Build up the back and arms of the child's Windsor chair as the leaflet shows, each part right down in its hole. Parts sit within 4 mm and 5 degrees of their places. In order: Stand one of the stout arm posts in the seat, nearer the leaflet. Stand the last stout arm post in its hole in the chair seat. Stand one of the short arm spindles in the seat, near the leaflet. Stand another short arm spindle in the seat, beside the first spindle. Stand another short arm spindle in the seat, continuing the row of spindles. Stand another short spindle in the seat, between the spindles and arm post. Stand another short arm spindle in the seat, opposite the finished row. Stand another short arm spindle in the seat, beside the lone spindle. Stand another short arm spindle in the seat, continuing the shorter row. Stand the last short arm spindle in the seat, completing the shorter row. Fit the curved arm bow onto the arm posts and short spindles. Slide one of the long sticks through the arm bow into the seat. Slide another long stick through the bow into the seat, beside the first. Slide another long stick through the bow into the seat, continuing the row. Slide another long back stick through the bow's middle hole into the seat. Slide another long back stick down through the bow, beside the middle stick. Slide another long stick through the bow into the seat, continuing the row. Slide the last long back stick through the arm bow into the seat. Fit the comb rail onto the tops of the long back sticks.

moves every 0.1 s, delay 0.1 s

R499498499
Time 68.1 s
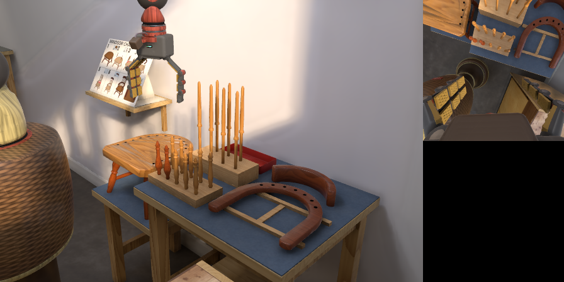C522 R464578522501600500590499457132e378450508

B500498504
B501492516
R499499500 B502483532
B503474548
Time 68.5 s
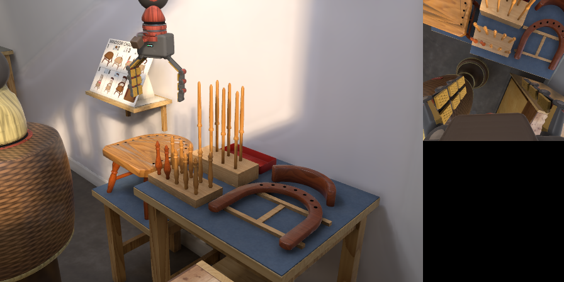C522 R465577526501600500592499461132e381450509

B504468560
B505464569
B505461574
B505460575
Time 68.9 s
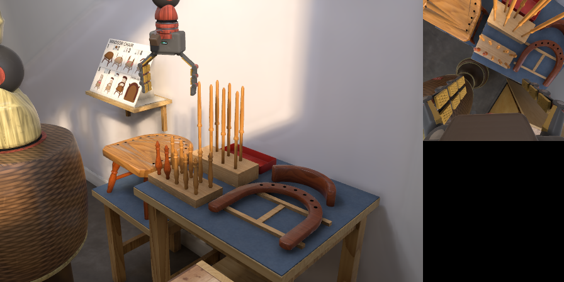C522 R473578543500600500598500478132e393450510

B505462571
B505466564
B504472553
B502480539
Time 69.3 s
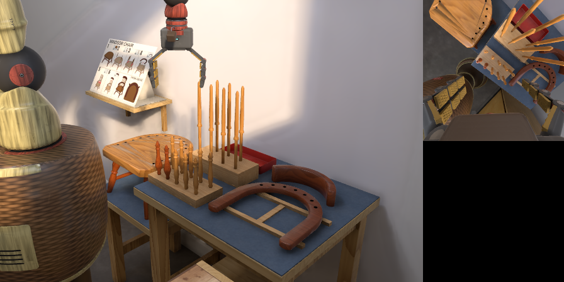C522 R476578561500600500600500497132e403450514

B501488522
hold
hold
hold
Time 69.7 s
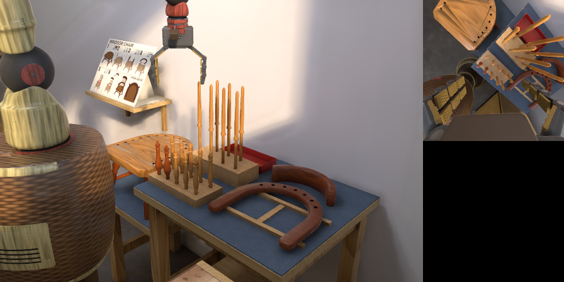C522 R476577565501600500600499501132e405450515

R500499499
hold
hold
hold
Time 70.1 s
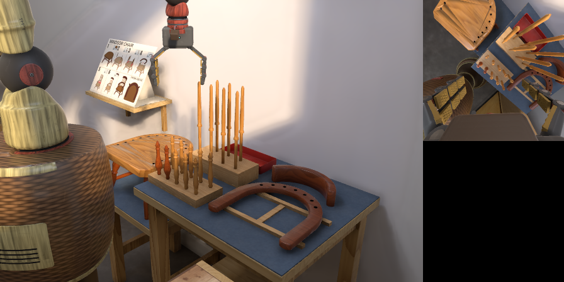C522 R476578564500600500600500500132e405450515

hold
R494501499500500500460
R490507499500500500460
R485518499500500500460
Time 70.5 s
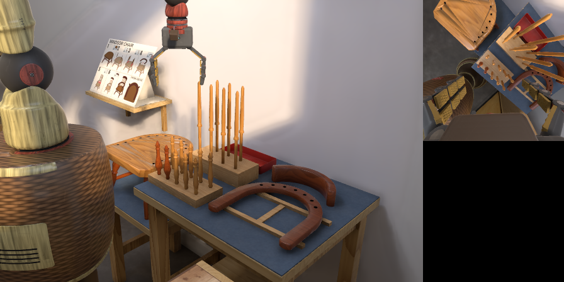C522 R474579565500600500600500500132e405450515

R481528499
R476539500
R474545500500500500460
R473549499500500500460
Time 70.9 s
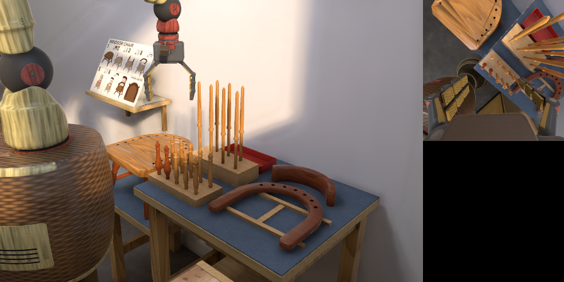C522 R466594565500600500600500500113e407453518

R474548499500500501460
R479543499500501501460
R484535499501500500460
R491525499501500499460
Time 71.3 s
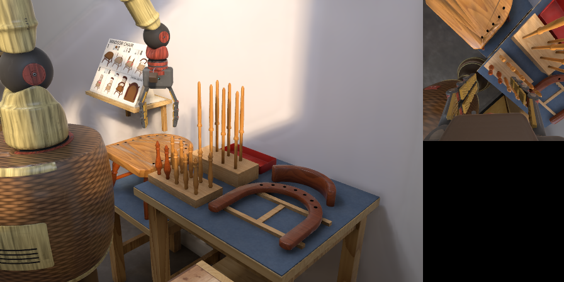C522 R458613565500600499600500500076e413458526

R495516499501500500460
R498507499501500500464
hold
R499498499500500500500
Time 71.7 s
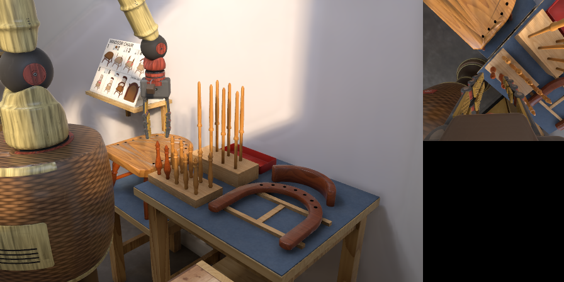C522 R457618565500600500600500500040e415460528

R499498499
hold
hold
hold
R499497499
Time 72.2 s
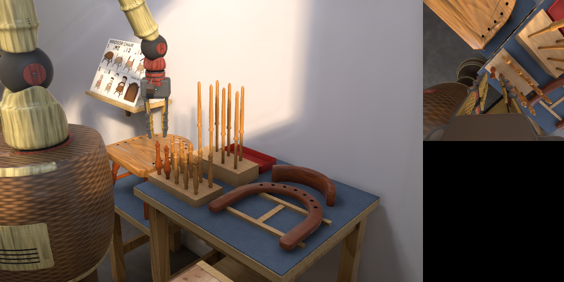C522 R457618565500600500600500500031e416460528

hold
R499497498
hold
R499498499
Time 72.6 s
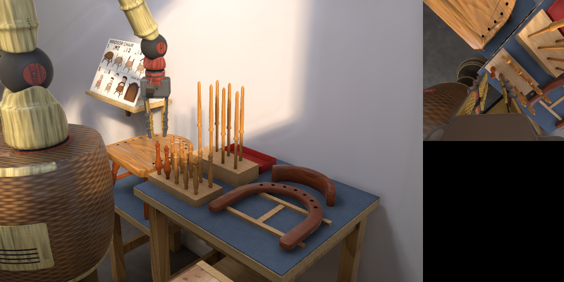C522 R457617565500600500600500500031e415460528

hold
R499502499
R498508499
R498517498
R498525499
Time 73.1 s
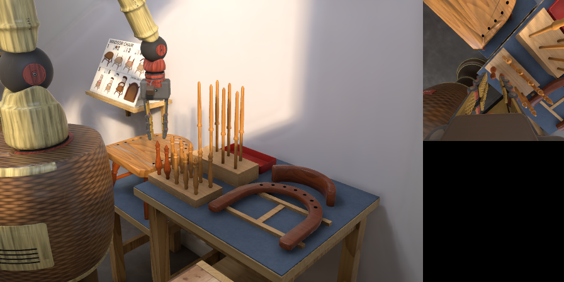C522 R456621565500600500600500500031e417462530

R498526498
R499520499
R499510499
hold
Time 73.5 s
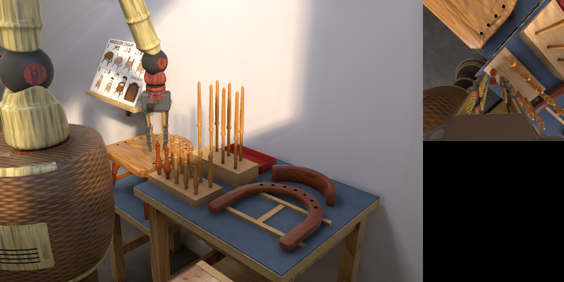C522 R456630565499600499600501500031e423467534

hold
R499498499
R500499499500500500469
hold
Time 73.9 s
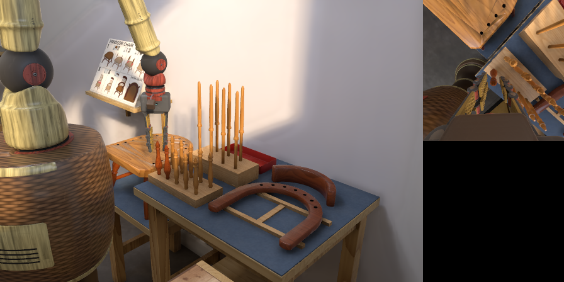C522 R456630565499600499600501500031e423467534

hold
hold
hold
hold
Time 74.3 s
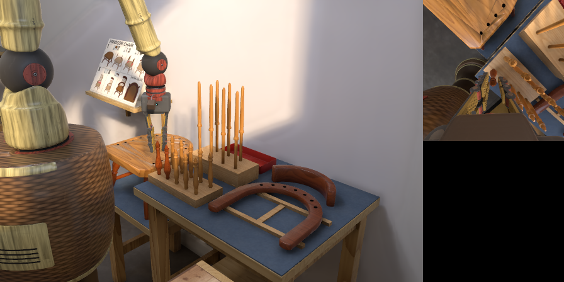C522 R456630565499600499600501500015e423467534

hold
hold
hold
hold
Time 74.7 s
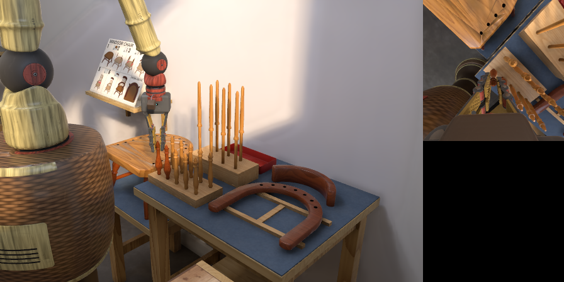C522 R456630565499600499600501500014e423467534

R499494499
R499486499
R499474500
R498464501
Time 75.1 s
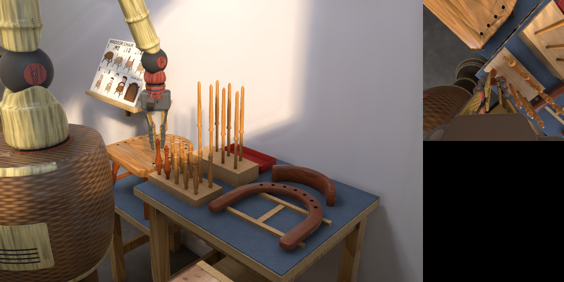C522 R456625565500600500600500500013e420464532

R496461507
R493465515
R489475525500500500500
R484488536
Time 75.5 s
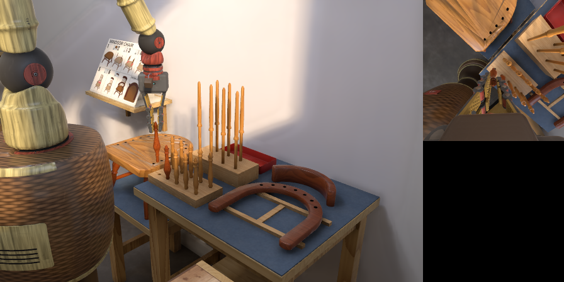C522 R454612570500600500600500500013e411458527

R481498544
R477504548
R475505549501499500500
R473505549
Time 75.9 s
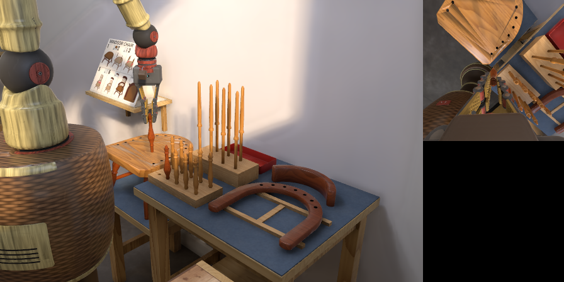C522 R445612590500600499600500500013e409461538

R472505548
R471505548
R469505547
R468505546
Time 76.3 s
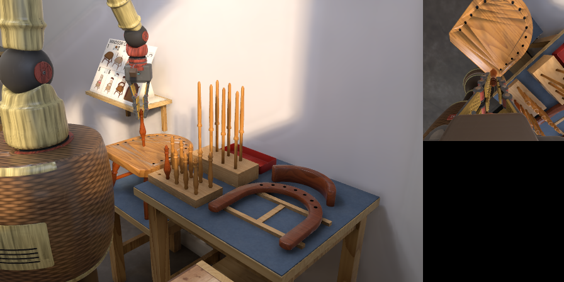C522 R433615610501600499600499500013e406465550

R467505545501499501500
R466505545
R465505544
R463505543
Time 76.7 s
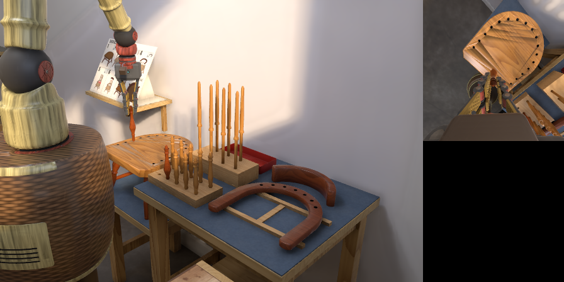C522 R419617629500600499600500501013e401471561

R464506541
R465507537
R472509530
R480512521
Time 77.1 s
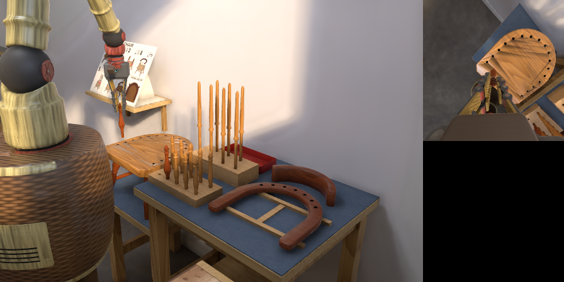C522 R405621644500600499600500501013e395477571

R489515511
R496515503
R500510499
R501504498
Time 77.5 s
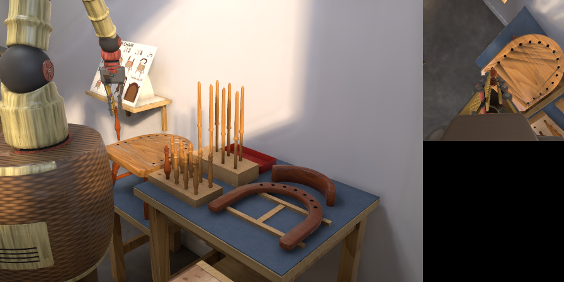C522 R402627647500600499600500501013e394481576

hold
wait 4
R501498499
hold
hold
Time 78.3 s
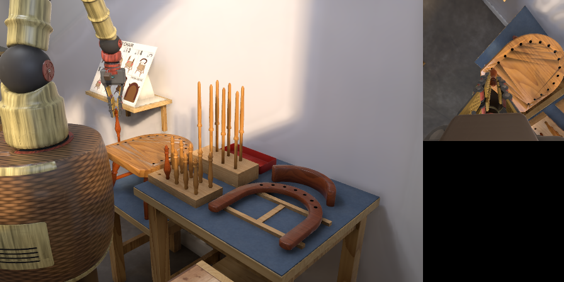C522 R402627647499600500600501501013e394481576

hold
R498500498
R495502497
R496503497
R498503498
R500505499
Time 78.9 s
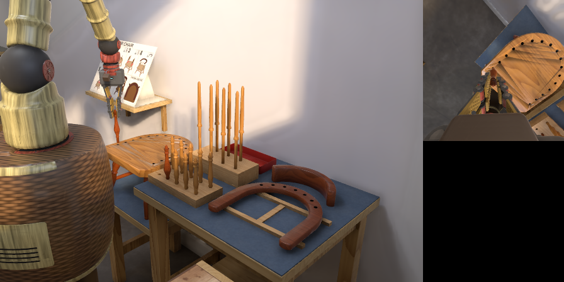C522 R401628647500600500600500501013e394482576

R500508499
R501511499
R500513499
R500513499
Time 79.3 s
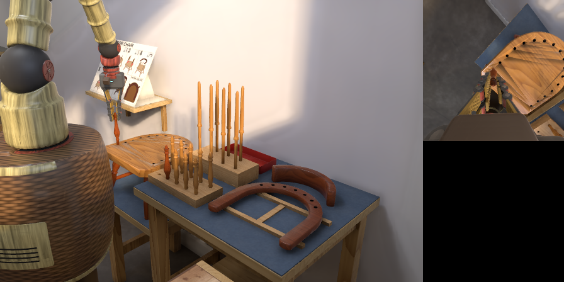C522 R401632647499600500600501501013e394485578

R500511499
R500505499
hold
R500501498
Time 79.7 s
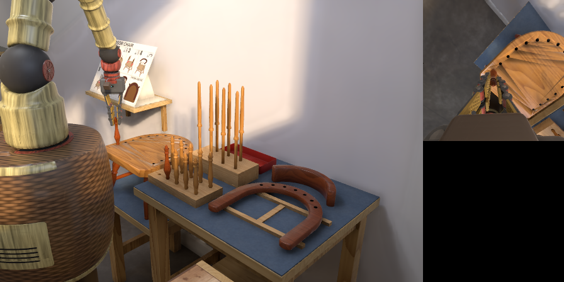C522 R401636647500600500600500501013e394487580

hold
R501501498500500500518
hold
hold
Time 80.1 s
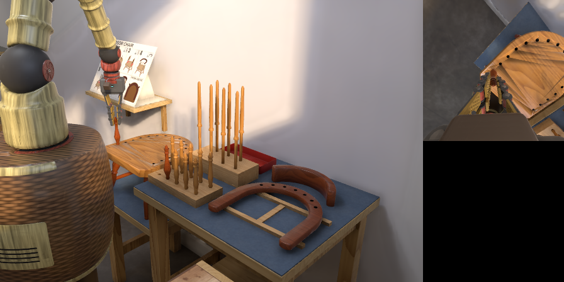C522 R401636647500600500600500501014e394487580

hold
R500498500
hold
R500496499
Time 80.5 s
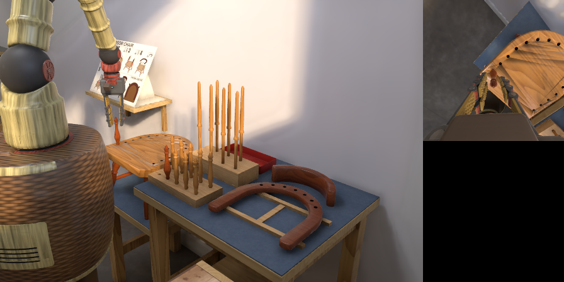C522 R401637647500600500600500501032e394487580

R500490499
R500482499
R501473499
R502469497
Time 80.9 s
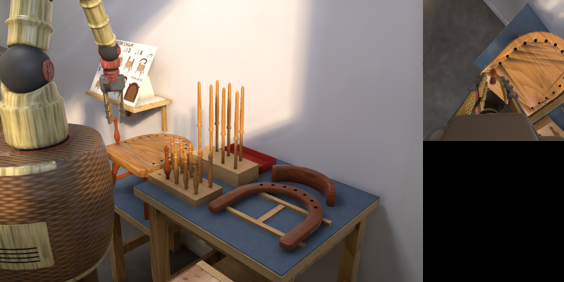C522 R401631647500600500600500501031e394483577

R508470491
R516475483
R526481473
R533485465
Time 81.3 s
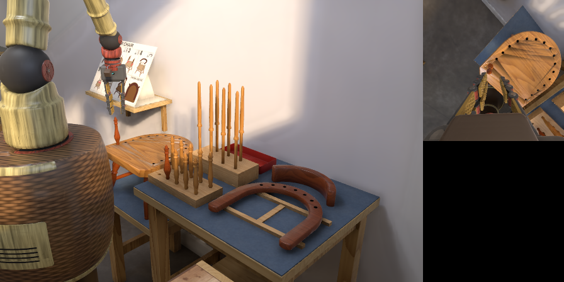C522 R407621641500600500600500501031e396475569

R537489460
R538491460
R538494459
R537495459
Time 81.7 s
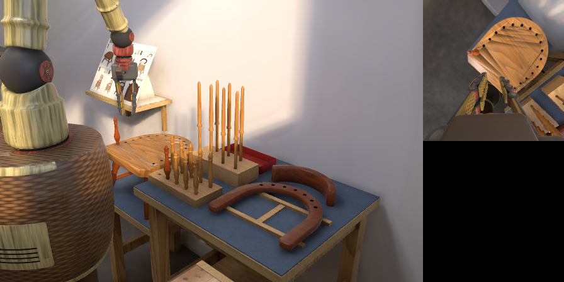C522 R422617625499600501600501501031e403469558

R536495457
R535495455
R533495454
R532495454499501499500
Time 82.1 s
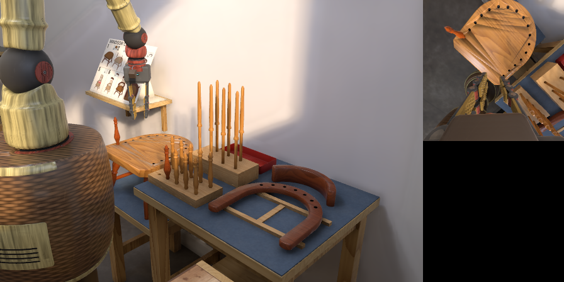C522 R437616607499600501600501501032e409465548

R530494453
R528495452
R526495451
R525495450
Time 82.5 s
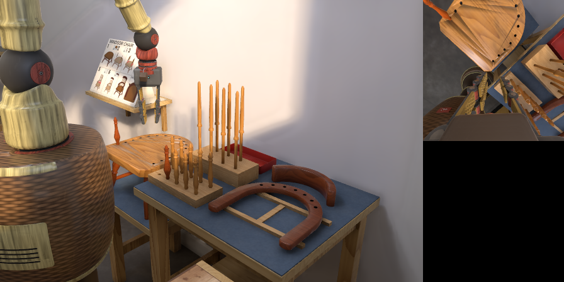C522 R449614588499600501600501501031e412462537

R525495449499500500500
R524496449
R522498452
R519500456
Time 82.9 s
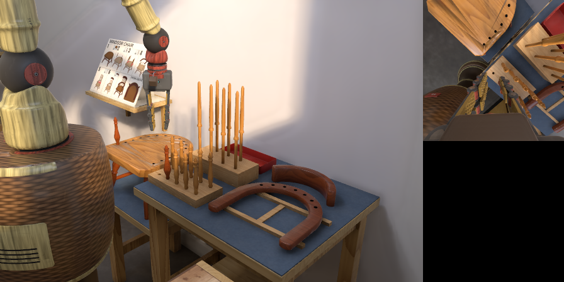C522 R459613568499600501600501500031e415459527

R516502465
R512505474
R507508485
R502509494
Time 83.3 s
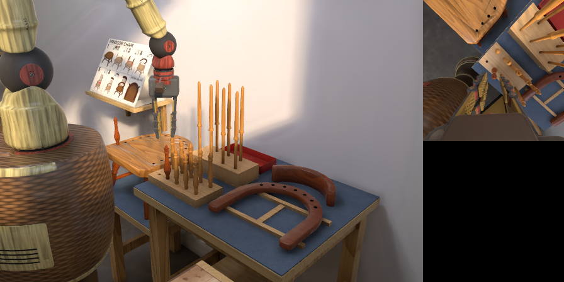C522 R465616556499600500600501500031e418460524

R499506498
hold
R499498499
hold
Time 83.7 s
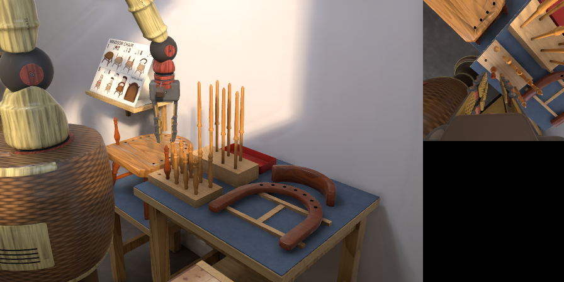C522 R465618556499600499600501501031e419461524

hold
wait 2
R498499499
hold
hold
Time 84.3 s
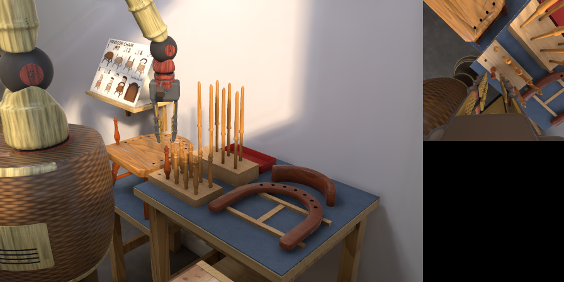C522 R465618556500600499600500501031e419461524

hold
R499504499
R499512498
R499521498
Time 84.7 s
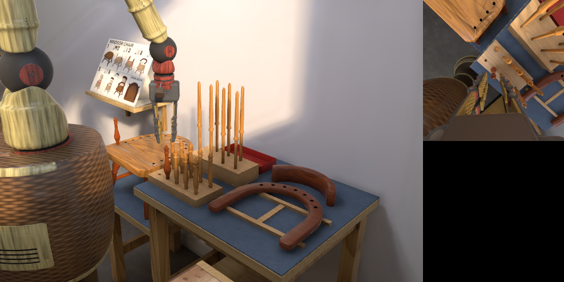C522 R465620556500600499600500501031e421462525

R499526498
R499523499
R499514499
R498505499
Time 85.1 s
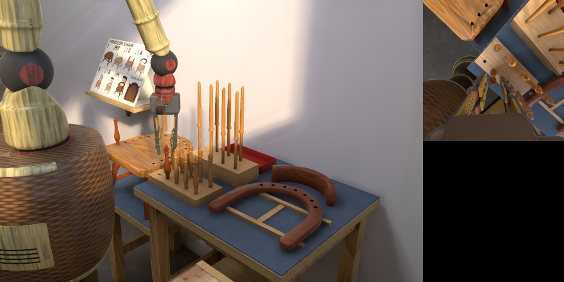C522 R465629556499600499600501500031e427467530

hold
hold
R500499499500500500469
R500499499
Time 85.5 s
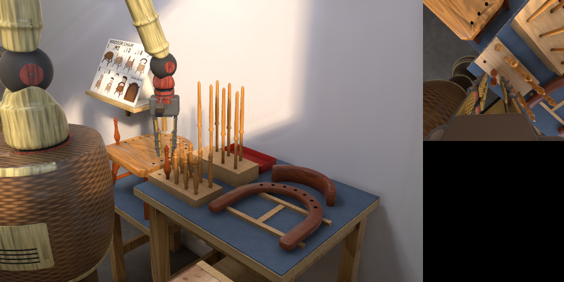C522 R464630556500600499600500500031e427467530

hold
hold
hold
hold
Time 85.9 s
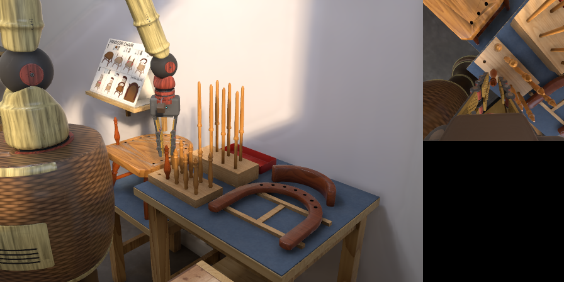C522 R465630556499600499600501500015e427467530

hold
hold
hold
hold
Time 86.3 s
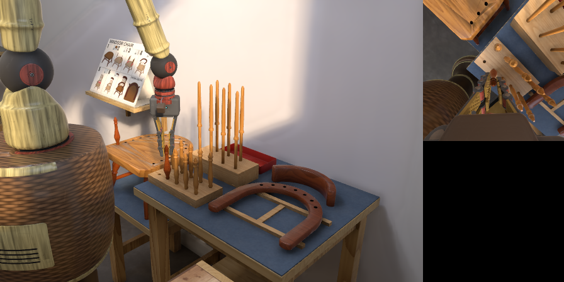C522 R465630556500600499600500500014e427467530

R499497499
R499491499
R499482500
R499471500
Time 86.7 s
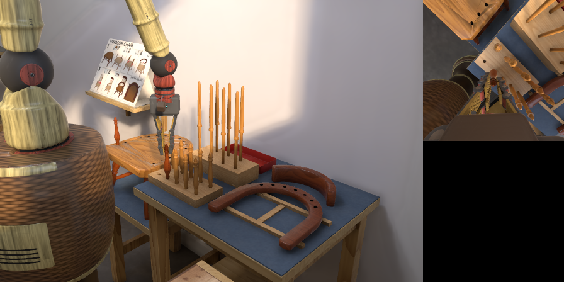C522 R465627556500600499600500500013e425466528

R498463502
R496459509
R492461516
R488471527
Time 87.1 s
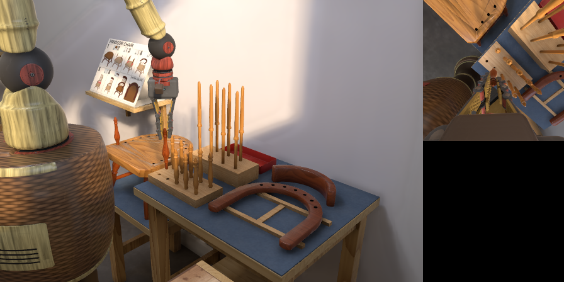C522 R463612559500600499600500500013e415458523

R484483536
R481496544
R479505547501501500500
R478513547
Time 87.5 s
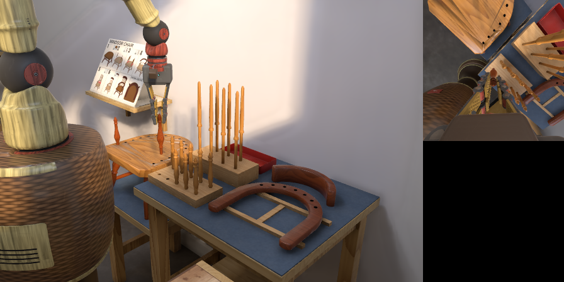C522 R456609576500600498600500500013e412458530

R479517546
R480521544
R482524539
R486527528
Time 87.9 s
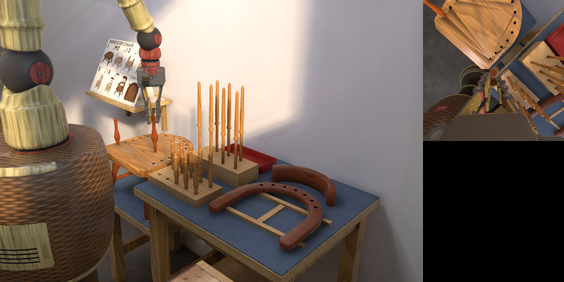C522 R448617595500600499600500500013e413464543

R490527517
R495522507
R498514501
R499506498
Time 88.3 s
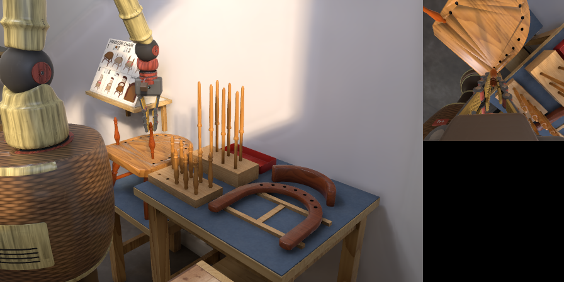C522 R446626600500600500600500500013e416470550

R499502498
hold
hold
R499501500
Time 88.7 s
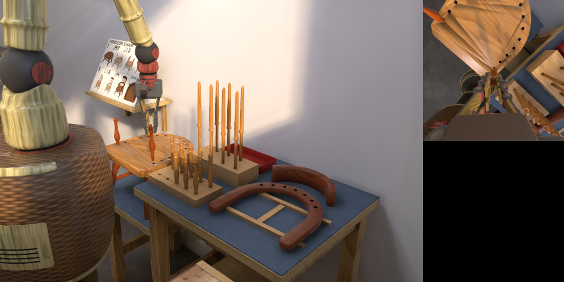C522 R446627599500600500600500500013e416471551

R500504499
R500507499
R500508499
R499510500
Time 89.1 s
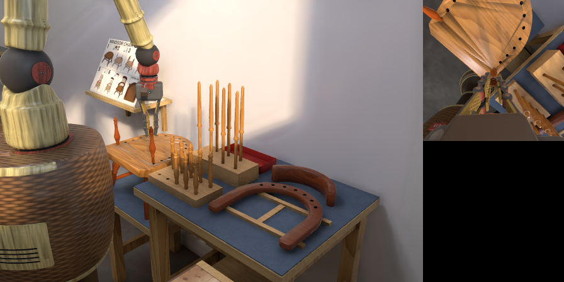C522 R446630599499600500600501500013e417472553

R499512499
R499513499
R499511499
R499506499
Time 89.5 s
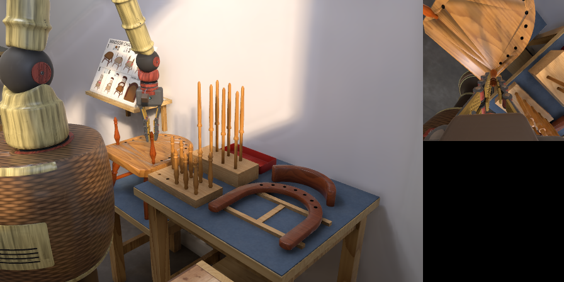C522 R446636600500600500600500500013e419476556

hold
hold
R499500498500500500518
hold
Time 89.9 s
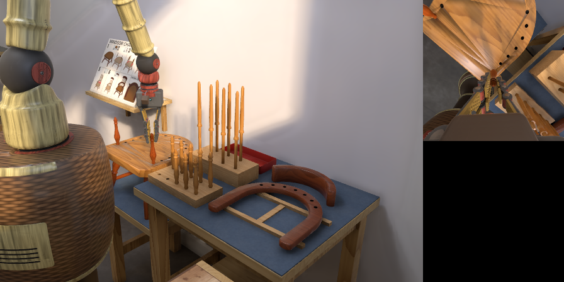C522 R446636600500600500600500500013e419476556

hold
hold
hold
hold
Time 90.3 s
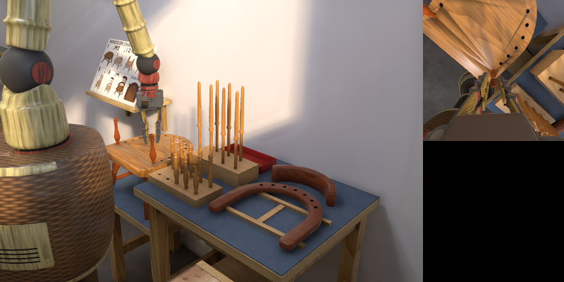C522 R446637599500600500600500500032e419476556

hold
hold
R499494500
R499486500
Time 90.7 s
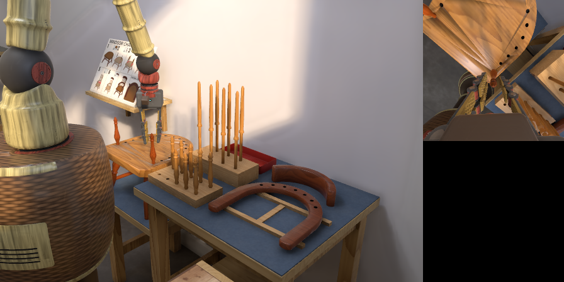C522 R446636599500600500600500500031e419476556

R499476499
R500468498
R504465494
R512466487
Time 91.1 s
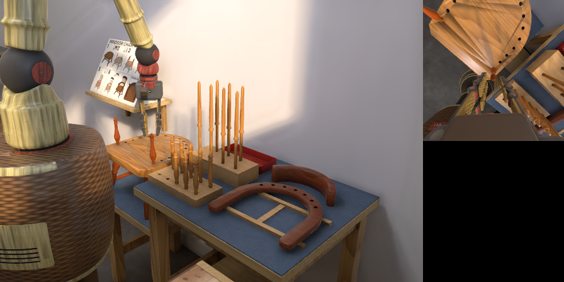C522 R447625599500600500600500500031e416469549

R521472476
R530477467
R534483463
R533487463
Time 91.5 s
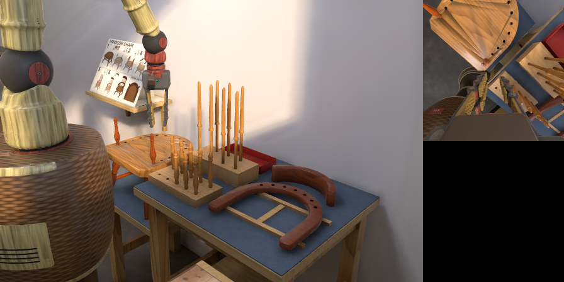C522 R458616587500600500600500500031e417463538

R528493468
R521499474
R513505483
R506509492
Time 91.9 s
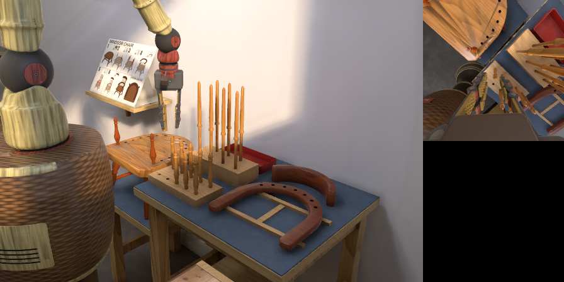C522 R467615577499600500600501500031e421463534

R501508497
R499504499
hold
hold
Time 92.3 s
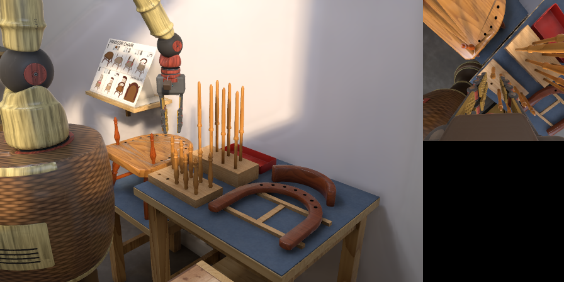C522 R468618576500600500600500500031e422464535

hold
hold
R500505498
R499512498
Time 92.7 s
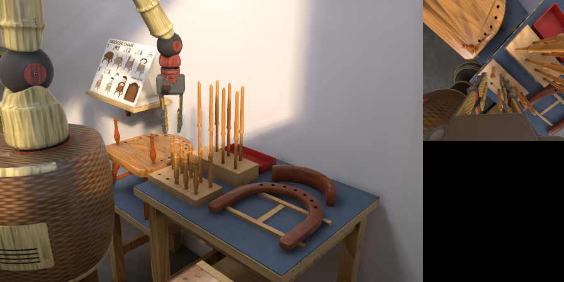C522 R468618576500600500600500500031e423465535

R499521498
R499526499
R499523498
R499515498
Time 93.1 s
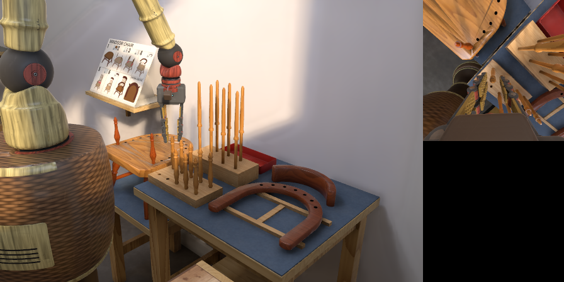C522 R468628576500600499600500500031e428470539

R499505499
hold
hold
R499499499500500500469
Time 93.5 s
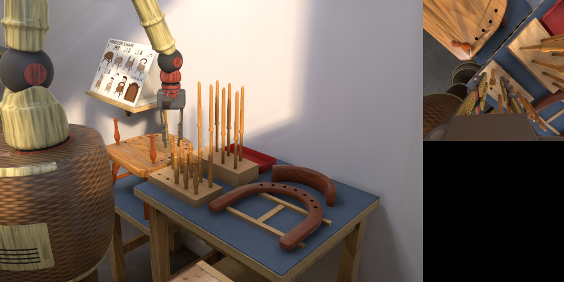C522 R468630576500600500600500500031e429471540

hold
hold
R499498499
hold
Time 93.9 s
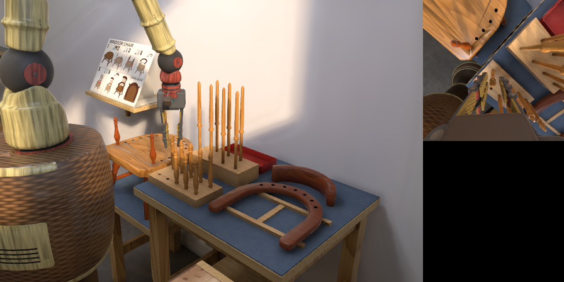C522 R468630576500600500600500500022e429471540

hold
hold
hold
hold
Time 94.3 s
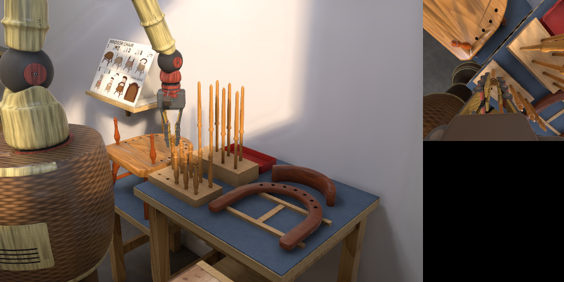C522 R468630576500600500600500500014e429471540

hold
R499497499
R499490499
R499480500
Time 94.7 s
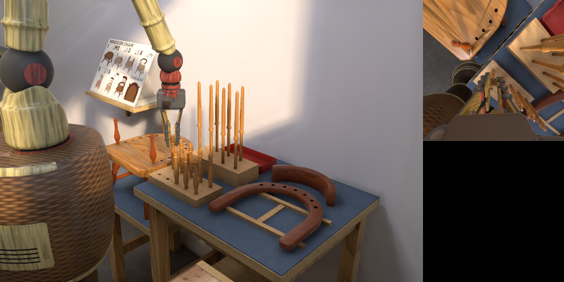C522 R468629576500600499600500500013e428471540

R499467501
R499460504
R498461513
R495469523
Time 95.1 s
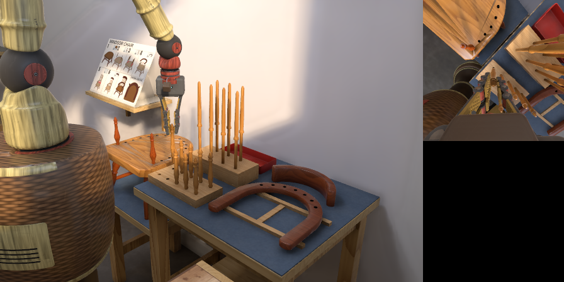C522 R467615578500600500600500500013e421463534

R493483536
R491494546
R488502552
R486503554
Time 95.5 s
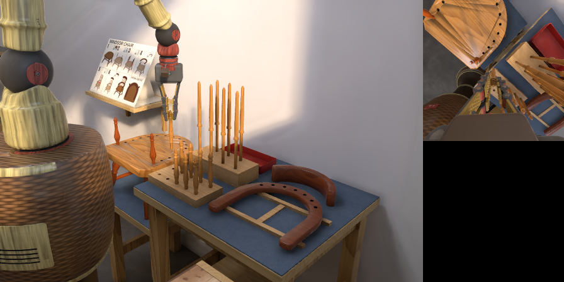C522 R464612596500600499600500500013e419465543

R484504555
R483504554
R482504554
R480504554
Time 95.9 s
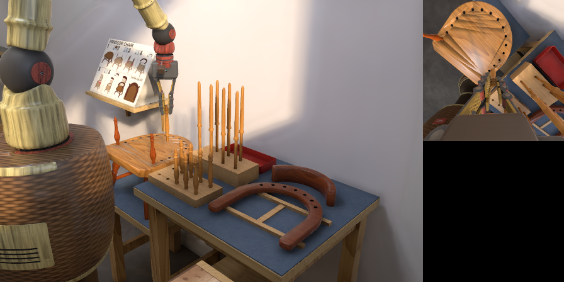C522 R457614619500600499600500500013e419471556

R479504554
R477505553501499500500
R476504553
R475504552
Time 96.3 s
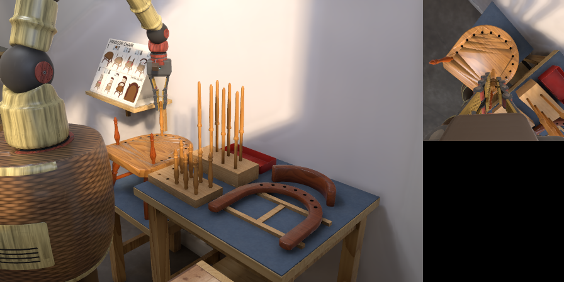C522 R448616641500600498600500500013e416479569

R474503551
R473504550
R473505547
R475506542
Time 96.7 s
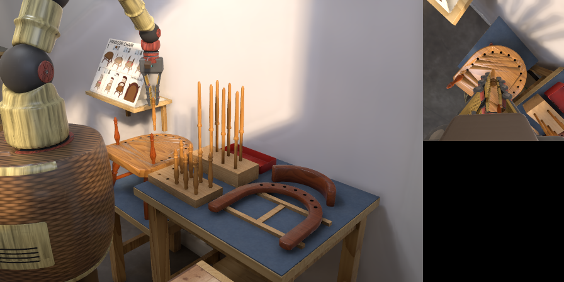C522 R437619662500600498600500501013e411488581

R481510531
R487513520
R494514509
R498512502
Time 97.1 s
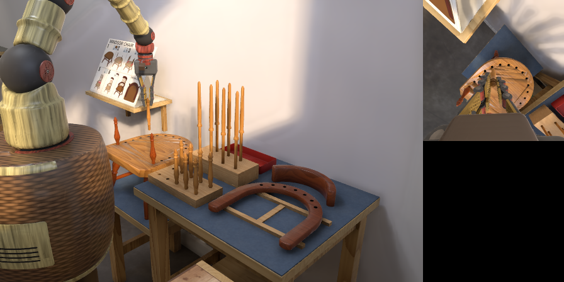C522 R431624672500600499600500500013e409496588

hold
R499502498
hold
R499499499
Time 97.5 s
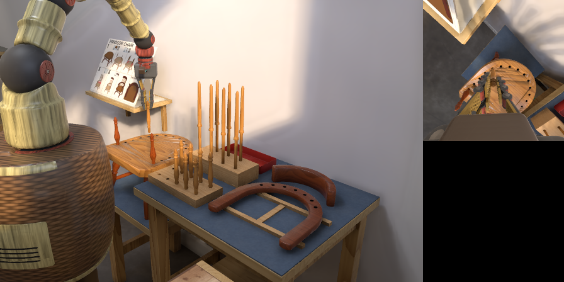C522 R431626672500600500600500500013e409497588

hold
R498503498501500499500
R496508497502500499500
R496511497
R498509498
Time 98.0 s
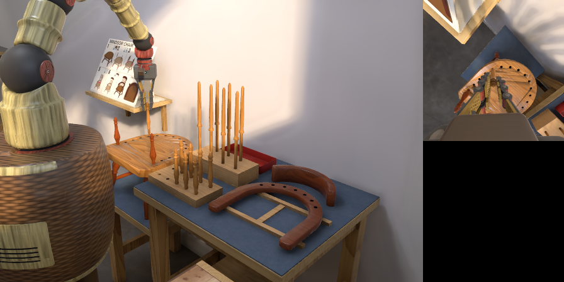C522 R430629671500600501600500500013e408497589

R499511499
R499513499
R499513499
R500510499
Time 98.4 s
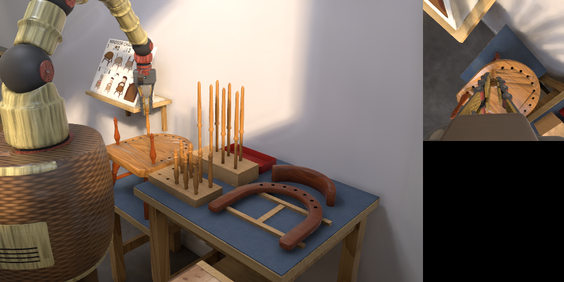C522 R430635671500600501600500500013e409501590

R500505499
hold
hold
R499501498500500500518
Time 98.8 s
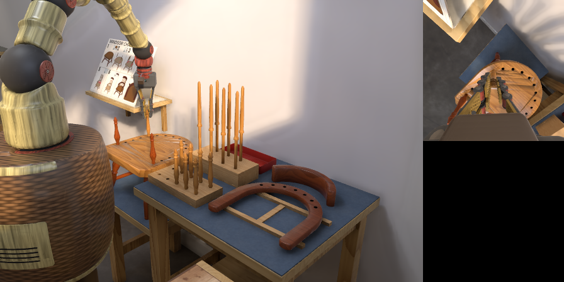C522 R430636672500600501600500500013e409502591

hold
hold
hold
hold
hold
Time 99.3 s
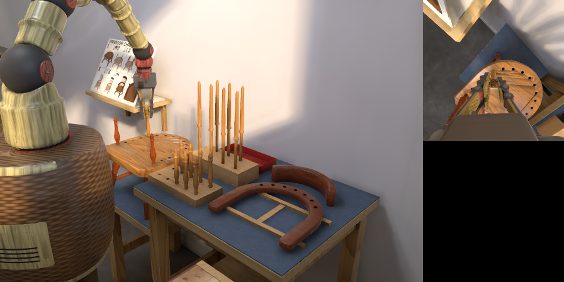C522 R430637671500600501600500500024e409502591

hold
hold
R500494499
R500486499
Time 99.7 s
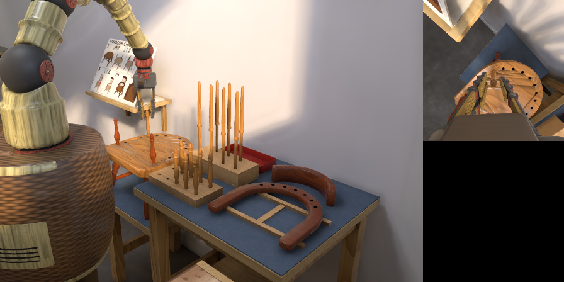C522 R430637671500600501600500500031e409502591

R500476499
R500469499
R503467494
R509472484499500500500
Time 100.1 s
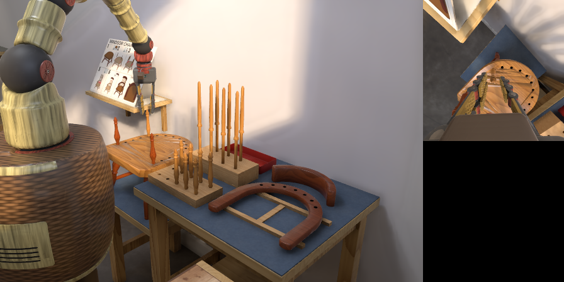C522 R431628671500600502600500500031e408495587

R516478472
R523483462499501501500
R528487455
R529490452499502500500
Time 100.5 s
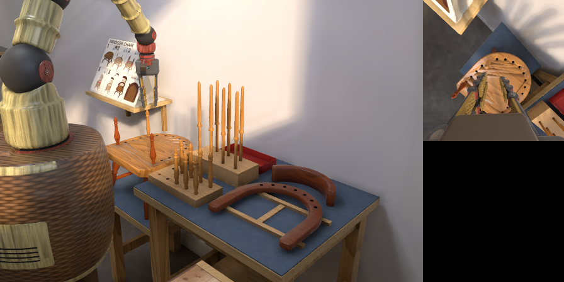C522 R438620659500600501600500500031e412485577

R529493451499502500500
R528494451499502500500
R527495450499502500500
R526494450499502499500
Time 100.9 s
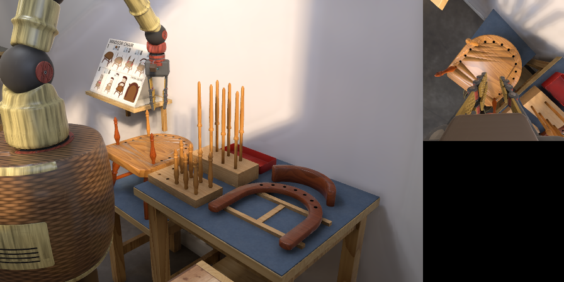C522 R450617639499600501600501497031e418478566

R524494448499502499500
R522494448499502500500
R521494447499503500500
R519495446
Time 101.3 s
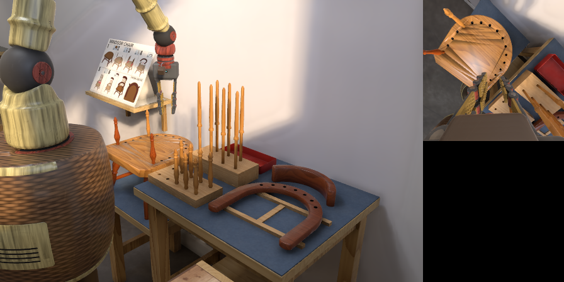C522 R461616619499600500600501494031e421472554

R518494446499502499500
R516495446499502500500
R515494445499502500500
R514495445499502500500
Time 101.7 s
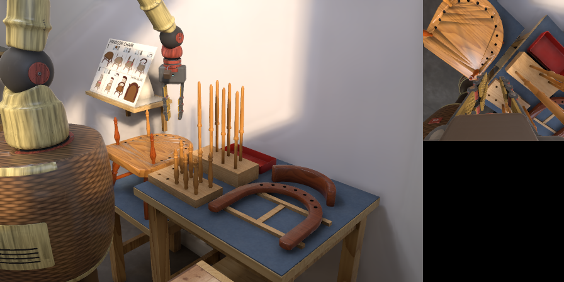C522 R468614597499600500600501491031e423467542

R513496446499502499500
R512498449
R510500456
R508503466
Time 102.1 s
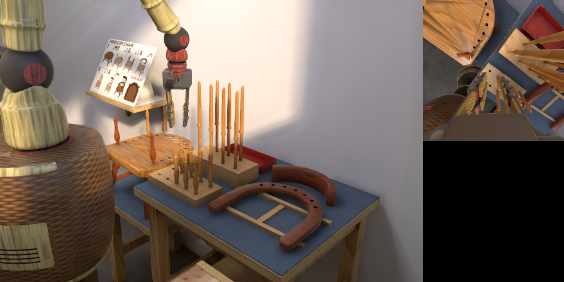C522 R474614575500600500599500489031e424463532

R505506478
R502509489
R500508496500500500500
R499504499
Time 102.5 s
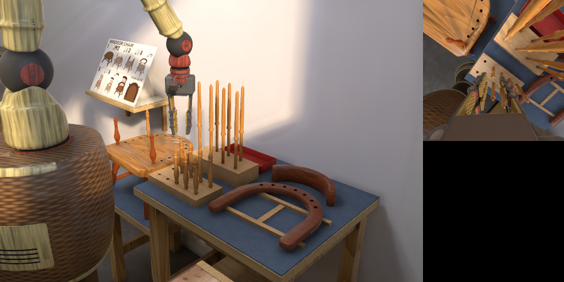C522 R476617567500600500599500489031e426465531

hold
hold
hold
hold
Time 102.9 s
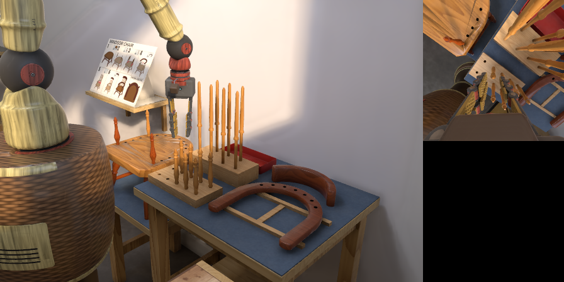C522 R476618567500600500599500489031e426465531

R500504499
R499511498
R499521498
R499526499
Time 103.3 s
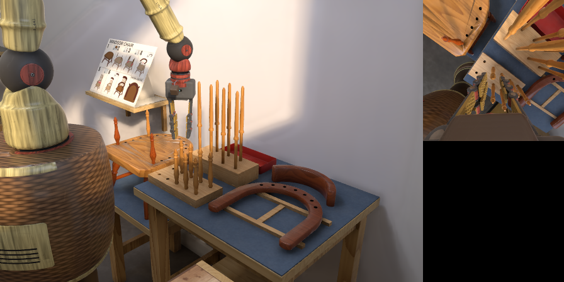C522 R476621567500600500599500489031e429467532

R499523499
R499514499
R499505498
R498501498
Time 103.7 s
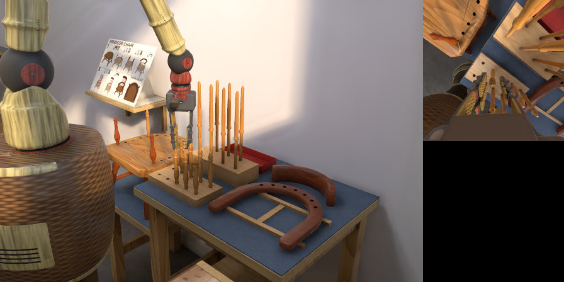C522 R477630567499600500599501489031e433471535

hold
R499498499500500500469
hold
hold
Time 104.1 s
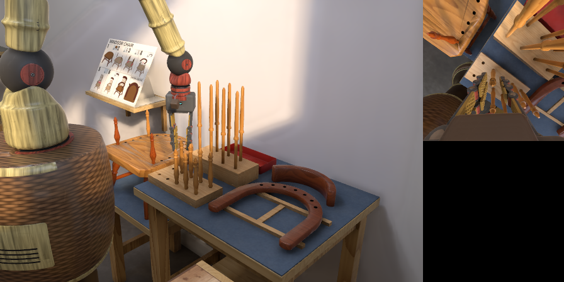C522 R476630567500600500599500489031e433472535

hold
hold
hold
hold
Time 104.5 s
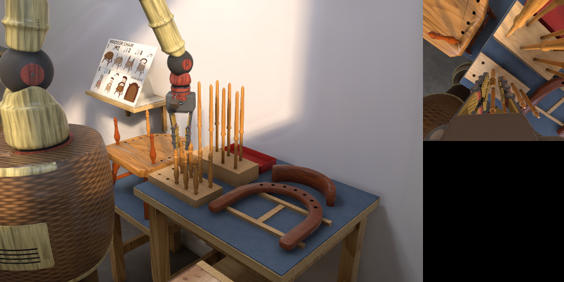C522 R476630567500600500599500489015e433472535

hold
hold
hold
hold
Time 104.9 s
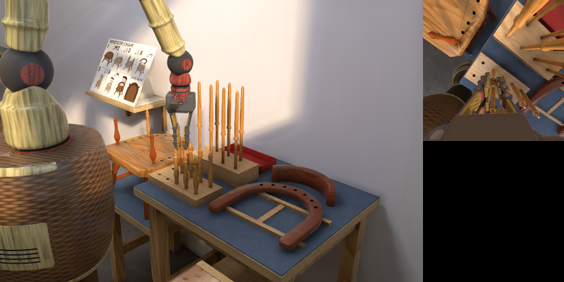C522 R476630567500600500599500489014e433472535

hold
R499497500
R499490500
R499481500
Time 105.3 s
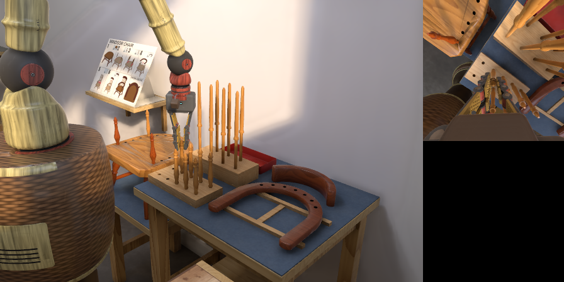C522 R476629567500600500599500489013e432471535

R499468501
R498459504500501500500
R495456513
R490460523
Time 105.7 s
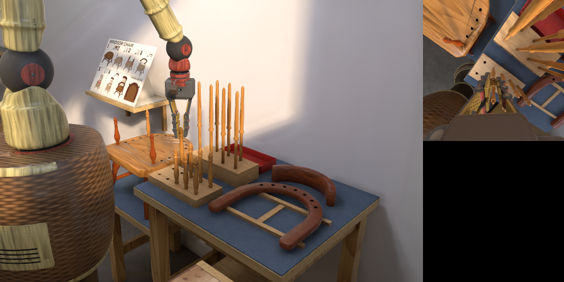C522 R475615570500600500599500488013e424463530

R487470537500502500500
R484480547500503500500
R481492551500503501500
R481500553500503501500
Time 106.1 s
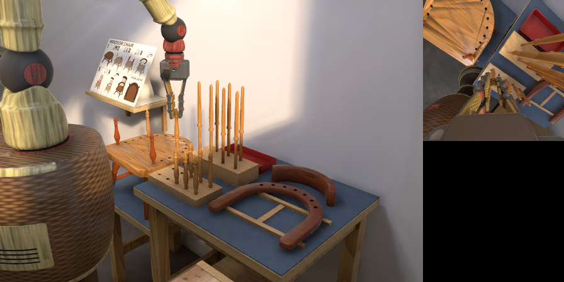C522 R469606587500600499599500485013e419462536

R479506553501504500500
R478507552501504500500
R477508551501504500500
R476508551501504500500
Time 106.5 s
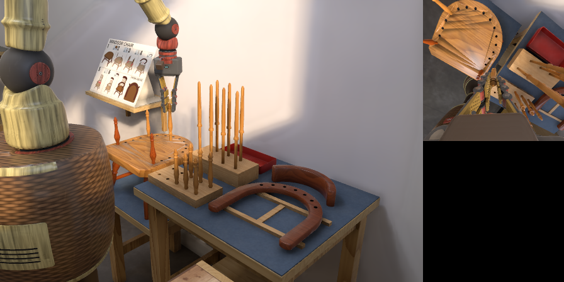C522 R461609609500600498598500479013e418467548

R474508550502504500500
R472508549502504500500
R470508548501504500500
R469508548501505500500
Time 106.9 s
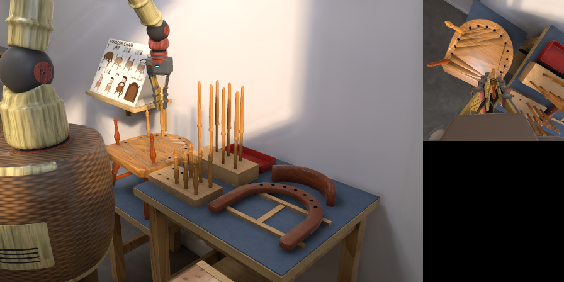C522 R450613630500600499597500474013e415473561

R468508547501504500500
R466508546501504500500
R465509545501503500500
R466509544501503500500
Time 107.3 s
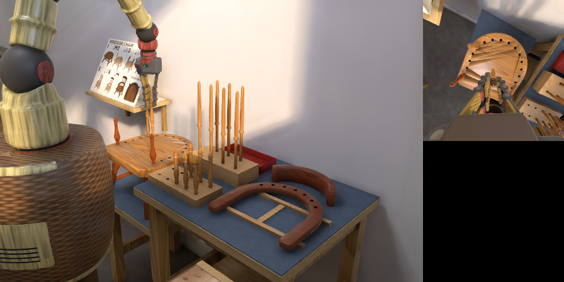C522 R436617649500600498595499468013e410480573

R468510541
R471511537
R478513527501501501500
R485513518
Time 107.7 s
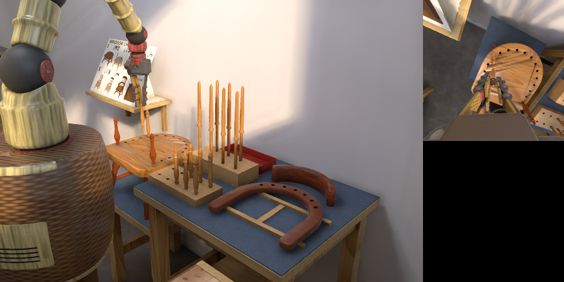C522 R424622665500600498594499466013e405489583

R492513508
R498511502
R500507498501500500500
hold
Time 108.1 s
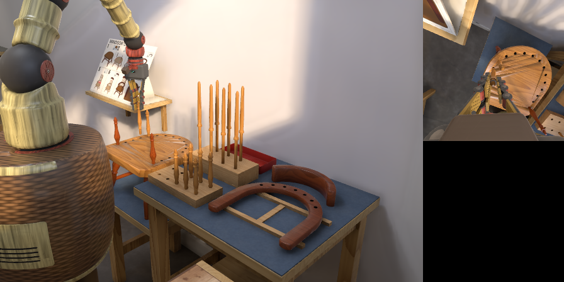C522 R422627667500600499594500466013e404493586

R500498499
hold
hold
hold
R499502498
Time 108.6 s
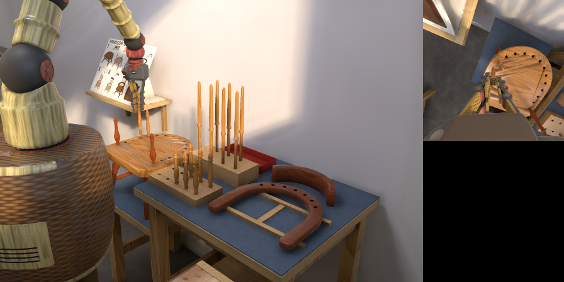C522 R422627667500600500594500466013e404493586

R499505498
R499508498
R500509499
R500512499
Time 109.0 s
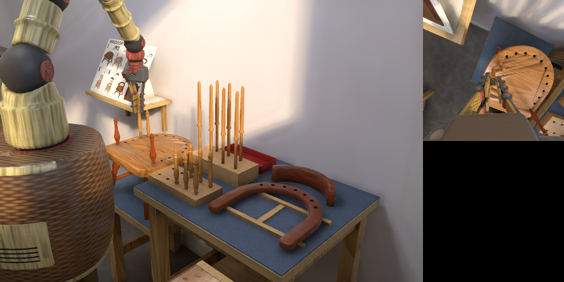C522 R422630667500600499594500466013e405495587

R500513499
R499512499
R499510499
R499506499
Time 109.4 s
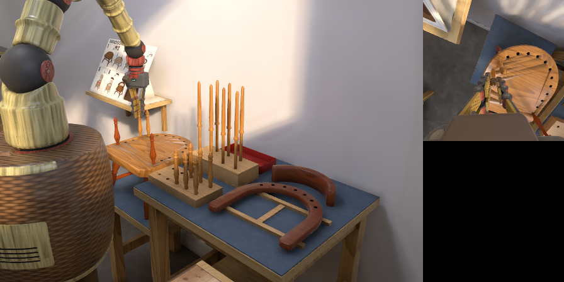C522 R422636667500600499594500466013e405498589

hold
hold
R500501498500500500518
hold
hold
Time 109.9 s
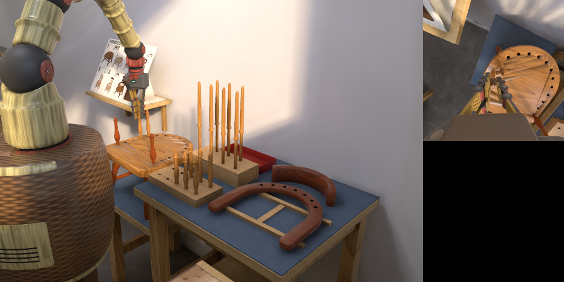C522 R422636667500600500594500466013e405498589

hold
hold
hold
R499493499
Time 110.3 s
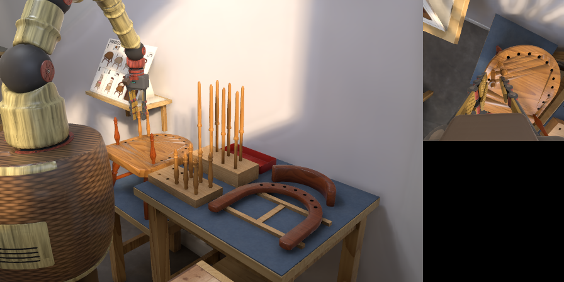C522 R422637667500600500594500466031e405498589

R499486499
R500476499
R500470499
R503468493
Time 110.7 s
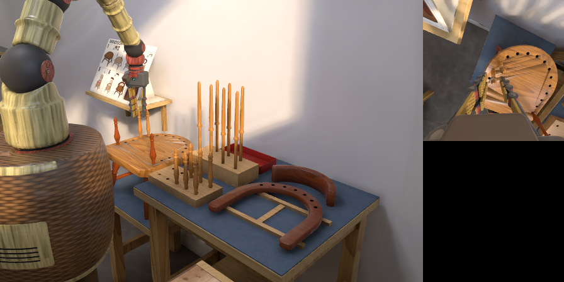C522 R422631667500600500594500466031e404494586

R506473483
R511479470
R516483459500499500500
R519486451500498500500
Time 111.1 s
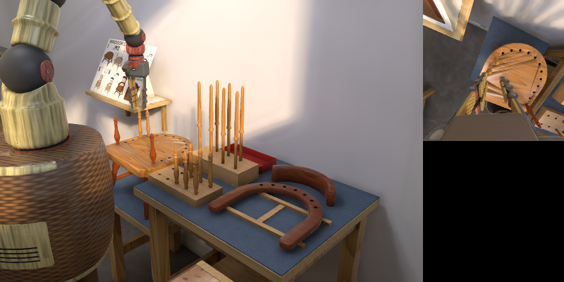C522 R426621659500600500594500466031e406484577

R520490447499497500500
R520493447499497500500
R521495447499497500500
R522495448499496500500
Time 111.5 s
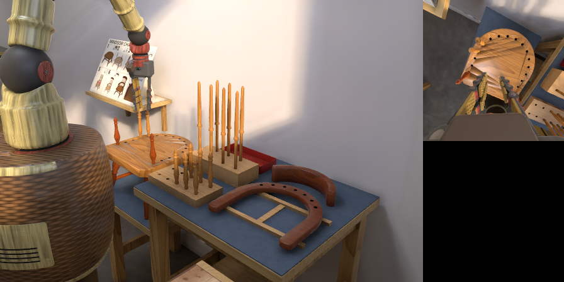C522 R434618637500600500595500470031e409475565

R523495448499496500500
R524495448499496500500
R525495448499497500500
R526495450499496500500
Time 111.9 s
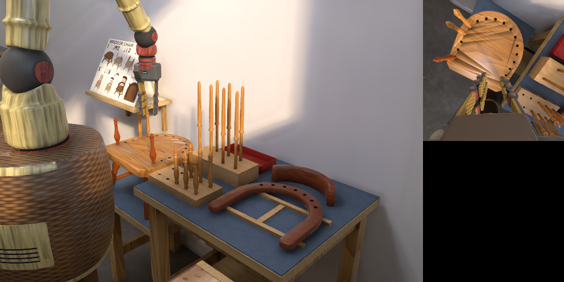C522 R444616616499600500597501475031e413468552

R527495451499496499500
R529495452499496499500
R530495453500497499500
R532495453499497500500
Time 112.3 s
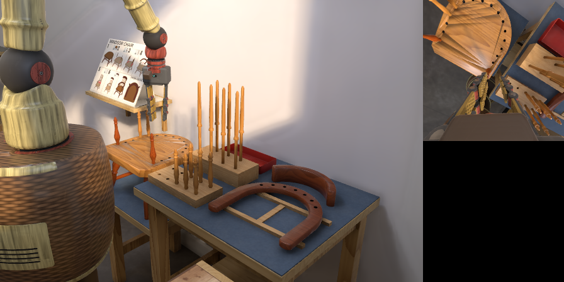C522 R456615597499600500598501480031e417465542

R533495454499496500500
R534495454499496499500
R534496455499497499500
R533497456499498499500
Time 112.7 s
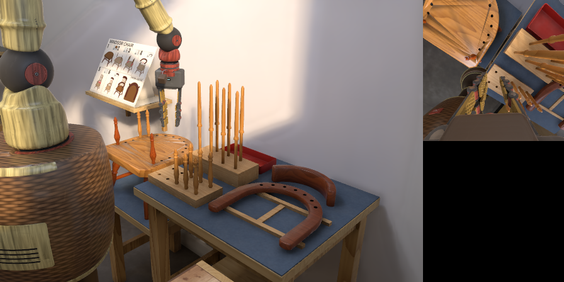C522 R470614578499600500599501485031e422463532

R531499458
R527501464499499499500
R521504472
R514507482
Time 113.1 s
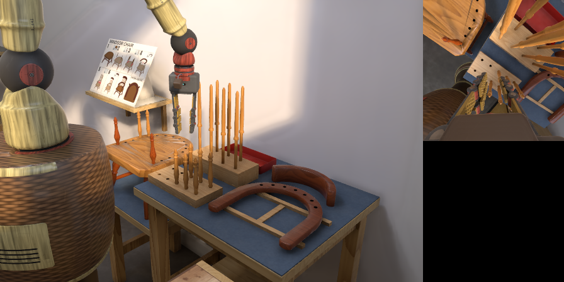C522 R482614562499600500599501487031e428464527

R507509491
R502507497
R499503499
hold
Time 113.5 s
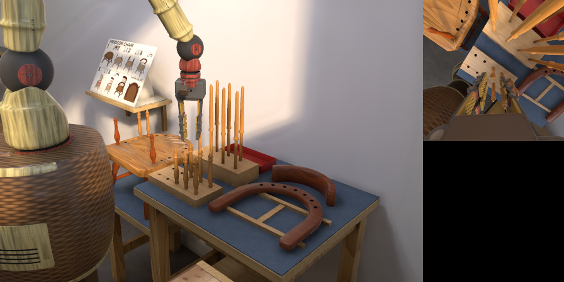C522 R485618559500600499599500487031e430466527

hold
hold
R499504498
R499512498
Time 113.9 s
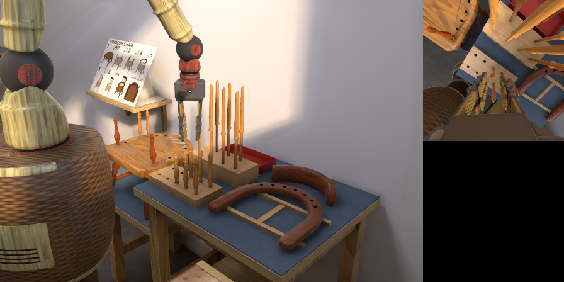C522 R485618559500600499599500487031e431466527

R498521498
R499526499
R498523499
R498515499
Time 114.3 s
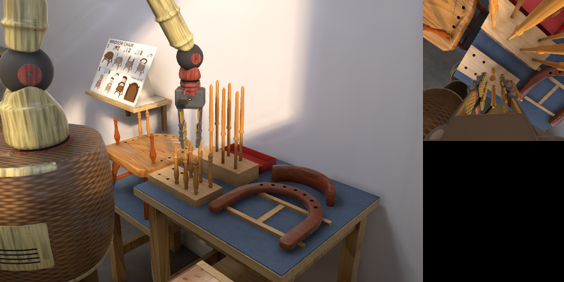C522 R485627559500600499599500487031e436471530

R499505499
hold
hold
R500498499501500500469
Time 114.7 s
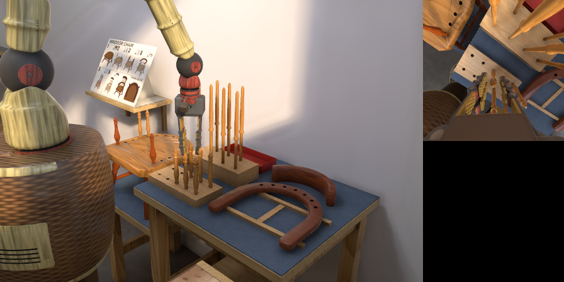C522 R484630559500600499599500487031e437472531

hold
hold
hold
hold
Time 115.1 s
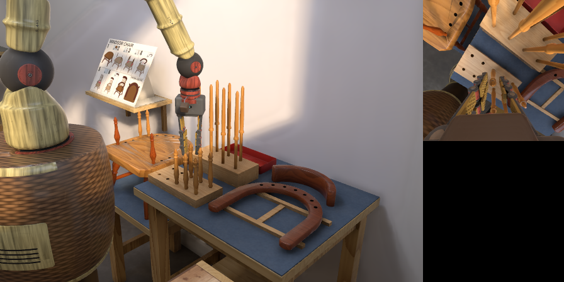C522 R485630559500600500599500487022e437472531

hold
hold
hold
hold
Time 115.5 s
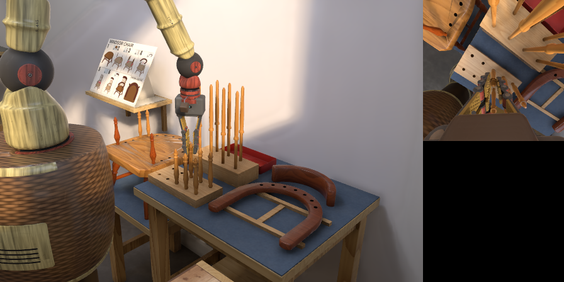C522 R485630559500600500599500487014e437472531

hold
R499497499
R499490499
R499480499
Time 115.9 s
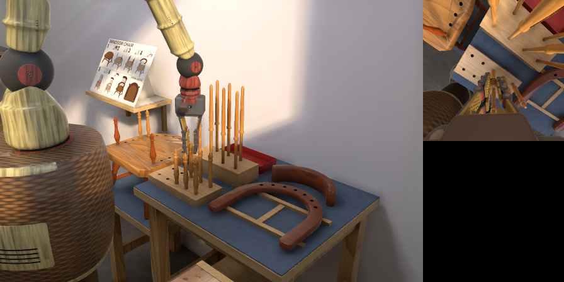C522 R485630559500600500599500487013e437472530

R498468501
R497461503
R494462511
R490469519
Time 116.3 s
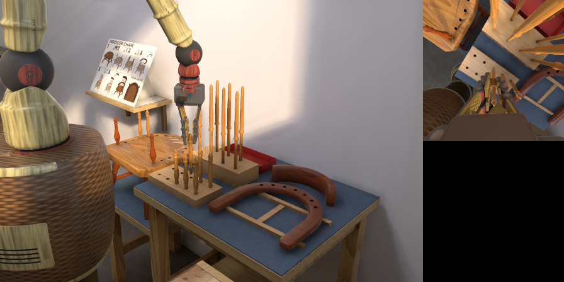C522 R484617560500600500599500487013e428464527

R484481531499501501500
R480492540
R476500546500502500500
R474503548501502500500
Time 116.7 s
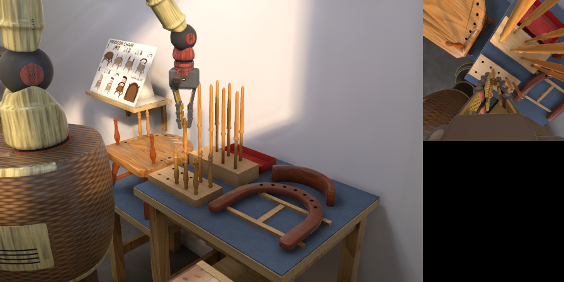C522 R477611573500600499599500486013e424463533

R472504548501503500500
R471504548501503500500
R470504548501503500500
R469503548501503501500
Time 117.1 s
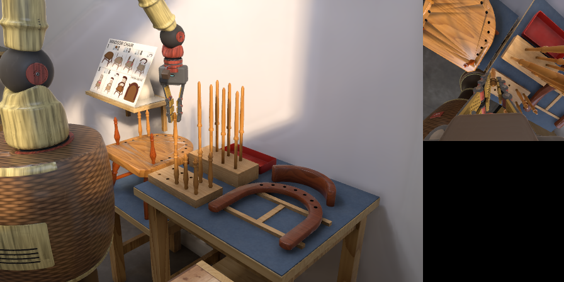C522 R466613594501600498598499481013e420466543

R468503548501503501500
R468504547502503500500
R468504547502503500500
R467504546501503500500
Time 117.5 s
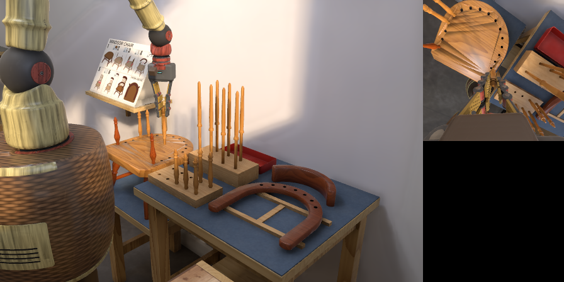C522 R453615613500600499597499477013e416470554

R466503546501503500500
R465504545501503500500
R464503544501503501500
R464503543501503501500
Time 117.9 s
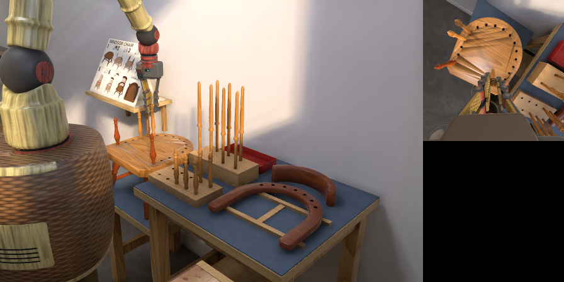C522 R439617632501600499596499473013e410475565

R463503543
R463504542501502500500
R465505540
R468506535
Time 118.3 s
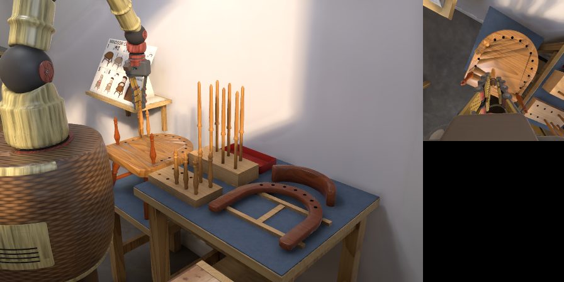C522 R424619650500600499595499470013e403481575

R475510525
R484513516501501501500
R493514507
R499512501
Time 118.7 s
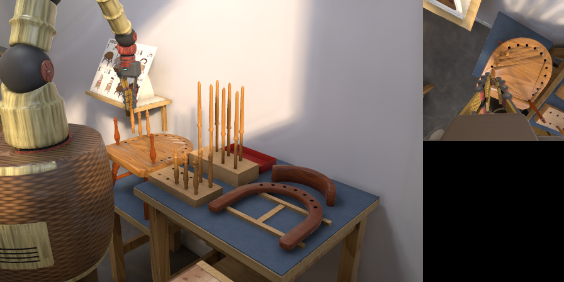C522 R415624660500600499595500469013e400487582

R500506499501500500500
R500502498
hold
hold
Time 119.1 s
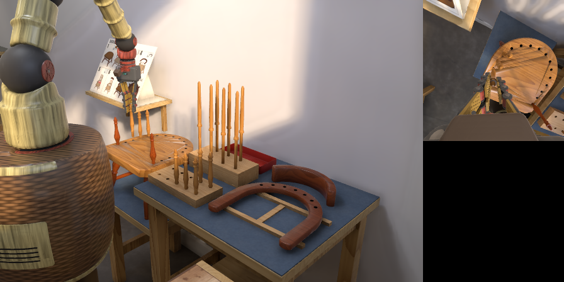C522 R415627660500600500595500469013e400488582

R500502499
R500505499
R500508499
R500509499
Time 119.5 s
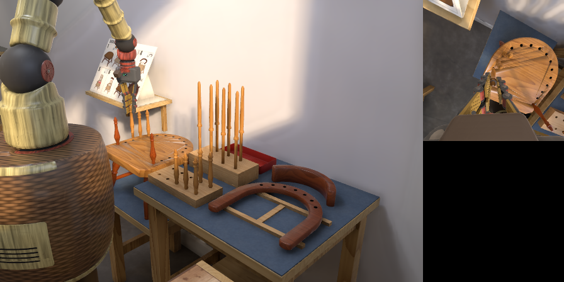C522 R415629660500600500595500469013e401490583

R500511499
R500513499
R500513499
R500511498
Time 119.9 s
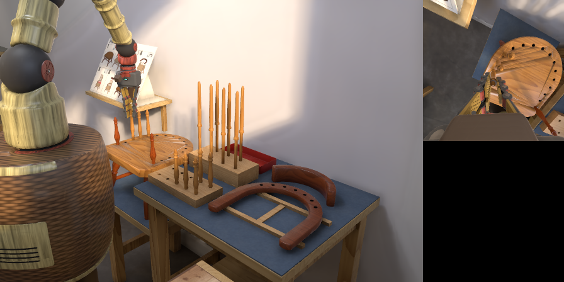C522 R415634660500600500595500469013e401493585

R500506499
R500501499
hold
hold
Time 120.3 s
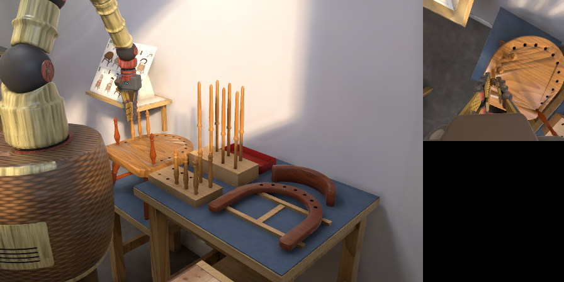C522 R415636660500600500595500469013e401494586

hold
hold
R500500498500500500518
hold
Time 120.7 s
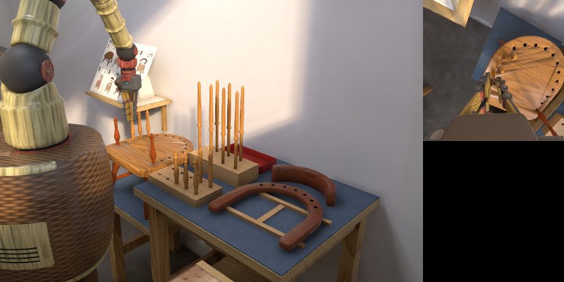C522 R415636660500600500595500469013e401494586

hold
hold
hold
hold
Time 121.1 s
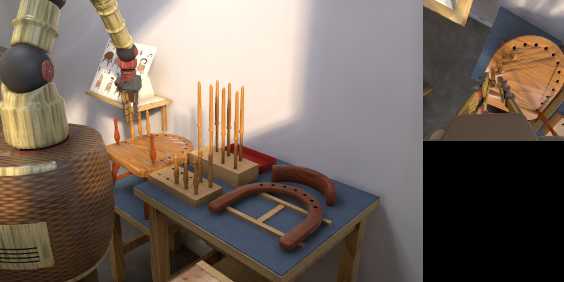C522 R415637660500600499595500469029e401494586

hold
R500491499
R500482499
R500472499
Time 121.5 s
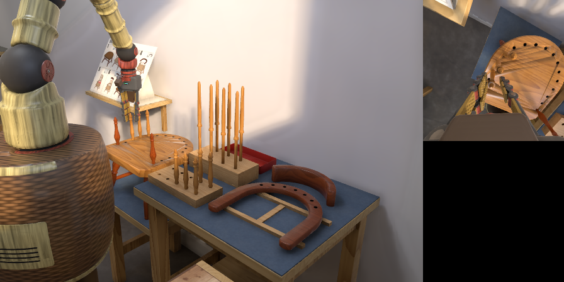C522 R415635660500600500595500469031e401492585

R501468497
R506470490
R513475480
R522482468500499500500
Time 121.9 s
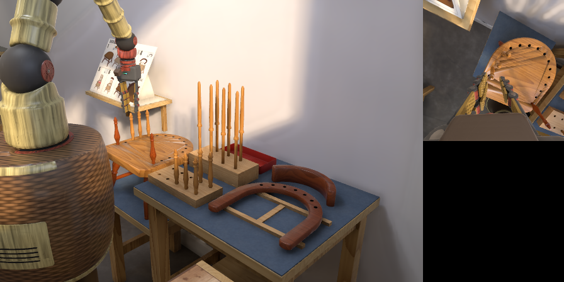C522 R417624658500600500595500469031e402484578

R528485460500498500500
R531489454
R532491453499498500500
R532494452499497500500
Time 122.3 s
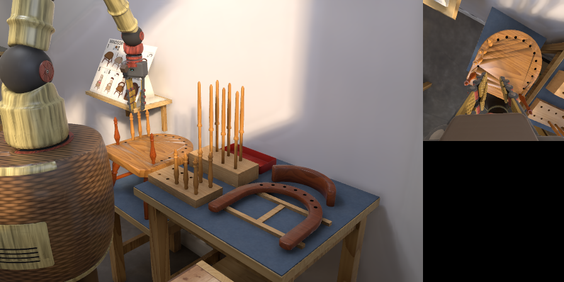C522 R428618641500600501596501471031e407476567

R531495452499496500500
R530495452499496500500
R529495451499497499500
R528495450500497499500
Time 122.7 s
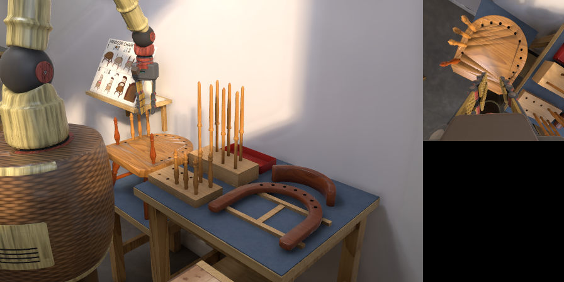C522 R441617622499600500597501476031e412470556

R527495449500497499500
R525495448499497500500
R524495448499497500500
R523495448499496499500
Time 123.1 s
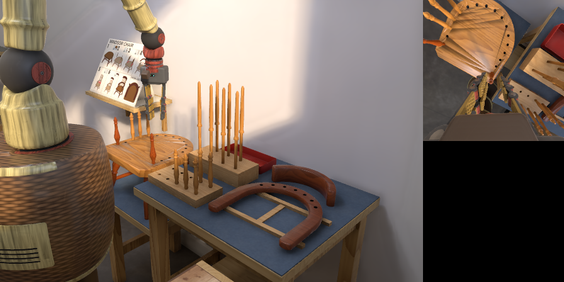C522 R453616601499600501598501480031e416466544

R521495447499496499500
R520495446499497499500
R519495446499497500500
R518495446499497500500
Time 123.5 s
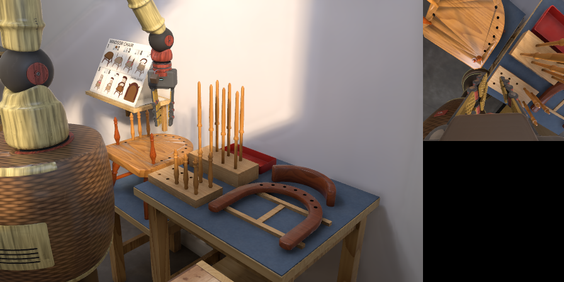C522 R462614580499600501599501485031e418462532

R518496446499497499500
R517498448499498499500
R516499451
R513502460
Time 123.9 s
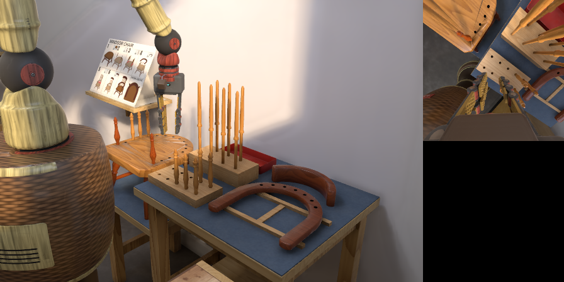C522 R469614558499600501599501488031e419460523

R510505470
R505508483
R502509492
R500506498
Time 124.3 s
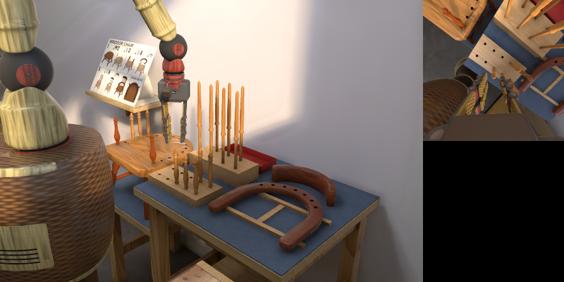C522 R473616548499600500599501488031e423461520

hold
hold
hold
hold
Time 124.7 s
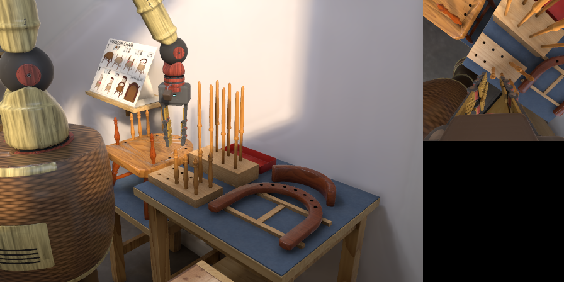C522 R473618548500600499599500488031e423462521

hold
hold
hold
hold
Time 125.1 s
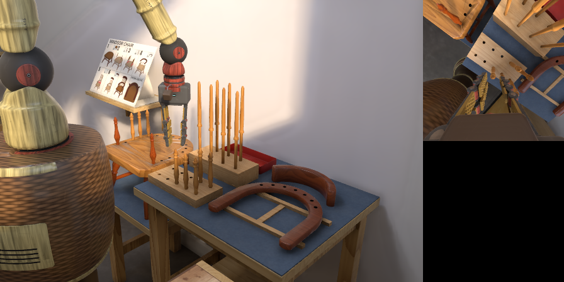C522 R473618548500600499599500488031e423462521

hold
hold
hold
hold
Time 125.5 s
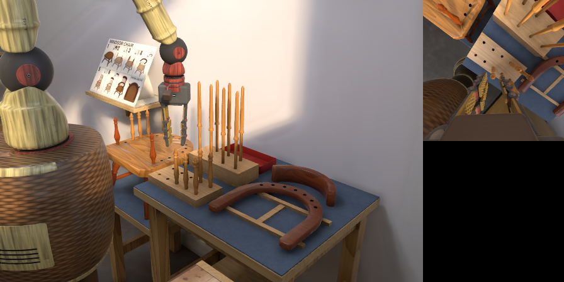C522 R473618548500600499599500488031e423462521

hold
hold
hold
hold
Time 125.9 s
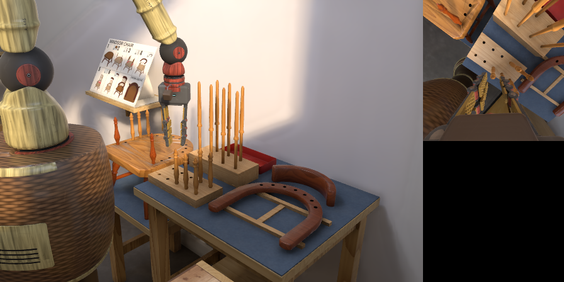C522 R473618548500600499599500488031e423462521

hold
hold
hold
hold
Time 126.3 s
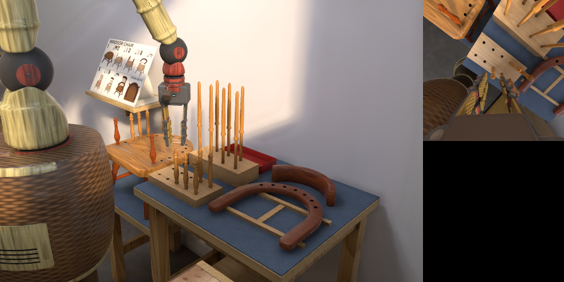C522 R473618548500600499599500488031e423462521

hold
R499499498
R499504498
R498511497
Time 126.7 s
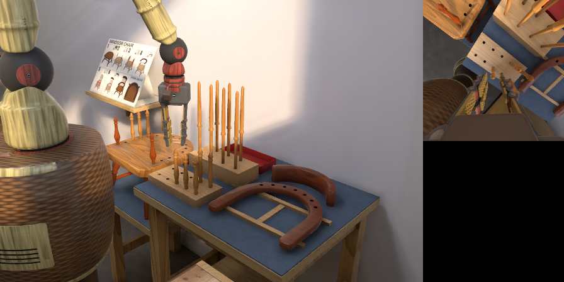C522 R473618548500600499599500488031e423462521

R498521498
R499526498
R499523499
R500514499
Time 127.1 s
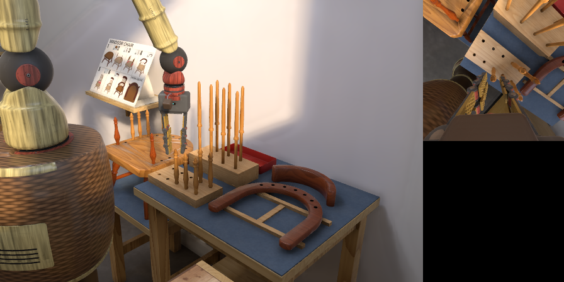C522 R473627547500600499599500488031e430467524

R498505499
hold
R499498499
R499499499500499500469
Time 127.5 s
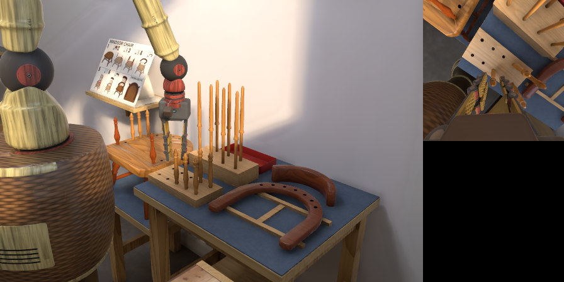C522 R473630547500600499599500488031e431468525

hold
hold
hold
hold
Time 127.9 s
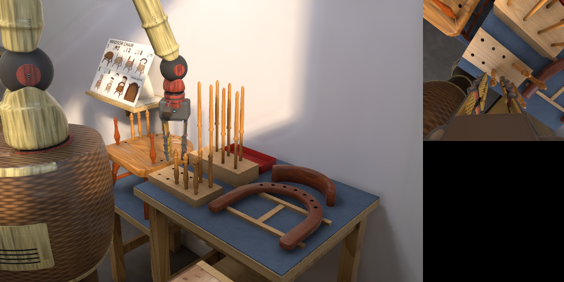C522 R473630547500600499599500489030e431468525

hold
hold
hold
hold
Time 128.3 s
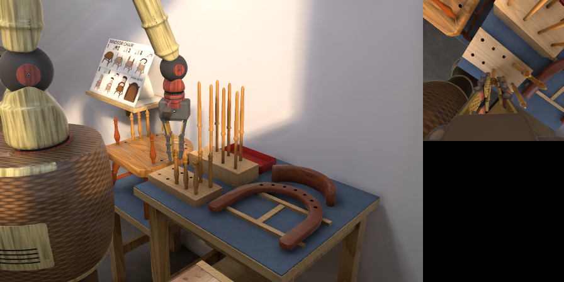C522 R473630547500600499599500489014e431468525

hold
R499497499
R499490499
R499480499
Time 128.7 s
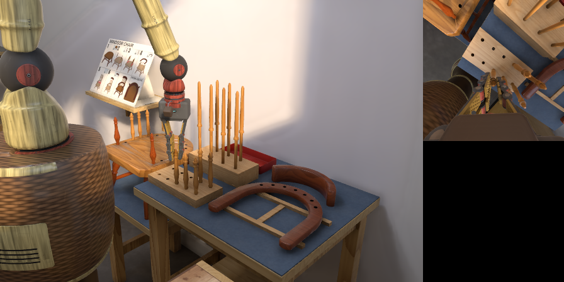C522 R473630547500600499599500489013e430468525

R499468500
R497461503500501500500
R492462510
R485469517500502501500
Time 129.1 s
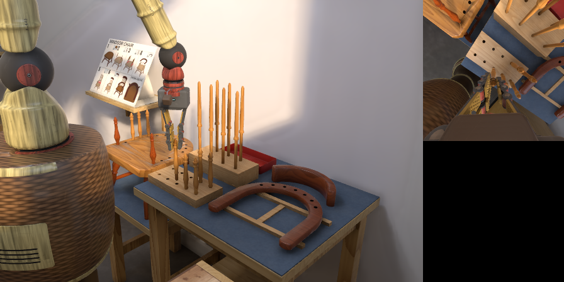C522 R472617548500600500599500488013e420460520

R477481527500503501500
R470493535500504501500
R466501541500506500500
R465503544501507500500
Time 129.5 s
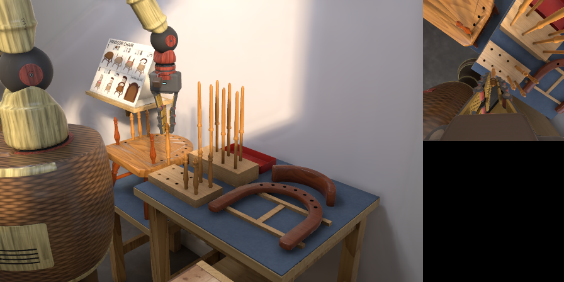C522 R463611560500600499599500484013e413458524

R465503545501508500500
R465503545502508501500
R466504546502508501500
R467504547501509501500
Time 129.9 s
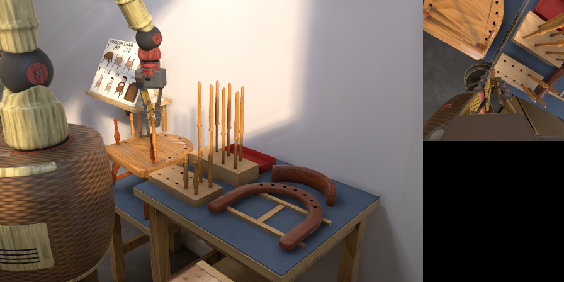C522 R449613579500600499596499473013e409460533

R468504548501509500500
R468504549501509500500
R469504549501508501500
R470504550501508501500
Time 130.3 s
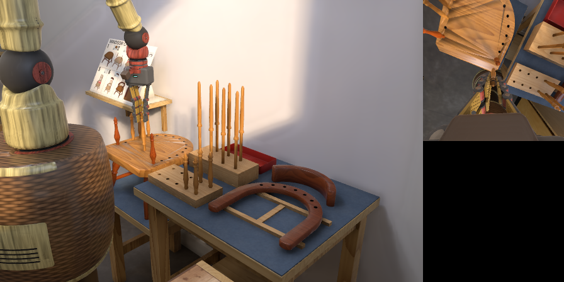C522 R436615599501600498592499461013e406463544

R471504550501509501500
R472505550501509500500
R473504551502508500500
R473504552502508500500
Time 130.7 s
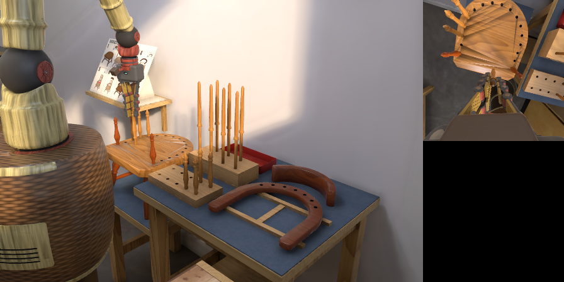C522 R424617619500600498587499451013e402469557

R474504552501507501500
R476505551501506501500
R478505549501504500500
R480507544501503500500
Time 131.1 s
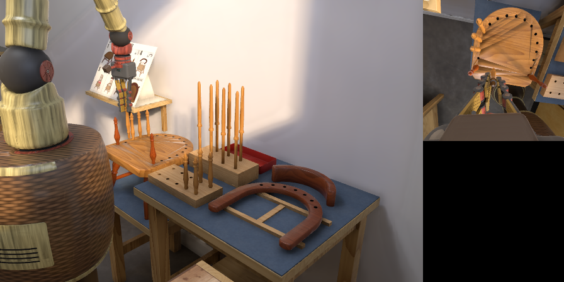C522 R414619641500600499582499443013e398476570

R485510533
R491514521
R496515509
R499512502
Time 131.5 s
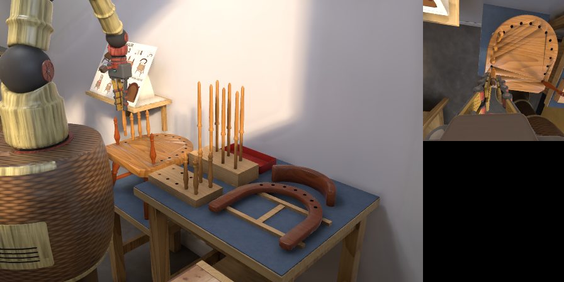C522 R408624653500600499581499442013e397483578

R500507499
hold
hold
hold
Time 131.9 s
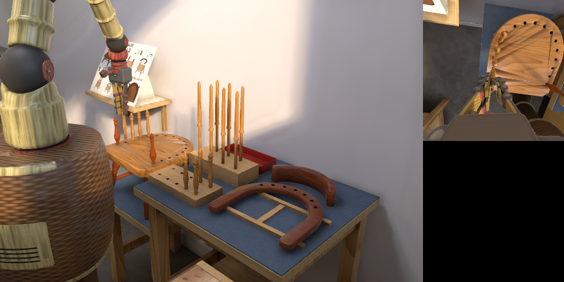C522 R408627653500600500581500442013e397484579

R499502499
R498506499
R499509499
R500509499
R500511498
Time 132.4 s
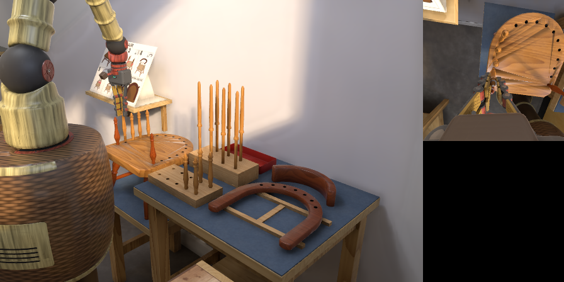C522 R407630653500600499581500442013e397487580

R500513498
R500513499
R500511500
R500506499
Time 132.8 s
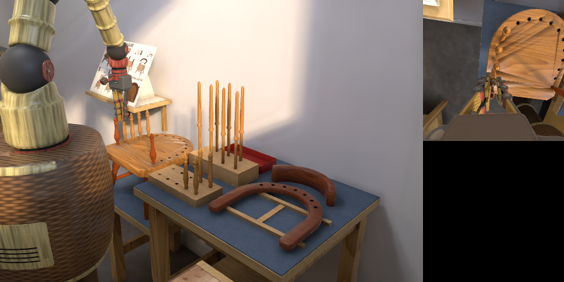C522 R407635653500600499581500442013e397490583

hold
hold
hold
hold
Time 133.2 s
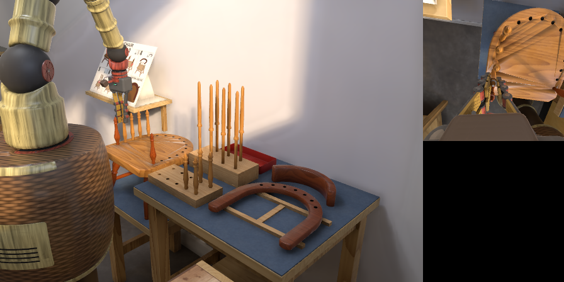C522 R408636653500600500581500441013e397490583

R500500499500500500518
hold
hold
hold
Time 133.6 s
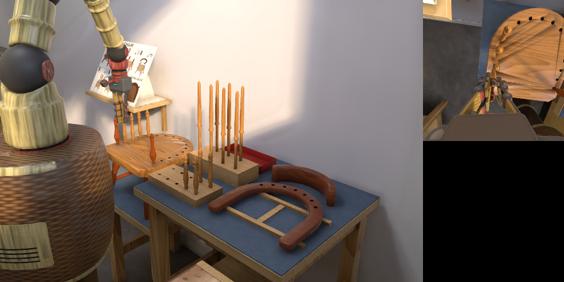C522 R407636653500600500581500441014e397490583

R500499499
hold
R500497498
R500490499
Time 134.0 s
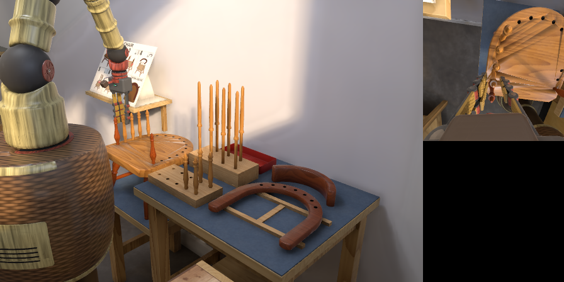C522 R407637653500600500581500441031e397490583

R500482499
R500473500
R501470497
R508471492
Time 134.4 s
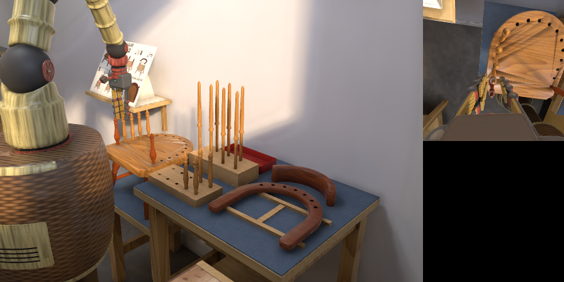C522 R407629653500600500581500441031e397485579

R516476484
R526482475500499501500
R534485468500497501500
R539489462499496500500
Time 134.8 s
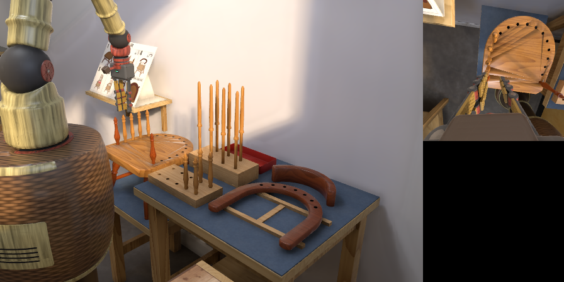C522 R415621646499600500582501442031e401477571

R540490461499495500500
R540493461499493500500
R540495461500492499500
R540496460500492499500
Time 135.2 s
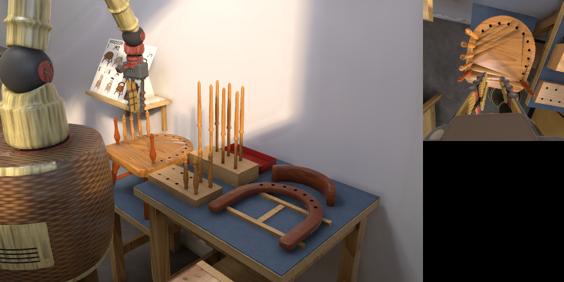C522 R432617631499600500586501449031e408472561

R539495459500492499500
R538495459499492500500
R537495458499492500500
R536496457499491499500
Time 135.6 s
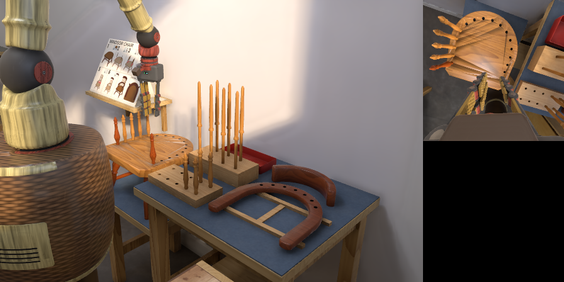C522 R448616614499600500591501459031e415469552

R535496456500491499500
R533496455499492499500
R533495455499492499500
R532495455499492499500
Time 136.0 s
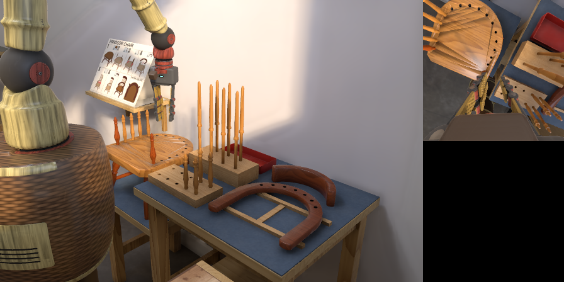C522 R462615597499600500596501471031e421466542

R531495454500492499500
R530495453500492500500
R529495452499492500500
R529496452499493499500
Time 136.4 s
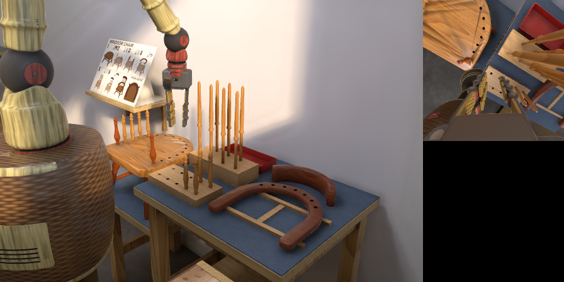C522 R476614578499600501598501482031e426465533

R529497452499494499500
R527498454499496499500
R525500458499497499500
R520502466
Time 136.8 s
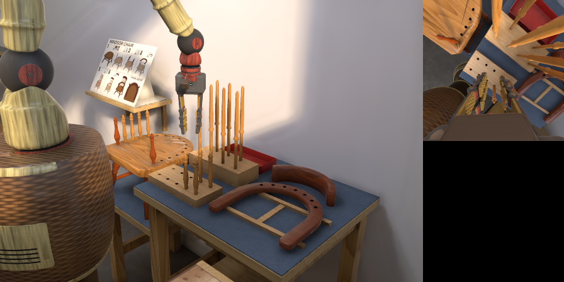C522 R487613559499600500599501489031e430464525

R515505474
R509507485
R503509493
R500506498
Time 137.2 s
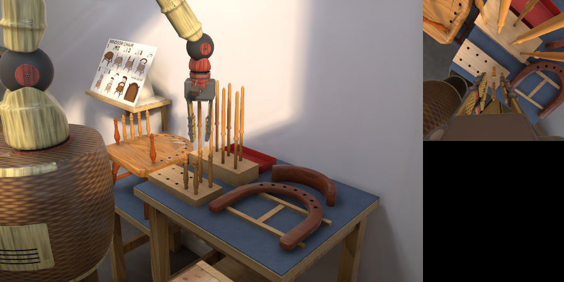C522 R493616550499600500600501490031e434466523

hold
hold
hold
hold
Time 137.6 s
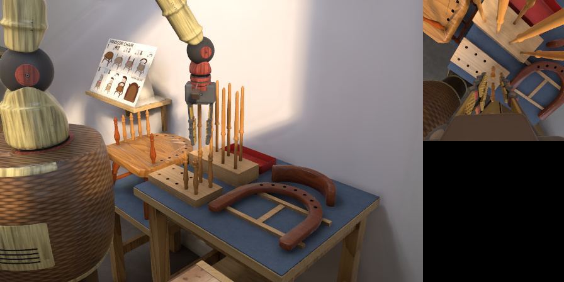C522 R493618550500600500600500490031e434466523

R499505499
R499512499
R498521499
R499526499
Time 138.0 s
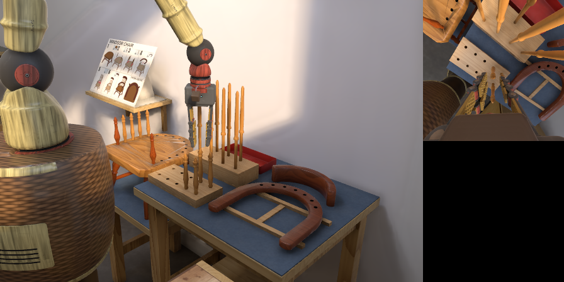C522 R493621550500600499599500490031e437469524

R499523499
R499515498
R499505499
hold
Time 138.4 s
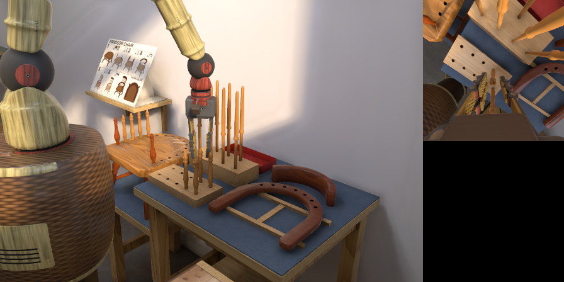C522 R493630550500600499599500490031e442473526

hold
R499498499500499500469
hold
hold
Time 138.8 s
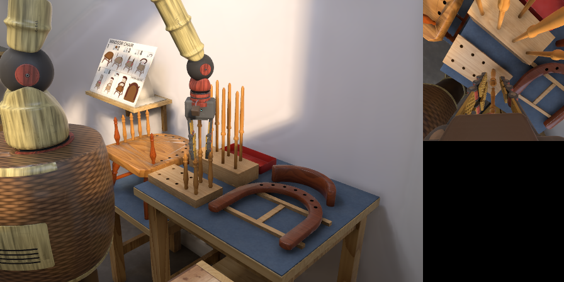C522 R493630550500600499600500491031e442473526

hold
hold
hold
hold
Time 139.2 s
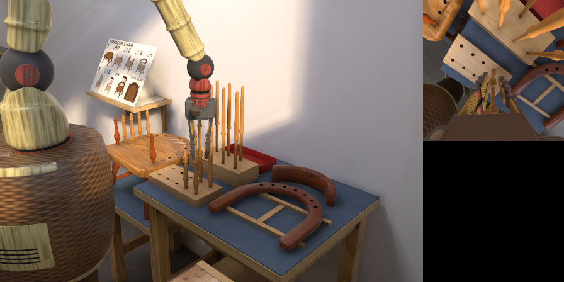C522 R493630550500600499600500491016e441473526

hold
hold
hold
R499497499
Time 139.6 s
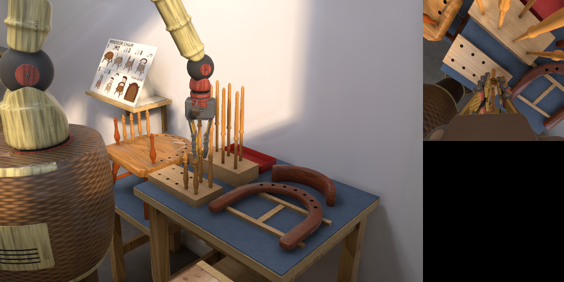C522 R493630550500600499600500491014e442473526

R499490499
R500481499
R499470500
R497463502
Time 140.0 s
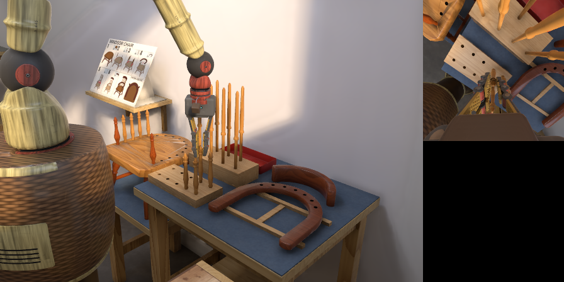C522 R493625550500600499600500491013e438470525

R492463508
R487468515
R480480524
R474492532
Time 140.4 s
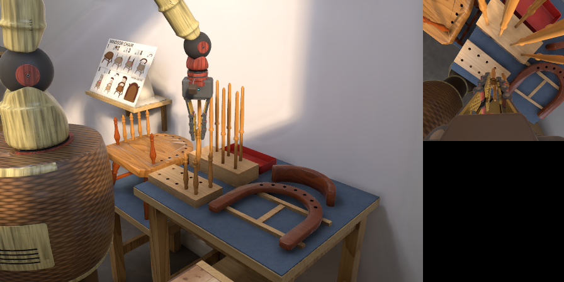C522 R489612554500600499600500491013e428463524

R471501539
R471504544
R473506547
R476506549
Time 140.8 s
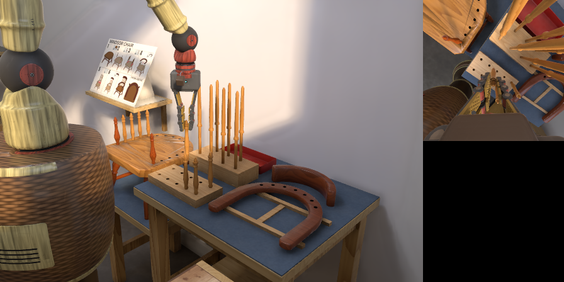C522 R478613571500600498600500491013e424464532

R480506550
R485506552501501500500
R490506553
R494506554
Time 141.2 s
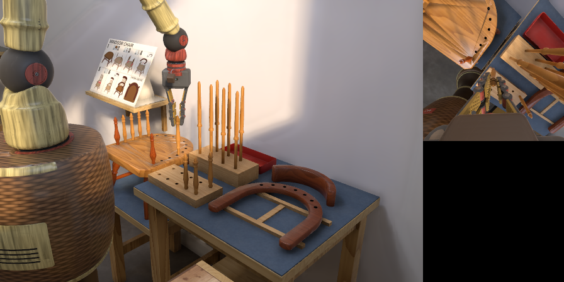C522 R471616592500600498600500490013e424468544

R498506554
R501506554
R504506551
R505508544
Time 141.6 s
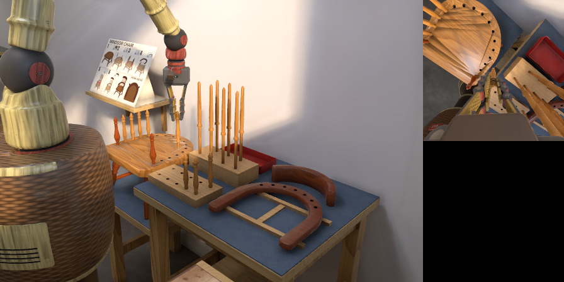C522 R470618614500600498600500490013e426476557

R505511532
R503514520
R501515509
R500512502
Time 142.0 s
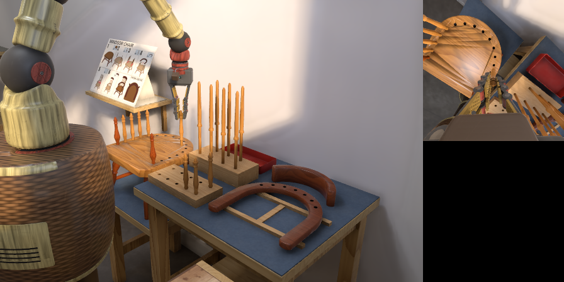C522 R472624627500600499600500490013e429483565

R499506499
hold
hold
hold
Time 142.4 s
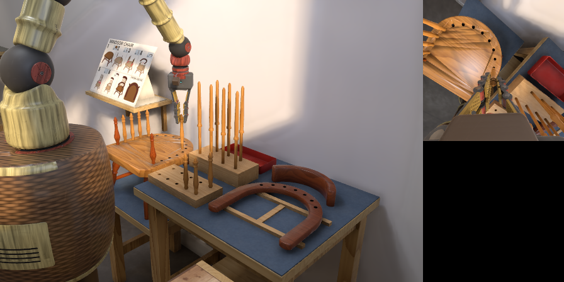C522 R472627627500600499600500490013e429484565

R500502499
R501506499
R500509499
R500509499
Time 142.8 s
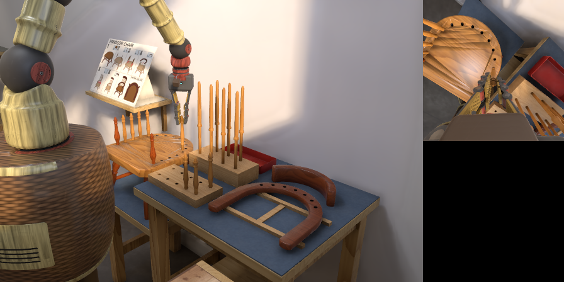C522 R472629627500600499600500490013e430486566

R499511499
R499512499
R499513499
R499511499
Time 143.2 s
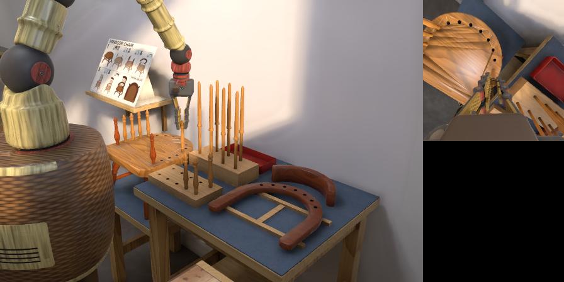C522 R472635627500600499599500490013e432489568

R499506499
hold
hold
hold
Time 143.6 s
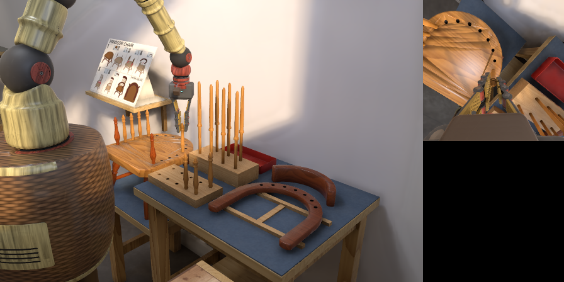C522 R472636627500600500600500490013e432490569

hold
hold
hold
hold
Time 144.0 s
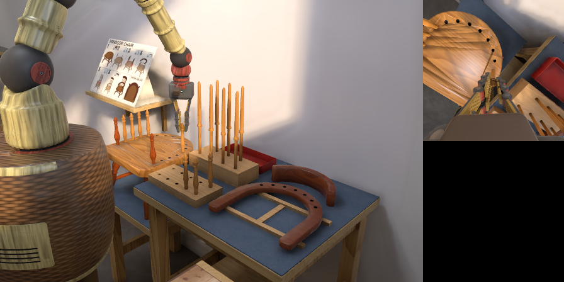C522 R472636628500600499600500490013e432490569

hold
hold
R499500498500500500518
hold
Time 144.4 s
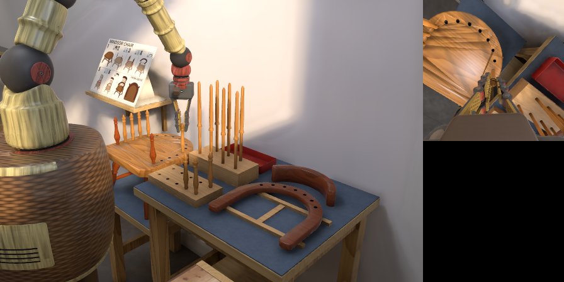C522 R472636628500600499600500490013e432490569

hold
hold
hold
hold
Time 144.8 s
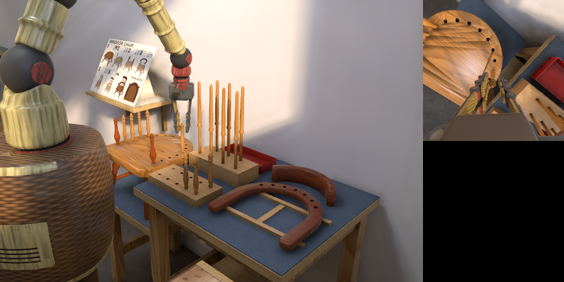C522 R472637627500600499600500490032e432491569

hold
hold
R499495500
R499487500
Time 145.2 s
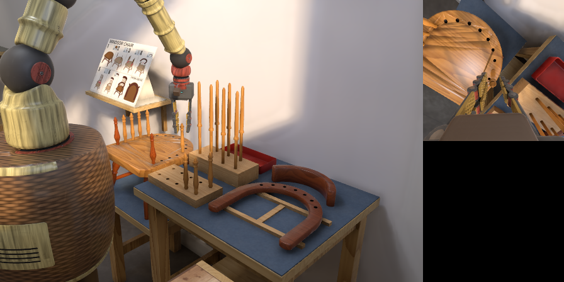C522 R472636627500600499600500490031e432490569

R499477499
R499469498
R498468492
R498470483
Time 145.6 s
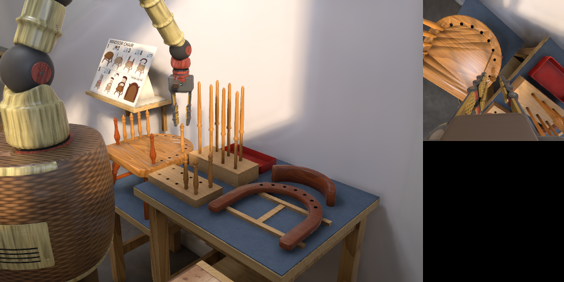C522 R472626627500600500600500490031e429484565

R497476469
R495482457
R494487448
R494490444
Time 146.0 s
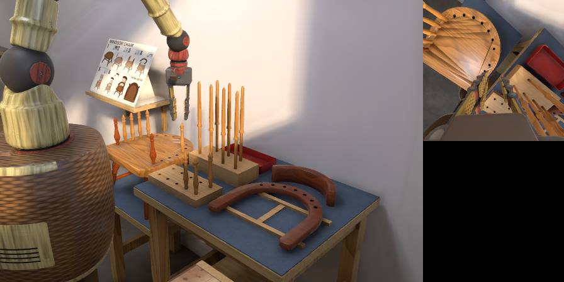C522 R471619611500600500600500490032e426474553

R495492444
R497493444
R500494444
R503494443
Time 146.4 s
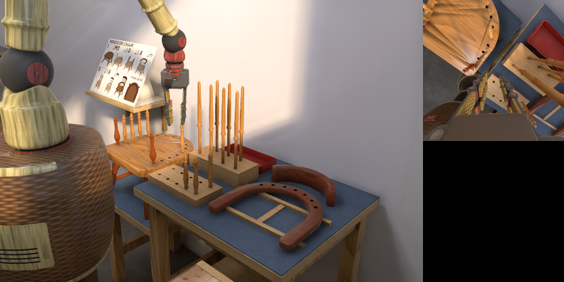C522 R470616588500600500599500490031e424467540

R506494443
R509494444500499500500
R511494445
R513494445
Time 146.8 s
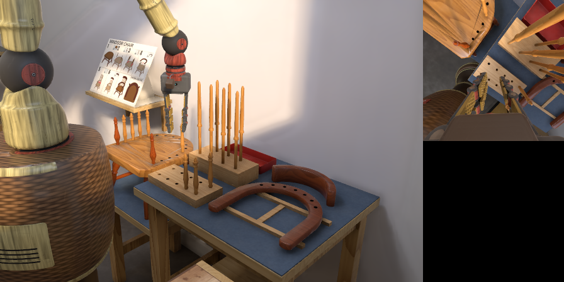C522 R474614565500600501600500491031e423462527

R515496447
R515497450
R513500456
R510503465
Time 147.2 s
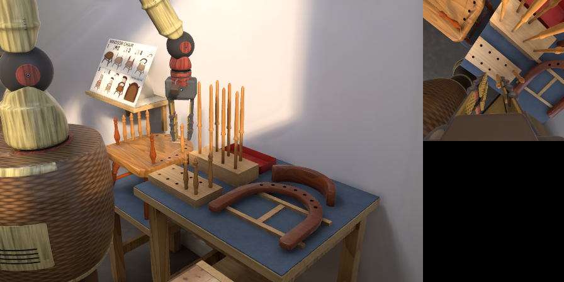C522 R480614545500600501600500491031e424461518

R506507476
R503509488
R501508496
hold
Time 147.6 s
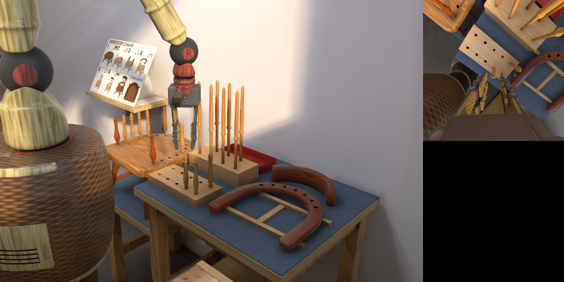C522 R482617539500600500600500491031e427462517

R499500499
hold
hold
R499504498
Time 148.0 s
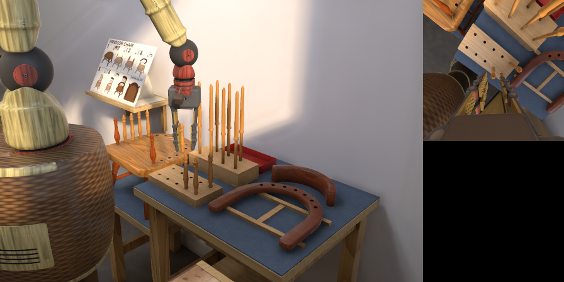C522 R482618539500600500600500491031e427463517

R499512498
R499521498
R500526499
R499522499
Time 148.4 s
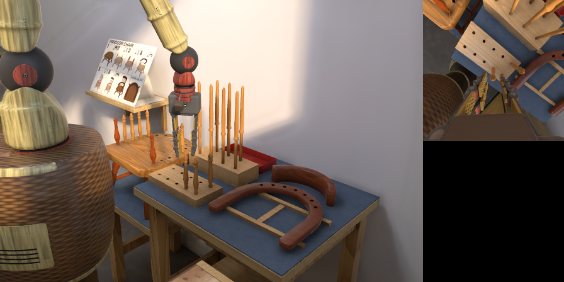C522 R482626539500600500600500491032e433467519

R499514499
R498505499
R498501499
hold
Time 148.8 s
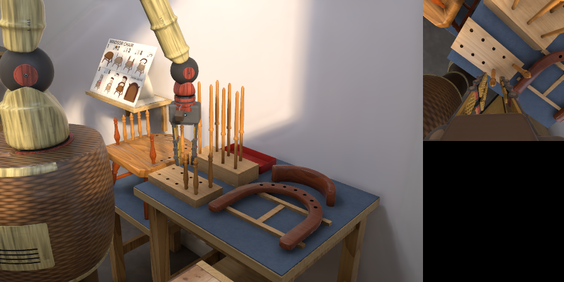C522 R482630539500600500600500491031e435469520

R500498499500500500469
R500498499
hold
hold
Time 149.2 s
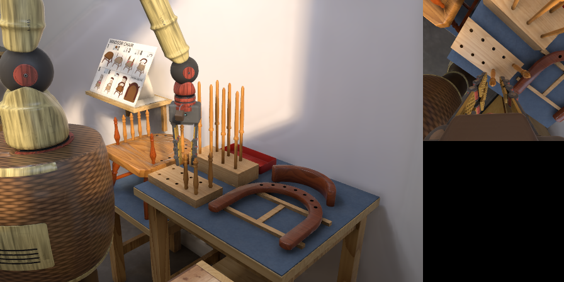C522 R482630539500600500600500491031e436469520

hold
hold
hold
hold
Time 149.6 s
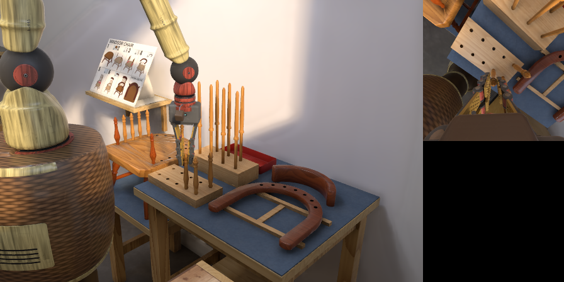C522 R482630539500600500600500491014e436469520

hold
hold
R499497499
R499490499
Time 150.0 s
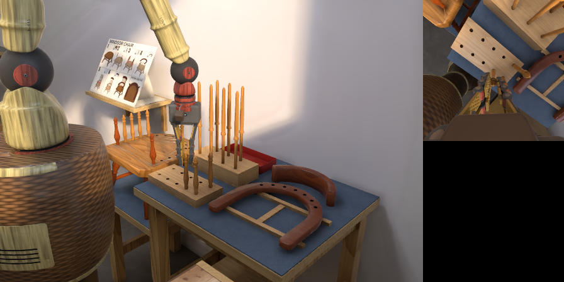C522 R482630539500600500600500491013e435469520

R499481500
R498469502
R496463506
R493463517
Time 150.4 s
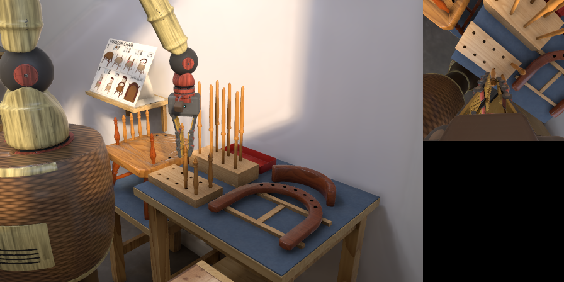C522 R481619540500600500600500491013e428463518

R487471529
R483482541
R480491549
R479498553
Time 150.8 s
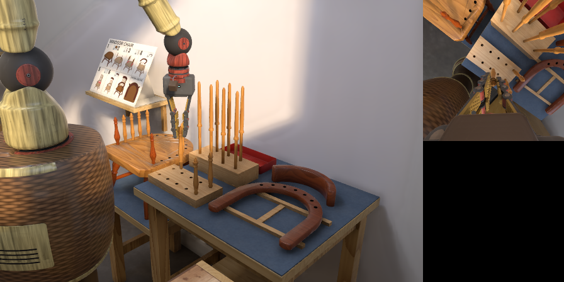C522 R475611555500600499600500491013e420460522

R480502554
R484504555
R487504556
R490504558
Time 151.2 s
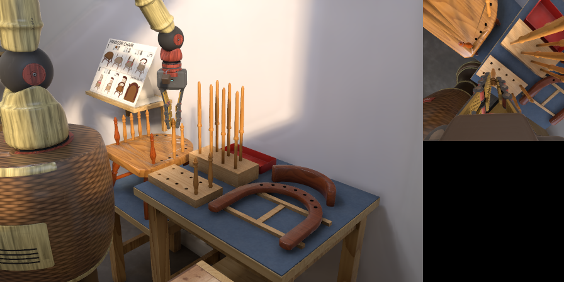C522 R468613578500600499600500491013e420463533

R493504558501501500500
R497504558
R500505557
R501509555
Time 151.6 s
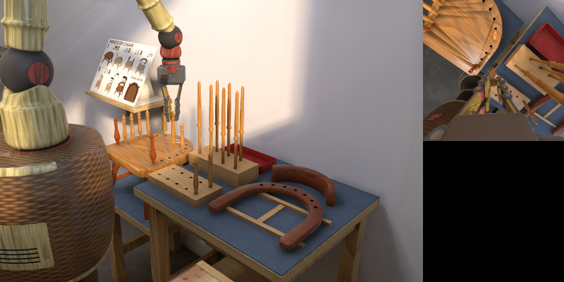C522 R467615602500600499599500490013e422469547

R501514550
R501519538
R500523523
R499521510
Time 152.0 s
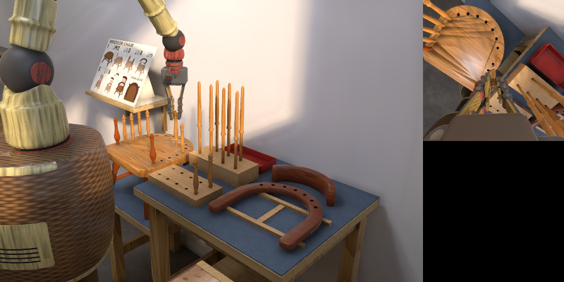C522 R467622618500600499600500490013e426478559

R499515502
R500507499
hold
hold
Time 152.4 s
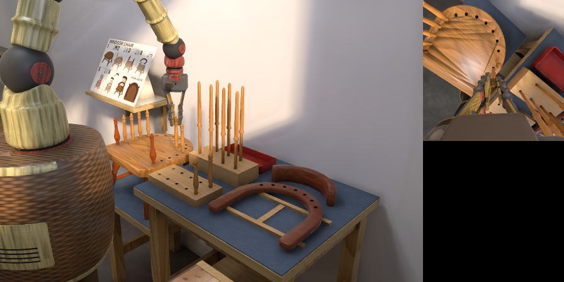C522 R467627619500600500599500490013e427480561

R499499499
hold
R499502499
R498506499501500499500
R498509499
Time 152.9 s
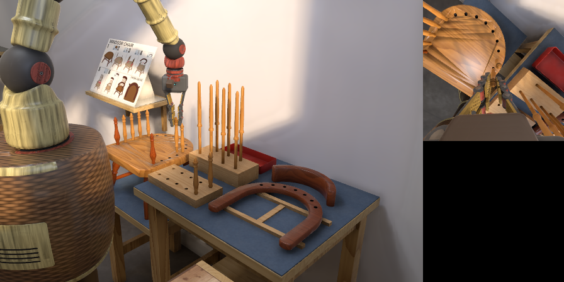C522 R467628619500600500599500490013e427481561

R499509499
R500510499
R499512499
R499513499
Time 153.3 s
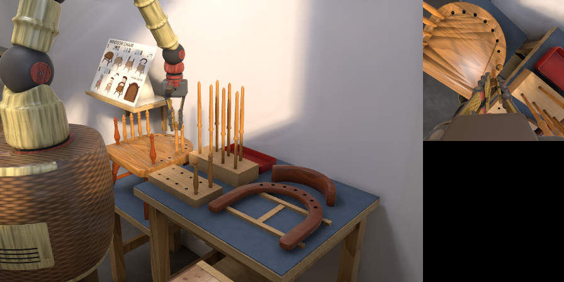C522 R467633619500600500599500490013e428484563

R499512499
R499506499
hold
hold
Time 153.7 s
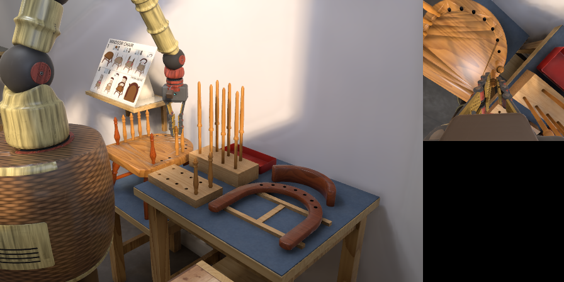C522 R467637619500600501599500490013e429486565

R499500498500500500518
hold
hold
hold
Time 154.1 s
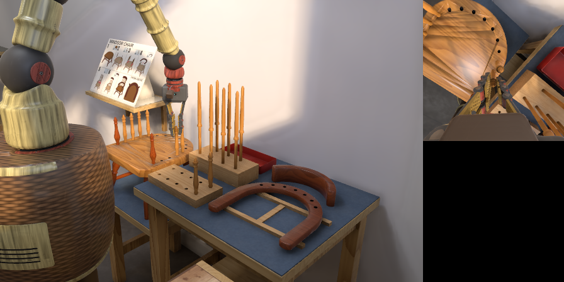C522 R467637619500600501599500490013e429486565

hold
hold
hold
hold
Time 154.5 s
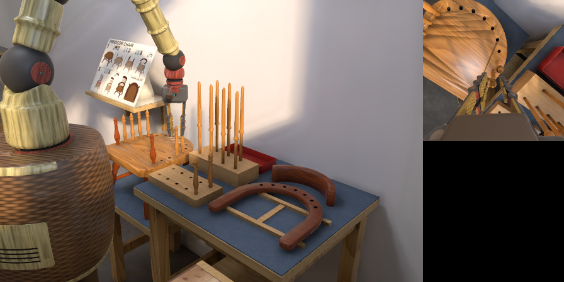C522 R467637619500600500599500490031e429486565

R499493499
R499486499
R499476499
R499467498
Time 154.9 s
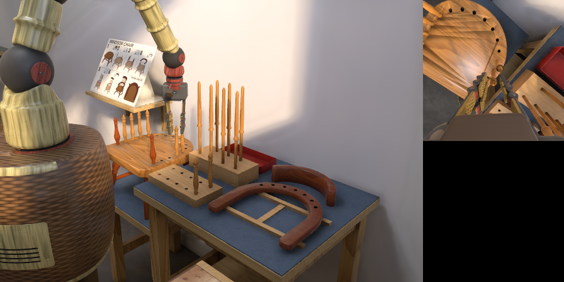C522 R467632619500600501599500490031e428483563

R500464493
R500468484
R500476470
R501484457
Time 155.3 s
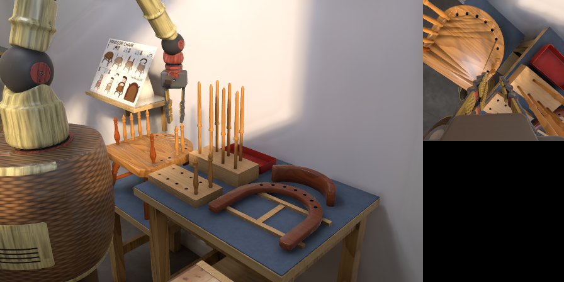C522 R467620613501600501599499490031e425474555

R503490448499500501500
R504493445
R508493445
R511493445
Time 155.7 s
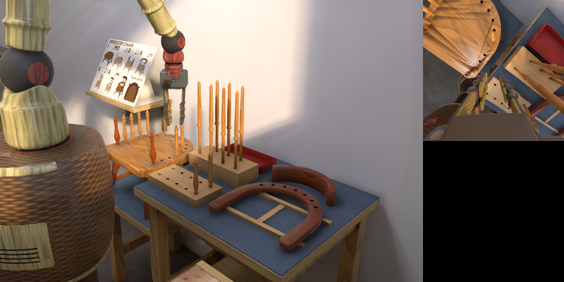C522 R470617591500600501599500490031e424468542

R515493446
R519494447
R523494449
R527494451
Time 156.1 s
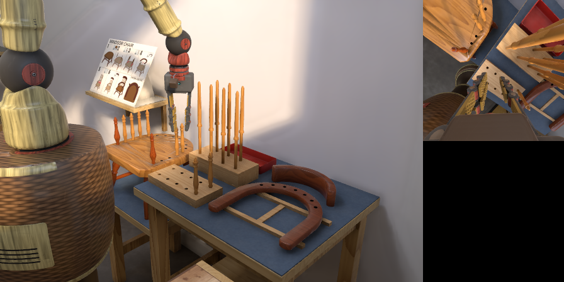C522 R477615570499600501599501490031e426464531

R531494453
R534494455
R535495458
R535495462
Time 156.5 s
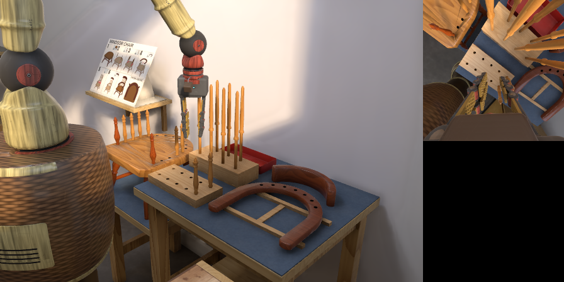C522 R491613552499600501599501490031e431464522

R530499468
R524504476
R515508485
R508510493
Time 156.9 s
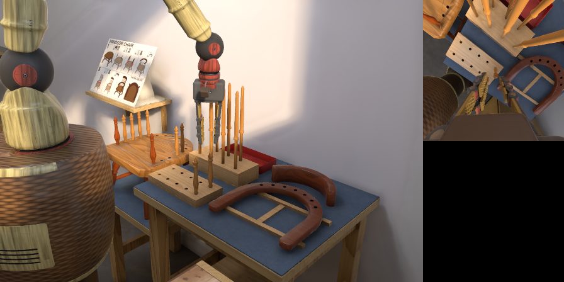C522 R501615542499600500600501490031e437467519

R501508497
R499504499
hold
hold
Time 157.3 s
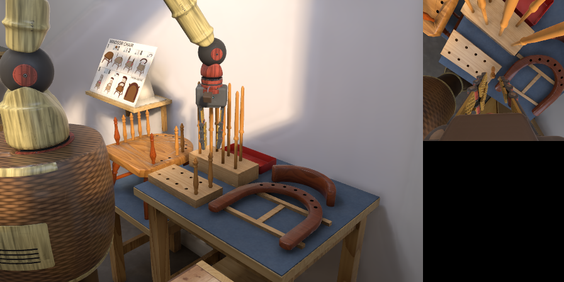C522 R502617541500600500599500490031e439468519

hold
R499505499
R498512499
R498522498
R499526499
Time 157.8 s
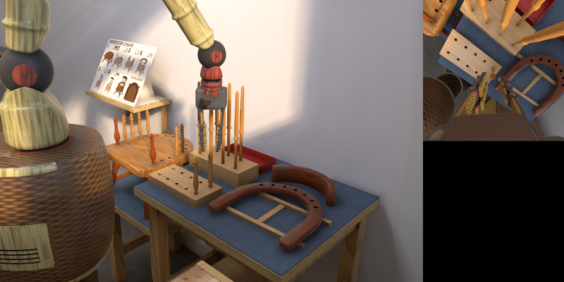C522 R501621541500600499599500490031e442471520

R499523499
R499514499
R498505499
hold
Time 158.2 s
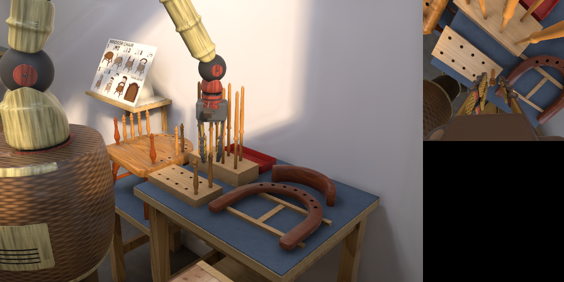C522 R502630541500600499599500490031e446475522

R499498499
R499499499500500500469
hold
hold
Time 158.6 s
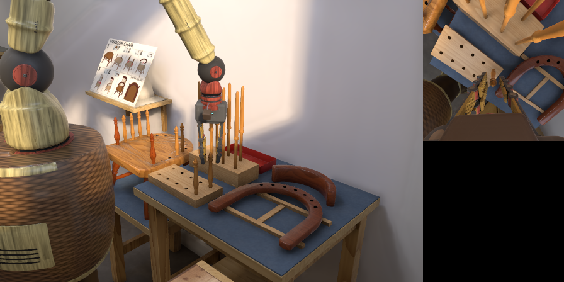C522 R501630541500600499599500490031e446475522

hold
hold
hold
hold
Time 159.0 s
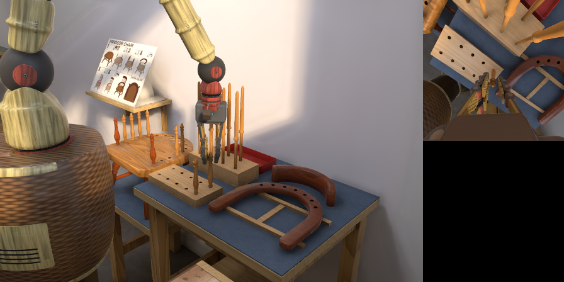C522 R501630541500600499599500490015e446475522

hold
hold
hold
R499497499
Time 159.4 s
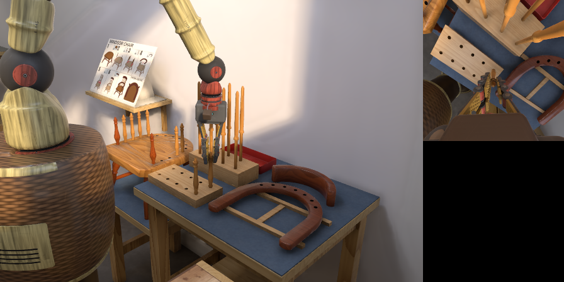C522 R501630541500600499599500490013e446475522

R500489499
R499480499
R498469501
R494463505
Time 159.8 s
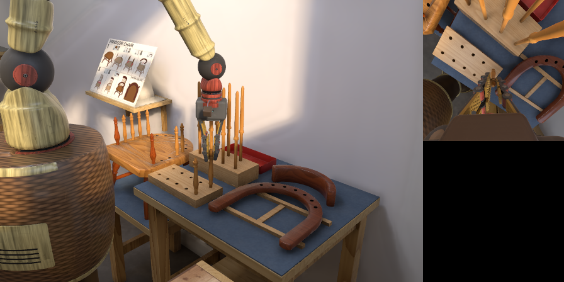C522 R501625541500600499599500490013e442471520

R487463514
R478470523
R469482533
R464491540
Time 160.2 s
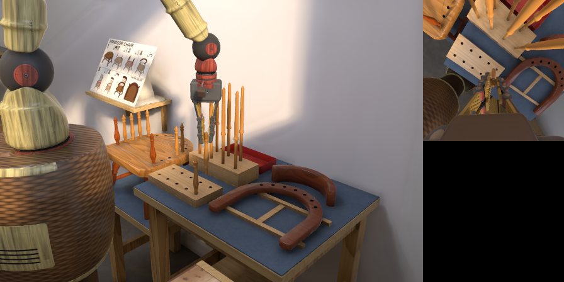C522 R495612548501600499599499490013e431464522

R462499544501499501500
R463501545
R465503546
R468503548
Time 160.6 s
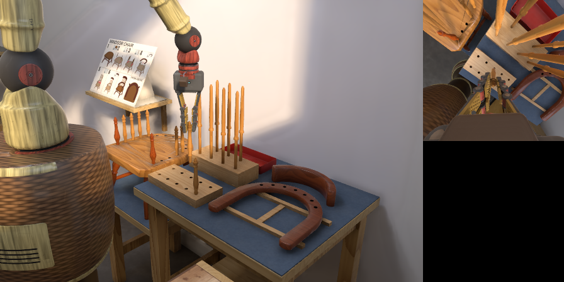C522 R480612566500600499600500491013e424463530

R471504551
R474504553
R477504554501499500500
R480505555
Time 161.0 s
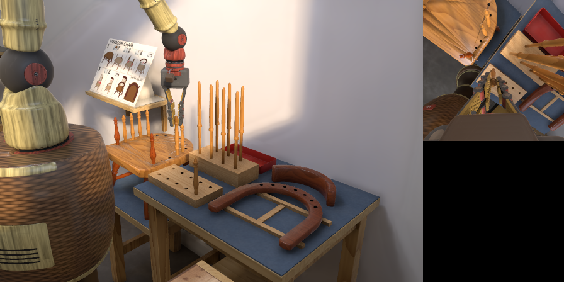C522 R469614588500600499600500491013e422466541

R482508553
R484513548
R488519536
R492523523
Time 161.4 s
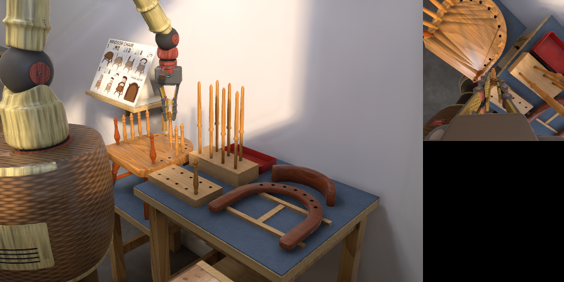C522 R462618608500600499600500492013e422472553

R496521510
R498516502
R499508499
hold
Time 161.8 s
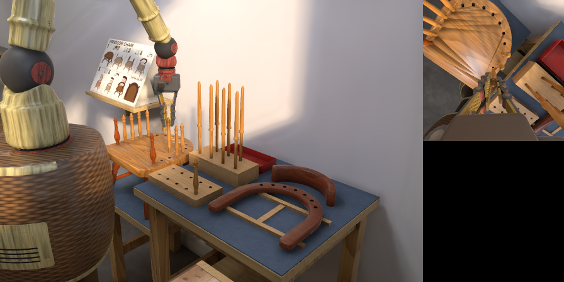C522 R460627613500600500600500492013e423477557

hold
R499501499
R499505498
R499508498
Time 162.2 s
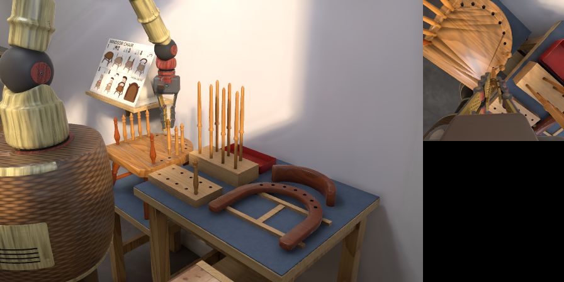C522 R460628613500600500600500492013e424477558

R499509499
R499511499
R499513499
R499513499
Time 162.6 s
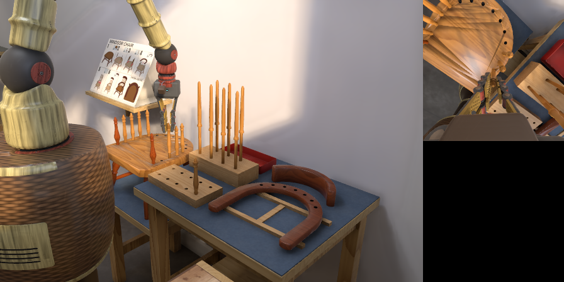C522 R460632613500600500600500492013e425480560

R499511499
R499506499
hold
hold
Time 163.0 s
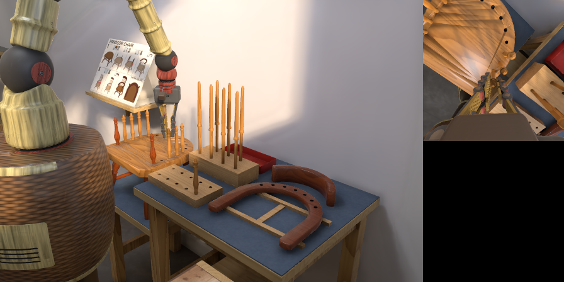C522 R460636613500600500600500492013e426482562

hold
hold
hold
hold
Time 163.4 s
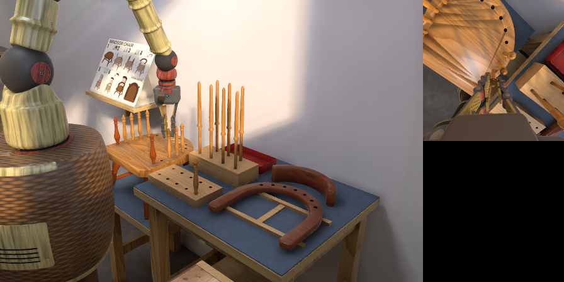C522 R460636613500600500600500492013e426483562

hold
hold
hold
hold
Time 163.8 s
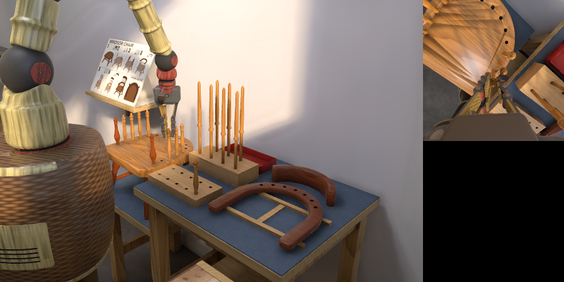C522 R460636613500600500600500492013e426483562

hold
hold
hold
R499499499500500500518
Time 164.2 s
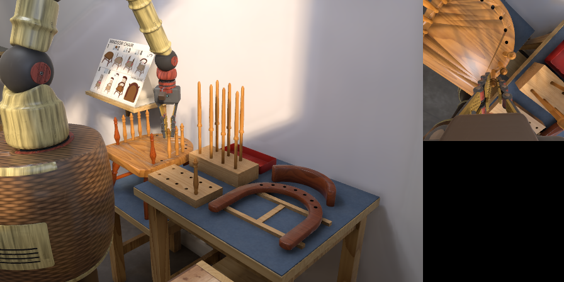C522 R460636613500600500600500492013e426483562

hold
hold
hold
hold
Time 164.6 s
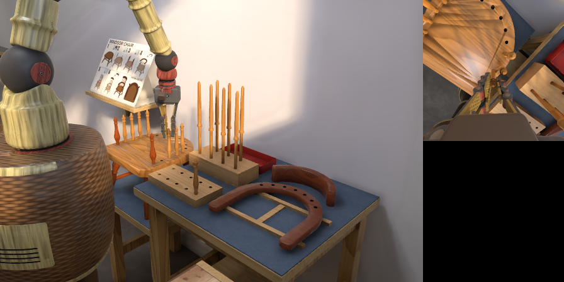C522 R460637613500600500600500492018e426483562

R499498499
hold
hold
R499496499
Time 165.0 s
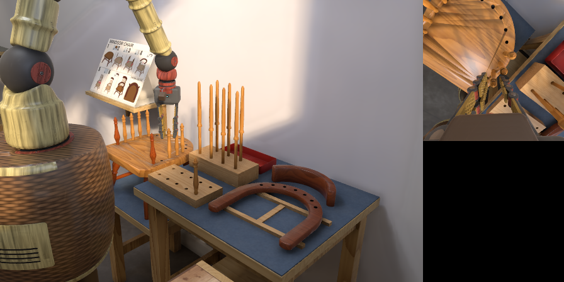C522 R460637613500600500600500492031e426483562

R499489499
R499481499
R499472498
R500468495
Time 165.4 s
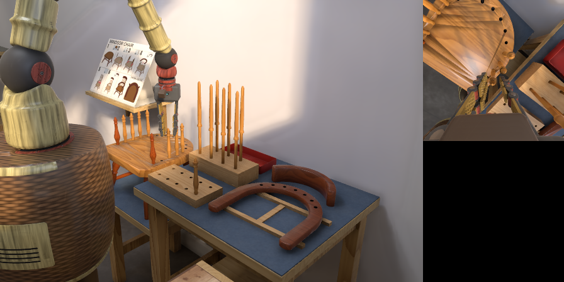C522 R460632613500600500600500492031e424479559

R502469487
R503474475500501500500
R505480461500503500500
R506484452499504500500
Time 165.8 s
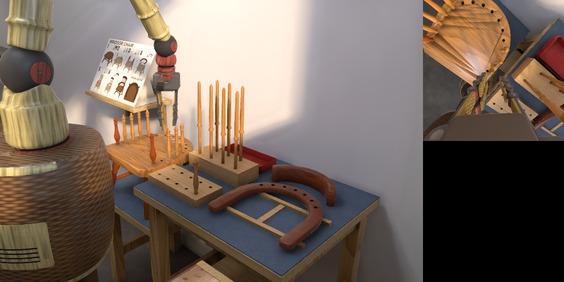C522 R461621606500600500600500491031e422470549

R507490446499505500500
R508492446499506500500
R510494445499506500500
R512494446499506500500
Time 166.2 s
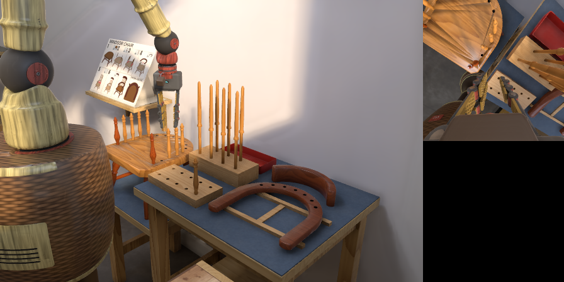C522 R465617584500600500599500483031e421465536

R515495446499507500500
R518494447499507500500
R521494448499506500500
R523494449499506499500
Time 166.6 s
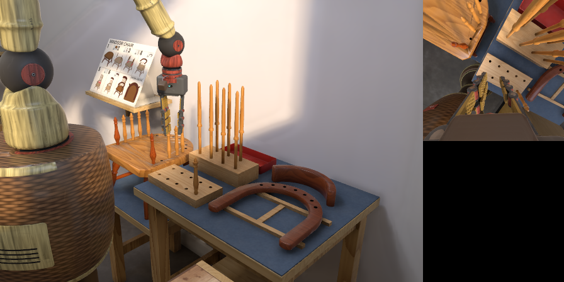C522 R472615563499600501597501474031e422462525

R525495450499506499500
R527495452499506499500
R527497455499505500500
R525499459
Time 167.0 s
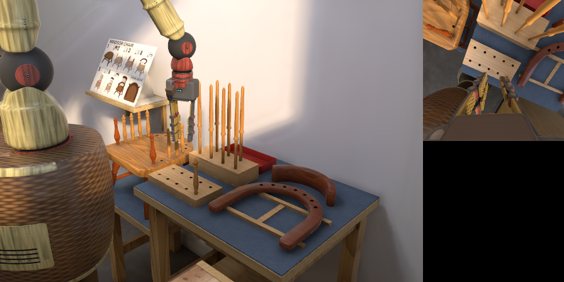C522 R482614543499600501594501466031e426461517

R519502467499502499500
R513505476
R507508487
R503509495
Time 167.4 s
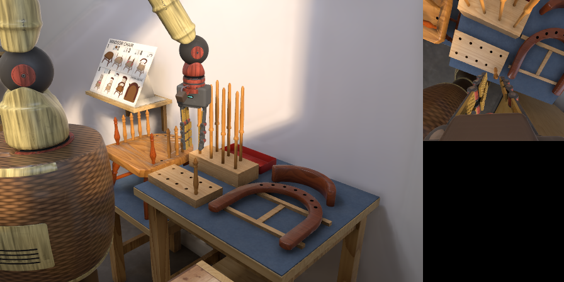C522 R490615531499600501593501464031e431463513

R500506499
hold
hold
R499498498500500500500
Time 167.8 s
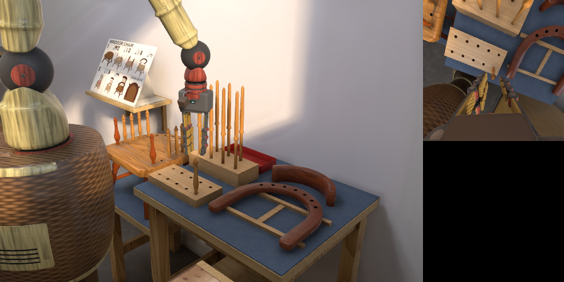C522 R490618531500600500593500464031e432464514

hold
R499500499
R498505498
R498512497
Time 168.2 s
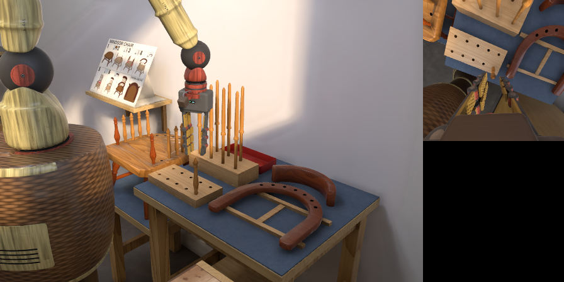C522 R490618530500600500593500464031e433464514

R498521497
R499526499
R499522499
R499514499
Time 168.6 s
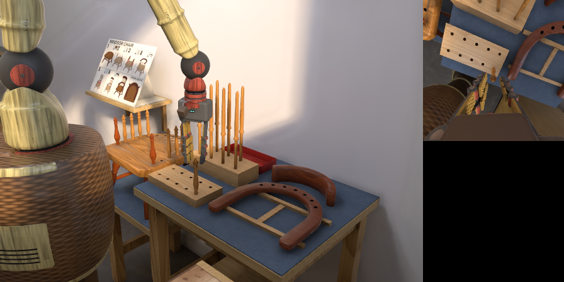C522 R490627530499600500593501464031e439470515

hold
R498500499
hold
R499499499500500500469
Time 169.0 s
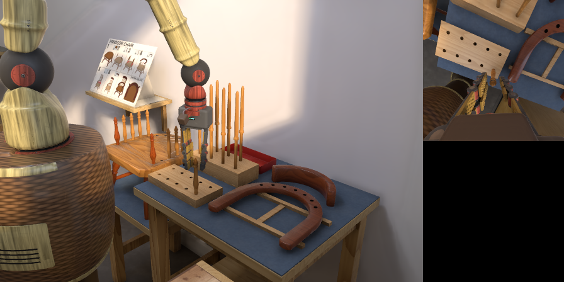C522 R490630530500600500593500464031e440471516

hold
hold
hold
hold
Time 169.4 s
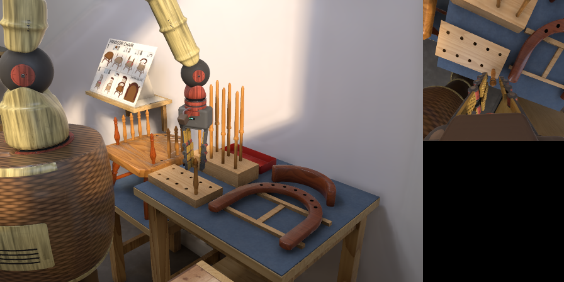C522 R490630530500600500593500464022e440471516

hold
hold
hold
hold
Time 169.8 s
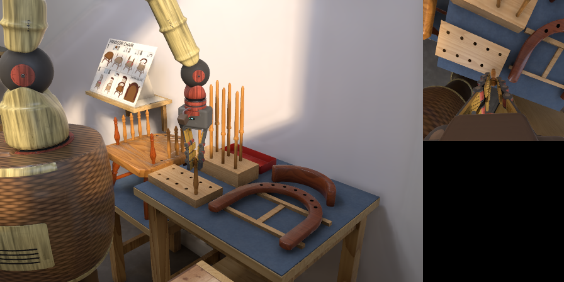C522 R490630530500600500593500464014e440471516

hold
R499496499
R499489499
R499480500
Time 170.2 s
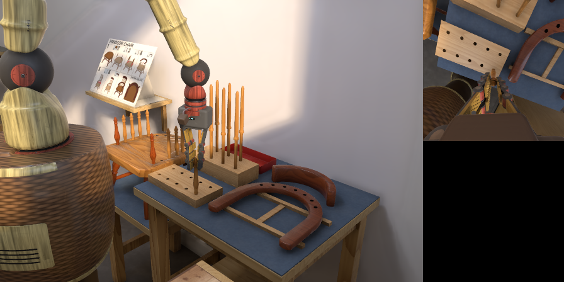C522 R490630530500600500593500464014e439470515

R499468501
R497460503
R492456508500501500500
R487458516500502500500
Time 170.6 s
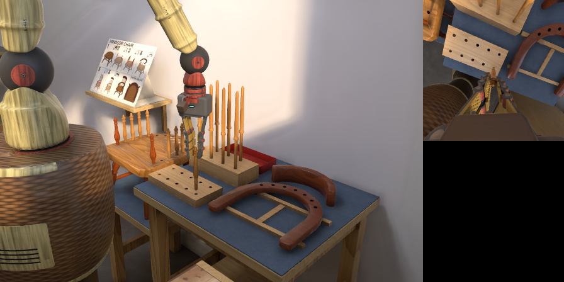C522 R489617531500600500593500464014e428462513

R479468526500503501500
R473479534500504501500
R468493540500505501500
R467501544500505500500
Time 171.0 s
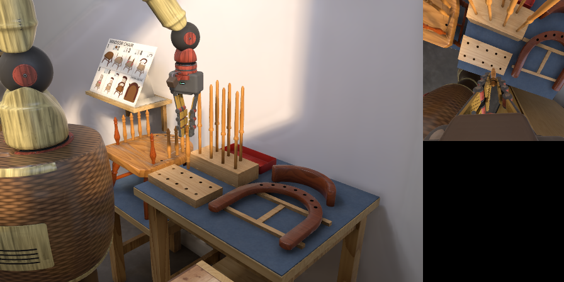C522 R480605542500600499591499459014e417457516

R468507546501506501500
R470508547501506501500
R472509548501506501500
R474509549501506500500
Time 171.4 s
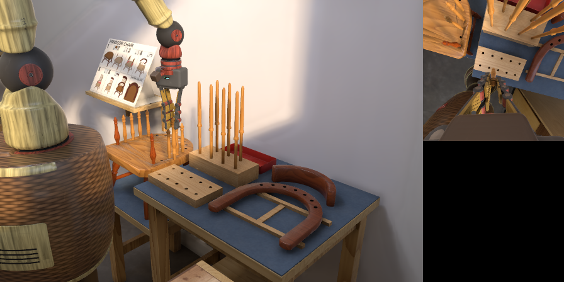C522 R468608561500600498588499452014e415458524

R477509551502506500500
R480509553502505500500
R483510553501505501500
R485511553501505501500
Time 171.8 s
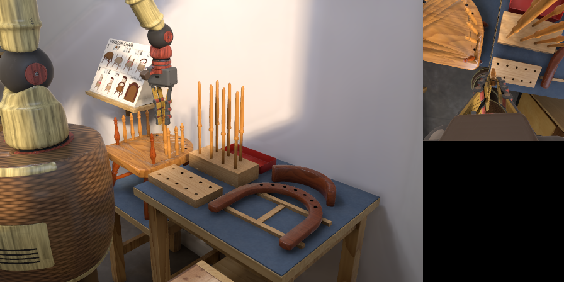C522 R459612582501600499584499446014e416462536

R486514551501504500500
R487518545501503500500
R490523532
R494525520
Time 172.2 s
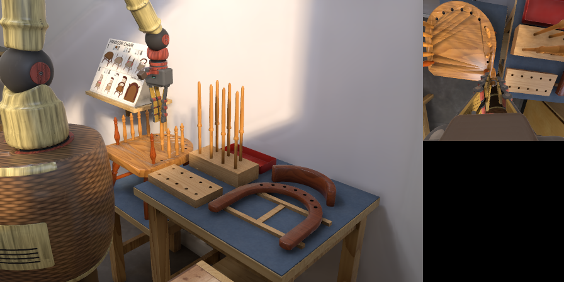C522 R454618602500600498581499441014e418469550

R496521508
R498514501
R499506499
R499502499
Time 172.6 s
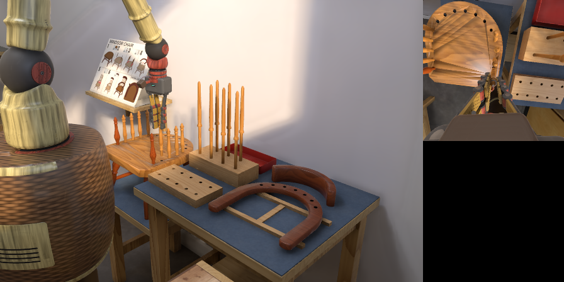C522 R453626606500600499581500441014e419473554

hold
hold
R499502500
R498505500
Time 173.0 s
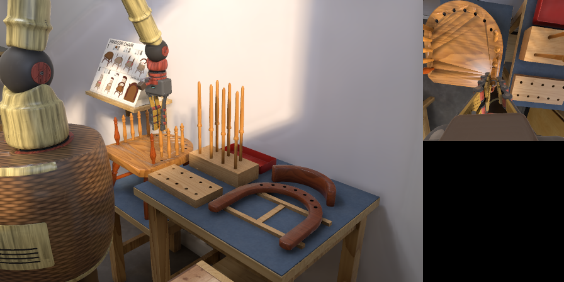C522 R453627606500600499581500441014e420474554

R498508499
R499509499
R499511499
R499513499
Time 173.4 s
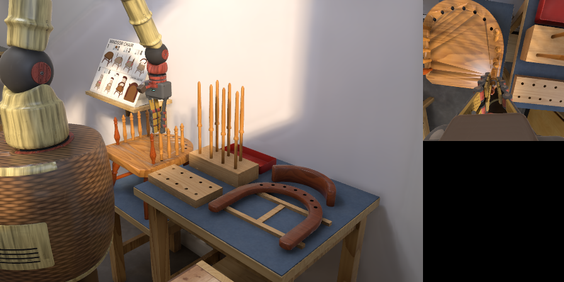C522 R453631606500600499581500441014e421476557

R499513499
R499511499
R499506499
hold
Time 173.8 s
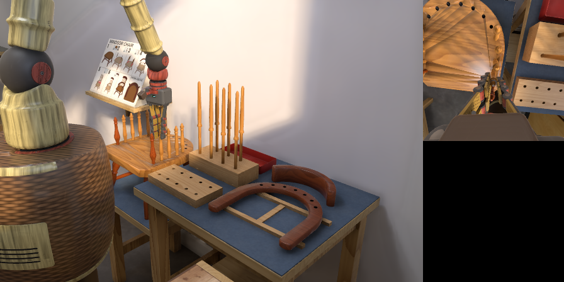C522 R453636606500600499581500441014e422479559

hold
hold
hold
R499499499500500500517
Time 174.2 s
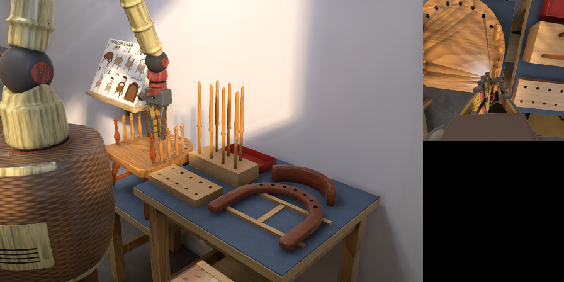C522 R453636606500600499581500441014e422479559

hold
hold
hold
hold
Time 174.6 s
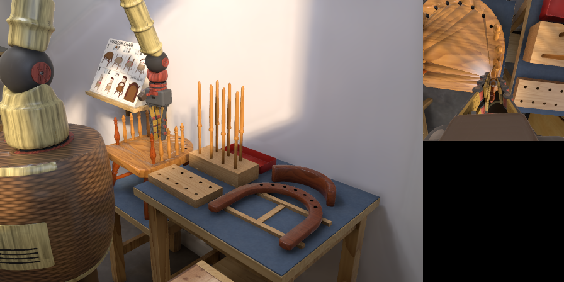C522 R453637606500600499581500441022e422480559

R500498499
hold
R499492499
R499484499501500500525
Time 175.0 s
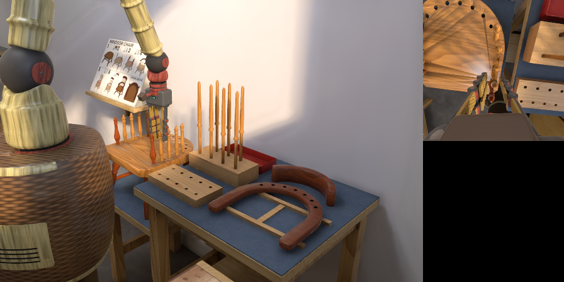C522 R453636606500600499581500441031e422479559

R500473499
R500466497
R503466491
R507474481499499500500
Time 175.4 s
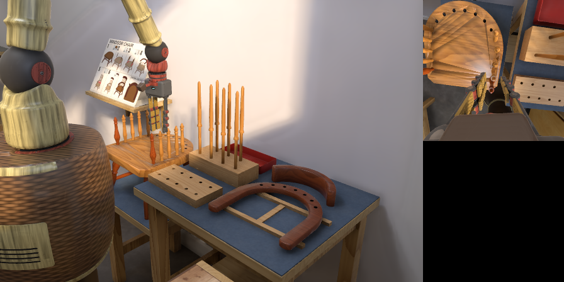C522 R453624605500600500581500441044e419472552

R512486468499497500500
R517496458500494500500
R521503451500491500500
R524505448500488500500
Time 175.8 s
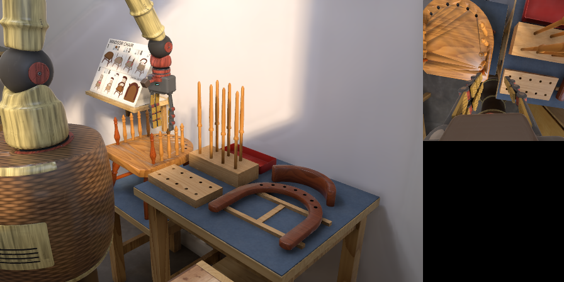C522 R460622589500600500585501447056e421468543

R526506449499485500500
R528506450499483500500
R531506453499481500500
R534507454500480499500
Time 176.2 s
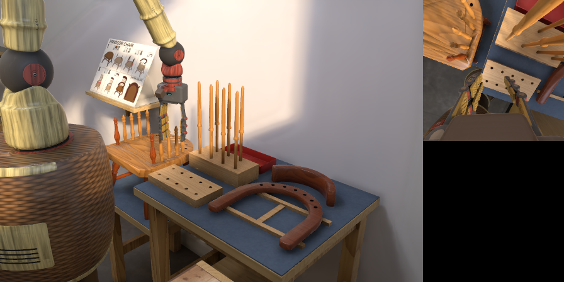C522 R472625569499600500595501468056e428468534

R537507456500479499500
R539507458500479499500
R541507462499480499500
R544508465499480499500
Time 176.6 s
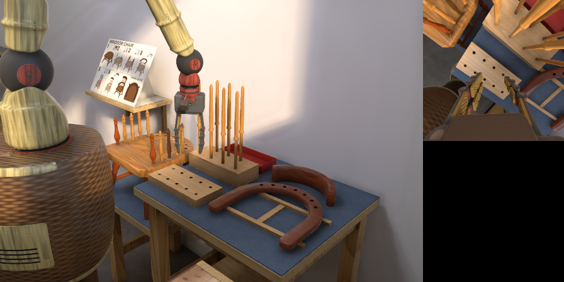C522 R488628553499600501600501497056e438471527

R547508469499480499500
R549508472500480499500
R551507475500480499500
R553507478500479499500
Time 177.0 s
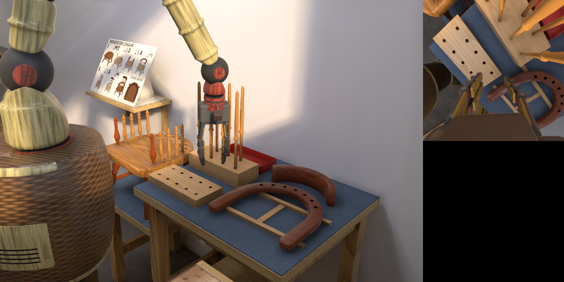C522 R508632541499600501597501525056e451478521

R554507482499479499500
R555507486499480499500
R556507490500480499500
R557507493500481499500
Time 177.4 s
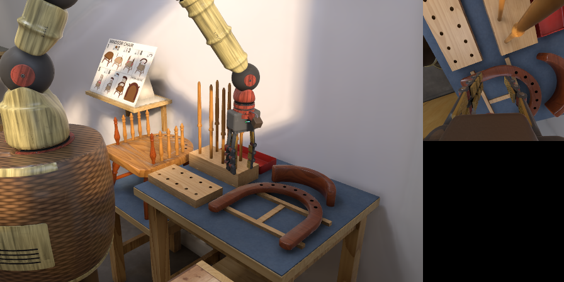C522 R531635535498600500586502551056e464488519

R557507495500483498500
R557507498500485498500
R556506501500489499500
R555507503500492499500
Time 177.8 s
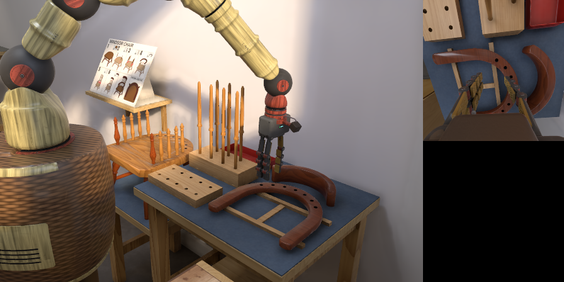C522 R554638534499600499573502568056e476502518

R546509503501495499500
R535512503501497498500
R520512502
R508512501
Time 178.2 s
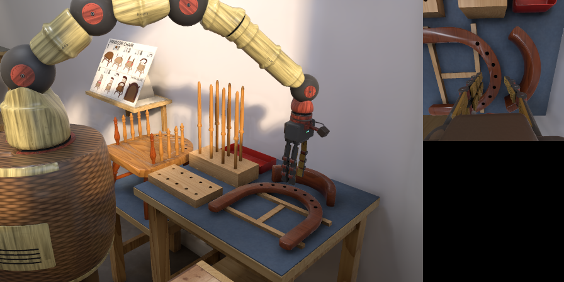C522 R570644535499600500569501572056e484516519

R501508500500500499500
hold
hold
hold
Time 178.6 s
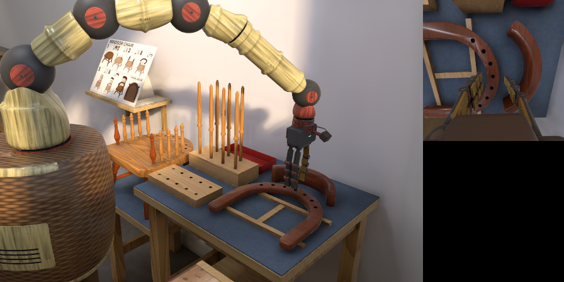C522 R570646535499600500569501572056e485518519

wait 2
R498504499
R497510498
R497520498
R499523499
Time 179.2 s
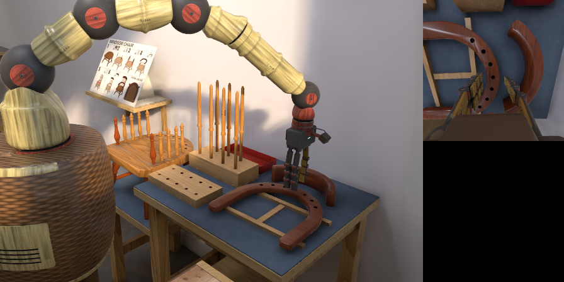C522 R570649535499600500569501572056e486521519

R498521499
R499512499
R499504499
R499500499
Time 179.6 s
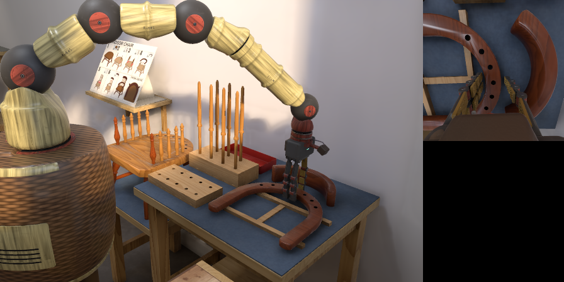C522 R570657535499600500569501572056e487525519

hold
R499498499500500500460
R499498499500500500460
R499498499500500500460
hold
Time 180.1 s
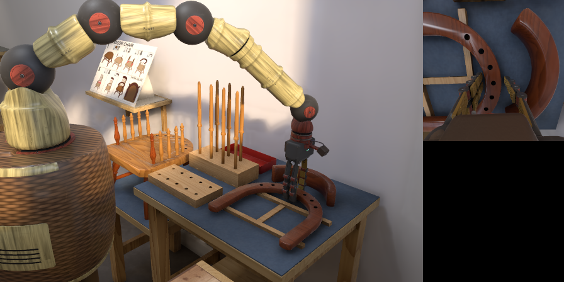C522 R570657535499600500569501572056e487526519

R499498500500500500460
R499498500500500500460
R499498500500500499460
R499498499
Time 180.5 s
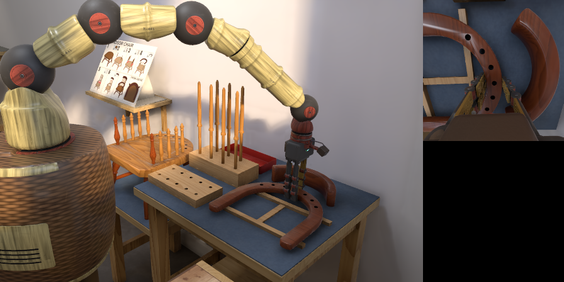C522 R570657535499600499569501572039e487526519

hold
hold
R499497499
R499490499
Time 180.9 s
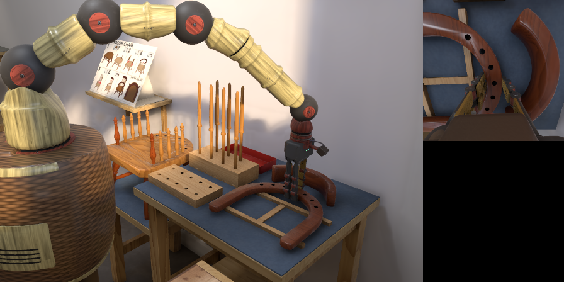C522 R570657535500600499569501572038e487525519

R499480499
R500465499
R499454500
R499446501
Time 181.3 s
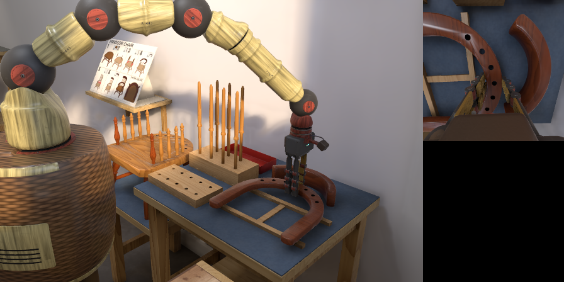C522 R570649535501600500569499572038e484517519

R498441501
R499439501
R499438502
R498439503
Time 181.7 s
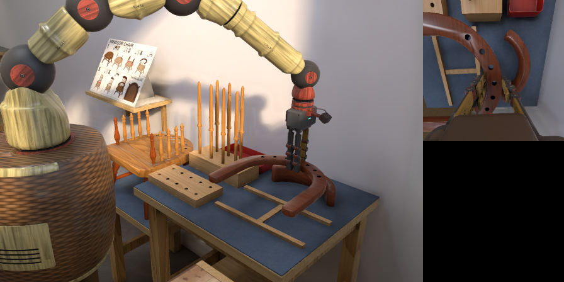C522 R570626536501600500569499572038e478502518

R497439504
R496439505
R495439507500501501500
R494440509
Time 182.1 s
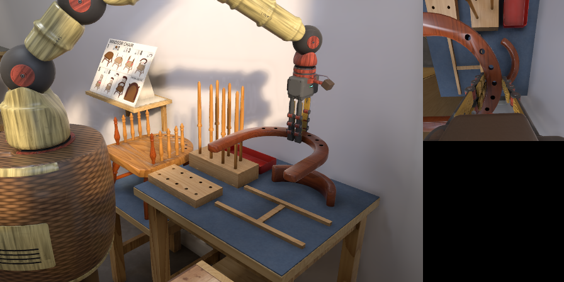C522 R569602538501600500569499572038e472491518

R493441511
R492442514499500501500
R490444518
R486449524
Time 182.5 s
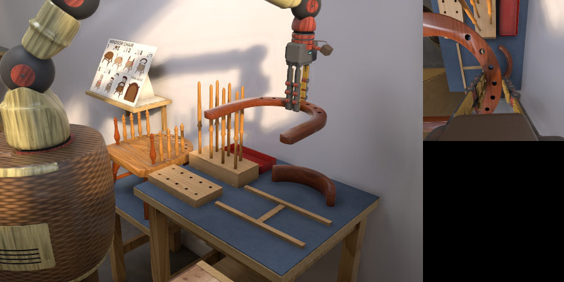C522 R566579543501600500570499571038e465482520

R483458529
R479471534
R477484538
R473494542500500501500
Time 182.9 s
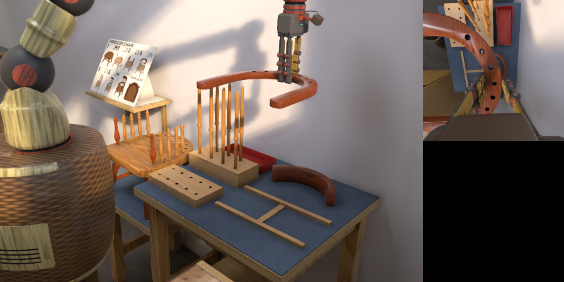C522 R559565556501600500570500571038e459476525

R469498545
R465499545500501501500
R463498545
R463498544
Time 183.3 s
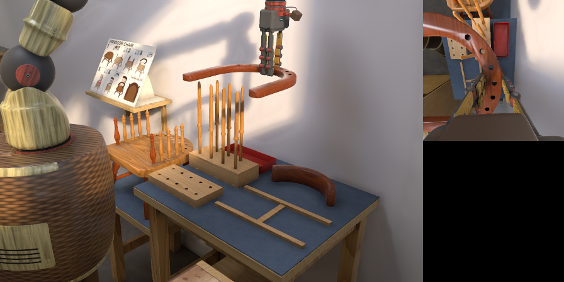C522 R546565575501600500571499570038e451472532

R463499543
R463499543499500501500
R462499542
R461498543
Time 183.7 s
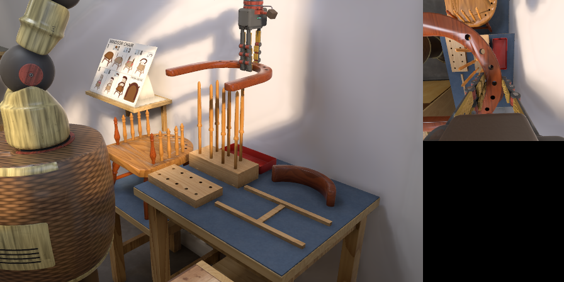C522 R531566593501600500572500570038e444470539

R460499542
R460499542500500501500
R461498541
R461498541
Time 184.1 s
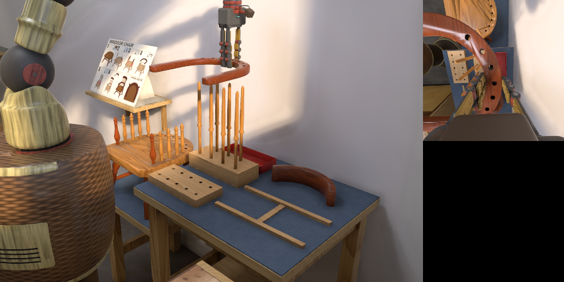C522 R515566611501600500572499569038e437469546

R460499541
R460499541500500501500
R460499541
R460499541
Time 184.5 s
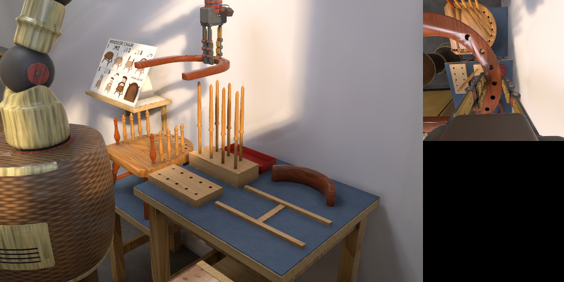C522 R499567629501600500572499569038e431470554

R460501540500500501500
R460507539
R462514538500500501500
R465524535
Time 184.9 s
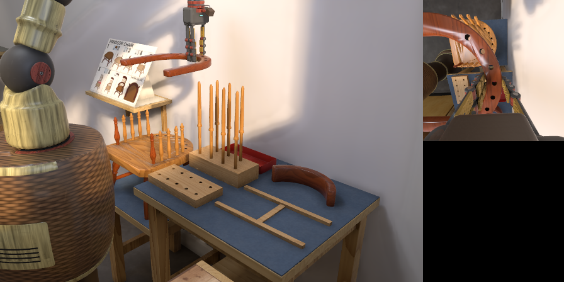C522 R483570646501600500572500569038e425473563

R469533531500500501500
R474541524
R479546519
R484551513500500501500
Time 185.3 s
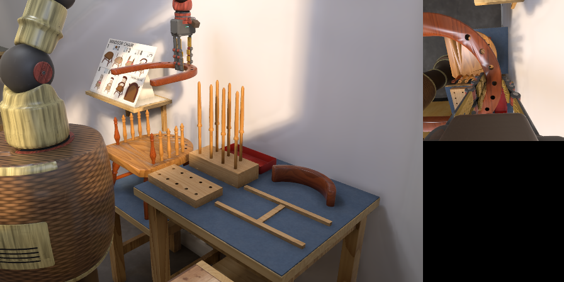C522 R471585658501600500573500569038e423481572

R488552510
R492554505
R494553502
R496547500
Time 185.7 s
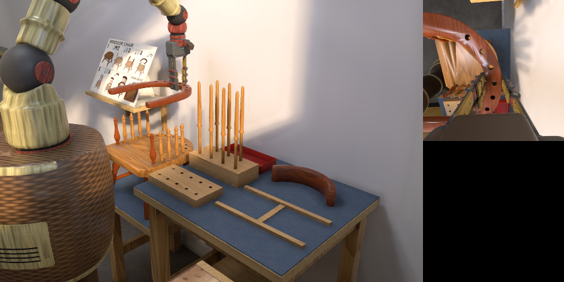C522 R467607663500600500573500569038e425491579

R498538499
R499525499
R499515498
R499506498
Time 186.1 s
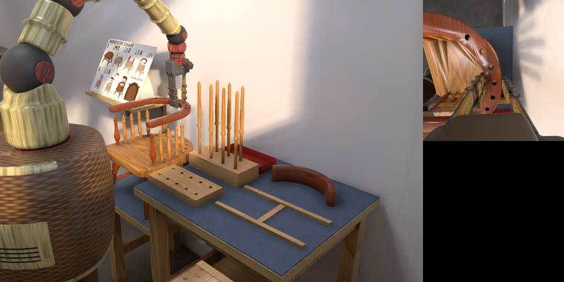C522 R466622663500600500573499569038e426498583

hold
hold
R499497499499500501500
hold
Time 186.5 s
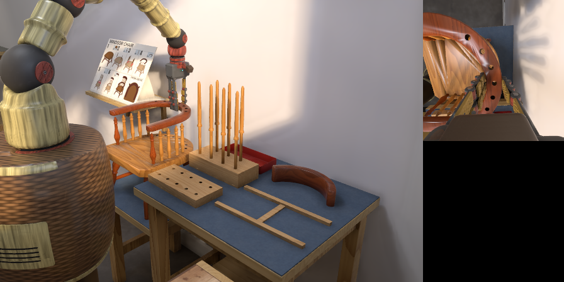C522 R466624663500600500573500569038e426498583

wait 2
R499497498
R499496498499500501500
R499496497
hold
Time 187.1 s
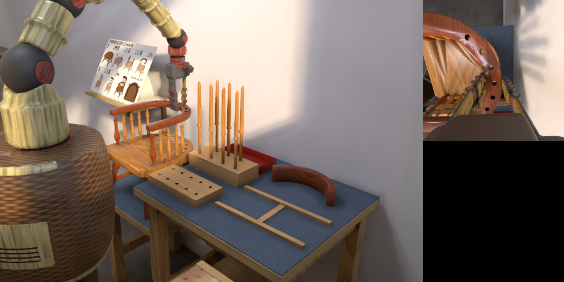C522 R466624663500600500573500569038e426498583

hold
hold
R497502499499501501500
R495507498
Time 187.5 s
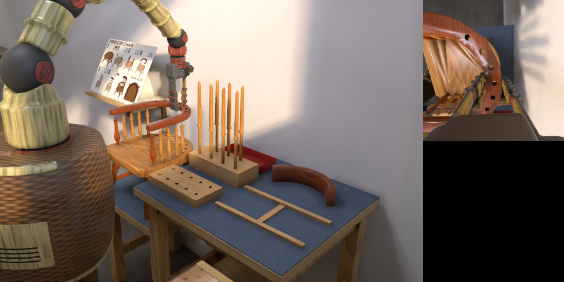C522 R466624663500600500573501568038e427499583

R496509498
R498507498
R499505499
R499505499
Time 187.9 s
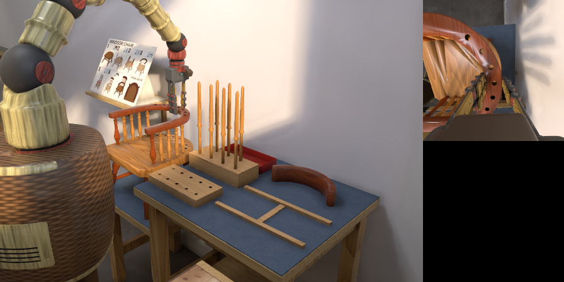C522 R465629663499600499573501568038e427501584

R499505499
R499505499
hold
hold
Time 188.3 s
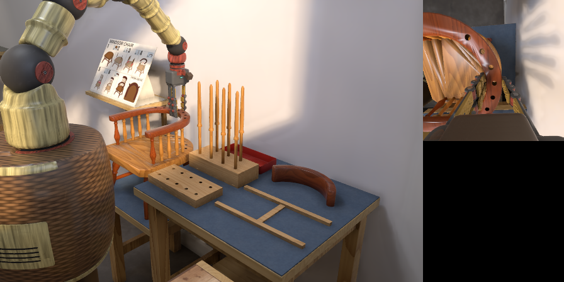C522 R465631663499600499573501568038e427503585

R499498498
hold
R499499499500500499512
R499499499
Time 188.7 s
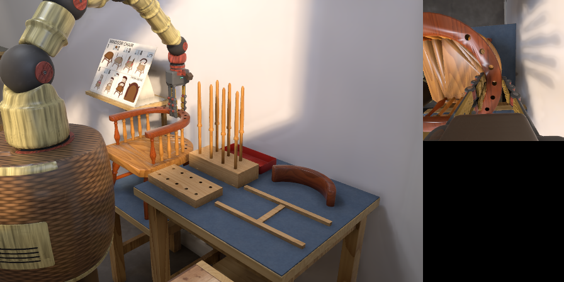C522 R465631663499600500573501568038e427502585

hold
hold
hold
hold
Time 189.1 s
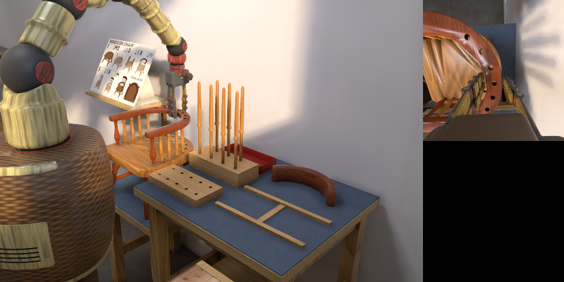C522 R465632663500600499573501568050e427503585

R499496499
R499489499
R499480498500500500478
R499467495
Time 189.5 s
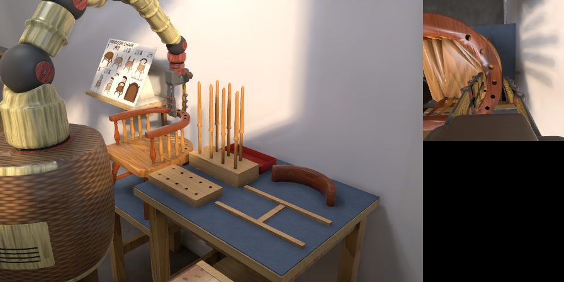C522 R465628663500600499573501568050e427500584

R500459489
R503456477
R504459463
R507461455
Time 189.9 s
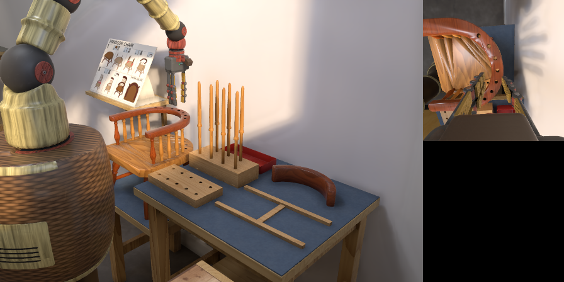C522 R466612654500600500573500568034e425487575

R508463452
R510465451
R512466452
R514465453
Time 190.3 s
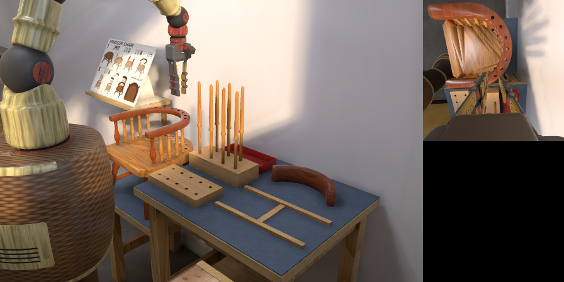C522 R471598635500600500573500568028e423473559

R515465453
R518465454
R520466455
R522465456
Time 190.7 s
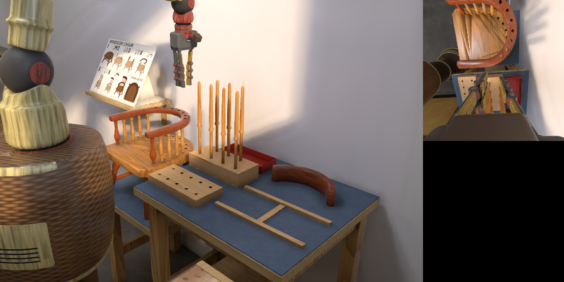C522 R478585616500600500573500568028e421463545

R524466457499499500500
R524468460
R522473465
R518482472
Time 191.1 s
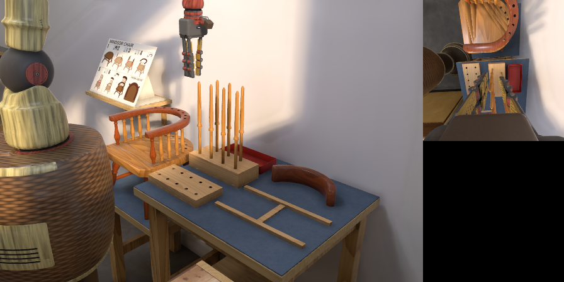C522 R488572601500600500573500569028e420458535

R513492479
R507502488
R502507495500500500500
R499507498
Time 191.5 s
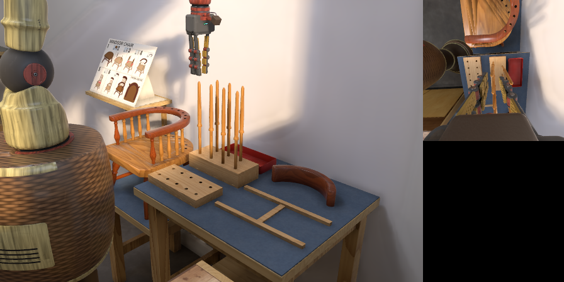C522 R492572595499600500573501569028e421458533

R499501499
hold
hold
R498504498
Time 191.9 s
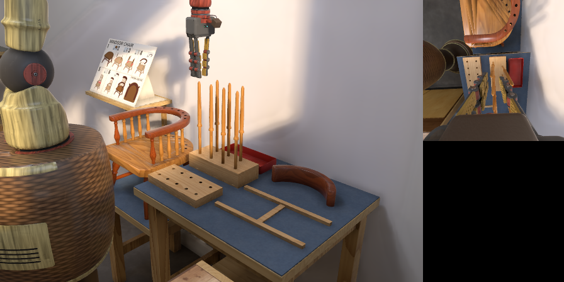C522 R492573595500600500573500569028e422458533

R496511498
R496520498
R498525499
R499531499
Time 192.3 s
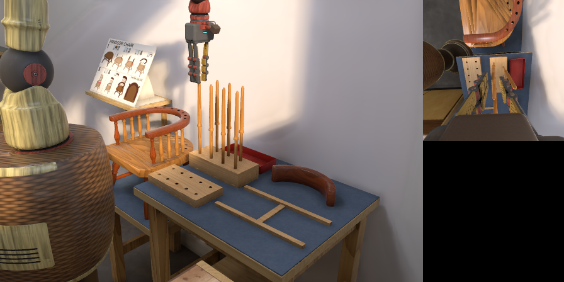C522 R491581595500600500573501569028e423460535

R499534498
R498533498
R498527498
R498520498
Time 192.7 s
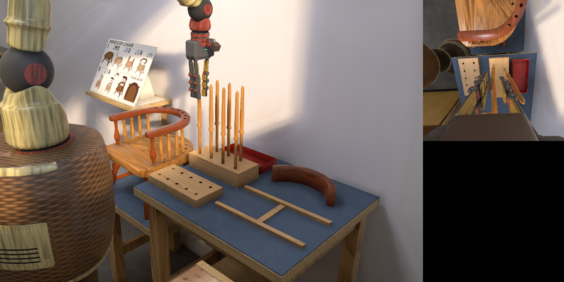C522 R491594595499600499573501569028e428464538

R499511499
R499504499
hold
hold
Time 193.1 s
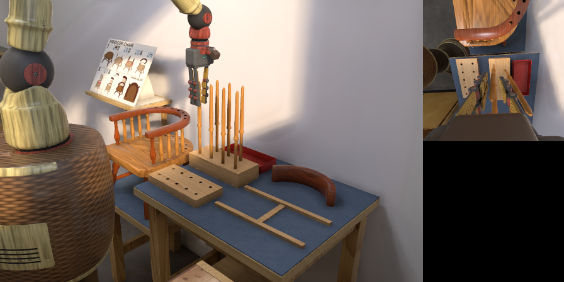C522 R491598595500600500573501569028e429466539

R499498499500500500472
hold
hold
hold
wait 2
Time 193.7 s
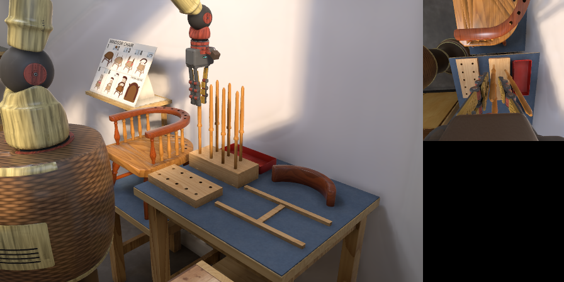C522 R491598595499600500573501569016e429466539

hold
hold
hold
hold
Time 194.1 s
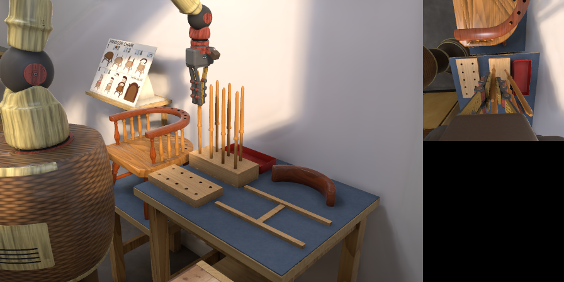C522 R491598595499600500573501569011e429466539

R499497499
R499490499
R499480499
R499468499
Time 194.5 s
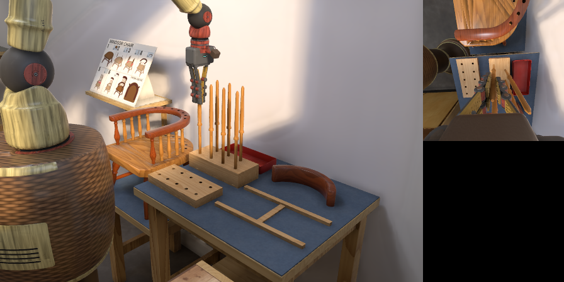C522 R491595595499600500573501569010e428464538

R499458500
R497451506
R494450514
R490453525
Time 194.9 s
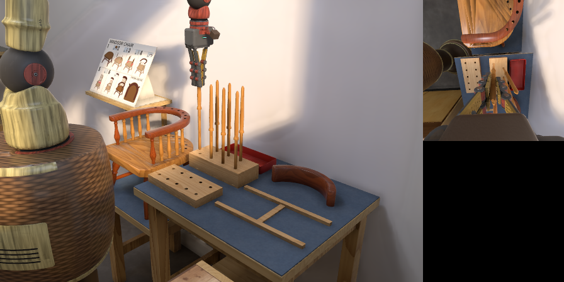C522 R490577597500600500573500569010e422459535

R486459535
R483466542500501500500
R482471545
R481475547
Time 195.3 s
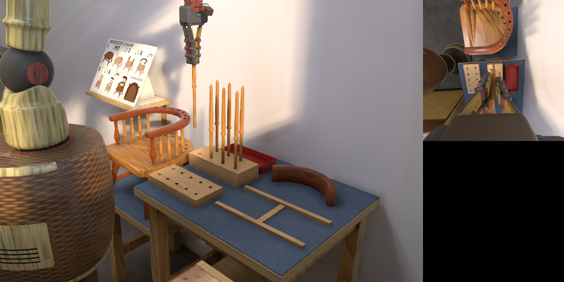C522 R484562614500600499573501568010e419458540

R480478547
R481484544
R484491538
R488502527
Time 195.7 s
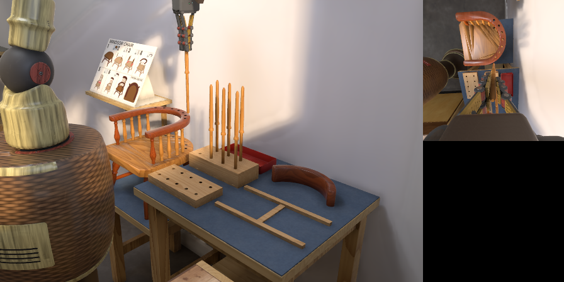C522 R477556632500600499573501568010e419462549

R492510516
R496514506
R498511501
R498507498
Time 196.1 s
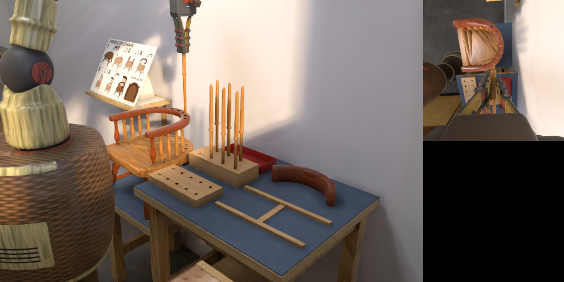C522 R475561637499600500573501568010e419464553

hold
R499498499
hold
hold
hold
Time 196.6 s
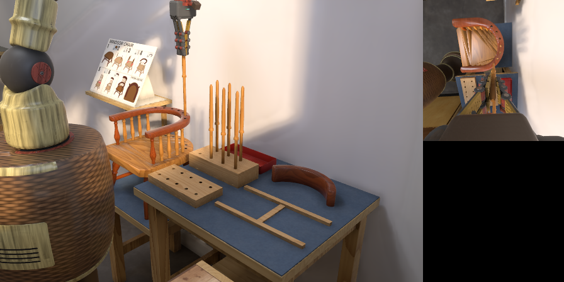C522 R475562637500600500573500568010e419464553

R499502498
R498505498
R498508498
R498508498
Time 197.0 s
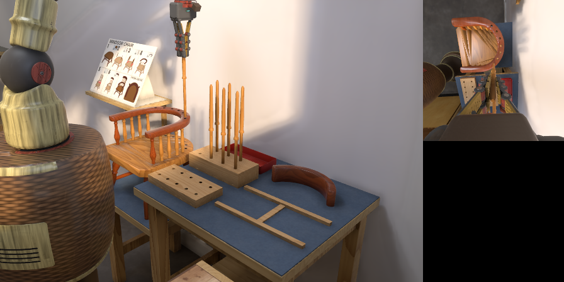C522 R475565637500600500573500568010e420465553

R499509498
R499507499
R499503499
hold
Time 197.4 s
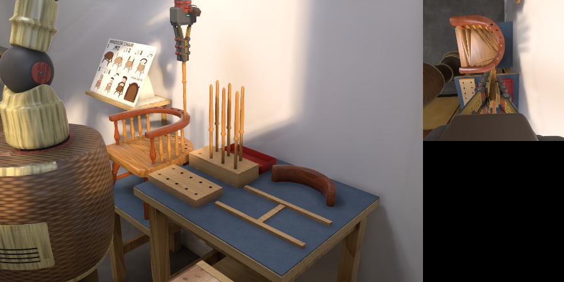C522 R475568637500600500573501568010e420465554

hold
R499509498
R499522499
R499537499
R499542500500500499500
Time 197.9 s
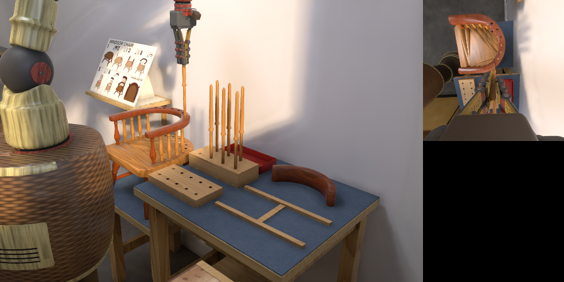C522 R475574637499600500573501568010e422468556

R498545498
R498540498
R498531498
R499522499
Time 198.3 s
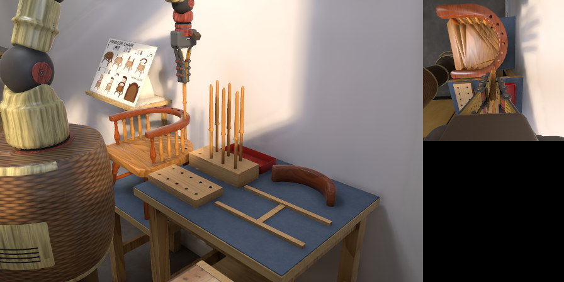C522 R475593637500600499573501568010e424474560

R499515498
R499512498
R499510499
R499512499
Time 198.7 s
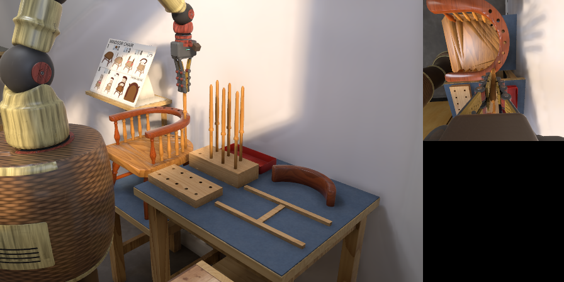C522 R475600637500600500573500568010e425476562

R499512499
R499510499
hold
R499501498
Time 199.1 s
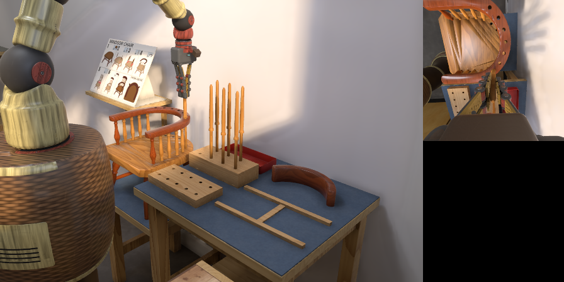C522 R475604637500600500573500568010e426478563

hold
hold
R498501499500500500518
hold
hold
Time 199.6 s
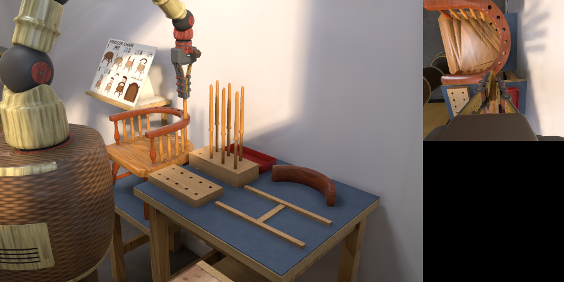C522 R475604637500600500573500568010e426478563

hold
R499501498
hold
hold
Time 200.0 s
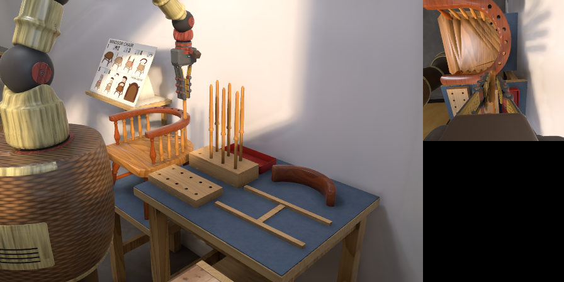C522 R475605637500600500573500568024e426478563

hold
R498496499
R499490499
R499482499
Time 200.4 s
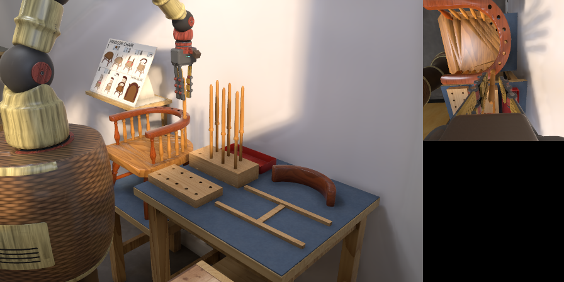C522 R475604637500600500573500568028e426477563

R500471499
R499462499
R499453500
R500450498
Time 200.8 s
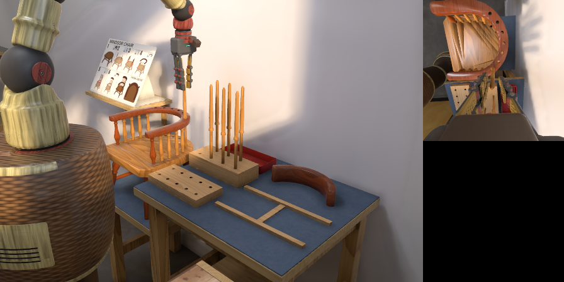C522 R475590637500600500573500568028e423472559

R504452494500501500500
R509458488500503500500
R518467479499505501500
R526474470499507501500
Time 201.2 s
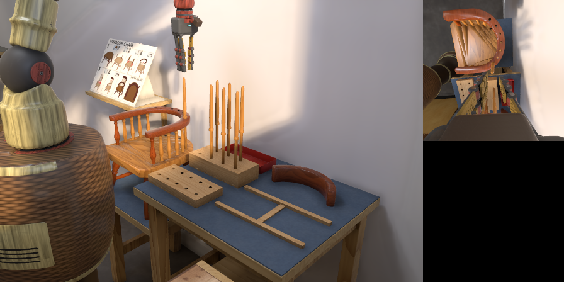C522 R479573633500600500576500565028e422466552

R531482463500508500500
R533488460500509500500
R533493458499509500500
R534497459499509500500
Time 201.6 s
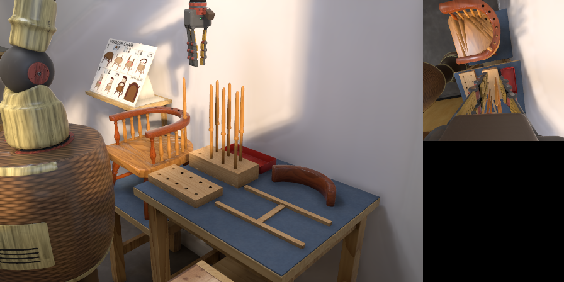C522 R493568617499600500583501555028e426463545

R532499462500507499500
R529501465500506499500
R523503471
R516506479499502500500
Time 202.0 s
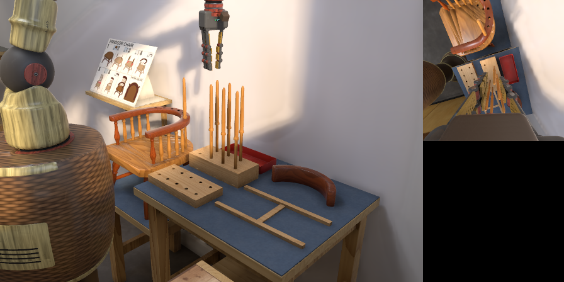C522 R505569603500600500588500548028e430463539

R508509488
R502509496
R499505499
hold
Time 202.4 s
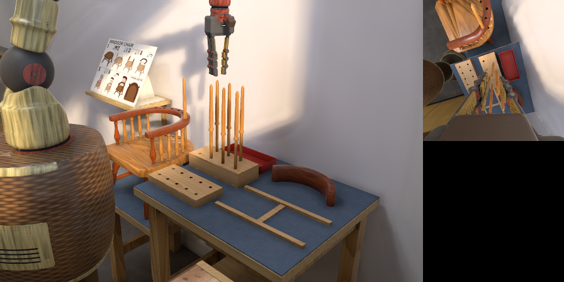C522 R508573601499600500588501548028e433465539

R499498498
R499498498
R499499498
R498503498
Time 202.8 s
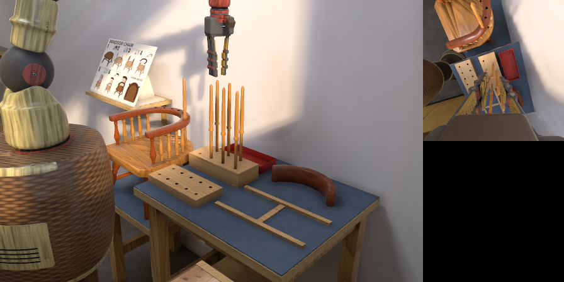C522 R508573600499600500588501548028e433464539

R497510497
R498519497
R498526498
R499532499
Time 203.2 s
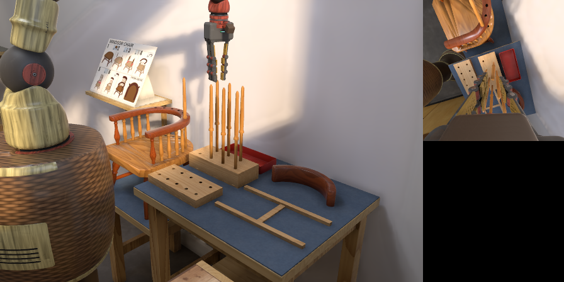C522 R507581600499600499588501548028e434466540

R498534499
R499532499
R498527498
R498519498
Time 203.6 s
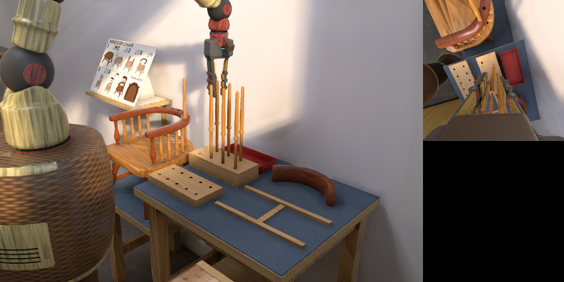C522 R507595600499600499588501548028e438471543

R499511499
R499504499
hold
hold
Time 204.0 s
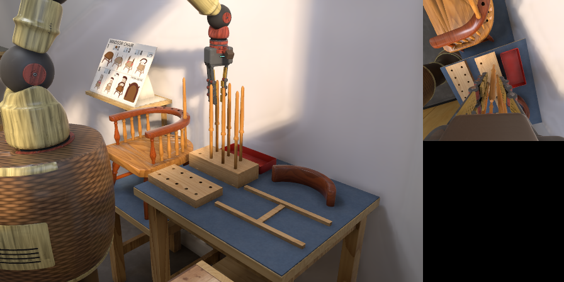C522 R507598600499600499588501548028e439472544

R499498499500500500472
hold
hold
hold
hold
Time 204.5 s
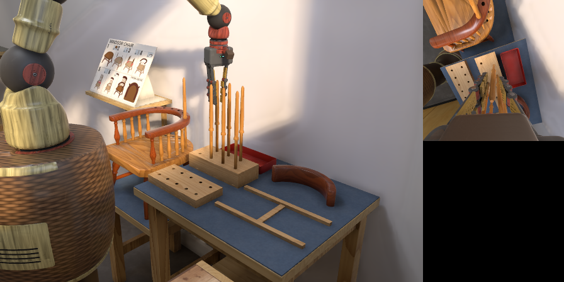C522 R507598600499600499588501548023e439473544

hold
hold
hold
hold
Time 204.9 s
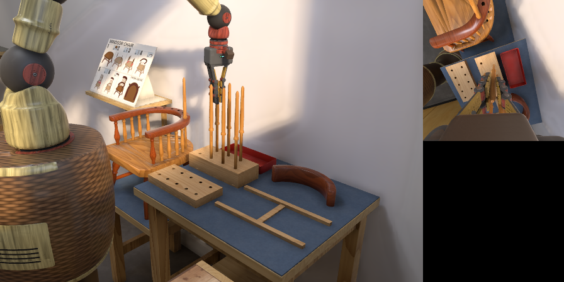C522 R507598600499600499588501548011e439473544

hold
R499496499
R499490499
R499480499
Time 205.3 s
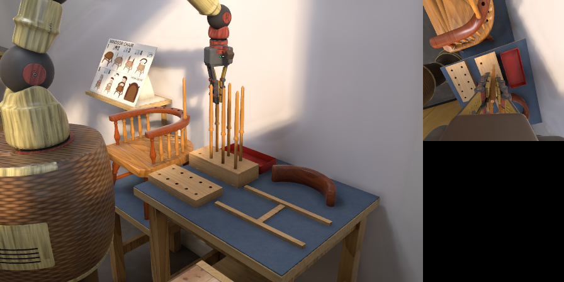C522 R507598600499600499588501548010e438472544

R499468499
R499458500
R498451505500501500500
R495449512500502500500
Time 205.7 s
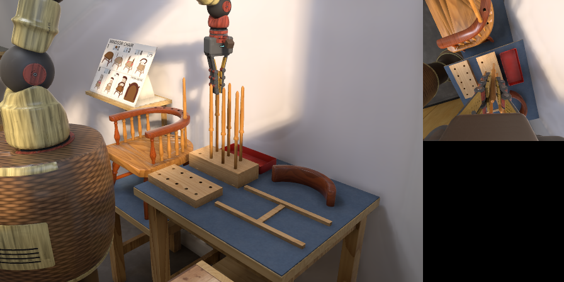C522 R507585600500600500588500548010e434467541

R491456525500505500500
R487465536500507500500
R484474545500508500500
R480480549500508500500
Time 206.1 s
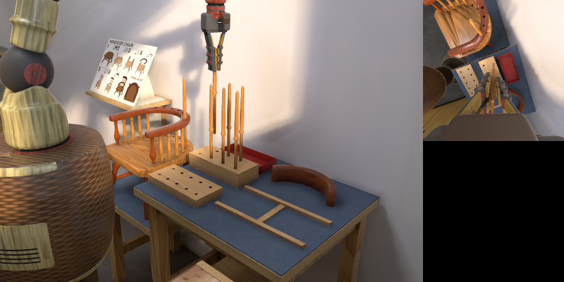C522 R503568611500600499591500541010e431465545

R474483548500509500500
R469483545501509500500
R463482540501509500500
R460483535501508500500
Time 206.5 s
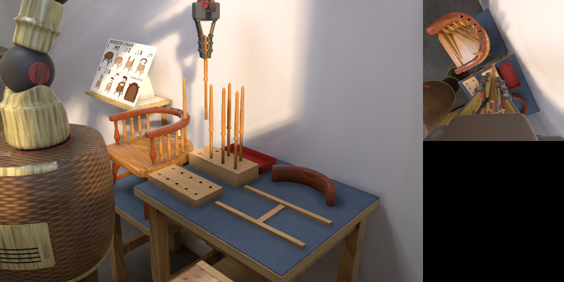C522 R492562631500600499596500529010e427467553

R461487531501506500500
R465492526501504500500
R474499519
R483505512
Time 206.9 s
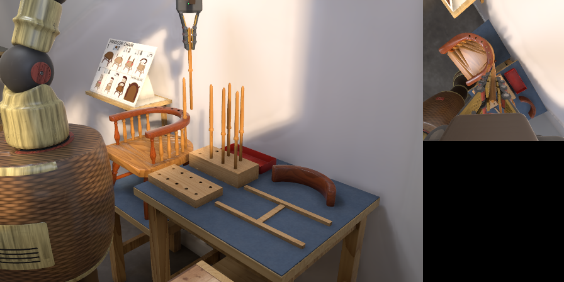C522 R477557644500600500598500521010e421467558

R491510504500500501500
R496510500
R499506498
hold
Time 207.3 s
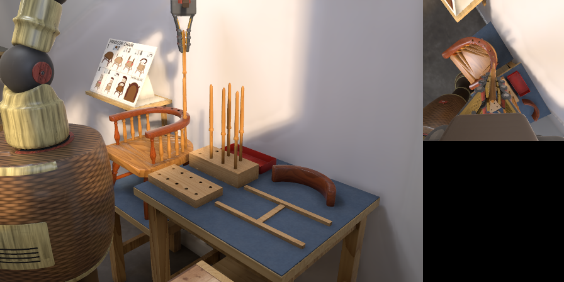C522 R474562646499600499598501521010e421468559

R498498499
hold
hold
hold
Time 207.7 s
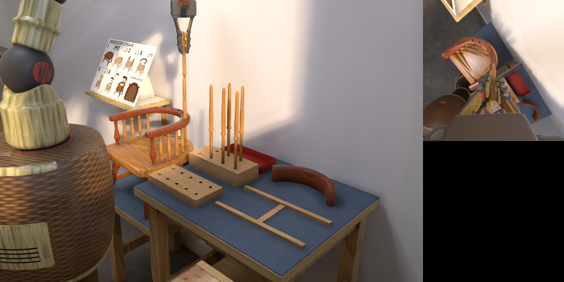C522 R474562646500600499598501521010e421468559

hold
R499498499
R499498499
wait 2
R499502499
R499505498
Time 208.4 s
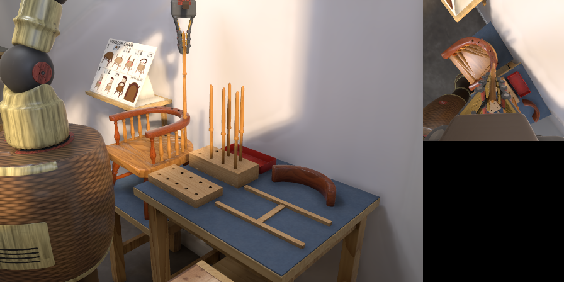C522 R474562646500600500598501521010e421469559

R499508498
R499508499
R498508499
R498507499
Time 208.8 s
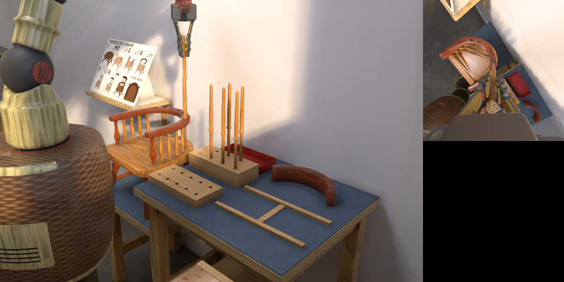C522 R474567646499600499598501521010e422470560

R499504498
R499500498
hold
hold
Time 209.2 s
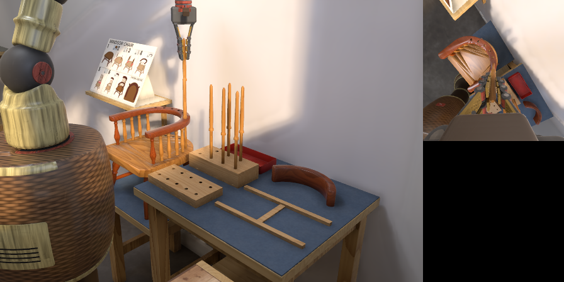C522 R474568646499600500598501521010e422470560

R499510499
R499523498501500499500
R499538497
R499542497
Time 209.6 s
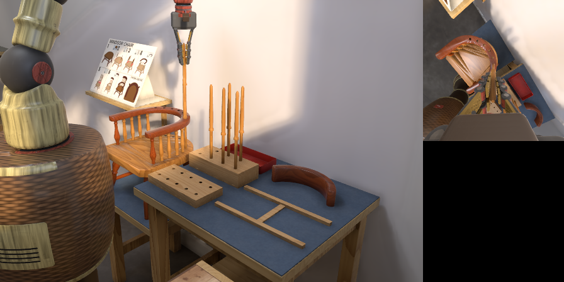C522 R475577646500600500598500521010e423472562

R498544497
R499540499501500500500
R498531499
R499523498
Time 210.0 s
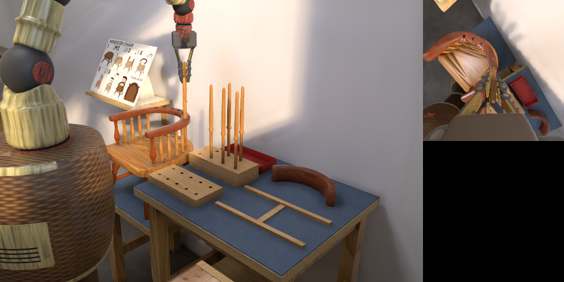C522 R475594646500600500598500521010e425477565

R498514498
R499511498
R499510500
R499512499
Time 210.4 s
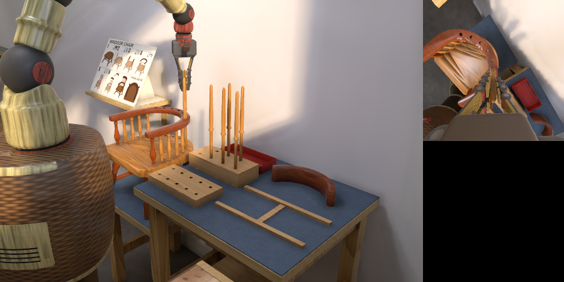C522 R475600646500600501598500521010e426480567

R499512499
R499510499
R499505499
hold
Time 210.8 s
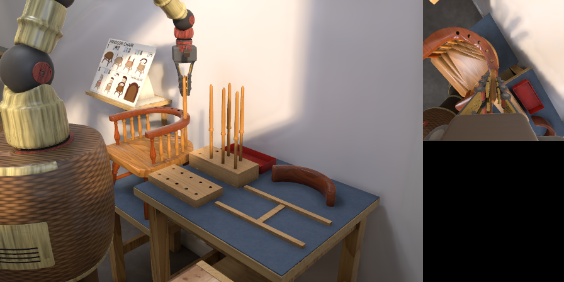C522 R475604646500600501598500521010e427482568

hold
R499501498500500500518
hold
hold
hold
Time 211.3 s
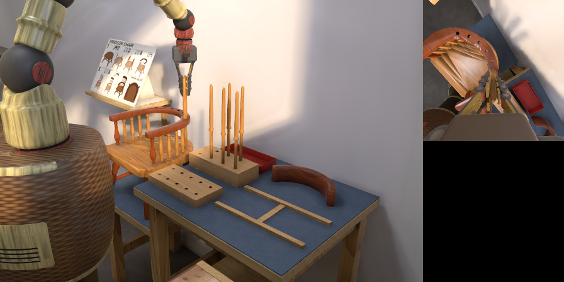C522 R475604646500600501598500521010e427482568

hold
hold
R498496499
hold
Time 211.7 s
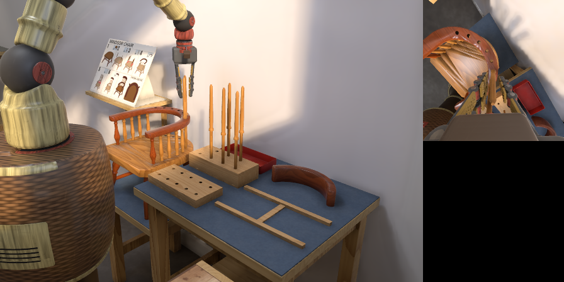C522 R475605646500600501598500521028e427482568

R499493499
R499486499
R500474499
R499463499
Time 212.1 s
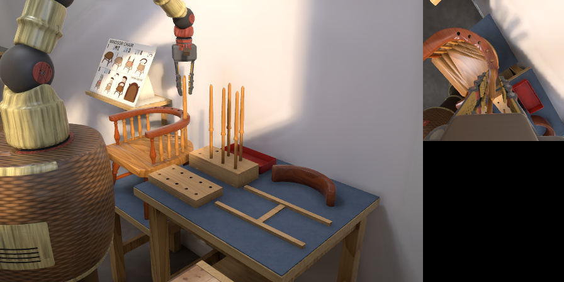C522 R474600646500600501598500521028e426480567

R499454499
R499449499
R501454494
R506462487
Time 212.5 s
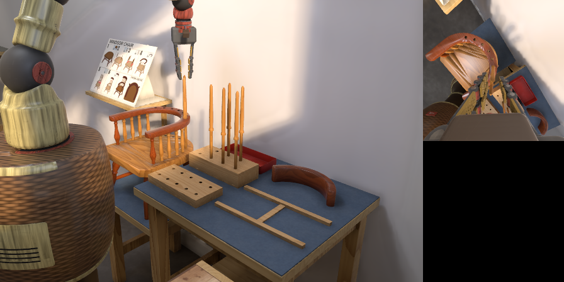C522 R475582645500600501598499521028e423473562

R511474473
R516481461499500500500
R520487451
R521490447
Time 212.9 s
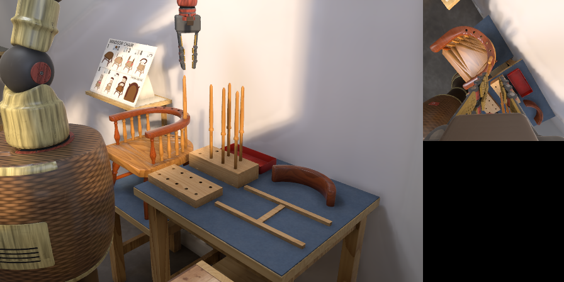C522 R481574631500600501598500521028e423466552

R521492446
R521492447499500500500
R522492448
R522492447
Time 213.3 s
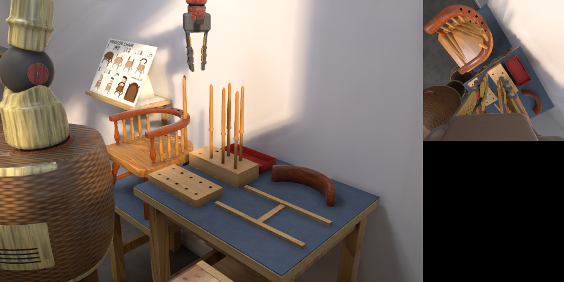C522 R491571610500600501598500521028e423461540

R522492448
R520493450499499500500
R517497457
R513502467
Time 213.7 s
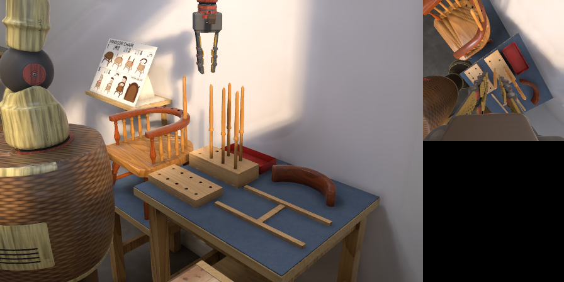C522 R500569590500600500598500522028e424458531

R508507479
R503510490
R500509497
hold
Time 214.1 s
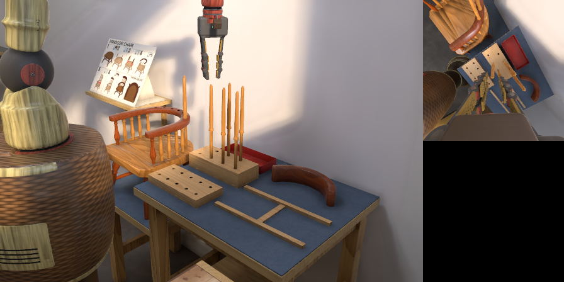C522 R502573585500600500598500522028e426459530

hold
hold
R499498498
R499501498
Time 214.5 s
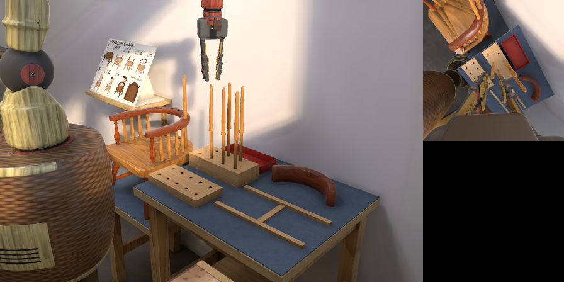C522 R502573585500600500598500522028e426459530

R498506497
R498515496
R499522497
R499529498
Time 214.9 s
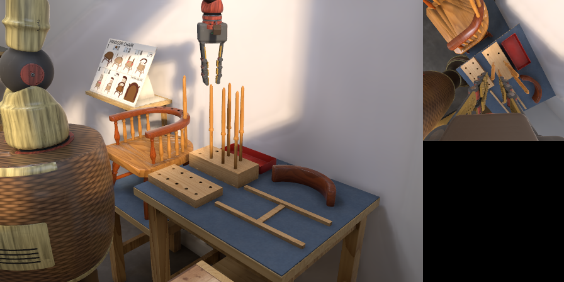C522 R502579584500600499598500522028e427460531

R499533499
R498533499
R498529499
R498522498
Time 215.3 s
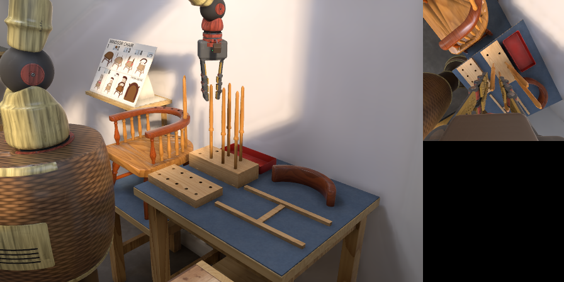C522 R502593584500600499598501522028e432465534

R498515498
R499508499
hold
hold
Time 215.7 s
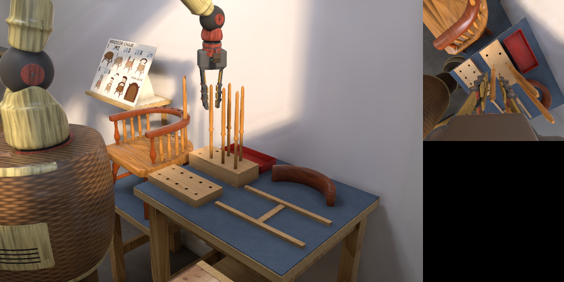C522 R502598584500600499598500522028e433466535

R499498499500500500472
hold
hold
hold
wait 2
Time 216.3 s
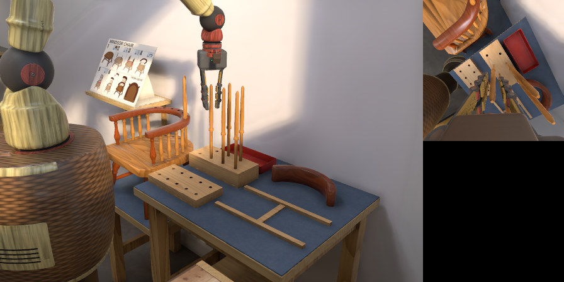C522 R502598584500600499598500522021e434467535

hold
hold
hold
hold
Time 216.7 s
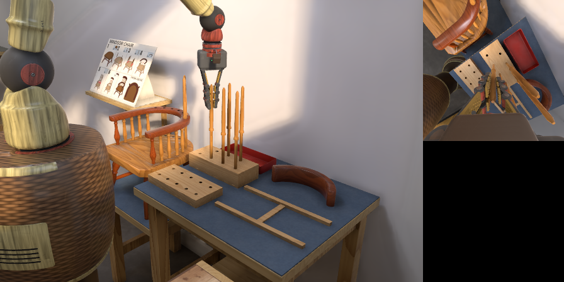C522 R502598584500600499598500522011e434467535

R499496499
R499490499
R499480499
R499468499
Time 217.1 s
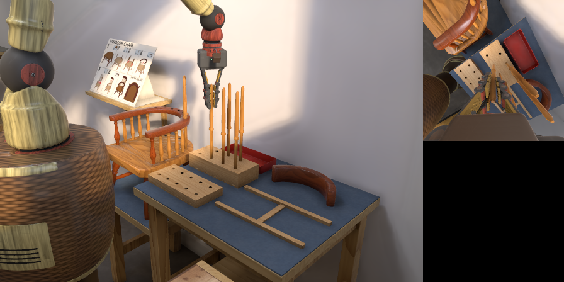C522 R502596584500600499598500522011e432465534

R500459500
R501455506
R502456515
R504460529
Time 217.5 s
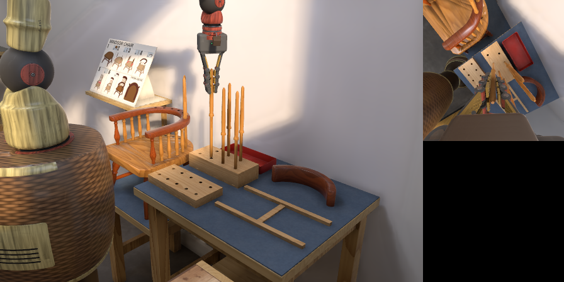C522 R502580585500600500598500522010e428460532

R505466541
R506474549
R506478552501501500500
R507482553
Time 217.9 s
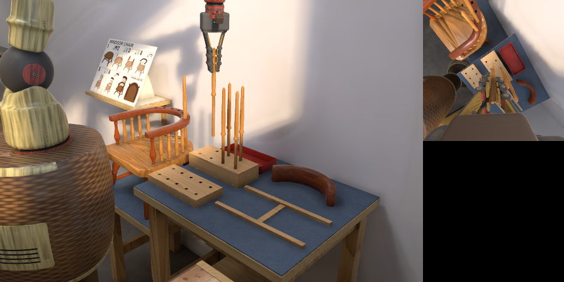C522 R504568603500600499598501522010e431464541

R506484553
R503486554
R499486555
R493485554
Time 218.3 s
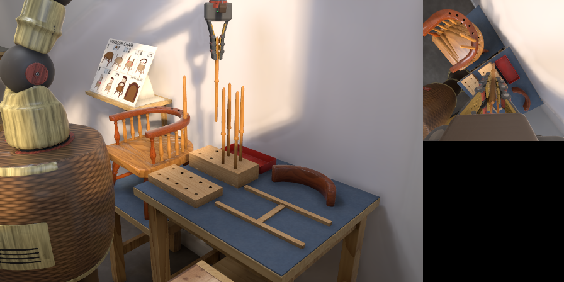C522 R507562625499600499598501521010e436472554

R485485551
R474485545
R463485537
R453486526
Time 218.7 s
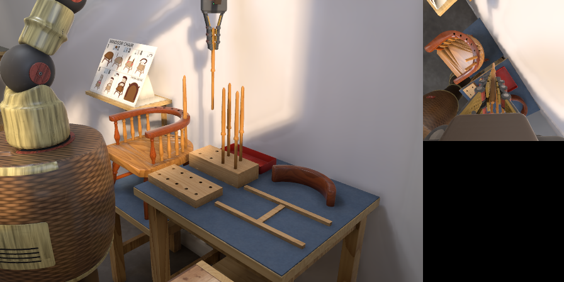C522 R499557646500600499598501521010e434477564

R447489518501501500500
R448495511500501500500
R453501509
R466511506
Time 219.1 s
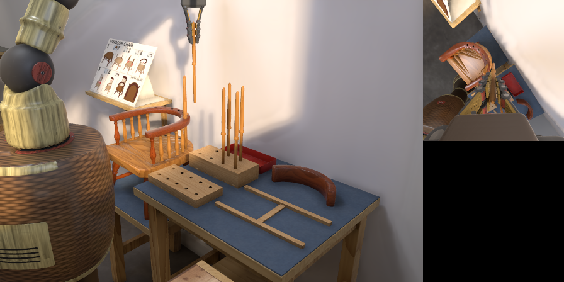C522 R479554653500600500598500520010e423472564

R479518504
R491518501
R497513499
R499506498
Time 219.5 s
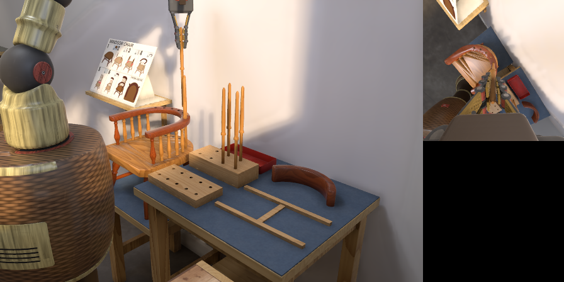C522 R471561656500600499598500520010e421472565

R498500498
hold
hold
R500502498
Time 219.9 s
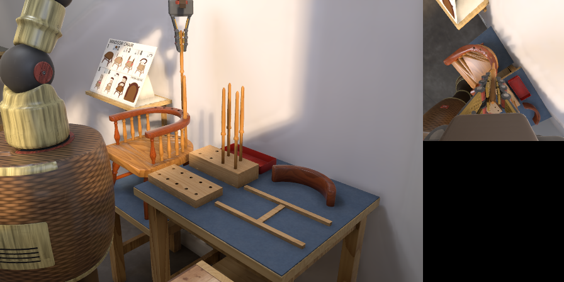C522 R471562655500600500598500520010e421472565

R501507498
R500510497
R499509498
R499507499
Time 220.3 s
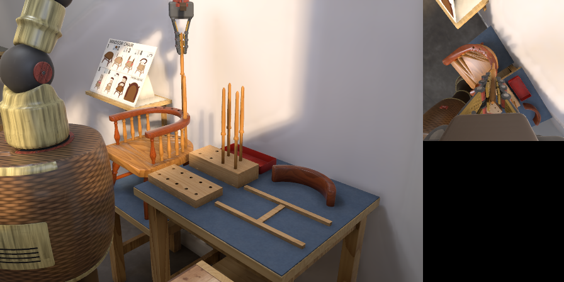C522 R472565655499600499598501520010e422473566

R499506499
hold
hold
hold
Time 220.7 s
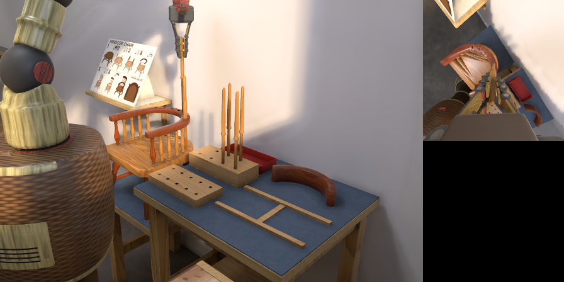C522 R472568655500600499598501520010e422474566

hold
R498510499
R498524499
R498538499500500499500
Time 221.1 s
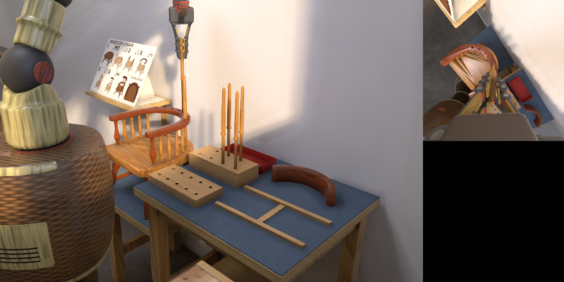C522 R471573655500600499598501520010e422475567

R499542500
R498543499
R499540499
R499532498
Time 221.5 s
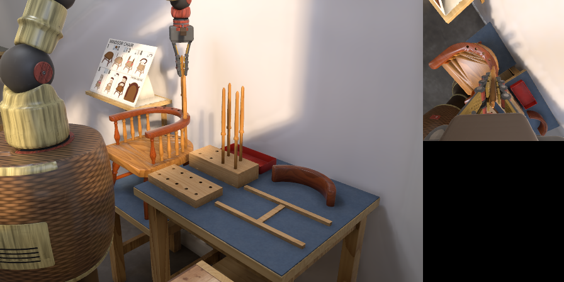C522 R471591656500600499598500520010e424481571

R499523498
R499514498
R498511498
R499511499
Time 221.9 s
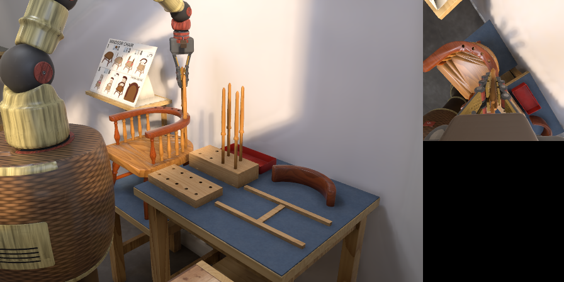C522 R471599655500600499598500520010e425484573

R499512500
R499512499
R499509499
R499504498
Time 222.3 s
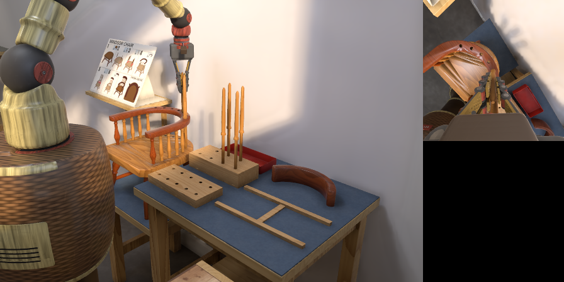C522 R471604656500600499598500520010e426486574

hold
hold
R499501499500500500518
hold
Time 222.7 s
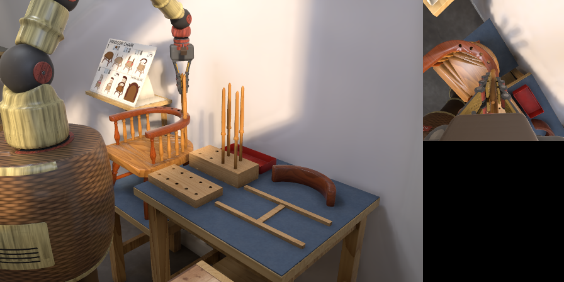C522 R472604656500600500598500520010e426486574

hold
hold
hold
hold
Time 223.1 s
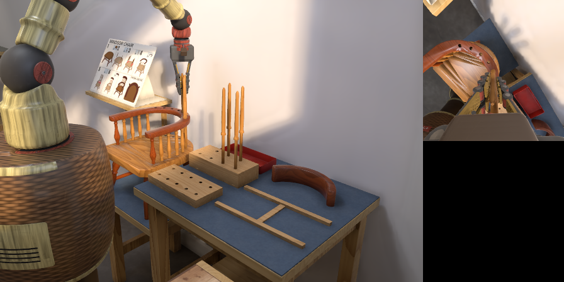C522 R472606656500600499598500520022e426487574

hold
hold
R499493499
R499485499
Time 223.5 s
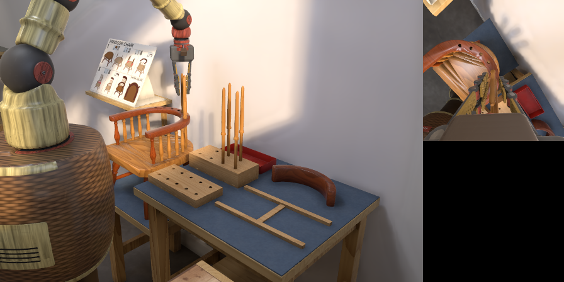C522 R471605655500600499598500520028e426486574

R499472499
R499461499
R499453499
R500451499
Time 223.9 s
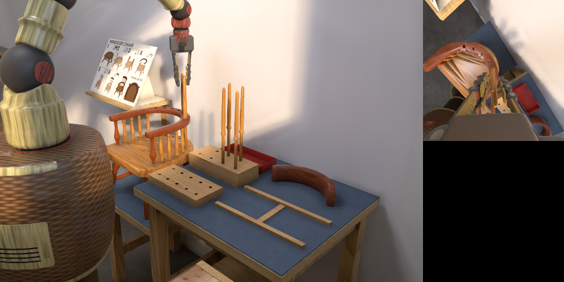C522 R471591655501600500598499520028e424481571

R503454495
R508463487
R516474474
R524482463
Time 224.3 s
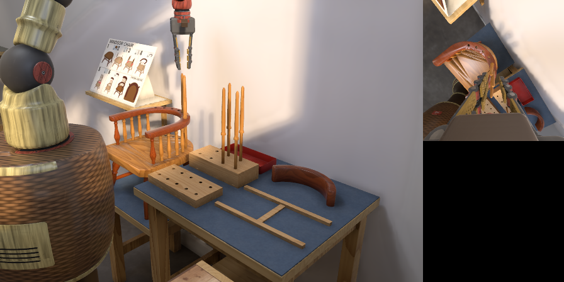C522 R475576651501600500598500520028e423474565

R529488455
R531491452
R531493451500501501500
R531493452
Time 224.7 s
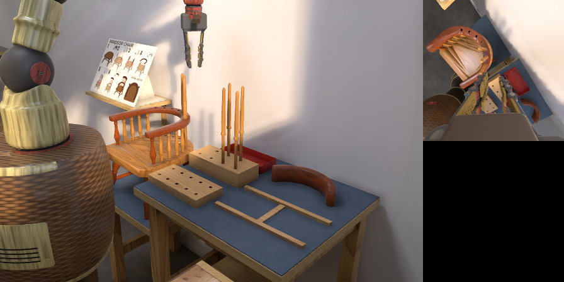C522 R488573632500600500598500520028e427469554

R532493452
R532492452
R532492451
R532492451499501499500
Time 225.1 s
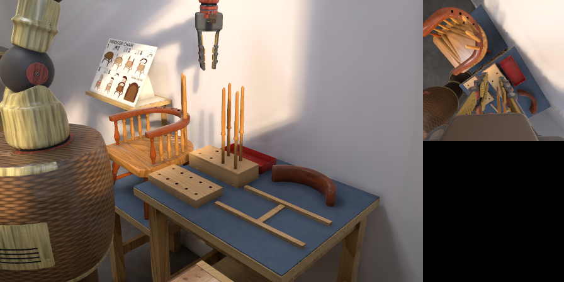C522 R502570613499600501598501519028e431465544

R531493452
R529494455
R525498461
R520503469
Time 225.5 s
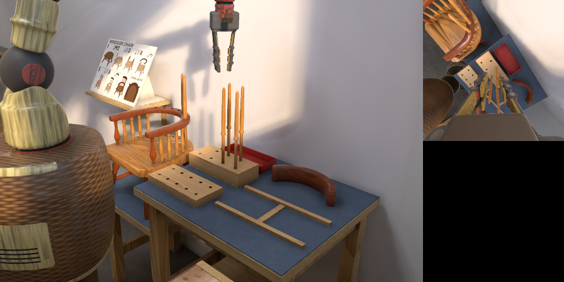C522 R514569595500600500598500519028e435464536

R512507480
R505510490
R500509497
hold
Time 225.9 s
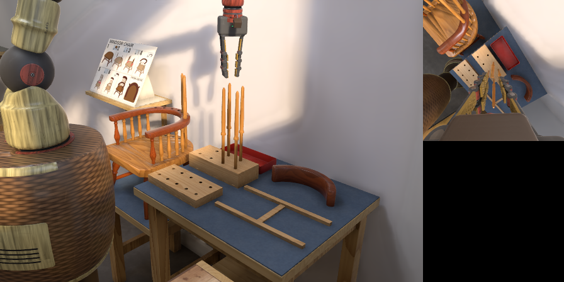C522 R518573590500600500598500519028e437465535

hold
hold
hold
R498503498
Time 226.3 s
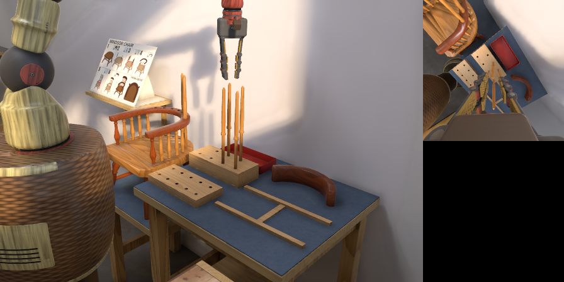C522 R518573589500600500598500518028e437465535

R497510497
R497519497
R499525498
R499532499
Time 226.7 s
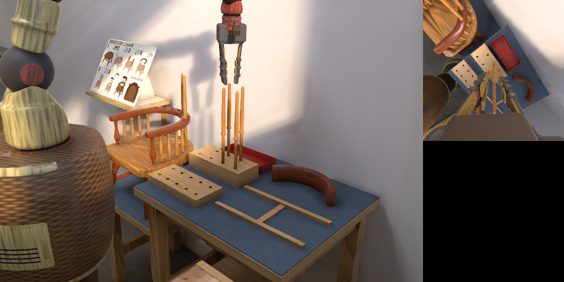C522 R518581589500600499598500518028e439467536

R499534499
R498532499
R498527499
R498519498
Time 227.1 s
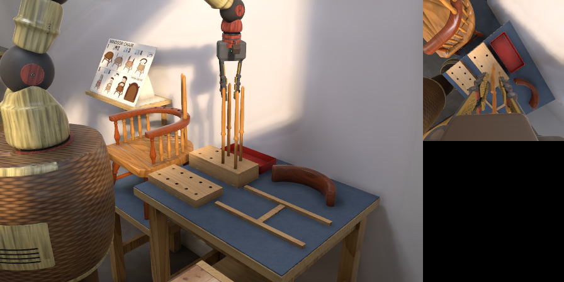C522 R518595589500600499598500518028e443472539

R499511499
hold
R499501499
hold
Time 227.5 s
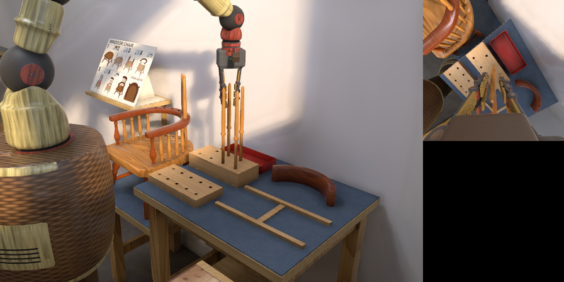C522 R518598589500600500598500518028e444473540

R499498498500500500472
hold
R499498499
hold
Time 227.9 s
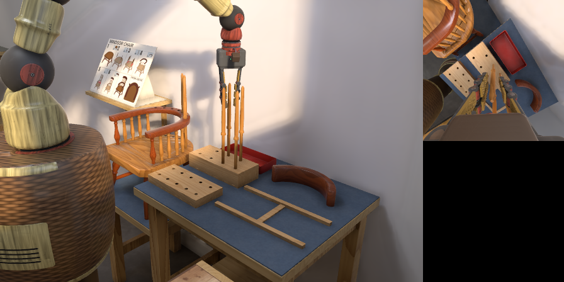C522 R518598589500600499598500518025e444473540

hold
hold
hold
hold
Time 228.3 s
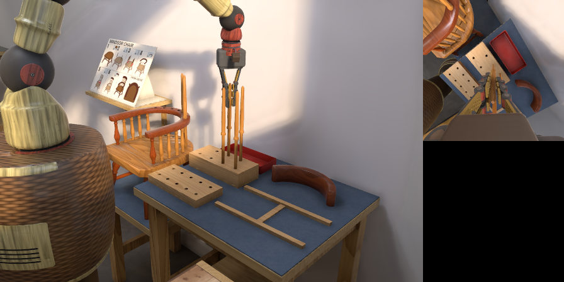C522 R518598589500600499598500518010e444474540

hold
hold
R499493499
R499485499
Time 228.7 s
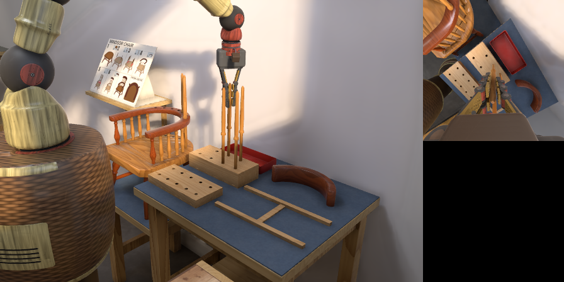C522 R518598589500600499598500518010e443473539

R499474499
R499463499
R497454500
R493449503
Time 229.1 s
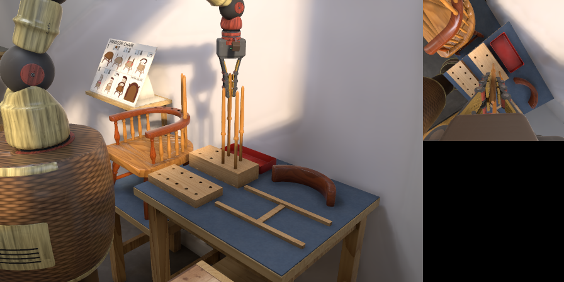C522 R517585589500600500598500518010e439468537

R484453507
R475461513
R464473518
R457481523
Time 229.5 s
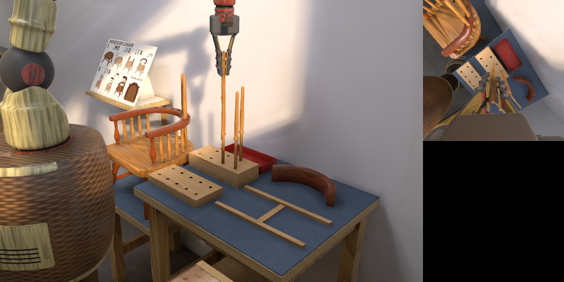C522 R508569594500600499598500518010e430462535

R452485526500501501500
R451487528
R453487529
R455487531
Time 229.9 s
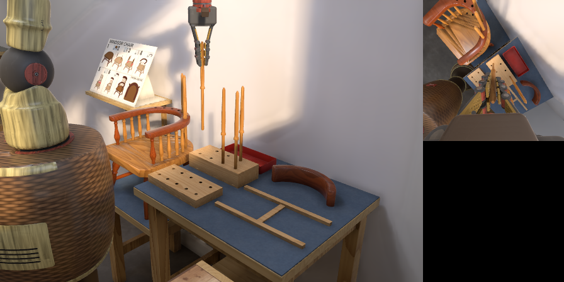C522 R489564606500600499598500518010e420458536

R457487534
R458486537
R461486540501501500500
R465486543
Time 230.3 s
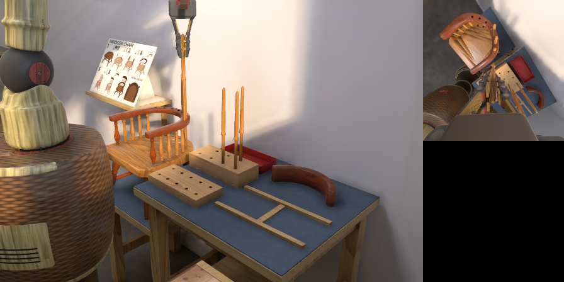C522 R472559621500600499599500517010e414457541

R471487546
R478487549
R487488552
R496489553
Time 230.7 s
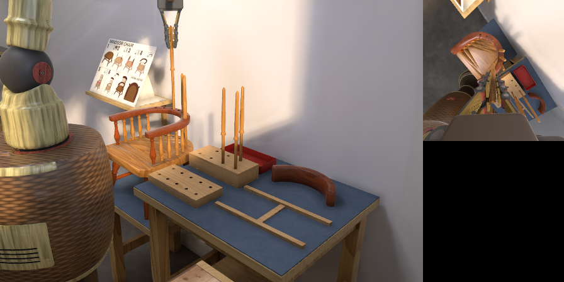C522 R462554641500600499599500517010e413461552

R504492551
R508498545
R508507533
R505516520501501500500
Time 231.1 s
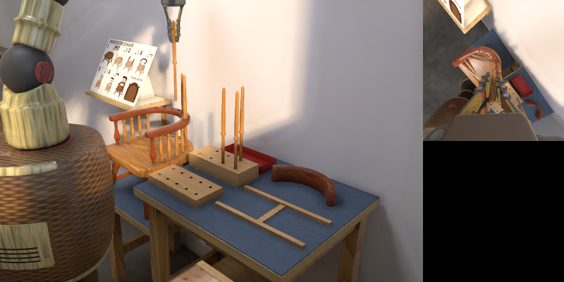C522 R465554660499600499599501517010e418472567

R502519509
R500517501
R499510498
hold
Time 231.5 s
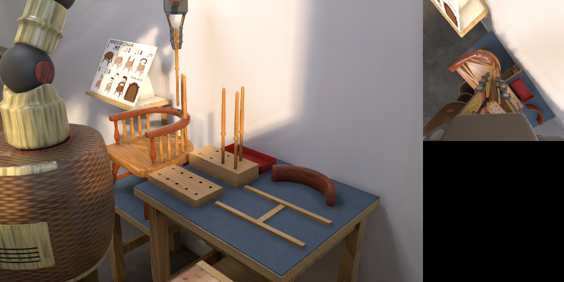C522 R466561663499600500599501516010e420475570

hold
hold
R500503499
R501507499
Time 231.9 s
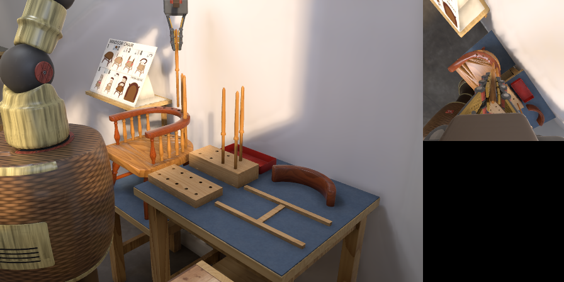C522 R466562663500600500599500516010e420475570

R501509499
R500508499
R499508498
R498507498
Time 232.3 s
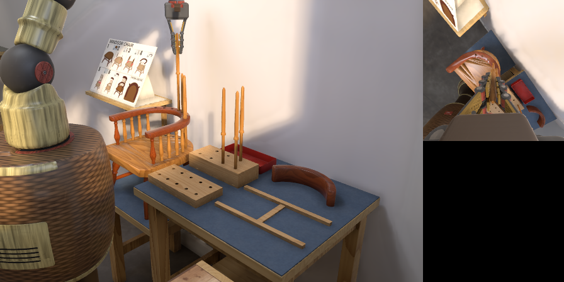C522 R466567663499600500599501516010e420477571

hold
R499499499
hold
hold
R498510499
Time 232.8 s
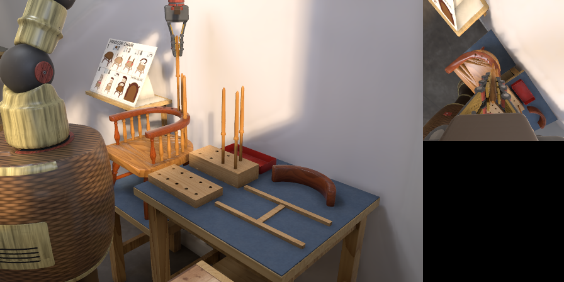C522 R466568663499600500599501516010e420477571

R498523499500500499500
R497538499
R497543499
R498545498
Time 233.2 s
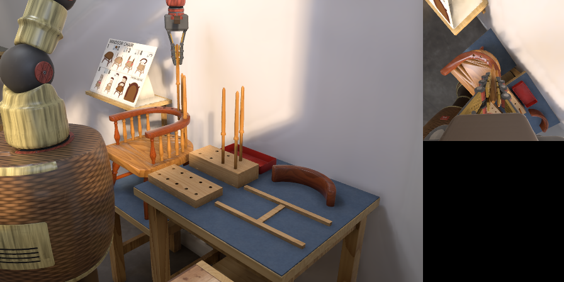C522 R466582663500600499599500516010e421481574

R499540499
R499531498
R498522498
R498514498
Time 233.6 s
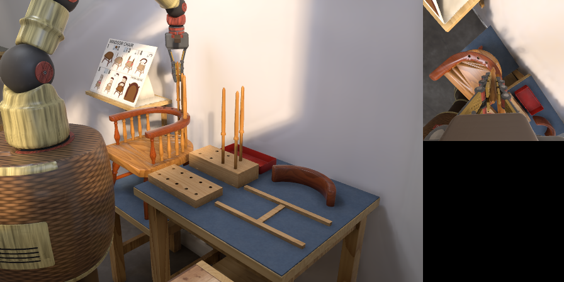C522 R466596663500600499599500516010e423486576

R499511499
R499511499
R499512500
R499512499
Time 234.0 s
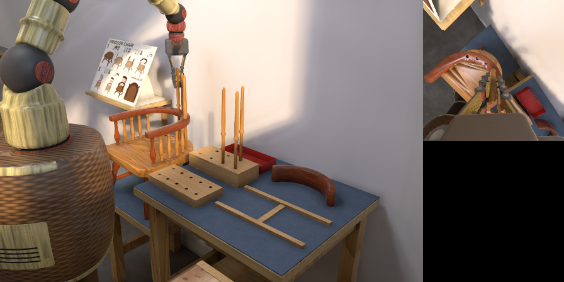C522 R466602663500600499599500516010e423488578

R499510499
R499505498
hold
hold
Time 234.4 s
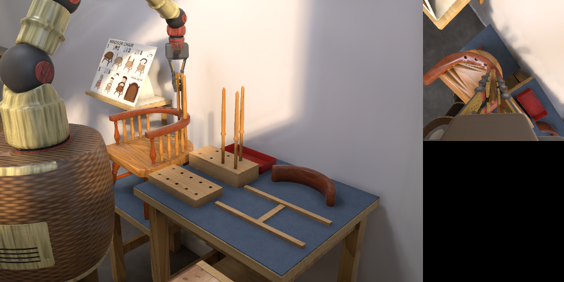C522 R466604663500600500599500516010e424489578

R499500499500500499518
hold
hold
hold
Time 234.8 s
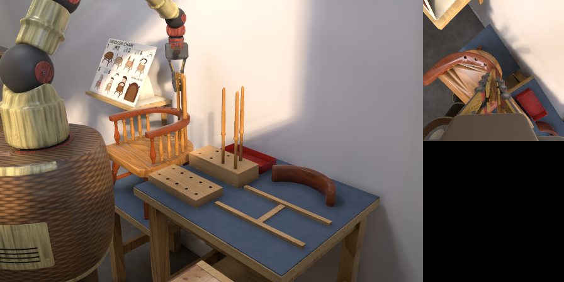C522 R466605663501600500599499516013e424489579

hold
hold
hold
hold
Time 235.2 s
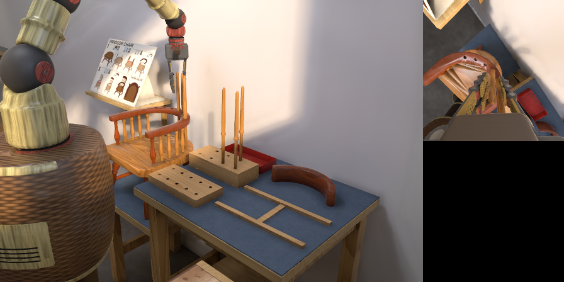C522 R466605663501600500599499516028e423489578

R499494499
R499486499
R499474499
R499463498
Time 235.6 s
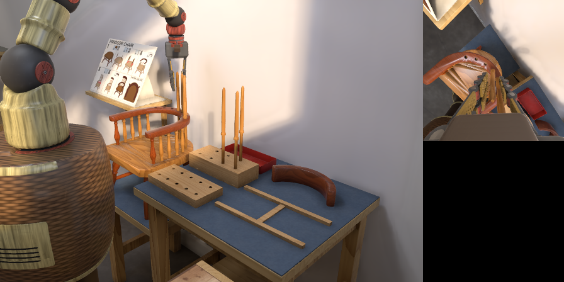C522 R466600663501600500599499516028e423487577

R499454498
R500448499
R501450494
R504455486
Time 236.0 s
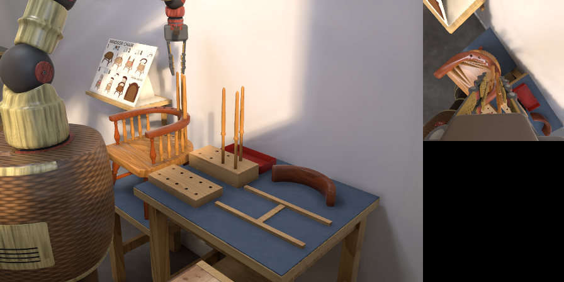C522 R466581663501600500599499516028e421480572

R507464473499500501500
R511472460
R514482450500500501500
R515489446
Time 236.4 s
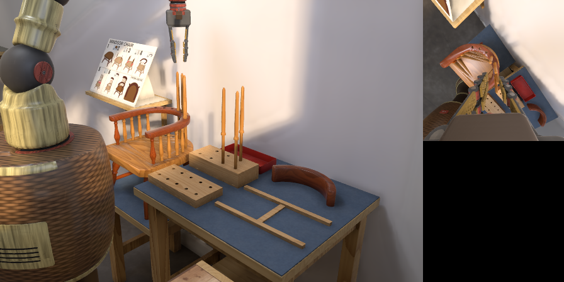C522 R471570648500600500599500516028e420470561

R516493445
R517496446
R519497447
R521498447
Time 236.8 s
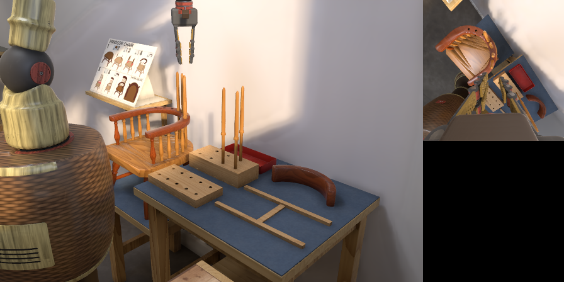C522 R478569626500600501599500516028e420462547

R523498447
R525497448
R527498450499500500500
R529498451
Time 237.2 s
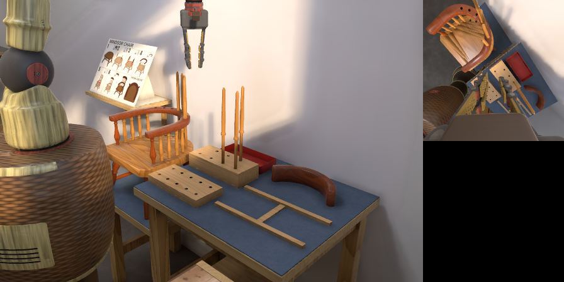C522 R489568605500600501599500516028e421459537

R531498452
R533497453
R532498455
R530501457
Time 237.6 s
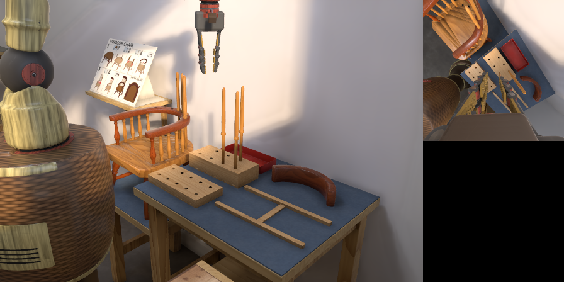C522 R503568586500600500599500516028e425458530

R526503463
R521505470
R513507481
R505509491
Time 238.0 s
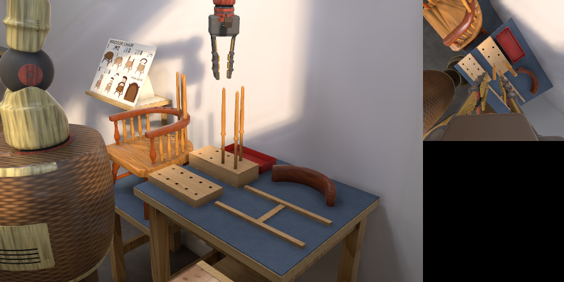C522 R512571574500600500599500516028e430459526

R500508497
R499503499500500500500
hold
hold
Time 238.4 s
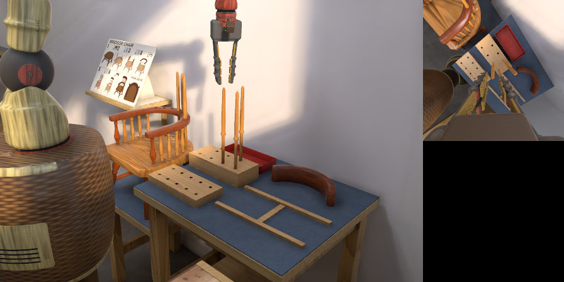C522 R513573574500600500599500516028e431460526

hold
R498504498
R497510497
R497519497
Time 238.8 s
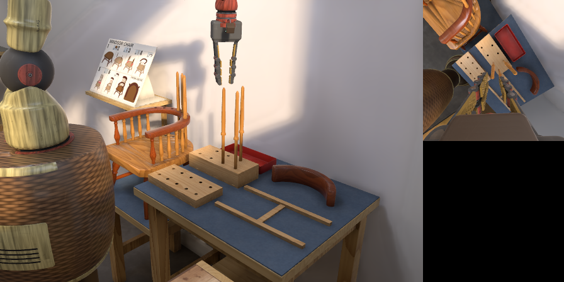C522 R512576573500600500599501516028e431460527

R499526498
R499532499
R499534499
R498531499
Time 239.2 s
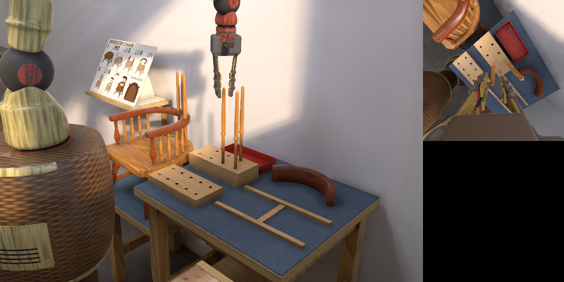C522 R512588573499600500599501516028e435464529

R498527498
R498518498
R499512499
R499504499
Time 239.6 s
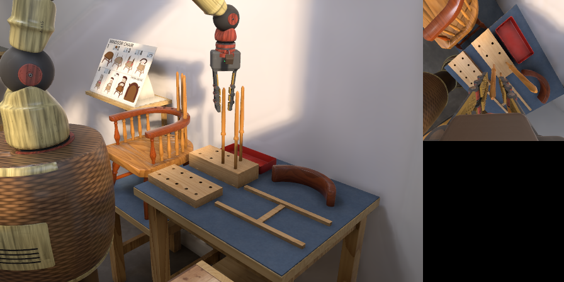C522 R512598573499600500599501516028e438468531

hold
R499498499
R499498499500500500472
hold
hold
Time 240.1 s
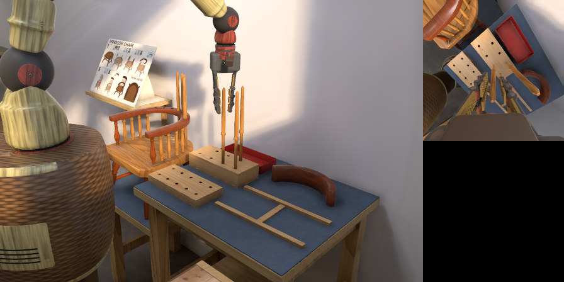C522 R512598573499600500599501516028e439468531

hold
hold
hold
hold
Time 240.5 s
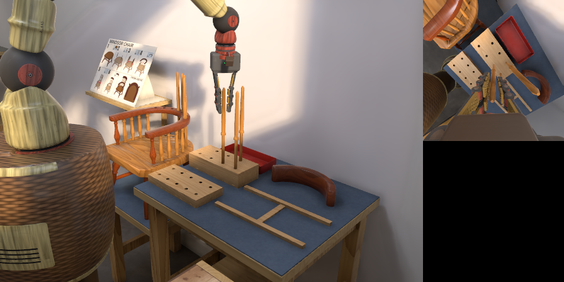C522 R512598573499600500599501516012e439468531

hold
hold
hold
hold
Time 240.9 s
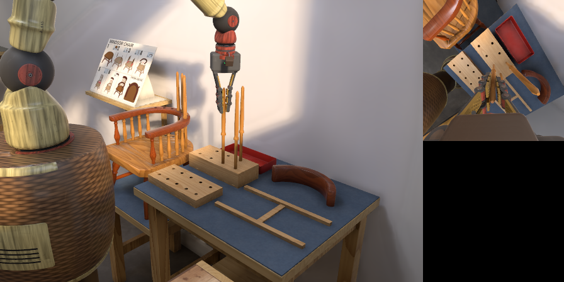C522 R512598573499600500599501516010e439468531

hold
R499497499
R499490499
R499480499
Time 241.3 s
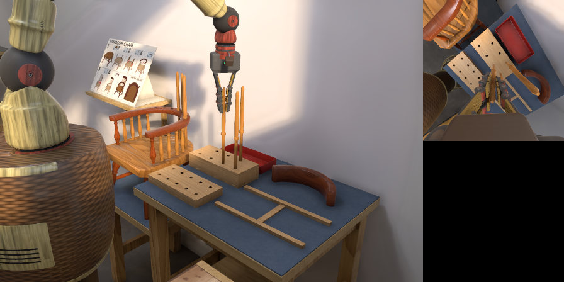C522 R512597573499600500599501516010e438467531

R499468499
R498459500
R496452503
R492450507
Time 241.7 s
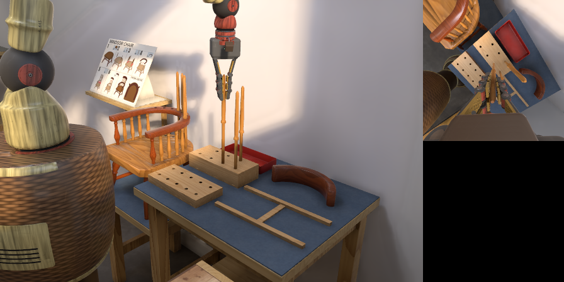C522 R511582574500600500599500516010e432462528

R484457514
R476468521
R467479530
R463485536
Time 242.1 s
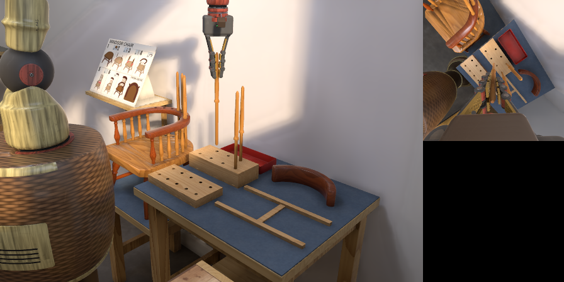C522 R503569582500600499599500516010e424457528

R461488539
R462489540
R464489542
R467488544
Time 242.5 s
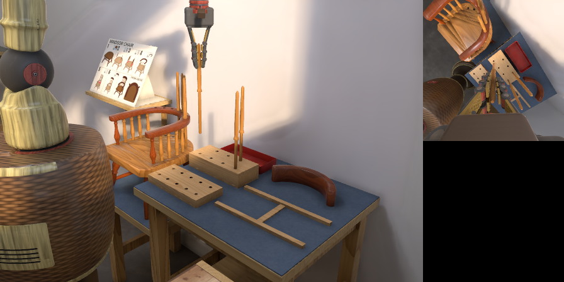C522 R487565599500600499599500516010e418456532

R468488545
R470489546
R472489547
R474488548501500500500
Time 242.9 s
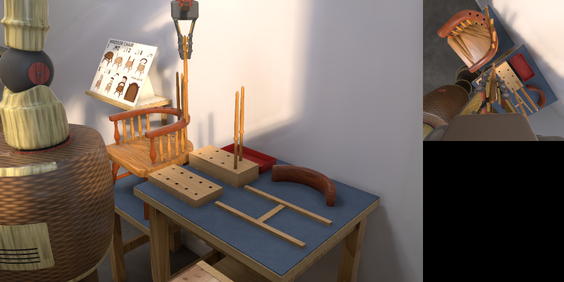C522 R475560618500600499599501516010e415457540

R475488549
R477489550
R480489551
R482489552
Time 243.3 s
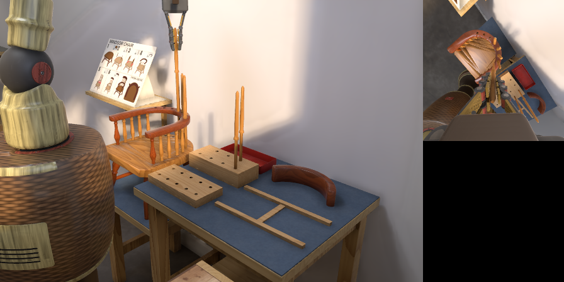C522 R466556639500600499599500516010e415462552

R484489552501499500500
R486490551
R488494546
R491500539
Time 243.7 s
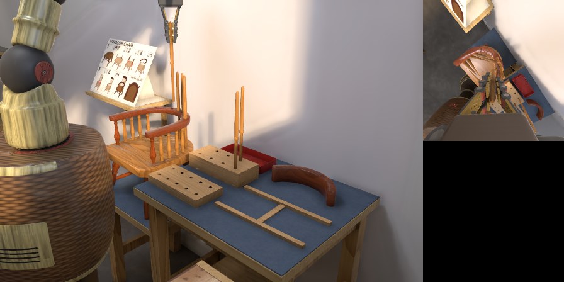C522 R460553661500600499599501517010e416471567

R494511526
R496519514
R497519505
R498513500
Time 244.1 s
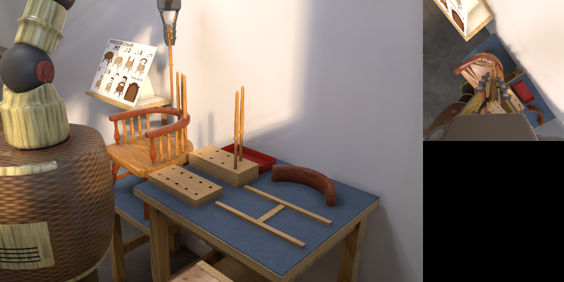C522 R459560669499600499599501517010e417477573

R499506498
hold
hold
hold
R498502499
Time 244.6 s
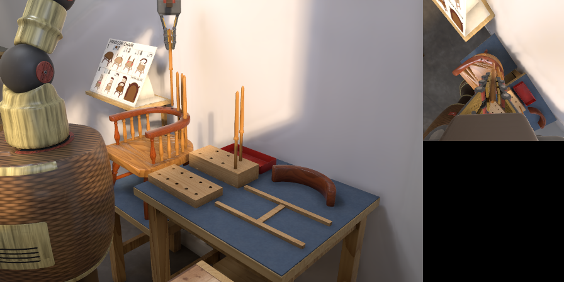C522 R459562669499600500599501517010e417477573

R498506499
R498509499
R498508498
R498507498
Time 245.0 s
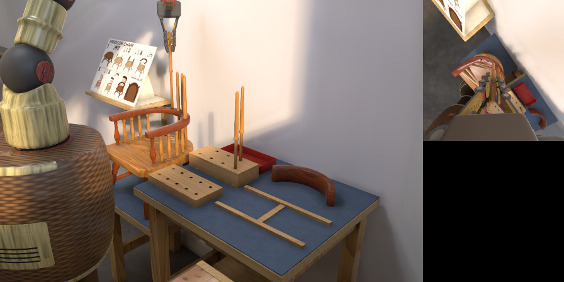C522 R458566669499600500599501517010e417478574

R499506498
R499503499
hold
hold
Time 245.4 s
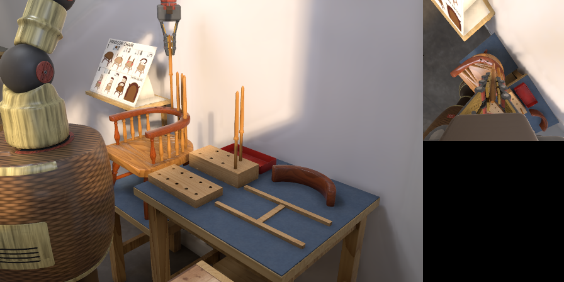C522 R458568669499600500599501517010e417478574

hold
R499510498
R499524499
R499538499
R499542500
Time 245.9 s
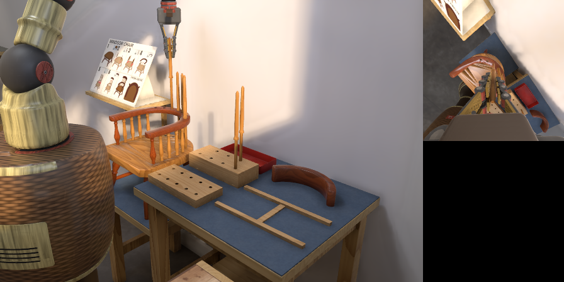C522 R458574669499600500599501517010e418481576

R499544499
R499540499
R499531498
R499523498
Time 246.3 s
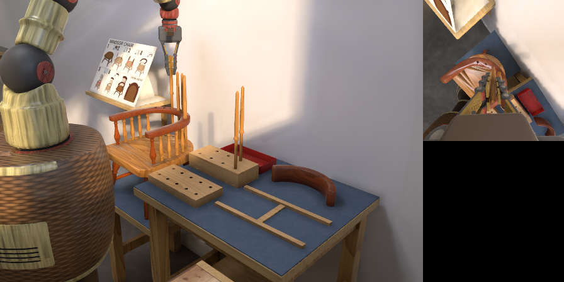C522 R458592669499600499599501517010e419487579

R499515498
R498511498
R499511499
R499512500
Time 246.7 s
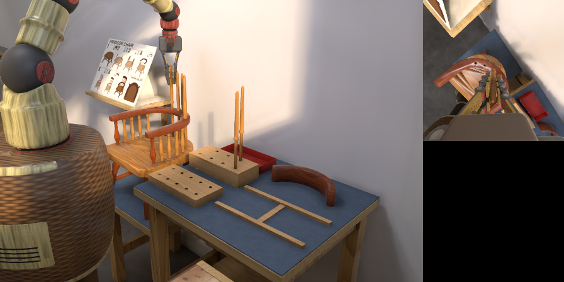C522 R458599669499600500599501517010e420489580

R499512499
R499509499
R499504498
hold
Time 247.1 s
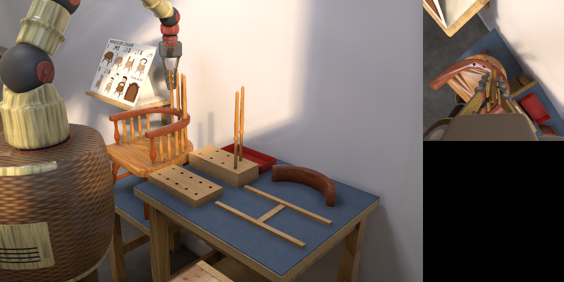C522 R458604669499600500599501517010e420491582

R499500498
hold
hold
hold
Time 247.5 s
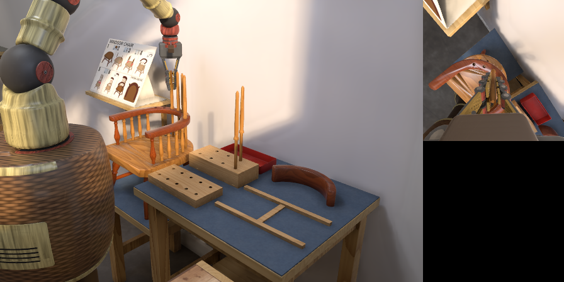C522 R458604669499600500599501517010e421491582

R499500499500500500518
hold
hold
R498500498
hold
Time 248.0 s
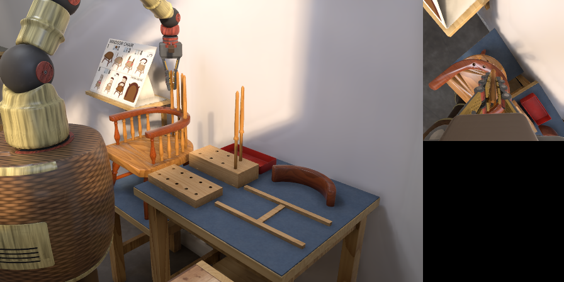C522 R459605669499600500599501517016e421491582

hold
hold
hold
R500495499
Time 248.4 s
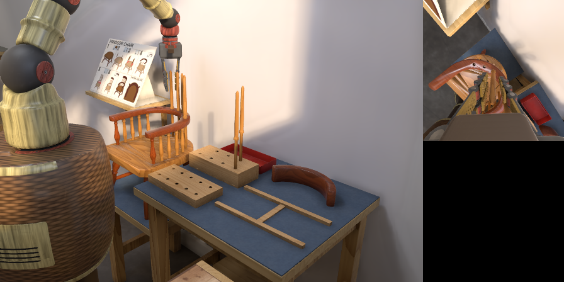C522 R458605669499600500599501517028e421491582

R500487499
R499475499
R499463499
R499454499
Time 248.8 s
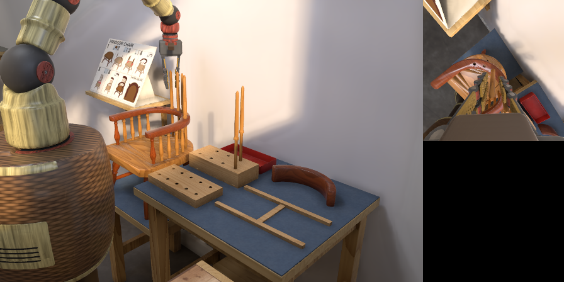C522 R458599669499600500599501517028e420487579

R500450499
R502454496
R509462490
R518473481499500500500
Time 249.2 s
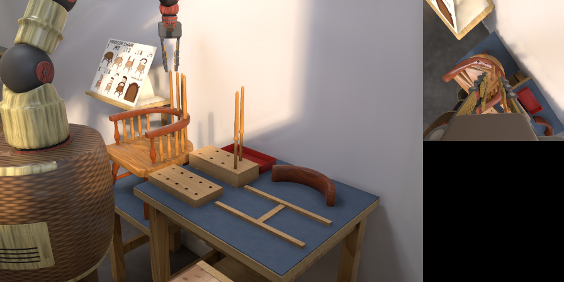C522 R459580669500600500599500517028e419481575

R528483471
R535489464500499500500
R538493459500498500500
R538493457500497500500
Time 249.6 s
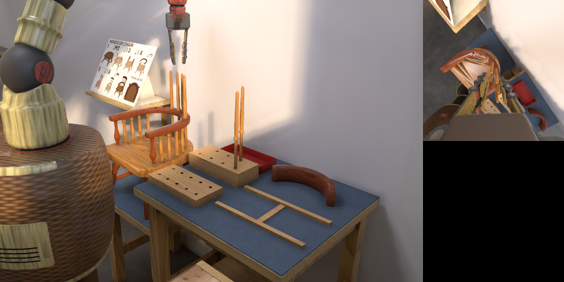C522 R472574657499600500598501518028e424476567

R537495456
R536495456500498499500
R536494456500497499500
R535493455499497499500
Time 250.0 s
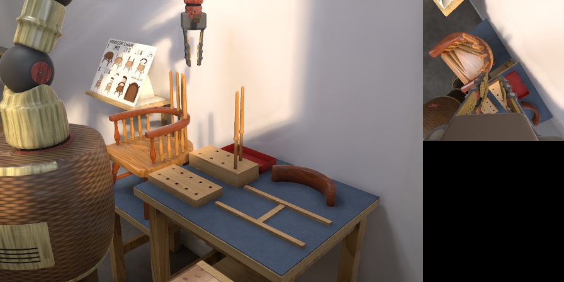C522 R488573639500600501598500522028e429471557

R534494453499497500500
R533495453
R533495452500497500500
R532495452
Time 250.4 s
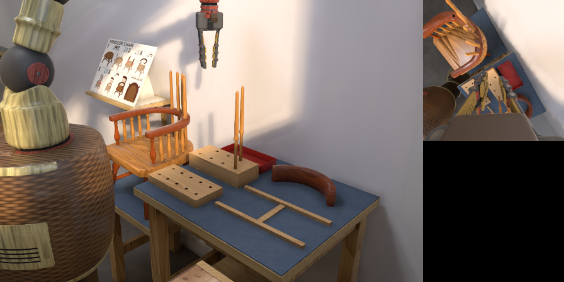C522 R502571621499600500597501525028e433469548

R530494452499497499500
R529494451499497499500
R528494450
R528494450500499500500
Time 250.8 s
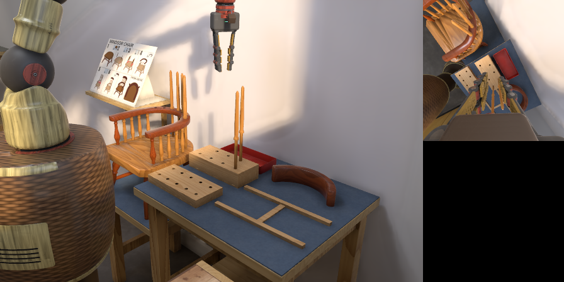C522 R516570601500600500596500529028e437467539

R526495452500499500500
R522498458
R516503467
R510508478
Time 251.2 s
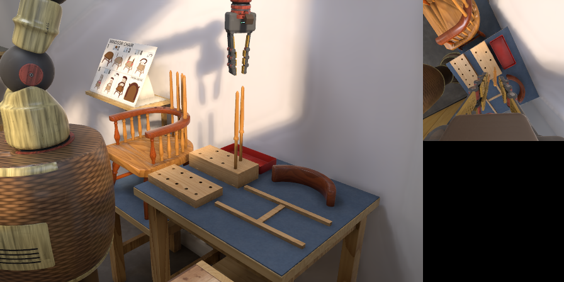C522 R526569583499600501595501530028e441466532

R504511489
R500509496
hold
hold
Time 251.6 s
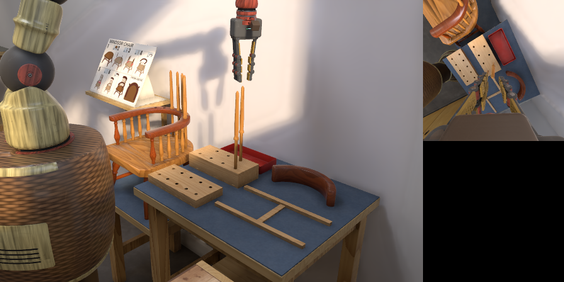C522 R528573579499600500595501530028e442467532

R499498499
hold
R499501499500499500500
R499505498
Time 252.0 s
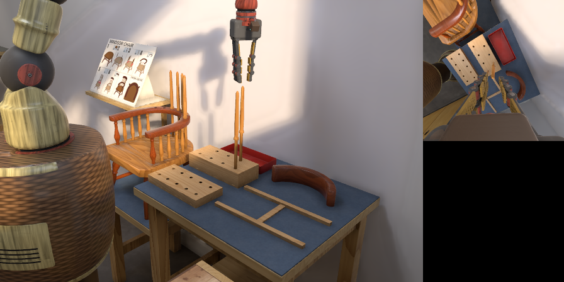C522 R528573579500600500595500530028e442467532

R499513497
R499522497
R498529498
R498533499
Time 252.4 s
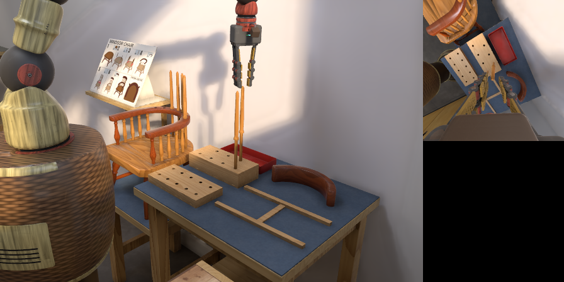C522 R528581578499600500595501531028e445470533

R498533499
R498530499
R499523499
R499516498
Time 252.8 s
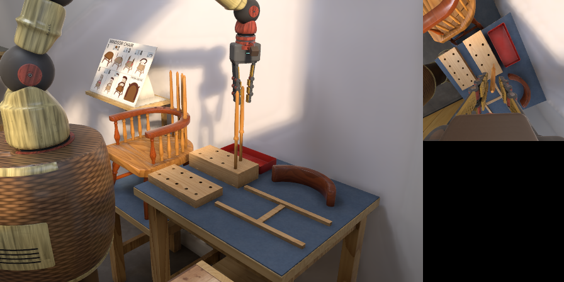C522 R528594578499600500595501531028e448474535

R499509498
hold
hold
R498498499500500500472
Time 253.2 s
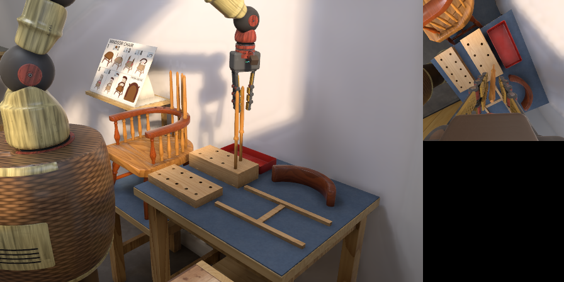C522 R528598578500600500595500531028e449476535

hold
R499498499
hold
hold
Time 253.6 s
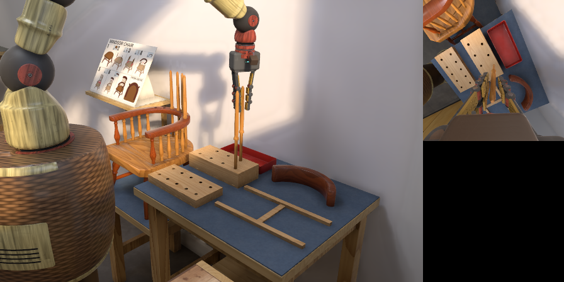C522 R528598578499600500595501531015e449476535

hold
hold
hold
hold
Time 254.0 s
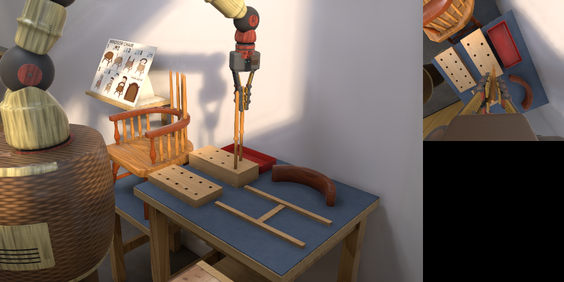C522 R528598578499600500595501531011e449476535

hold
R499497499
R499491499
R499482499
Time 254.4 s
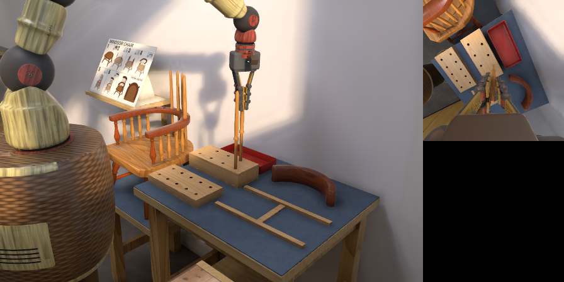C522 R528597578499600500595501531010e449475535

R499469499
R498459499
R496451502
R492450506
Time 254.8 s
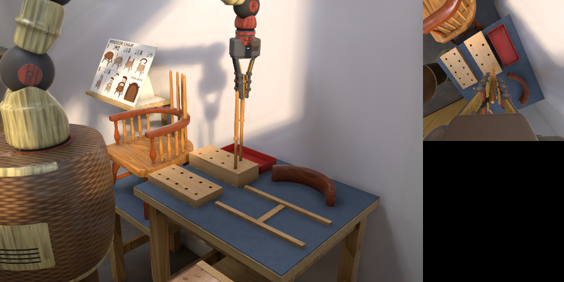C522 R528583579500600500595500531010e444470533

R483457513
R474468520
R465479527500499500500
R459485532500498500500
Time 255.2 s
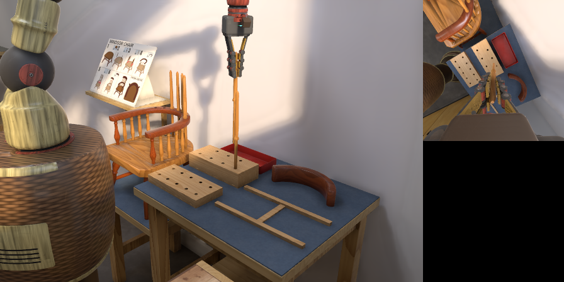C522 R518569587500600500595500532010e436464533

R455489534
R456489534500498501500
R457489535
R458489536501498501500
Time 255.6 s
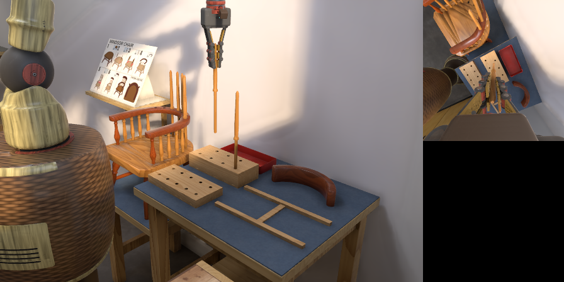C522 R501565601500600499594500534010e426460537

R458489537501498500500
R458489537501498500500
R458489538500498500500
R460489539500498501500
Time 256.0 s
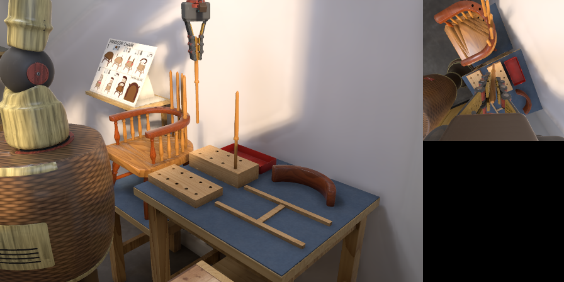C522 R484561617501600499593500537010e419459541

R461490540500498501500
R462490540501498501500
R463489541501498500500
R465488543501498500500
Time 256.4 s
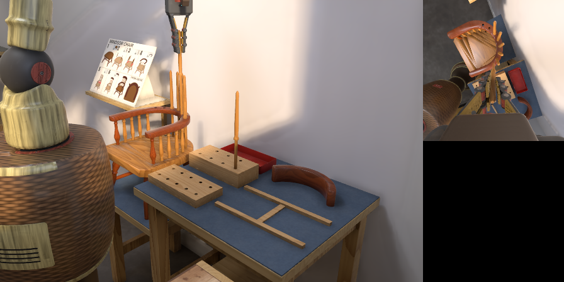C522 R468558634500600499592500539010e415460548

R467489545
R469490546501498501500
R473490548
R478491549501499500500
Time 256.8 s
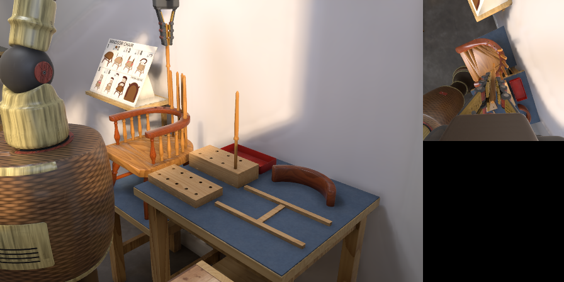C522 R455554653500600499591501541010e412465560

R483494546501499500500
R487501540
R491511528
R494518516
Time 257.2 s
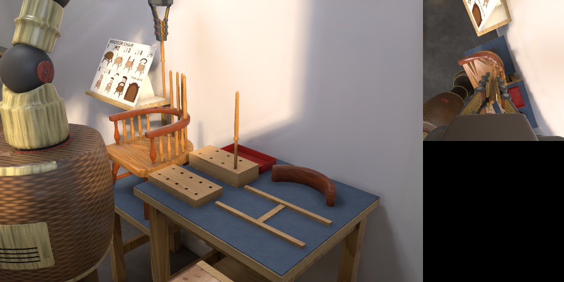C522 R450555670500600499591501542010e413475573

R497519505
R498514500
R499507498
hold
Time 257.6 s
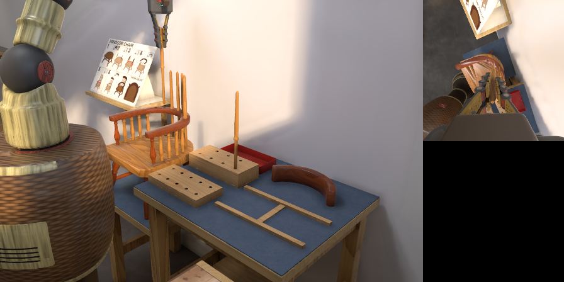C522 R449562672499600500591501542010e413477574

hold
R499503500
R499507500
R499510499
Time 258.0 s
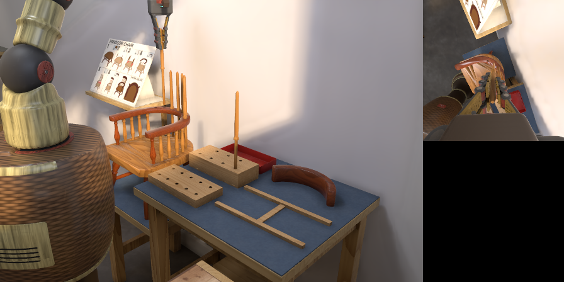C522 R449564672499600500591501542010e413477575

R499509498
R499508498
R499506499
hold
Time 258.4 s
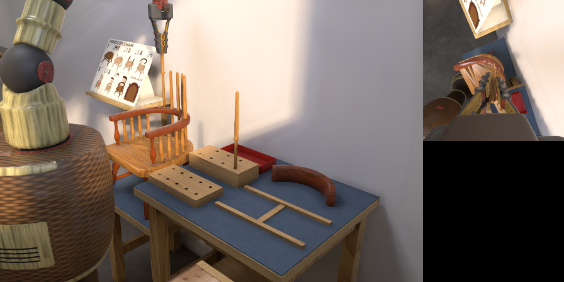C522 R450568673499600500591501542010e413478576

hold
hold
hold
hold
R499511498
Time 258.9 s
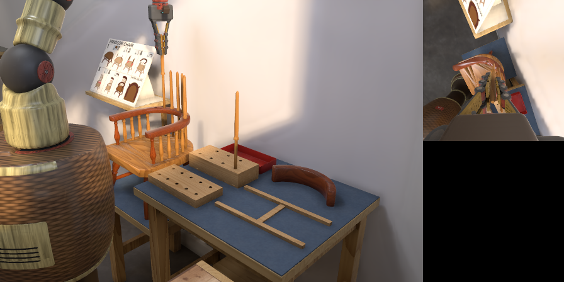C522 R449568673499600500591501542010e413478576

R499524499
R498538499500500499500
R498542500
R498545498
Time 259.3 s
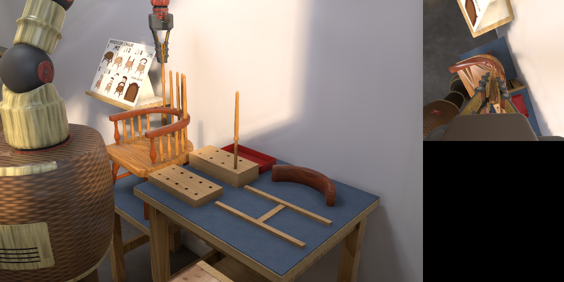C522 R449582673500600499591500542010e414482578

R499541498
R499531498
R499522498
R499514499
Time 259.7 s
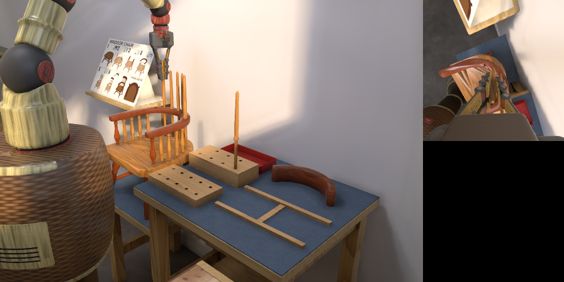C522 R449596673500600500591500542010e415487581

R499512498
R499511499
R499512499
R499512499
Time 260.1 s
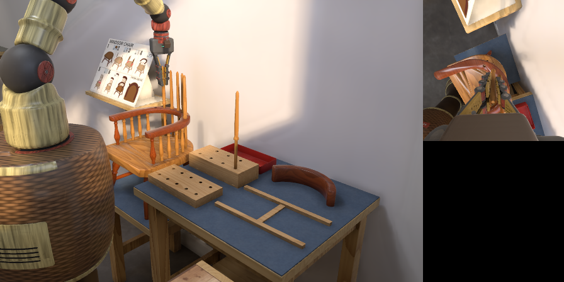C522 R449602673500600500591500542010e416490583

R499509499
R499505499
R499501498
hold
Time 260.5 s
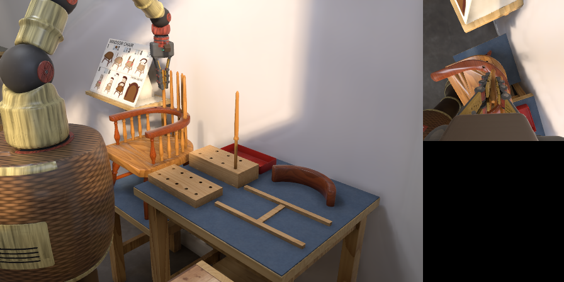C522 R449604673500600500591500542010e416491583

hold
R499501498499500500518
hold
hold
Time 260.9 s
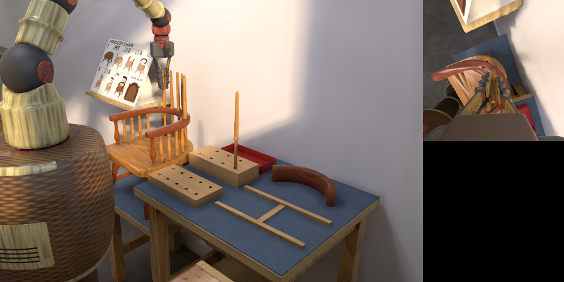C522 R450604673500600500591500542010e416491584

hold
hold
hold
hold
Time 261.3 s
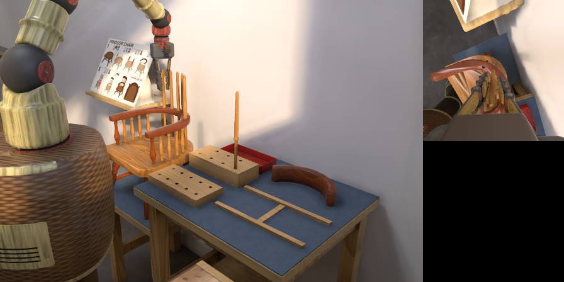C522 R450605673500600499591500542028e416491584

hold
R499497499
R499491499
R499482499
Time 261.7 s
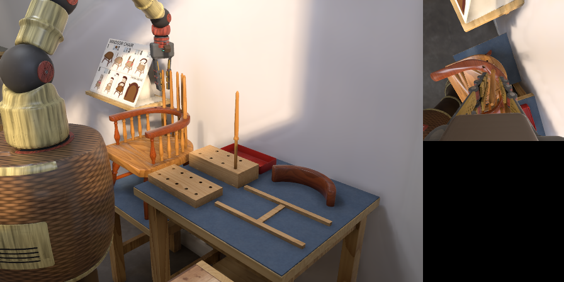C522 R449605673500600499591500542028e416491583

R499470499
R499461499
R499453499
R500451498
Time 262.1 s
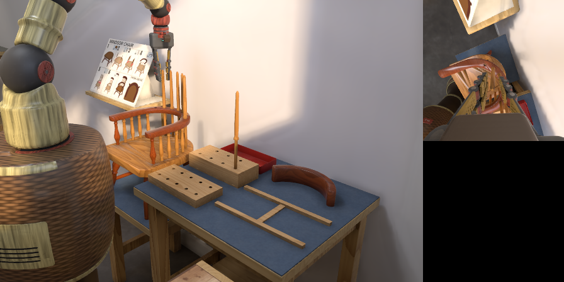C522 R449590673500600500591500542028e415485580

R502457493
R506466485
R512478472500499500500
R518485461
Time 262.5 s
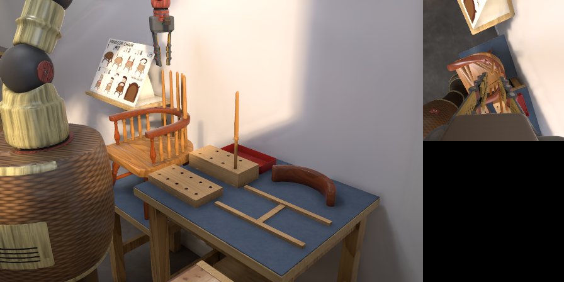C522 R452577667500600500590500543028e414477573

R522491452500498501500
R523493450500498501500
R524494450499497500500
R525495451499496500500
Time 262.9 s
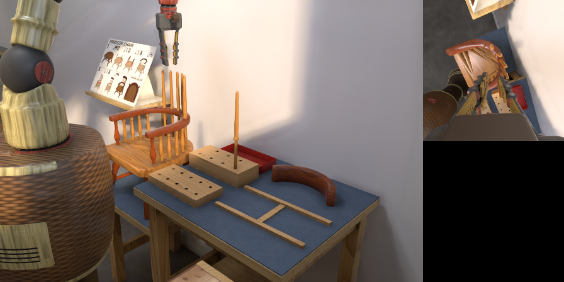C522 R462574648500600500589500545028e416469560

R526495451499496500500
R527495451500497500500
R527495451500497500500
R528495451499496500500
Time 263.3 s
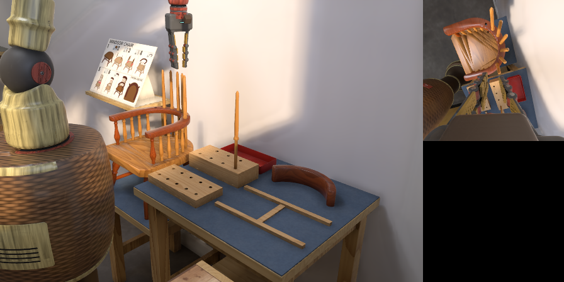C522 R474573628499600501587500550028e419463548

R529495451499496499500
R530495452499496499500
R530494453499496500500
R530495454499496500500
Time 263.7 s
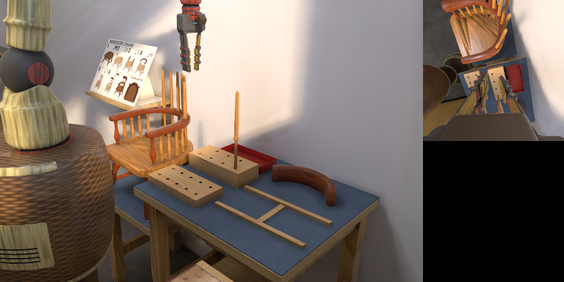C522 R486571609499600500584500555028e421460539

R531495454500497500500
R532495454500497499500
R533494454499496499500
R533495455499496499500
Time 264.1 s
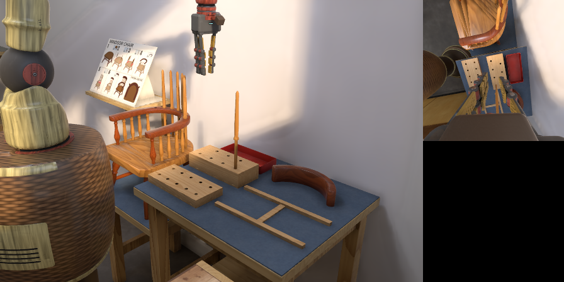C522 R500570590499600500581500559028e425458531

R534496456499497500500
R534495457500498500500
R533496459500498499500
R531497461
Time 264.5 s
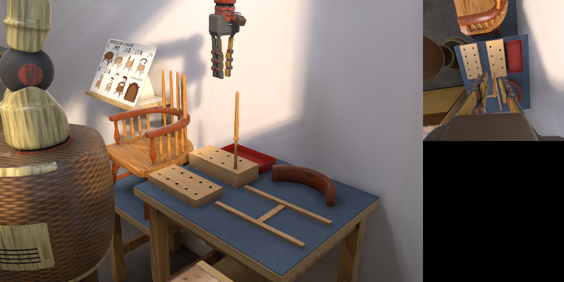C522 R515569573499600501578500562028e430459525

R525501469499499499500
R518506477
R509510488
R502511495
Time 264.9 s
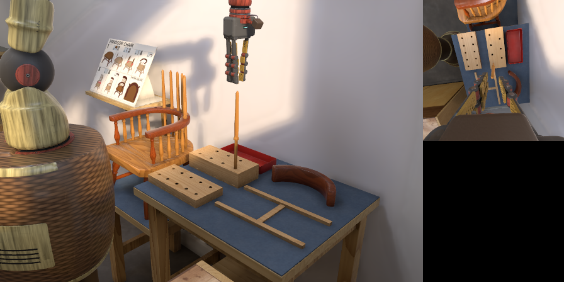C522 R523572563499600500578500563028e436461523

R499506499
hold
hold
R498503498
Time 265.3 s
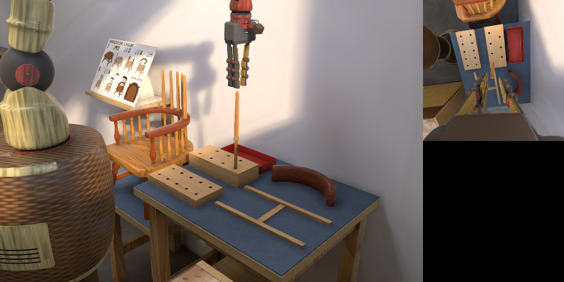C522 R523574563500600500578500563028e436462523

R497510497
R497520498
R498526498
R499531499
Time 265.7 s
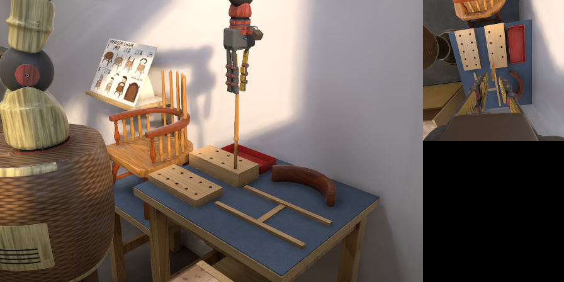C522 R523581563500600500578500563028e438464524

R499532499
R499531499
R498528499
R499519499
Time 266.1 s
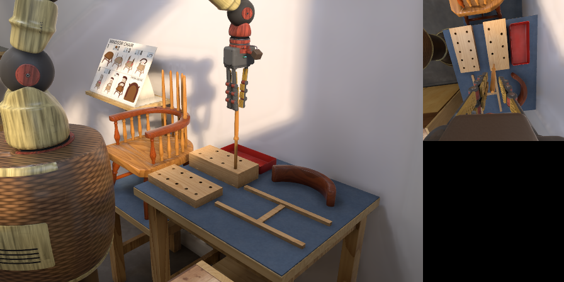C522 R523594563500600500578500563028e443468526

R498512498
R499504498
hold
R499498499
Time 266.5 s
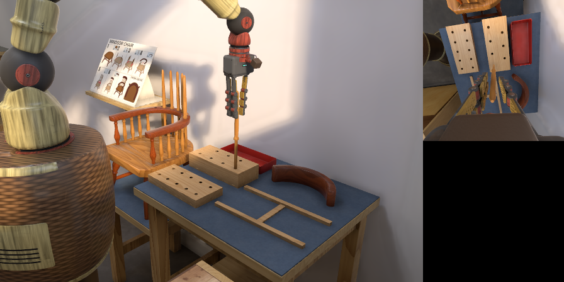C522 R523598562500600500578500563028e444470527

R499498499500500500472
hold
hold
hold
hold
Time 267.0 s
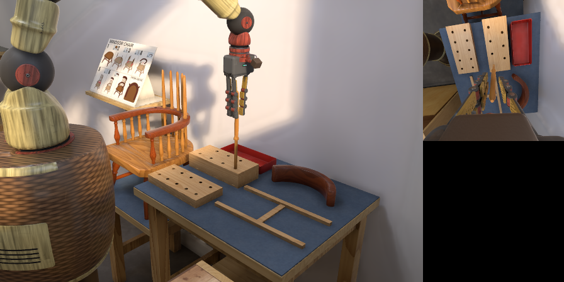C522 R523598562500600500578500563023e444470527

hold
hold
hold
hold
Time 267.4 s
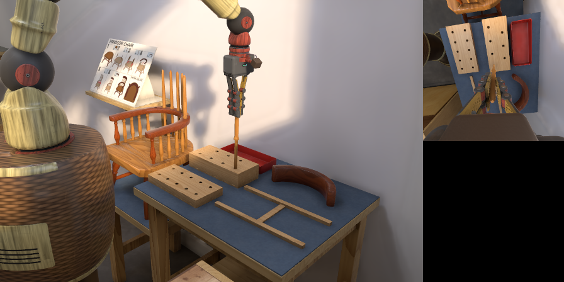C522 R523598562500600500578500563010e444470527

hold
hold
hold
R499494499
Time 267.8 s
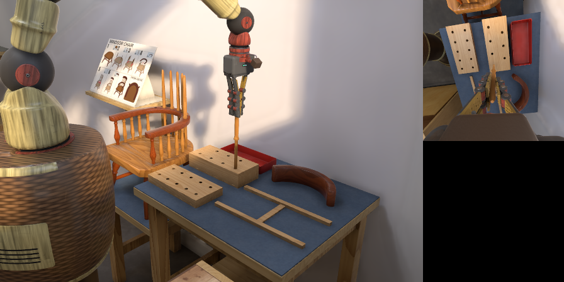C522 R523598562500600500578500563010e444470527

R499486499
R499474500
R499463499
R497454501
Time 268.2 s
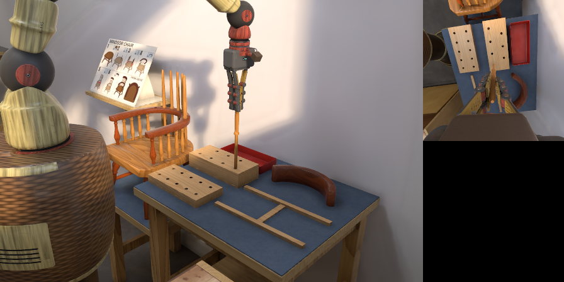C522 R523590563500600500578500563010e441466526

R494449505
R487454512
R480463520500499500500
R472476528
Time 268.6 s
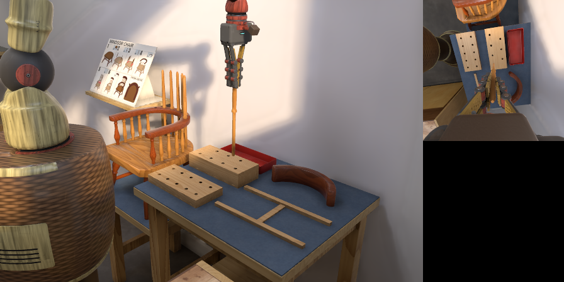C522 R518572567500600500578500563010e432460524

R466484535500498501500
R462489539500498501500
R461490541500497500500
R461490541501497500500
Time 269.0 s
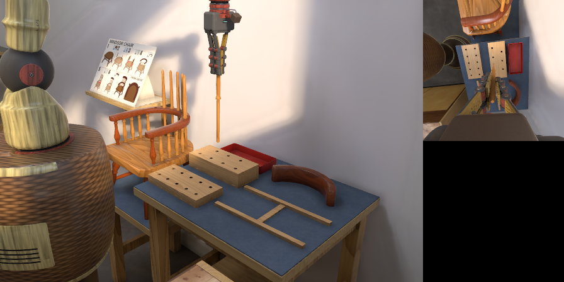C522 R504567583500600499576501565010e424457528

R462490541501497501500
R463490542501497501500
R464491543
R464491543501497500500
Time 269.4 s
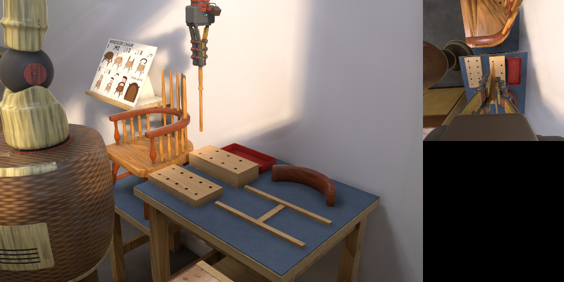C522 R488563601500600499573501568010e418456533

R464490543501497500500
R465490544501497500500
R466490545501497501500
R466491545501497501500
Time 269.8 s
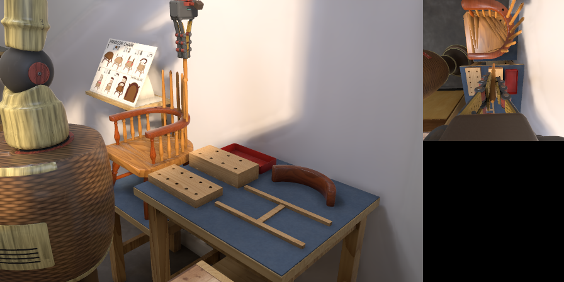C522 R474560619500600499570500571010e414457540

R467490546501497501500
R467491545500497500500
R468490546501497500500
R468490546501497500500
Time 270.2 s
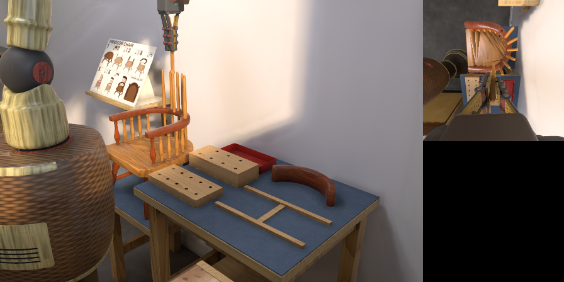C522 R461557639500600499567501574010e412460550

R469490547
R470491547501498500500
R471491547
R473493545501498500500
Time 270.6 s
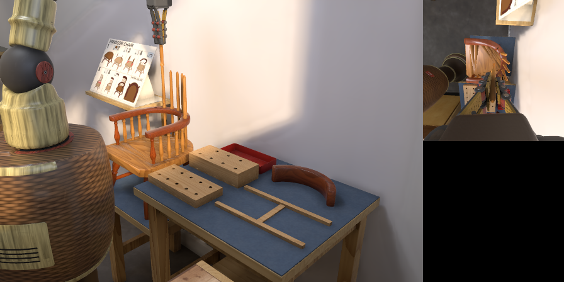C522 R448554658500600499565501576010e410466563

R476498540
R481507530
R487516519
R493519509
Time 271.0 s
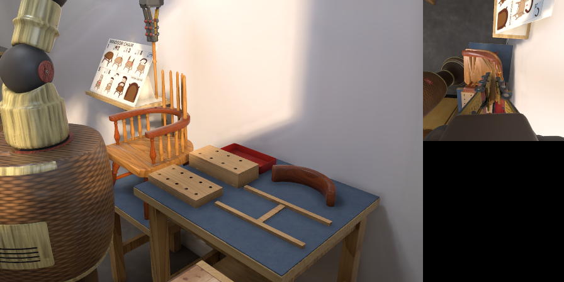C522 R440556672500600499564500577010e408473573

R497517501
R499510498
R500504498
hold
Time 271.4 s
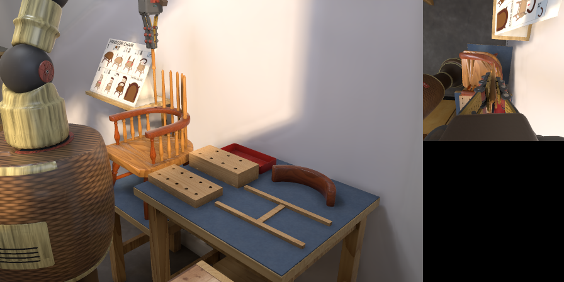C522 R440562673500600500564500577010e408475574

R499499499
hold
R498500499
R497503499
R497507500
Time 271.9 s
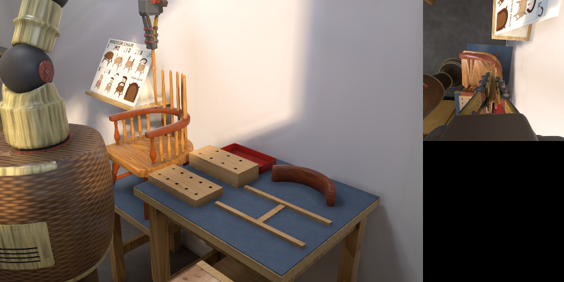C522 R440563673500600500564500577010e408475574

R498509500
R499509499
R499507498
R499504498
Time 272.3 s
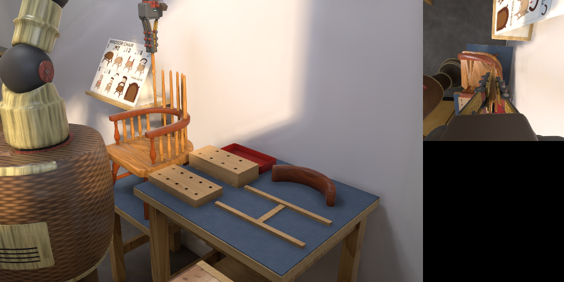C522 R440567673500600500564500577010e408476575

hold
hold
hold
R499510499
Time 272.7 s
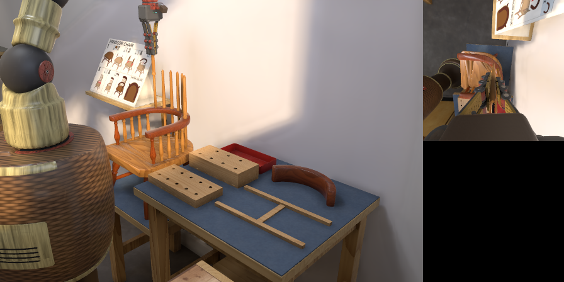C522 R440568673500600500564500577010e408476575

R499524499
R499538498
R500542499
R500543499
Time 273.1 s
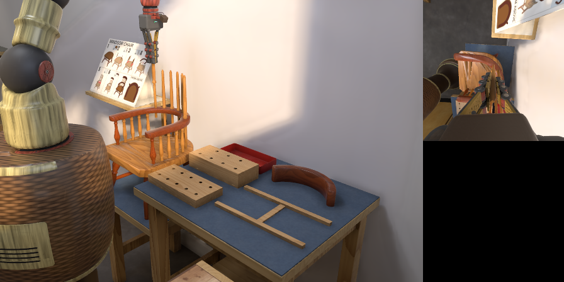C522 R440582674500600500564500577010e409480578

R499541498
R499532499
R499523499
R499514499
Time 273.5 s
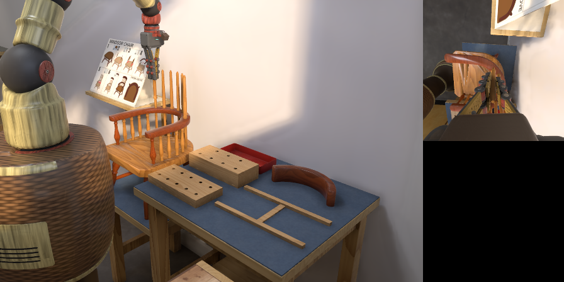C522 R440596674500600500564500577010e411486581

R499511498
R499510498
R499512499
R499512499
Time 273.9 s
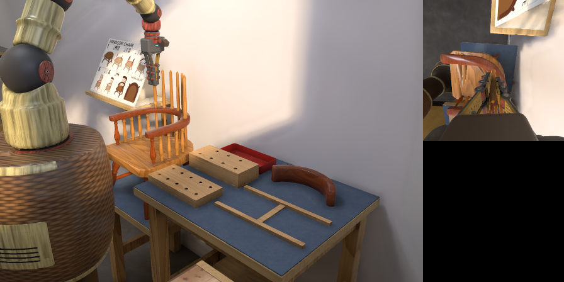C522 R440602673500600500564500577010e411488582

R499510499
R499505498
hold
R499501498
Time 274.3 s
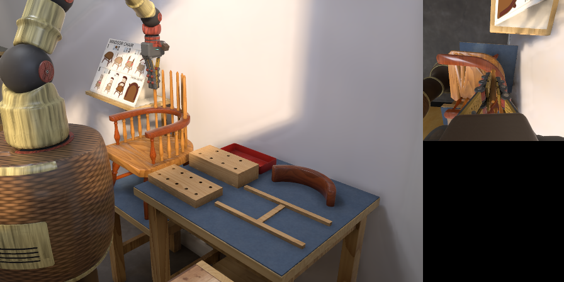C522 R440604673500600500564500577010e411489583

R499501499
R499501499499500501518
hold
R499501498500500500500
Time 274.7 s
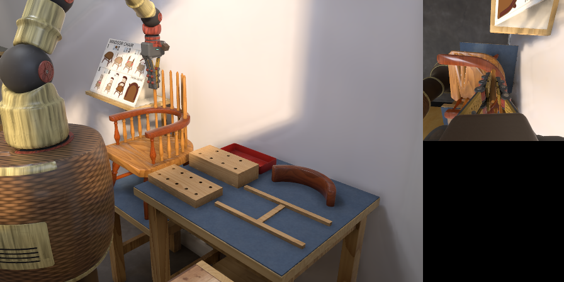C522 R440604674499600500564501577010e412489584

hold
hold
hold
R499496499
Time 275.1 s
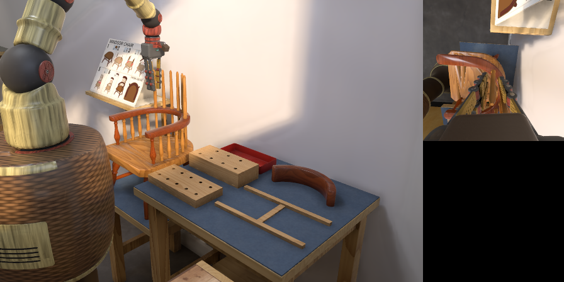C522 R440605673500600500564500577028e411489583

R499490499
R499481499
R499468499
R499458499
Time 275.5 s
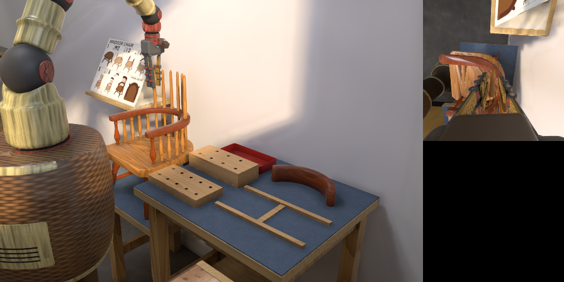C522 R440599673500600500564500577028e411486582

R499452500
R500453498500500500528
R501462491
R502472483
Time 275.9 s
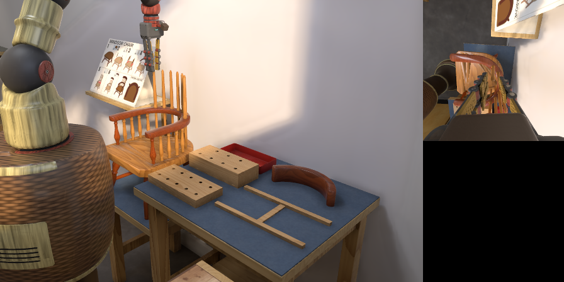C522 R440581673500600500564500577028e410479577

R504487469
R507496458
R511505449
R514508447
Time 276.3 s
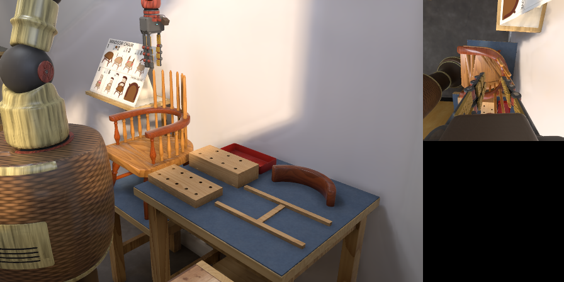C522 R443579657500600501564500577049e409470565

R519511447499501500500
R522512449
R525513450499501500500
R528513451499501500500
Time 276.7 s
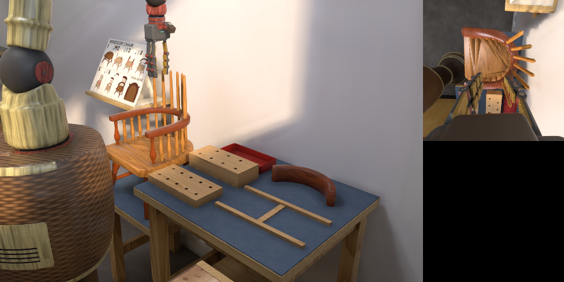C522 R452585637500600500565500576056e412465554

R531512454
R534512456500502500500
R536513458
R537513460499502499500
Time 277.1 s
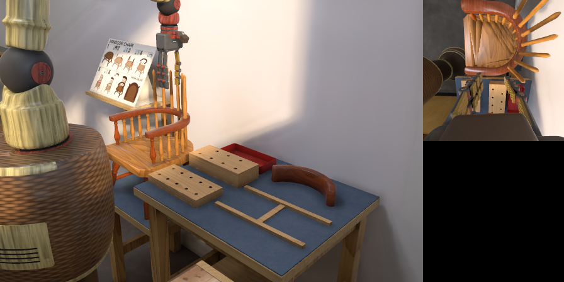C522 R467590619499600501566500575056e417464546

R539514462
R541513464499501499500
R542514465500501500500
R543513467500502499500
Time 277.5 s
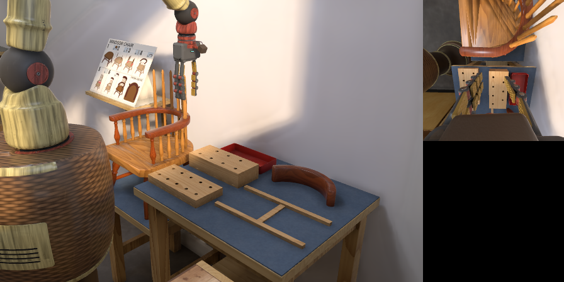C522 R484597604499600500568501574056e426466543

R544513468
R545513469499501499500
R546513470500501499500
R547513472500502499500
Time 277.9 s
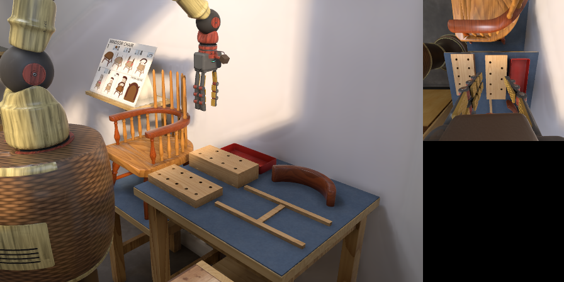C522 R503603592499600500569501572056e437471540

R548513473
R548513474500502499500
R549513475
R549513476500501499500
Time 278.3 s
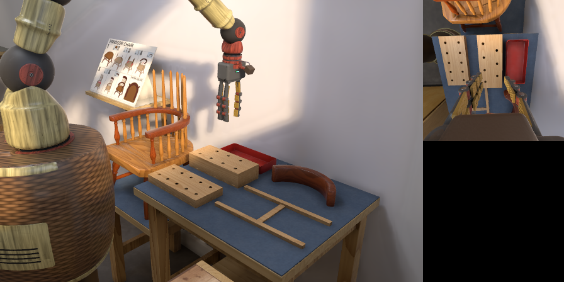C522 R523609581499600500571501571056e450479538

R550513477499501499500
R550513478499502499500
R550512479500502499500
R550513479
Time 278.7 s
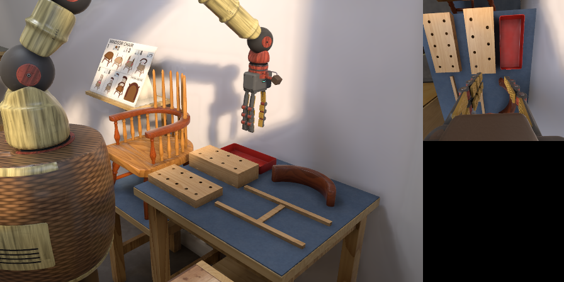C522 R544615572498600499572502569056e464490535

R551513479500501498500
R551513480500501498500
R551512482
R551512482500501499500
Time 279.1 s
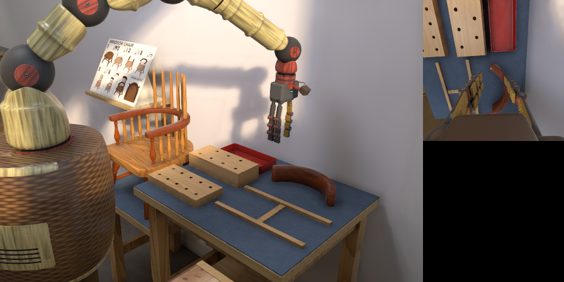C522 R565621564499600500573501568056e477506532

R549513483
R547513484
R538514487
R528515491
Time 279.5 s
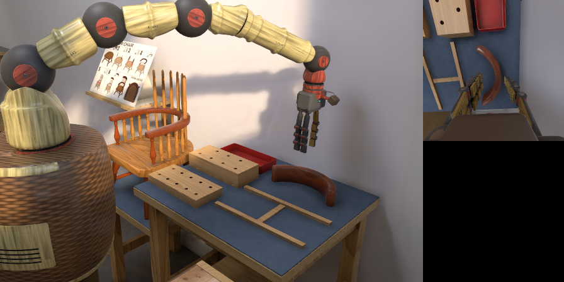C522 R585627557499600499574502568056e488528530

R515515495
R505512498
R499506499
hold
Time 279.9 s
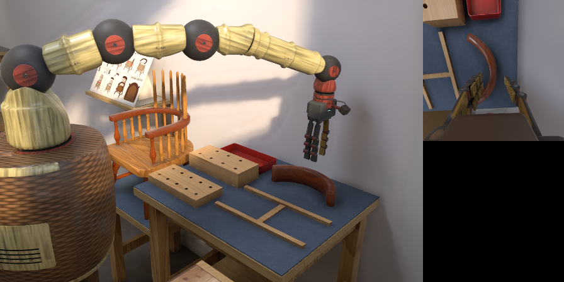C522 R589633556499600499573501568056e491538529

R498498499
hold
hold
hold
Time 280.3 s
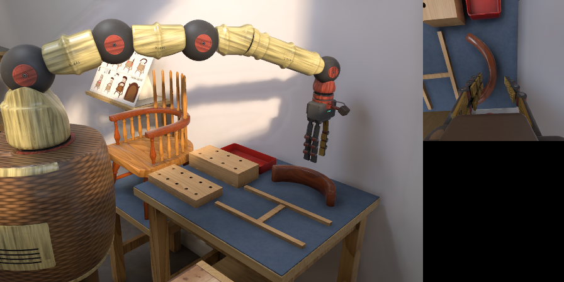C522 R589633556500600499574501568056e491538529

R497497499
R496497499
hold
hold
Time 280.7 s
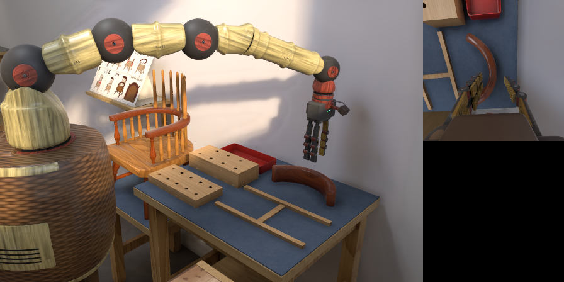C522 R589633557500600499574501568056e491537529

hold
R497505498
R496512498
R495523498
R497530499
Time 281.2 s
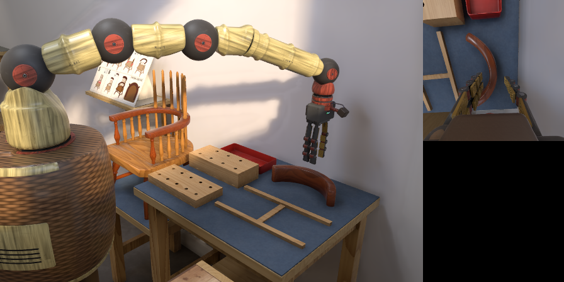C522 R588637556500600499574501568056e491540529

R498534499
R498532499
R498523498
R497513498
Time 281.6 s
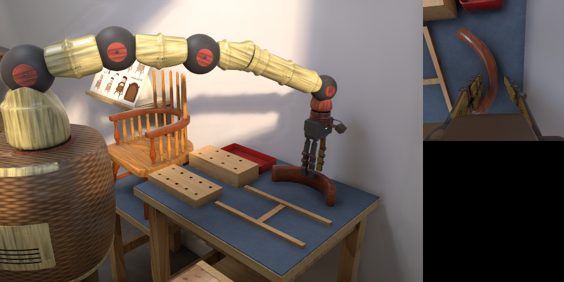C522 R589651556499600499574501568056e492551530

R498504499
R497500499
hold
R498497499501500500460
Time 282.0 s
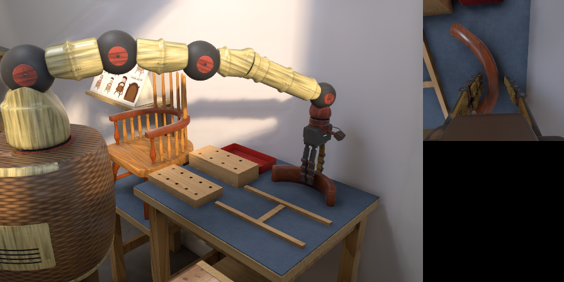C522 R588654556500600499574501568056e492552530

R498497499501500500460
R497498498500500500460
hold
R497498499
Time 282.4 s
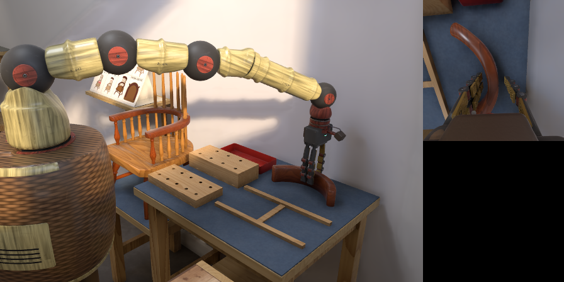C522 R588654556499600500573501568054e492552530

R498497499500500499460
R498497499500500499460
R497497499500500500465
hold
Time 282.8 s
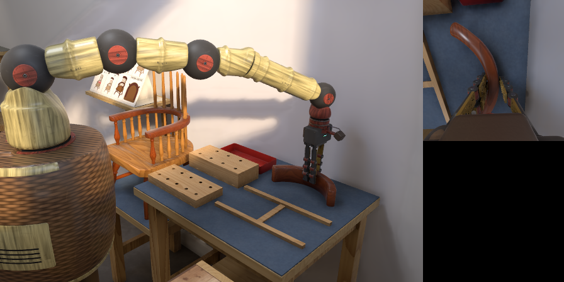C522 R589653556500600499574500568026e492551530

hold
hold
hold
R497496499
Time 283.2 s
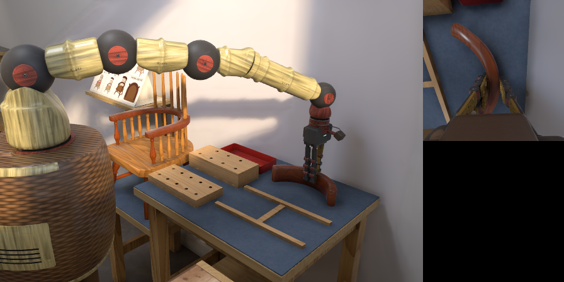C522 R589653556500600499574501568025e492552530

R497489499
R497479499
R492466501
R482458503
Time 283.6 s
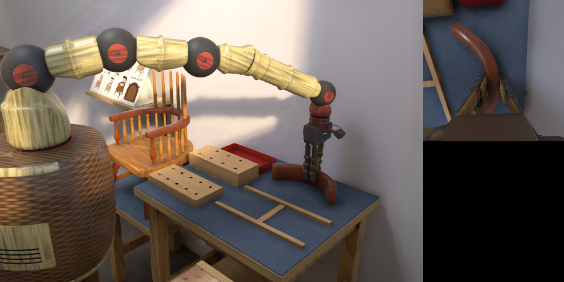C522 R588649557500600499574500568025e491544530

R471455507
R461457510
R454463513500500501500
R451466515
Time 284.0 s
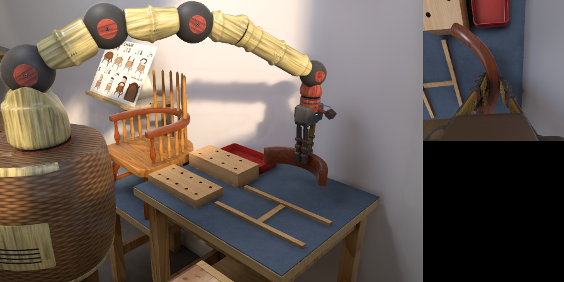C522 R576633560501600500574500568025e482516531

R449470515
R448473516
R448474515
R448475516
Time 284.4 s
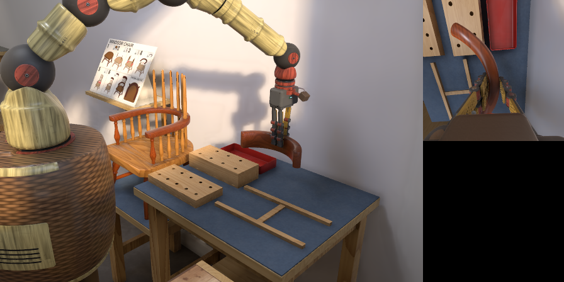C522 R555622566501600500574499568025e469496534

R449474517
R449475518
R449474519
R449475519
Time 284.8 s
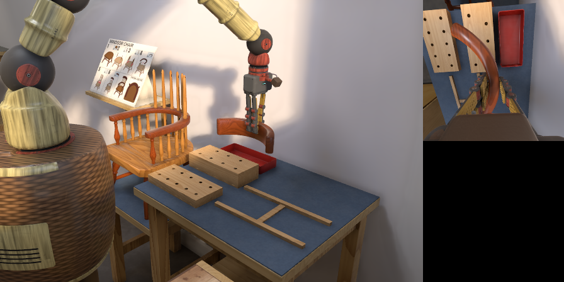C522 R534613573501600500574500568025e454482535

R450475520
R450474521
R451474523
R451474524
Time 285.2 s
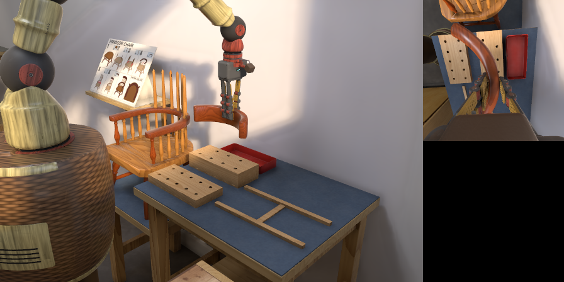C522 R514603582501600500574500568025e440471536

R453474526
R454474527500499501500
R455474529
R456473531
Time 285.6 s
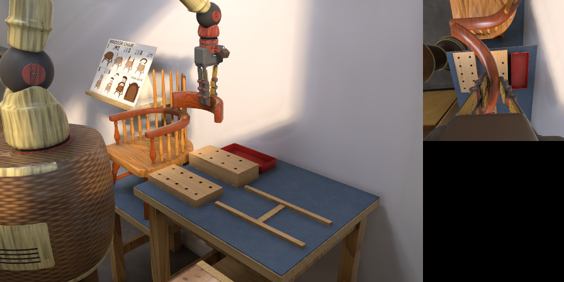C522 R495594592500600500573500568025e427464537

R458473534
R460473537
R464474540
R469474544
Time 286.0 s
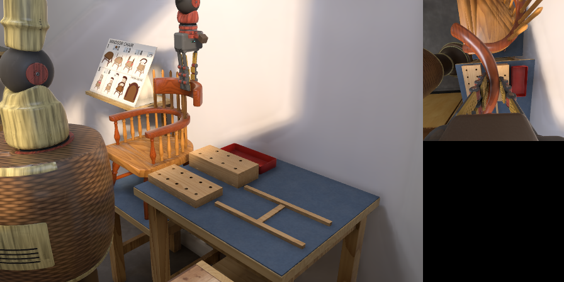C522 R478584606500600500573500568025e418460539

R474475547
R480476551
R487478553
R492481555
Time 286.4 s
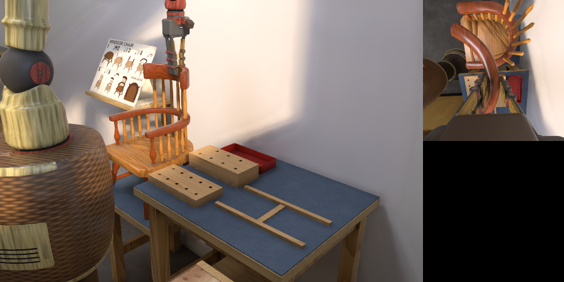C522 R468575626500600499573501568025e416462548

R495482556
R496484556
R497488552
R496493546
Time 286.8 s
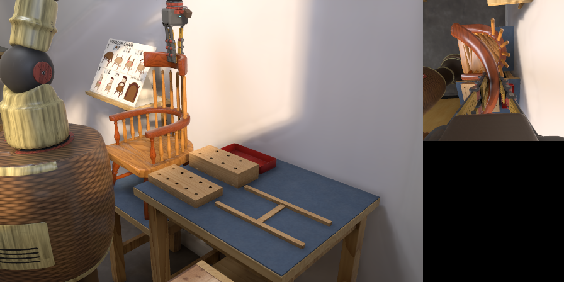C522 R466568649499600499573501568025e418470563

R497501534
R498508522501500499500
R498512510
R498511502
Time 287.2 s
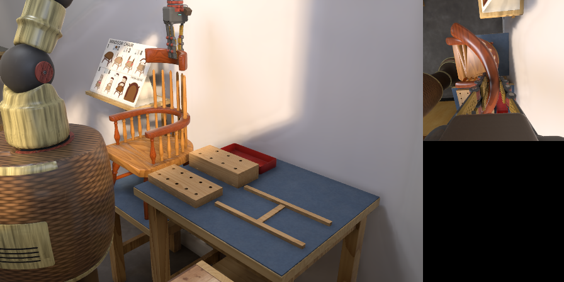C522 R465571663500600499573500568025e420477571

R499506498
hold
R499497499
hold
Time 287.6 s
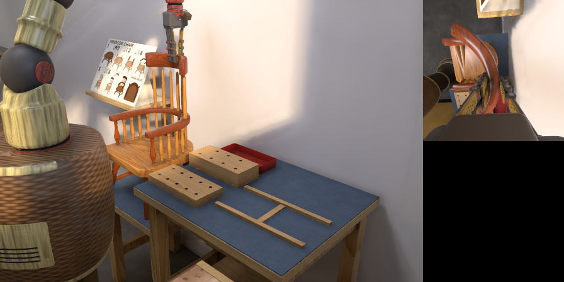C522 R465573663500600500573500568025e420478571

hold
hold
hold
R500497498
hold
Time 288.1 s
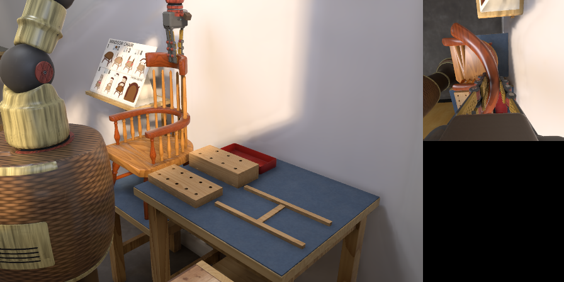C522 R465574663500600500573500568025e420478571

hold
hold
R498501498
R497504498
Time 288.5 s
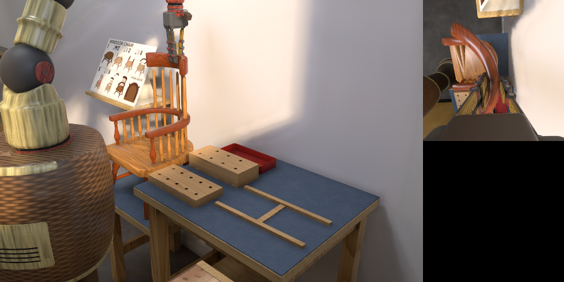C522 R466574663500600500573500568025e420478571

R497506498
R498506499
R499506498
R499506498
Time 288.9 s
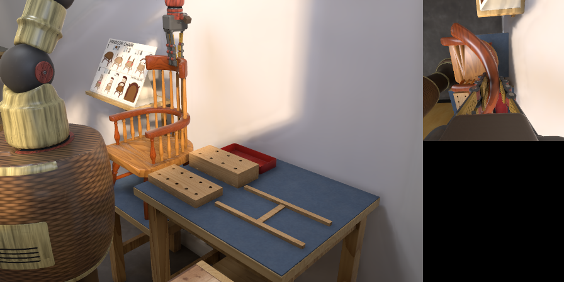C522 R465578663500600500573500568025e420479572

R499506498
R499507499
R499507499
R499505499
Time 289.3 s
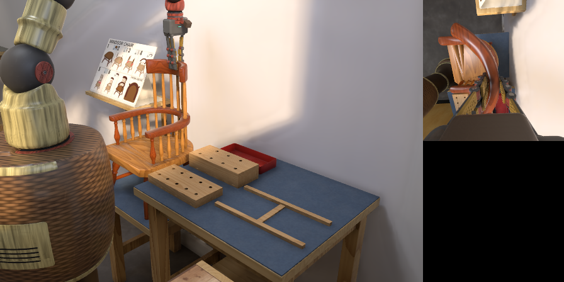C522 R465581663500600500573500568025e421480572

R499502498
R499500498
hold
hold
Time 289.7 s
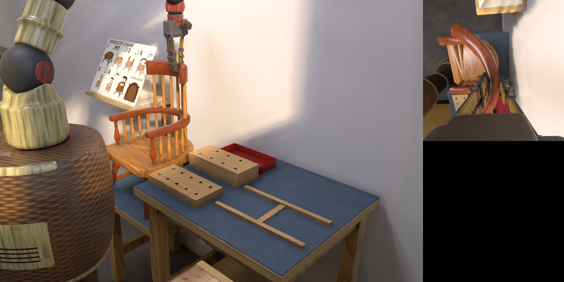C522 R465582662500600500573500568025e421480573

R499501499500500500531
hold
hold
hold
hold
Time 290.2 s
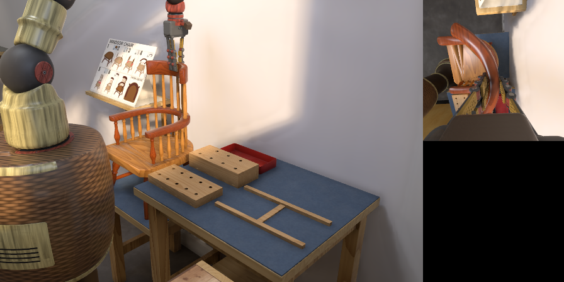C522 R465582663500600500573500568025e421481573

hold
hold
R498497498
hold
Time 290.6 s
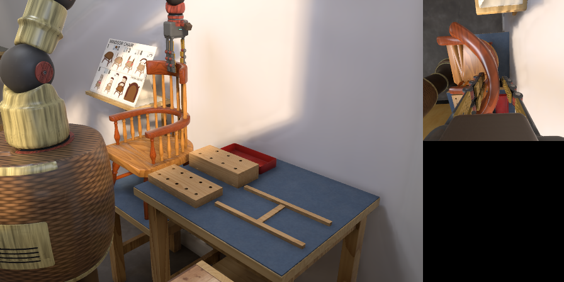C522 R465583663500600500573500568054e421480573

hold
R499494499
R499488499
R499479499
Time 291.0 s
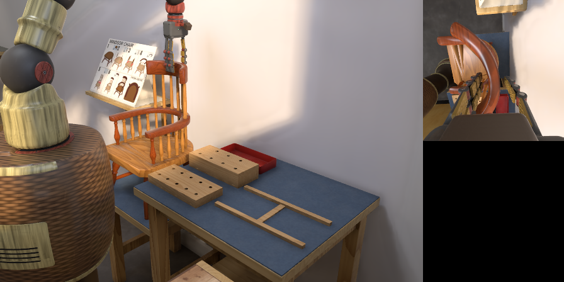C522 R465582663500600500573500568056e421480572

R499470499
R497465494500500500524
R493465486
R487469475500500500540
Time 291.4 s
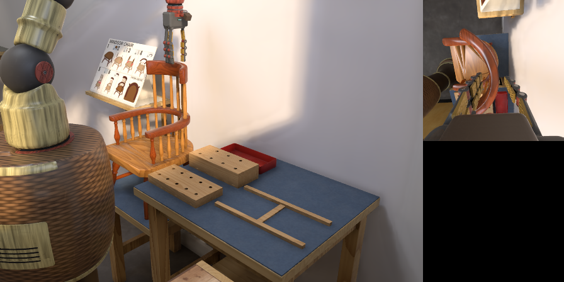C522 R465571661500600500573500568056e419475568

R482474465500500500540
R479482458500500500540
R478488455499500500540
R480493460499500500540
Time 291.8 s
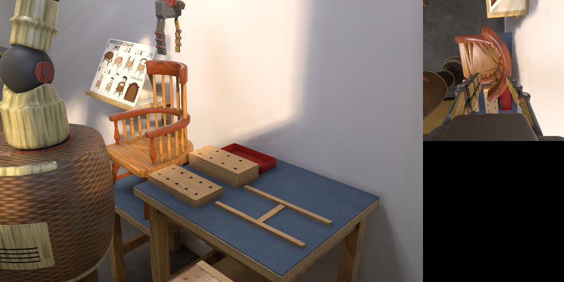C522 R458562647500600501573499568073e412463554

R484497468499500500540
R489499479499500500540
R494499490499500501537
hold
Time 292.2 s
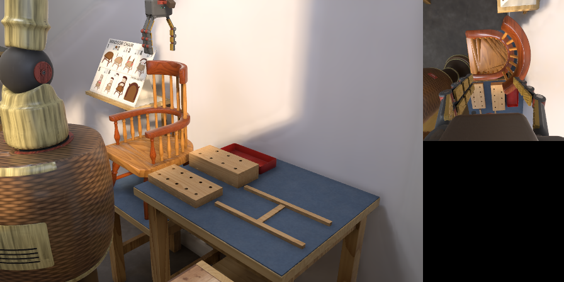C522 R452561635500600500573500568108e408458546

R500499499
hold
hold
hold
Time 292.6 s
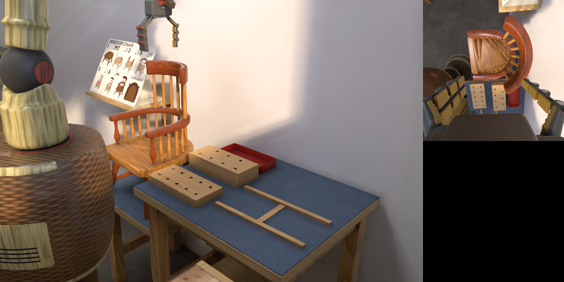C522 R452561636499600500573501568132e408458547

R498498498
hold
hold
hold
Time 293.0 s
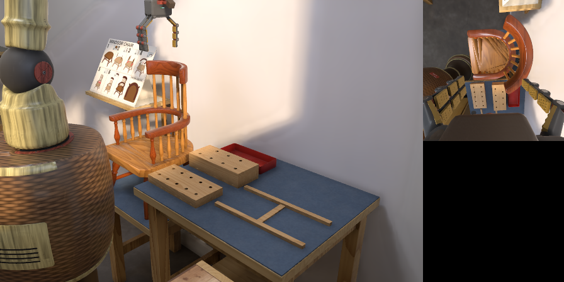C522 R452561635499600500573501568132e408458547

hold
hold
hold
hold
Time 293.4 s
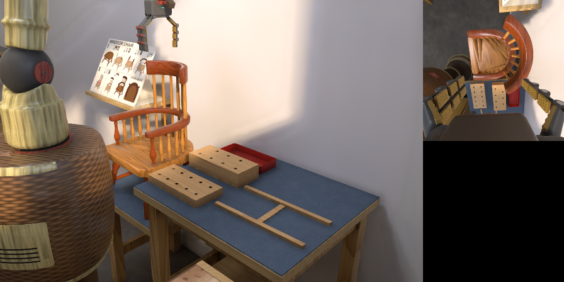C522 R452561635499600500573501568132e408458547

hold
hold
hold
hold
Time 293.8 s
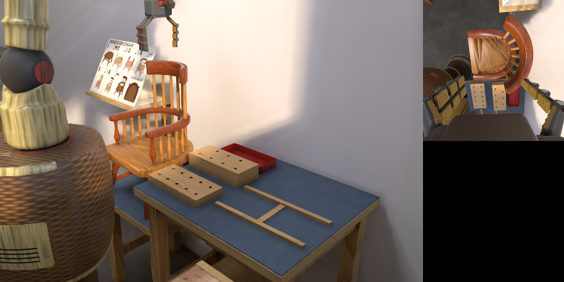C522 R452561635499600500573501568132e408458547

done
